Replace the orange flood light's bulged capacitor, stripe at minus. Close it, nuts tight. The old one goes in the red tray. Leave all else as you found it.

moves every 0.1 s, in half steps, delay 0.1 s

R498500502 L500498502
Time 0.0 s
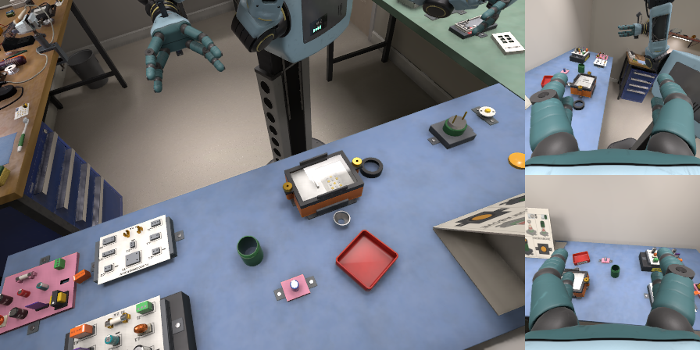C553 R449577375534529411407496463112t519434631i519566631m481566631r481434631e502538418 L596591420406507466465478591112t519566631i519434631m481434631r481566631e623625500

B502497495
B506489484
L496500499 B511477468
B515466452
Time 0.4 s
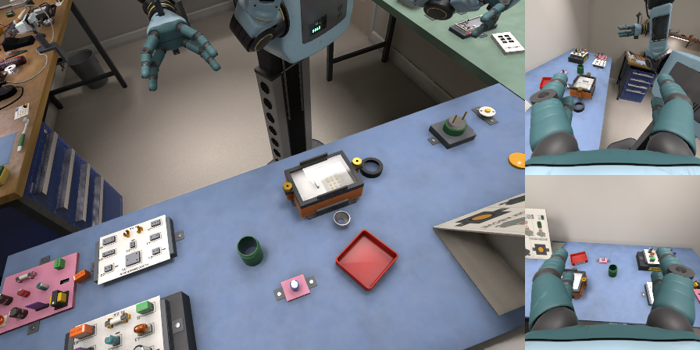C553 R443576375530529409405495468112t519434631i519566631m481566631r481434631e497538413 L592590413405506470469479593112t519566631i519434631m481434631r481566631e622625490

B518457440
B521452433
B522450429
R500496508 B521450430
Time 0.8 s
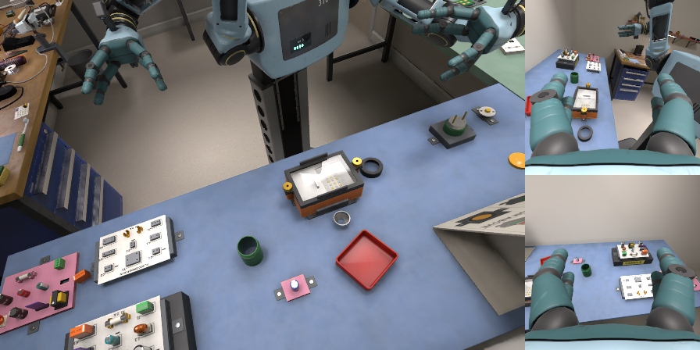C553 R410578368512530405401496486112t519434631i519566631m481566631r481434631e471538398 L563591377401507489488478597112t519566631i519434631m481434631r481566631e609625450

B519454435
B517461445
B513470457
B509480472
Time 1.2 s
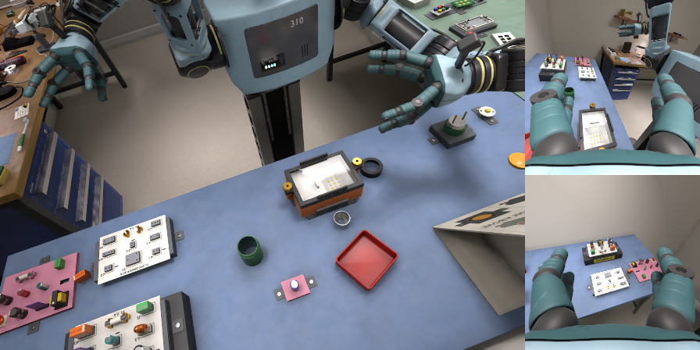C553 R381578370496530405400496503112t519434631i519566631m481566631r481434631e447538389 L533591354400507506504478597112t519566631i519434631m481434631r481566631e592625417

B504492488
hold
hold
B500499499
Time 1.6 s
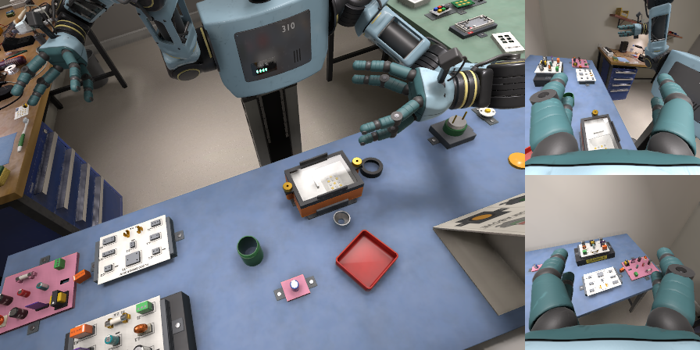C553 R379577372494529405400496505112t519434631i519566631m481566631r481434631e445538389 L531590352401507508506478597112t519566631i519434631m481434631r481566631e589625414

R490506500504500503500
R483512503509502506500
R484516511518502512500e497516473
R487518524527504517500e495524460
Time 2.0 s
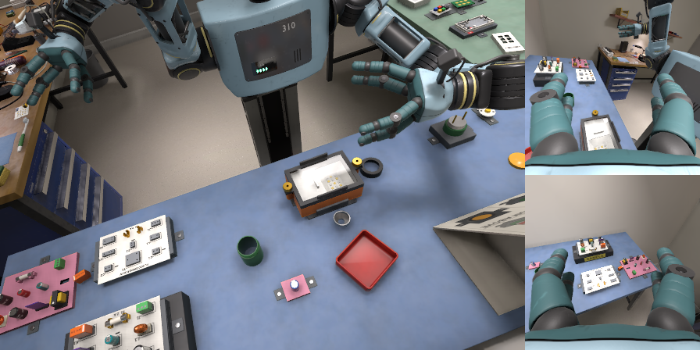C553 R376579372492534406400493506112t519434631i519566631m481566631r481434631e444539387 L529591351401507508506478597112t519566631i519434631m481434631r481566631e589625413

R484520532536504525500e492534448
R477524538545504529500e489542441
R471524545555502535500e486552434
R469522557566502539500e483564428
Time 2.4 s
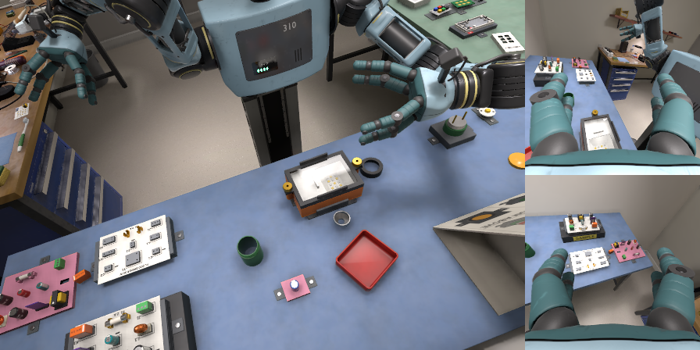C553 R373583378483554417403475504112t519434631i519566631m481566631r481434631e441545378 L530591351401507508506478597112t519566631i519434631m481434631r481566631e589625413

R471514568575502543500e480576423
R475500579588502543500e476590420
R482484584597500545500e470606421
R492464588608498543500e465620426
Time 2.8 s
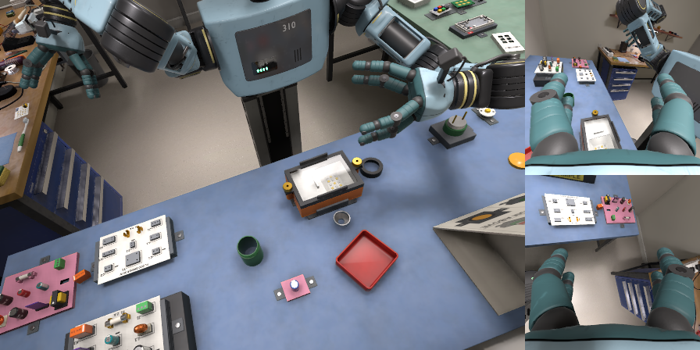C553 R368585391465580451412454487112t519434631i519566631m481566631r481434631e437559365 L530590351401507508506478597112t519566631i519434631m481434631r481566631e589625413

R506442585619500541500e457634435
R524418576629502539500e453644446
R550398558636506534500e445654459
R577382533643512529500e435662476
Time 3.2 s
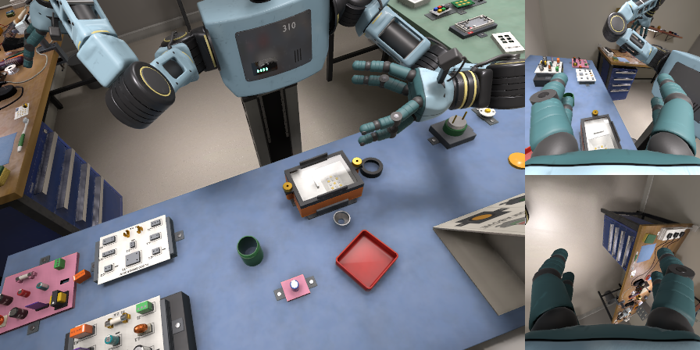C553 R371572406446583514423457452112t519434631i519566631m481566631r481434631e429582355 L530590351401507508506478597112t519566631i519434631m481434631r481566631e589625413

R604378501649518522500e430662495
R624388468652526512500e415660517
R637412442653536496500e399652540
R636442428650548473500e380634563
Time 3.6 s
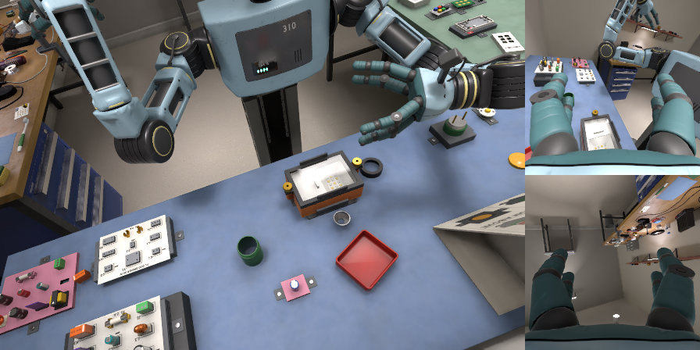C553 R391552404446535577418500442112t519434631i519566631m481566631r481434631e416608356 L530591351401507508506478597112t519566631i519434631m481434631r481566631e589625413

R622470427636562450500e369604581
R606490434612578436500e367568593
R609506441586592433500e372532596
R659536434550606463500e388498585
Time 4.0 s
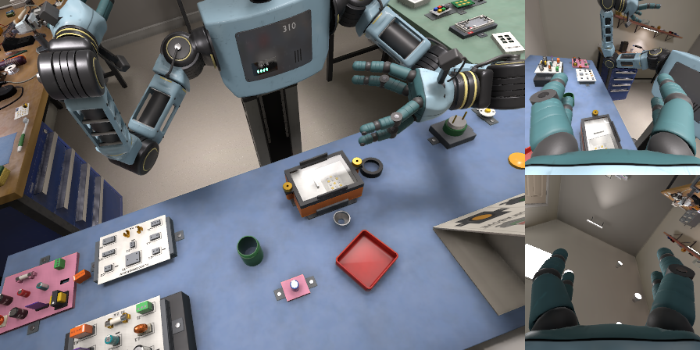C553 R411548392485480597416554498112t519434631i519566631m481566631r481434631e394623371 L530590351401507508506478597112t519566631i519434631m481434631r481566631e589625413

R716580433513592527500e437478541
R745614444489560593500e494472491
R742632468478530640500e540466451
R724638489476520660500e561458434
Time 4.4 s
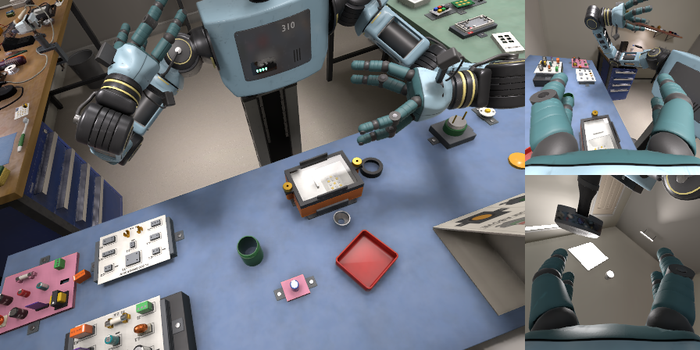C553 R449564382530483594409523534112t519434631i519566631m481566631r481434631e390620373 L530591351401507508506478597112t519566631i519434631m481434631r481566631e589625413

R701642501471524664500
R677648503466534660500
R650650494459546651500
R624648479453556640500e563418455
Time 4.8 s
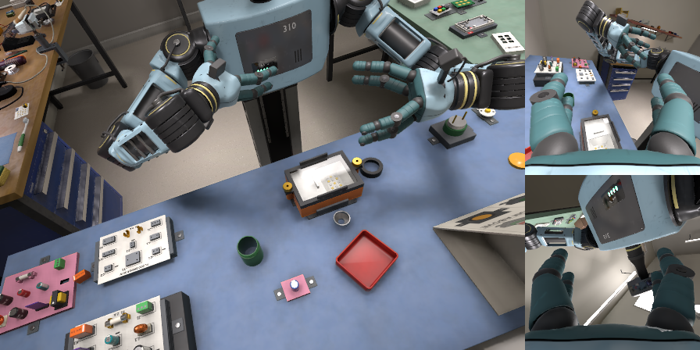C553 R481590381537532587430448549112t519434631i519566631m481566631r481434631e402611362 L530590351401507508506478597112t519566631i519434631m481434631r481566631e589625413

R596642463446564624500e555418466
R571630448441568609500e550414473
R547614436438570592500e546420482
R528596426437570578500e541422489
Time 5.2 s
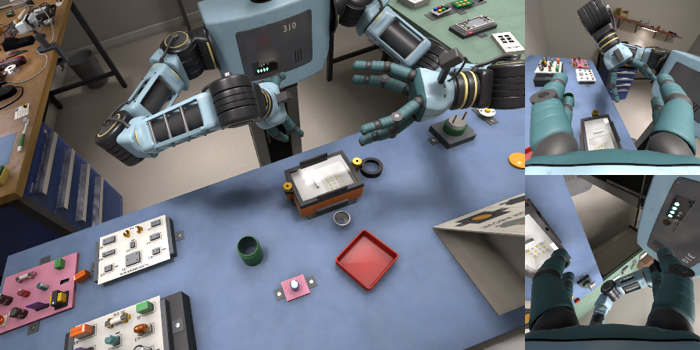C553 R495614372525577558495441581112t519434631i519566631m481566631r481434631e411597356 L530590351401507508506478597112t519566631i519434631m481434631r481566631e589625413

R515576421437566563500e536428494
R505558420440560550500e529434499
R498540422446552539500e528444501
R493526431452544530500e522450504
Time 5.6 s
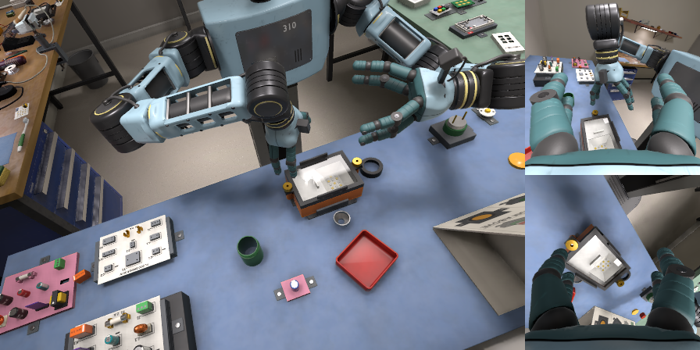C553 R496627358509597522541476588112t519434631i519566631m481566631r481434631e416586356 L530591351401507508506478597112t519566631i519434631m481434631r481566631e589625413

R492514444459536521500e520460504
R492506458469526514500e511470504
R495502475478516508500
R496500487489508504500
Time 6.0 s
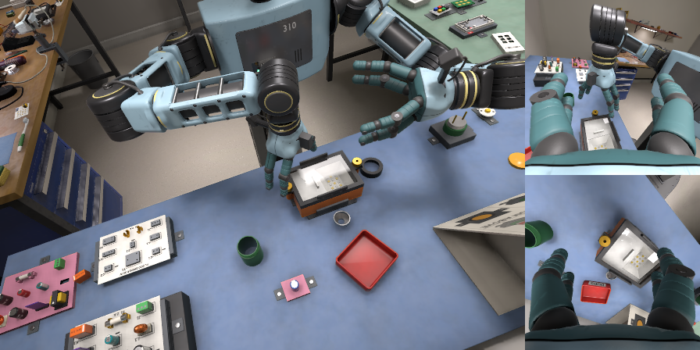C553 R495629349501600504556496583112t519434631i519566631m481566631r481434631e418582356 L530590351401507508506478597112t519566631i519434631m481434631r481566631e589625413

hold
hold
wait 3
R499498504
hold
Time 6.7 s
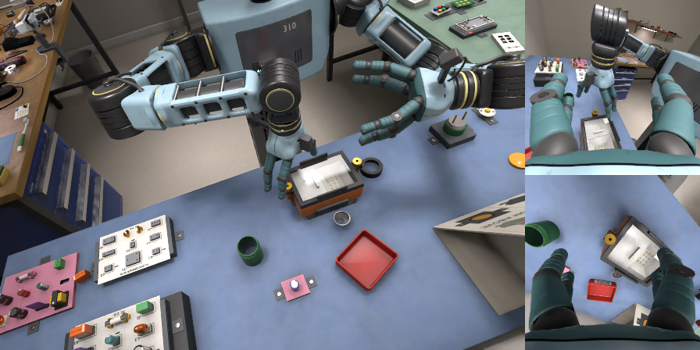C553 R495629348500600500558500581112t519434631i519566631m481566631r481434631e419580356 L530591351401507508506478597112t519566631i519434631m481434631r481566631e589625413

R499498504
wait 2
R498498502500504500500t500511500i500489500m500489500r500511500 L499506504495500493500t500489500i500511500m500511500r500489500
R498500502500506500500t500512500i500488500m500488500r500512500 L503514507490502486500t500488500i500512500m500512500r500488500
R498502502500512500500t500511500i500489500m500489500r500511500 L506526509482502474500t500489500i500511500m500511500r500489500
R498502502498514500500t500511499i500490499m500490499r500510499 L510536512476504465500t500489500i500511500m500511500r500489500
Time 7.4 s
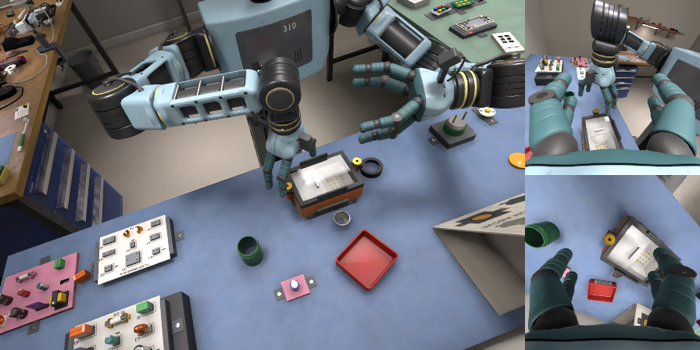C553 R495629348500600501560500580096t519444631i519556632m481556632r481444632e419580356 L530592352401512508506481598096t519556631i519443631m481443631r481557631e590624413

R496504499498520500500t500511500i500489500m500489500r500511500 L512542512472506456500t500489500i500511500m500511500r500489500
R496504499500524500500t500511500i500489500m500489500r500511500 L514548515470508452500t500489500i500511500m500511500r500489500
R494506499500530500500t500511500i500488500m500488500r500512500 L514548515469512449500t500489500i500511500m500511500r500489500
R494506499500534500500t500505500i500490500m500490500r500510500 L512550514471514450500t500496500i500510500m500510500r500490500
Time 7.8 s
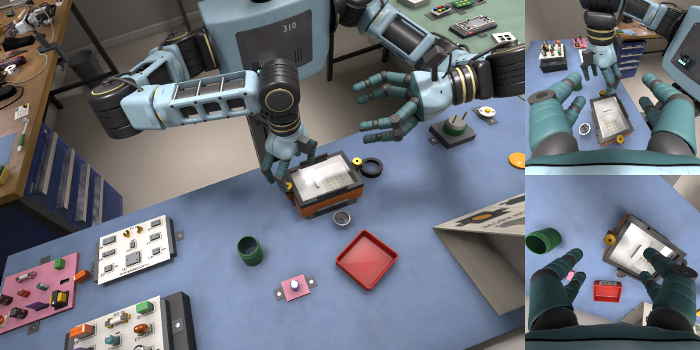C553 R494630348500600500569500572072t519457631i519545631m481545631r481455631e418580357 L533600354407537507506496600072t519543631i519455631m481455631r481545631e592620414

R494508499500538500500t500505500i500496500m500496500r500504500 L512546514471516448500t500496500i500504500m500504500r500496500
R492508499500542500500t500501500 L510548514471516448500t500497500i500504500m500504500r500496500
R492508499500544500500t500510499i500488499m500488499r500512499 L510546514473518448500t500491499i500511499m500511499r500489499
R492508499500546500500t500501500i500499500m500499500r500501500 L509546516475520449500t500498500i500502500m500502500r500498500
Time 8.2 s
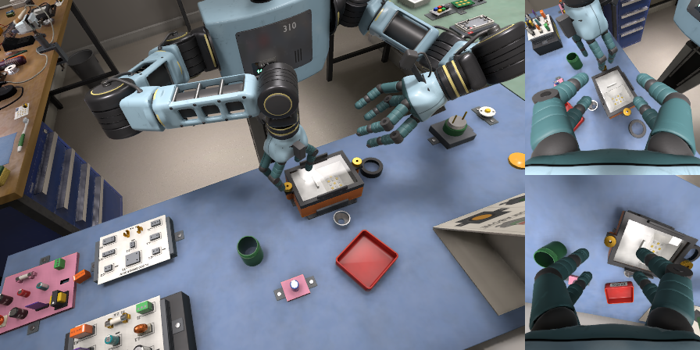C553 R493632347500600500584500555060t519463631i519538631m481538631r481462631e417581357 L535610356423564506517510598059t519537631i519462631m481462631r481538632e594617414

R492508499500544500500t500510498i500484497m500484497r500516497 L507546516477522449500t500489498i500518497m500518497r500482497e511464498
R492510499500542500500t500497500i500503500m500503500r500497500 L505546515479524449500t500503500i500497500m500497500r500503500e512462500
R492514499498538500500 L505546515481526448500e514452501
R494520501498530500500 L505548515481526448500e509458498
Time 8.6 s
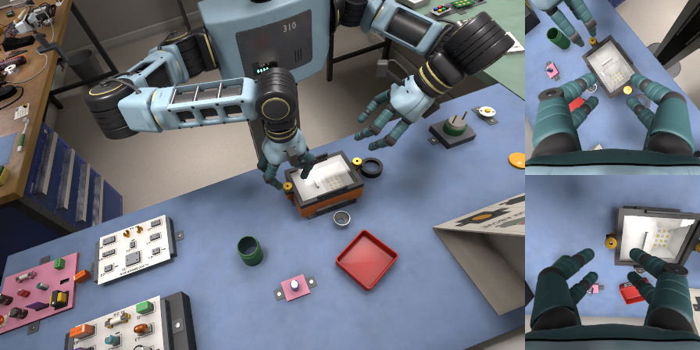C553 R492633346500600500595500531046t519468630i519530631m481530631r481470631e416581357 L537618358446584504534516593045t519532631i519471631m481471631r481529631e596611414

R496522501500518500500 L503548515483528448500e505456495
R498524502 L503548515485528448500e501452492
R498524502 L501548516489528449500e498452489
R500524502 L501548516491528450500e491458484
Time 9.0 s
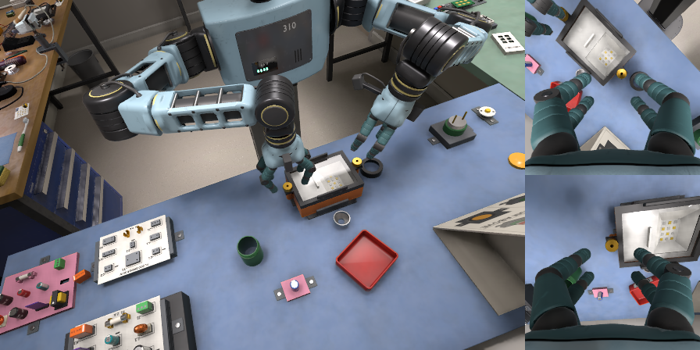C553 R492637346500600500598500521055t519464631i519536631m481536631r481464631e416582357 L538627360475597502553512584056t519536631i519464631m481464631r481536631e597603413

R500522502 L499554514493522460500e490468486
R500520502 L500560510497516471500e495486493
R500516502 L501558506499508486500
R500510502 L499550504499504494500
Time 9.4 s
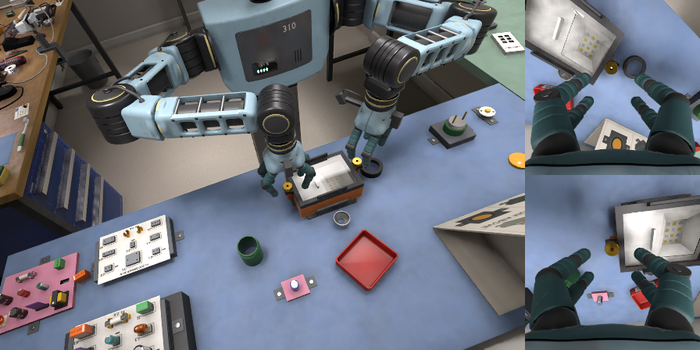C553 R492641346500600500598500521055t519464631i519536631m481536631r481464631e416584356 L539636361497600500564502577056t519536631i519464631m481464631r481536631e596599411

L499532504
L499516504
hold
hold
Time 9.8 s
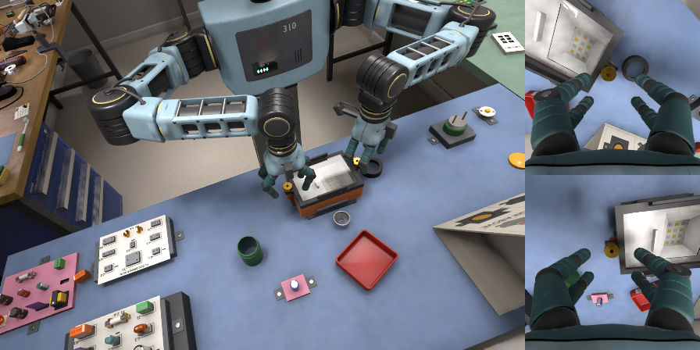C553 R492642346500600500598500521055t519464631i519536631m481536631r481464631e416584356 L539642362500600500565500576056t519536631i519464631m481464631r481536631e596601412

R500500502
hold
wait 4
R498506502498504500500t500512500i500488500m500488500r500512500 L498502500500502500500t500488500i500512500m500512500r500488500
R498512500498508500500 L498510498500506500500
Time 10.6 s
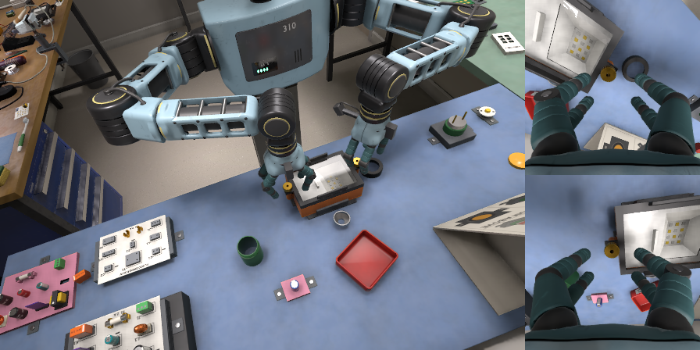C553 R492643346500600500598500520051t519466631i519534631m481534631r481466631e416584356 L539643362499600500565500576052t519534631i519466631m481466631r481534631e596601412

R496522497500512500500t500512500i500488500m500488500r500512500 L497518495500508500500t500488500i500512500m500512500r500488500
R497526495500514500500t500512500i500487500m500487500r500513500 L495524493500510500500t500488500i500513500m500513500r500487500
R497526495t500504499i500493498m500493498r500507498 L495524495t500496499i500507498m500507498r500493498
R498520498t500514495i500478492m500478492r500522492 L496520497t500485495i500522492m500522492r500478492
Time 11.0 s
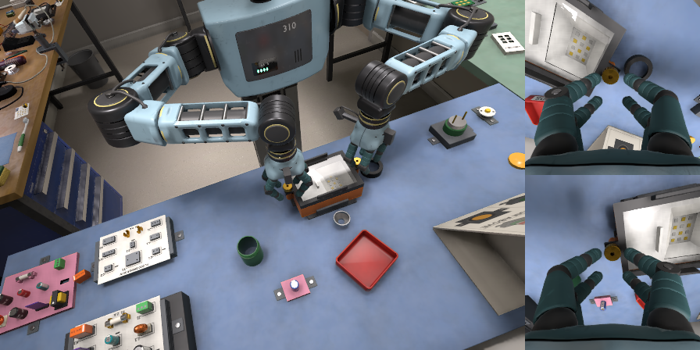C553 R491647345500600500599500513022t519481631i519519631m481519631r481481631e416586356 L539646360499600500569500573022t519519631i519481631m481481631r481519631e595602411

R498512500t500503499i500494498m500494498r500506498 Lt500496499i500506498m500506498r500494498
Rt500514495i500478491m500480492r500520492 Lt500495499i500508498m500506499r500494499
Rt500524489i500464479m500473483r500527483 Li500509498m500500501r500499501
Rt500529484i500457471m500468476r500532476 Lt500494498i500511497m500503499r500497499
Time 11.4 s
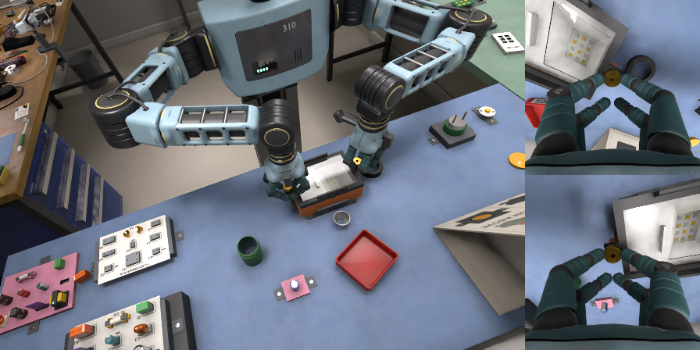C553 R491648345500600500599500513017t519484629i519517630m481505626r481495626e416586356 L538647360499600500569501572019t519517630i519482630m481490628r481510628e595603411

Rt500527485i500458472m500472479r500528479 Li500513496m500504498r500496498
Rt500526486i500459473m500473480r500527480 Lt500493498i500514496m500505498r500496498
Rt500524488i500460474m500474481r500526481 Lt500492498i500515495m500504498r500496498
R498510500500498500500t500520491i500466479m500476484r500524484 L500504502500498498500t500491497i500516494m500505498r500495498
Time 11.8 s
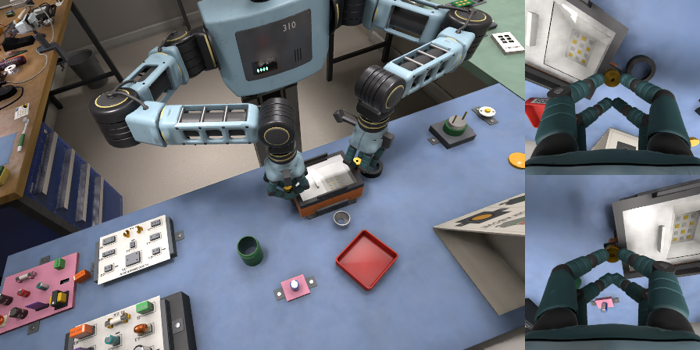C553 R491647345500600500599500513007t519488628i519511628m481505626r481495626e416586356 L538647360499600500569501572018t519516630i519482630m481493627r481507627e595603411

R498510500500494500500m500477484r500523484 L500504502500494498500i500518494m500505498r500495498
R500510500498484500500t499518491i500471482m500478486r500522486 L501504504500484500500t500490496i500519492m500506497r500494497
R506510501498458500500t499516493i500473485m500480488r500519488 L505504507500460500500t500489496i500520492m500507497r500493497
R509510504498430502500t499515494i500475487m500483490r500517490 L506504511500430500500t500488496i500521492m500508496r500492496
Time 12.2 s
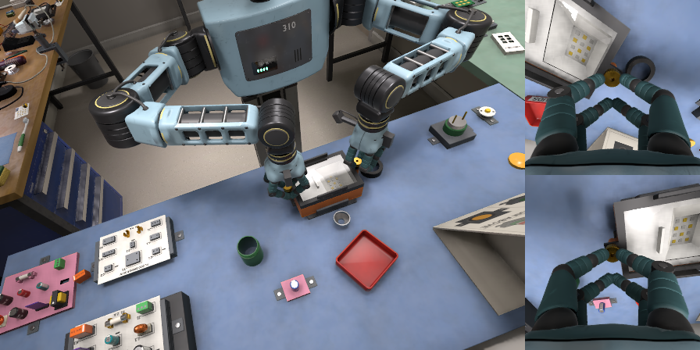C553 R492647345500600500598500522007t519488628i519512628m481505626r481495626e416586356 L539647361499600500562501578017t518516630i519483630m481494627r481506627e595603411

R515510509498396502500t500513494i500477488m500485491r500515491e515500497 L507504518500396498500t500488495i500522490m500509495r500491495
R516510513498370502500t500512495i500478489m500486492r500514492 L506504522500372500500t500487495i500523490m500510495r500490495
R515510517498354500500t500511496i500480491m500488494r500512494 L501504525502356500500t500486494i500524489m500511494r500489494
R514510523498350500500t499510496i500482491m500489494r500511494 L497504526502350500500i500525488m500512493r500488493
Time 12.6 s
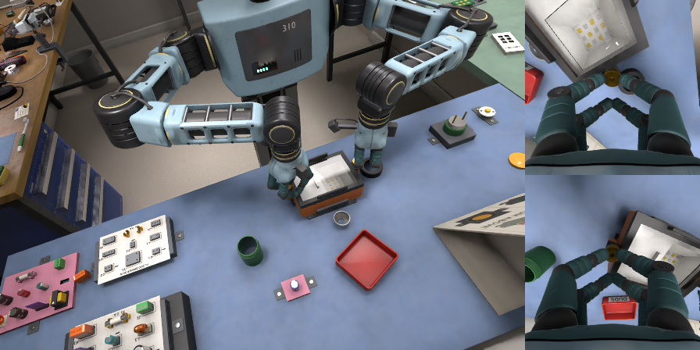C553 R494647347499600500562500578007t519488628i519511628m481505627r481495626e419586355 L540647363499600499499501600017t518516630i519483630m481494626r481506626e597604413

R510512524498348500500i500483493m500490495r500510495 L491506525502348500500
R503512527500348500500t499509497i500485493m500491495r500509495 L487506524502348498500i500524489m500511494r500489494
R499512526500348500500m500491496r500509496 L484506519502348500500t500491497i500518493m500505498r500495498
R495512528502348498500i500486494m500492496r500508496e492510500 L481506517502348500500t500496500i500512497m500499501r500501501
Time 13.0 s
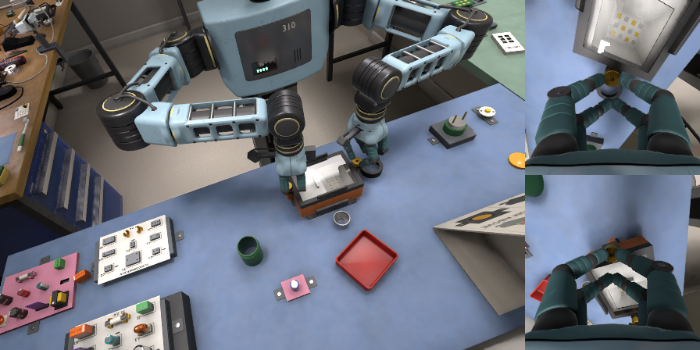C553 R495647350499600499489501599007t519487628i519511628m481506627r481494627e419587355 L538647367499600499429500571016t518515629i519483630m481494626r481506626e598604414

R489512524502348498500e487508502 L477506512502348500500t501499500i500507498m500495502r500505502
R485510524502346500500t499509497 L476504508502348500500
R482512521502346500500 L475504501502348500500t500496499i500509498m500498501r500502501
R479512516504346501500 L476504496502348500500t500494499i500511497m500501500r500499500
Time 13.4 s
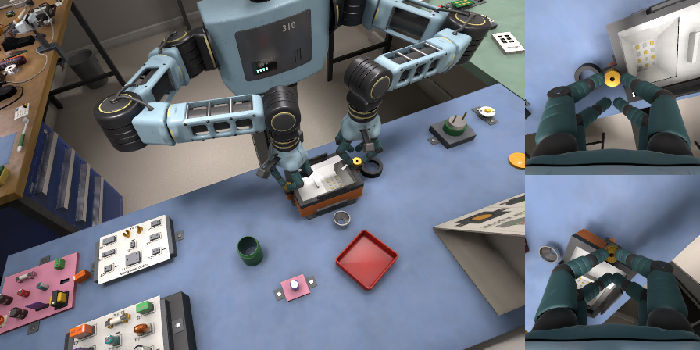C553 R493647353499600498410500544007t519487628i519511628m481506627r481494627e417588355 L534647368500600499402500478019t519517630i519482630m481490628r481510628e595606412

R477510512504348501500 L479504492502348500500t500493498i500512496m500503499r500497499
R476510508504348503500 L482502488502348502500i500513495m500504498r500496498
R475510501504348503500t499508498i500487495m500493497r500507497e477508506 L487502483502348502500t500492497i500514495m500505498r500495498
R476510498504346503500e483510505 L491502482500348502500t500491497i500515495m500505498r500495498
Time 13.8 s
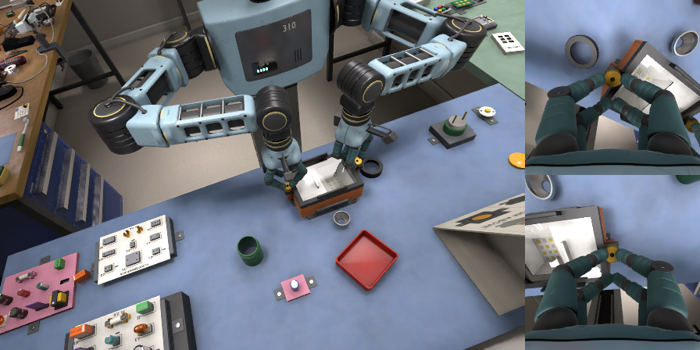C553 R489647353500600498409500459007t519488628i519511629m481506627r481494627e412590356 L531647365500600500455500411018t519517630i519483630m481493627r481507627e592607409

R479510492504346503500t499507498i500488495m500494497r500506497e487510504 L496504479500346500500t500489496i500516494m500505497r500495497
R482512488501346504500t499506498i500489495m500495497r500505497e489510502 L500504480502346500500i500517494m500506497r500494497e490496490
R486512485501348504500t499504499i500491497m500497499r500503499e496508501 L506504481502346500500t500488495i500518493m500507496r500493496e499480496
R489512482501348504500t499502499i500492497m500499499r500501499 L512502482500348500500t500487495i500519492m500508496r500492496e502480498
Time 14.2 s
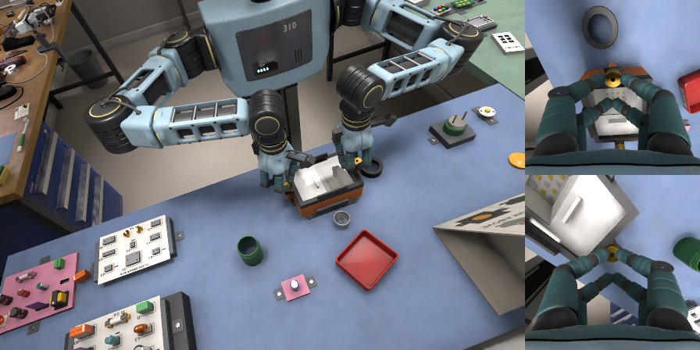C553 R487647350501600498476499403007t519489628i519512629m481506627r481494627e410590357 L531647362500600500542500409018t518518630i519484630m481494627r481506627e591606407

R495510481501348504500 L515502485500348500500t500485495i500519492m500509496r500491496
R499510482501346504500t500502500i500492498 L518502489500348500500t500485494i500521491m500510495r500490495
R505510483499346506500t500504499i500489496m500495498r500505498 L522504494500348502500t500484494i500522490m500511494r500489494
R509510485499350506500t500507498i500485494m500491496r500509496 L523504498500350500500i500523490m500512494r500488494
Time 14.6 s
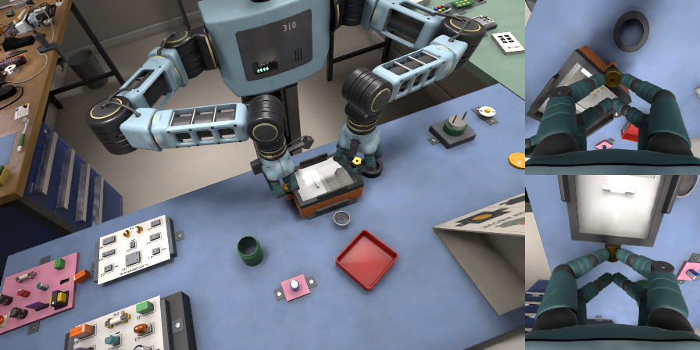C553 R488647347502600500560499420007t519489628i519512629m481507627r481493627e411592357 L534647359500600500597500475017t518517630i519484630m481494626r481506627e591605408

R510512488499370504500 L520504502500368500500t501483493i500524489m500513493r500487493
R510512492499394504500t499506498i500486494m500493497r500507497 L517504505500394500500i500526488m500514492r500486492
R507512495500434502500t499505498i500488495m500495497r500505497 L511504504500434500500t501482492i499527486m500515491r500485491
R502512498498466502500t499504499i500489496m500496498r500504498 L506506503
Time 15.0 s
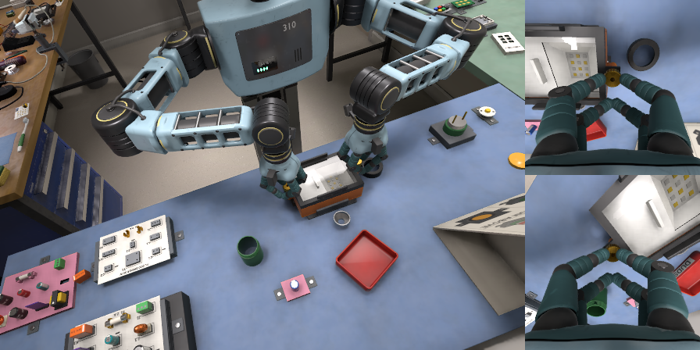C553 R490647346501600500596499473007t519489628i519512629m481506627r481494627e413593356 L537647359500600500592501540016t519516629i519484630m481495626r481505626e593606409

Rt499503499i500490497m500497499r500503499 L502506502500488500500t500485494i499525488m500513493r500487493
Rt500504499i500489496m500496498r500504498 Lt500490497i499519493m500507497r500493497
Rm500495498r500505498 Lt500494499i499513496m500501500r500499500
Lt500498500i499506498m500495502r500505502
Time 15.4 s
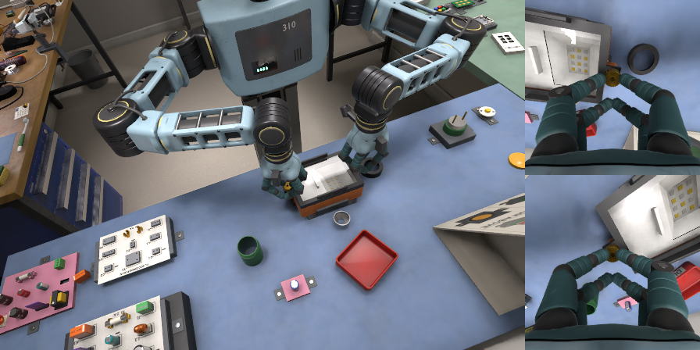C553 R490647346501600500598499478007t519489628i519512629m481506627r481494627e414593356 L537647359499600500590501544017t519516630i519483630m481494627r481506627e593606410

R496512499500502502500t500503500i500491497m500497499r500503499 L500506502500504498500t500498500i500504499m500498501r500502501
R496512499500508502500t499497501i500498499m500505501r500495501 L498504500500508498500t500499499i500501499m500501499r500499499
R494512501500528502500t499491503i500507502m500513504r500487504e496494501 L496504499500526500500t500501499i500499499m500500499r500500499
R489512502498554502500t500489503i500511503m500516504r500484504 L490504498500554500500t500503499i500498499m500498499r500502499
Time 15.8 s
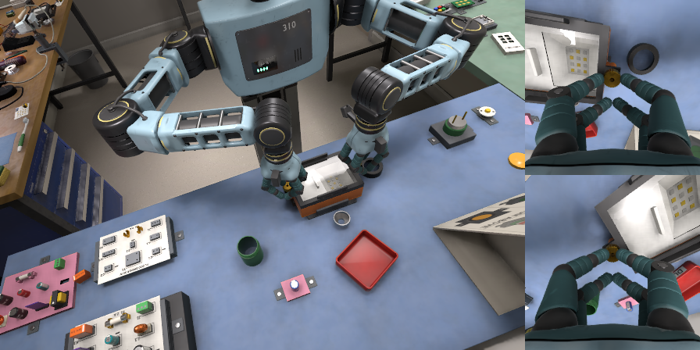C553 R490647346501600501596500473008t519488628i519512628m481510628r481490628e414592356 L537647359500600500592500540020t519518630i519481630m481492627r481508627e593606409

R485512505498586502500t500487503i500513503 L486502499498586500500t500503500i500498500
R480512510498612502500t500485503i500515503m500507501r500493501 L480500500498612500500
R481510515500628500500t500489502i500516503 L477498502498628500500t500499500
R484510519500636500500t500499500i500516504 L477500506500636500500t500500501m500492502r500508502
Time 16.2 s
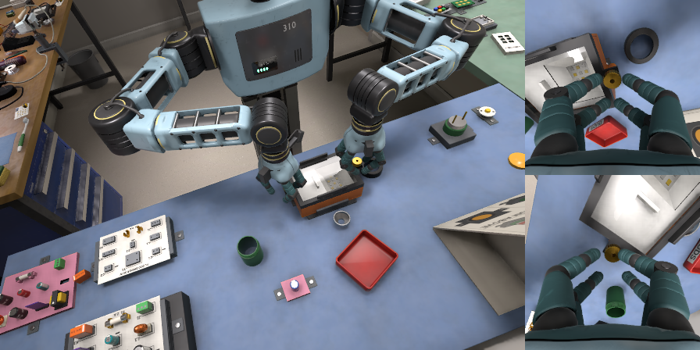C553 R487647347500600500566500425031t519474631i519521630m481522631r481478631e411592357 L534647359499600500598501482025t519520630i519479630m481490627r481510627e592606408

R488506520500640500500t500503500 L480500510500638500500t500501501i500499501m500490503r500510503
R494498523500640500500i500499501e498494502 L483500517500640500500t500502501
R499498526500640500500i500495500e502490500 L486498522498640500500m500494502r500506502
R503498525500640500500i500494499e506488499 L490498522498640500500i500499500m500496501r500504501
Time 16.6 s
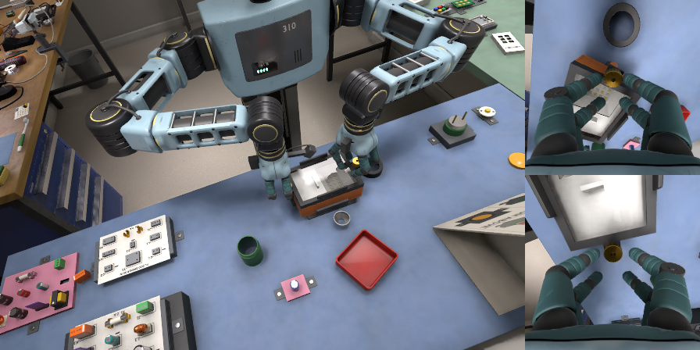C553 R486648350500600500489500401034t519477631i519527632m481523631r481477631e410591357 L531647361500600500554500416027t519521631i519478631m481481630r481519630e591605407

R508500524500640500500 L496500524498638500500t500501500i500499500m500497501r500503501
R512500521500640498500 L499500524500638500500
R515500517500638498500 L504500523500640500500m500498501r500502501
R520500514500638498500i500499500 L506500522500640500500
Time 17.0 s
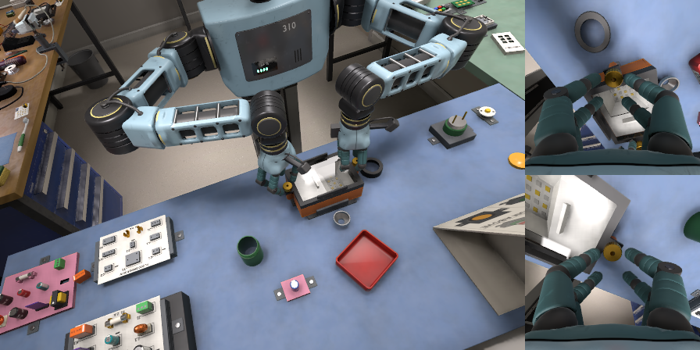C553 R488648354500600500420500440030t519477631i519524631m481523631r481477631e411590357 L531647365500600500475500403029t519522631i519478631m481478631r481522631e592605408

R521498510500638500500 L510500520500640500500
R521500506500640500500e523492494 L515500519500638500500
R522500500500640500500e525492495 L517500515500640500500
R521500496500640498500e523490496 L520500512498640500500
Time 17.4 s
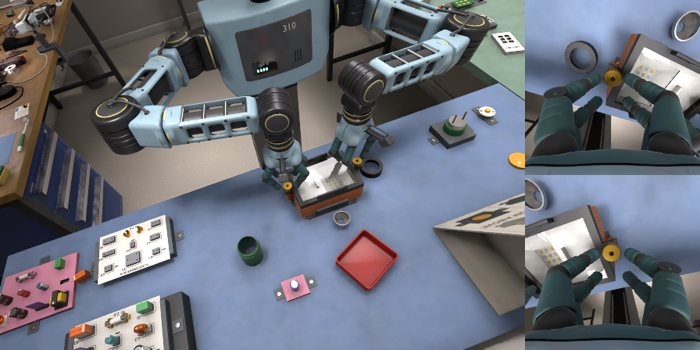C553 R491648354500600500402500518030t519477631i519523631m481523631r481477631e415589356 L533647368500600500412500453029t519522631i519477631m481477631r481523631e595604411

R520498492500640498500 L521500506498640500500
R516498489500640498500 L522500502500638500500
R513498486500638500500 L521500498500638500500
R509500483500638500500 L520500493500640500500
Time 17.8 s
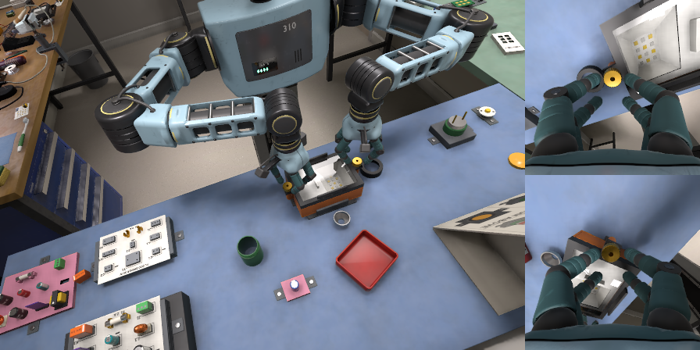C553 R495648352500600500447500584030t519477631i519523631m481523631r481477631e418588355 L537648368499600500405500532029t519522631i519477631m481477631r481523631e597604413

R506500481500638500500 L516498489498640500500e505490505
R500500480500640498500 L515498486498640500500
R495500481500640498500 L509498483498640500500
R491498482500640500500e498492502 L506500481500640500500
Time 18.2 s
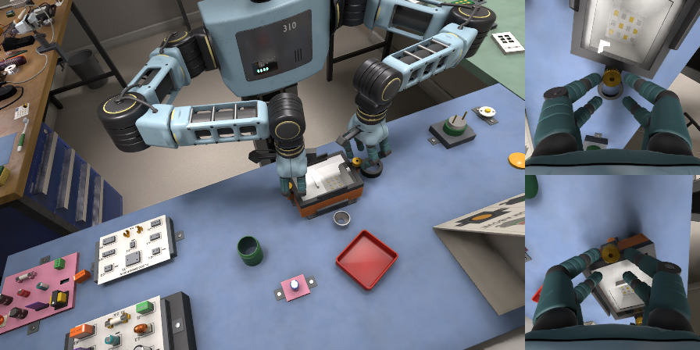C553 R495648349500600500526500597030t519477631i519523631m481523631r481477631e419588355 L539647365499600500460500592029t519522631i519477631m481477631r481523631e598602414

R487498483500638500500e493488503 L502500480500640498500
R485498485500638500500 L498500479498638500500
R484500489500630500500 L495500483498628500500
R483500493500612500500 L492498486498612500500
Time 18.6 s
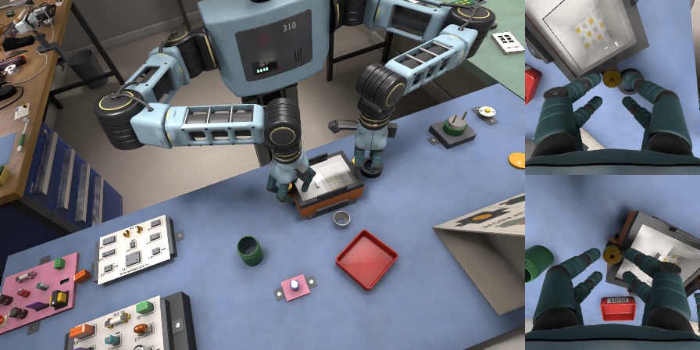C553 R493648346500600500588500548030t519477631i519523631m481523631r481477631e417586356 L539648362499600500539500592029t519522631i519477631m481477631r481523631e596602412

R486500497500582500500 L492498490500582500500
R492500500500546500500 L495498495500548500500
hold
hold
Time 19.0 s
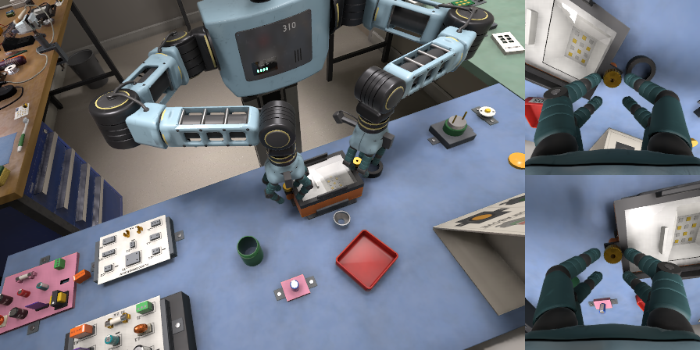C553 R491648345500600500599500514030t519477631i519523631m481523631r481477631e416586356 L538647360499600500569500572029t519522631i519477631m481477631r481523631e595602411

R500498502
hold
Rt500505500i500495500m500495500r500505500 Lt500496500i500504500m500505500r500495500
L500500502500498500500
R500500502498498500500t500505500i500495500m500495500r500505500 L500500502500496500500t500496500i500504500m500505500r500495500
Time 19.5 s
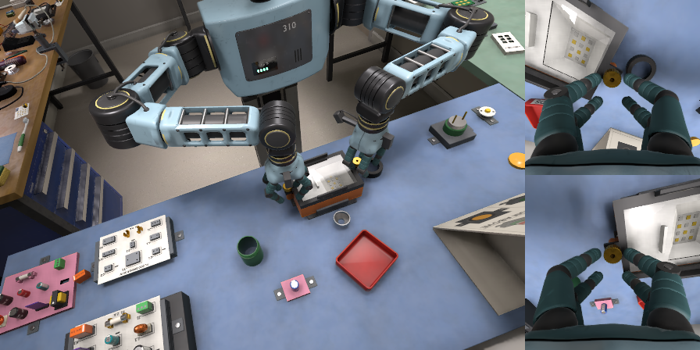C553 R491648345500600500599500514023t519480631i519520631m481520631r481480631e416586356 L538647360499600500570500572024t519520631i519480631m481480631r481520631e595602411

R500500502498492500500t500501500i500499500m500499500r500501500 L501500504500492500500t500496500i500504500m500504500r500496500
R502500502500484500500t500509497i500486495m500487495r500513495 L501500504500484500500t500495498i500508497m500508497r500492497
R505500505500458500500t500520491i500470485m500471485r500529485 L502498509500460500500t500484493i500526488m500525488r500475488
R511500508500430500500t500527484i500459473m500462474r500538474 L504498511500430500500t500475486i500540475m500537476r500463476
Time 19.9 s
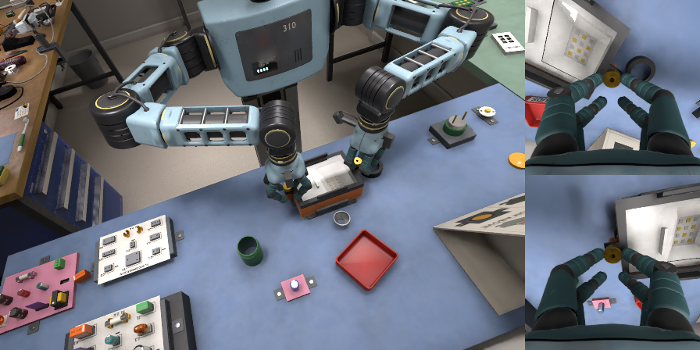C553 R492648345500600500597500523018t519484630i519518631m481507627r481493627e416586356 L539648361499600500562500578018t519516630i519482630m481490628r481510628e596602411

R514498511500396500500t500523488i500464478m500476484r500524484 L507498518500396500500t500474486i500540474m500531478r500469478
R518498514500372500500t500517492i500472486m500486492r500514492 L506498523500372500500i500539475m500526482r500474482
R517496517500356500500i500472486m500485492r500515492e515502497 L501498525500356500500t500476488i500537477m500524483r500476483
R514496523498352500500t500519491i500469482m500482489r500518489e511500498 L497498526502350500500t500477489i500536479m500523485r500477485
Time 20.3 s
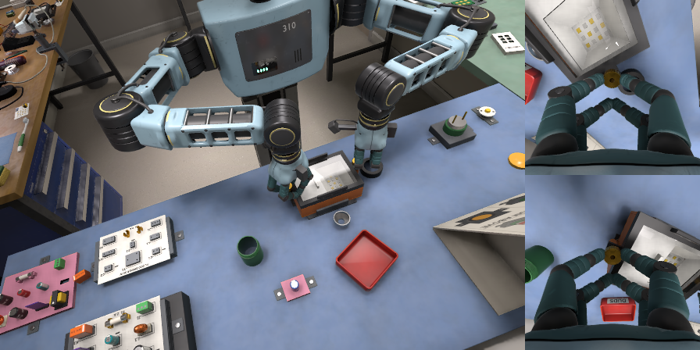C553 R494648347500600500561500579017t519484630i519517630m481505626r481495626e418587355 L540648363500600500499500600017t519516629i519483630m481495626r481505626e597603414

R509496526498350500500t499521490i500466481m500480487r500520487 L491498525502350500500t500478490i500535480m500522486r500478486
R503498527500350500500i500467481 L487498524502350500500i500534481m500521487
R499498528500348502500 L484498519500350500500t500479490r500479487e498500498
R495498528500348502500 L481498517500348500500t500480491i500533482m500520488r500480488e495496493
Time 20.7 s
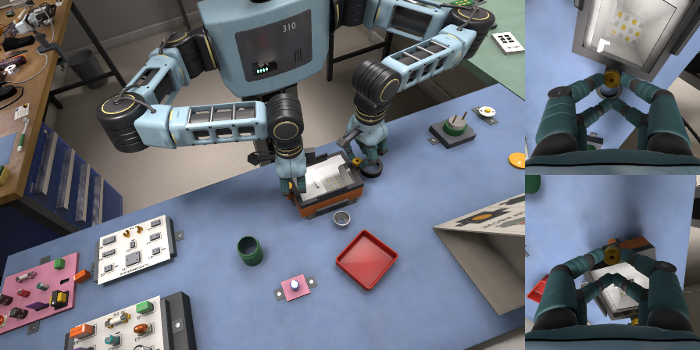C553 R495648350500600500477500597016t518484630i519516630m481505626r481495626e419588355 L538648367500600500422500562017t519516630i519483630m481495627r481505626e598603414

R489496526498348502500 L477498512500348500500i500532483m500519488r500481488
R485496524500348500500 L476498508500348500500m500519489r500481489
R480496521500350500500t500523489i500467480m500479486r500521486e479504504 L477498502500348500500t500481492i500531484m500518489r500482489
R479498516500350500500e481502505 L478498496500348500500
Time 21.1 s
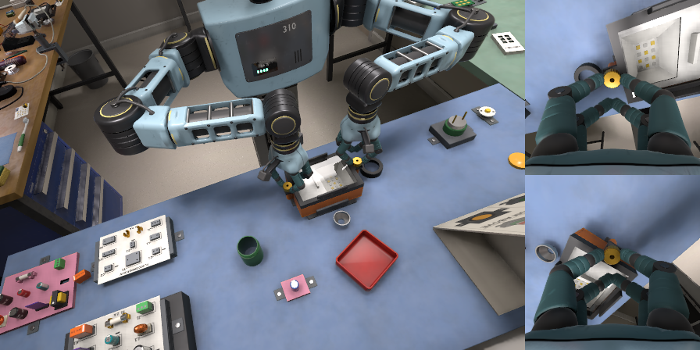C553 R493648353500600500410500543017t518483630i519516630m481505626r481495626e416589355 L534648368500600500403500478017t519516630i519483630m481495627r481505627e596603412

R475498512500350502500 L481498492500348502500i500530484
R474496507500348502500 L482498488500350500500t500481492i500529485m500517490r500483490
R475496501500348502500 L486498485500350500500
R476498496500348500500 L491498482500350500500t500482493i500528486m500516491r500484491
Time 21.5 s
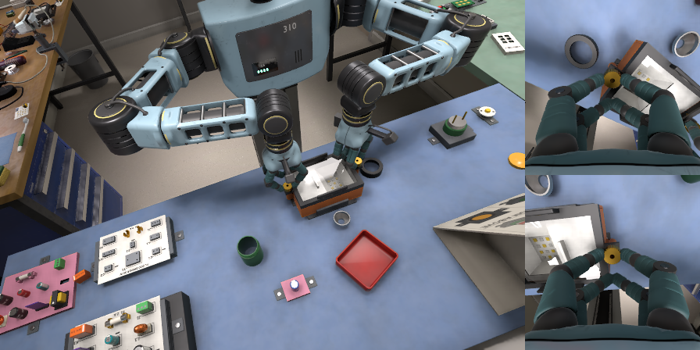C553 R489648353500600500410500456017t519484630i519516630m481505626r481495626e412590356 L531648365500600500456500410017t518516630i519483630m481495627r481505627e593604409

R479498492500350500500 L497498481500348500500
R482496488500350502500e487500504 L501498482500348500500
R486496485500348502500 L505498483500348500500t500483493i500527487m500515492r500485492
R491496482500348502500 L511498484500348500500
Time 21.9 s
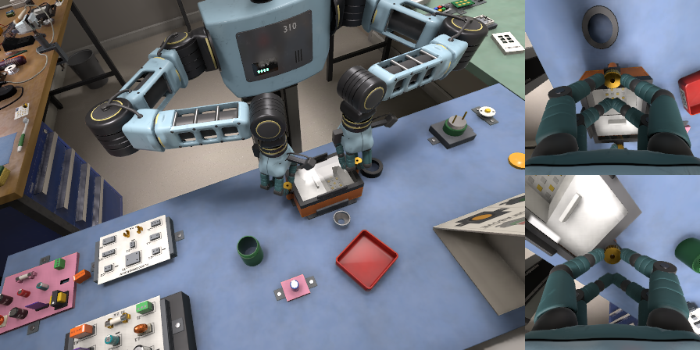C553 R487648351500600500466500406017t519484630i519517630m481505626r481495626e410591357 L531647362499600500532501405017t518516630i519483630m481495627r481505627e591604408

R497498481500348500500 L515498486500348500500i500526488m500514492r500486492
R501498482500348500500t499521490m500480487r500520487 L518498491500350500500t501484493
R507498483500348500500 L519498495500350498500t501484494i499525488m500513493r500487493
R511496486498352502500e517498495 L520498500500352498500i499525488
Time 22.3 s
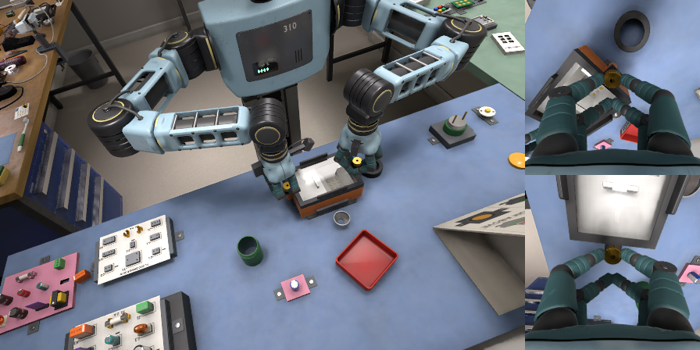C553 R488648347500600500562500421017t519484630i519517630m481505626r481495626e411593356 L534647359499600500597501476017t518516630i519483630m481495627r481505627e592605408

R510496490498370502500 L520498504500370500500
R509496494498396500500i500467481m500481488r500519488 L515498505500396500500
R505498497500436500500 L509498506500436500500t500485494i499524489m500512494r500488494
R500498498500468500500 L503498505500468500500t500486494i499524489m500511494
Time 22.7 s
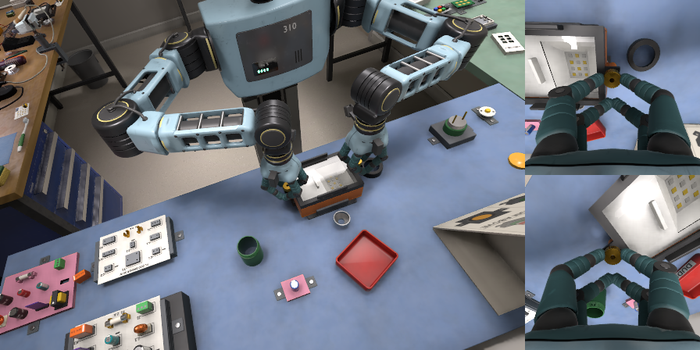C553 R490648346500600500597500475016t518484630i519517630m481505626r481495626e413592356 L537647359500600500591501540017t519516630i519483631m481495627r481505627e593606409

Lt500487495i499523490r500489495
Li499522490m500510495r500490495
Li499522490
Lt500488495i499522490m500509495
R496498499500504500500t500510496i500482493m500490495r500510495 L498500502500504500500t500494498i500511496m500505498r500495498
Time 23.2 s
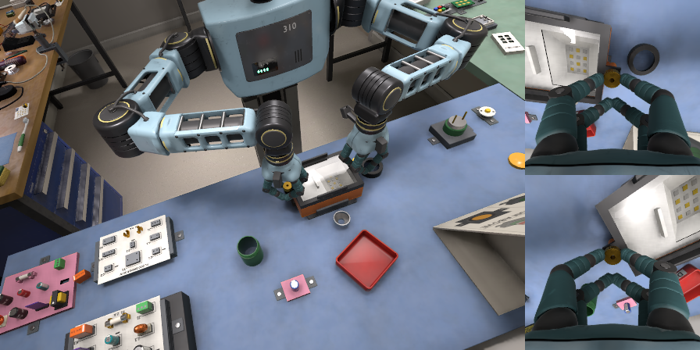C553 R490648345500600500598500480017t518484630i519517630m481505626r481495626e414592356 L537647359499600500589501545018t518516630i519482631m481494627r481506627e593607410

R496498499500510500500t500501500i500499500m500501500r500501500 L498500502500508500500t501500500i500501500m500501500r500500501
R492498500500528500500t500498500i500502500m500502500r500498500 L494498501500528500500t500502500i500498500m500498500r500502500
R489498504500556500500t500496500i500504500m500504500r500496500 L490498498500554500500t500504500i500496500m500496500r500504500
R486498508500586500500 L486500499500586498500t500505500i500495500m500491501r500510501
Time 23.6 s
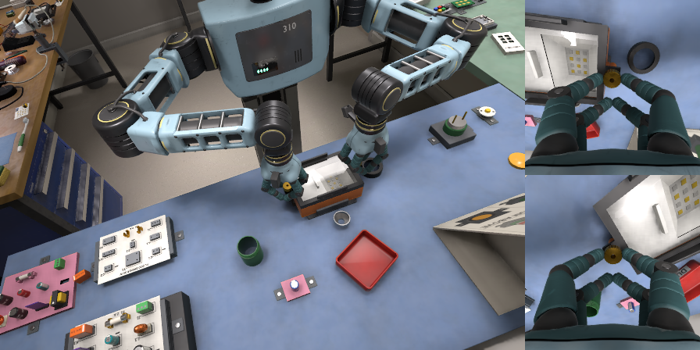C553 R489648345500600500594500466023t518482630i519520631m481508627r481493627e413592356 L537647359499600500595501531023t519519630i519480631m481492628r481508628e593606409

R484498511500612500500 L482500501500612500500t500506500m500489502r500512502
R485498517500628500500i500500499m500506502r500494502 L479498504498628500500t500502500i500499500m500489502r500511502
R486498520500636500500t500499501i500501500m500509503r500491503e489490504 L478498508498636500500t500500501m500492502r500508502
R490498522500638498500t500498501m500510503r500490503 L479498512498638500500m500495502
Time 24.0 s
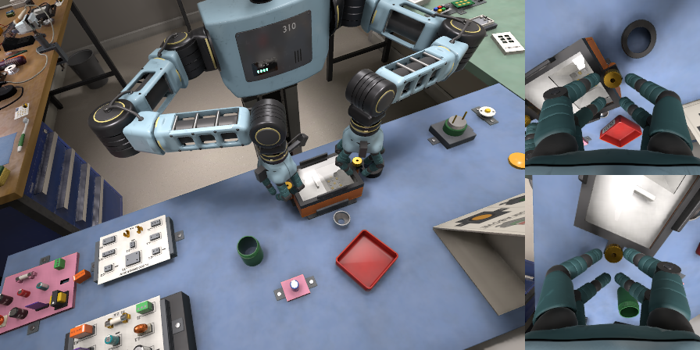C553 R487648348500600500550500413026t518479630i519522630m481513628r481487628e411592357 L533647359499600500593500463030t519523631i519477631m481481630r481520630e591606408

R494500523500640498500 L483500517500640500500m500497501
R499500524500640498500m500505501r500495501 L486500520500640500500m500498501
R504500523500640500500m500503501r500496501 L490498521500640500500
R510498522500640500500m500503501r500497501 L494498523498640500500r500501500
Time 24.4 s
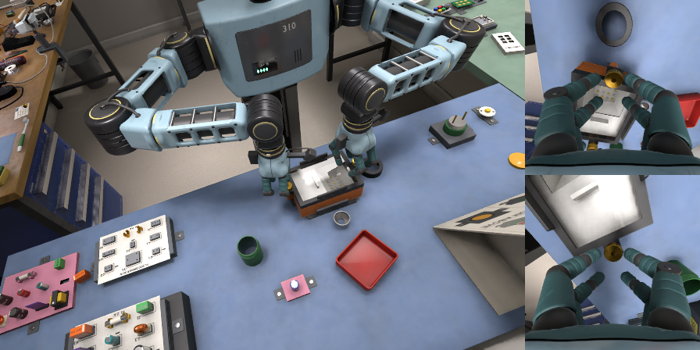C553 R486648351500600500470500405028t518478631i519522631m481521630r481480630e410591357 L531647362500600500535500406029t519522631i519477631m481478631r481522631e591605407

R512498521500638500500r500498501e513492496 L498498524498640500500
R517498519500638498500e519492495 L503500525500640500500
R517500515500640498500e521488496 L508500524500640500500
R521500510500640498500e523496494 L512500521500638500500
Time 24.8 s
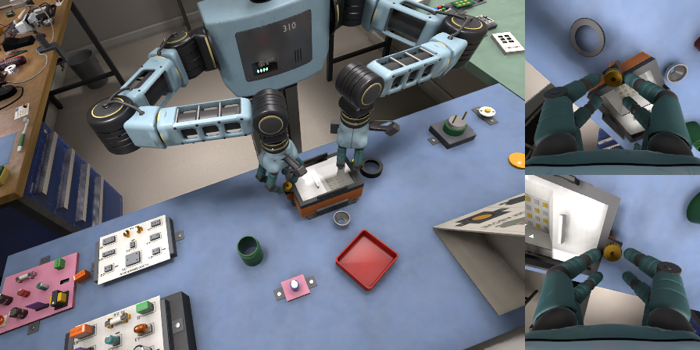C553 R489648354500600500410500457028t518478631i519522631m481522631r481478631e412590356 L531647366500600500455500411029t519522631i519477631m481478631r481523631e593604409

R522500504500640500500e523494494 L515500517500638500500
R522498500500640500500 L518498514500640500500
R521498496500640500500 L520498512500640500500
R520498493500640498500 L521498508498640500500
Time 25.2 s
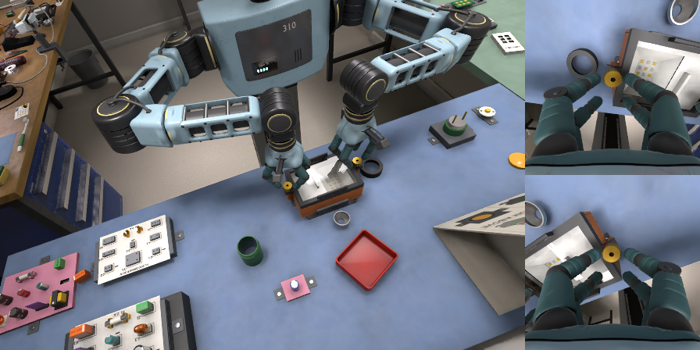C553 R492648354499600500407500537028t518478631i519522631m481522631r481478631e416589355 L534647368500600500404500472029t519522631i519477631m481478631r481523631e596604412

R516498489500640498500 L522500502498640500500
R513500486500638498500 L521500498498640500500
R509500483500638500500e513492498 L520500492500640500500
R506500481500638500500e508490500 L516498489500640500500
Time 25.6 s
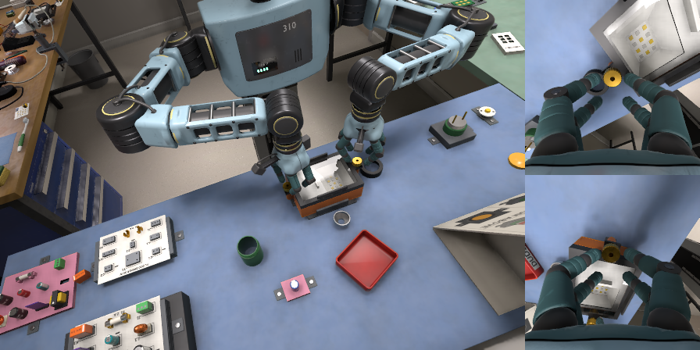C553 R495648351500600500464500593028t518478631i519522631m481522631r481478631e419589355 L538647368499600500415500552029t519522631i519477631m481478631r481523631e598603414

R500498480500640500500e504490501 L513498484500640500500
R496498479500640500500e498492502 L509498483498640500500
R491498482500640500500 L506498481498640500500
R487498483500640500500 L502498480498640500500
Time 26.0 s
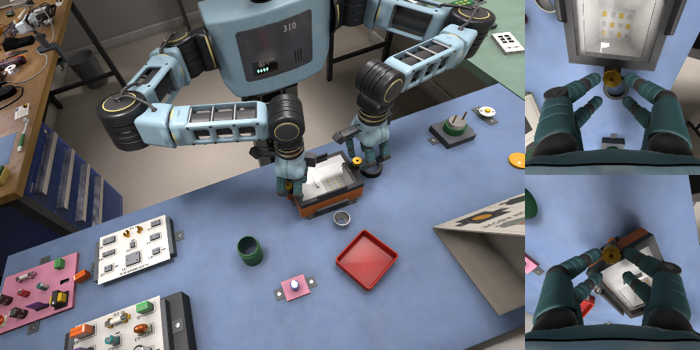C553 R495648348500600500544500590028t518478631i519522631m481522631r481478631e419587355 L540647364499600500480500598029t519522631i519477631m481478631r481523631e598603414

R484498487498640500500 L498498479498640500500
R484498489498630498500 L493500482498630500500e488490486
R483500493500612498500 L490500486498612498500
R486500497500582498500 L491500492500582498500
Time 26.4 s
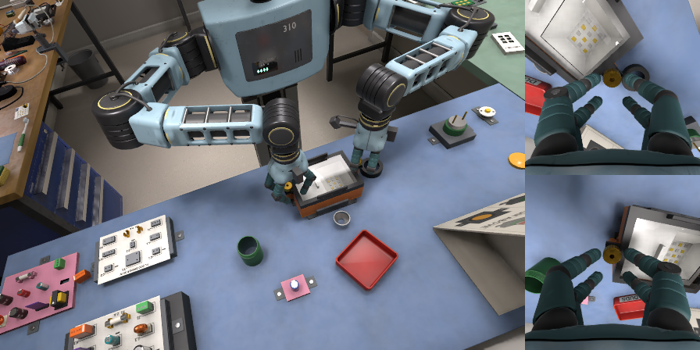C553 R492648345500600500594500533028t518478631i519522631m481522631r481478631e416586356 L539647361499600500554501584029t519522631i519477631m481478631r481523631e596602412

R492500500500546500500 L497498495500546500500
L498498500
hold
hold
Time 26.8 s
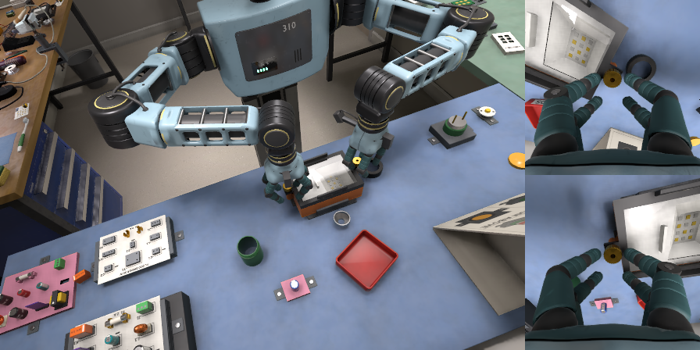C553 R491648345500600500599500514028t518478631i519522631m481522631r481478631e416586356 L538647360499600500570501571029t519522631i519477631m481478631r481523631e595601411

hold
R498498502500498500500t500504500i500496500m500496500r500504500 Lt500494500i500505500m500505500r500495500
R500498502500496500500 L500498502500498500500
R500498502500492500500t500504500i500496500r500504500 L502498502500492500500t500494500i500505500m500505500
R502500502500484500500t500504500i500496500m500496500r500504500 L501498504500484500500t500498500i500502500m500502500
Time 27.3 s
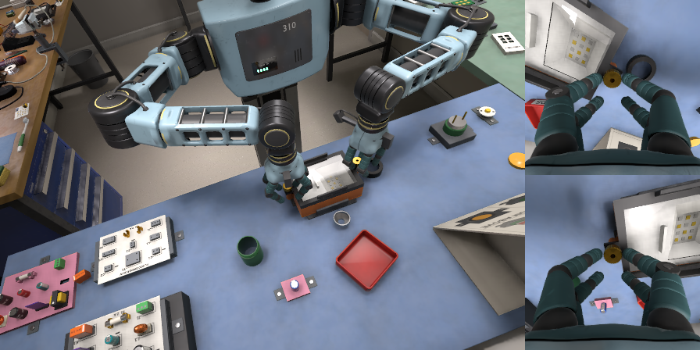C553 R491648345500600500599500515023t518481631i519520631m481519631r481481631e416586356 L538647360499600500570501572022t519518632i519480631m481481631r481519631e595601411

R505500505500460500500t500505499i500492498m500493498r500508498 L505500507500458500500t500489495i500516494m500515494r500486494
R509500506500432500500t500516493i500474488m500475489r500525488 L506500511500430500500t500480490i500530485m500528485r500473486
R514500511500400500500t500526486i500461475m500463477r500537476 L507500518500400500500t500478489i500532482m500529483r500471484
R515498515500378502500t500526485i500461474 L504498521500380500500t500483492i500527487m500514492r500486493
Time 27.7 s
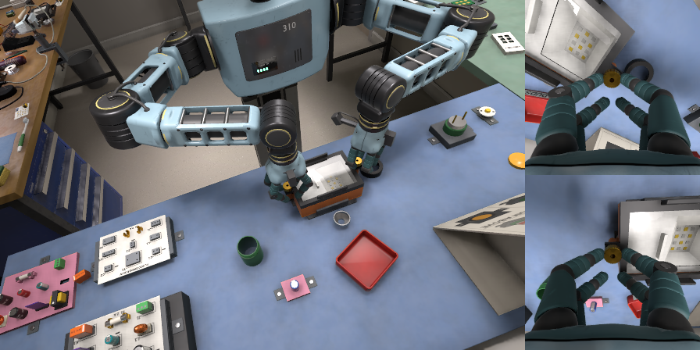C553 R493648345500600500591500541018t518484630i519518631m481506627r481494626e417587356 L539647361499600500547500588017t519516630i519482631m481495626r481506626e596602412

R515498519500366502500t500525487i500463477m500476484r500523484 L502498523500368500500i500526488m500512494
R512498523498362500500t500523489i500465480m500478486r500521487e513500498 L498498524502362500500i500526487r500488494
R508498524500362500500i500466481m500479487r500520488 L494498523502360500500t500483493i500525488m500512494r500488494
R505498527500362500500t500522490i500467482m500480488 L490498522502360500500
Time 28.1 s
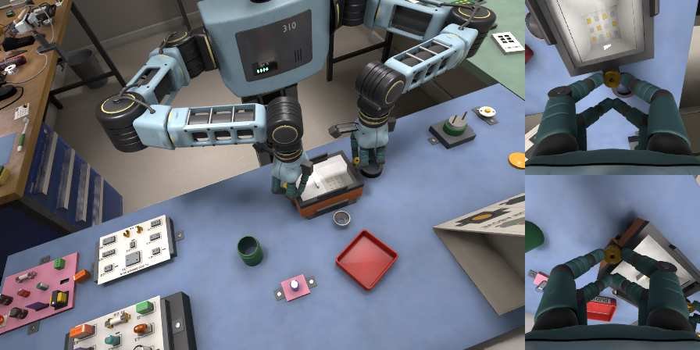C553 R495648348500600500537500593017t518484630i519517630m481505626r481495626e419587355 L539647365499600500473500596017t519516630i519482631m481495626r481506626e598603414

R499498526500362500500t500521490i500468483m500481489r500519489 L486498520500360500500
R495498528500360500500t500521491i500469484m500482490r500518490 L483498517500360500500
R491498527500360500500t500520491i500471485m500483490r500516490 L481498513500360500500t500484494i500524489m500511495r500490495e492498490
R487498524500360502500t500519492i500473486m500485491r500515491 L480498510500360500500e490496488
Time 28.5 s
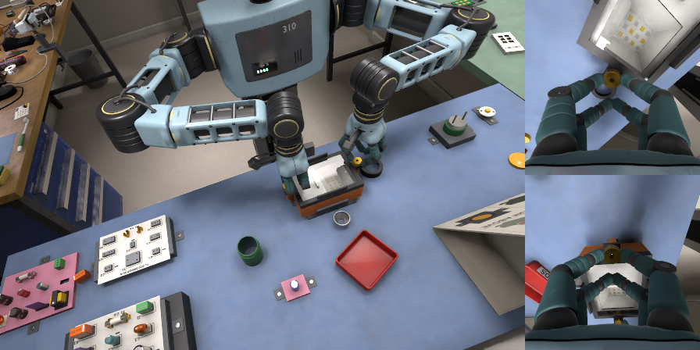C553 R495648351500600500466500594017t518483630i519516630m481505627r481495626e418588355 L537647367500600500416500554017t519516630i519482631m481495626r481506626e598603414

R484498521500362502500t500518492i500475488m500486492r500514492 L478498506500360500500
R481498517500362500500t500517493i500476489m500487493r500512493 L479498502500360500500t500485494i500522490m500509495r500491496
R477498512500362500500m500488494r500512494 L480498496500360502500t500486494i500521490m500508495r500492496
R476498510500360500500i500477490r500511494e477500506 L481498492500360502500t500487495i500520491m500507496r500493497
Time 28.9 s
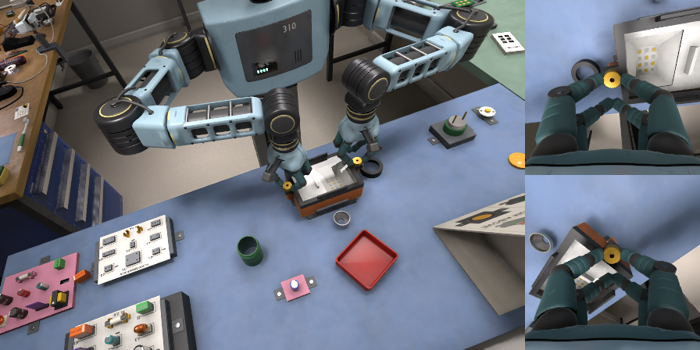C553 R492648354500600500405500530017t518483630i519517630m481506627r481495627e415590356 L533647368500600500406500465018t519516631i519483630m481495627r481506627e595603411

R477498504500360502500t500516494m500489494 L484498489500360500500i500519492
R478498500500360502500 L486498487500360500500i500520491
R478498496500360502500i500477490r500510495 L491498484500360500500
R479498492500362500500t500515494i500478490m500490495 L495498483500360500500
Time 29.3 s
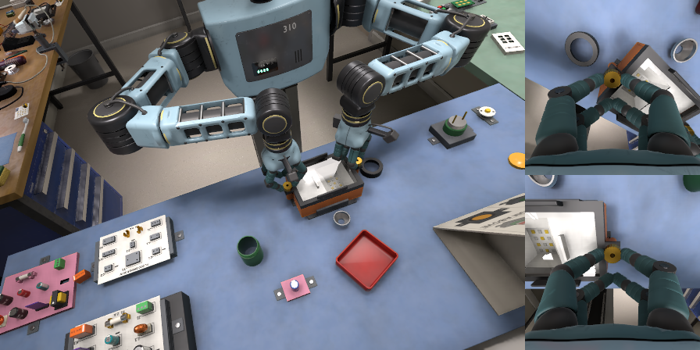C553 R489648353500600500413500450017t519484630i519517631m481506627r481495627e412590356 L531647365500600500462500408018t518516631i519483630m481495627r481507627e592604408

R484498489500362500500t500514495i500478491m500491496r500509496 L499498484500360500500
R486498485500360500500i500479491m500492496r500508496 L503498482500360500500
R491498484500360500500t499513495e496502501 L509498485500360500500
R495498483500360502500i500480491m500493496r500507496e504500499 L513498486500360500500
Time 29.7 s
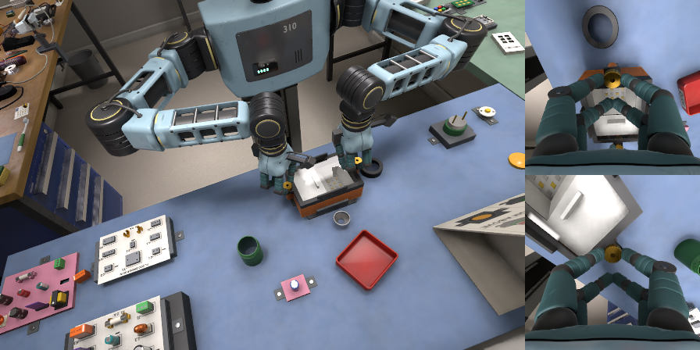C553 R487648351500600500468500405018t519484630i519518631m481506627r481494627e410592357 L531647362500600500532500405018t518516631i519483630m481495627r481507627e591605407

R501498482498360502500t499511496i500480492m500494497r500506497e509498498 L514498488500360500500
R505500483498360500500i500481492 L518498493500360500500
R509498485500360500500 L519498497500360500500
R513498486500364500500t500510497r500505498 L520498500500364500500
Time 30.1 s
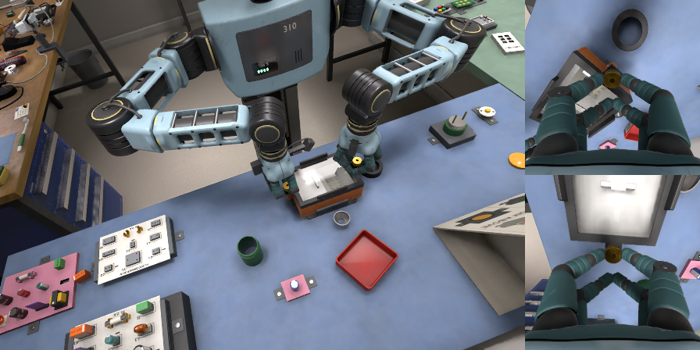C553 R487648347500600500557500418018t518484630i519518631m481506627r481494627e411592357 L534647359500600500595500469018t518516631i519483630m481495627r481507627e592606408

R512498490500378502500i500481493m500495498 L518498503500378500500
R511498494498400502500 L515498505500400500500e510498510
R506500499498436500500i500482493m500496498r500504498 L509498506500436500500
R502500500t500508497i500484494m500497499r500503499
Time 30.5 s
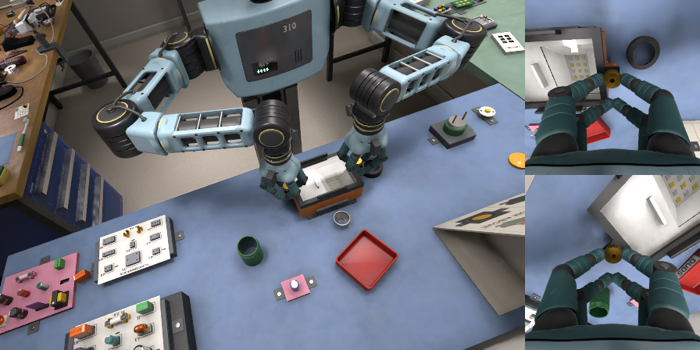C553 R489648345500600500596500472018t518484631i519518631m481506628r481494627e414593356 L537647359500600500593500537018t518516631i519482630m481495627r481507627e593606410

R500500502500490500500t500507497i500485494m500498499r500501499
Rt500507498i500486496m500499500 Lt500491497i499514495m500501499r500499499
Rt500506498i500487496r500501500 Lt500495498i499508497m500496501r500504501
Rt500508498i500485495m500498499r500503499 Li499509497
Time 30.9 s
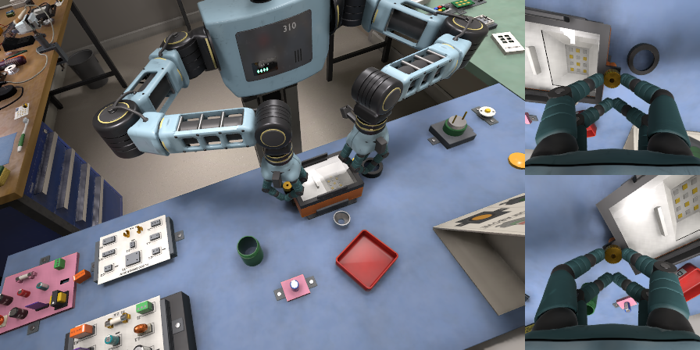C553 R490648345500600500598500480018t518484631i519519631m481507628r481493627e414593356 L537647359500600500590500544018t518516631i519482631m481494627r481507627e593606410

R498500502500504500500t500504498i500492497m500499499r500501499 L498498502500502500500t500497499i500505498m500499500r500501500
R498500502500508500500t500500499i500500499m500499500r500500499 L498498502500508500500t500499500i500501500m500502500r500498500
R495500503500526500500t500498500i500502500m500502500r500498500 L494498501500526500500t500502500i500498500m500500499r500499500
R491500504500554500500t500496500i500504500m500504500r500496500 L490498498500554500500t500504500i500496500m500498500r500502500
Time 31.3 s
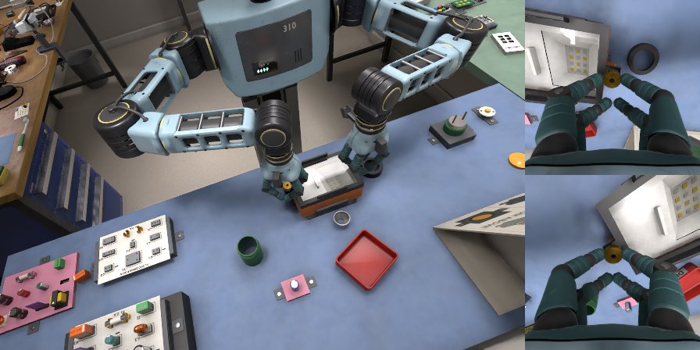C553 R490648345500600500597500477021t518483630i519520631m481507628r481493627e414593356 L537647359500600500591500542021t518517631i519481631m481493627r481509627e593606409

R486498508500586500500t500494500i500505500m500510501r500491501 L486498499500586500500t500504500i500496500m500496500r500504500
R484498511500612498500t500495500m500511502r500489502e485490505 L482498501500612500500t500503500i500498500
R485498517500628498500t500498501i500501500m500510503r500490503 L479500504498628500500i500501500m500492502r500506502
R486498520500636500500i500499500m500507502r500492503 L478500508498636500500i500501500m500491503r500508503
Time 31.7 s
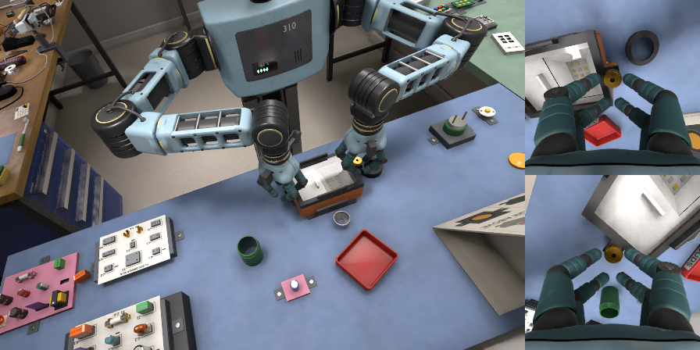C553 R488648346500600500574500432031t518477631i519524631m481516629r481484629e411592357 L535647359500600500600500492028t518522631i519477631m481489627r481512627e592605408

R490500522500638500500m500505501 L479500512498638500500i500500501m500491503r500508503
R494500523500638500500 L483498517500640500500t500501500i500499500m500493502r500507502
R499500524500640498500 L486498520500640500500m500495501r500505501
R504498523500640498500r500499500 L490498521500640500500m500497501
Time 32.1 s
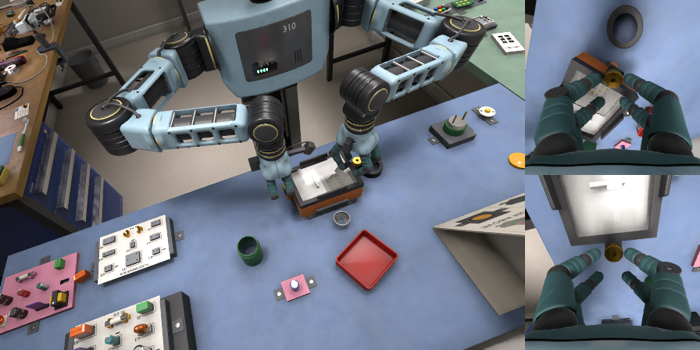C553 R486648350500600500501500400029t518478631i519523631m481522631r481478631e410592357 L531647361500600500562500422029t518522631i519478631m481480630r481520630e591605407

R508498524500640498500e511494498 L494500523500640500500
R512498521500640500500e513488496 L499500524500638500500
R517500517500640500500 L503500525500638500500m500499500
R520500514500640500500 L508500524500640500500
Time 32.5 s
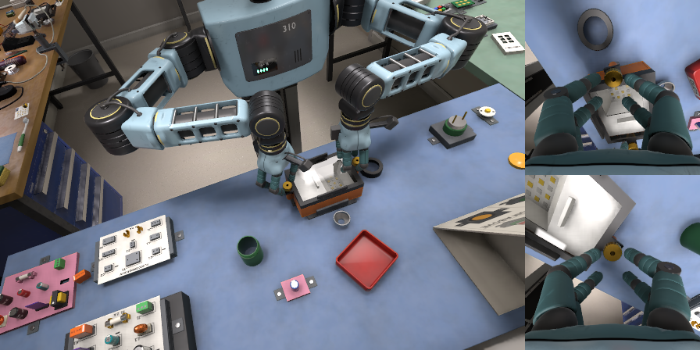C553 R487648353500600500427500431029t518478631i519523631m481523631r481478631e412590357 L530647364500600500485500401030t518523631i519477631m481478631r481522631e592604408

R521500510500640498500 L510498520500640500500
R521498506500638498500 L515498517500640500500
R520498502500640498500 L518498514500640500500
R521498498500640500500e521488496 L520500512498640500500
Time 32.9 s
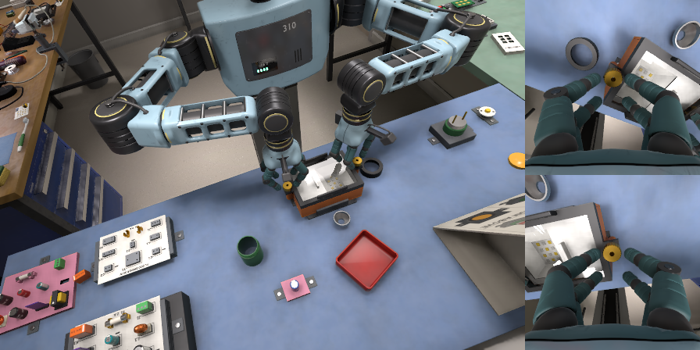C553 R491648354500600500400500507029t518478631i519523631m481523631r481478631e415590356 L532647367500600500417500444030t518523631i519477631m481477631r481522631e595604411

R520500493500640500500 L521500506500640500500
R516500489500638500500 L522500502500640500500
R513498484500638498500 L521498498500638500500
R510498481500640498500 L520498493500638500500
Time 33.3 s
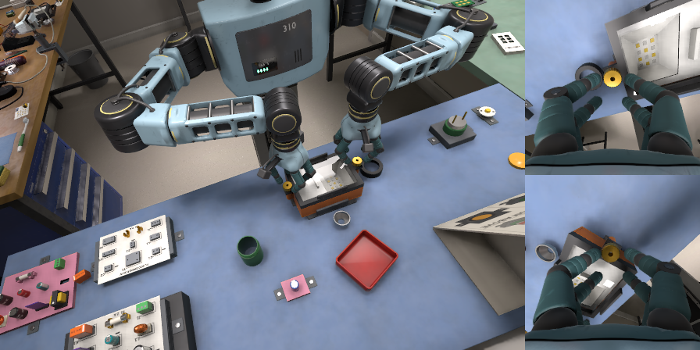C553 R494648353500600500437500578029t518478631i519523631m481523631r481478631e418588355 L536647368500600500403500524030t518523631i519477631m481477631r481522631e597603413

R506498481500640498500 L516498489500640500500
R502500480500640500500 L515498485500640500500
R495500481500640500500e502490500 L510500481498640500500e499490496
R491498482500640500500 L506500481498640500500
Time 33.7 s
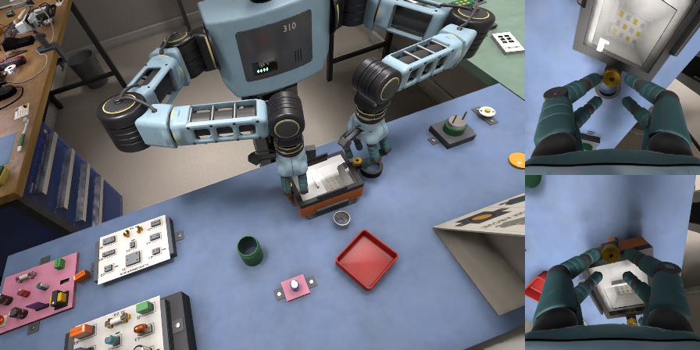C553 R495648349500600500515500599029t518478631i519523631m481523631r481478631e419588355 L539647366500600500451500587030t518523631i519477631m481477631r481522631e598603414

R487498483500638500500 L502498480498640500500
R485498485500638498500 L497498481500640500500
R484498489500630498500 L493498482500630500500
R483498493500612500500 L492500486500612500500
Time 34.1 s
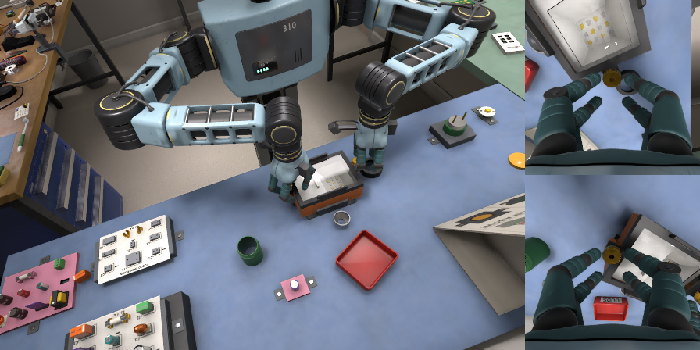C553 R493648346500600500582500557029t518478631i519523631m481523631r481478631e417586356 L540647362500600500531500595030t518523631i519477631m481477631r481522631e596602412

R486500497500582500500 L492500490498582500500
R492500500500546500500 L494500497498546500500
L498498500
L500498502
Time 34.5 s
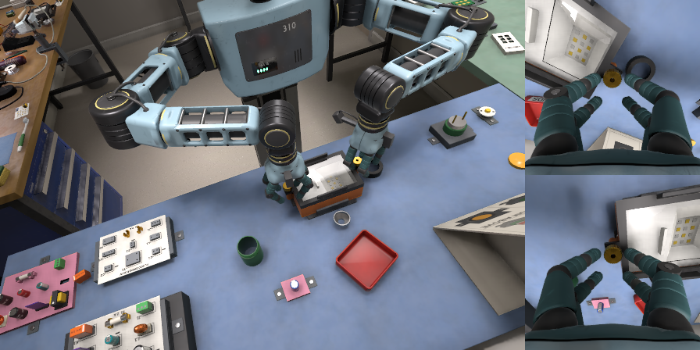C553 R491648345500600500599500516029t518478631i519523631m481523631r481478631e416586356 L538647360500600500568500573030t518523631i519477631m481477631r481522631e595602411

hold
hold
Rt500506499i500495500m500496500r500505500 Lt500495500i500504500m500505500r500496500
R500498502500498500500 L500498502500498500500
R500498502500492500500t500506500i500495500m500496500r500505500 L499498504500492500500t500495500i500504500r500496500
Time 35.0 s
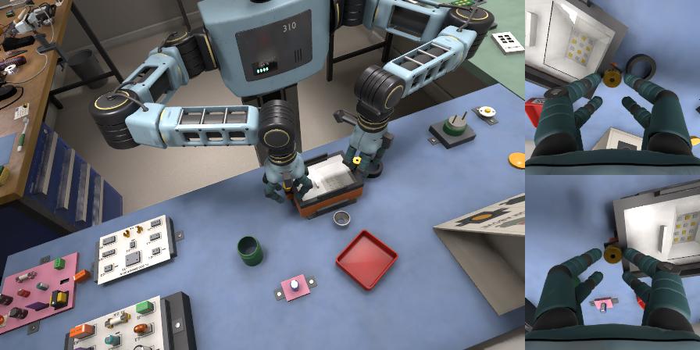C553 R491648345500600500599500514022t518482631i519520631m481520631r481480631e416586356 L538647360500600500570501572024t518520631i519480631m481480631r481520631e595601411

R502498502500484500500t500499500i500496500m500496500r500504500 L501500504500484500500t500496500i500504500m500504500r500496500
R507500505498458500500t500505498i500491497m500493498r500508497 L502500509500458500500t500495499i500508498m500508498r500493498
R511500506498430500500t500517493i500474488m500476490r500524489 L506500511500430500500t500483492i500526488m500525488r500476488
R514500511500396500500t500526486i500462476m500465478r500535477e515500497 L507498518500396500500t500473485i500539475m500537476r500464476
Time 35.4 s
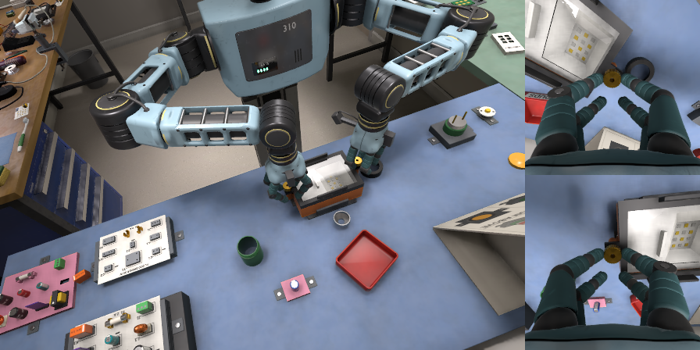C553 R492648345500600500594500535018t518483630i519517631m481511629r481490628e416587356 L539647361500600500553501585019t518517631i519482631m481490629r481511628e596602412

R515498515500372502500t500526486i500462476 L506498523500372500500t501475486i500538476m500530480r500470480
R514498521500358502500t500524488i500465479m500478486r500522486 L501498525500358500500t501476488i500536478m500522485r500478486
R512498525500352500500t500522490i500467482m500480489r500519489 L497498526502352502500t500478489i500535480m500521487r500479488
R507498528500350500500m500481489r500518489 L491498525502348502500t500478490i500534481m500520488r500480489
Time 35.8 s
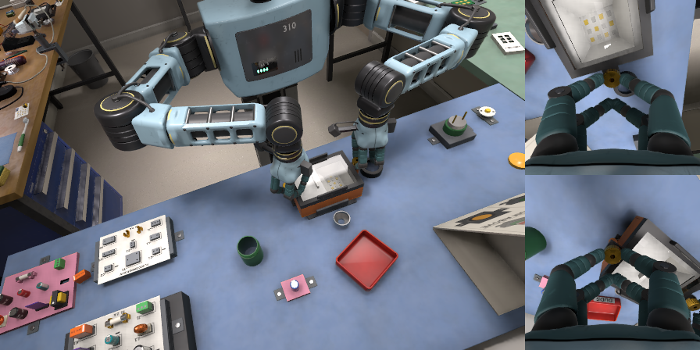C553 R495648347500600500541500591017t518484630i519517630m481506627r481496626e419587355 L540647364500600500478500598017t519515630i519483630m481495626r481505626e598602414

R503498529500348500500t500521491i500469484m500482490r500517490 L487498524500348500500t500479491i500533482m500519489r500481489
R496498530498348502500t500520492i500471486m500484491r500516492 L482498519500348500500t500480491i500532483m500519489r500482489e497498495
R492498529500350502500t500519492i500474487m500486492r500514492e494500501 L481498517500348500500t500481491i500530484m500517490r500484490
R487498526500350502500t500518493i500476489m500488494r500512494 L478498510500348502500t500482492i500528486m500515491r500485492
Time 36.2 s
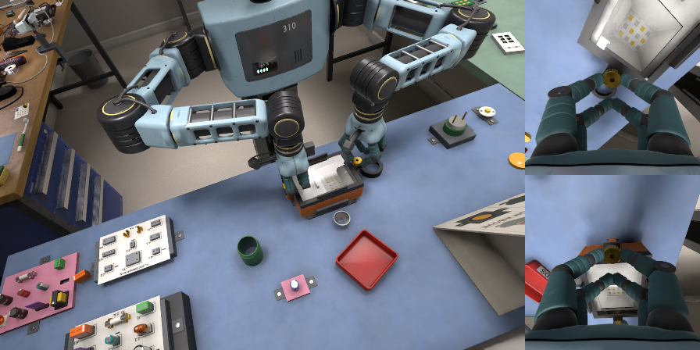C553 R495648351500600499455501589017t518483631i519516630m481506627r481495627e418588355 L537647367500600500410500544017t518516630i519483630m481495627r481505626e597603414

R482498521500350500500t500517494i500478491m500490495r500510495 L477498506502348502500t500483493i500527487m500514492r500487493
R478498518500350500500t500515494i500480491m500491495r500509495 L477498502502350500500i500526488m500513493
R477498514500350500500i500481492m500492496r500507496 L478498496502350500500t500484494r500488494
R476498508500350502500t500513495i500483493m500494497r500505497 L479498492500348500500i500525489m500512494
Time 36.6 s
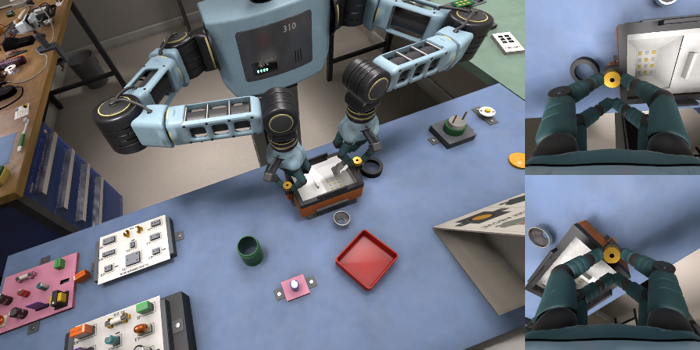C553 R492648354500600499402501522017t519483631i519516631m481507627r481495627e415589356 L533647367500600500409500458017t518516630i519483630m481495627r481505627e595603411

R475498503500350502500i500484494m500495498r500505498 L482498488500348500500t500485494i500524489m500511494r500489494
R476498498500348502500t500512496r500504498e481506505 L486498485500348500500i500523490r500490495
R477498494500348502500e483504505 L491498482500350500500i500522490m500510495
R480498488500348502500m500495498e483500505 L497498481500348500500t500486494r500491495
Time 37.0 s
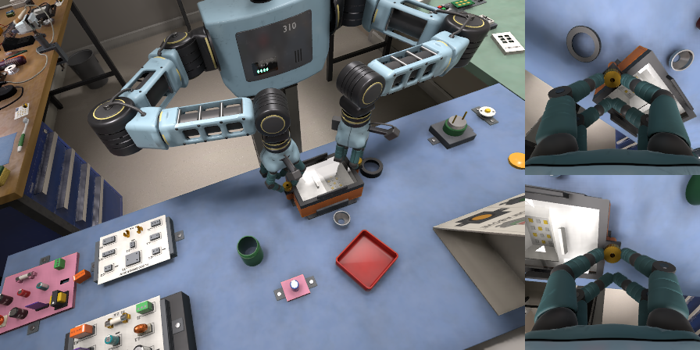C553 R488648353500600500422500437018t519483631i519517631m481507628r481494627e412591356 L531647364500600500476500403018t518516630i519483630m481494627r481506627e592604408

R485498485500350502500t499511496i500484494m500496498 L501498482500348500500t500486495i500522491
R489498482500350500500t499510497m500497499r500503499 L508498481500348500500
R493498480500350500500i501485494m500498499r500502499 L511498484500350500500
R499498482500348500500t500509497i501485494 L515498486500348500500
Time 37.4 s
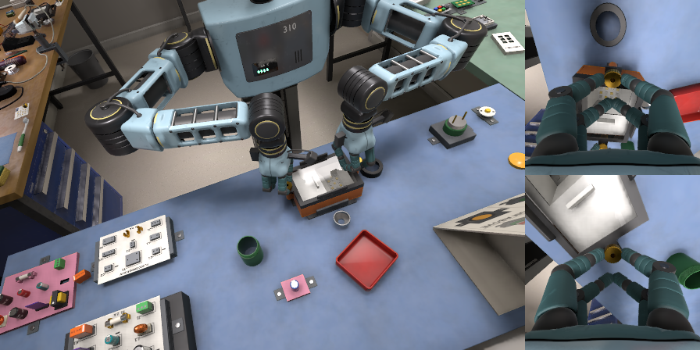C553 R486647350500600500499500400018t519484631i519518631m481507628r481494627e410592357 L532647361499600500561500421018t518517631i519483631m481494627r481506627e591605407

R504500480498348502500t500508497i501486495m500499499r500501500e513500496 L518498489500348500500i500520491m500508496r500492496
R509500483498350502500t500507498i501487496m500501500r500500501 L522498494500348500500t501487495i500520492
R513498486498352502500t500506498i501488496r500499501 L522498500500352500500i500519492m500507496r500493497
R514498488500370502500i501489496m500501500 L520500504500372500500
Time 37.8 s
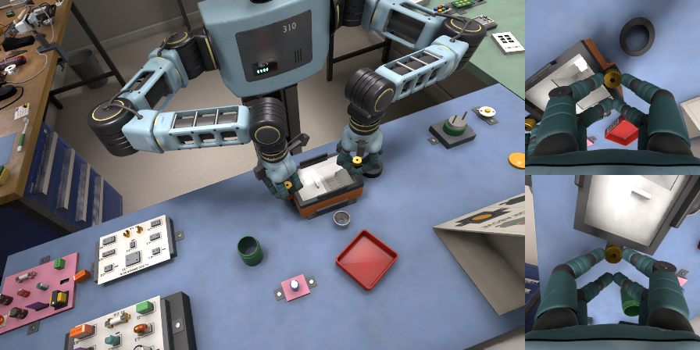C553 R488647346500600499577500436018t519484631i519519632m481508628r481493628e412592356 L535647359500600500600500498018t519517631i519483631m481494627r481506627e592606408

R513498494500396500500t500505498i501489496r500499500 L515500505500398500500
R509498498500436500500i501490496m500501500r500498500 L509500506500436500500i500518492m500507497r500494497
R504498501500468500500i501489496r500499500 L505498505500468500500
Rt500508497i501486495m500497499r500503498 Lt500488496
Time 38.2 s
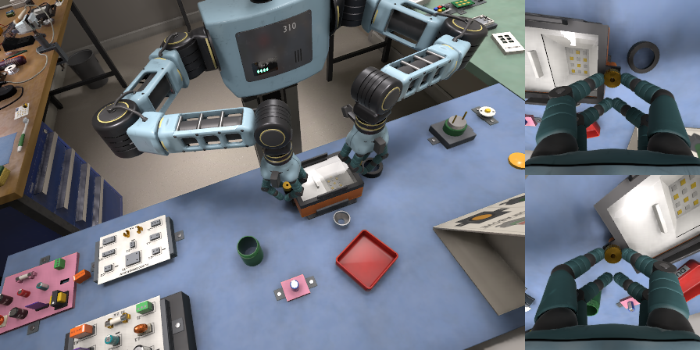C553 R490647345500600500598500478019t519483631i519518631m481509628r481492628e414593356 L537647359500600500590500543018t519516630i519483631m481494627r481506627e593606410

Rt500512496i501481493m500492497r500508496 L500498502i500519492
Rt500513495i501479491m500490496r500509495
Ri501479491
R498500502500504500500t500506498i501489497m500497499r500503499 L498498502500504500500t500494498i500510496m500504498r500497498
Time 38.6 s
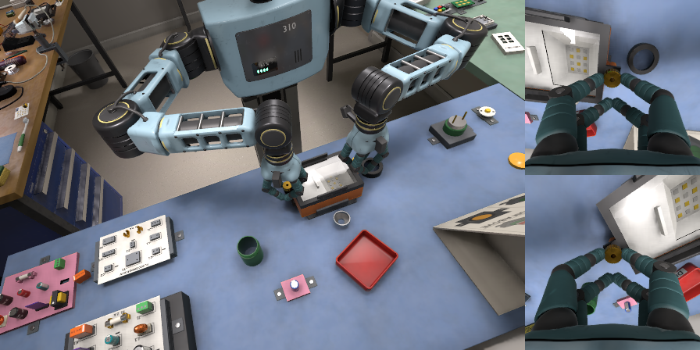C553 R490647345500600500598500480018t519484630i519518631m481506627r481495627e414593356 L537647359500600500590500544018t519517631i519482631m481494627r481506627e593606410

R498500502500508500500t500499500i500501500m500501500r500499500 L498500502500508500500t500499500i500499500m500500499r500499500
R495500503500528500500t500497500i500502500m500503500r500497500 L496500501500526500500t500502500i500498500m500498500r500502500
R491498506500554500500t500496500i500504499m500505500r500496500 L492500500500554500500t500504500i500496500m500496500r500504500
R486498510500586500500t500494500i500505499m500509501r500490501 L486498499500586500500t500506500i500495500m500491502r500510502e492492490
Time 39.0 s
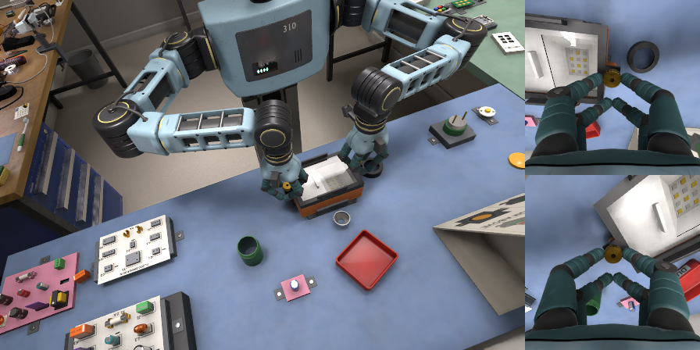C553 R489647345500600500594500466023t519481631i519521631m481509627r481492627e413593356 L537647359500600500595500531023t519519631i519480631m481492627r481508627e593606409

R483498513500612500500t500496500i500504500m500510502r500489503 L480498500500612500500t500505500m500489503r500511503e490488488
R485500517500628498500i500501500m500510503r500489503 L479498504500628500500t500502500i500499500m500489503r500511503
R486500520500636498500e485492505 L478498508498636500500m500492502
R490500521500638500500r500495501 L479498512498638500500m500495501r500505501
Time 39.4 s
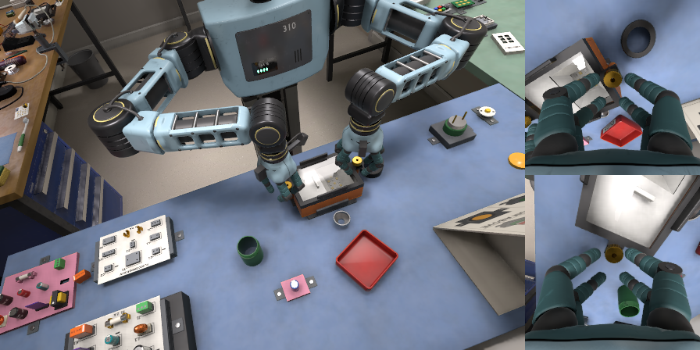C553 R487648348500600500550500413030t519477631i519524631m481520630r481481630e410592357 L533647359500600500592500462031t519523631i519476631m481481630r481519630e591604407

R496498524500640500500m500503501r500497501 L483498517498638500500r500503501
R499500524500640500500 L486500520500640500500
R504498523500640500500 L490500521500640500500m500499500
R508498522500638500500 L494500523500640500500r500501500
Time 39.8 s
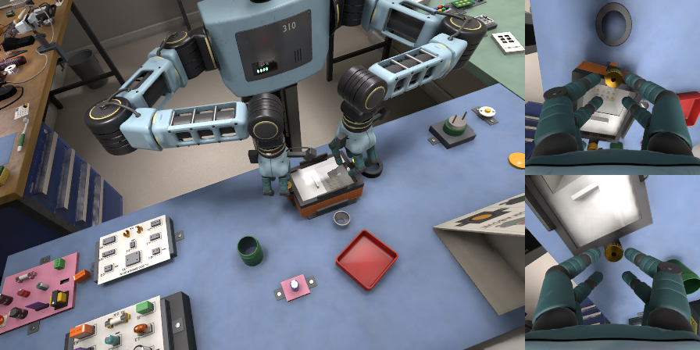C553 R486647351500600500470500405030t519477631i519523631m481522631r481478631e410591357 L531647362500600500535500406030t519523631i519477631m481478631r481522631e591604407

R512498521500638498500e515494497 L499500524500638500500
R517500517500640498500e515488497 L503498525500638500500
R520500514500640498500e519490495 L508498524500640500500
R521500510500640500500 L512498521498640500500
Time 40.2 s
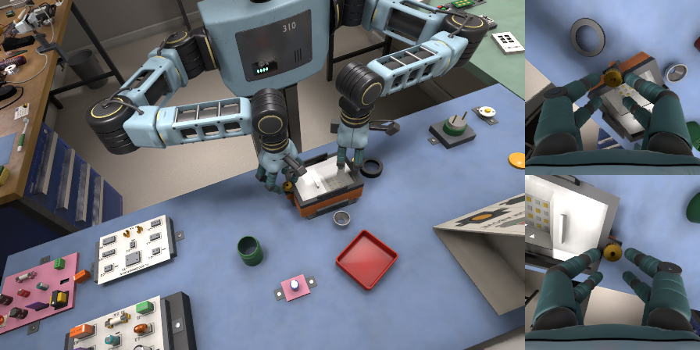C553 R489647354500600500410500457030t519477631i519523631m481522631r481478631e412590356 L531647366500600500455500411030t519523631i519477631m481478631r481523631e593604409

R521500506500640500500 L515500517498640500500
R520500502500640500500 L518500514500640500500
R521498498500640498500 L521500510500638500500
R518498493500640498500 L521498506500638500500
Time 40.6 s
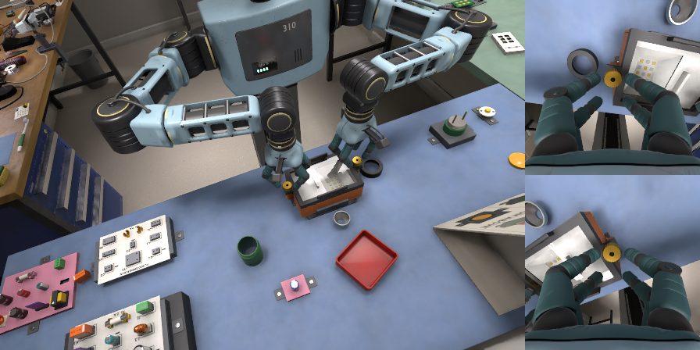C553 R492648354500600500407500537030t519477631i519523631m481522631r481478631e416589355 L534647368500600500404500473030t519523631i519477631m481478631r481523631e596603412

R516498489500640498500e519490497 L522498502500640500500
R513498486500638500500 L521498498500640500500
R510498481500638500500 L520500493498640500500
R506498481500638500500 L516500489498640500500
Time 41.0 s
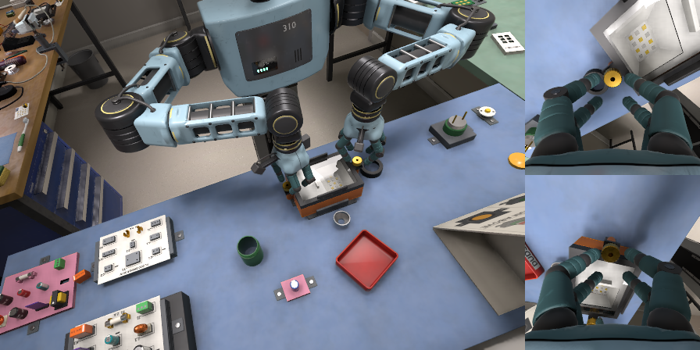C553 R495647351500600500464500593030t519477631i519523631m481522631r481478631e419588355 L538647367499600500415499552030t519523631i519477631m481478631r481523631e598603414

R502500480500640500500 L513500486498640500500
R495500481500640498500 L509498483500640500500
R492500480500640498500e493490503 L506498481500640500500
R487498483500640500500e493490503 L502498480498640500500
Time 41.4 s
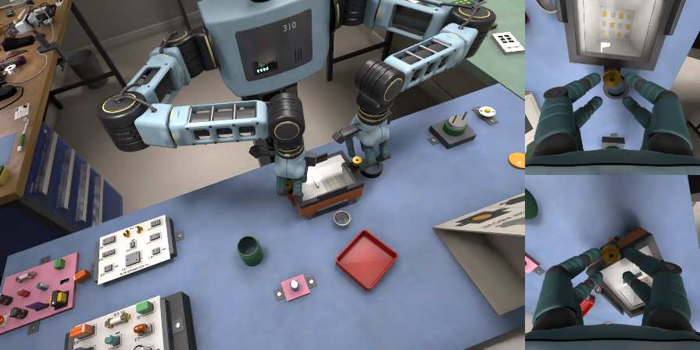C553 R495648348500600500545500590030t519477631i519523631m481522631r481478631e419587355 L540647364499600500480500598030t519523631i519477631m481478631r481523631e597602414

R485498485500640500500e489488504 L498498479498638500500
R484498489500630500500 L495500483498630500500
R483498493500612500500 L492500486500612500500
R486498497500580500500 L492500490500582500500
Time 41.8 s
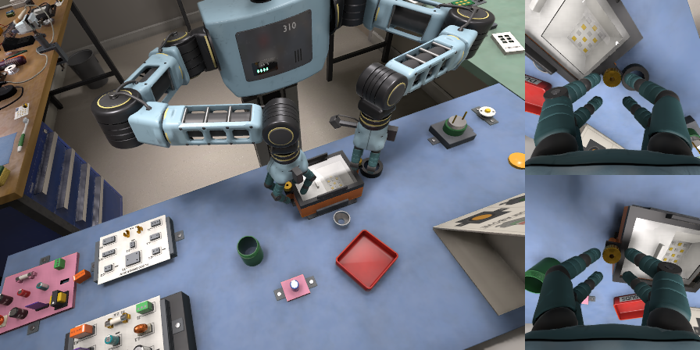C553 R492647345500600500594500533030t519477631i519523631m481522631r481478631e417586356 L539647361499600500554500584030t519523631i519477631m481478631r481523631e596602412

R492498500500546500500 L495498495500546500500
hold
hold
hold
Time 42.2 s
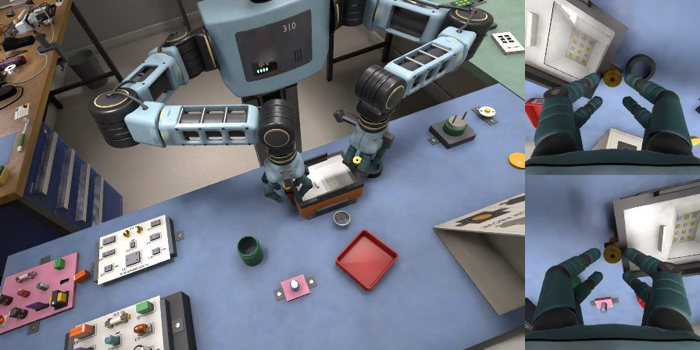C553 R491647345500600500599500513030t519477631i519523631m481522631r481478631e416585356 L539647360499600500570500571030t519523631i519477631m481478631r481523631e595602411

R500500502
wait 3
R500500502
hold
hold
Rt500504500i500495500m500495500r500504500 Lt500495500i500505500m500504500r500495500
R500498502498498500500 L499500504498498500500
R500498502498492500500t500504500m500495500r500504500 L499500504498492500500i500505500m500504500
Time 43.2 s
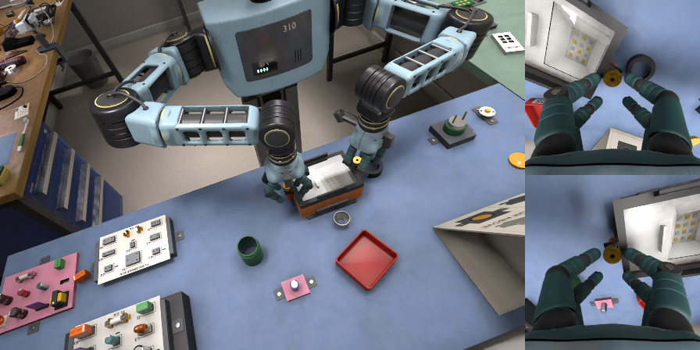C553 R491648345500600500599500514026t519479631i519521631m481521631r481479631e416585356 L538647360499600500570500572026t519520631i519479631m481479631r481521631e595602411

R502498502500484500500t500504500i500495500m500496500r500504500 L501500504500484500500t500496500i500505500m500504500r500496500
R505500505500458500500t500505498i500491497m500491497r500509497 L502498509500460500500t500494498i500509497m500508497r500492497
R511500506500430500500t500516493i500474487m500474487r500525488 L506498511500432500500t500483492i500527487m500525488r500475488
R515500509500400500500t500526486i500460475m500463475r500537476 L507500518500400500500t500473485i500540474m500536476r500463475e508496510
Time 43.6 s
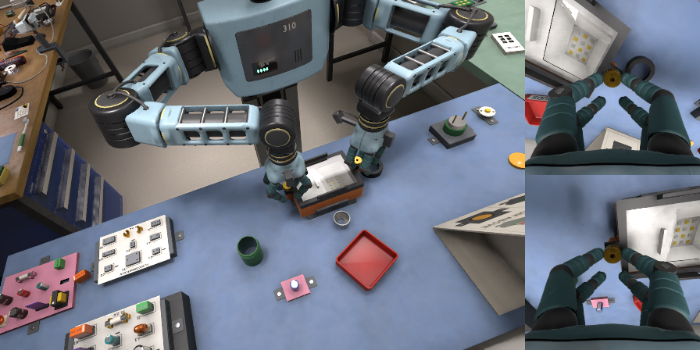C553 R492648345500600500596500528019t519483630i519518631m481513630r481486630e417586356 L539647361499600500559501581019t519517631i519482631m481486629r481514630e596602412

R516498513500380500500t500527486i500460473m500468477r500532478 L506500522500378500500t500475486m500529480r500470479
R513498519500368500500i500460474m500473481r500527481 L501498525502366500500t500476488i500539476m500523485r500476485
R512498521500362500500t500525487i500461475m500474482r500526482 L498498524502362500500t500477489i500538477m500522486r500478486
R508500524498362502500i500462476m500475483r500525483 L494498523502362500500t500478489
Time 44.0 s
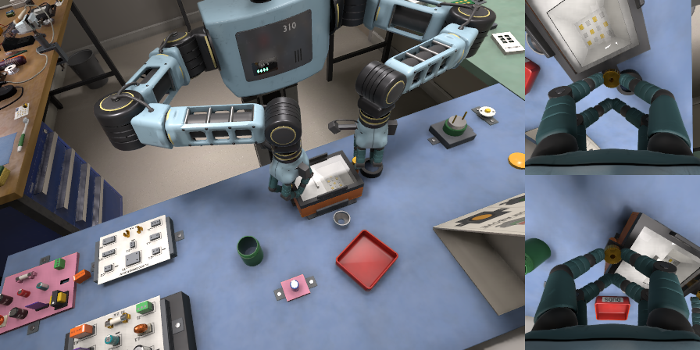C553 R495648347500600500555500583016t519484629i519517630m481504626r481495626e419587355 L540647364500600500492500600017t519515629i519482631m481495625r481505626e597602414

R503500525498362502500t500524488e504502499 L490498522500360500500t500478490i500537478m500521487
R499498526500362500500i500463477m500476483r500524484 L484498519500360500500t500479491i500536479m500520488r500479487
R495498526500360500500t499524489i500464478m500476484 L483498517500360500500i500535480r500480488
R489498524500360500500 L479498512500362500500t499480491i500534481m500519489r500481489
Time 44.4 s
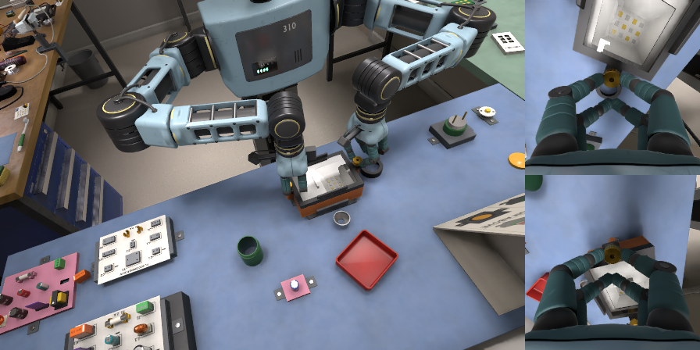C553 R495648350500600500477500597016t519484629i519516630m481504626r481494626e419588355 L538647367500600500422500562017t519515630i519483631m481494626r481505626e598603414

R486500522500362502500 L478498508500360500500t499481491i500532482m500518490r500482489
R482500519500362502500t500523489i500465479m500478485r500523485 L477498504500360500500t500482492i500531483m500516491r500484490
R481498517500362502500i500466480r500522486e483504503 L478498500500360500500t500483493i500529485m500515492r500485491
R477498512500362500500t500522490i500467481m500479486r500521487e481504505 L480498496500360500500m500514492r500486492
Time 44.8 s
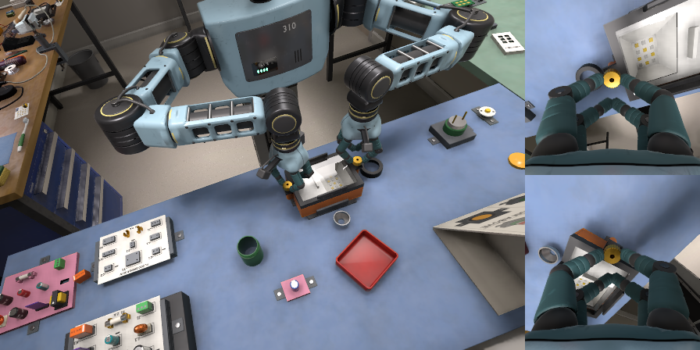C553 R493648353500600499413500549017t518484630i519516630m481504626r481494626e416589355 L534647368500600500401500485017t519516630i519483631m481494626r481505627e596603412

R476498508500360500500m500479487e477500506 L481500492500360500500t500484494i500528486m500513493r500487493
R475498501500360500500m500480487 L484500489500360500500i500527487
R478498498500360502500 L486498485500360500500t500485494m500512494r500488493e486500485
R479498494500362502500 L491498484500362500500i500525488m500511494r500489494e486494485
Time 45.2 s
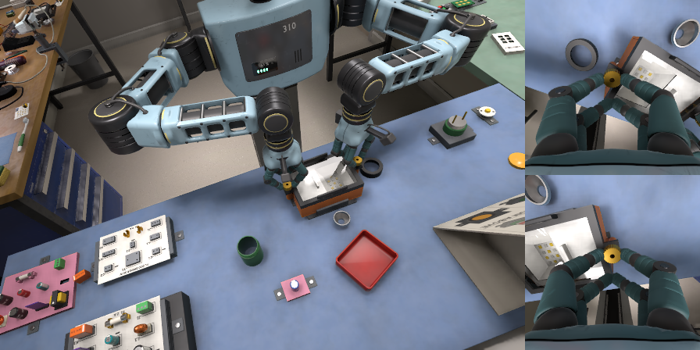C553 R489647354501600500405500469017t519484630i519516630m481504626r481494626e412590356 L531647366500600500444500417017t519516630i519483631m481494627r481505627e593604409

R481500490500362502500t500521491i500468482r500520488 L495498483500362500500t500485494e488496488
R484500487500362502500 L501498482500362500500t500486495i500524489m500510495r500490495
R489498484500362502500t500520491m500481488 L505498483500360500500
R493498482500360500500r500519488 L509498483500360500500
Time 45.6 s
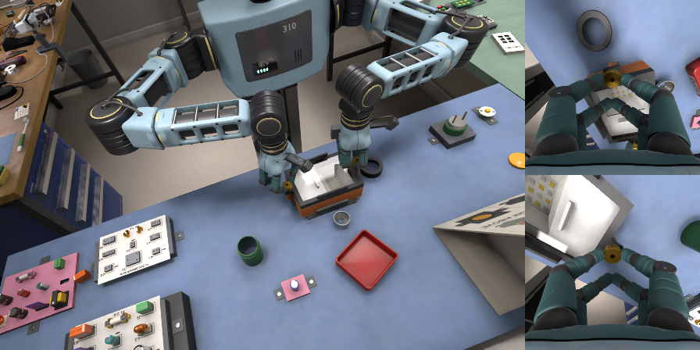C553 R487648351500600500458500409017t519484630i519517630m481504626r481494627e410591357 L531647362500600500522500403018t518516630i519483631m481494627r481505627e591604407

R497498481500360500500i500468483r500519489 L511498486500360500500t500486495i500523490m500509496r500491495
R501498482500360500500i500469483m500482489e502504498 L514498488500360500500
R505498483500362502500e513498496 L518498491500360500500t500487495i500521491m500508496r500492496
R509498485498362502500 L521498496500360500500
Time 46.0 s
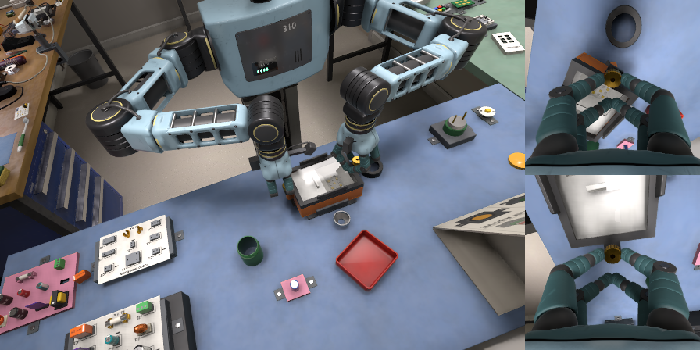C553 R487647348500600500538500407017t519484630i519517630m481504627r481494627e411592357 L533647359500600500587501451018t518517631i519483631m481494627r481505627e591604407

R512500488498364502500t500519492r500518489 L522498500500364500500t500488496i500520492m500507497r500493497
R514500490500378500500 L520498504500380500500
R511498494500400500500i500470484m500483490r500517490 L515498507500402500500i499519492m500506497r500494497
R507494497500436500500 L509496506500436500500i499519492
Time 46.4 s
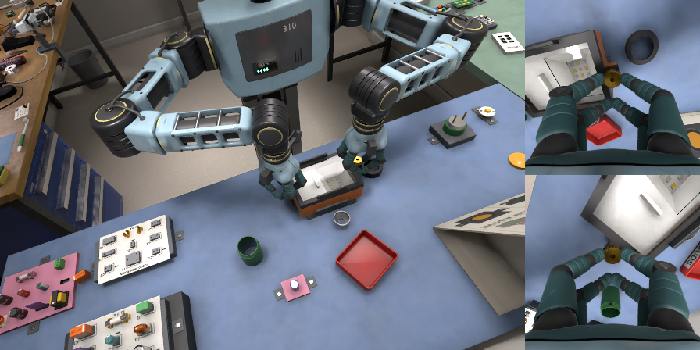C553 R489647345500600500591500459017t519484630i519517630m481505627r481494627e413593356 L536647359499600500597501525018t518517631i519483631m481494627r481506627e593605409

R502492500t500518492 L503494505t500489496i499518492m500505497r500495497
Rm500484490 Li499518493m500504498
R500496502t500518493i500471485 Lt500490497i499517493r500496498
L500496502i499518493m500505498r500495498
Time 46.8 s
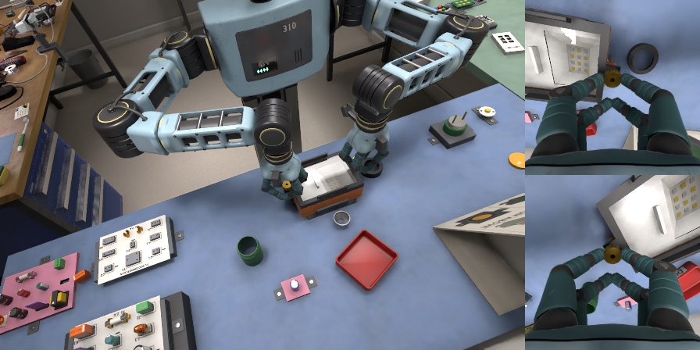C553 R490647345500600500598500479017t519484630i519517630m481505627r481494627e414592356 L537646359499600500590501544018t518517631i519483631m481494627r481506627e594605410

Lt500489496i499519492r500494497
L500498502i499518493
Rt500517493i500472486m500485492r500515492 Li499517493r500495498
R499490504t500516493i500473486m500486492r500514492 L500492502
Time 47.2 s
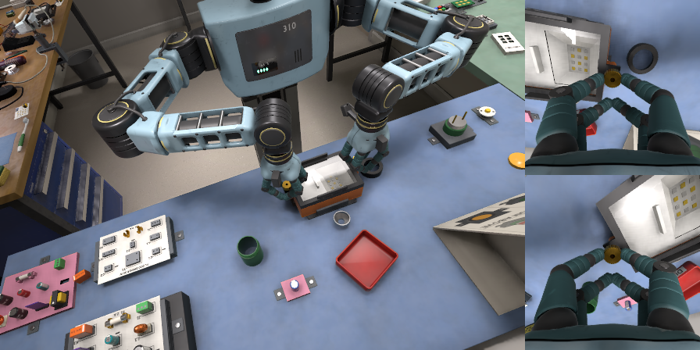C553 R490647345500600500598500479017t519484630i519517630m481505627r481494627e414592356 L537646359499600500590501544018t518517631i519483631m481493627r481506627e593605410

R499478504i500474487 L500480502
R489480514500510500500t500516494m500487493r500513493 L509480494
R469504535500528500500 L528498479
R448532557500548500500 L551526465
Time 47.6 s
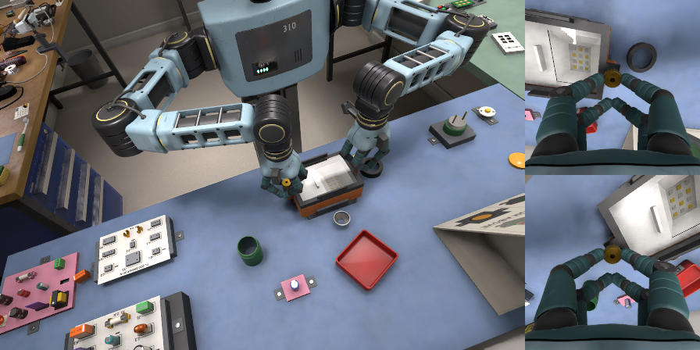C553 R489644346500600500597500476017t519484630i519517630m481505627r481494627e412592356 L538643359499600500590501544018t518517631i519483631m481494627r481506627e594604410

R433556575500562500500 L568550454
R429568584500568500500e434522526 L570566450t500490496i499517493m500504498r500496498
R429574586502570500500t500515494i500475488m500488493e434526528 L568576454i499517493
R439570576502560500500e444524528 L553578465i499517493e499520504
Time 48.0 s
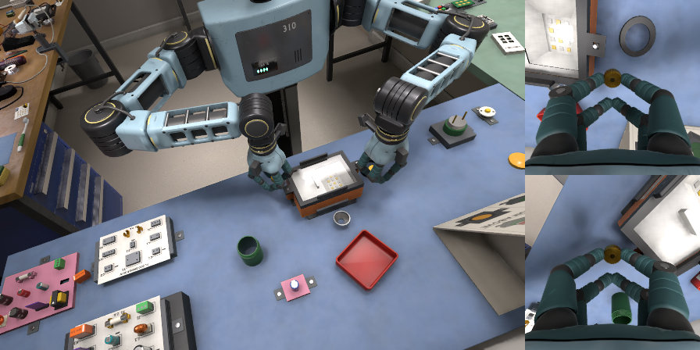C553 R480652356500600499585499448017t519483630i519517630m481505627r481494627e403595359 L547650351499600500590501544018t518517631i519483631m481493627r481506627e595606411

R454566559502546500500i500476489r500512494 L532574480498500498500t500489496i499518492m500506497r500494497e497526504
R473554536502528500500 L514560492t500488496i499520491m500507497r500493496
R486542518 L504544499t500487496i499521491r500492496
R495528507 L502528502t500487495i498521491m500508496
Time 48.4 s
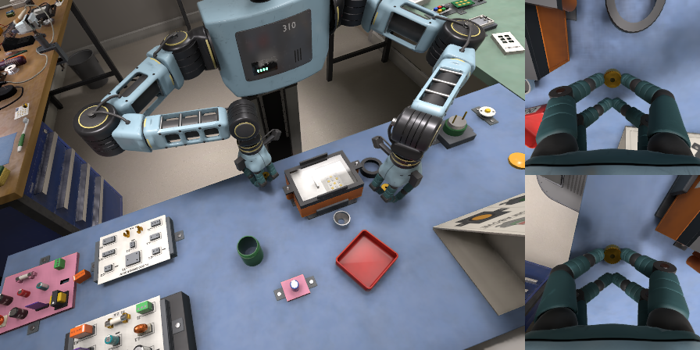C553 R471664367500600500565500424017t519483630i519517630m481505627r481494627e395600364 L554664347499600500590500544018t518517631i519483631m481494627r481506627e594611412

Li498521491
Lt500488496i498520492m500507497r500493497
Li498519492m500506497r500494497
Li498519492
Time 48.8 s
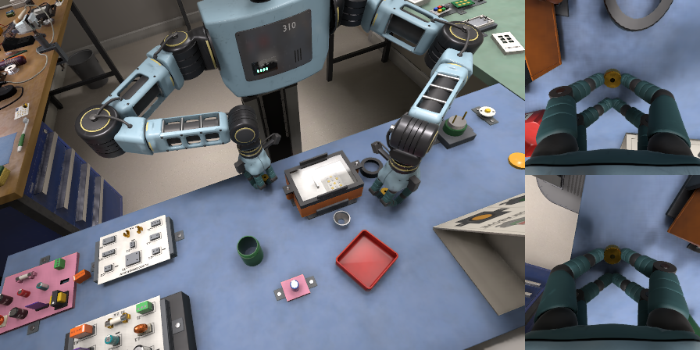C553 R471667368500600500565500424017t519483630i519517630m481505627r481494627e395600364 L554666347500600500590500544018t518517631i519483631m481494627r481506627e594611412

Li498519492
Rt500511496i500481492m500491495r500509495 Lt500491497i499514495m500504498r500496498
R500500502t500504499i500493498m500497499r500503499 L500500502t500497499i500505498m500501499r500499499
R500498502t500499500i500501500m500501500r500499500 Lt500501500i500499500m500499500r500501500
Rt500497500i500503500m500503500r500497500 L500498502t500503500i500497500m500497500r500503500
R500496502t500495500i500505500m500505500r500495500 L500496502t500505500i500495500m500495500r500505500
R500486502t500493500i500506500m500512502r500489502 L500486502t500518500i500483500m500479503r500521503
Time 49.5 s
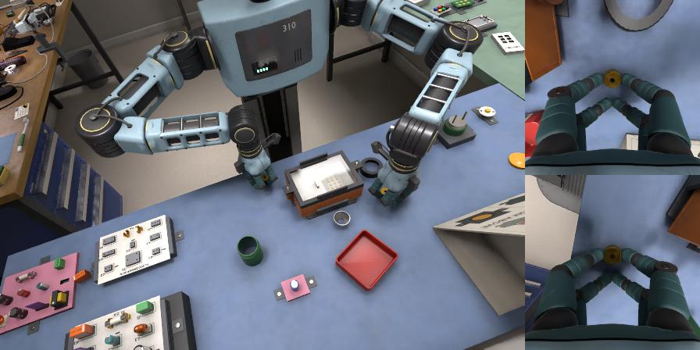C553 R470667368500600500565500424022t519481630i519520631m481507627r481492627e395600364 L554666347500600500590500544023t518519631i519480631m481492627r481508627e594611412

R500474500498504500500t500495501i500504500m500513503r500488503 L500468502t500528500i500473500m500467504r500534504
R498458491494522497500t500498501m500512503r500489503 L500440502t500534500i500465500m500457503r500543503
R497448483491544494500r500493502 L495414503500504500500t500530500i500466499m500463502r500538502
R495448471486574489500m500505501r500496501 L480398507500522500500i500477499m500471499r500529499
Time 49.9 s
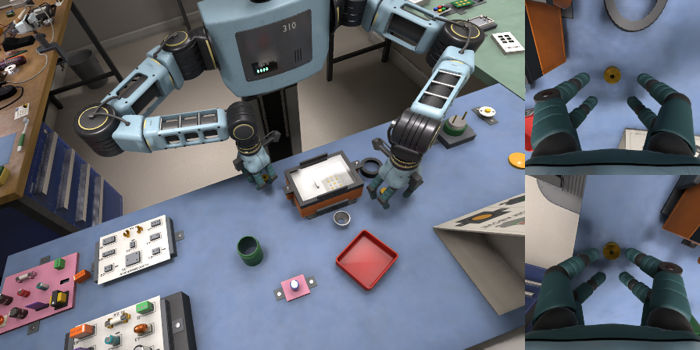C553 R470662367501600498559498419032t519476631i519524631m481520630r481480630e394598365 L554660347500600500590500544083t518551632i519452632m481457632r481543632e595608412

R493452462485596483500 L461398513500548500500t500510500m500483499
R494458456484608477500r500498500 L435424518500578500500t500504500
R496458455485612473500e476484520 L418456523500600500500
R500460455486614469500 L406482525500614500500r500502500
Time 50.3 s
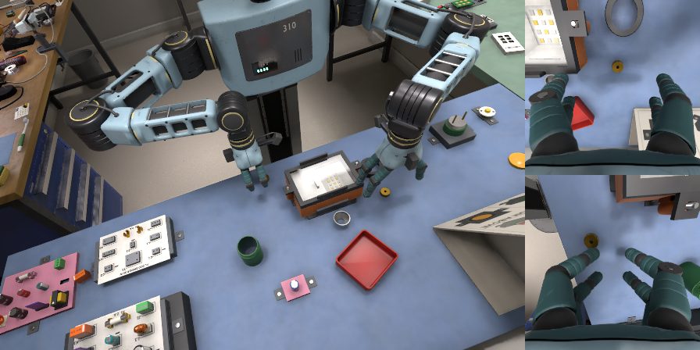C553 R470655361506599489516488402032t519476631i519524631m481523631r481477631e390597367 L549645348500600500598500522112t518566632i519435631m481435631r481564631e593603409

R505460454488614465500 L403492527500620500500
R509462453491612462500 L401494526500622500500
R511462451492610458500 L401496528500620500500
R513464452494604456500 L405496527500616500500
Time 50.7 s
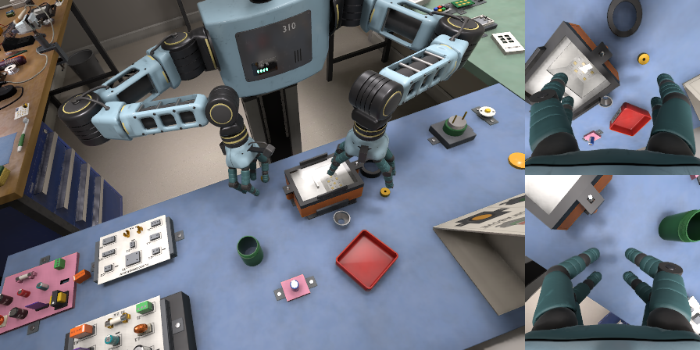C553 R471647351514596474442486420032t519476631i519524631m481523631r481476631e387595370 L530643353500600500585500447112t518566631i519434631m481434631r481566631e585602402

R515466454496594457500 L414496525500608500500
R513472464497574463500 L431496522500586502500
R509480473499554473500 L450496515500562502500
R507488487499530484500 L471498511500536502500
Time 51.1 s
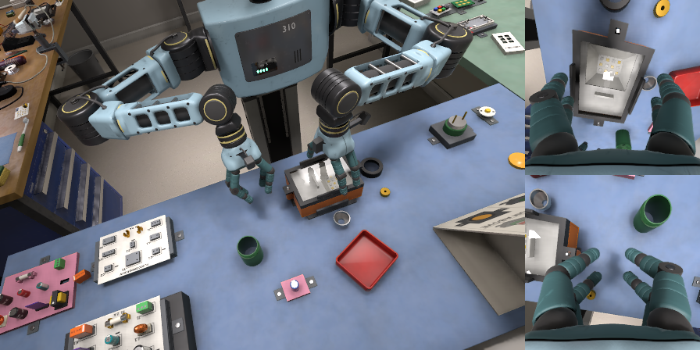C553 R473642343519591463408503460032t519476631i519524631m481523631r481476631e386595370 L516642356500600500540500408112t518566631i519434631m481434631r481566631e579602398

hold
hold
R502498502
hold
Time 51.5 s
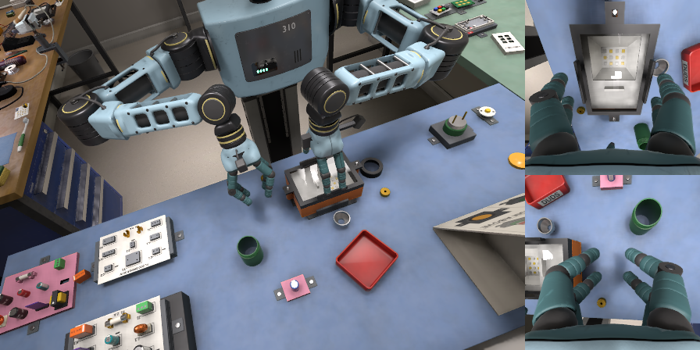C553 R473641342520590461405508469032t519476631i519524631m481523631r481476631e386596370 L514642357500600500529500404112t518566631i519434631m481434631r481566631e578602397

hold
hold
hold
L504500503
R503498505
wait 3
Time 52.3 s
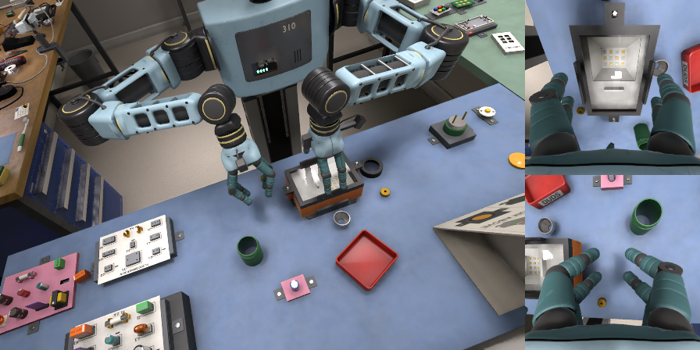C553 R473641342520590461405508469032t519476631i519524631m481523631r481476631e386595370 L514642357500600500529500404112t518566631i519434631m481434631r481566631e578602397

hold
Lt500502499i500498499m500498499r500501499
Lt500509496i500491496m500491496r500509496
Lt500519489i500481489m500481489r500519489
Lt500524484i500475484m500475484r500525484
Lt500519485i500479485m500479485r500521485
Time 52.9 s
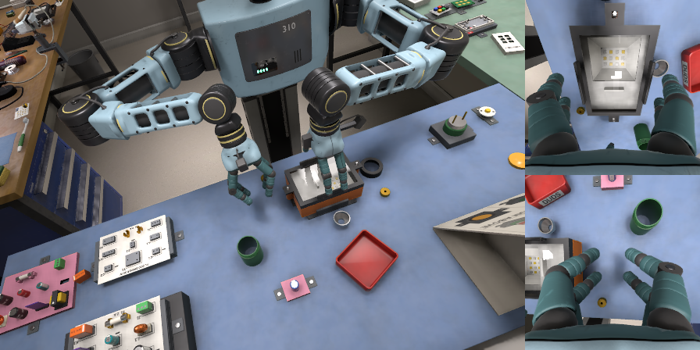C553 R473641342520590461405508469032t519476631i519524631m481523631r481476631e386595370 L514642357500600500529500404112t518579625i519423625m481423626r481578626e578602397

Lt500511491
hold
hold
hold
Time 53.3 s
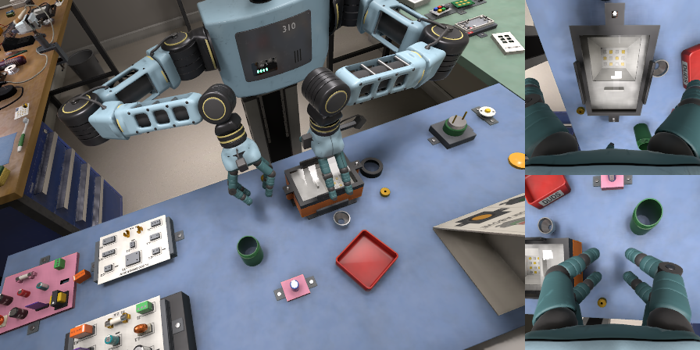C553 R473641342520590461405508469032t519476631i519524631m481523631r481476631e386595370 L514642357500600500529500404112t518594613i519407614m481406613r481594613e578602397

L500510502t500487508i500513508m500513508r500487508
L500522500
L498532498t500489507i500513509m500513508
L498532498t500493505i500505503m500510507r500489507
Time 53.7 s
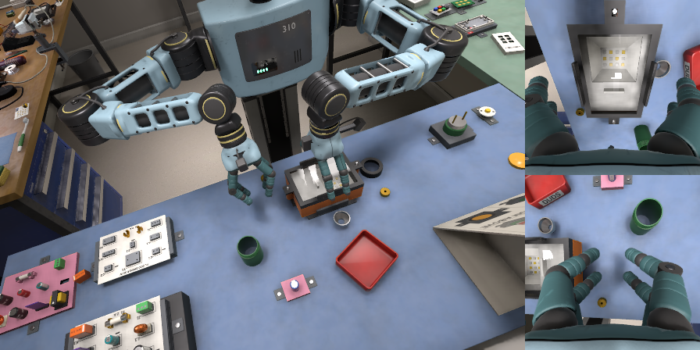C553 R473641342520590461405508469032t519476631i519524631m481523631r481476631e386595370 L514645357500600500529500404112t518582621i519418622m481418621r481583621e578603397

L498522498t500495504i500504503m500505504r500495503
Lt500496503i500504503m500505503r500495504
L502502502t500495503i500508505m500506503r500495503
Lt500498501i500503501m500502501r500498501
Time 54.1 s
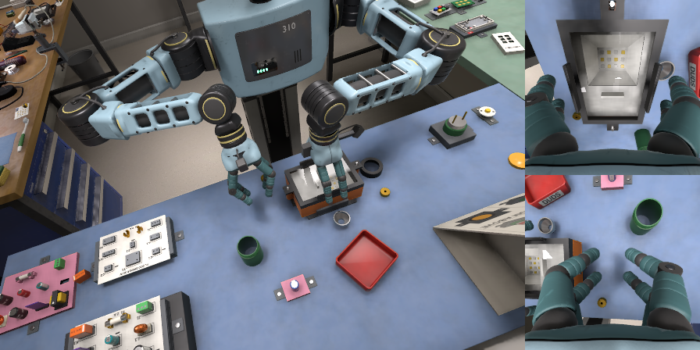C553 R473641342520590461405508469032t519476631i519524631m481523631r481476631e386595370 L513648356500600500529500404112t518577625i519424625m481424625r481576625e577604397

Li500501500
hold
Rt500506499i500496500m500496500r500504500 Lt500487505i500511505m500511505r500489505
Rt500506499 L502500502m500512505
Rt500505500i500496500m500496500r500504500 Lr500490505
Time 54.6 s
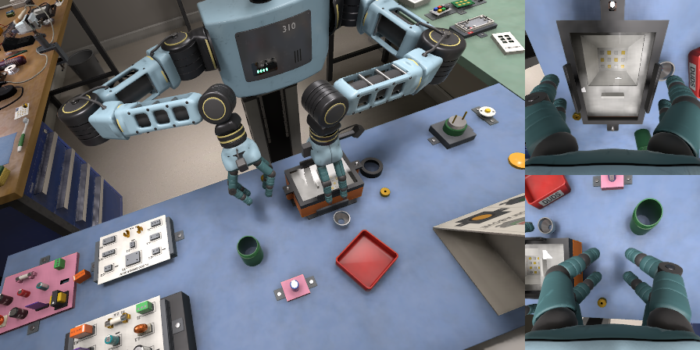C553 R473641342520590461405508469028t519479631i519523631m481522631r481477631e386595370 L513648356500600500529500404112t518569628i519429628m481429628r481571628e578604397

Rt500503500i500496500m500496500r500504500 L502502502t500491501i500509502m500509502r500492502
Rt500503500i500495499m500495499r500505499 Lt500497501i500503501m500503501r500492501
Rt500513495i500480492m500480492r500520492 Lt500485504i500523505m500523505r500478505
Rt500504498i500493498m500494498r500506498 Lt500470505i500545504m500545504r500457504
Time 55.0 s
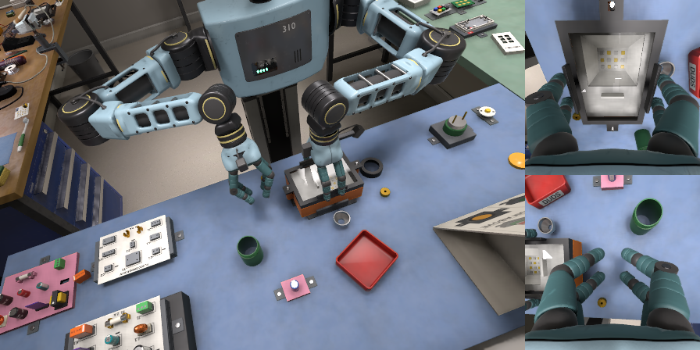C553 R473641342520590461405508469020t519483631i519518631m481518631r481482631e386595370 L513649356500600500529500404112t518564630i519434629m481435630r481565630e578604397

Rt500497501i500503502m500503502r500497502 Lt500458502i500564498m500564497r500439498
Ri500509504 Li500563497
Rm500507503
hold
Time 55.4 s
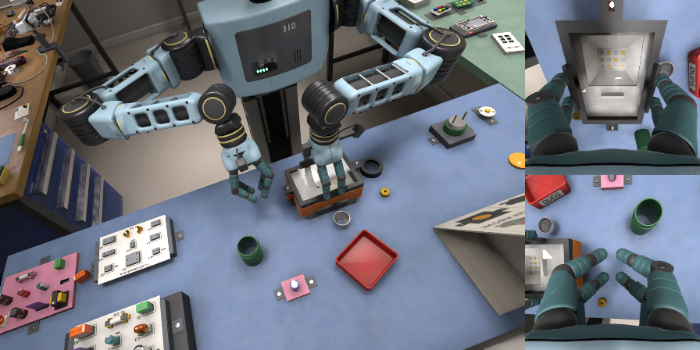C553 R473641342520590461405508469015t519484631i519515630m481515630r481485631e386595370 L513648356499600500529500404110t518561631i519436630m481436630r481562631e578604397

Lm500562496
L502494502
L501482504
L499466504
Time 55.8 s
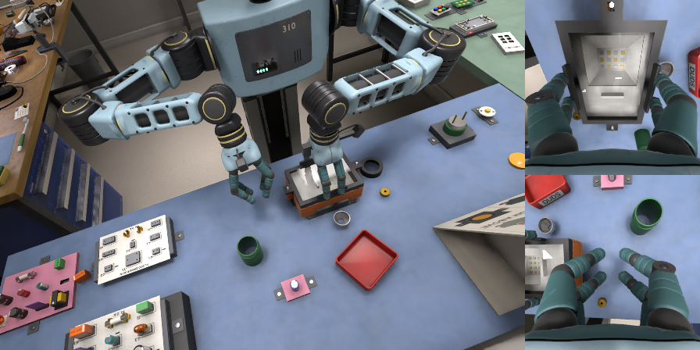C553 R473641342520590461405508469017t519483631i519517631m481517631r481483631e386596370 L514648356499600500529500404110t518561631i519436630m481436630r481562631e578604397

L499452504
L502436502e497458495
R500498502e504500499 L504416503e498432498
Re502494498 L519410497492514499500e514414511
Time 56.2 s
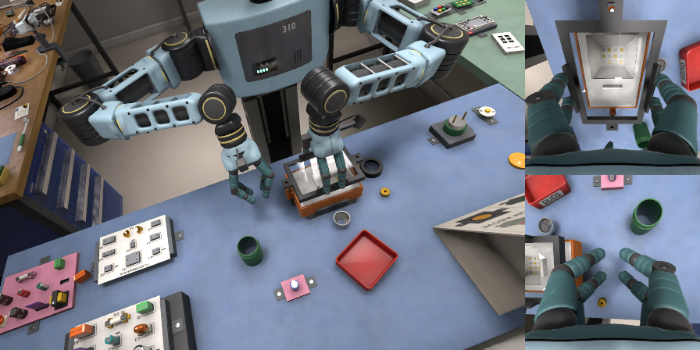C553 R473641342520590461405508469017t519483631i519517631m481517631r481483631e386595370 L514638356500600500529500404110t518561631i519436630m481436630r481562631e577598397

L545418490479540494500e532424524
L570440485466566487500
L589466480459582482500
R511498508502500502500 L598486478456588473500
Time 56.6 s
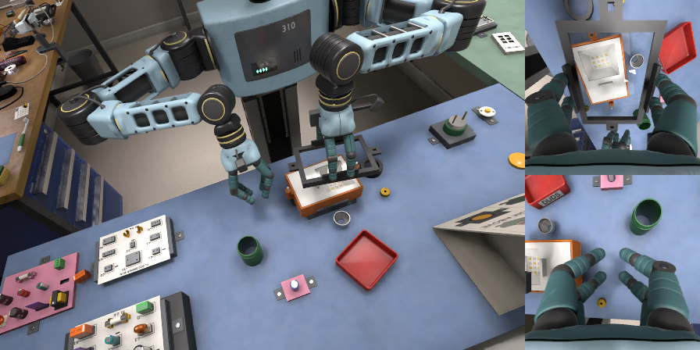C553 R473641342520590461405508469017t519483631i519517631m481517631r481483631e386595370 L523627353502599483498483401110t518561631i519436630m481436630r481562631e585588403

R524498515507500505500 L602498474455590467500
R548498527517500509500 L601500474455588459500
R576498541526500513500 L601502474456586453500
R600498553534500516500 L600502476457582447500
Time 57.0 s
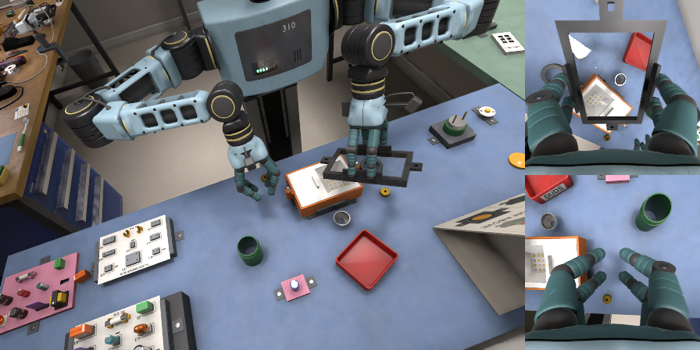C553 R480641345516593468405506470017t519483631i519517631m481517631r481483631e395594364 L540626347506589455444466424110t518561631i519436630m481436630r481562631e599590416

R614498562539500520500 L602502476458580441500
R620500565541500522500 L596516477460572440500
R616500565539500520500 L583542481466560443500
R592510552532500516500 L559560487474542454500
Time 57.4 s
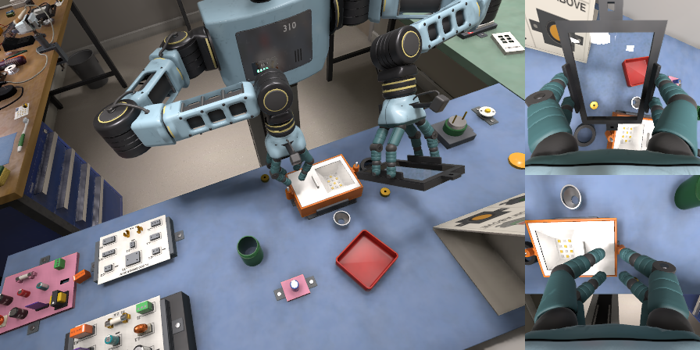C553 R500641356504600491404501471017t519483631i519517631m481517631r481483631e421593354 L557629342509573432409478464110t518561631i519436630m481436630r481562631e608594431

R555524533 L534562494485524471500
R522530514509500504500 L512546500
R503522505
R498510502500500498500 L496508501
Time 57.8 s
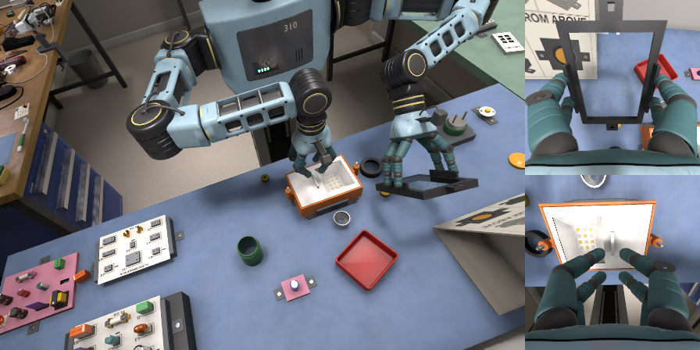C553 R507645360499600500404499471018t519483631i519517631m481517631r481483631e431594353 L562637341510567426404488476110t518561631i519436630m481436630r481562631e610597436

hold
hold
R498498502
hold
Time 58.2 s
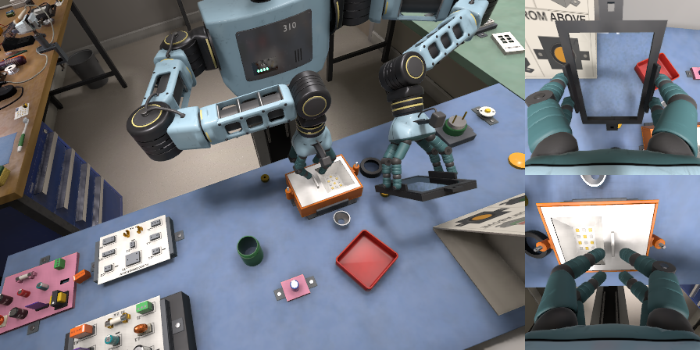C553 R507646360500600500404500471018t519483631i519517631m481517631r481483631e431595353 L562638341510567426404488475110t518561631i519436630m481436630r481562631e610598436

hold
R496498501 L496498501
R494498501 L494498501
hold
hold
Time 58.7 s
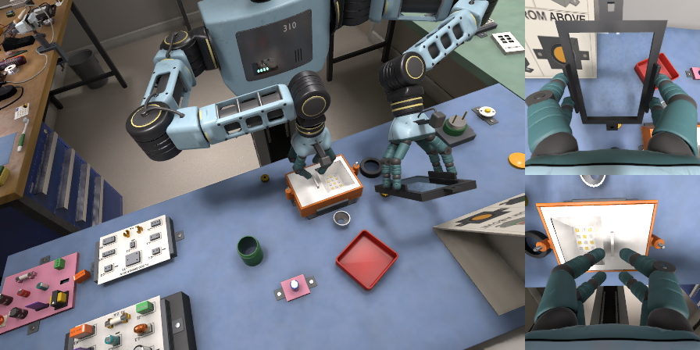C553 R507645360500600500404500471018t519483631i519517631m481517631r481483631e431595353 L561638341510567426404488475110t518561631i519436630m481436630r481562631e610598435

hold
hold
R498512502
R500526500
R500538500
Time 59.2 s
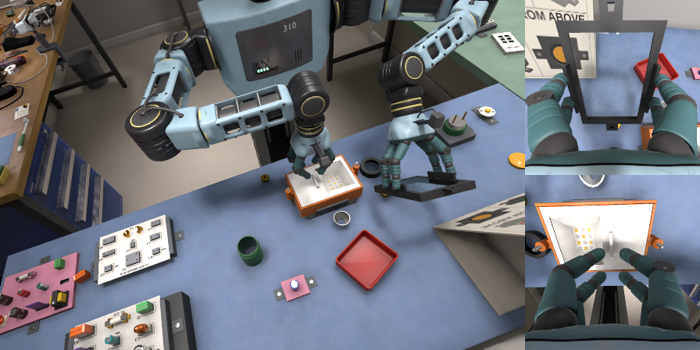C553 R506646360500600500404500471018t519483631i519517631m481517631r481483631e430596353 L561638341510567426404488475110t518561631i519436630m481436630r481562631e610598435

R502538500
R500526502 Lr500442497
R500512502
R498504502
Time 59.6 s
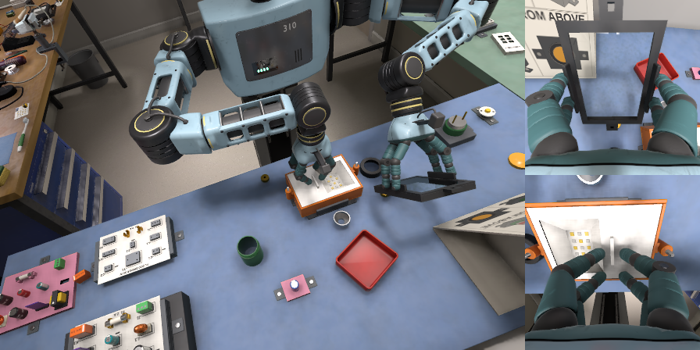C553 R507652359500600500404500471018t519483631i519517631m481517631r481483631e431598353 L561638341510567426404488475110t518561631i519436630m481436630r481562631e610598435

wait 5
R500500502
hold
hold
hold
R498500502t500504500i500496500m500495500r500505500
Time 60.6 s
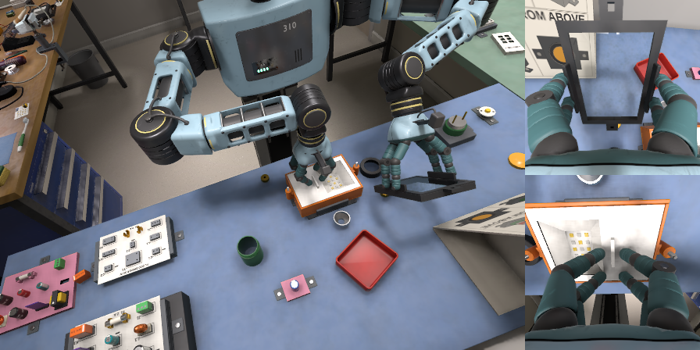C553 R507653359500600500404500471018t519483631i519517631m481517631r481483631e431598353 L561638341510567426404488475110t518561631i519436630m481436630r481562631e610598435

R498502502
Rt500504500i500495500m500495500r500505500
R496502499t500504500i500495500m500495500r500505500
Rt500504500i500495500m500495500r500505500
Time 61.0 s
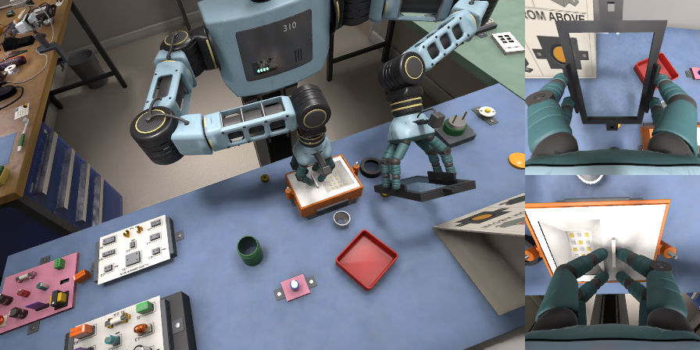C553 R507653359500600500404500471008t519488631i519512631m481511631r481488631e431598353 L561638341510567426404488475110t518561631i519436630m481436630r481562631e610598435

Rt500504500i500495500m500495500r500505500
Rt500505500i500501500m500495500r500501500
R498502502t500505500m500496500r500500499
R498492502t500503500i500498499m500499500r500503499
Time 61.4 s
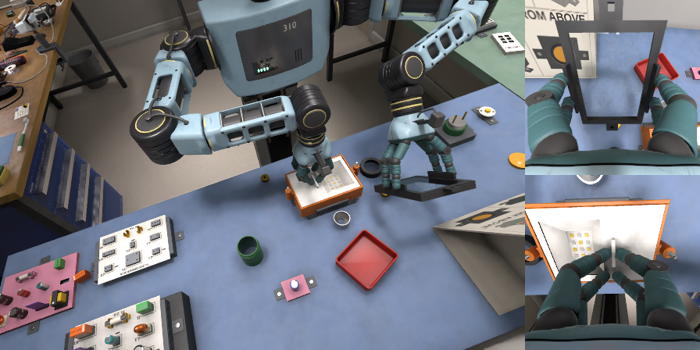C553 R507653359500600500404500471003t519492631i519511632m481506631r481488632e431598353 L561638341510567426404488475110t518561631i519436630m481436630r481562631e610598435

R496478501t500505497i500487495m500492496r500512495
R496464501m500491495r500513495
R496458501t500507496i500486495m500489495r500513495
R498468502t500509496i500486494m500488494r500513494 L497496504
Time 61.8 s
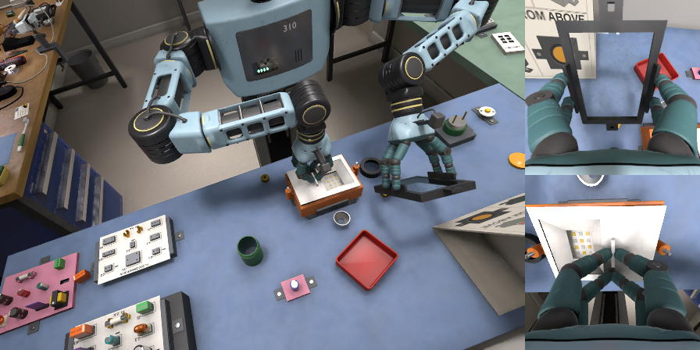C553 R507648359500600500404500471000t519492631i519509631m481504630r481493630e431596353 L561638341510567426404488475110t518561631i519436630m481436630r481562631e610598435

Rt500510496i500486494m500487494r500514494
Rt500511495i500485493m500486493r500514493
Ri500483492m500485492r500516492
Rt500512494i500482491m500484491r500517491
Rt500513494i500481491m500482490r500518491
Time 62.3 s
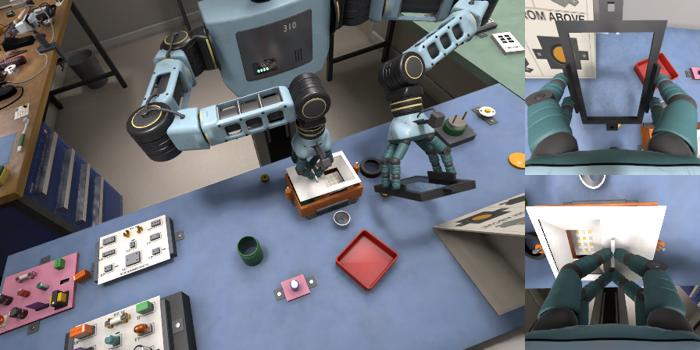C553 R507646359500600500404500471000t519493631i519509631m481504630r481493630e431595353 L561638341510567426404488475110t518561631i519436630m481436630r481562631e610598435

R499490504t500513493i500480490m500481489r500519490
R499472504t500514493i500479489m500480489r500520489
R482460497500500498500t500515492i500477487m500479487r500521488
R451456489501500494500e444482504
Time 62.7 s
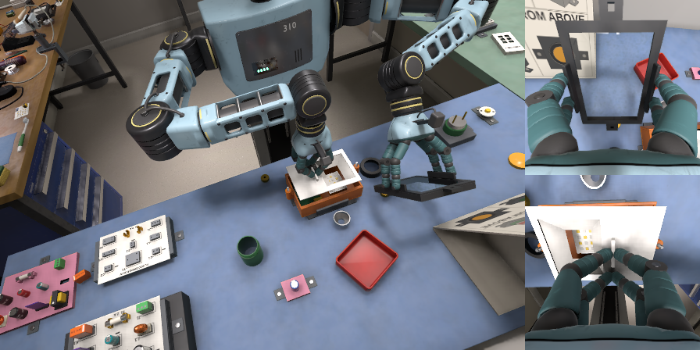C553 R507643359500600500404500471000t519493630i519509631m481504630r481494630e430594353 L561638341510567426404488475110t518561631i519436630m481436630r481562631e610598435

R419466479502500488500t499516492i500475486m500477486r500523487e404490511
R395480472503500486500
R384492466505500485500
R380498465505500485500
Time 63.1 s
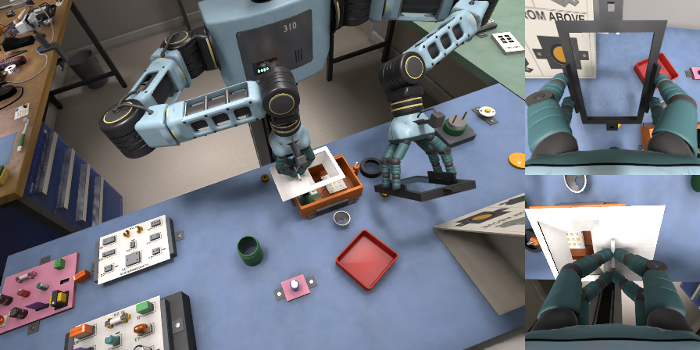C553 R492638355508600501405508471000t518494630i519508631m481504630r481494630e411593356 L561638341510567426404487475110t518561631i519436630m481436630r481562631e610598435

R380500465505500485500
R380500467503500484500
R382508468503500486500
R386522468505500487500
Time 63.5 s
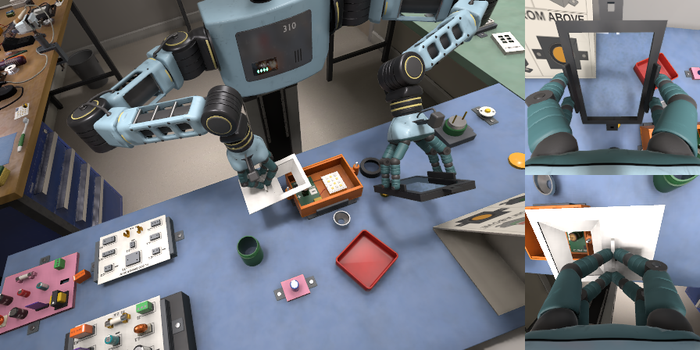C553 R472639349518598503406518471000t518494630i519508631m481504630r481494630e389596368 L561638341510567426404488475110t518561631i519436630m481436630r481562631e610598435

R405546474504500489500
R432576481
R461596491 Li500564496m500563496r500443497
R482602497500500500500
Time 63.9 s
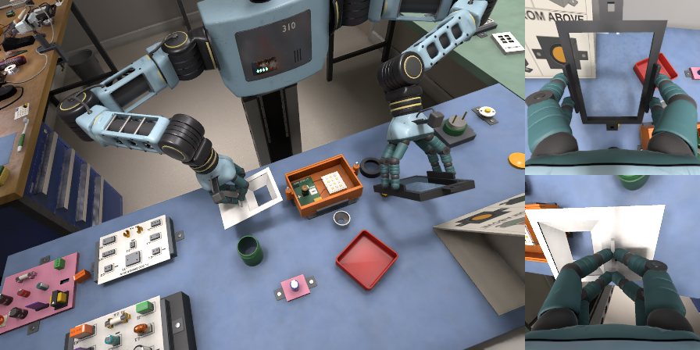C553 R458650345523597505407524472000t518494630i519508631m481504630r481494630e379600378 L561637341510567426404488475110t518561631i519436630m481436630r481562631e610598435

R496588501
R500566502
R499540504
R500518502
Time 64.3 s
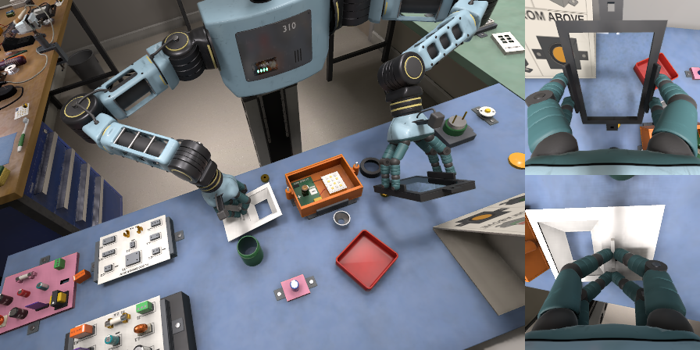C553 R458663345523597506407524472000t518494630i519508631m481504630r481494630e378603379 L561638341510567426404488475110t518561631i519436630m481436630r481562631e610598435

R500506502
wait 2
Rt500508496i499487494m500488494r500512494
R500498502t500499500i500499500m500499500r500499500
Rt500498500i500502500m500502500r500498500
R502496502t500496500i500504500m500504500r500496500
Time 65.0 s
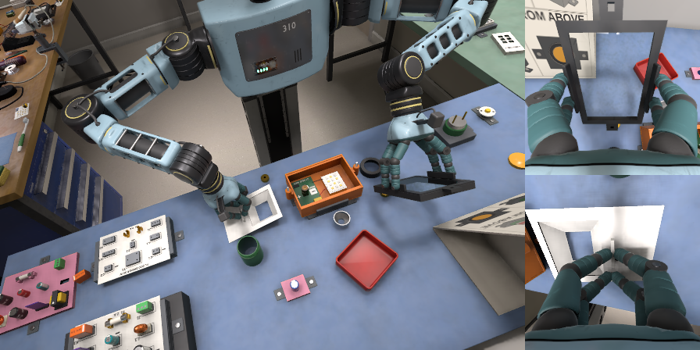C553 R458663345523597505407524472002t518491631i519510631m481505631r481492631e378603379 L561638341510567426404488475110t518561631i519436630m481436630r481562631e610598435

R502484502t500490500i500510500m500512500r500491500
R502464502t500477500i500523499m500524500r500479500e500486498
R503432505500504500500t500478500m500525500r500478500e498476498
R513408508502514502500i500515500r500483500
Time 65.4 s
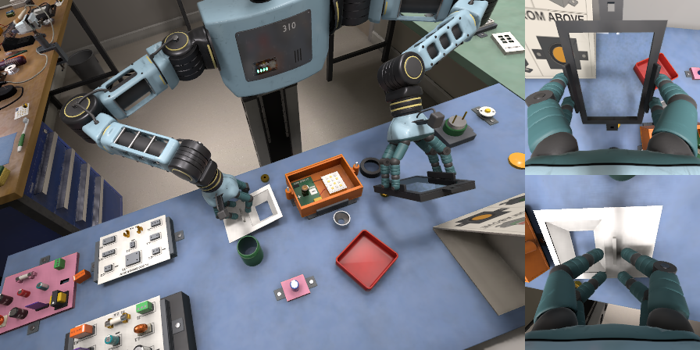C553 R458658345523597505407524472039t518472631i519527631m481524631r481476631e378601379 L561637341510567426404488475110t518561631i519436630m481436630r481562631e610598435

R552414518508546510500i500507500
R593436528514582515500m500504500
R626466534517610519500r500498500
R638484534516622521500
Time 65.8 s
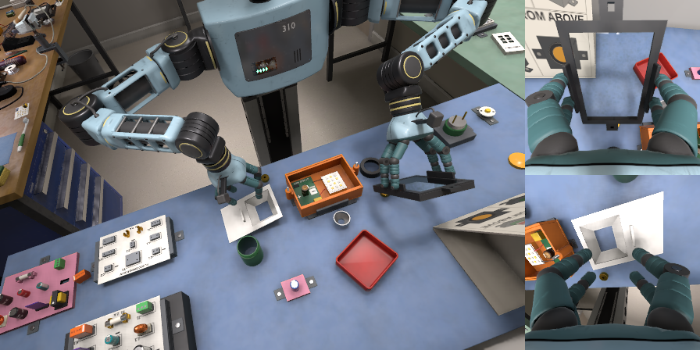C553 R470646348517598503402517511051t518466631i519534631m481533631r481467631e388598369 L561637341510567426404488475110t518561631i519436630m481436630r481562631e610598435

R642494535514628521500
R638498532508630520500
R631504529505628519500
R620510524501618516500e648488469
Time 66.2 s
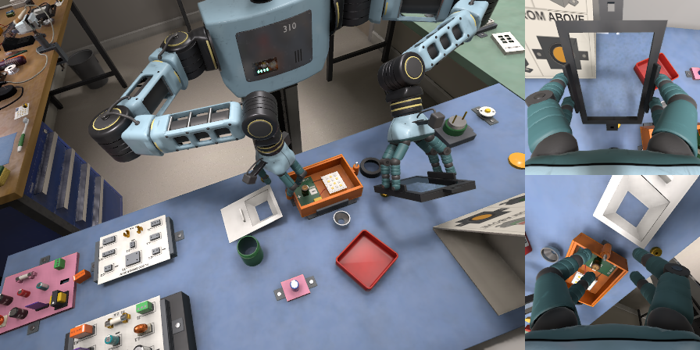C553 R494646352505600501435503576052t518466631i519534631m481533631r481467631e415597355 L561638341510567426404488475110t518561631i519436630m481436630r481562631e610598435

R586524516500586510500e605492485
R551534510499552506500e562504493
R520530504 L496498501500502500500
R502516502498510500500
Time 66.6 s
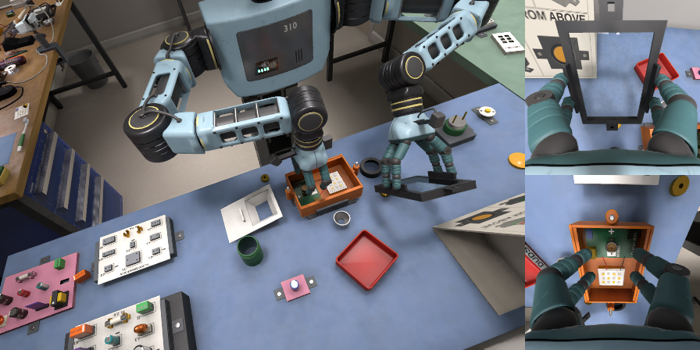C553 R506650354499600500470500595052t518466631i519534631m481533631r481467631e429596353 L561638341510567426404488476110t518561631i519436630m481436630r481562631e610598435

L496498501
Lr500444498
hold
hold
R500508500t500505500i500495500m500495500r500505500
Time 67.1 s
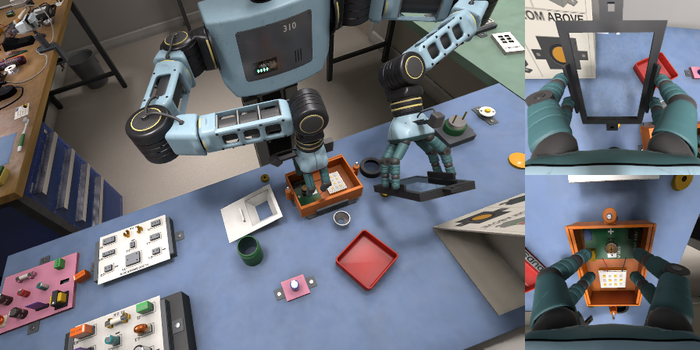C553 R506651354500600499471501596052t518466631i519534631m481533631r481467631e429597353 L561638341510567426404488476110t518561631i519436630m481436630r481562631e610598435

R498516500
R498530500i500495500m500495500r500505500
R498536500t500505500i500495500m500495500r500505500
R498536500i500495500m500495500r500505500
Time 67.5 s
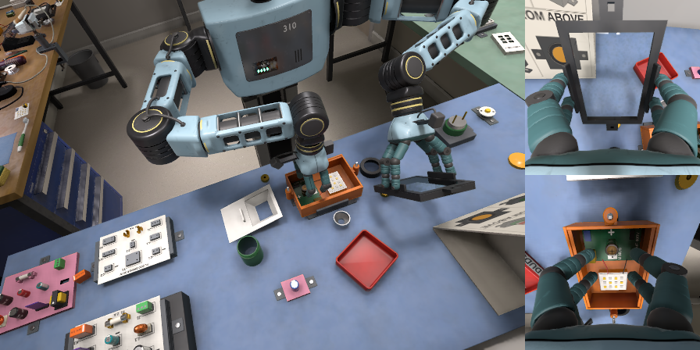C553 R506655354500600499471501596042t518471631i519529631m481529631r481471631e429599353 L561638341510567426404488476110t518561631i519436630m481436630r481562631e610598435

R498528500t500504500i500495500m500495500r500505500
R500516500t500504500i500495500m500495500r500505500
R500508502t500504500i500495500m500495500r500505500
Rt500504500i500495500m500495500r500505500
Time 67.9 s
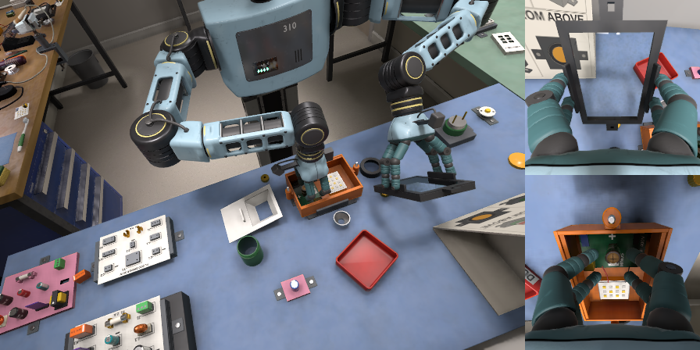C553 R506659354500600499471500596032t518476631i519524631m481523631r481477631e429600353 L561638341510567426404488476110t518561631i519436630m481436630r481562631e610598435

Rt500504500i500495500m500495500r500505500
R498498502t500504500i500495500m500495500r500505500
Rt500504500i500495500m500495500r500505500
Rt500504500i500495500m500495500r500505500
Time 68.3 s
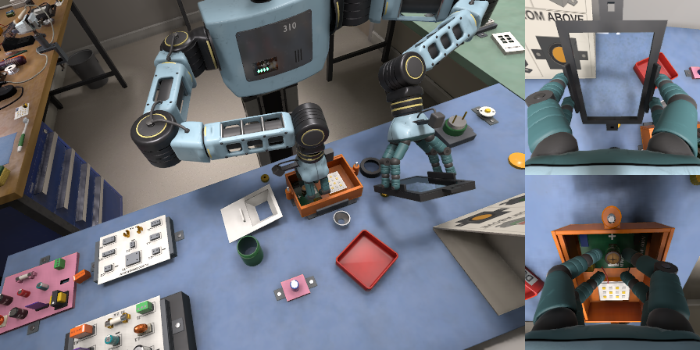C553 R506660354500600499471500596021t518481631i519518631m481518631r481482631e429601353 L561638341510567426404488476110t518561631i519436630m481436630r481562631e610598435

Rt500504500i500499500m500495500r500505500
Rt500504500m500495500r500505500
Rt500499500m500495500r500505500
Rm500495500r500505500
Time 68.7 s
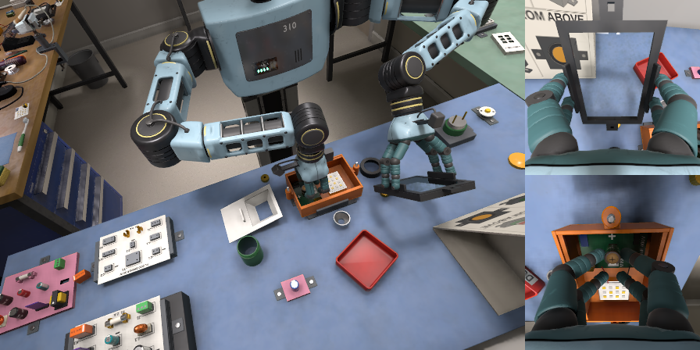C553 R506659354500600499471501596017t518484631i519518632m481512631r481488631e429600353 L561638341510567426404488476110t518561631i519436630m481436630r481562631e610598435

Rm500495500r500505500
Rm500495500r500505500
Ri500498499m500499500r500501500
Rt500512496i500480492m500484491r500516491
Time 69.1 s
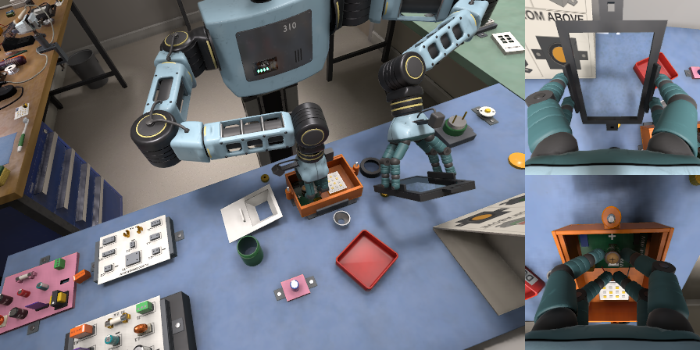C553 R506659354500600499471501596019t518483631i519518631m481507631r481493631e429600353 L561638341510567426404488476110t518561631i519436630m481436630r481562631e610598435

Rt500523489i500465480m500469478r500531478
Rt500529483i500457468m500461466r500539466
hold
Ri500457468
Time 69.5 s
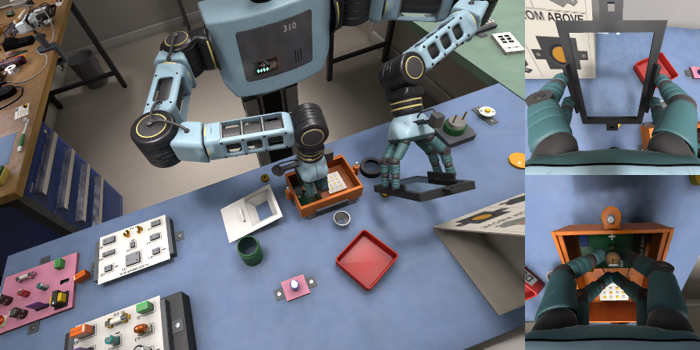C553 R506660354500600499471500596012t518487629i519515631m481505630r481496629e429601353 L561638341510567426404488476110t518561631i519436630m481436630r481562631e610598435

Rt500524487i500460472m500465472r500534472
R498494502t500519490i500466479m500471479r500529479
R498486502t500515494i500472485m500476485r500523485
R498480502t500511496i500477490m500481490r500518490
R500472502t500515494i500473486m500477486r500523486
R500464502t500519491i500468482m500473482r500527482
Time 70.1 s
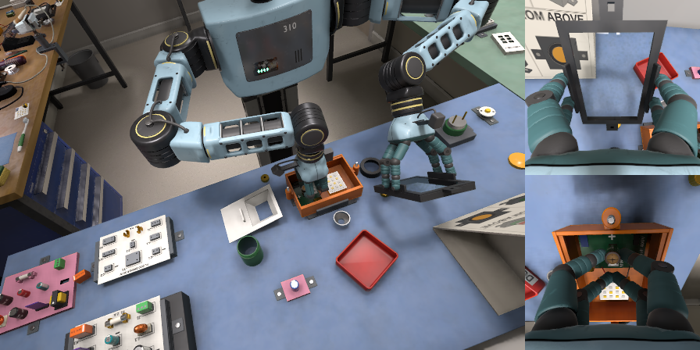C553 R506659354500600500471500596014t518485630i519515631m481505630r481495630e429600353 L561638340510567426404488476110t518561631i519436630m481436630r481562631e610598435

R500456502t500522489i500465478m500469478r500530478
R498468502t500521490i500466479m500470479r500529479
R498480502t500514493i500474486m500478486r500522486
Rt500512495i500477489m500481489r500518489
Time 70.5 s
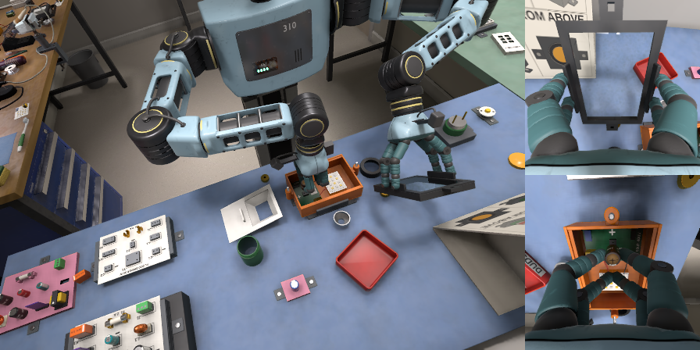C553 R506653354500600499471501596013t518486630i519515631m481505630r481495630e429598353 L561637341510567426404488476110t518561631i519436630m481436630r481562631e610598435

hold
hold
R500484498498502498500
R506470489497508495500
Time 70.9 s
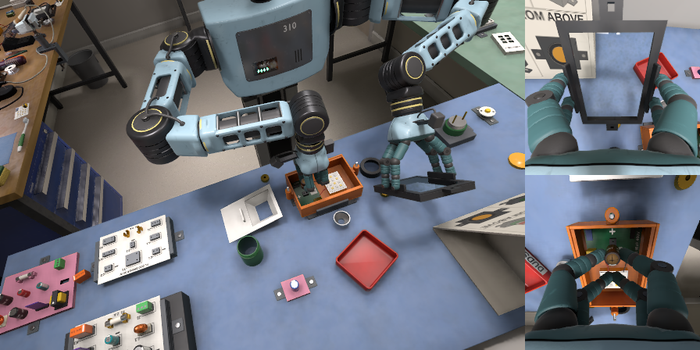C553 R506651354500600499471501596013t518485630i519515631m481505630r481495630e429597353 L561638341510567426404488476110t518561631i519436630m481436630r481562631e610598435

R522470461488528486500
R541482432479550474500
R554492406472566462500
R560494395472574456500t500516493i500473485m500477485r500523485
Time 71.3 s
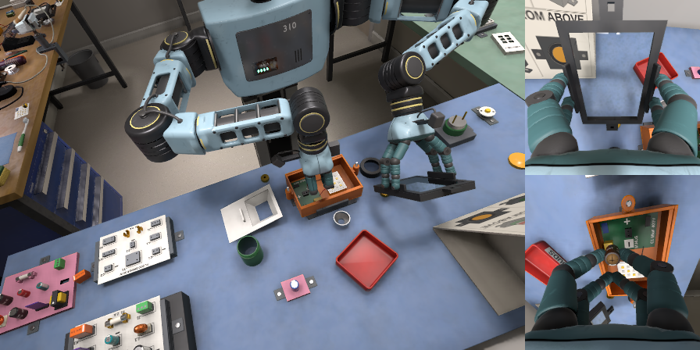C553 R512648344510599488495512599013t518485630i519515631m481505630r481495630e430596353 L561638341510567426404488476110t518561631i519436630m481436630r481562631e610598435

R561494391475576449500t500519492i500469482m500473482r500527482
R560492389478576443500t500521490i500465478m500469478r500531478 Lm500564495r500445498
R558492389481574437500t500524487i500462474m500466473r500534474
R555496392484570434500t500527485i500459470m500464469r500536470
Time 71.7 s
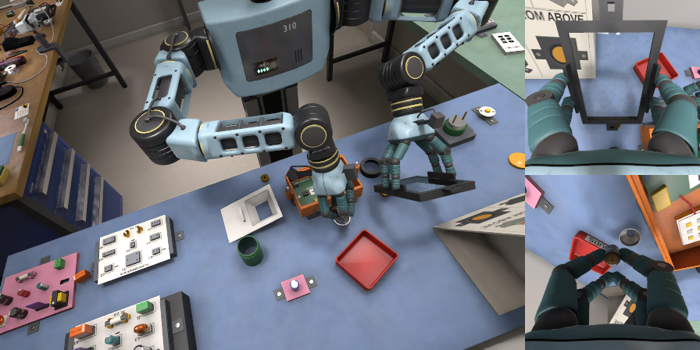C553 R523647324529590467543519588012t518486630i519514631m481505630r481495630e431599353 L561638341510567426404488476110t518561631i519436630m481436630r481562631e610598435

R552512398488564435500t500528484i500458467m500462467r500537467
R546532409489554437500
R530556438492538454500e509552508
R514572468
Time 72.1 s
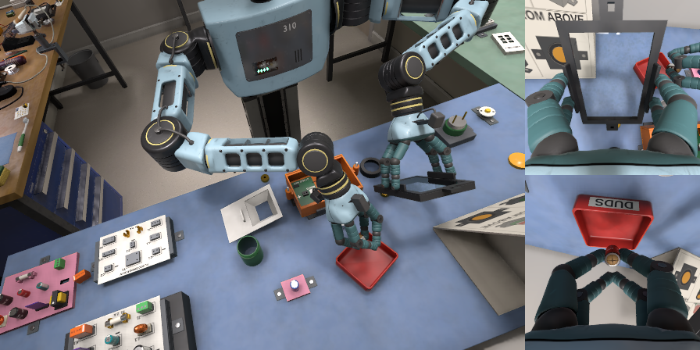C553 R532651308544574449573503568012t518486630i519514631m481505630r481496629e433608354 L561638341510567426404488476110t518561631i519436630m481436630r481562631e610598435

R503566493
R498552502
R497530504t501525486i500460471m500465471r500535471
Rt501520490i500467479m500471479r500529479
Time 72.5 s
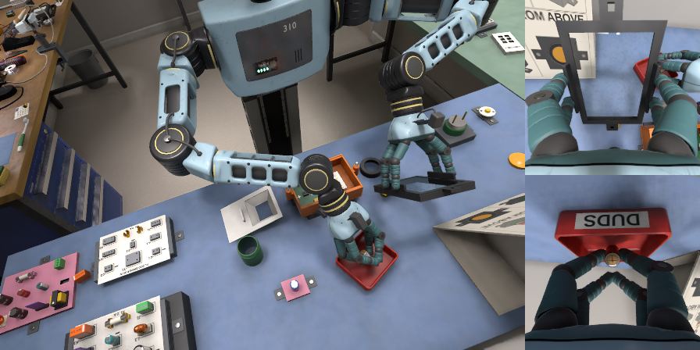C553 R532660306545572447576501565012t518486630i519514631m481505630r481496629e433612355 L561638341510567426404488476110t518561631i519436630m481436630r481562631e610598435

Rt500514494i500474486m500478486r500522487
Rt500512496i500478489m500481489r500518490
hold
Rr500519489
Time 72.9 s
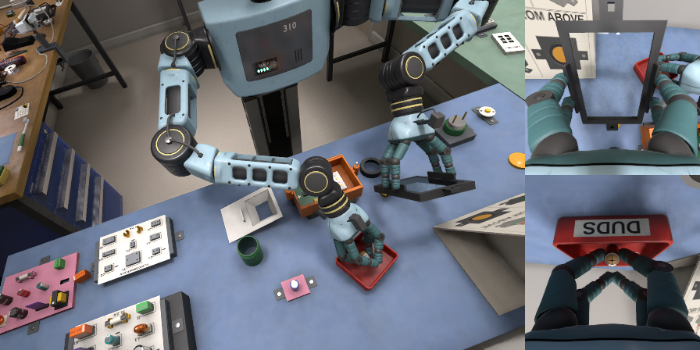C553 R532661306545572447576501566013t519485630i519514631m481505630r481495630e433613355 L561638341510567426404488476110t518561631i519436630m481436630r481562631e610598435

R498498502t500507497i500488495m500490495r500510495
R498496502t500500499i500501500m500499500r500501500
Rt500498500i500502500m500502500r500498500
Rt500496500i500504500m500504500r500496500
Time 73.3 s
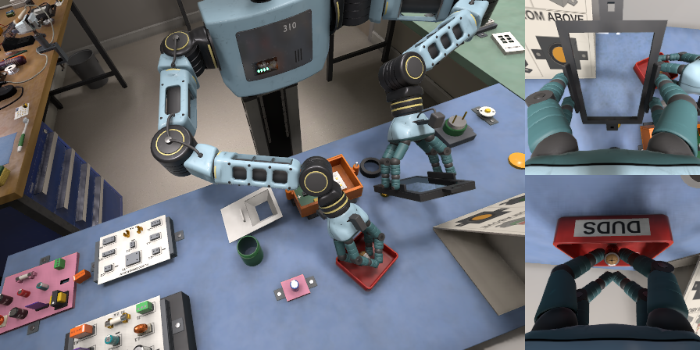C553 R532661306545572447576501566017t519483630i519516631m481507631r481493631e433613355 L561638341510567426404488476110t518561631i519436630m481436630r481562631e610598435

R498488502t500489501i500510500m500516500r500484500
R498472502t500479501i500519500m500525501r500475501
R494456501496490509500t500486501i500515500
R484444499491470527500t500493500m500515500r500485500
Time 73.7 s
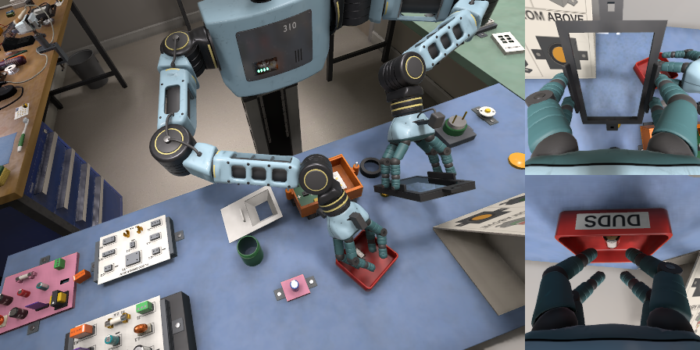C553 R532657306545572447575502566048t519466631i519531631m481527632r481473631e433611355 L561638341510567426404488476110t518561631i519436630m481436630r481562631e610598435

R472452497485444548500
R458472494479420567500i500501500
R449492492477402577500
R440502493479392579500
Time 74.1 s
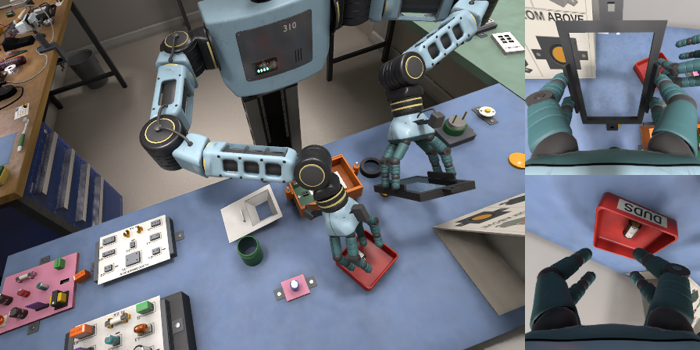C553 R526652305538581456537530588052t519466631i519534631m481534631r481467631e432602353 L561638341510567426404488476110t518561631i519436630m481436630r481562631e610598435

R436506494482384576500
R432506495486380573500
R426506494489376567500
R422506493494374562500
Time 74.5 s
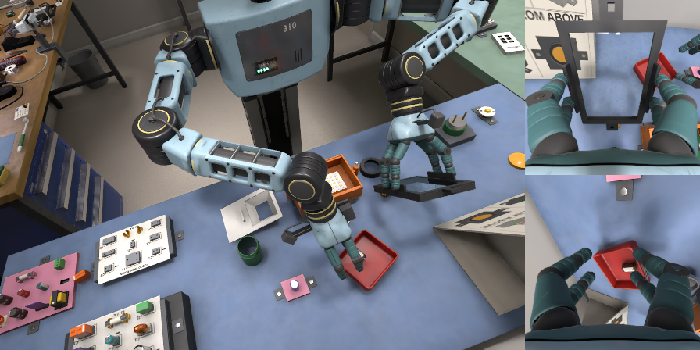C553 R515653305525592471459537583052t519466631i519534631m481534631r481466631e431597353 L561638341510567426404488476110t518561631i519436630m481436630r481562631e610598435

R418502491500370555500 Li500565495r500446498
R416502490505368550500
R415498486510368545500
R416496482513370539500
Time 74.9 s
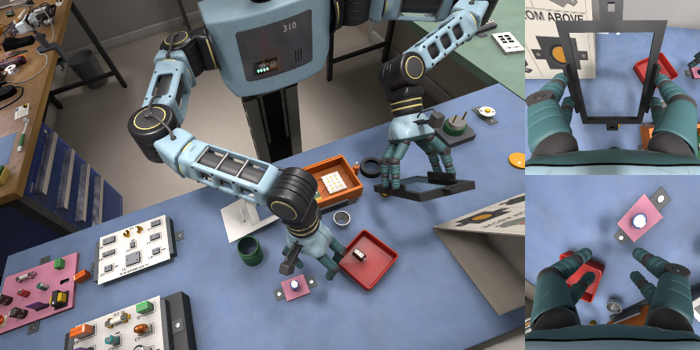C553 R500654303511599488405514528052t519466631i519534631m481534631r481466631e431596353 L561638341510567426404488476110t518561631i519436630m481436631r481562631e610598435

R426502482515388529500
R445512488512418521500
R467518494508450512500
hold
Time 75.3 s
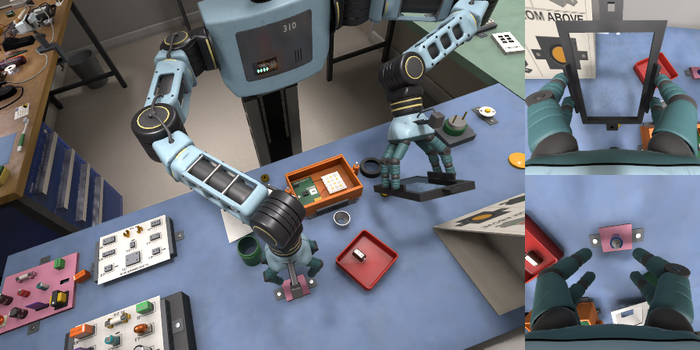C553 R490656300501600499403501475052t519466631i519534631m481534631r481466631e433596353 L561638341510567426404488476110t518561631i519436630m481436631r481562631e610598435

R494504501502490502500
R498500502
hold
hold
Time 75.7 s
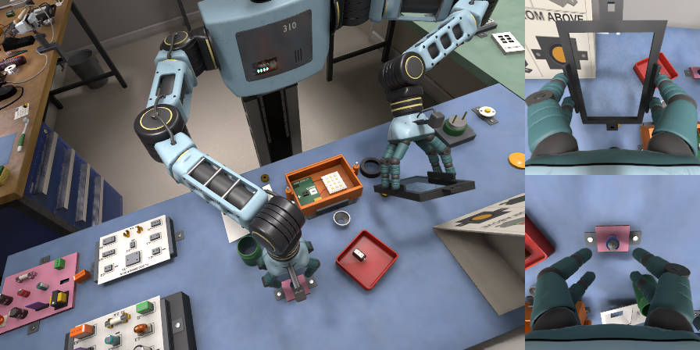C553 R489656300500600500404500471052t519466631i519534631m481534631r481466631e433597353 L561638341510567426404488476110t518561631i519436630m481436631r481562631e610598435

R498506500t500505500i500495500m500495500r500505500
R498516498
R501528496t500505500i500495500m500495500r500505500
R501534494t500505500i500495500m500495500r500505500
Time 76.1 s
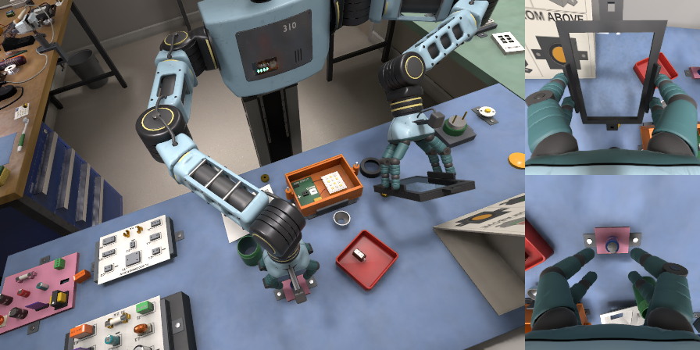C553 R489659300500600500404500471043t519471631i519530631m481530631r481470631e434598353 L561638341510567426404488476110t518561631i519436630m481436631r481562631e610598435

R501532494t500505500i500495500m500495500r500505500
R498526498t500505500i500495500m500495500r500505500
Rt500505500i500495500m500495500r500505500
Rt500505500i500495500m500495500r500505500
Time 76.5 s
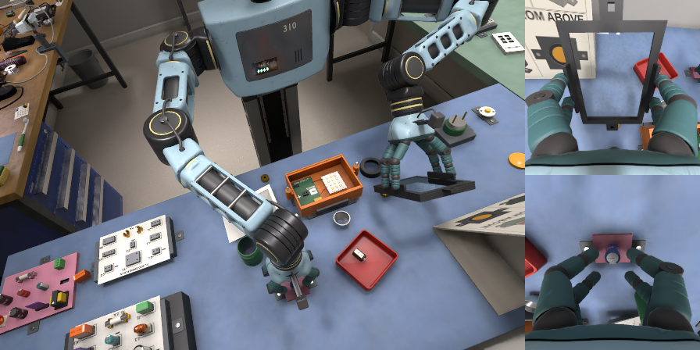C553 R490664299500600500404500471032t519476631i519524631m481524631r481476631e436600353 L561638341510567426404488476110t518561631i519436630m481436631r481562631e610598435

Rt500505500i500495500m500495500r500505500
Rt500505500i500495500m500495500r500505500
Rt500505500i500495500m500495500r500505500
Rt500505500i500495500m500495500r500505500
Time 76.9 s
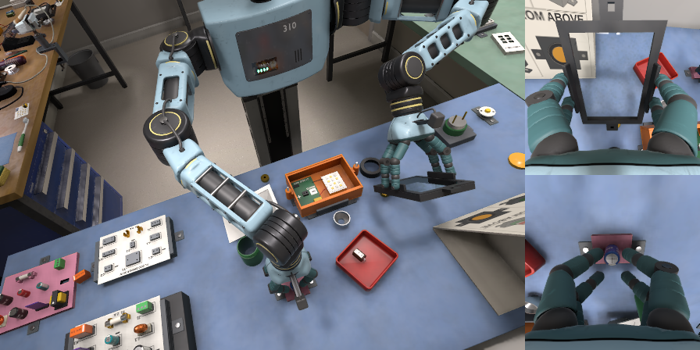C553 R490664299500600500404500471021t519482631i519519631m481520631r481481631e436600353 L561638341510567426404488476110t518561631i519436630m481436631r481562631e610598435

Rt500505500i500495500m500495500r500505500
Rt500501500i500499500m500495500r500505500
Rm500495500r500505500
Rm500495500r500505500
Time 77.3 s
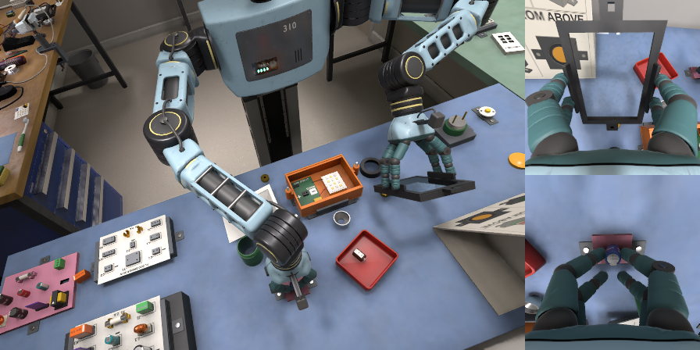C553 R490664299500600500404500471017t519484632i519517632m481513631r481487631e436600353 L561638341510567426404488476110t518561631i519436630m481436631r481562631e610598435

Rm500495500r500505500
Rm500495500r500505500
Rm500495500r500505500
Rt500502499i500498499m500499499r500501499
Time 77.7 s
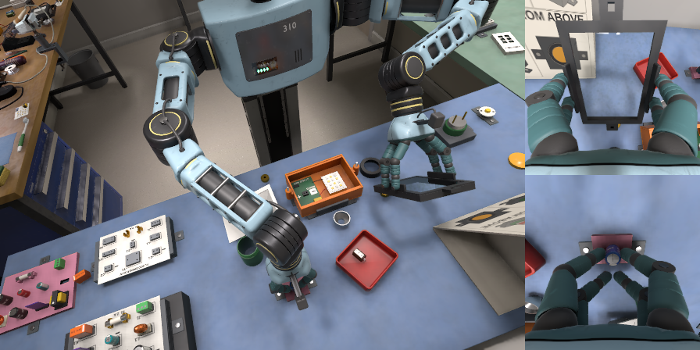C553 R490664299500600500404500471017t519484632i519517632m481508631r481492631e436600353 L561638341510567426404488476110t518561631i519436630m481436631r481562631e610598435

Rt500513495i500481493m500484492r500516492
Rt500520491i500471486m500475484r500525484
Rt500515493i500477489m500480488r500520488
Rt500515493i500476488m500480488r500520488
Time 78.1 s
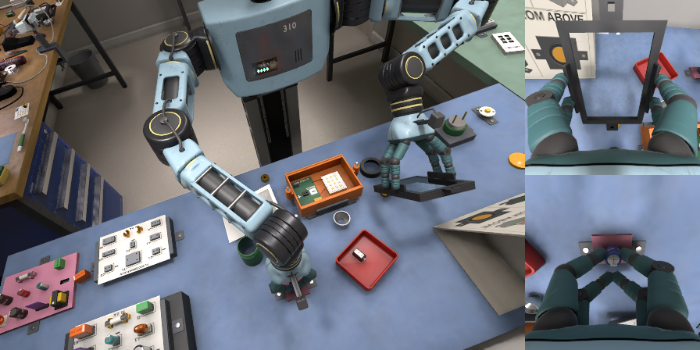C553 R490664299500600500404500471013t519487630i519516631m481505630r481495630e436600353 L561638341510567426404488476110t518561631i519436630m481436631r481562631e610598435

R500492502i500475488m500479488
R500478502t500516493i500474487m500479487r500521487
R499452504500502500500i500473486m500478486r500522486
R499422508t500517493m500477486r500523486
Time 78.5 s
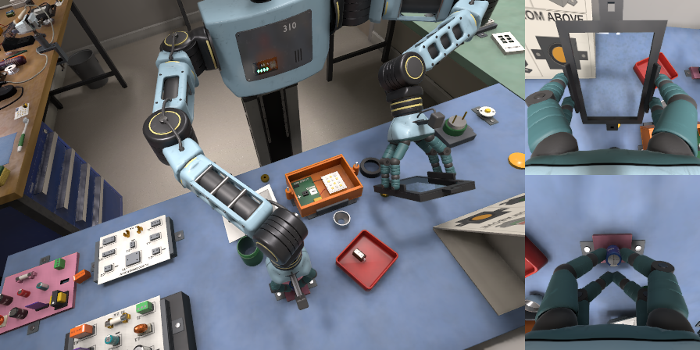C553 R490662298500600500404500471013t519487630i519516631m481505630r481495630e436600353 L561638341510567426404488476110t518561631i519436630m481436631r481562631e610598435

R504412531500522500500t499517492i500472485m500476485r500524485
R517422570500552500500t499518491i500471484m500475484r500524484 Li500566495m500565495r500447499
R528446609500582500500t500521489i500467480m500472480r500528480e455468502
R534472633500602500500t500524487i500463476m500468476r500532476e459476502
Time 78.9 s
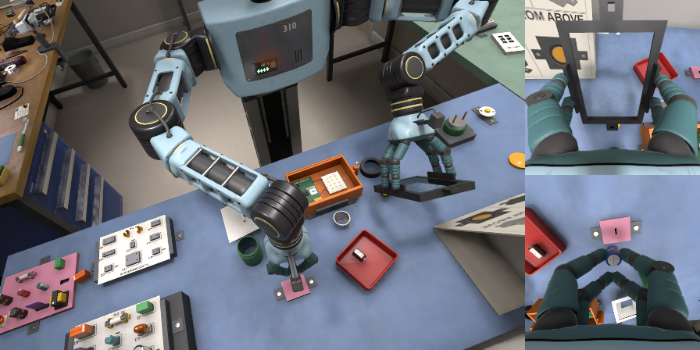C553 R493648307500600499400500495012t518487630i519515631m481505630r481495630e430592353 L561638341510567426404488476110t518562631i519436630m481437631r481562631e610598435

R536490643502612500500t500526485i500460472m500465472r500534472e471484503
R538498644502614498500t500528483i500457468m500463468r500537468e487486502
R539500642502616498500m500462467e498488502
R537500639502616498500i500457467
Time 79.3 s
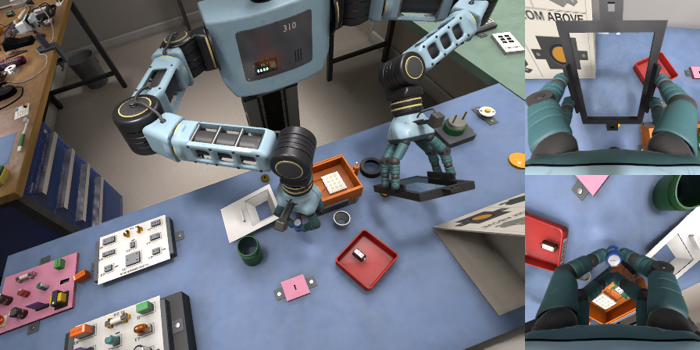C553 R500646331500600498418501557011t519488630i519515631m481505630r481495629e426589354 L561638341510567426404488476110t518562631i519436630m481437631r481562631e610598435

R532508632504612499500
R528520619504602499500
R521534592504578499500
R512546555502548498500
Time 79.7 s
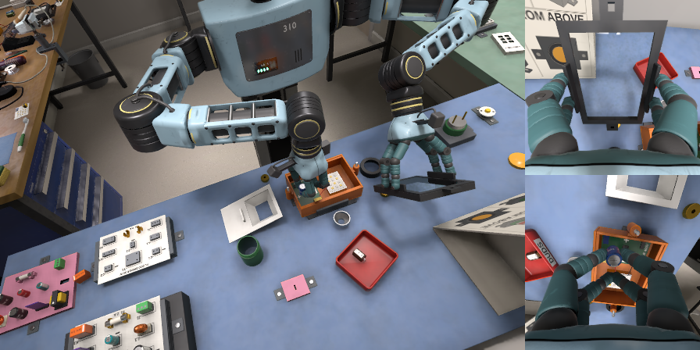C553 R505649351500600499464501593011t519488630i519515631m481505630r481495629e428589354 L561638341510567426404488476110t518562631i519436630m481437631r481562631e610598435

R503544525
R499528508 L498498502
hold
hold
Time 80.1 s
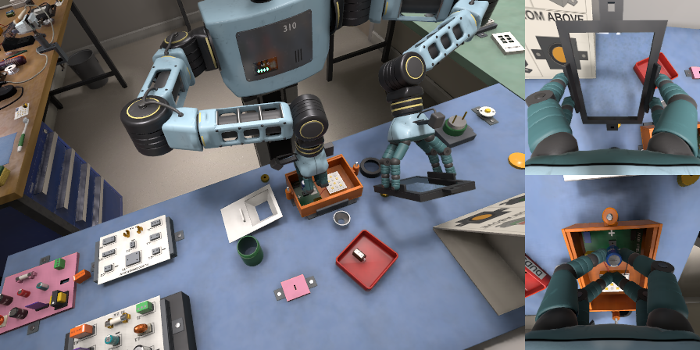C553 R506655354500600499473501596011t519488630i519515631m481505630r481495629e429591354 L561638341510567426404488476110t518562631i519436630m481437631r481562631e610598435

hold
R500506500506500501500
R500514498510502502500
R498518498512502502500
R498518498510502502500
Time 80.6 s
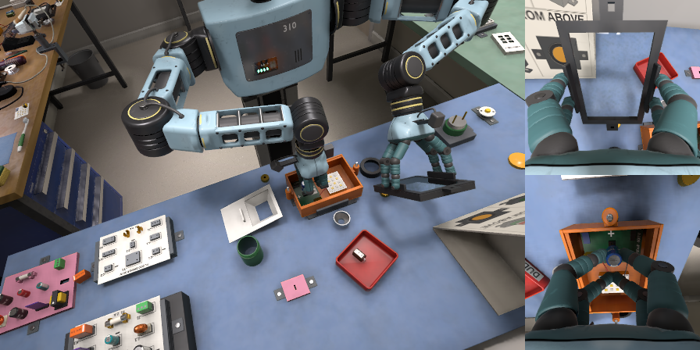C553 R506656354500600502474498596011t519488630i519515631m481505630r481495629e430592353 L561638341510567426404488476110t518562631i519436630m481437631r481562631e610598435

R498516498
R498516500
R498520502
R498526502
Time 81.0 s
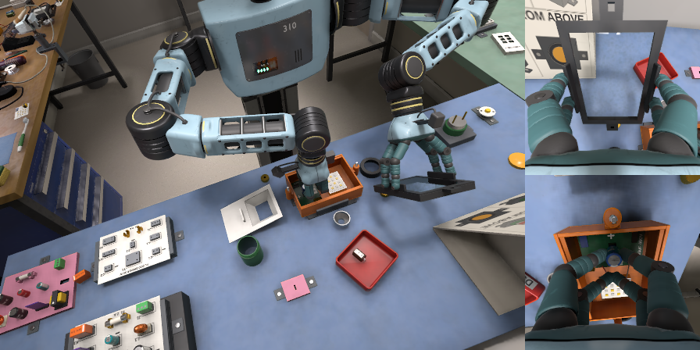C553 R506658353499600507474493596011t519488630i519515631m481505630r481495629e431594353 L561637341510567426404488476110t518562631i519436630m481437631r481562631e610598435

R498532500
R498538500
Ri500458469
hold
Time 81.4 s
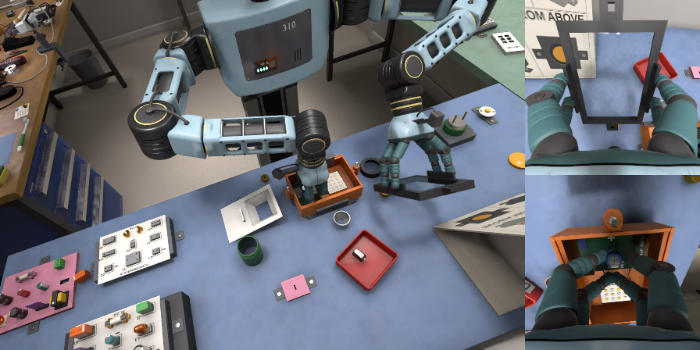C553 R506660353498600506474494596011t519488629i519516630m481505630r481495629e431595353 L561637341510567426404488476110t518562631i519436630m481437631r481562631e610598435

hold
hold
R500518502
R498510502
R498502502
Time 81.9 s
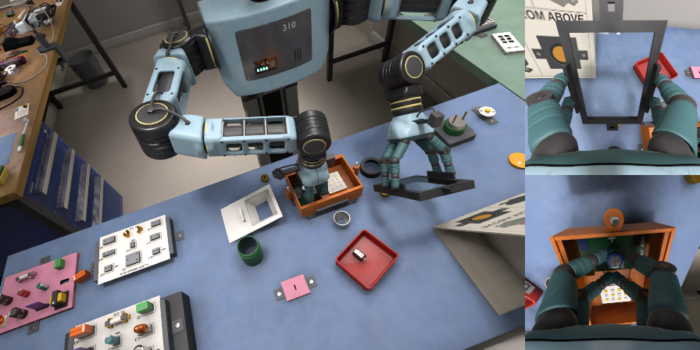C553 R506660353497600506474493596011t519489628i519516630m481505630r481495629e431595353 L561638341510567426404488476110t518562631i519436630m481437631r481562631e610598435

R498496502
hold
hold
hold
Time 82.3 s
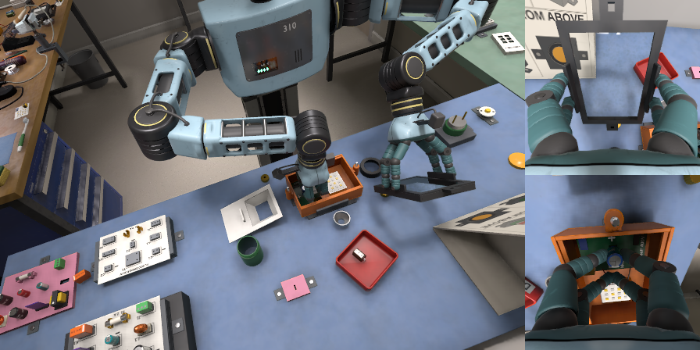C553 R506660353498600507474493596011t519489629i519516630m481505630r481495629e431595353 L561638341510567426404488476110t518562631i519436630m481437631r481562631e610598435

Rt500515493i500475488m500478486r500522486
R498502502t500501500i500501500m500501500r500501500
Rt500498500i500502500m500502500r500498500
R498498502t500496500i500504500m500504500r500496500
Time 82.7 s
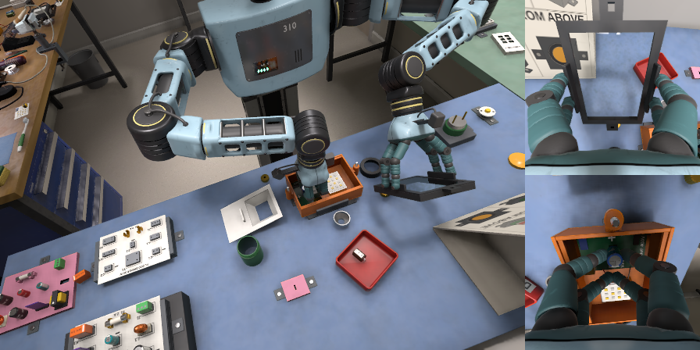C553 R506660353499600507474493596015t519487629i519518630m481507630r481494630e430595353 L561637341510567426404488476110t518562631i519436630m481437631r481562631e610598435

R498482502t500496500i500503500m500503500r500496500
R498462502
R491438502500494498500i500501500m500509500r500491500
R479426502501480496500t500499501i500498500m500509500r500491500
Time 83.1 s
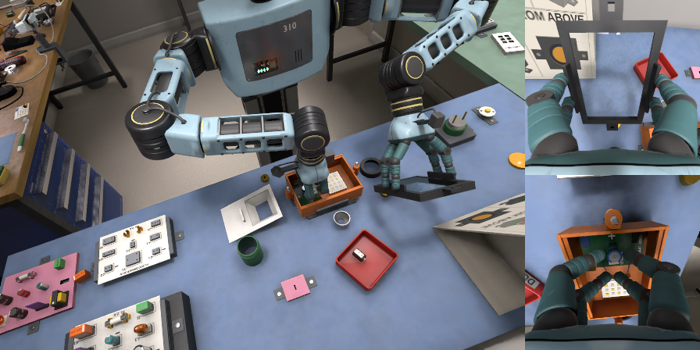C553 R505655353499600507474493596022t519483629i519521630m481511630r481489630e429593353 L561638341510567426404488476110t518562631i519436630m481437631r481562631e610598435

R442438495500442488500t500498502m500508501r500492501
R402464490500406480500i500499501m500505501r500495501
R371486484497380475500t500498501
R357496481491368472500e339516553
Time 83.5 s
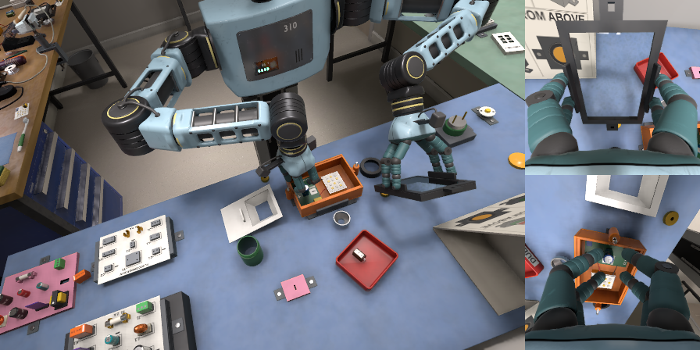C553 R493647352506600507434499575023t519481631i519520631m481519631r481481631e413592356 L561638341509567426404487476110t518562631i519436630m481437631r481562631e610598436

R353500479487364471500r500499500
R356504475483366470500
R363520472481374472500
R375536472480386476500
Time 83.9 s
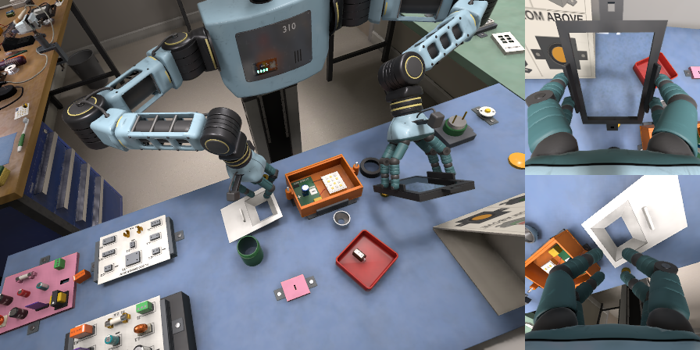C553 R469647347519598508402518506023t519480631i519520631m481519631r481481631e386595370 L561637341510567426404487476110t518562631i519436630m481437631r481562631e610598436

R412550479485420483500
R451552489491454492500
R482538497496482497500
hold
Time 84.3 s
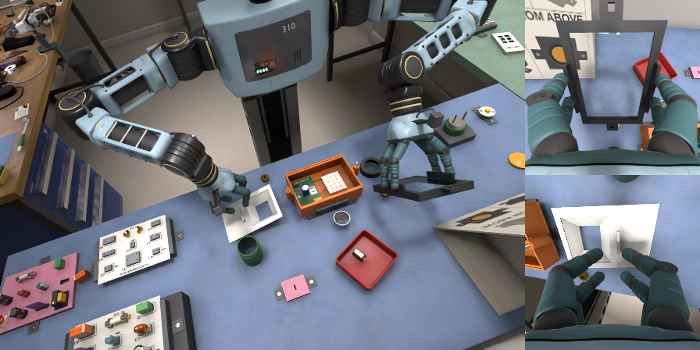C553 R457656345523597509408525470023t519480631i519520631m481519631r481481631e378598378 L561637341510567426404488476110t518562631i519436630m481437631r481562631e610598435

hold
R499500504
hold
hold
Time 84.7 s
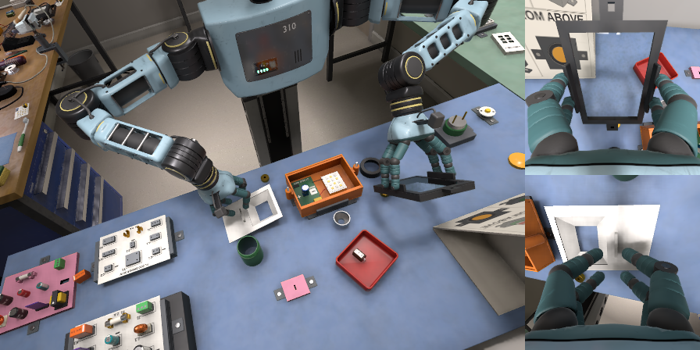C553 R457656345523597509408525470023t519480631i519520631m481519631r481480631e378599379 L561638341510567426404488476110t518562631i519436630m481437631r481562631e610598435

hold
hold
R502500502
hold
R502498502
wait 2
R502512502
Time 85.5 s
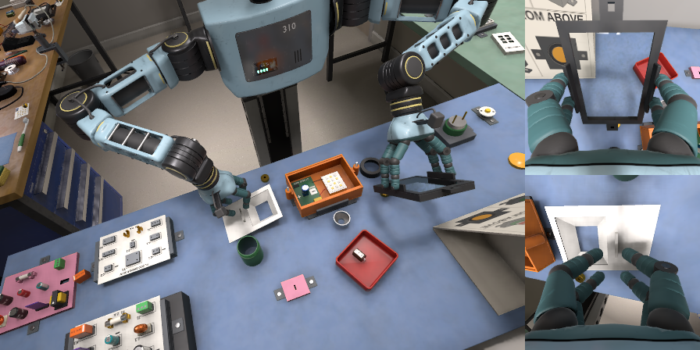C553 R457656345523597509408525470023t519480631i519520631m481519631r481480631e378599378 L561638341510567426404488476110t518562631i519436630m481437631r481562631e610598435

R502526502498498500500
R502536502 Lt500459501r500448499
R502534500
R502524502
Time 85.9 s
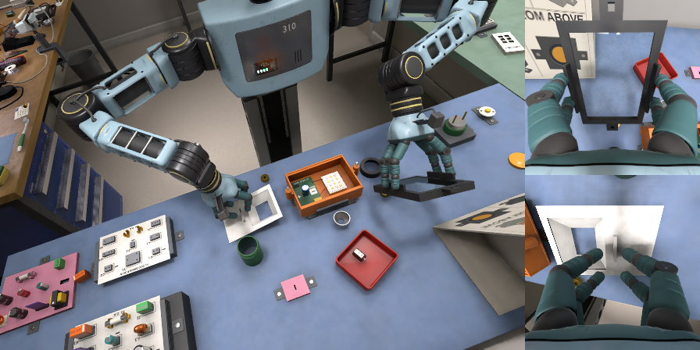C553 R458661345523597509408525469023t519480631i519520631m481519631r481480631e379600378 L561638341510567426404488476110t518562631i519436630m481437631r481562631e610598435

hold
R500502502
hold
hold
hold
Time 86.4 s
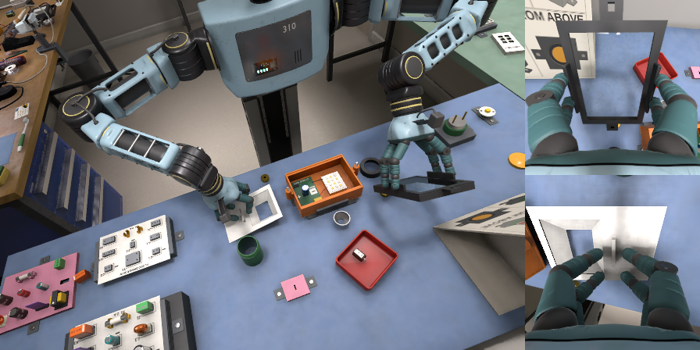C553 R458663344523597509408525469023t519480631i519520631m481519631r481480631e379600378 L561638341510567426404488476110t518562631i519436630m481437631r481562631e610598435

R500502502t500505500i500494500m500495500r500505500
hold
R500502502t500505500i500494500m500495500
Rt500505500i500494500m500495500r500505500
Rt500505500i500494500m500495500r500505500
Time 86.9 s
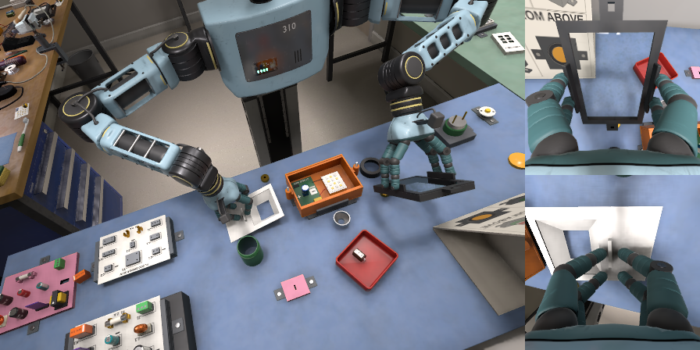C553 R458663344523597509408525469011t519486631i519513631m481514631r481486631e379600378 L561638341510567426404488476110t518562631i519436630m481437631r481562631e610598435

R500500502t500505500i500494500m500495500r500505500
Rt500500499i500494500m500495500r500505500
Ri500494500m500495500r500505500
Rm500495500r500505500
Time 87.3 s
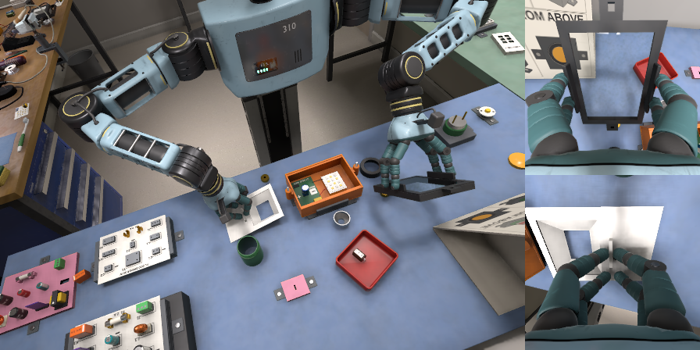C553 R458663344523597509408525469003t519487631i519507631m481508631r481491631e379600378 L561638341510567426404488476110t518562631i519436630m481437631r481562631e610598435

R500498502i500499500m500498500r500503500
R500488502t500508498i500491496m500491496r500508496
R500474502t500514494i500483490m500482490r500517490
R500462502t500518492i500476485m500476485r500523486
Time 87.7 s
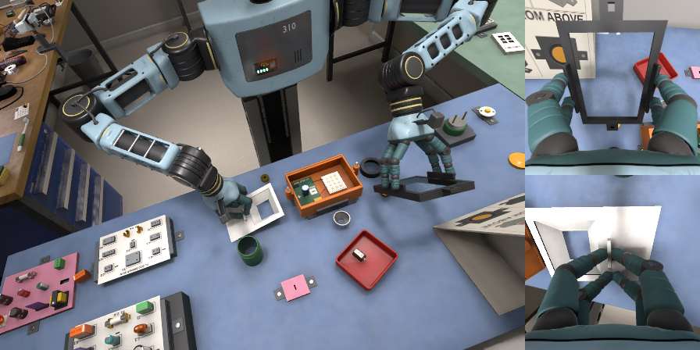C553 R458662344523597509408525469000t519489631i519505631m481506631r481494630e379600378 L561638341510567426404488476110t518562631i519436630m481437631r481562631e610598435

R500458502t500516492
R499470504i500476485
hold
R502494502
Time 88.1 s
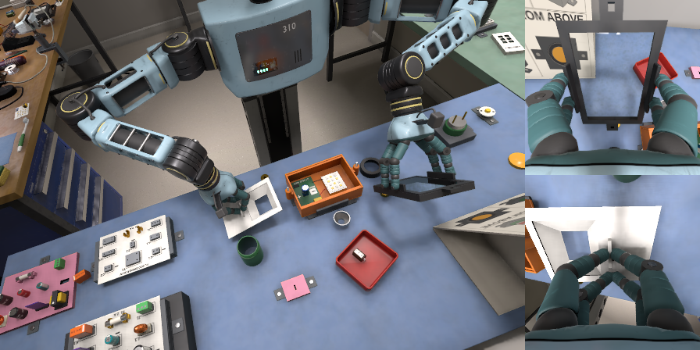C553 R458657345523597509408525469000t519490630i519504631m481505630r481495630e378599378 L561638341510567426404488476110t518562631i519436630m481437631r481562631e610598435

hold
hold
hold
R500480502
R503460505e503484494
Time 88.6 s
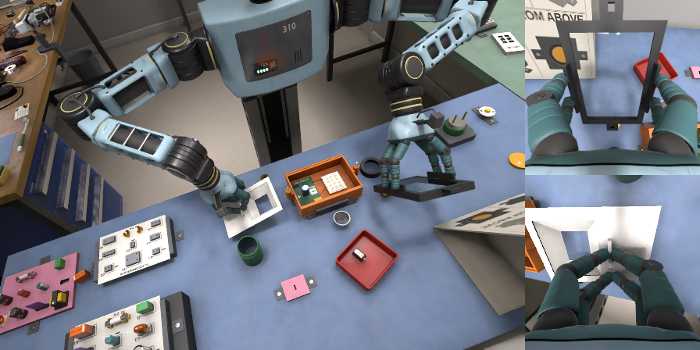C553 R458656344523597509408525469000t519490630i519504631m481505630r481495630e379599378 L561638341510567426404488476110t518562631i519436630m481437631r481562631e610598435

R517430509500500502500
R538416515499500506500
R567420523496500509500
R592438530495502513500
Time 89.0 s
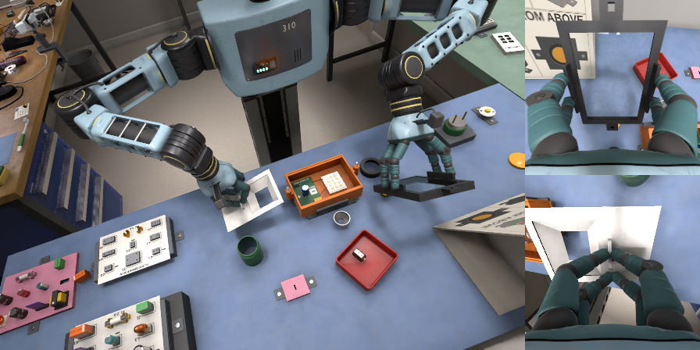C553 R461645346522597508408523469000t519490630i519504631m481505630r481495630e382595374 L561637341510567426404488476110t518562631i519436630m481437631r481562631e610598435

R609464535495502517500
R617482538493502517500e620472423
R621494541493502517500e631472431
R621498541493502517500e639472443
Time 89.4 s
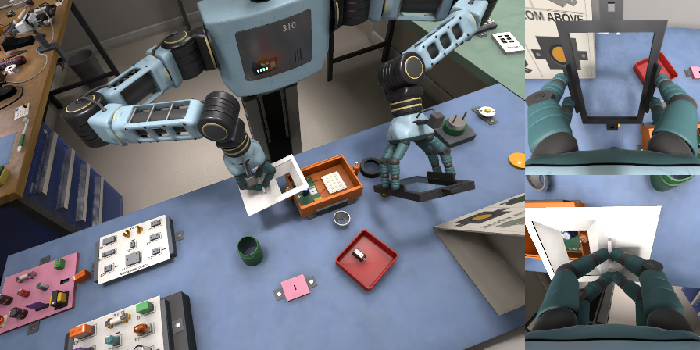C553 R480639351511599505406512469000t519490630i519504631m481505630r481495630e401590361 L561638341510567426404488476110t518562631i519436630m481437631r481562631e610598435

R621498541493502517500
R617504538493502517500
R594526532493500513500
R567550523497500507500
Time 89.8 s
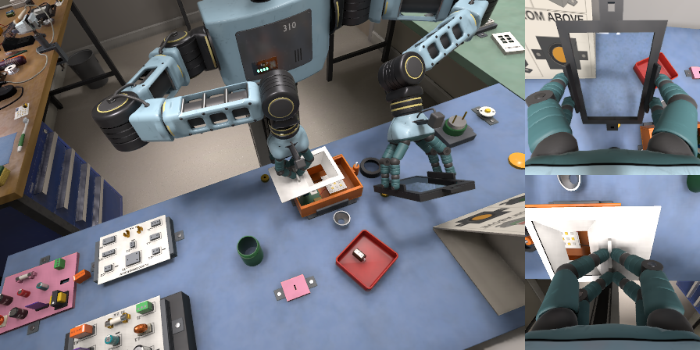C553 R500639357500600501405500470000t519490630i519504631m481505630r481495630e426587354 L561638341510567426404488476110t518562631i519436630m481437631r481562631e610598435

R534560513497500504500
R511554506
R500536502
hold
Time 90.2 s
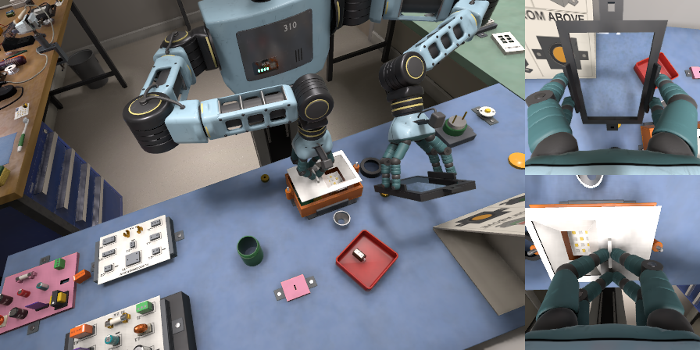C553 R506649359497600499405497470000t519490630i519504631m481505630r481495630e432591354 L561638341510567426404488476110t518562631i519436630m481437631r481562631e610598435

hold
hold
hold
hold
hold
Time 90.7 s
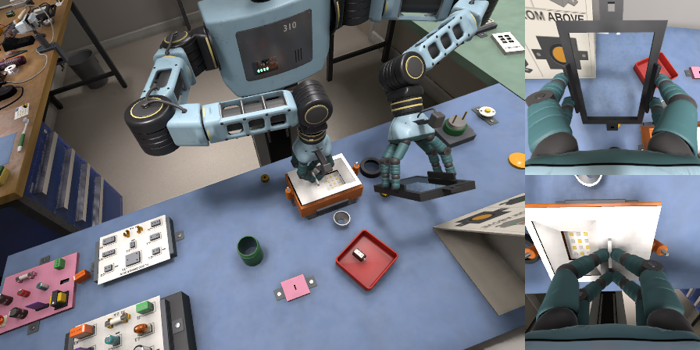C553 R506650359497600499405497470000t519490630i519504631m481505630r481495630e431591353 L561638341510567426404488476110t518562631i519436630m481437631r481562631e610598435

hold
R496498501
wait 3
R497504504
R497508504
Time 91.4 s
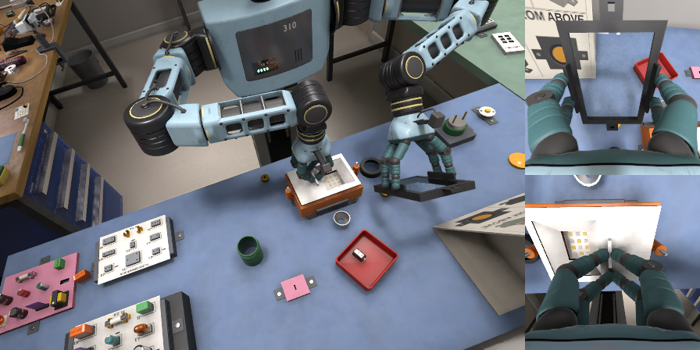C553 R506650359497600499405497470000t519490630i519504631m481505630r481495630e431591353 L561638341510567426404488476110t518562631i519436630m481437631r481562631e610598435

R497512504
R498512502t500515493i500475484
R498510502 Lt500458501r500449500
R498508502
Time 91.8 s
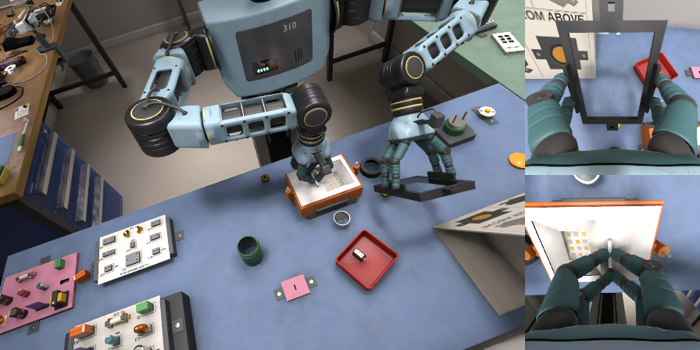C553 R506652359497600499405497470000t519489630i519504631m481505630r481495630e431592353 L561638341510567426404488476110t518562631i519436630m481437631r481562631e610598435

R498506502
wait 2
R500500502t500511495i500481489m500483490r500517491
Rt500504499i500493497m500494497r500506497 L498496502
Rt500499500i500501500m500501500r500499500 L498482502500498502500
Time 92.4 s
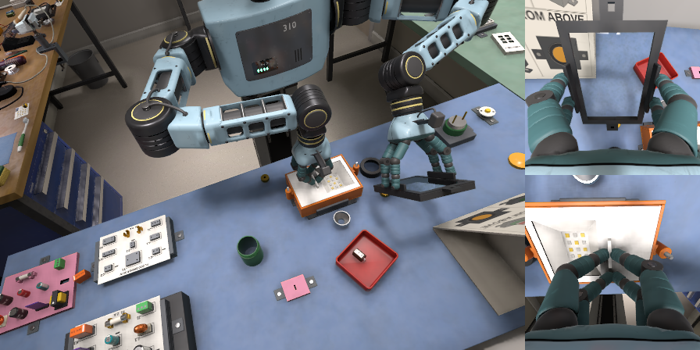C553 R506653359497600499405497470000t519489630i519504631m481505630r481495630e431592353 L561638341510567426404488476110t518562631i519436630m481437631r481562631e610598435

R498496502t500497500i500503500m500503500r500497500 L491464504501496504500
R498484502t500495500i500505500m500505500r500495500 L474448509509482518500
R493470503500494500500t500492500i500512499m500509500r500491500 L452444515518468532500
R472468509500466500500t500495501i500510500 L431456522528454546500
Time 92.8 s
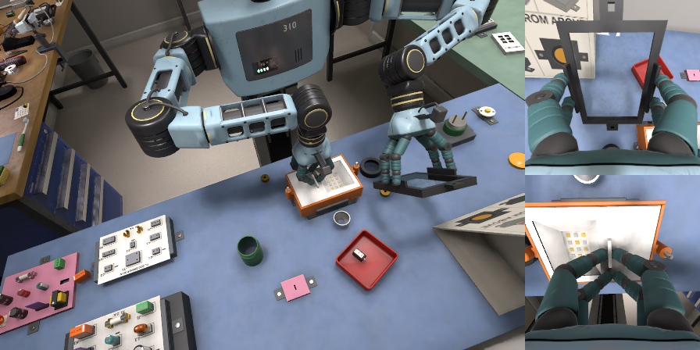C553 R506651359497600499405497470007t519485630i519508631m481509631r481491630e431591353 L559632342510570429406482470110t518562631i519436630m481437631r481562631e608595432

R444476516502432500500t500500501m500506500 L418474525533444551500
R423490520502400498500 L414488527535438551500
R412500522502384500500t500502500i500501500r500498500 L412494526536432547500
R408506521502374500500e412506516 L412496526537430544500e442486420
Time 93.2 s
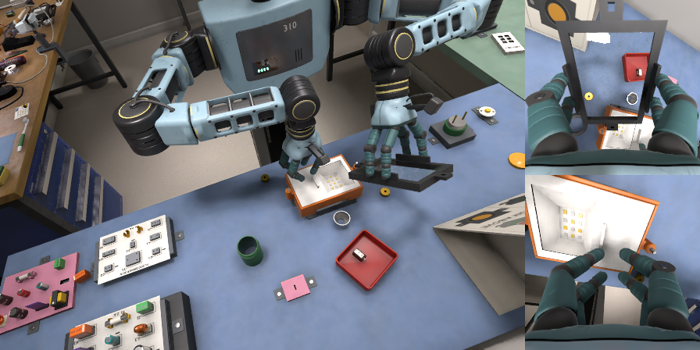C553 R498648361499600499425498434018t519483631i519517631m481516631r481484631e420591354 L546628346507584447429467438110t518562631i519436630m481437631r481562631e601593419

R410508522504372501500e410504522 L414496527539428540500
R415508521504372501500 L414496527538426536500
R419508519502372500500 L416496527539424532500
R425508519502376502500 L416500527540422526500
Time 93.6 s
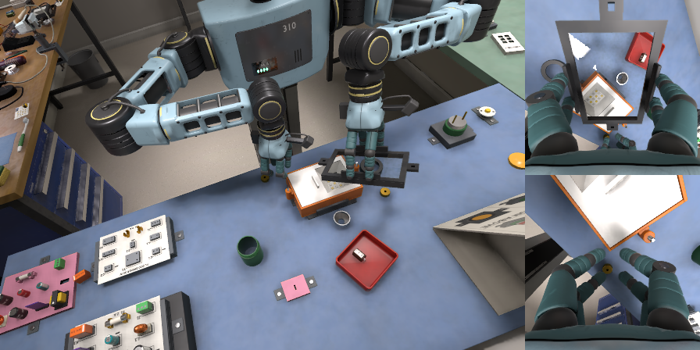C553 R483649365500600499490499401018t519483631i519517631m481517631r481483631e405592359 L531628351505595470471473408110t518562631i519436630m481437631r481562631e590591406

R434508518500384502500 L418506527539422522500
R448506515500406502500 L426532525536430515500
R465504512500430500500 L439556521531442510500
R482502509502460500500 L463566515519462506500
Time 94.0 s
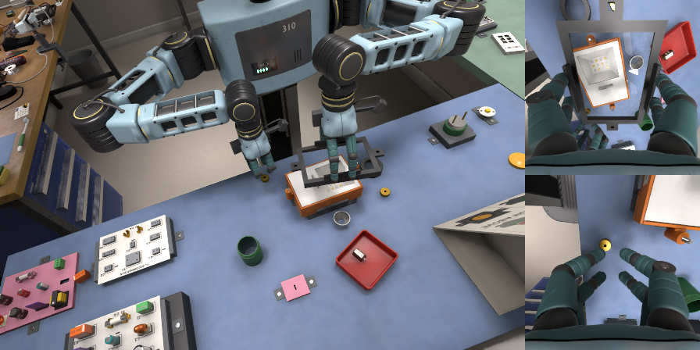C553 R472650367500600499552499414018t519483631i519517631m481517631r481483631e395594364 L518631355501600494516494402110t518562631i519436630m481437631r481562631e579593398

L482558509
R499500504 L495536505502494500500
hold
L502502502500500500500
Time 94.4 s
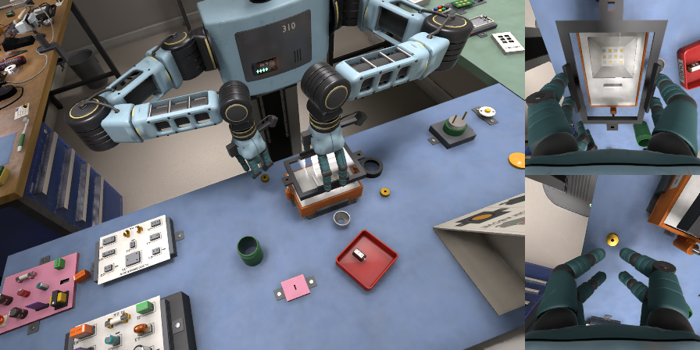C553 R470651368500600500562500422018t519483631i519517631m481517631r481483631e394594365 L514640357500600500529500404109t518562631i519436630m481437631r481562631e578596397

hold
L502498502
hold
hold
hold
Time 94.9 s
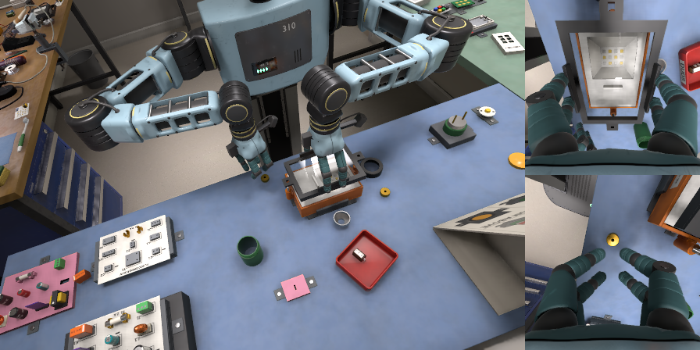C553 R470651368500600500562500421018t519483631i519517631m481517631r481483631e394594365 L514640357500600501529501404110t518562631i519436630m481437631r481562631e578597397

R504498503 L503498505
hold
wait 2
L502500502
hold
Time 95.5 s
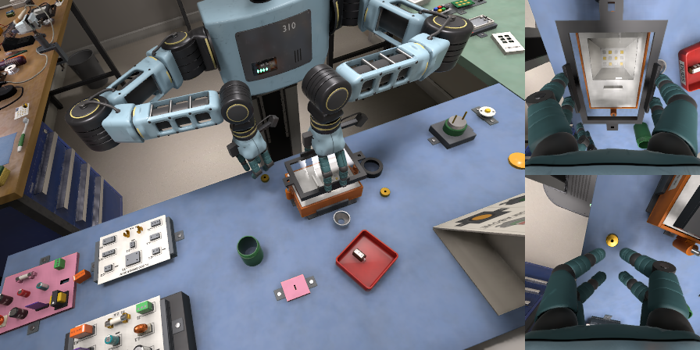C553 R470651368500600500562500421018t519483631i519517631m481517631r481483631e394594364 L514641357500600501529501404110t518562631i519436630m481437631r481562631e578597397

hold
L502508500500498502500
L502516500497498504500
L502524500497498506500
L502524502
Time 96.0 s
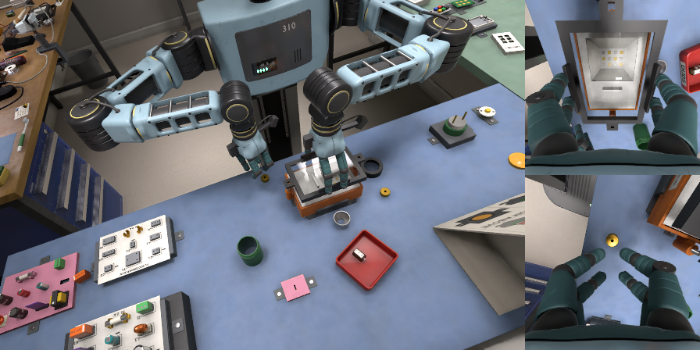C553 R470651368500600500562500421018t519483631i519517631m481517631r481483631e394594364 L514643356498600500529500404109t518562631i519436630m481437631r481562631e579598398

L502524502
L502520502
L502518502
L502522502
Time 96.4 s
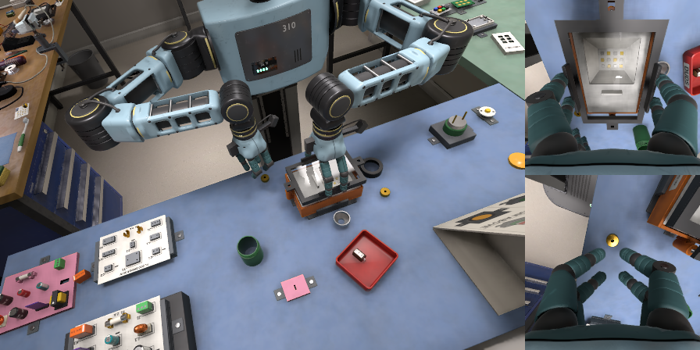C553 R470651368500600500562500421018t519483631i519517631m481517631r481483631e394594364 L514645357498600499530500404110t518562630i519436630m481437631r481563631e580599398

L502522500t500459501i500562496m500562496r500439496
hold
hold
L502516502
L502510502
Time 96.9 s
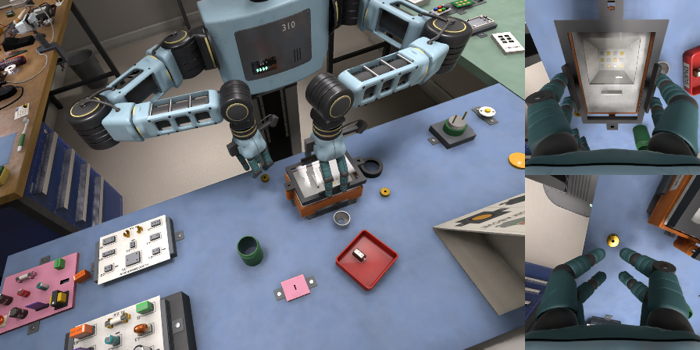C553 R470651368500600500562500421018t519483631i519517631m481517631r481483631e394594364 L515645356498600499530500404110t518562630i519436630m481437631r481562631e580599398

R502500500 L502506502
L502500502
hold
hold
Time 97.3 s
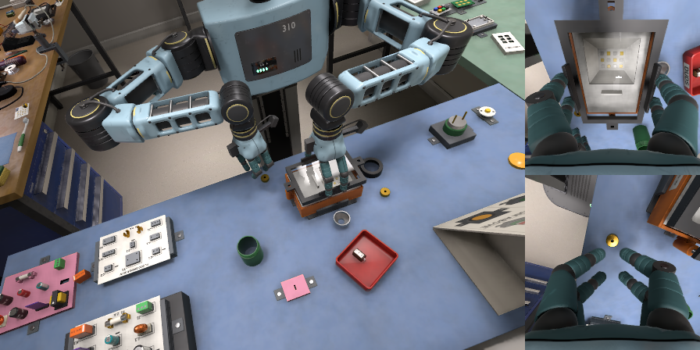C553 R471651368500600500562500421018t519483631i519517631m481517631r481483631e394594364 L515645356498600499530500404110t518561630i519436630m481437631r481562631e580599398

hold
L498504502
L494510501
L494514501
L496518501
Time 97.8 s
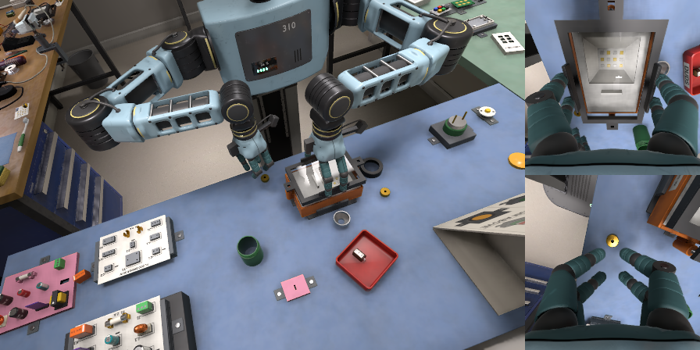C553 R471651368500600500562500421018t519483631i519517631m481517631r481483631e394594364 L514645356498600499530500404110t518562630i519436630m481437631r481562631e579599398

L498522502
L498524502
L498526502
hold
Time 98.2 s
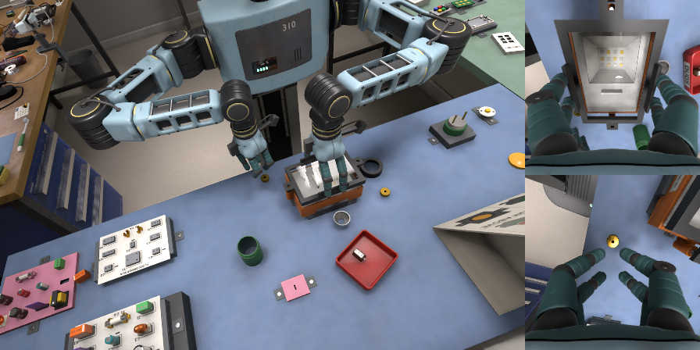C553 R471651368500600500562500421018t519483631i519517631m481517631r481483631e394594364 L514645356498600499530499405110t518562630i519436630m481437631r481562631e579599398

hold
L498516502
L498506502
L498498502
L498492502
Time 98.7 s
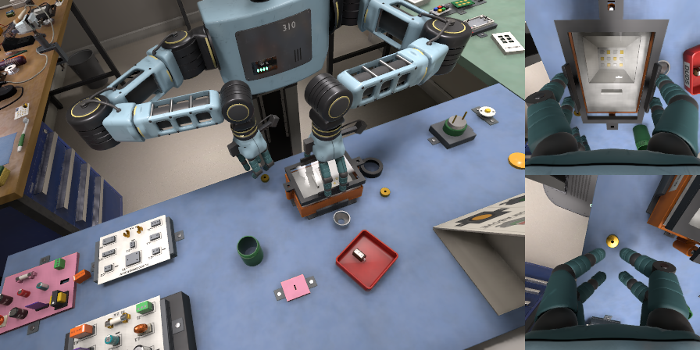C553 R471651368500600500562500421018t519483631i519517631m481517631r481483631e394595364 L514645356498600499530500404110t518562630i519436630m481437631r481562631e579599398

L498490502
L499490504
hold
hold
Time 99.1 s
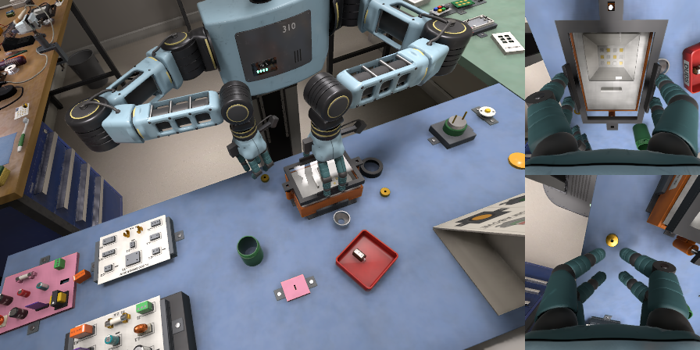C553 R470651368500600500562500421018t519483631i519517631m481517631r481483631e394594364 L513644356498600499530500404110t518562630i519436630m481437631r481562631e579599398

hold
hold
L502504502
L502510502
L502516502
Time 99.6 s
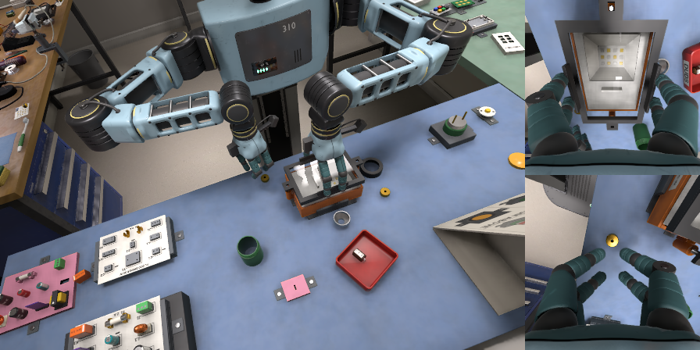C553 R471651368500600500562500421018t519483631i519517631m481517631r481483631e394594364 L514644356498600499530500404110t518562630i519436630m481437631r481562631e579599398

L500520502
L500518502
L500514502
L502508502
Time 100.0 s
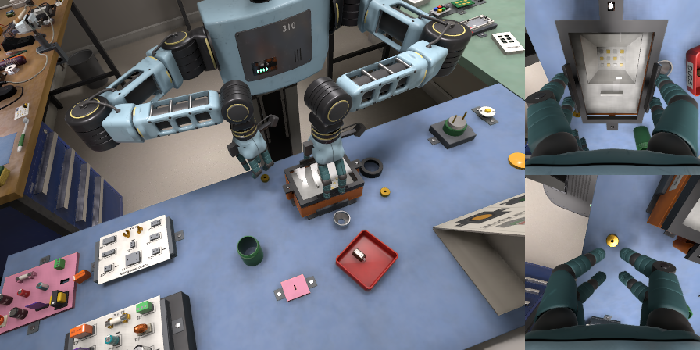C553 R471651368500600500562500421018t519483631i519517631m481517631r481483631e394594364 L514648356497600499530500404110t518562630i519436630m481437631r481562631e579601398

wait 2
Lt500469503i500548502m500547501r500454501
Lt500490503i500516504m500516504r500484504
Lt500501500i500499500m500499500r500501500
L500498502t500503500i500497500m500497500r500503500
L502490502t500504500i500496499m500496499r500505499
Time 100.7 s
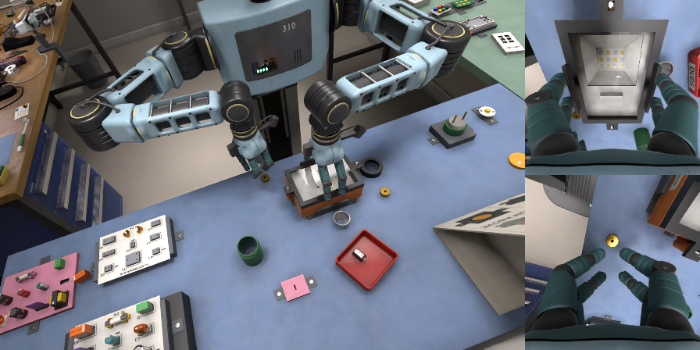C553 R471651368500600500562500421018t519483631i519517631m481517631r481483631e394594364 L514648356498600499530500404112t518564630i519433630m481434630r481565630e579601398

L502482502t500510497i500492496m500491496r500509496
L502474502t500508497i500494497m500494497r500506497
L500472502t500504498i500498499m500497499
L499480504
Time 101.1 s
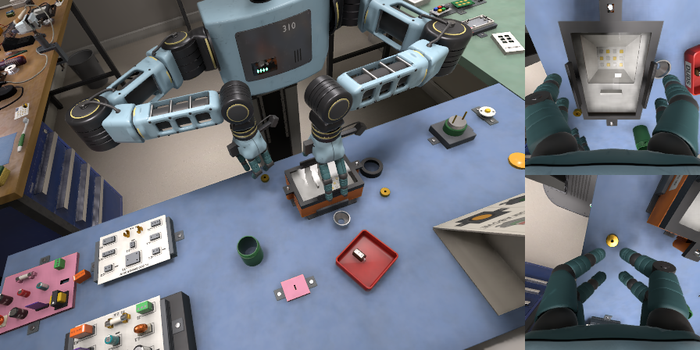C553 R471651368500600500562500421018t519483631i519517631m481517631r481483631e394594364 L514645356498600499530500404112t518573627i519427627m481427627r481572628e579599398

hold
L502496502m500501500
L502498502
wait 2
R502502502t500488500i500512500m500512500r500488500 L511494498500488500500t500489503i500511503m500511503r500489503
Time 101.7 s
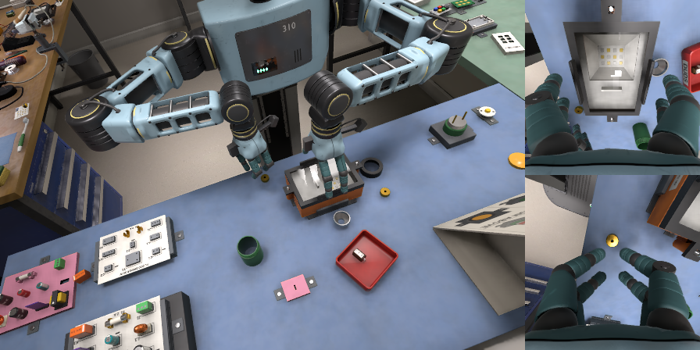C553 R471651368500600500562500421018t519483631i519517631m481517631r481483631e394594364 L514644356497600499530500404112t518572628i519428628m481429628r481572627e579599398

R502504502t500480500i500519500m500520500r500481500 L523492494502472500500
R502508502 L545492486502444500500t500492503m500509503r500491503
R502512502r500489500 L567496480502418500500t500487501i500514501m500514501r500487501
R502516502m500505500 L586498475502396498500t500486501i500514501m500513501r500486501
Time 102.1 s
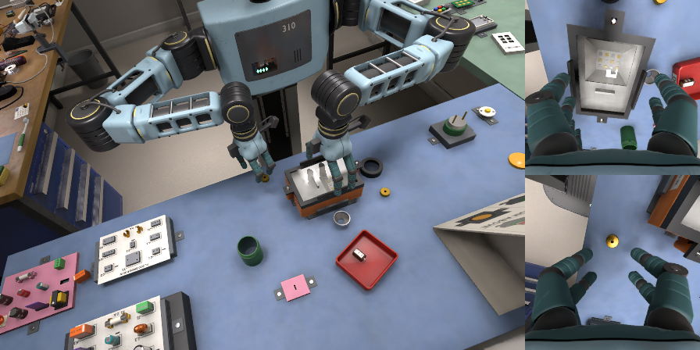C553 R471652368500600500562500421052t519465631i519533631m481533631r481467631e394595364 L518643354497600500548501413107t518562631i519438631m481438631r481562630e580598399

R500518502 L598500476502384498500t500488500i500513500m500512500r500487500
R500522502 L604500479502378498500t500489500i500512500m500511500r500487500
R500524502e504506499 L605502481502378498500t500489500i500512500m500511500r500488500
R500526502e505504497 L607514483502378498500t500489500i500512500m500511500r500488500
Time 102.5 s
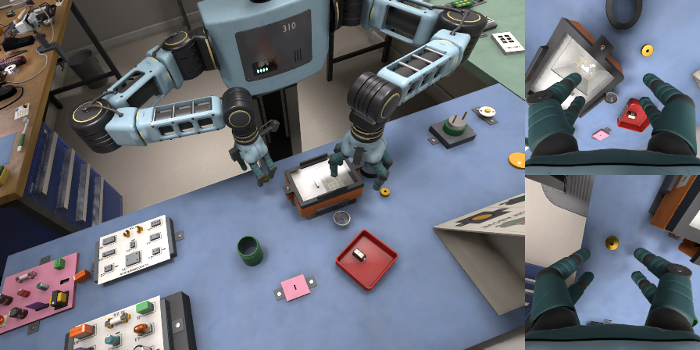C553 R471656368500600500562500421056t519464631i519536631m481536631r481464631e394596364 L537643349498600500596502471072t518543631i519456631m481455631r481545631e589598405

R502524502 L602532487500382498500t500496500i500507500m500506500r500493500
R500520502 L585562492500402498500t500485498i500523497m500523497r500476497
R500516502 L562584495500428498500t500496500i500506500m500506500r500494500
R500512502 L535582498500460498500t500484497i500522495m500523495r500478495
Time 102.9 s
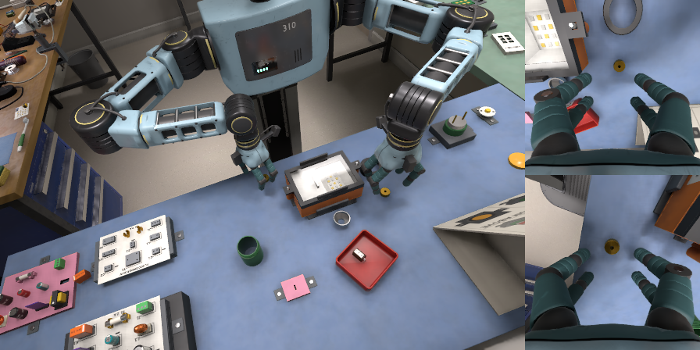C553 R471659368500600500562500421056t519464631i519536631m481536631r481464631e395597364 L551649347499600500596501527046t518532631i519470631m481469631r481530630e594600410

R500508502 L514564501500480498500t500506501i500491501m500493501r500509501
L504538503i500490501
hold
hold
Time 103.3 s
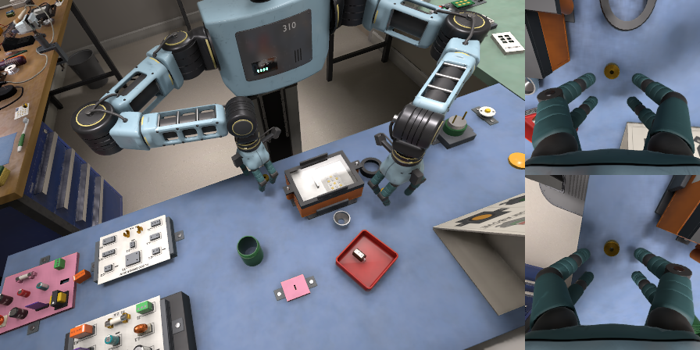C553 R471661368500600500562500421056t519464631i519536631m481536631r481464631e395598364 L554660347500600500592500539053t518536631i519466631m481467631r481534631e595605412

Lm500497500
R500500502
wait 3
L498498502
R498500502
hold
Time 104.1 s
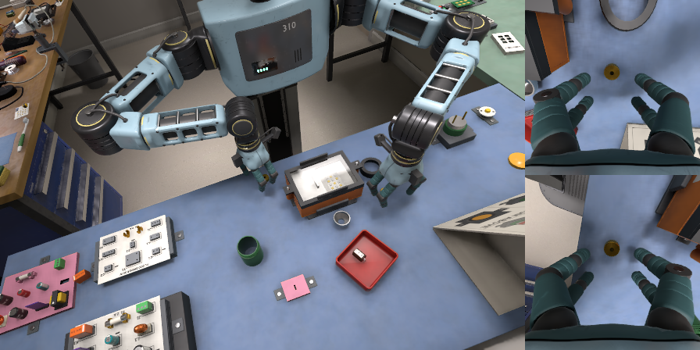C553 R471661368500600500562500421056t519464631i519536631m481536631r481464631e395598364 L554660347500600500592500539057t518536631i519464631m481464631r481536631e595605411

hold
hold
R500504502t500505500i500495500m500495500r500505500 L500506502t500495500i500505500m500505500r500495500
R499512504 L500512502
R499522504t500505500i500495500m500495500r500505500 L498522502t500495500i500505500m500505500r500495500
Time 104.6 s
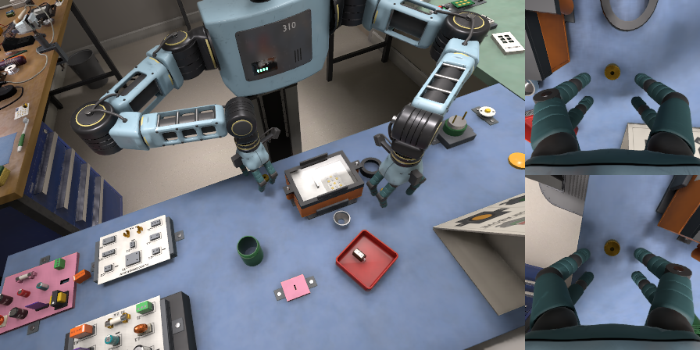C553 R470662368500600500562500421052t519466631i519534631m481534631r481466631e394598364 L554661347500600500592500539053t518534632i519466631m481465631r481534631e595606411

R499528504t500505500i500495500m500495500r500505500 L498526502t500495500i500505500m500505500r500495500
R500526502t500505500i500495500m500495500r500505500 L500526502t500494500i500505500m500505500r500495500
R500520502t500505500i500495500m500495500r500505500 L500522502t500494500i500505500m500505500r500495500
R500512502t500505500i500495500m500495500r500505500 Lt500494500i500505500m500506500r500495500
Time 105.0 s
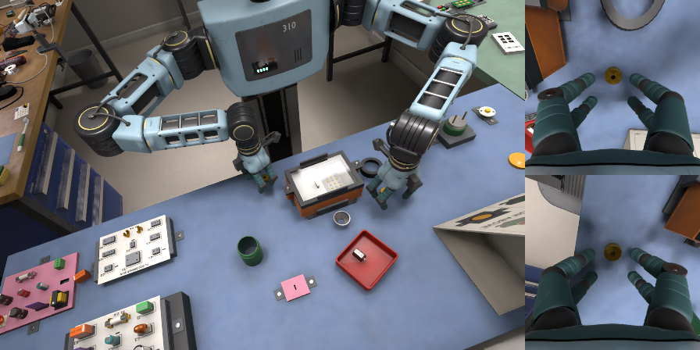C553 R470666368500600500562500421040t519472631i519529631m481529631r481471631e395600364 L554665346500600500592500539041t518528632i519471631m481471631r481529631e595607411

Rt500505500i500495500m500495500r500505500 Lt500494500i500505500m500506500r500495500
Rt500505500i500495500m500495500r500505500 Lt500494500i500505500m500506500r500495500
Rt500505500i500495500m500495500r500505500 Lt500494500i500505500m500506500r500495500
Rt500505500i500495500m500495500r500505500 Lt500494500i500505500m500506500r500495500
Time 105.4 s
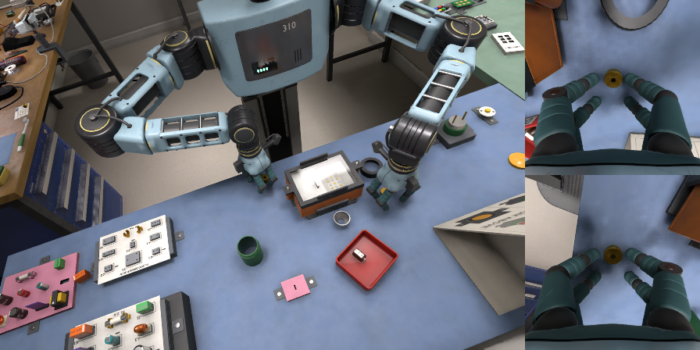C553 R470667368500600500562500421031t519477631i519524631m481524631r481476631e395600364 L554666346500600500592500539029t518521632i519476631m481477631r481524631e595608411

Rt500505500i500495500m500495500r500505500 Lt500494500i500505500m500506500r500495500
Rt500505500i500495500m500495500r500505500 Lt500494500i500505500m500506500r500495500
Rt500505500i500495500m500495500r500505500 Lt500499500i500501500m500506500r500495500
Rt500500499i500500499m500495500r500505500 L500500502t500500499m500506500r500495500
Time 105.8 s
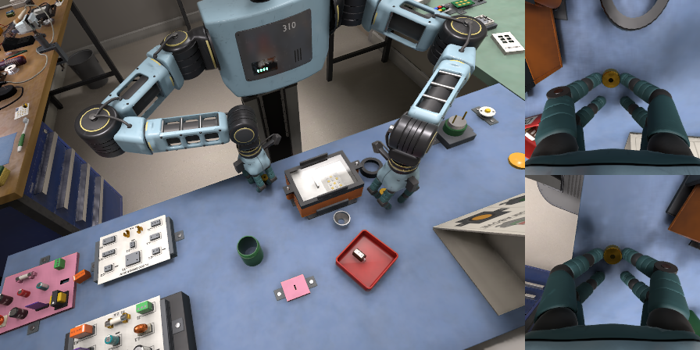C553 R470667368500600500562500421021t519482631i519519631m481518631r481482631e395600364 L554666346500600500592500539020t518516632i519479632m481484631r481518631e595608411

Rt500500499i500500499m500495500r500505500 Li500501499m500506500r500495500
Rm500495500r500505500 Lm500506500r500495500
Rm500495500r500505500 Lm500506500r500495500
Rm500495500r500505500 Lm500506500r500495500
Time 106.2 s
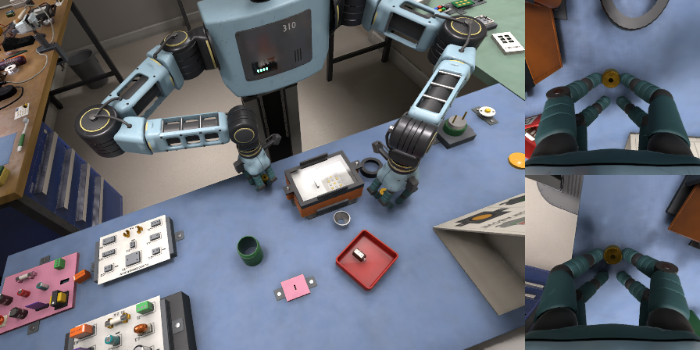C553 R470667368500600500562500421022t519482631i519520631m481512631r481488631e395600364 L554666346500600500592500539022t518517631i519479631m481491632r481512631e595608411

Rt500499500i500500501m500495500r500505500 Lr500495500
Rm500495500r500505500 Lr500495500
Rm500495500r500505500 Lt500494498i500509498m500509496r500492497
Rt500512496i500482493m500484492r500515492 Lt500482492i500527488m500526483r500475485
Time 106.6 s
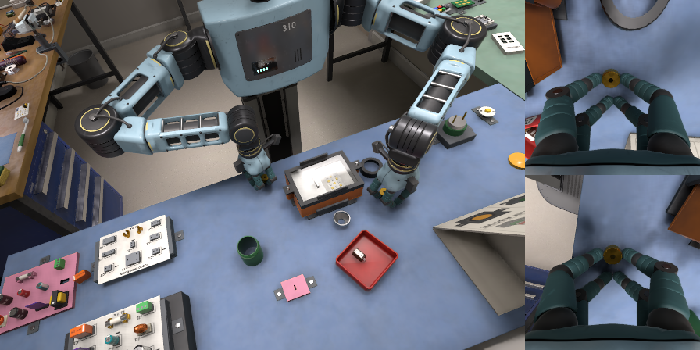C553 R470667368500600500562500421023t519481631i519520632m481507631r481493631e395600364 L554666346500600500592500539022t518517631i519479631m481494632r481508632e595608411

Rt500524489i500466481m500469478r500530478 Lt500472484i500541475m500538468r500463470
Rt500531482i500456468m500460464r500540464 Lt500470482i500544470m500540463r500460465
R500496502t500529484i500458470m500461466r500538466 L500496502
R500480502m500462466 L500484502t500472484i500544469
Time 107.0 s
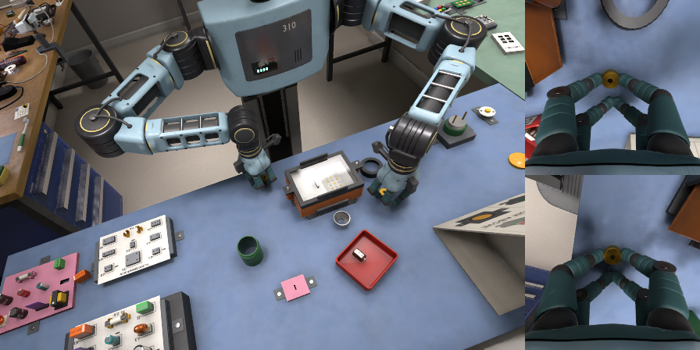C553 R470667368500600500562500421016t519484629i519517631m481505630r481496630e395600364 L554666346500600500592500539016t518513629i519481631m481497631r481506630e595608411

R500460502 L499468504
R502426500500498500500 L499440504
R510402492500492500500 L495418507
R531402463500470502500 L475410524500502500500
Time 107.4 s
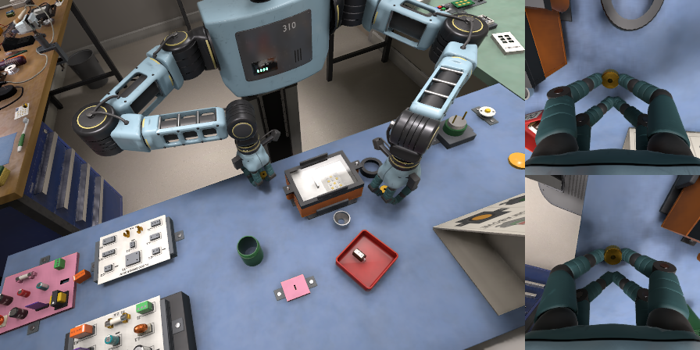C553 R470659368500600500562500422016t519485629i519517631m481505630r481496630e394596364 L554660347500600500592500539016t518513630i519481631m481497631r481506630e595605411

R558422431500446502500 L451418542
R579450407500426500500e578476462 L432440556500502500500
R586472400500420500500 L425462561e495484493
R575488414498432500500 L435478553e495486493
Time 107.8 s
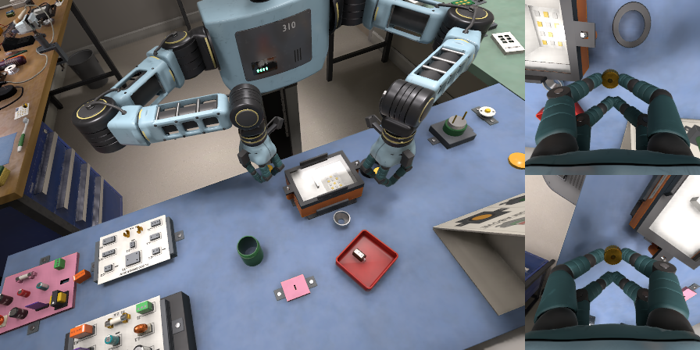C553 R480647356500600501583501445016t519485629i519517631m481505630r481496630e406592359 L546647353500600499592500538016t518513630i519481631m481497631r481506630e595601411

R557494437498448500500 L451486542502502500500
R533498465 L471492525
R515498486498486498500 L485496514
hold
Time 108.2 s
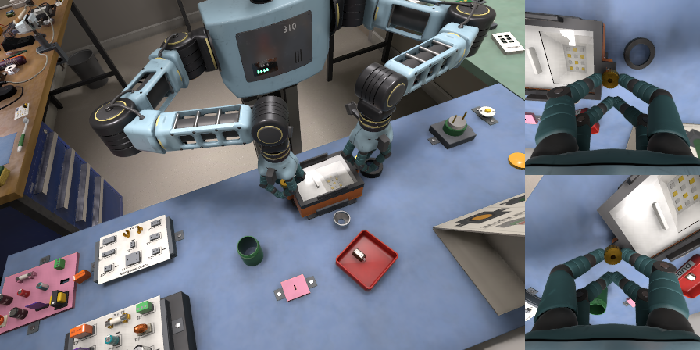C553 R489646345499600501595501470016t519485629i519517631m481505630r481496630e414592356 L538645359500600500593500538016t518513630i519481631m481497631r481506630e595599410

hold
R498500502498500500500
hold
R500500502498496500500 L500500502500496500500
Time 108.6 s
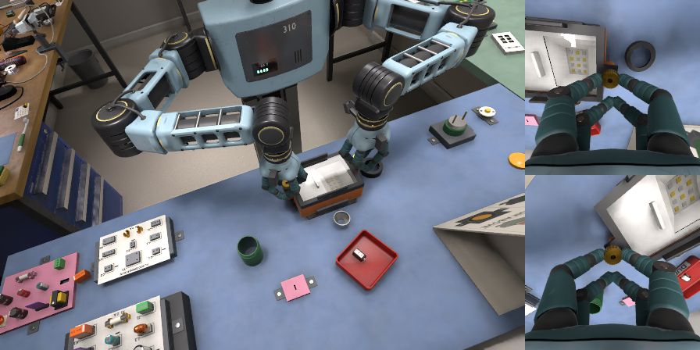C553 R489646345500600500596500471016t519485629i519517631m481505630r481496630e413592356 L538645360500600500593500537016t518513630i519481631m481497631r481506630e595599410

R502502500500490500500 L500502502500492500500
R502504500500486500500 L500506502500488500500
R502508500500488500500 L500510500
R500510502500492500500 L502512500500494500500
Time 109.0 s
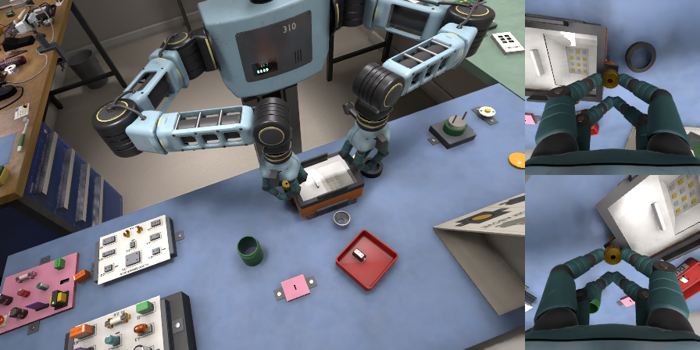C553 R489646345500600500597500477016t519485629i519517631m481505630r481496630e414592356 L538646360500600500591500542016t518513630i519481631m481497631r481506630e594600410

R500512502 L500512502t500473485i500544468
R499510504 L500508502
hold
hold
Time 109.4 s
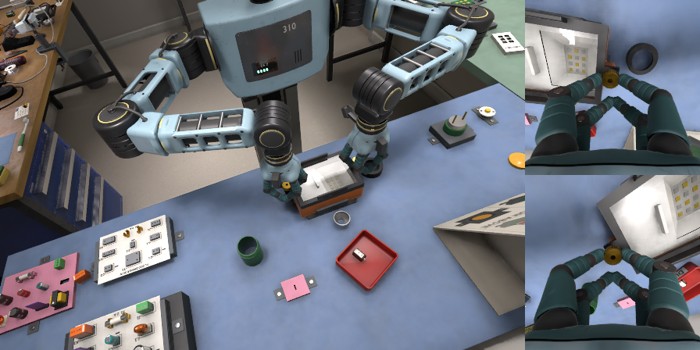C553 R490648345500600500598500479016t519485629i519517631m481505630r481496630e414593356 L538647359500600500590500543016t518514630i519481631m481497631r481506630e594600410

hold
R500502502
R500498502
hold
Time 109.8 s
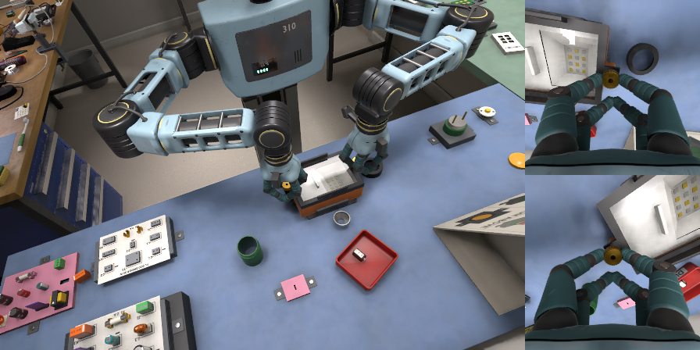C553 R490648345500600500598500479016t519485629i519517631m481505630r481496630e414593356 L538648359500600500590500543016t518514630i519481630m481497631r481506630e594600410

R499500504
R501504504
R501508504i500457469
hold
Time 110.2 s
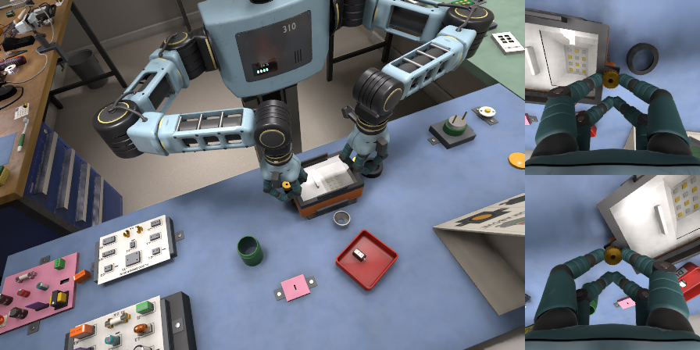C553 R490648345500600500598500479016t519484629i519517631m481505630r481496630e414593356 L538647359500600500590500543016t518514630i519481630m481497631r481506630e595600410

R500506502
hold
hold
R495502503500522500500t500515494i500475488m500478486r500522486 L498500502498522500500t500485494i500525488m500523485r500477486
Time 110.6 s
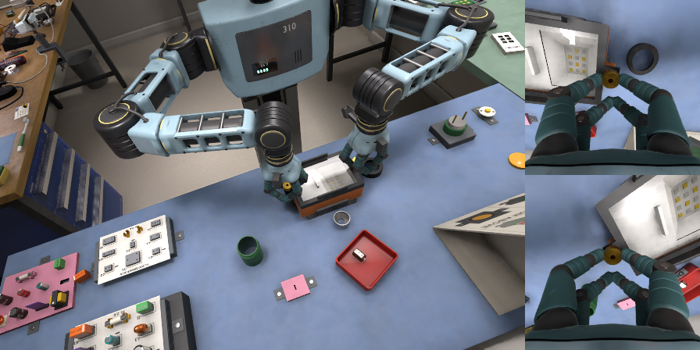C553 R490648345500600500598500479016t518485629i519517631m481505630r481496630e414593356 L538647359499600500590500543016t518514630i519481630m481497631r481506630e595600410

R491502506500548500500t500499500i500499500m500500499r500500499 L494500499498548500500t500501500i500501500m500499500r500499500
R486502510500584500500i500501500m500501500r500499500 L486500497498586500500t500502500i500498500m500498500r500502500
R483502513500614500500i500499500m500499500r500501500e487496504 L482502497500614500500
R485502517500634500500t500501500r500502500e489490504 L478502500500634500500
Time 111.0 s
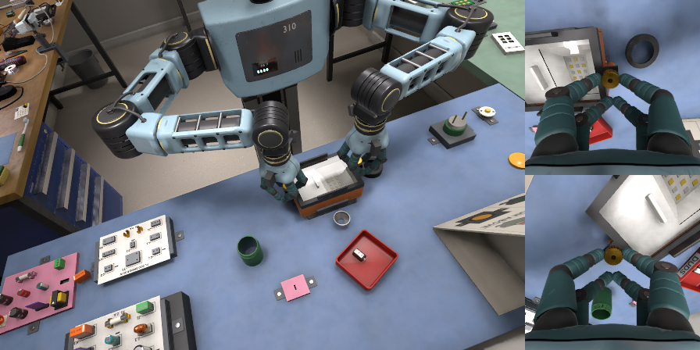C553 R488648346501600500581499442021t518483630i519520631m481507631r481493630e412593356 L536648359499600500600501503022t518516630i519478631m481494631r481508631e594600409

R486500520500642500500 L477500504500640500500
R490500522500642500500m500498499r500502499 L478500510498642500500i500502500
R493500525502642500500t500502499i500496499 L479498514498642500500
R499500526502642500500 L480498519498644500500t500499500
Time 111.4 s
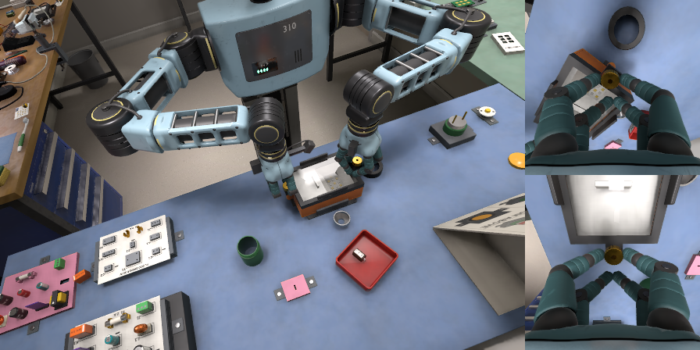C553 R486649349500600499511499401021t518483630i519520631m481507631r481493631e410592357 L532648360499600500570500428022t518516630i519478631m481494631r481509631e592600407

R503500525502642498500i500495499 L484498521498644500500
R508500524500642500500 L490498522498644500500i500502499
R512500523500644500500i500494498e513490496 L493500525498642500500
R515500519500644500500i500494498 L499500524500642500500t500498499i500503499
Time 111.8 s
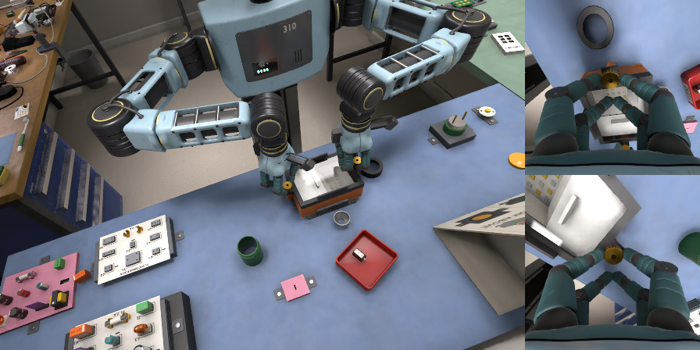C553 R488649353500600500433500425020t518483629i519520631m481507631r481493631e411592357 L530648363499600500492499400022t518516630i519479631m481494631r481509631e592600408

R519500516500644498500t500503499i500493498 L503500525500642498500
R521500510500642498500 L510498524500642500500i500503499
R521500506500642498500i500493498 L512498521498642500500
R522500502500642500500 L517498517498644500500e515496517
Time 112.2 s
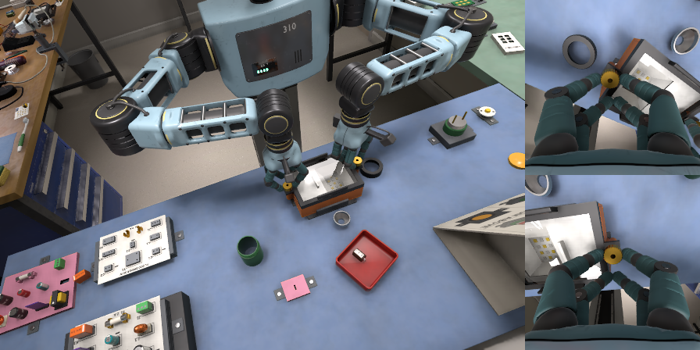C553 R491649354500600499400500500020t519482629i519518631m481507631r481493631e414591356 L531648367499600500421500439021t518516630i519478631m481494631r481509631e594601410

R521500498500644500500t500504499i500493498 L520500514498644500500i500504499e515494517
R520500492500644498500t500505499 L521500508500644500500e514494515
R516500489500644498500 L522500504500642500500
R513498484500642498500t500506499e513492498 L523498498500642500500
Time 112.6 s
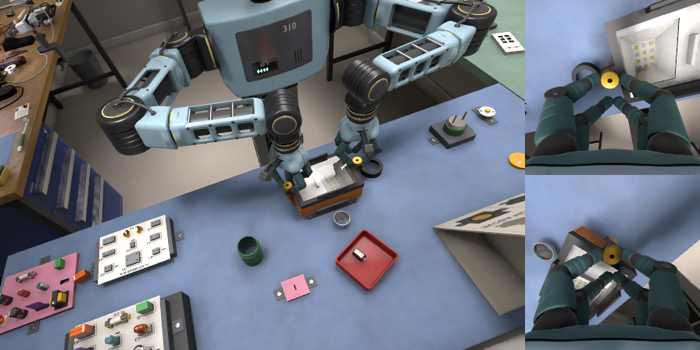C553 R494649352500600499434500575019t519482630i519518631m481507631r481493631e418590355 L535648368499600500402499519021t518516630i519478631m481494631r481509631e597600413

R510498481500642498500 L521498496500642500500i500505499
R504500480500642498500t500507498 L518498491498644500500
R499500482500644498500i500493498 L515500486498644500500
R493500480500644498500t500507498 L511500484498644500500
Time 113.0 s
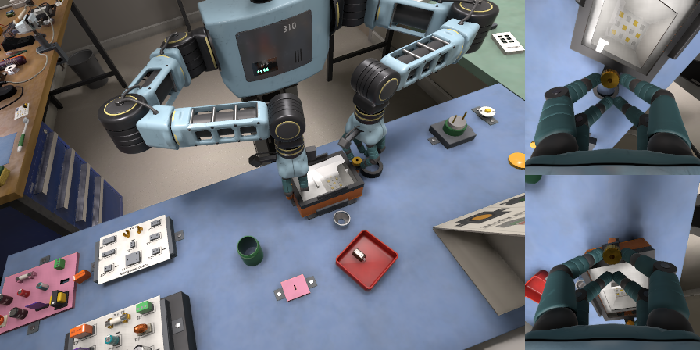C553 R495649349500600500512500599019t519482630i519518631m481507631r481493631e419589355 L539648366499600500449500586021t518516630i519479631m481494631r481509631e598600414

R489500484500644498500 L508498481498642498500
R485500485500644498500t500508497 L502498480498642498500
R482500488500640500500e491492502 L498498479500640500500i500506498
R483500493500624500500 L495498483500624500500t499499500
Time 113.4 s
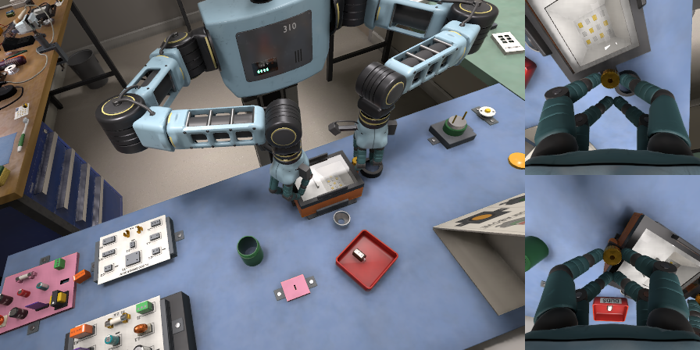C553 R493649346500600500582500557019t518483630i519518631m481507631r481493631e417588355 L540648363500600500529500596021t518516630i519479631m481494631r481509631e597600413

R484500497500600500500 L494500487500602500500
R490500500500564498500t500508497 L495500495498566500500
L496498499
Ri500491497
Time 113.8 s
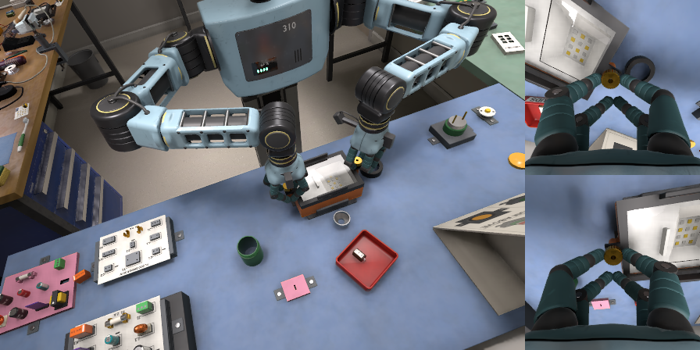C553 R491649345500600500599500515019t518484629i519519631m481507631r481493631e415588356 L539648361499600500569501572021t518516630i519479630m481494631r481509631e596600412

hold
Rt500508498i500490497 Lt501498500
Lt501498499
R499498504500498502500t500498500i500499499m500513500r500487500 L501500504500496500500t501507500i500496499m500485500r500513500
R501498504500492502500t500495500i500500498m500515500r500485500 L501500504500492500500t501510500i500494499m500484500
R505500505500474500500t500493500i500501498 L503498507500474500500t501510501i500493500m500485500r500512500
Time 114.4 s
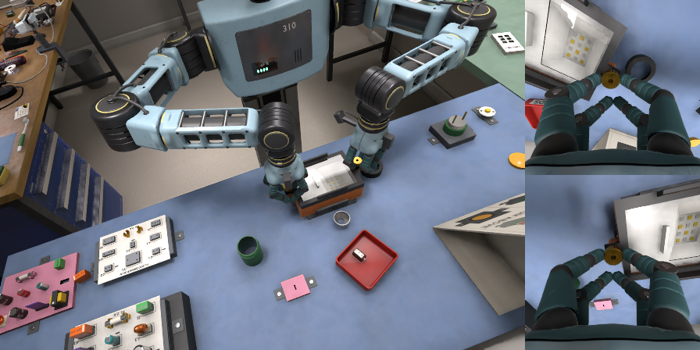C553 R491649345500600500599500515021t518483630i519519631m481512631r481489631e416588356 L539648361499600500569501572025t518519630i519478630m481488631r481514631e596600412

R509500506500446500500t500493501i500502499m500508500r500492500 L504498509500446500500t500502501
R511498506498416500500t500496501i500504500 L506498513500414500500i500500501
R514498511498388500500t500500501i500503501 L505498517500388500500i500504501
R515498515500372500500i500502502 L502498521500372500500e508496510
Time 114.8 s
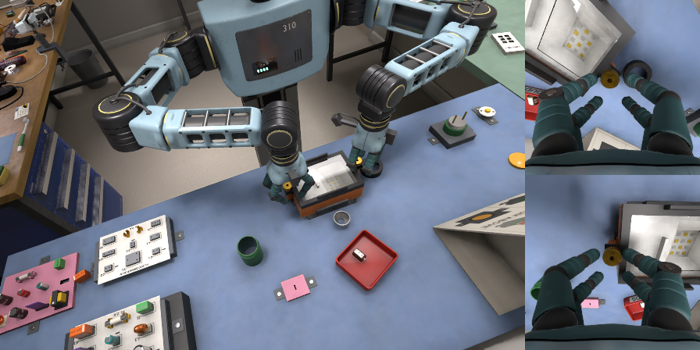C553 R493649346500600500588500547030t518476630i519522630m481522631r481478631e417588355 L540648362500600500540501592035t519524631i519473630m481477631r481522631e597600413

R513498519500364502500 L499498524502364500500t500499500e508496510
R510498522500362502500i500500501 L496498524502362500500e507494507
R506498523500360500500e504500499 L492498523500362500500
R501500525500360500500e500498500 L486500520500360500500
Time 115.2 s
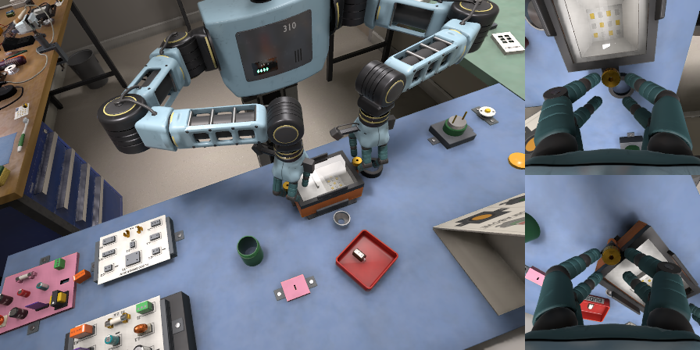C553 R495649349500600500528500596030t518477631i519523631m481523631r481478631e419589355 L540648366500600500463500593030t519523631i519477631m481477631r481523631e598599415

R496498524500360500500 L483500517500360500500
R492498523498362500500 L479500512500360500500
R488498520500362500500 L478498510500360500500
R485500517500362500500 L477498506500360500500
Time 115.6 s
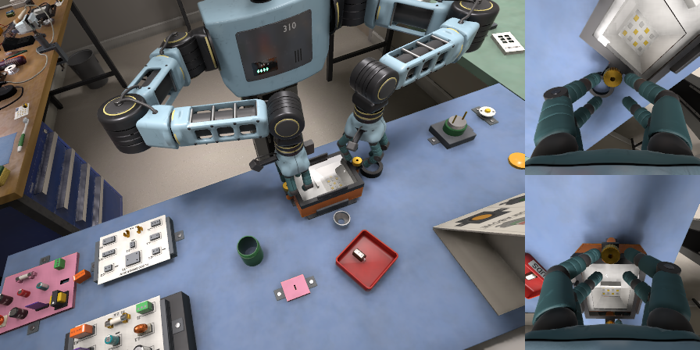C553 R495648352500600500448500586030t518477631i519523631m481523631r481478631e418589355 L537648368500600500407500536030t519523631i519477631m481477631r481523631e598599414

R481500515500360502500 L477498502500360502500
R478498510498360500500 L478498496500360502500
R477498506498360500500e483502505 L479498492500360500500
R477498502500362500500e477500506 L480498488502362500500
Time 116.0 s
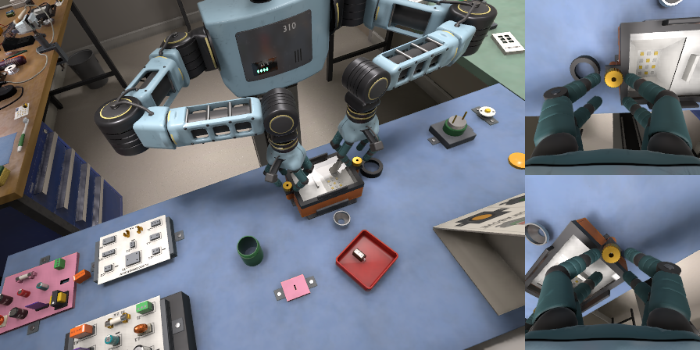C553 R492648354500600500402500520030t518477631i519523631m481523631r481478631e414591356 L533648368499600500410499456030t519523631i519477631m481477631r481523631e596600411

R478498498500362502500 L485498485500362500500
R479498492500362502500 L489498482500360500500
R482498488500360502500 L493498480500360500500
R486498487500360500500 L498498479500360500500
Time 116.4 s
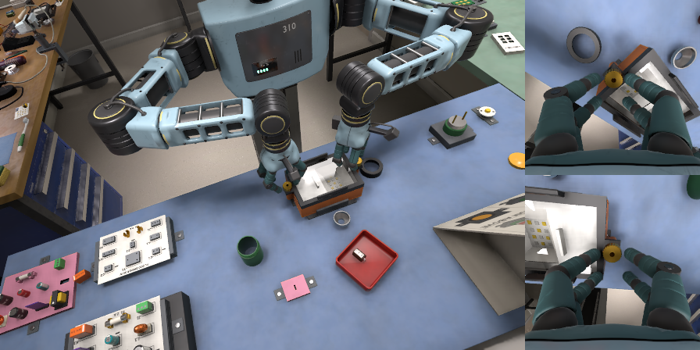C553 R488648353500600500418500442030t518477631i519523631m481523631r481478631e411591357 L531647365500600500472500404030t519523631i519477631m481477631r481523631e593600408

R489498484500360500500e491502502 L502498480500362500500
R493498482500360500500 L506498481500360500500
R497498481498360502500 L509498483500360500500
R502498480498360500500 L513498486500360500500e500498500
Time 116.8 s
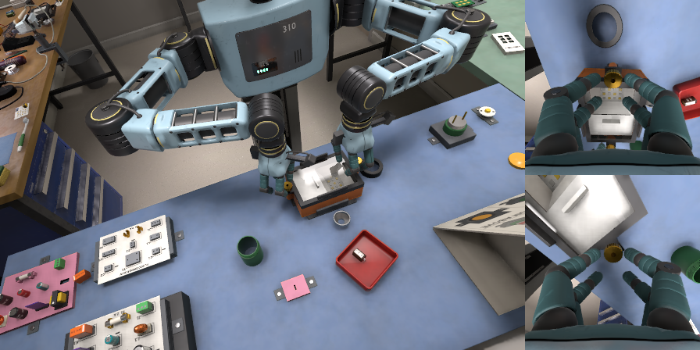C553 R486648350500600500487500401030t518477631i519523631m481523631r481478631e410592357 L531647361500600500551500414030t519523631i519477631m481477631r481523631e592600407

R506498481500362500500 L516498489500362500500e504494503
R510498481500362502500 L520500493500362500500
R515500486500360502500e522502494 L521500498500360500500
R516498489498370500500e517496495 L520498502500370500500
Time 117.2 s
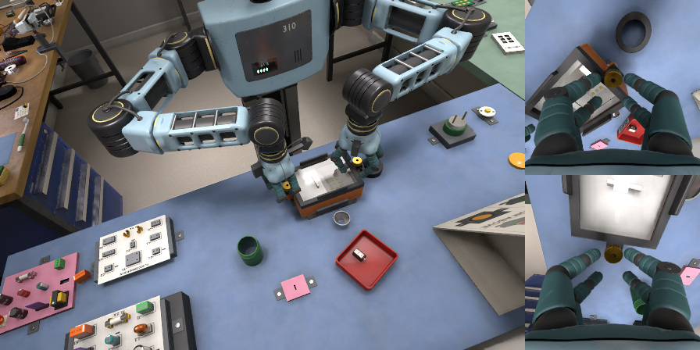C553 R487648347500600500556500417030t518477631i519523631m481523631r481478631e411593357 L533647359500600500595500469030t519523631i519477631m481477631r481523631e592600408

R516498493498388500500e517500495 L518498503500388500500
R511498498498418500500e513502496 L513498505500418500500
R506498501500454500500 L507500503500454500500
R502500500500480500500
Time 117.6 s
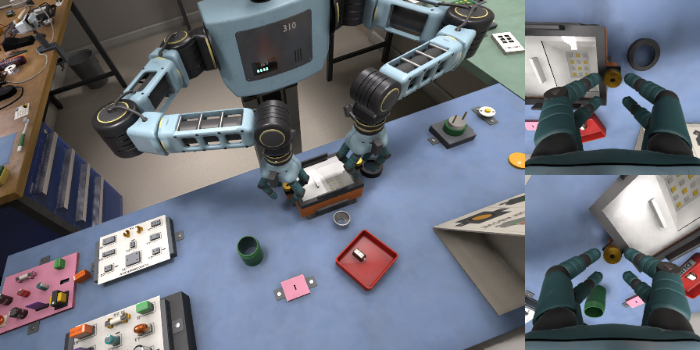C553 R490648345500600500596500471030t518477631i519523631m481523631r481478631e414593356 L537647359500600500593500536030t519523631i519477631m481477631r481523631e594599409

hold
hold
hold
R499498504500502500500t500504500i500495500m500495500r500504500 Lt500495500i500505500m500505500r500495500
R499498504500504500500 L497498504500502500500
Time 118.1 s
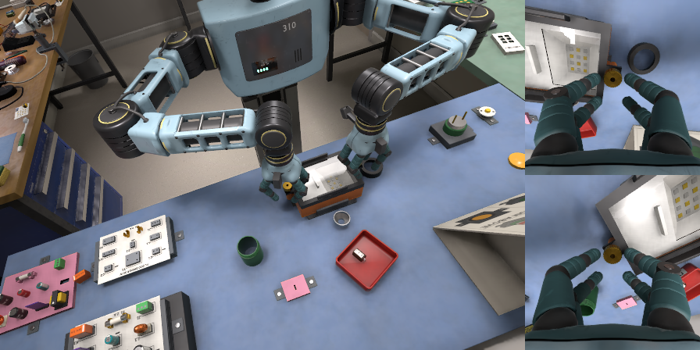C553 R490648345500600500598500480029t518477631i519523631m481523631r481478631e414593356 L537647359500600500590500544029t519523631i519477631m481477631r481522631e594600410

R498498502500508500500t500504500i500495500m500495500r500504500 L498498502500508500500t500495500i500505500m500505500
R496498501500516500500t500504500i500496500m500496500r500504500 L496498501500516500500t500499500i500501500m500501500r500499500
R493498505500540500500t500505499i500490497m500491497r500508498 L492498500500542500500t500488495i500517493m500517493r500483493
R488500508500570500500t500516493i500473487m500475488r500525489 L488498500498568500500t500477489i500533482m500532482r500468482
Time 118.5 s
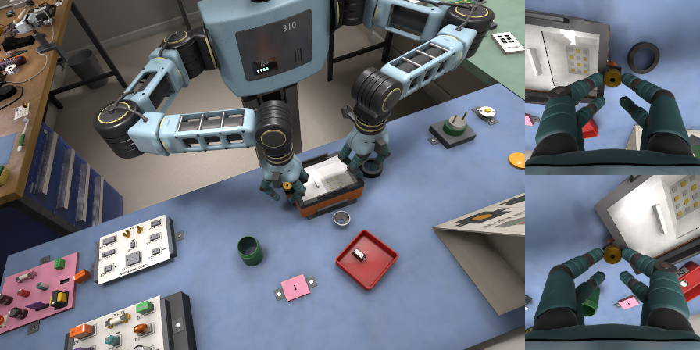C553 R490648345500600500596500473021t518482631i519519632m481517631r481483631e414593356 L537647359500600500592500538021t519519631i519481631m481482631r481518631e594599409

R486500512500600500500t500526486i500460474m500463475r500537476 L484498501498600500500t500472484i500540473m500538474r500462474
R483500515500620500500i500462475m500471480r500529480 L479498502498620500500t500475486i500538476m500525483r500475483
R485498517500632500500t500523489i500463478m500477486r500523485e489494504 L477498506500634500500t500475488i500538477m500524485r500477485
R486498522500638498500t501521490i500465480m500480488r500521487e491490504 L478498510500638500500i500537477m500523485
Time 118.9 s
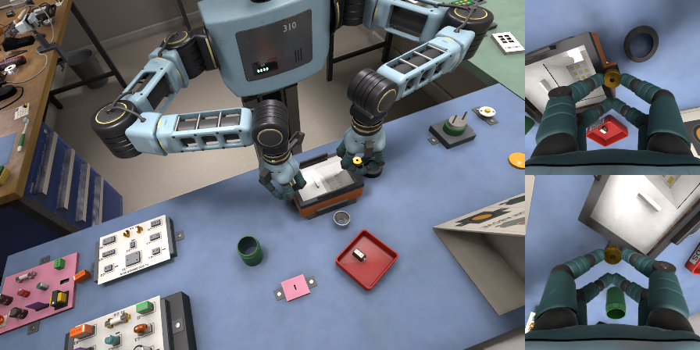C553 R488648347500600500566500425016t518484630i519517631m481504626r481495626e411593356 L534647359500600499598500481017t519516630i519483630m481495626r481505625e592600408

R490498522500640498500t501521491i500466481r500520489 L479498516500640500500t500476488
R495498526500640498500t500520491i500467482m500482489r500519489 L482498519500640500500t500477489i500536479m500522486r500478486
R499498526500640500500t500519492i500468483m500483490r500518490 L486498522500638500500i500534480m500521487r500479487
R503498525502638500500t500518493i500470485m500484492r500516491 L489498524498638500500t499478490i500533481m500520488r500480488
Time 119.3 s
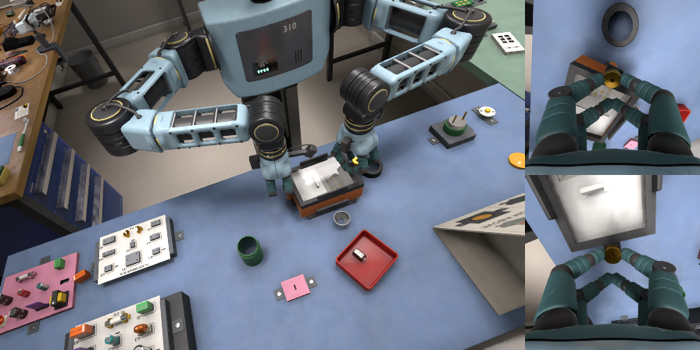C553 R487648350500600499489499401017t519484630i519517631m481505626r481494627e410592357 L531647361499600500553500415017t519516630i519483630m481495626r481505626e592600407

R508498524502638498500t500517493i500471485m500486492r500515491 L495498526498638500500t499479490i500533482m500519488r500481488
R512498523500638498500t500516494i500472487m500486493r500514493 L499498526498640500500t500479491i500532483m500519489r500482489
R515498519500640498500t500515494i500474488m500488493r500512493e519492495 L503498525500640500500t500480491i500531483m500518489
R517498515500640498500t500514494i500475488m500489494r500511494e519490495 L508498524500640500500i500531484m500517490r500483490
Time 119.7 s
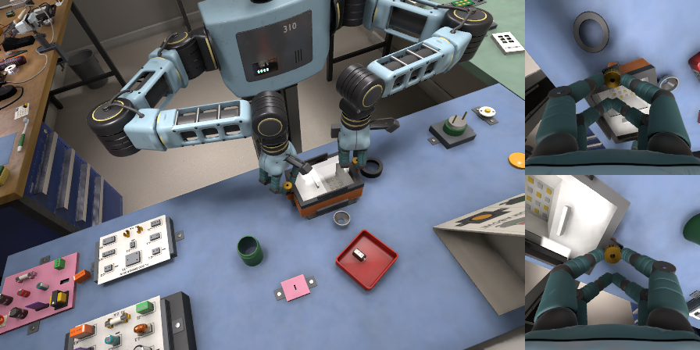C553 R488648353500600499420500440017t519484630i519517631m481505627r481494627e412591356 L531647364499600500474500404017t519516630i519483630m481495627r481505626e593600409

R520498512500640498500t499514495i500477490m500490495r500510495e525492495 L512498521498638500500t500481492i500530485r500484491
R521498508500640500500t499513495i500478490m500491495r500509495e523492494 L515498517498638500500i500529485m500516491
R520498502502640500500m500492496 L518498514498640500500
R521498498500638498500t500513495i500479491r500508496 L521498510498640500500t500482492m500515491r500485491
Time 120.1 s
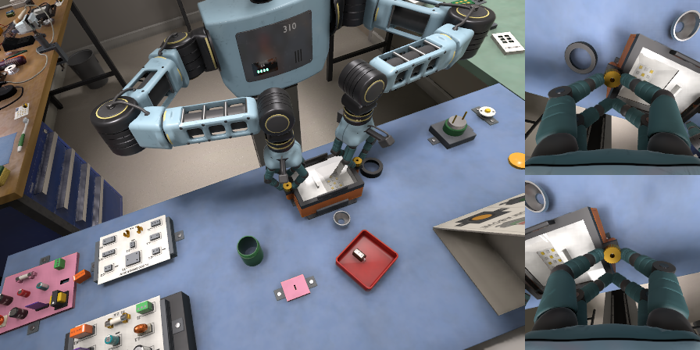C553 R492648354500600499402500518017t518483630i519517631m481505627r481494627e416590355 L533647367499600500411499453017t519516630i519483630m481495627r481505626e596600411

R518498493500638498500m500493496 L522498504498640500500t500482493i500528486r500485492
R516498491500638498500 L520498500498640500500m500515492r500486492
R512498488500640498500 L521498496500640500500t500483493
R509498485500640500500 L518498491500640500500i500527487m500514493r500486493e502494502
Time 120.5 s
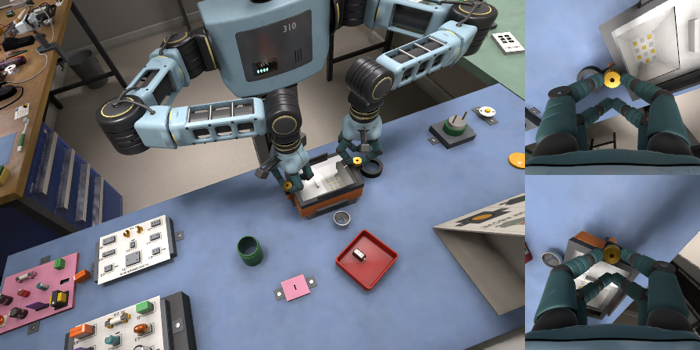C553 R495648352500600500446500584017t519483630i519516631m481505627r481493627e418589355 L537647368499600500406499534017t519516630i519483630m481495627r481505626e598600414

R505498483500640500500t500514495i501479491m500491496r500509496 L514498488500638500500t500484493i500526487m500513493r500488493
R501498482500640500500t500515494i501478490m500490495r500510494e508490500 L513498484498638500500t500484494i500525489m500512494r500489494
R495498483500640498500e498490502 L507498483498640500500t500485494i500524489m500511494
R491498484500640498500 L504498480498640500500
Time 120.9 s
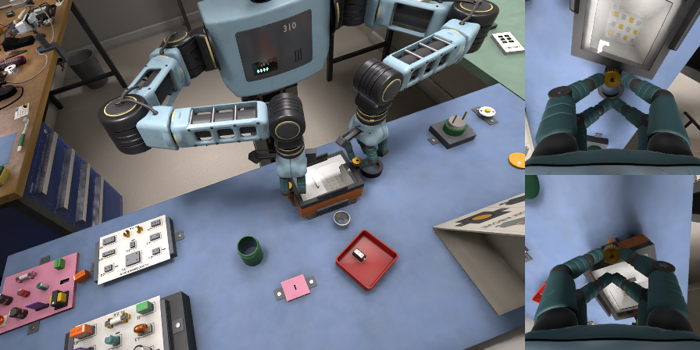C553 R495648349499600500515500599017t519482631i519516631m481505627r481493627e419589355 L539647366499600500451499587017t519516630i519483630m481495627r481506627e598599414

R486498485500640498500 L500498480498640500500t499486495i500523490m500510495r500490495
R484498489500636500500i501478490r500511495 L495498481498636500500m500509495r500491495
R483498493500622500500t500516494i501477490m500489495 L493498484498622500500
R485498495500600500500 L492498488498600500500t500486495i500521491r500491496
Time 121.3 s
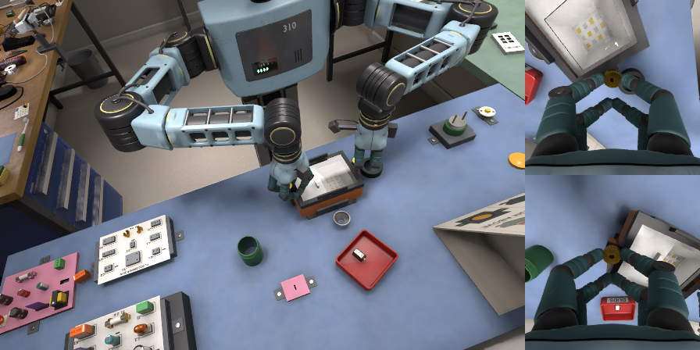C553 R493648346500600500587500548017t518483630i519516631m481505627r481494627e417587355 L539647361499600500539500592018t518517631i519483630m481494627r481506627e596600412

R490498498500564500500i501477489 L493498495500564500500m500508496r500492496
Rt500514495i501477490m500491495r500510495 L496498497500532500500t500487495i500520491
R498498502500510500500t500513495i501479491m500493496r500508496 Lm500507496r500493496
Rt500512496i501481492m500494497r500507497 Li500520492r500493497
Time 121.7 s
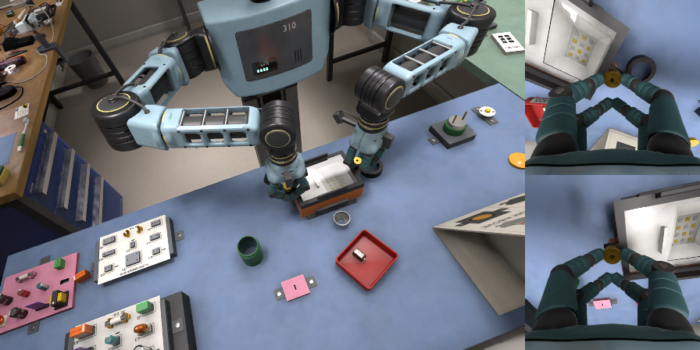C553 R492648345500600500599500514017t518483630i519517631m481505627r481493627e416587356 L538647360499600500570500572018t518517631i519483631m481494627r481506627e595600411

Rt500511496i501482492m500495497r500506497
Ri501482493m500495498
R500500502500496500500t500506499i500491497m500497499r500503499 L500498502500496500500t500494498i500510496m500504498r500496498
R502500502500492500500t500501500i500499500m500499500r500501500 L499500504500492500500t500501500i500500499m500500501r500500499
R504500503500474500500t500498500i500502500m500502500r500498500 L501500506500474500500t500502500i500498500m500498500r500502500
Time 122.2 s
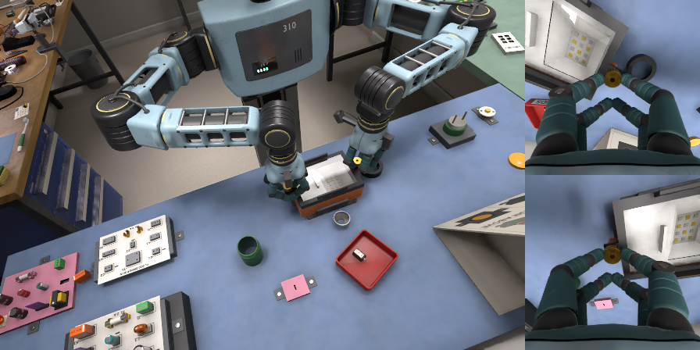C553 R492648345500600500599500515019t518482631i519517631m481506628r481493628e416587356 L538647360499600500569500572019t518517631i519483631m481494627r481506627e595600411

R507500505500446500500t500496500i500504500m500504500r500496500 L504500509500446500500t500504500i500496500m500496500r500504500
R513500508500414500500t500494500i500505500m500510501r500491501 L506498513500414500500t500505500i500495500m500491501r500509502
R516498511498388500500i500504499m500512502r500489502e517498497 L507498520500388500500t500505500i500495500m500489502r500511502
R515498515498372500500t500499500m500511503r500490503 L504498523500372500500t500502500i500498500m500489503r500511503e510498512
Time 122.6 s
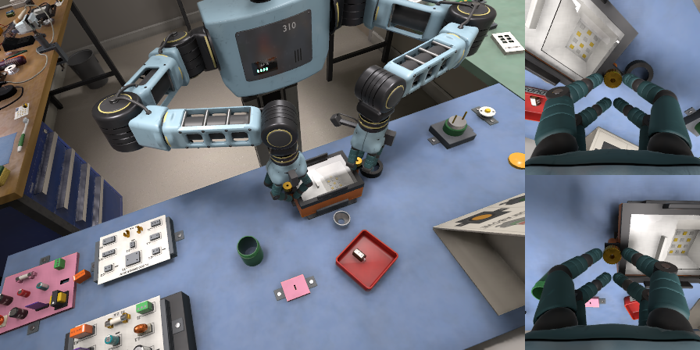C553 R493648346500600500588500547028t518477631i519522632m481512628r481487629e418588355 L539647361500600500541500591028t518522631i519478631m481488628r481512628e597600412

R513498519498364500500m500508502r500493502 L499498524500364500500m500492502r500508502e508496510
R508500522500362502500m500505501r500495501 L496500524500360500500t500499500m500495502r500505502e507494507
R506500523500360502500m500503501 L492500523502360500500m500497501r500503501
R501498525500360502500 L488500520502360500500
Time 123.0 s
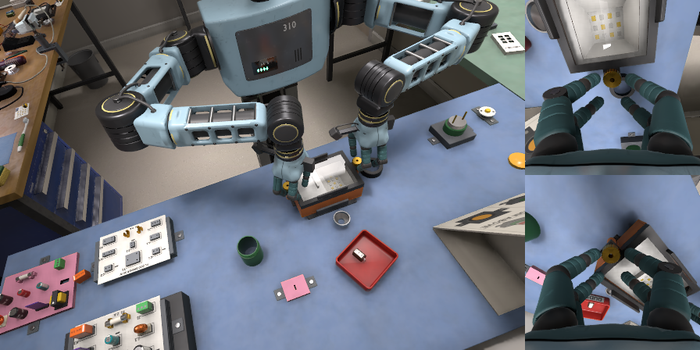C553 R495648349500600500528500596030t518477631i519523631m481521630r481479631e419588355 L539647365500600499463501593030t518523631i519477631m481479631r481521630e598599414

R496498524500360500500 L485498517502360500500
R492500523500362500500m500501500 L481498515500360500500m500499500
R488500520500362500500 L478498510500360500500
R485500517500362500500e489500502 L477500506500362500500
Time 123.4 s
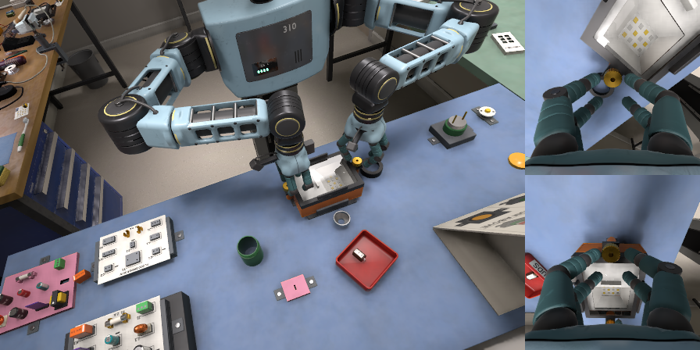C553 R495648352500600500448500586030t518477631i519523631m481522631r481477631e418590355 L537647368500600500407500536030t518523631i519477631m481478631r481522631e597600413

R481500515500360500500 L477500502500360500500
R478498510500360500500 L478500498500360500500
R476498508500360500500 L479500492500360500500
R477498502498360502500 L482498488500360500500
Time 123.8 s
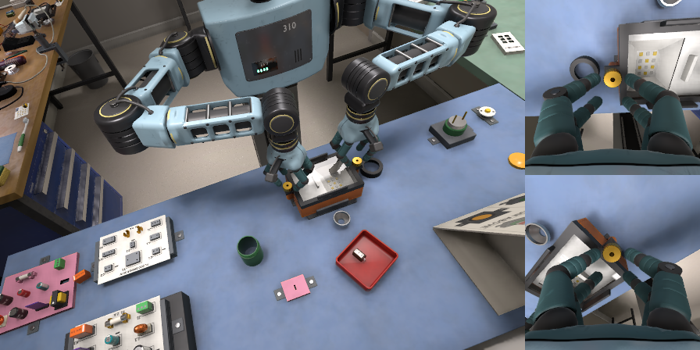C553 R492648354500600500402500520030t518477631i519523631m481523631r481477631e415590356 L533647368500600500410500456030t518523631i519477631m481477631r481522631e595600411

R478500498498360502500 L485498485500360500500
R479500492500360502500 L489498484500360500500
R482500488500362500500e483502505 L493498480500362500500
R484498487500362500500 L498498479500360500500
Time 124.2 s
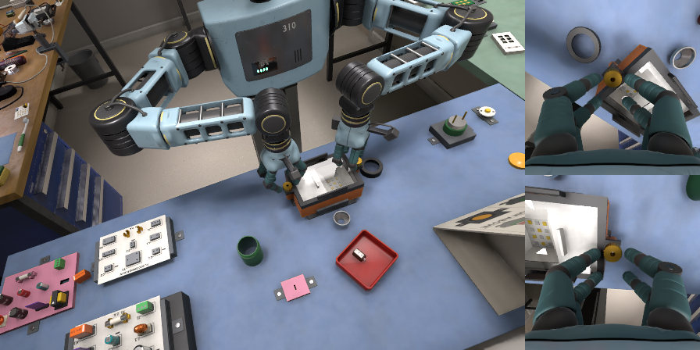C553 R488648353500600500419500442030t518477631i519523631m481523631r481477631e411592356 L531647365500600500472500404030t518523631i519477631m481477631r481522631e593600408

R489498484500360500500 L502500480500360500500
R493498482500360502500 L505500483500360500500
R498500479500360502500 L511500484500362500500
R502500480500360502500 L515498486500362500500e504496503
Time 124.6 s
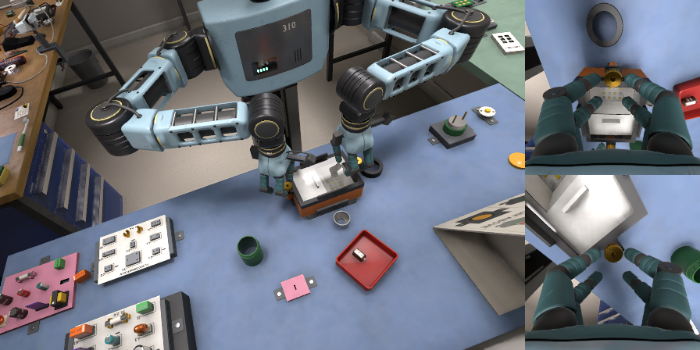C553 R486648350500600500487500401030t518477631i519523631m481523631r481477631e410592357 L531647361500600500551500414030t518523631i519477631m481477631r481522631e591601407

R506498481500360500500 L518498489500360500500
R509498483500360500500e513500496 L520498493500360500500
R513498486498360500500e513498496 L521498498500360500500
R516500489498370500500e517498495 L520500502500370500500
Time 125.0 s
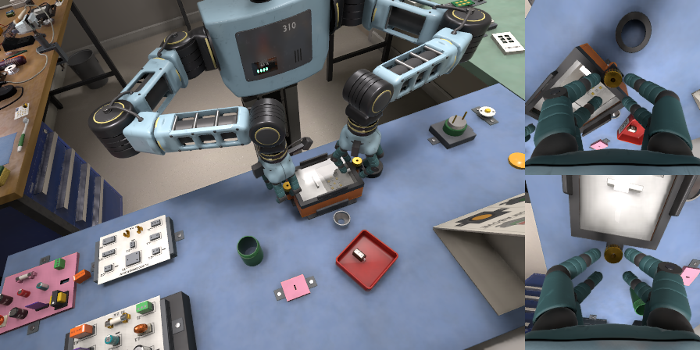C553 R487648347500600500565500424030t518477631i519523631m481523631r481477631e412593356 L534647359500600500598500479030t518523631i519477631m481477631r481522631e593600408

R516498493498388500500 L518500503500388500500
R513498496500418500500 L513500505500418500500
R506498499500454500500 L507498505500454500500
hold
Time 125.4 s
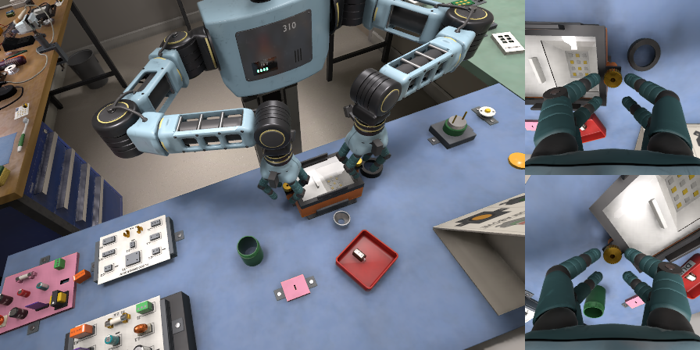C553 R490648345500600500597500475030t518477631i519523631m481523631r481477631e414593356 L537647359500600500592500540030t518523631i519477631m481477631r481522631e594600410

hold
L500500502
hold
hold
hold
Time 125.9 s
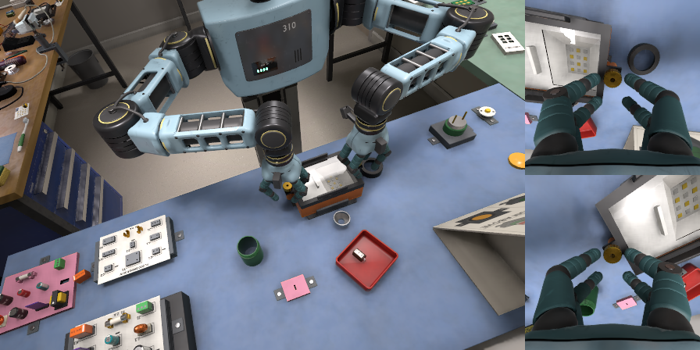C553 R490648345500600500598500480030t518477631i519523631m481523631r481477631e414593356 L537647359500600500590500544030t518523631i519477631m481477631r481522631e594600410

Rt500505500i500496500m500495500r500504500 Lt500496500i500504500m500505500r500496500
R497500504500502500500 L498498502500502500500
R497500504500508500500t500505500m500495500r500504500 L498498502500508500500t500496500i500504500r500496500
R497500504500516500500t500504500i500496500m500496500r500504500 L496498501500516500500t500496500i500504500m500504500r500496500
R493500505500542500500t500501500i500496500r500504500 L494500501498542500500t500501500i500504500
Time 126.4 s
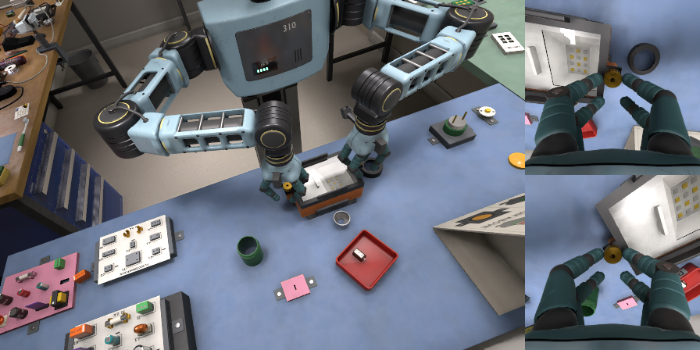C553 R490648345500600500597500477022t518482631i519520631m481518631r481481631e414593356 L537647359500600500591500542023t518519631i519481631m481482631r481518631e594600410

R489500506500570500500t500506498i500492498m500492498r500508498 L488500500498568500500t500489496i500516494m500516494r500484494
R486500510500600500500t500517492i500476489m500476488r500523489 L484500501500600500500t500478490i500531483m500531483r500469483
R485498514500620500500t500526486i500464478m500465478r500534479 L479498502500620500500t500471484i500541472m500538472r500462473
R486498518500632500500t500522489i500467482m500475484r500524485e487496504 L478498506500634500500t500474486i500537476m500526481r500474481
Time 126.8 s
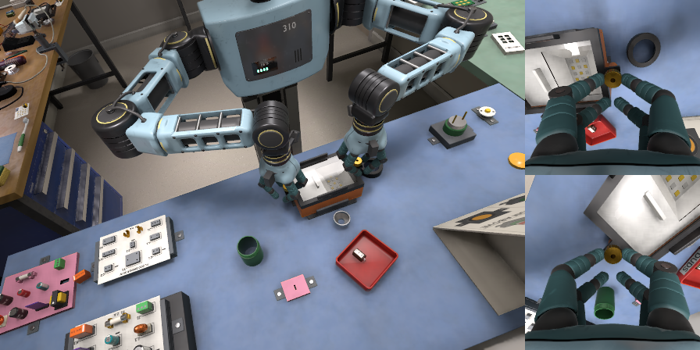C553 R488648346500600500579500439017t518484630i519518630m481505627r481494627e412593356 L535648359500600500600500500017t518517630i519484630m481495627r481505626e593600408

R488498522500638500500t500519491i500471485m500484490r500516490e489490504 L478498510498638500500t500474487i500536477m500525483r500476483
R492498523500640500500t500517493i500473487m500486492r500514492 L481498515498640500500t500476489i500535479m500523485r500477485
R496498524500640500500i500474488m500487493r500513493 L482498519498640500500
R499498524500640498500t501516493i500475488 L486498522500640500500t500477489i500534480m500522486r500478486
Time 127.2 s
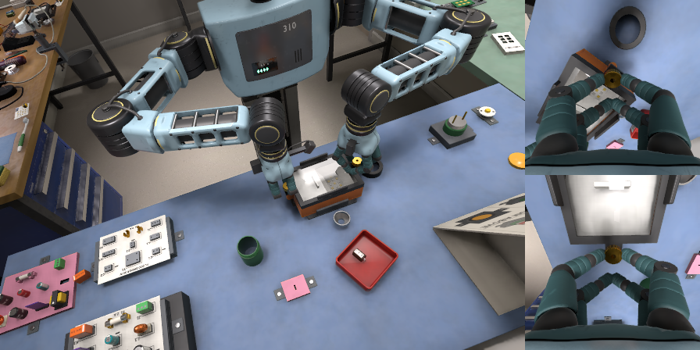C553 R487648349500600500510500401017t518485630i519518630m481505626r481494627e410592357 L532648360499600500569500428017t518516630i519484630m481495626r481505626e592601407

R503498525500640498500t501515494i500476489m500488494r500512494 L490498522500638500500t500477490i500533481r500479487
R508498524500640498500i500477489m500489494r500511494 L496498524500638500500t500478490i500532482m500521487r500480487e505492505
R512498521500638498500t500514494r500510494 L499498524498638500500i500532483m500520488r500480488
R515498517500638498500i500478490m500490494r500510495 L503498525498640500500t500479491i500531484m500519489r500481489
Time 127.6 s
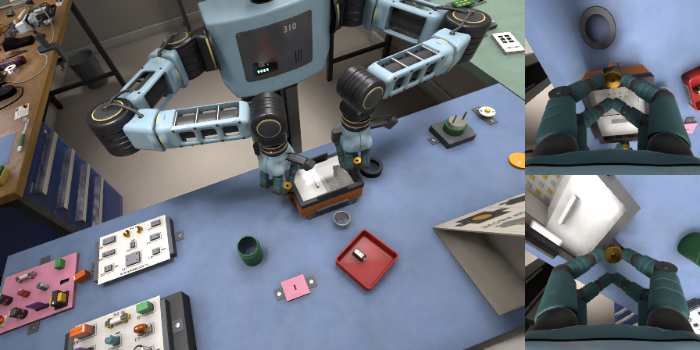C553 R488648353500600499434500425017t519484630i519518630m481505627r481494627e411591356 L530648364499600500494500400017t519516630i519484630m481495627r481505626e593600408

R518498514500640498500m500490495e519490495 L508498524498640500500t500480491i500530484m500518489r500482489
R519498510502640498500 L512498521500640498500t500481492m500518490r500483490
R519498506502640498500 L515498517500640498500i500529485m500517490
R520498502500640500500 L518498514500640500500t500482493i500528486m500516491r500484491
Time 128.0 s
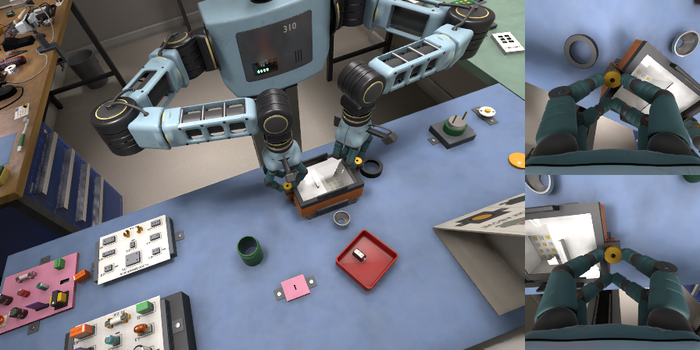C553 R491648354500600500400500497017t519484630i519518630m481505627r481494627e415590356 L532648367500600500423500437017t519516630i519483630m481495627r481505627e595600411

R519498497500640500500 L521498510498640500500r500485491
R518498493500640500500t499516494i500478490m500489494r500511494 L521498506498638500500t500483493i500527487m500515491r500485492
R514498490500640498500 L520498500498638500500
R510498488500640498500e513492498 L519498495500640500500t500484494i500525488m500514493r500487493
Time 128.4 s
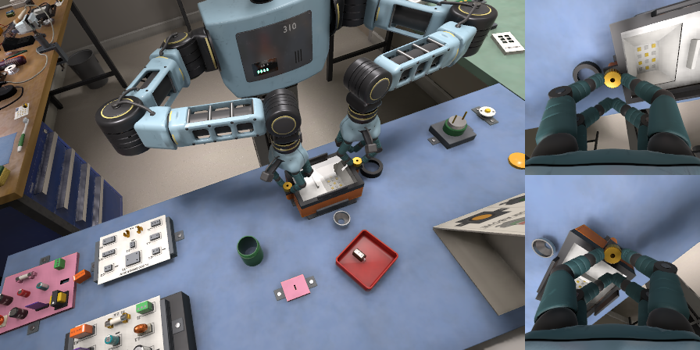C553 R494648352500600500430500571017t519484630i519517630m481505627r481494627e418590355 L536648368500600500401500514017t519517630i519483630m481495627r481505627e597600413

R508498487500640500500 L518498491500640500500m500513493
R505498485500640500500 L514498488500640500500i500524489
R501498484500638500500 L513498486498640500500t500485494m500512493r500488494
R495498483500638498500t500515494i500480491m500490495r500510495 L507498483498640500500i500523490m500512494r500489494
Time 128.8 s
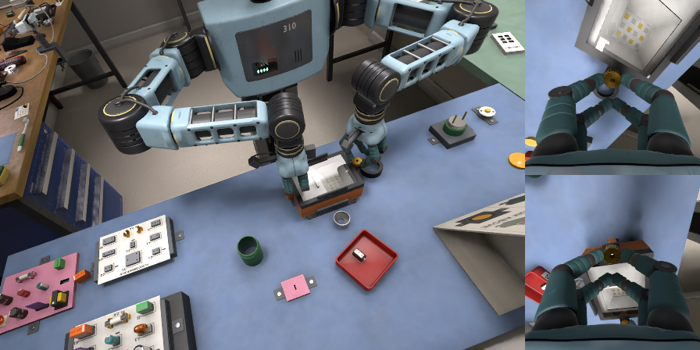C553 R495648350500600500495500600017t518483631i519517630m481505627r481494627e419589355 L538648366500600500435500576017t519517630i519483630m481495627r481506627e598600414

R491498484500640498500 L504498480498640500500m500511494e495494493
R488498488500640498500i500481491m500491495r500509495 L499498482500640500500t500486495i500522490r500490495e488494486
R486498489500638500500 L495498481500636500500m500510495e488496486
R485498493500622500500 L493498484500622500500e488496486
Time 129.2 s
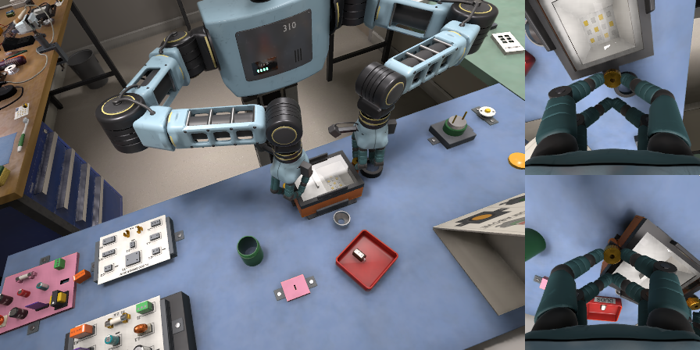C553 R494648346500600500576500565017t518483631i519517630m481505627r481494627e417588355 L539648362500600500521500598018t519517630i519483630m481495627r481506627e597599413

R487498495500600500500 L492498488498600500500
R490498498500564498500 L493498495498564500500t500487495i501521491r500491495
Li501520491m500509495
L498498502500510500500r500492496
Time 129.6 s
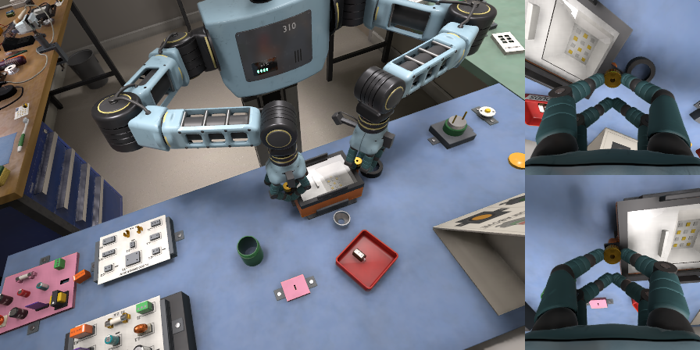C553 R492648345500600500598500518017t518483631i519517630m481505627r481494627e416588356 L538648360500600500567500574018t519517631i519483630m481494627r481506627e596599411

R500498502500502500500t501515494i500479491m500490495r500510495 L500498502
hold
hold
R502498502500496500500t500508497i500489496m500495497r500505497 L500498502500494500500t500493498i500510496m500504498r500496498
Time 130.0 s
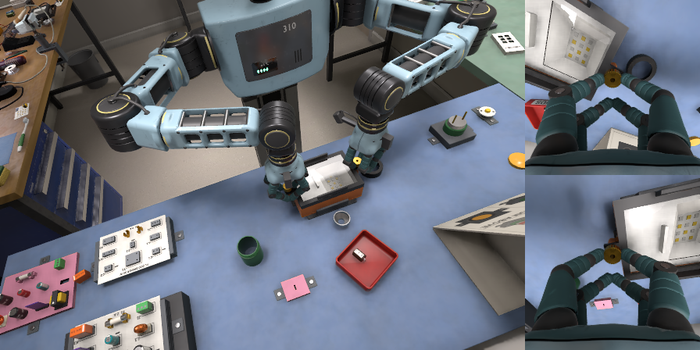C553 R491648345500600500599500514017t519484630i519517630m481505627r481494627e416588356 L538648360500600500570500571018t519517630i519483630m481494627r481506627e595599411

R504498503500486500500t499500500i500500499m500501500r500499500 L501498504500484500500t499500500i500499500m500500501r500499500
R507498505500460500500t499498500i500502500m500502500r500498500e511498498 L502498509500460500500t500502500i500498500m500498500r500502500
R511498506500430500500t500496500i500504500m500504500r500496500e511496498 L506500511500432500500t500504500i500496500m500496500r500504500
R514498511500400500500t500496500i500504500m500504500r500496500 L507500518500400500500t500505500i500495500m500490501r500510501
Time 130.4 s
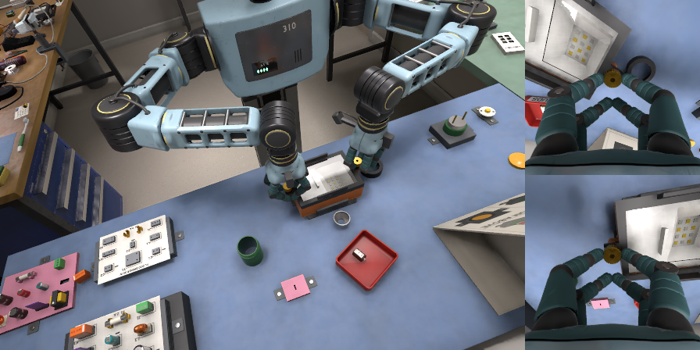C553 R492648345500600500596500527022t518481631i519519630m481507627r481492627e417588356 L539647361500600500560500580022t518519631i519481631m481493628r481508628e596599412

R516500513500380500500i500503500 L506500522500378500500t500505500i500495500m500488502r500511502
R513500517500368502500t500499500i500499500m500505501r500495501 L502500523500366500500t500502500i500498500m500489503r500511503
R510500520498362502500i500500501m500508502r500493502 L498500524500362500500m500492502
R508498524498360500500m500510503r500491503 L494498523500360500500t500499500r500505501
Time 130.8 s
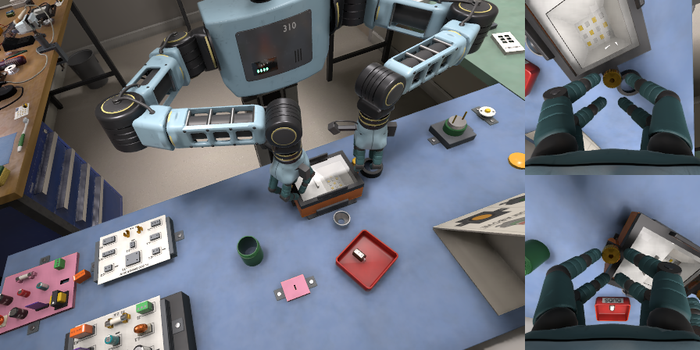C553 R495648347500600500556500583027t518478631i519521630m481512627r481487627e419589355 L540648364500600500493500600031t519524631i519477631m481481630r481519630e598599414

R504498523500360500500t500499500i500501501m500509503r500492503 L490498522500360500500r500503501
R498498524500360500500i500501500 L486498520500360500500
R494500523500360502500r500497501e494498501 L483498515500362502500
R490500522500360500500m500502501r500498501 L479498512500362502500
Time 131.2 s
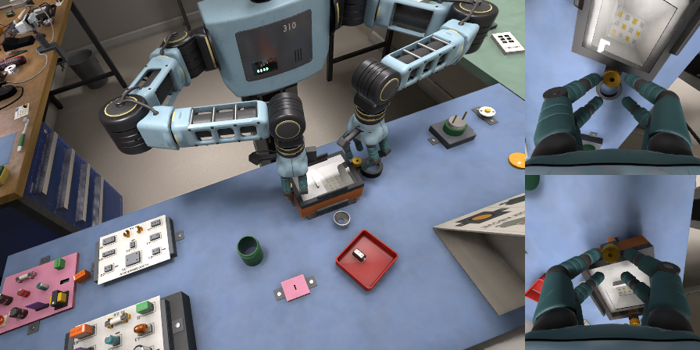C553 R495648351500600500477500597029t518477631i519522631m481521630r481479630e419590355 L538648367500600500422500563030t519523631i519477631m481478631r481522631e598600414

R486500520500362500500 L476500508500360502500m500499500e490496488
R483498517500362500500 L477500504502360500500
R479498512500362502500 L478500498502360500500
R478500508500360502500 L479498494502360500500
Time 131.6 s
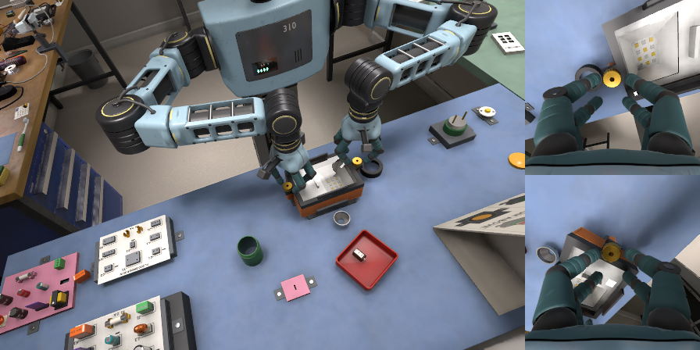C553 R493648354500600500413500549029t518477631i519522631m481522631r481478631e416590355 L534648368499600500401499486030t519523631i519477631m481478631r481523631e596600412

R477500504500360502500 L479498490500360500500
R478500500500360500500 L484498487500360500500
R478498496500360500500e477500506 L486500485500360500500
R481498490500360500500 L491500482500360500500
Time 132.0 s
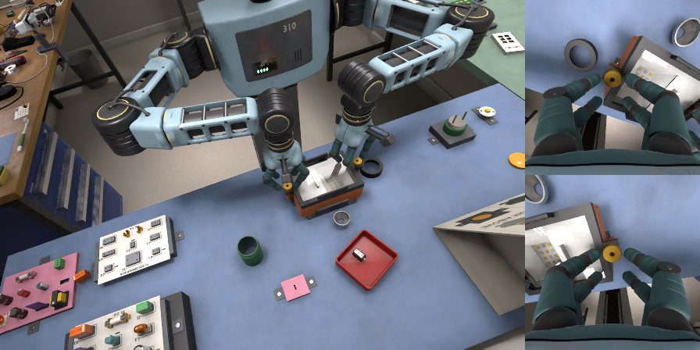C553 R490648354500600500402500479029t518477631i519522631m481522631r481477631e414591356 L531648366500600500435500424030t519523631i519477631m481477631r481523631e594600410

R482498486500360500500 L495498481500362500500
R487500483500360500500 L500498480500362500500
R489500482500362500500 L504498480500360500500
R495500481498362500500 L507500483500360500500
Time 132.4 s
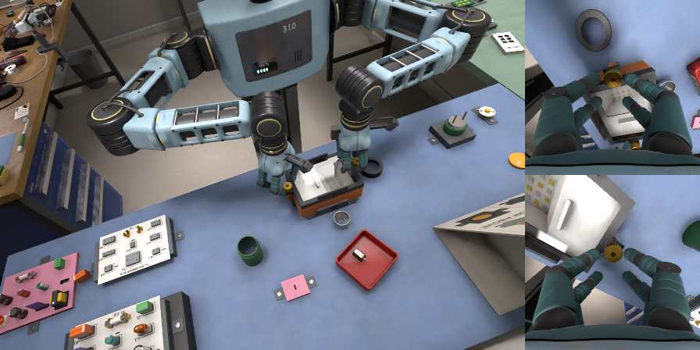C553 R487648352500600500458500409029t518477631i519523631m481522631r481477631e410592357 L530648362500600500522500402030t519523631i519477631m481477631r481523631e592601407

R499498482498360500500e502500498 L513500484500360500500e500494498
R503498482498360502500e509496498 L516500489500360500500
R507498483500360502500 L520498492500360500500
R513500484500360502500 L521498496500362500500
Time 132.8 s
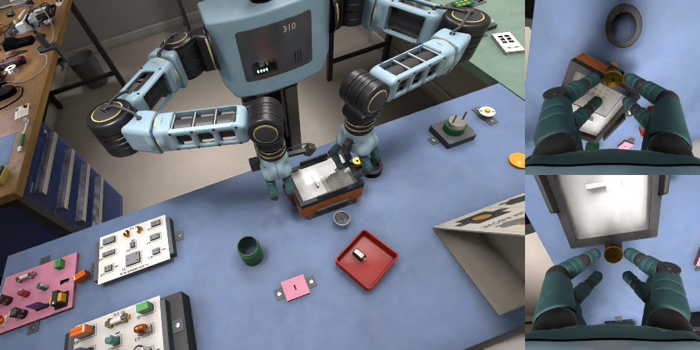C553 R487648348500600500538500407029t518477631i519523631m481522631r481477631e411592357 L533648359500600500587500450030t519523631i519477631m481477631r481523631e592600408

R515500486500364500500 L522498500500364500500
R516498491500378500500 L520500504500380500500
R513498494498400500500 L515500505500400500500
R508498500498436500500 L509498504500436500500
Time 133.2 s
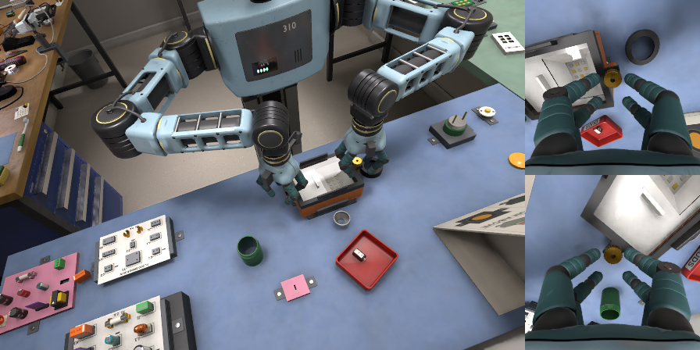C553 R489648345500600500592500460029t518477631i519523631m481522631r481477631e413593356 L536648359500600500597500524030t519523631i519477631m481477631r481523631e594600409

L504498503
R500500500500490500500
R500500502
hold
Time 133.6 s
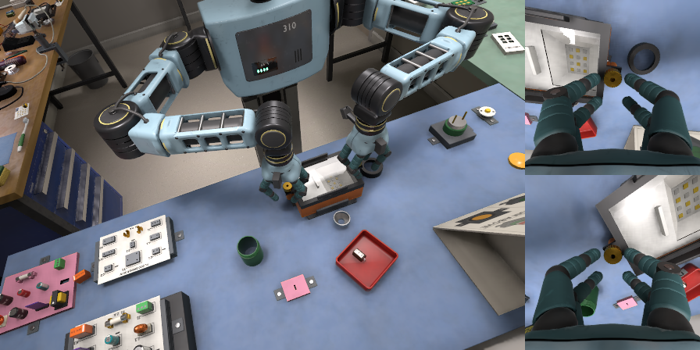C553 R490648345500600500598500480029t518477631i519523631m481522631r481477631e414594356 L537647359500600500590500544030t519523631i519477631m481477631r481523631e594600410

hold
R500498502
Rt500504500i500495500m500495500r500505500 Lt500495500i500504500m500504500r500495500
hold
R500498502500504500500t500504500m500495500r500505500 L500500502500502500500i500504500r500495500
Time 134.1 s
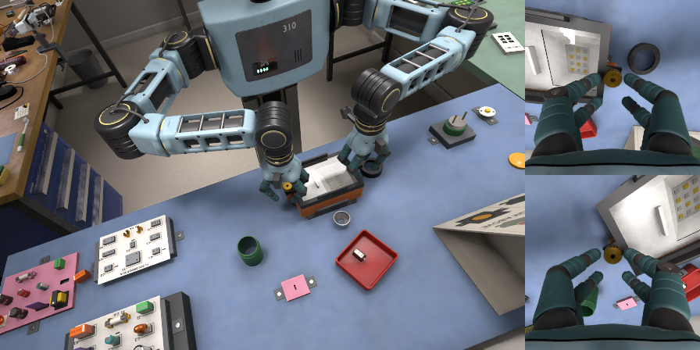C553 R490648345500600500598500480024t518480631i519520631m481519631r481480631e414594356 L537648359500600500590500544024t519520631i519479631m481480631r481520631e594600410

R498498502500508500500t500504500i500501500m500496500r500504500 L498500502500508500500i500504500m500504500r500496500
R497500504500516500500t500503499i500494498m500494498r500506498 L496500501500516500500t500501500i500504500m500504500
R493500505500540500500t500514494i500476489m500478489r500522489 L492498500500542500500t500489496i500516494m500516494r500483493
R489500506500570500500t500524488i500462478m500465478r500535478e491496502 L488498500500570500500t500477489i500532483m500531483r500468482
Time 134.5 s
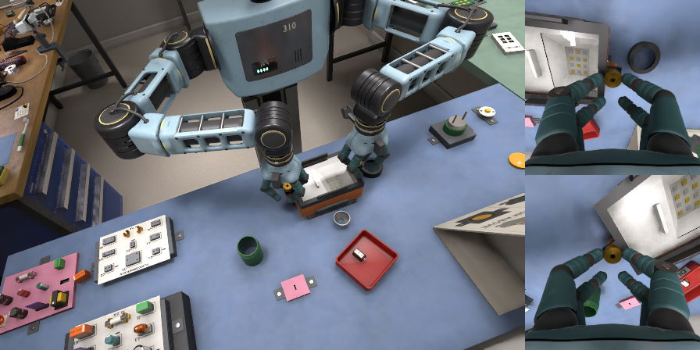C553 R490648345500600500595500470019t518483630i519518631m481511629r481489629e414594356 L537648359500600500594500535020t519519631i519483631m481486630r481513630e594600409

R484498511500604500500t500525486i500461475m500467477r500533477e489490504 L484498501498604500500t500469483i500541472m500538473r500462472
R483498515500628500500t500525487i500462476m500474482r500526482 L479498504498628500500t500473485i500538475m500526481r500474480
R484498521500642500500t501524488i500463478m500476484r500524484 L476498508498642500500t500474487i500537476m500525483r500475482
R487498524500648498500t501523489 L477498512500648500500t500476488i500536478m500523485r500477484
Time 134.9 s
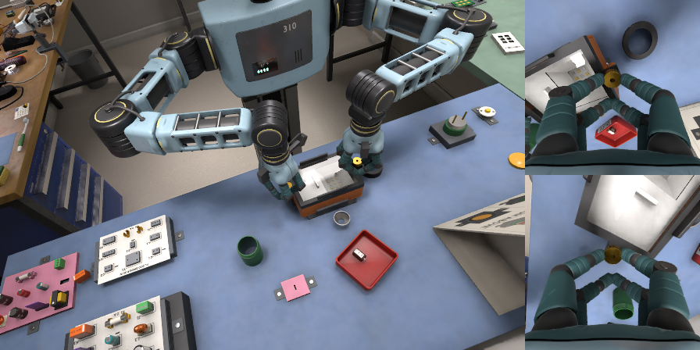C553 R488649347500600500564500423016t518484629i519517630m481505626r481495626e412592356 L534648359500600500598500478017t519516629i519483630m481494626r481504626e593600408

R491498527500650498500i500464478m500477485r500523485 L478498518500650500500t500476489i500535479r500478485
R497498528500652498500t500522490i500464479 L482498521500652500500t500477489m500522486r500478486
R503498527500652500500t500521490i500465480m500478486r500522486e504492499 L487498524500652500500i500534480r500479486
R507498526502652500500 L493498527498652500500t500477490m500521487r500479487
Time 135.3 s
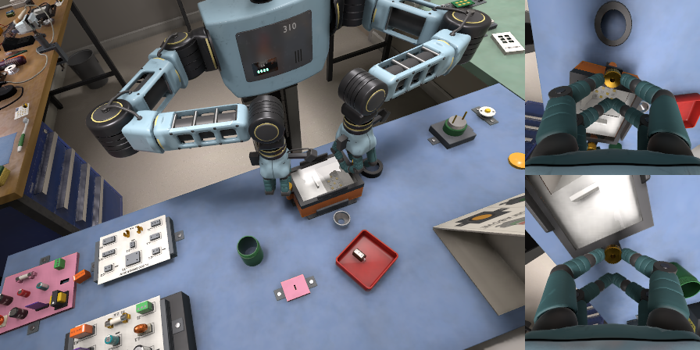C553 R487649351500600499470499405017t519484629i519517630m481505626r481495626e410592357 L531648362499600500534500406017t519516630i519483630m481494626r481504626e592601407

R512498523502650498500t500520491i500466481m500479487r500521487 L499498528498650500500t500478490i500533481e510494510
R516498521500650498500m500480487 L503498527498650500500
R519498516500650498500i500467482m500480488r500520488 L510498524500650500500t500479490i500532482m500519488r500481487
R522498512500652500500t499519491m500481488 L514498523500650500500t500479491i500531483m500518489r500482489
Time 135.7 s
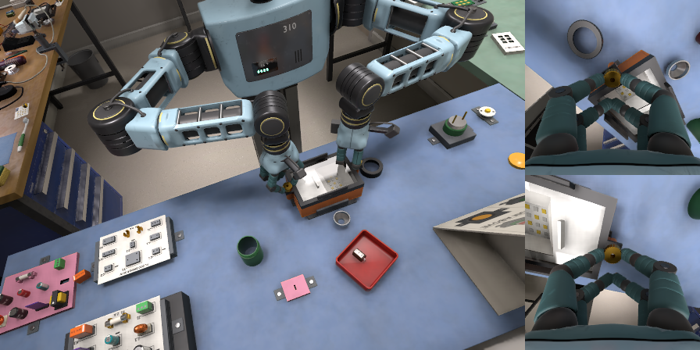C553 R489649354500600499407500463017t519484630i519517630m481505626r481495627e413591356 L531648366499600500448499414017t519516630i519483630m481494626r481504626e594600409

R523498506500652498500t499519492i500468483m500481489r500519489 L517498517498652500500t499480491i500530484m500518490
R522498502500652498500i500469484 L520498514498652500500m500517490r500483489
R521498498500650498500t500519492m500482489r500518489e521492496 L523498508498652500500
R520498493500650498500t500519492i501470485e523490496 L524498504498650500500t500481492i500529485m500517491r500484490
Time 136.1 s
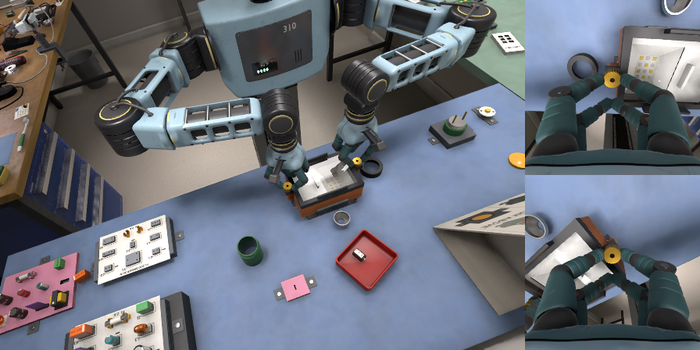C553 R493649353500600499413500550017t518483630i519516630m481505627r481495627e416591355 L534648368499600500401499487017t518516630i519483630m481494627r481504626e597600412

R516498489500650498500t500518492i501472486m500483490r500517490e519490497 L523498498498650500500
R513498484500652498500 L522498494498650500500m500516491r500484491
R507498483500652498500t500518493i501474487m500485491r500515491 L518498489498652498500i500528486
R504498480500652498500t500518493 L515498485500652498500t500482493r500485491
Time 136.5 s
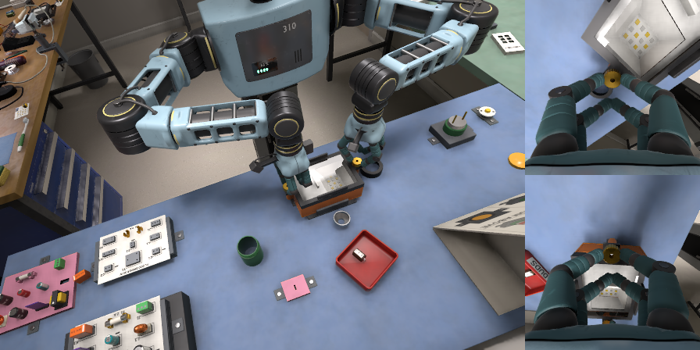C553 R495649350500600499484501599017t518483630i519516630m481505627r481495627e419589355 L538648367499600500427500568017t518516630i519483630m481494627r481504627e598600414

R497498481500652500500 L510498481500652500500i500527486m500515491
R492498480502652500500i501475488m500485492r500515492 L506498481500652500500e495494493
R487498483500650498500 L500498480498652500500t500483493i500526487m500514492r500486492e490494488
R484498487500648498500 L496498479498648500500t500484494i500525488m500513493r500487493e488494486
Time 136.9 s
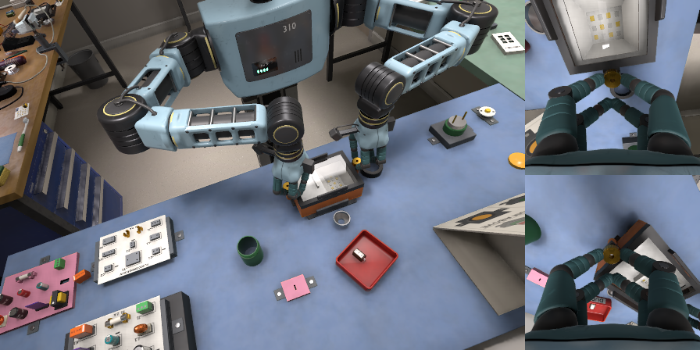C553 R494649347500600500567500574017t518483630i519516630m481505627r481495627e418589355 L540648363500600500508500600017t518516630i519483630m481494627r481504627e597600413

R483498491500630498500t500517493i501476488m500486492r500514492 L493498482498628500500m500512494r500488494e490498488
R485500495500604500500t500516494i501476489m500487493r500513493 L492498488500604500500t500485494i500524489
R490498498500566500500i501477489 L493498495500566500500i500523489m500511494r500489494
Lt500485495i500522490m500510495
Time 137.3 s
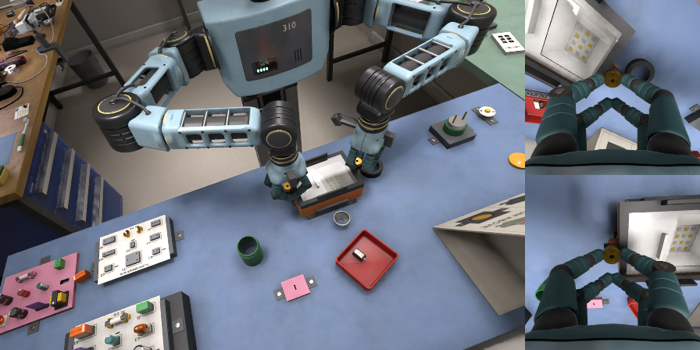C553 R492649345500600500598500519017t517483630i519516630m481505627r481494627e416588356 L538648360500600500567500574017t518517630i519483630m481494627r481505627e595599411

Rt501515494m500488493 Lt500486495r500490495
L500498502i500521490
Ri500478490m500488494r500512494 Lt500487495i500520491m500509496r500491495
Lm500508497r500492496
R500500502500498500500t500508498i500488496m500494497r500506497 L500498502500496500500t500494498i500510496m500504498r500496498
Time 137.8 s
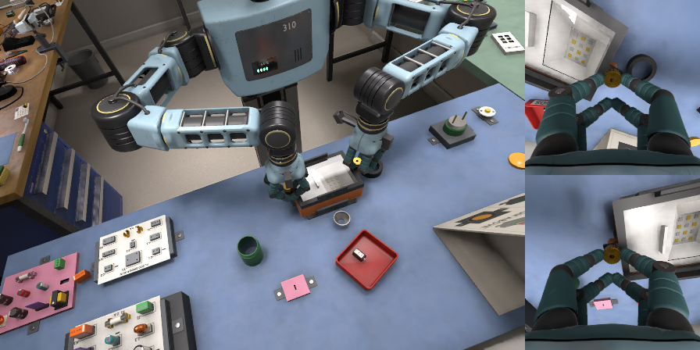C553 R492649345500600500599500514017t518483630i519516631m481505627r481494627e416588356 L538648360500600500570500571018t519517631i519483630m481493627r481505627e595599411

R500500502500492500500t499500500i500499500m500500499r500500499 L499498504500492500500t499500500i500501500m500500499r500499500
R504500503500474500500t500498500i500502500m500502500r500498500 L501498506500474500500t500502500i500498500m500498500r500502500
R507500505500446500500t500496500i500504500m500504500r500496500 L504500509500446500500t500504500i500496500m500496500r500504500
R513500508500416500500t501496499i500504499m500504500r500496500 L506500513500414500500t501505500i500495500m500492501r500511501
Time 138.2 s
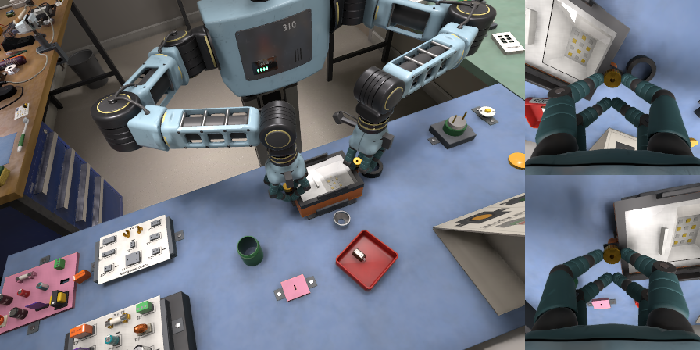C553 R492649345500600500597500523021t517481631i519518631m481507627r481492627e416588355 L539648360500600500563500577022t518519631i519481631m481491628r481506628e596599411

R514498511500390500500t500497500 L507500520500388500500t500506500i500495500m500490502r500513502
R515498515500372502500t501500500i500502500m500508502r500492502e517500497 L504498523500372500500t500502500i500498500m500490503r500512503
R513498519498364502500t501500501m500510503r500491503e514498499 L501498525500364500500m500493502r500508502e510500514
R510498522498362500500m500510503r500491503 L496498524500362500500m500495502r500505502e507496507
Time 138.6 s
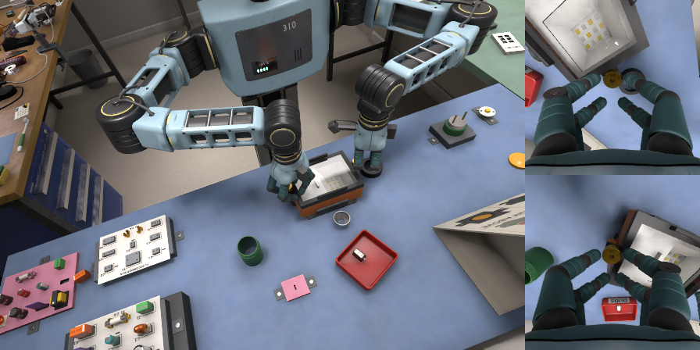C553 R494649347500600500564500577028t518478630i519522630m481513628r481487628e419589355 L539648363500600500504500600031t518524631i519477631m481481630r481519630e597600413

R506498523500360500500m500507502r500493502 L492498523500360500500m500497501
R499500524500360500500t500499500 L486500520500360500500
R496500524500360502500m500503501r500497501 L483500517500360500500r500501500
R492500523500362500500 L481500513500360502500m500499500
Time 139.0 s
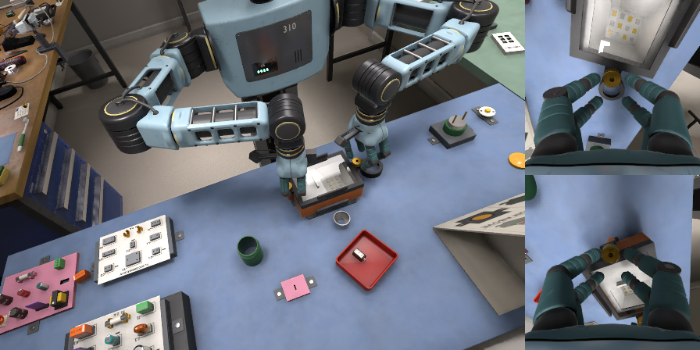C553 R496649350500600500487500599029t518477631i519522631m481521631r481479631e419590355 L538648367500600500429500571031t518523631i519477631m481478631r481522631e598600414

R488498520500362500500i500501500e487500502 L480498510500360502500
R485498517500360500500r500499500 L478498506502360502500
R481498515498360500500 L477498502502362500500
R480500510500360500500 L476500496502360500500
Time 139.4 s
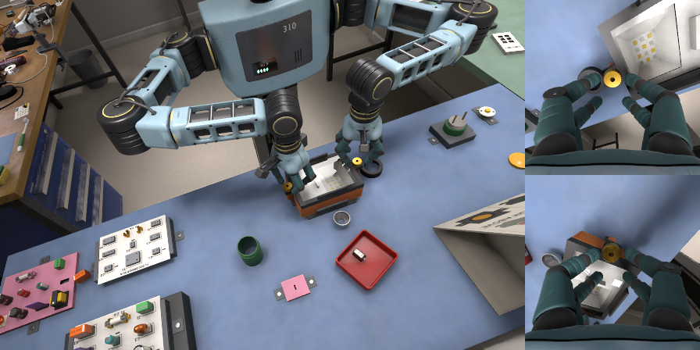C553 R494648354500600500418500557030t518477631i519523631m481523631r481478631e417590355 L535648368499600500400499496031t518523631i519477631m481477631r481522631e597600412

R477500506500360502500 L479500492500360500500
R477500502500362502500 L482500488500360500500
R478500498498362502500 L485498485500360500500
R479500494500360500500e483504505 L489498484500360500500
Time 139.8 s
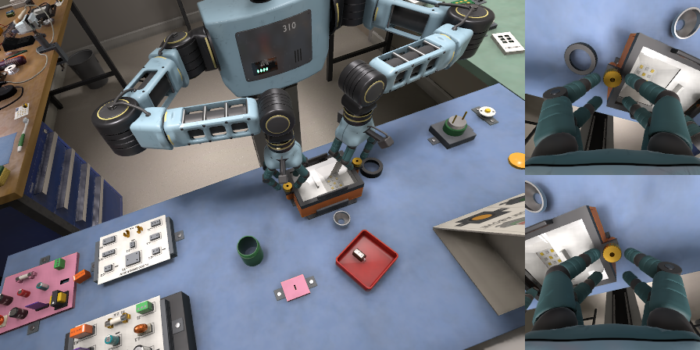C553 R490649354500600500402500479030t518477631i519523631m481523631r481477631e413592356 L531648366499600500435500424031t518523631i519477631m481477631r481523631e594601409

R482498488500360500500e483502505 L493498482500362500500
R484498487500360500500e489500504 L497500481500362500500
R489498484500360500500e491504502 L502500480500360500500
R491500482500360500500e498500502 L506500481500360500500
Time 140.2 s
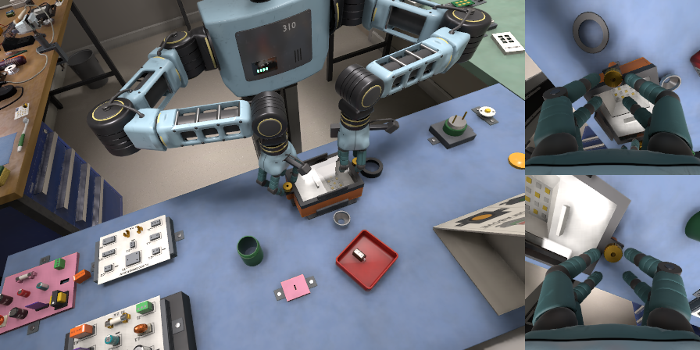C553 R487649352500600500449500414030t518477631i519523631m481523631r481477631e410592357 L530648363500600500512500401031t518523631i519477631m481477631r481523631e592601408

R498500479500360502500e498502500 L511498484500360500500
R502500480498362502500 L515498486500362500500e504496503
R506498481498362500500 L518498489500360500500
R511498484500360500500 L520498493500360500500
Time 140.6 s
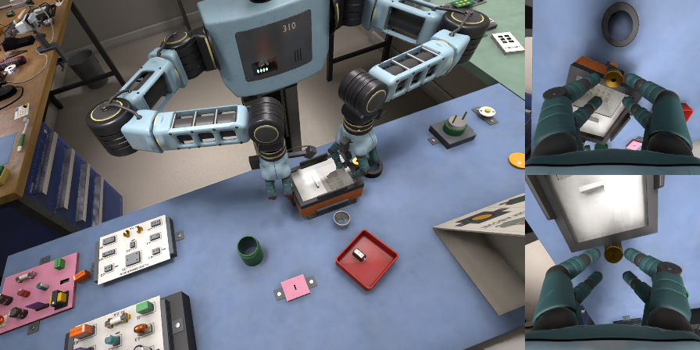C553 R486649348500600500528500404030t518477631i519523631m481523631r481477631e411592357 L532648360500600500581500441031t518523631i519477631m481477631r481523631e592600407

R515498486500360500500 L521500498500360500500
R516498489500370502500 L520500502500370500500
R514500492498388502500 L518500503500388500500
R511500496498418500500 L513498505500420500500
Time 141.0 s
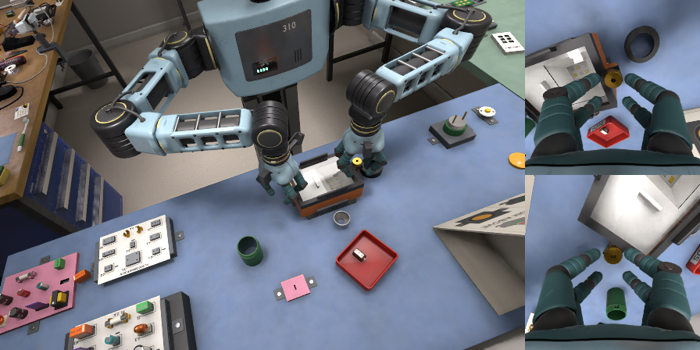C553 R489649346500600500588500453030t518477631i519523631m481523631r481477631e413593356 L536648359500600500598500517031t518523631i519477631m481477631r481523631e593601409

R506498499500454500500 L507498503500454500500
R502498500500480500500
R500498502
hold
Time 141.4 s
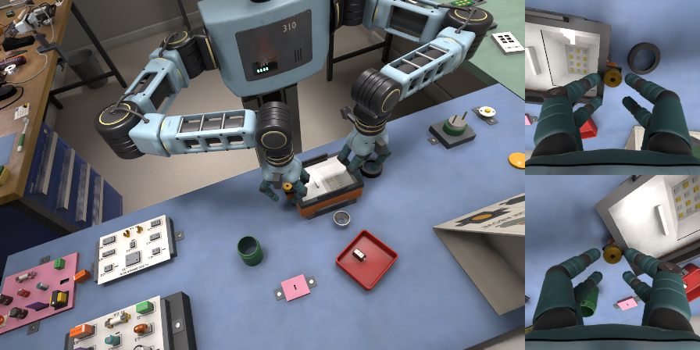C553 R490649345500600500598500480030t518477631i519523631m481523631r481477631e414593356 L537648359500600500590500544031t518523631i519477631m481477631r481523631e594601410

hold
R500500502500502500500t500505500i500496500m500495500r500505500 L499500504500502500500t500496500i500504500m500505500r500495500
R500500502500504500500 L499500504500504500500
R497500504500508500500t500505500i500496500m500495500r500505500 L498500502500508500500t500496500i500504500m500505500
R497498504500516500500t500504500i500496500m500496500r500504500 L498498502500516500500t500496500i500504500m500504500r500496500
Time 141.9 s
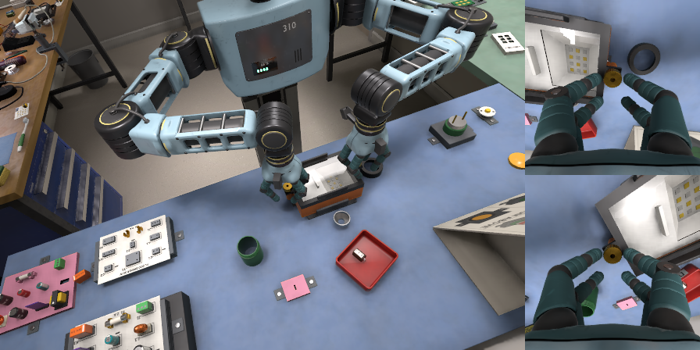C553 R490649345500600500598500479023t518481631i519520631m481519631r481481631e414593356 L537648359500600500590500543024t518520631i519480631m481481631r481519631e594601410

R493498505500540500500t500501500i500499500m500499500r500501500 L492498500500540500500t500496500i500504500m500503500
R489498506500570500500t500511496i500482494m500482493r500517493 L488498500498568500500t500489496i500517494m500517493r500484493
R486500512500600498500t500522489i500467483m500468482r500531482e483494505 L482500501498600500500t500479489i500532482m500532482r500469482
R483500515500622498500t500525486i500464478m500466478r500534478 L479500502500622500500t500474485i500538475m500535476r500465476
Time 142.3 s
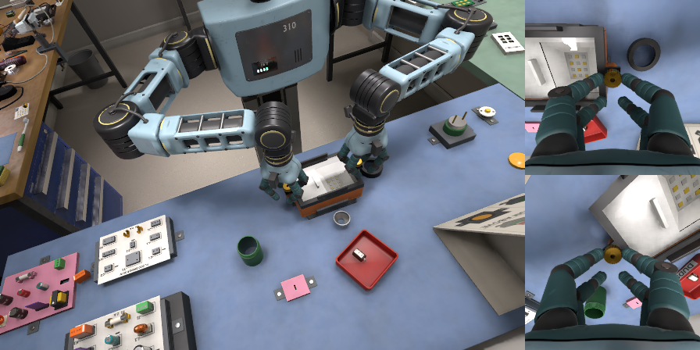C553 R489649346500600500589500453019t518483631i519518631m481509629r481490629e413593356 L536648359500600500598500517018t519517631i519483631m481491628r481510628e593601409

R485498517500634500500t501521490i500468482m500480487r500520488 L478498506500634500500t500478489i500534480m500522486r500478486
R486498518500638500500t501517492i500471485m500484490r500516491 L478498510500638500500t500477489m500522486r500478486
R488498520500640500500t501516493i500472486m500485491r500515492 L479498514498638500500i500534480r500477486
R494498523500640500500t501516493i500473486m500486492r500514492 L482498519498640500500
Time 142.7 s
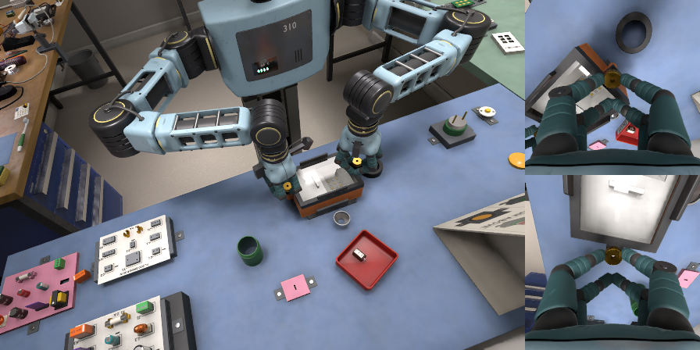C553 R487649348500600500531500405017t518484630i519518631m481505627r481494626e410593357 L532648359500600500582500443017t519516630i519484630m481495626r481505626e592601407

R499498526500642500500e500494500 L486498522500640500500
R505498525500642498500e506492499 L490498522500640500500t500478490i500533481m500522486r500479486e505492505
R512498523500642498500e515492497 L496498524500640500500t499479490i500532482m500521487r500480487
R517498519500640498500e519494495 L499498524500640500500t499479491i500531483m500520488r500480488
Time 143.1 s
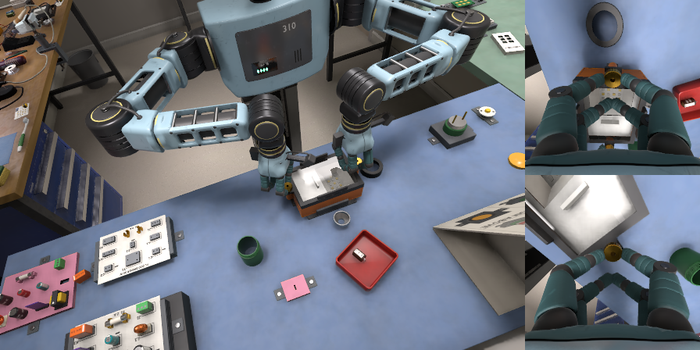C553 R486649352500600500451499413017t518484630i519517630m481505627r481494627e410592357 L530648363500600500514500401017t520516630i519483630m481495627r481505627e592600408

R522498514500640498500e523496494 L505498525500640500500t499480491r500481488
R525498507500640498500e523494494 L510498522500640500500r500481489
R529498499500642498500t502513495i499478489m500487493r500513493 L515500519500640500500t498480491i501530484m500519489r500482489
R530498489498642500500t502511495i500483492m500489494r500512494 L522500512500640500500t499481492i501528486m500518490r500483490
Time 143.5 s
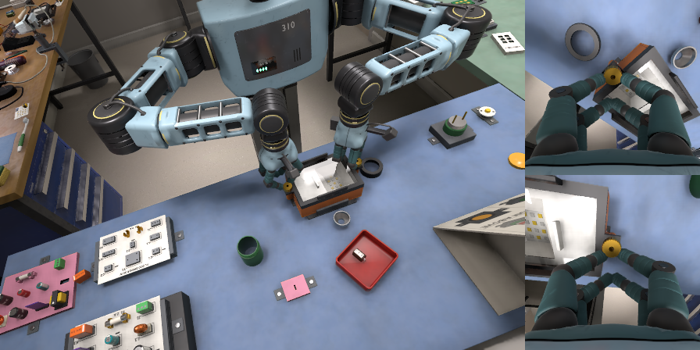C553 R489649356500600500403500476008t517487629i519511628m481505627r481494627e414591356 L530648367499600500437500422015t519516630i519485630m481495627r481505627e594600410

R530498479498642500500t502511496i500486494m500489495r500512495 L530500504498640500500t500484494i501526487m500516491r500484491
R526500472498642500500t502508497i500491497m500492497r500508497 L529500495498640500500t500487495i501522489m500514492r500486493
R518500467498642498500t502505499i500494499m500495499r500505499 L529500487498640498500t500490496i501517491m500511494r500490494
R511500463498642498500t502501500i500498500m500497500r500502500e514490499 L524500478498638498500t500494498i500511495m500507497r500493497
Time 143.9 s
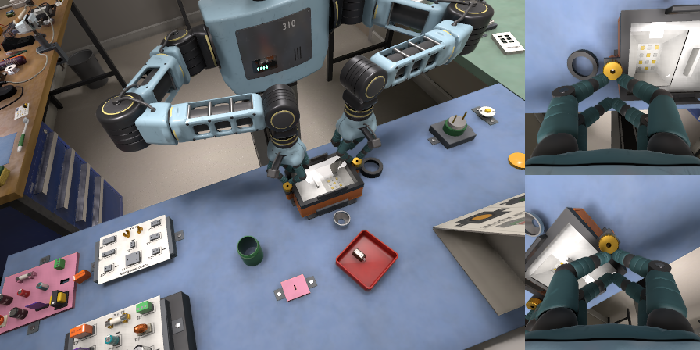C553 R494649357500600500416500555000t516492628i519507627m481506628r481494627e418591355 L535648371499600500400499494006t518512629i519490629m481495627r481505627e597601413

R504500458500642498500t502498501i500501501m500499500r500501500e508488500 L520498471498638498500t500498499i500505497m500502499r500498499
R496502457500642500500t502493503i500503502m500503501r500497501 L513498466498638500500t500499501i500502500m500502500r500498500
R488504455500640500500t502487505i500508503m500509503r500491503 L505496460498640500500t500501502i500498501m500500501r500500501
R481504458500640500500t503484505 L498496459498640500500t500502502i500496502m500497502r500503502
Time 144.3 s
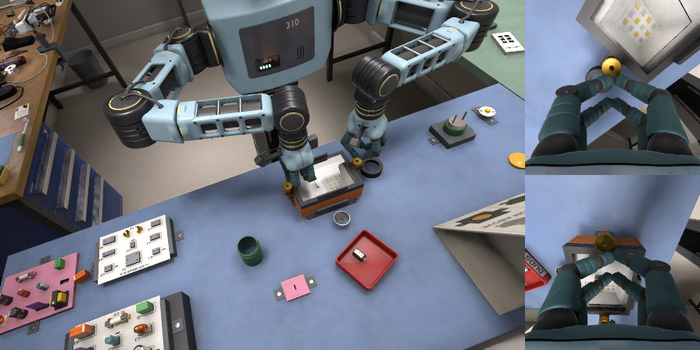C553 R498648353500600500484500599000t516497627i519510629m481508629r481492629e420589355 L541648370500600500427500568000t518509628i519494628m481493628r481507628e598600414

R473504460500640498500t503480506m500507502r500494502 L489496459498640500500t500503501i500494502m500496501r500504501
R466504463500640498500t504477507 L481496460498640500500t500505501i500486505m500492502r500508502
R459504468500640500500t504474507 L472496462498640500500i500482506r500507502
R454504473500636500500t504471508e493490503 L465496467498638500500i500477508
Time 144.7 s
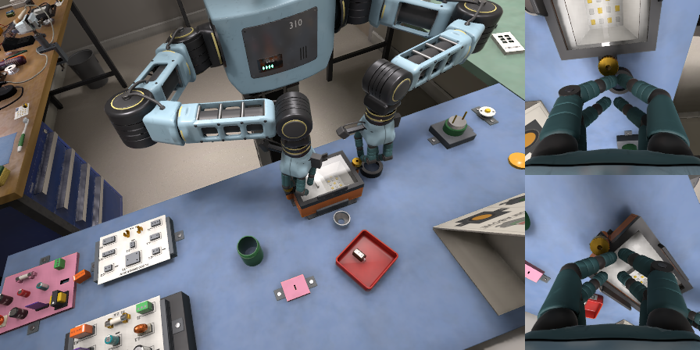C553 R499648348501600500562500579000t516499626i519515631m481515631r481485631e418589355 L544649365500600500500500600000t518514630i519500625m481488630r481512630e597600413

R450504483500622500500t505467508e491488502 L462494475498622500500i500473509e494494487
R451504489500598500500t504463509 L459494482498600500500i500468509
R456504496500562500500t504460509 L461494491500564500500i500463510
Rt504456509 Li500459510
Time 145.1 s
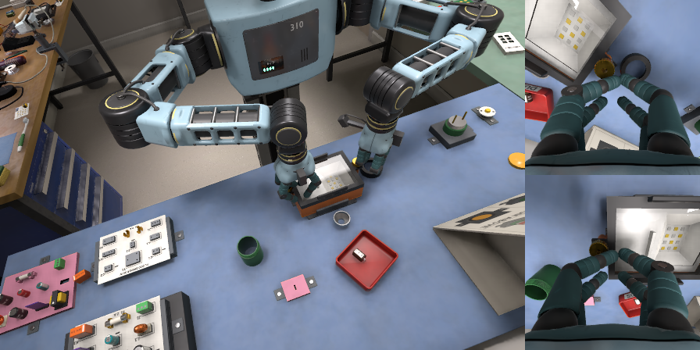C553 R496648345501600499597499526000t519500625i519515631m481516631r481485631e416588356 L543649360500600500560500580000t518516631i519503624m481485631r481515631e596599411

Rt503455509 Li500455510
Rt503454509 Li500451509
R466506506502496502500t503453509 Li500447509
R464508506t502453508 Li500443508
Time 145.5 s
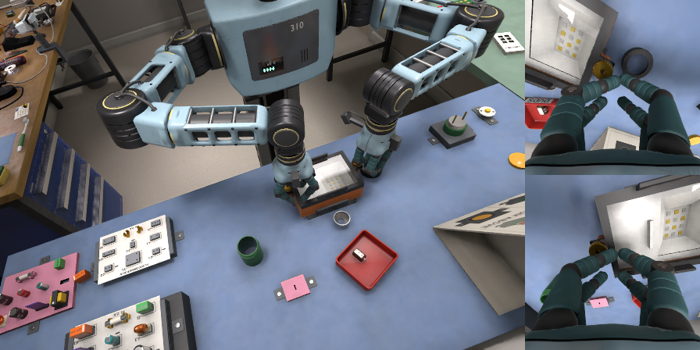C553 R496648344501600499599499512000t520499626i519515631m481516631r481485631e415587356 L543649360500600500571500570000t518516631i519502624m481485631r481515631e595599411

Li500440506
Li500440506
R462506505t501445505i500509500m500508500r500491500 Lt500508500i500432502m500491500r500509500
R462504505 L464494499
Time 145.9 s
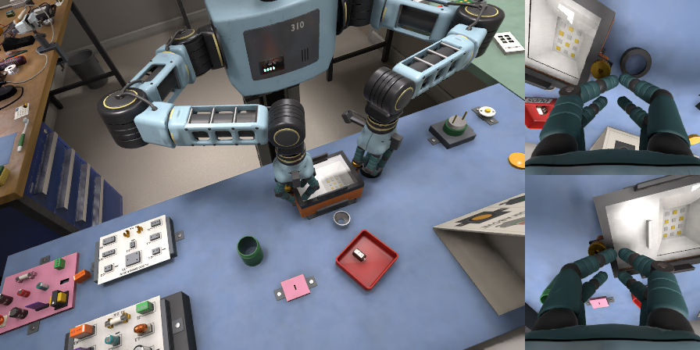C553 R496648345501600500599499511001t519498626i519516631m481516631r481485631e415587356 L543648360500600500571500570000t518516631i519499625m481485631r481515631e595599411

R462502505t501446504i500507500 Lr500507500
hold
R461502503
hold
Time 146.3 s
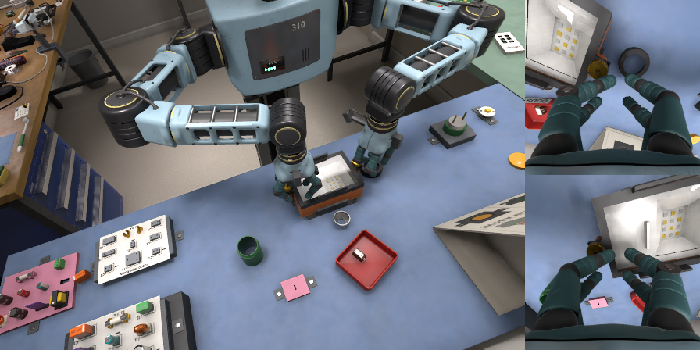C553 R497647345501600500599499511011t519496627i519523631m481523631r481476631e415587356 L544648361500600501571499570011t518524631i519497625m481476631r481523631e595599411

hold
L460494497498496502500
hold
hold
R461504503499486504500 L462494499498486502500
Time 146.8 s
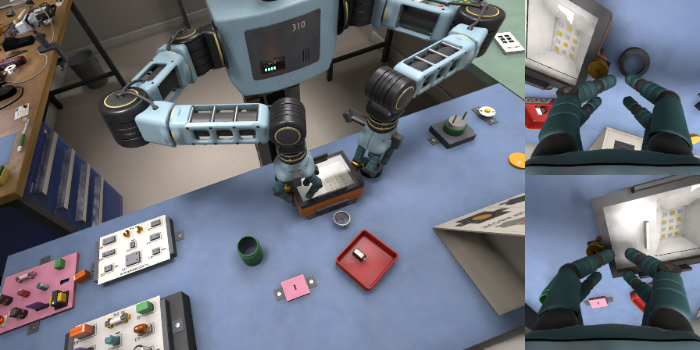C553 R497647345501600500599499511012t519496627i519524631m481524631r481476631e415587356 L544648361500600500571500570011t518524631i519497625m481476631r481524631e595599411

R463508503499470504500 L463496501498470500500
R467510504499448504500 L465496504498450500500
R471510505501430504500 L466496506500432500500
R473510505501418504500 L466496506500420502500
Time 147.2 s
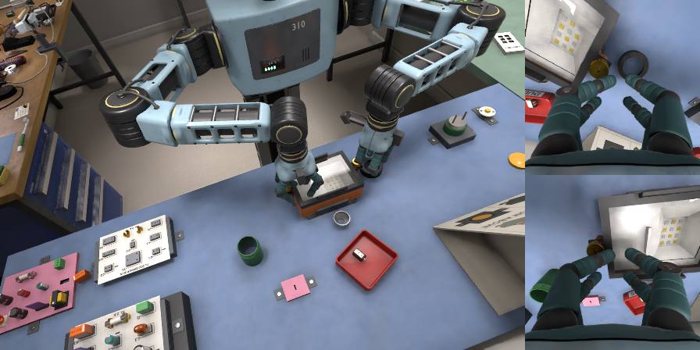C553 R498647346501600499594499533012t518496627i519524631m481524631r481476631e416588356 L544648362501600500554500584011t518524631i519496625m481476631r481524631e596599412

R473510505502412502500 L466496506500414502500
R471510503500410502500t502448504 L465496504500412502500
R469510500500410502500 L464498499500410500500
R468510496500424502500 L464500495500426500500
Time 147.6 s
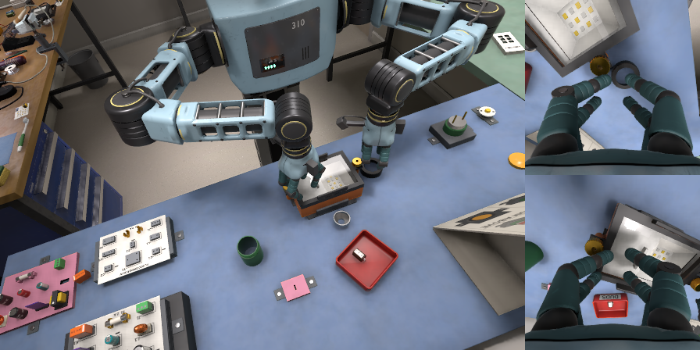C553 R500647349501600499568500573014t517494627i519524631m481524631r481476631e418589355 L544648366500600500509500600018t518524631i519489627m481476631r481524631e597599413

L468500488498452500500
R465510483500476502500
hold
Rt505452503 L472502474
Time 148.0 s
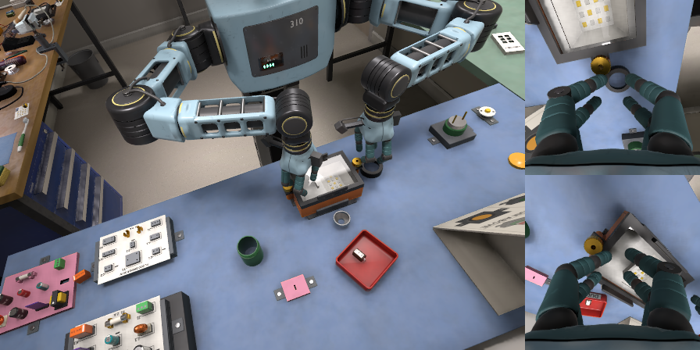C553 R500647351502600499552500585016t517492628i519524631m481524631r481476631e418589355 L543648368500600500489500599022t518524631i519486628m481476631r481524631e597600413

Rt506452503
hold
Rt505452503
Rt506452503
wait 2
Rt507452503
hold
R462510477501498504500
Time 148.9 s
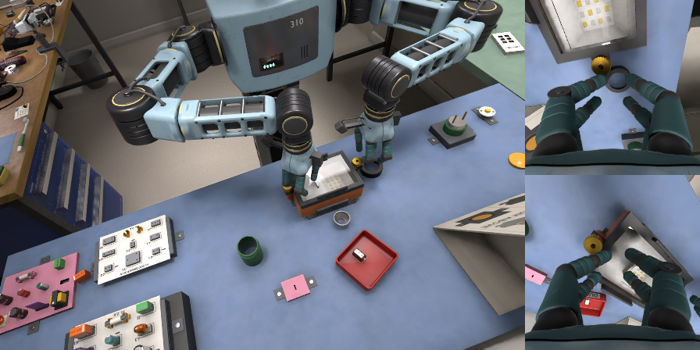C553 R500647351502600499552500586016t518492628i519524631m481524631r481476631e418589355 L543648368500600500489500599022t518524631i519486628m481476631r481524631e597600413

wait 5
Rt507452503
hold
Rt507454503i500498500m500498500r500502500 Lt500502500i500444498m500498500r500502500
R465508481t507449502i500503500m500503500r500497500 L478502478t500503500i500443497m500497500r500503500
R472506487 L483500485
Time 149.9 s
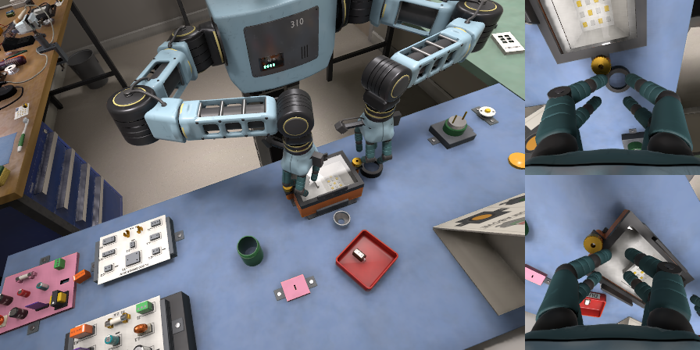C553 R500647350501600500552499586015t519492628i519523631m481523631r481477631e419589355 L543648368500600500489500599023t518525631i519486628m481475631r481524631e597600413

R481502492t507450501 L488498490
R487498495 L495496495500496500500
R489492496t506453500 L499492496
R487488495 L502488502i500491499
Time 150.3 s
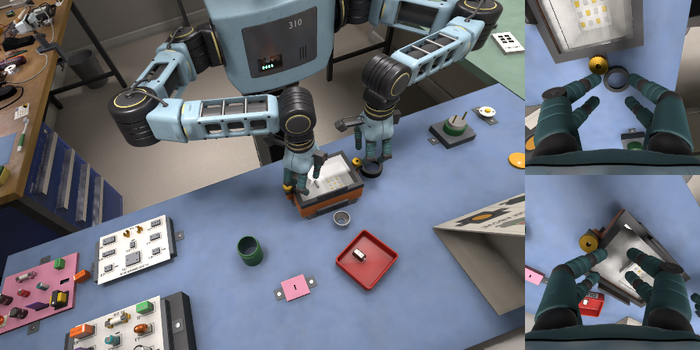C553 R502647352502600500552499585025t520486629i519526631m481526632r481473631e421589354 L543647368499600499489501599052t518527631i519459632m481473631r481526631e598600415

R484484497 L504482509i500527503
R483480495 L499478508i500535504
R474480487 L490480498i500527501
R474490487t499495500 L484484489
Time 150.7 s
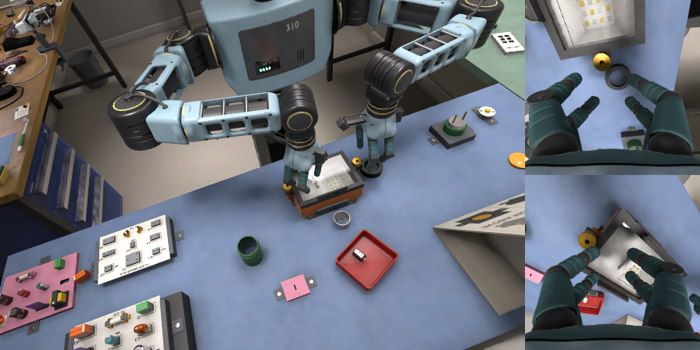C553 R500645351501600500553500585059t524451631i519527631m481526632r481473631e422588355 L543644368499600499488501599048t518527631i519463632m481473631r481526631e600598416

R482492488t496523502 L486490485
R484494489t495527501 L490494486
R483496491t496518499 L488498490
R483500493t498508499 L485500491
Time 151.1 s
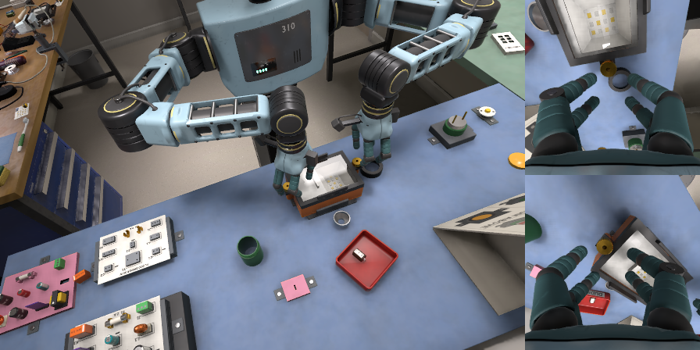C553 R497644348500600500551500586043t520468632i519527631m481526632r481473631e420587355 L541643365500600500488500599038t518527631i519472631m481473631r481526631e598598414

R487502495 L489500494
hold
R498500500t500501500
hold
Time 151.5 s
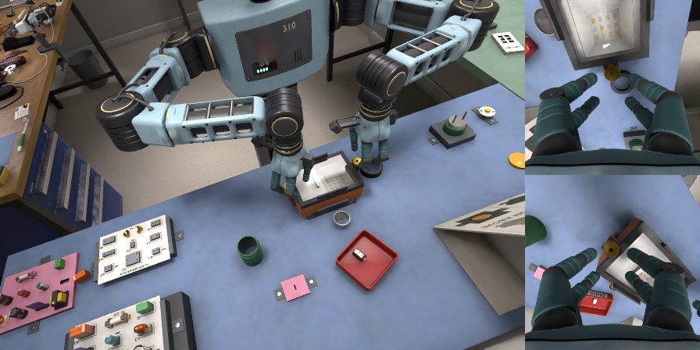C553 R495644347500600500551500586038t519473631i519527631m481526632r481473631e419587355 L540643364500600500488500599038t518527631i519473631m481473631r481526631e597598413

hold
hold
R500510502t500501500i500498500m500498500r500501500 L498510502i500501500m500501500r500499500
R500522502t500509498i500486496m500486496r500513497 L498522502t500492498i500513497m500513497r500486496
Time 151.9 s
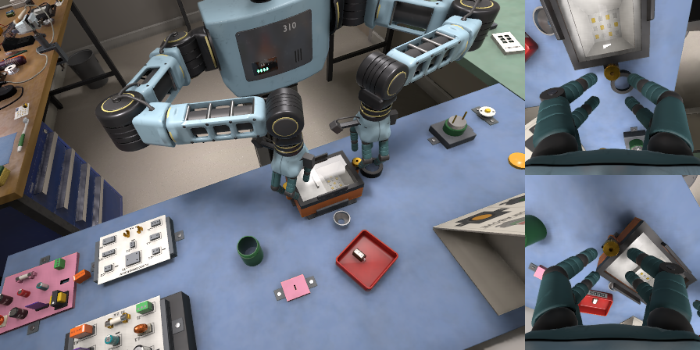C553 R495644347500600500551500586037t519473631i519527631m481526632r481473631e419588355 L540643364500600500488500599038t518527631i519473631m481473631r481526631e598598413

R500528502t500504500i500496500m500496500r500504500e504504499 L500528502t500496500i500504500m500504500r500496500
R498524502t500511497i500484495m500483495r500516495 L500526502t500489497i500516495m500516495r500484495
R498514502t500499501i500504501m500504501r500497501 L500516502t500501501i500499501m500499501r500502501
Rt500498501 Li500497501m500496501r500505501
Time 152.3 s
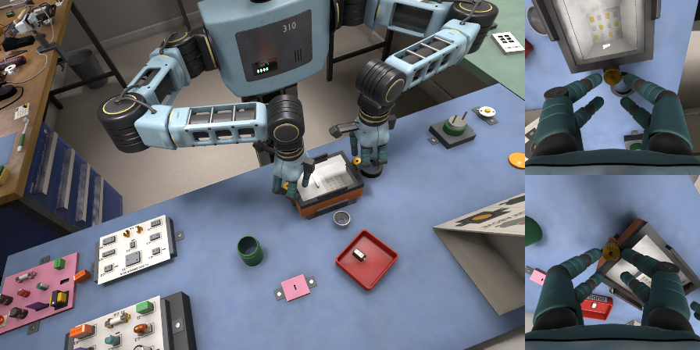C553 R495648347500600500551500586020t519480630i519517629m481515629r481484629e419588355 L540647364500600500488500599021t518519629i519482629m481484629r481516629e598600414

Rt500496501i500507502 Lt500505502i500494502
Ri500504501 Lt500502501
R500500502t500499500i500501500 Li500498501m500498501r500502501
hold
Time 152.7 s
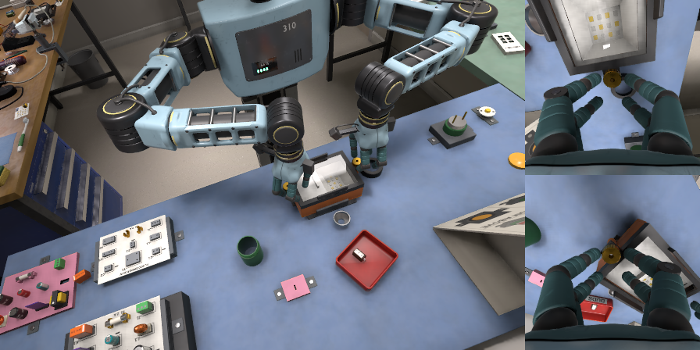C553 R495649347500600500551500586030t519477631i519523631m481522631r481477631e419588355 L540648364500600500488500599031t518523631i519477631m481477631r481523631e598600414

Rt500505500i500495500m500496500r500504500 Lt500495500i500505500m500504500r500496500
Ri500496500 L500500502500502500500m500505500r500495500
R500498502500502500500t500505500i500496500m500495500r500505500 Lt500495500i500506500m500505500r500495500
R500498502500504500500t499500500i500496500m500496500r500505500 L500500502500504500500t500496500i500505500m500505500r500495500
R500498502500506500500t500504499i500495499m500495499r500505499 L500498502500506500500t500488496i500517494m500516494r500484494
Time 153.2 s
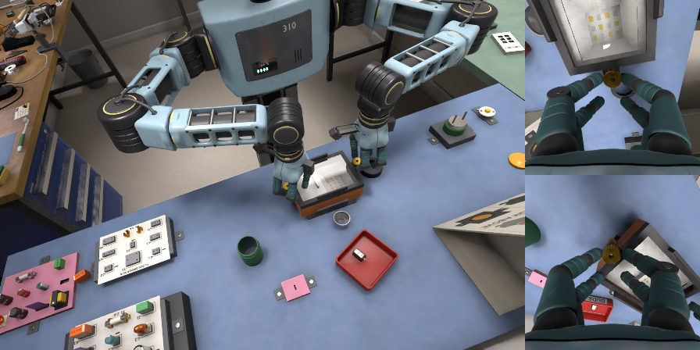C553 R495649347500600500552500586023t519480631i519519631m481518631r481481631e419588355 L540648364500600500489500599022t518519631i519481631m481482631r481518631e598600414

R500498502498508500500t500514494i500481492m500482492r500518492 L500498502500508500500t500478489i500533482m500531483r500469483
R498500500498510500500t500519492i500475488m500476488r500524488 L500498500500510500500t500474486i500538475m500533478r500466478
R498498500500514500500 L500498500500514500500t500480490i500532482m500518489r500482489
R498498500500526500500t500518493i500475488m500486493 L498498498500524500500t500483492i500528485m500513492r500486492
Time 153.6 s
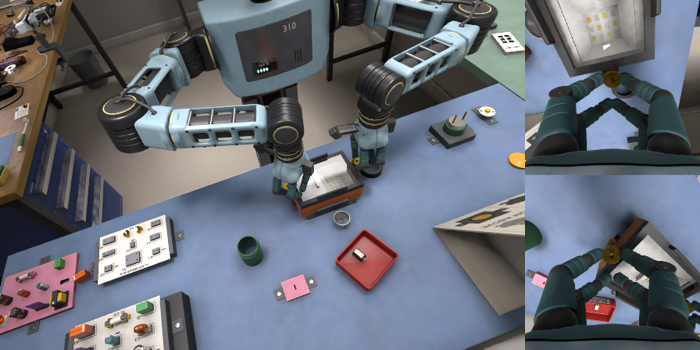C553 R495649347500600499556500583018t519482630i519516630m481506626r481494626e419588355 L540648364500600500494500600017t518516630i519483631m481495626r481505626e598600414

R496498497500542500500m500487494r500512494 L499498496500542500500t500484493i500526487m500512494r500488494e497492495
R493498497500562500500t500515495i500479491m500491496r500509496 L498498491498564500500t500485493i500525487m500511494r500489494
R489498494500584500500i500480491r500508496 L496498489498584500500
R487498495500590500500t500517494i500477489m500489494r500512494 L494498489500590500500i500524488m500511494r500489494
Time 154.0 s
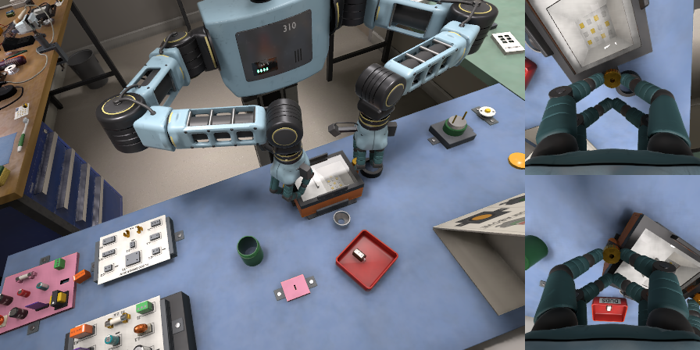C553 R494649346500600500576500565017t518482630i519516630m481505627r481494627e418588355 L540648362500600500520500598017t519517630i519483631m481495626r481506626e597599413

R487498495500582500500t501519493i500475488m500486493r500514493 L494498491500582500500t499483493i500526487m500512493r500488493
R490498498500560500500t501520491i500473486m500485491r500516491 L497498493500560500500t499482492i500528485m500515491r500485491
R497500495500534500500t501518492i500472485m500484491 L503498494500534500500t499481492i500529485m500516491r500484491
Ri500472486m500485492r500515492 Lt499482492m500515491
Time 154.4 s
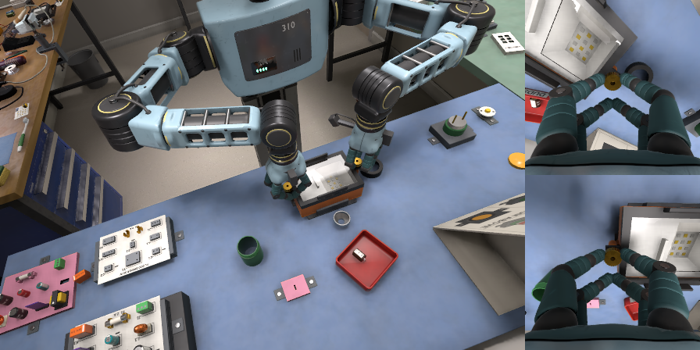C553 R492649346500600500596500527016t518484630i519517631m481505627r481495627e416588356 L538648361500600500560500580016t520516630i519484630m481495626r481505626e595599411

Rt501515494i500475488m500488494r500512494 Li501527486r500485492
Rt501513495i500477490m500490495r500510495 Lt499485493i501525487m500513493r500487493
Rt501512495i499479490m500491495r500509495 Lt498486494i501524488m500512494r500488494
Rt500508497i500484494m500494497r500506497 Lt499489496i501518492m500508496r500491496
R503498494t500503499i500495498m500498499r500502499 Lt499496499i500506498m500503499r500497499
Rt500499500i500501500m500501500r500499500 L509496496t500501500i500499500m500499500r500501500
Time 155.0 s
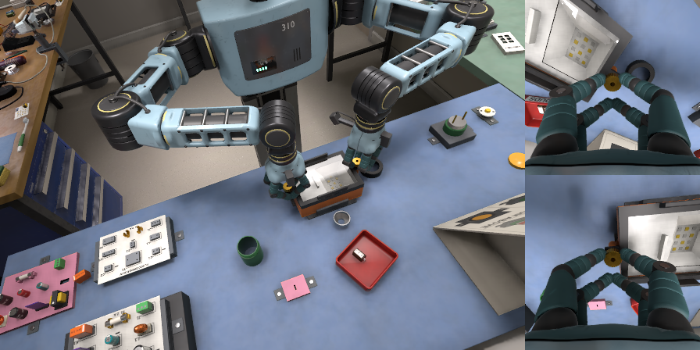C553 R492649346500600500597500524016t519484630i519517631m481506627r481494627e416588356 L538648361500600500563500578016t520516630i519484630m481494627r481506627e595599411

Rt500497500i500503500m500503500r500497500 Lt500503500i500497500m500497500r500503500
R503496496t500496500i500504500m500505500r500495500 L507496497t500504500i500496500m500496500r500505500
R502484500t500483500i500517500m500521503r500479503 L502488502t499517500i500483500m500479503r500521503
R499468504498498500500t500479500i500515500m500523504r500477504 L499476504498498500500t499520500m500477504r500523504
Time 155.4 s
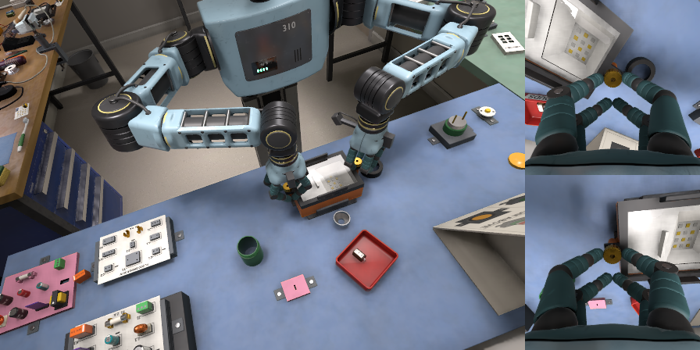C553 R492648345500600500597500523025t519480631i519521631m481510627r481490627e416588355 L539648360500600500563500578025t520521631i519480631m481491627r481510627e596599411

R493454503489490494500t500487500m500521503r500480503 L505460507492492500500t499513500i500488500m500479503r500521503
R488444498479478490500t500497500r500488501 L513448507486484499500t499503500m500487501
R485444491468466486500m500507500 L523446506475470501500r500507500
R482446486460460484500r500496500 L531450508467458504500
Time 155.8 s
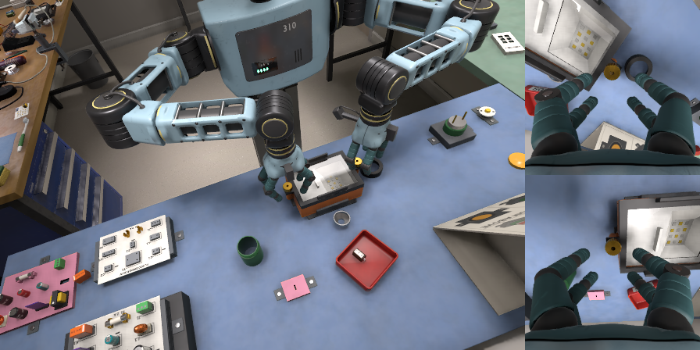C553 R491641344504600493595499531054t519464631i519534631m481532631r481468631e412584357 L540641360500600495558504581054t519536631i519466631m481468631r481532631e598596414

R480450486454456483500m500502500 L539454507460452507500r500502500
R478452488450454484500 L541456510456450508500
R478454490447454490500 L541458510455450512500
R478454490447456492500 L537460509457452514500
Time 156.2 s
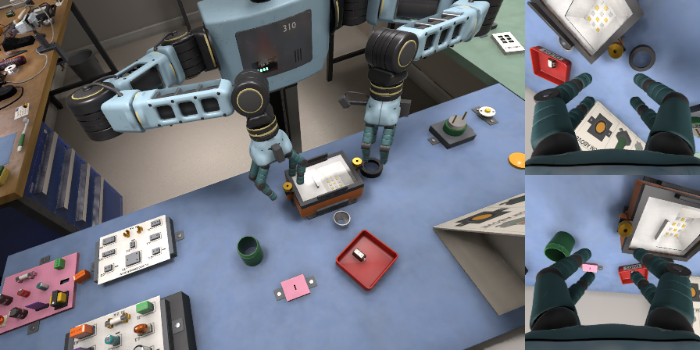C553 R488632341518593469584502555053t519465631i519535631m481534631r481466631e400583362 L547633361500596471534527590053t519535631i519466631m481466630r481534631e606595426

R478456490448460496500e440496536 L535464507460456517500
R479460490450464497500 L531470506464462516500
R483470493460472499500 L525476507471470513500
R487478495469482500500 L517482505478478510500
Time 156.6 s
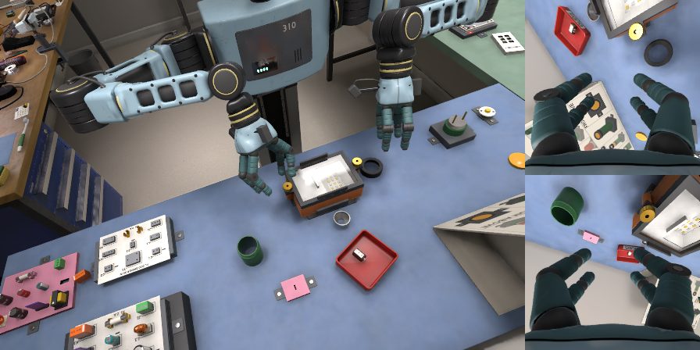C553 R485625339531580448569519570053t519465631i519535631m481534631r481465631e391583368 L553627361502587450507550587053t519535631i519466631m481466630r481534631e610595437

R492488499484490501500
R496494499492496500500
hold
hold
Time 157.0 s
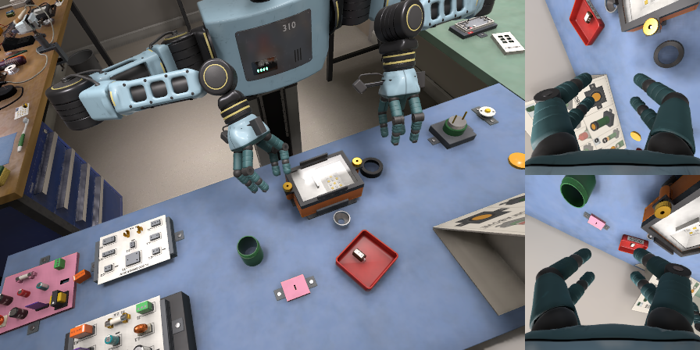C553 R484623338534574442564526572053t519465631i519535631m481534631r481465631e389584370 L554625361503583444499556583053t519535631i519466631m481466630r481534631e611595440

hold
hold
hold
hold
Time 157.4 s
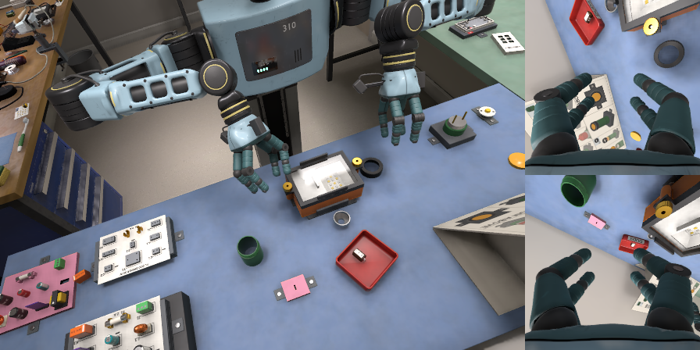C553 R484623338534574442564527572053t519465631i519535631m481534631r481465631e389584370 L554625361503583444499556583053t519535631i519466631m481466630r481534631e611595440

hold
hold
hold
hold
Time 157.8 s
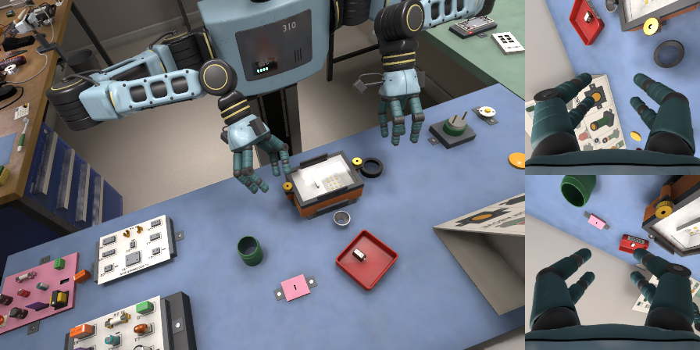C553 R484623338534574442564527572053t519465631i519535631m481534631r481465631e389584370 L554625361503583444499556583053t519535631i519466631m481466630r481534631e611595440

done
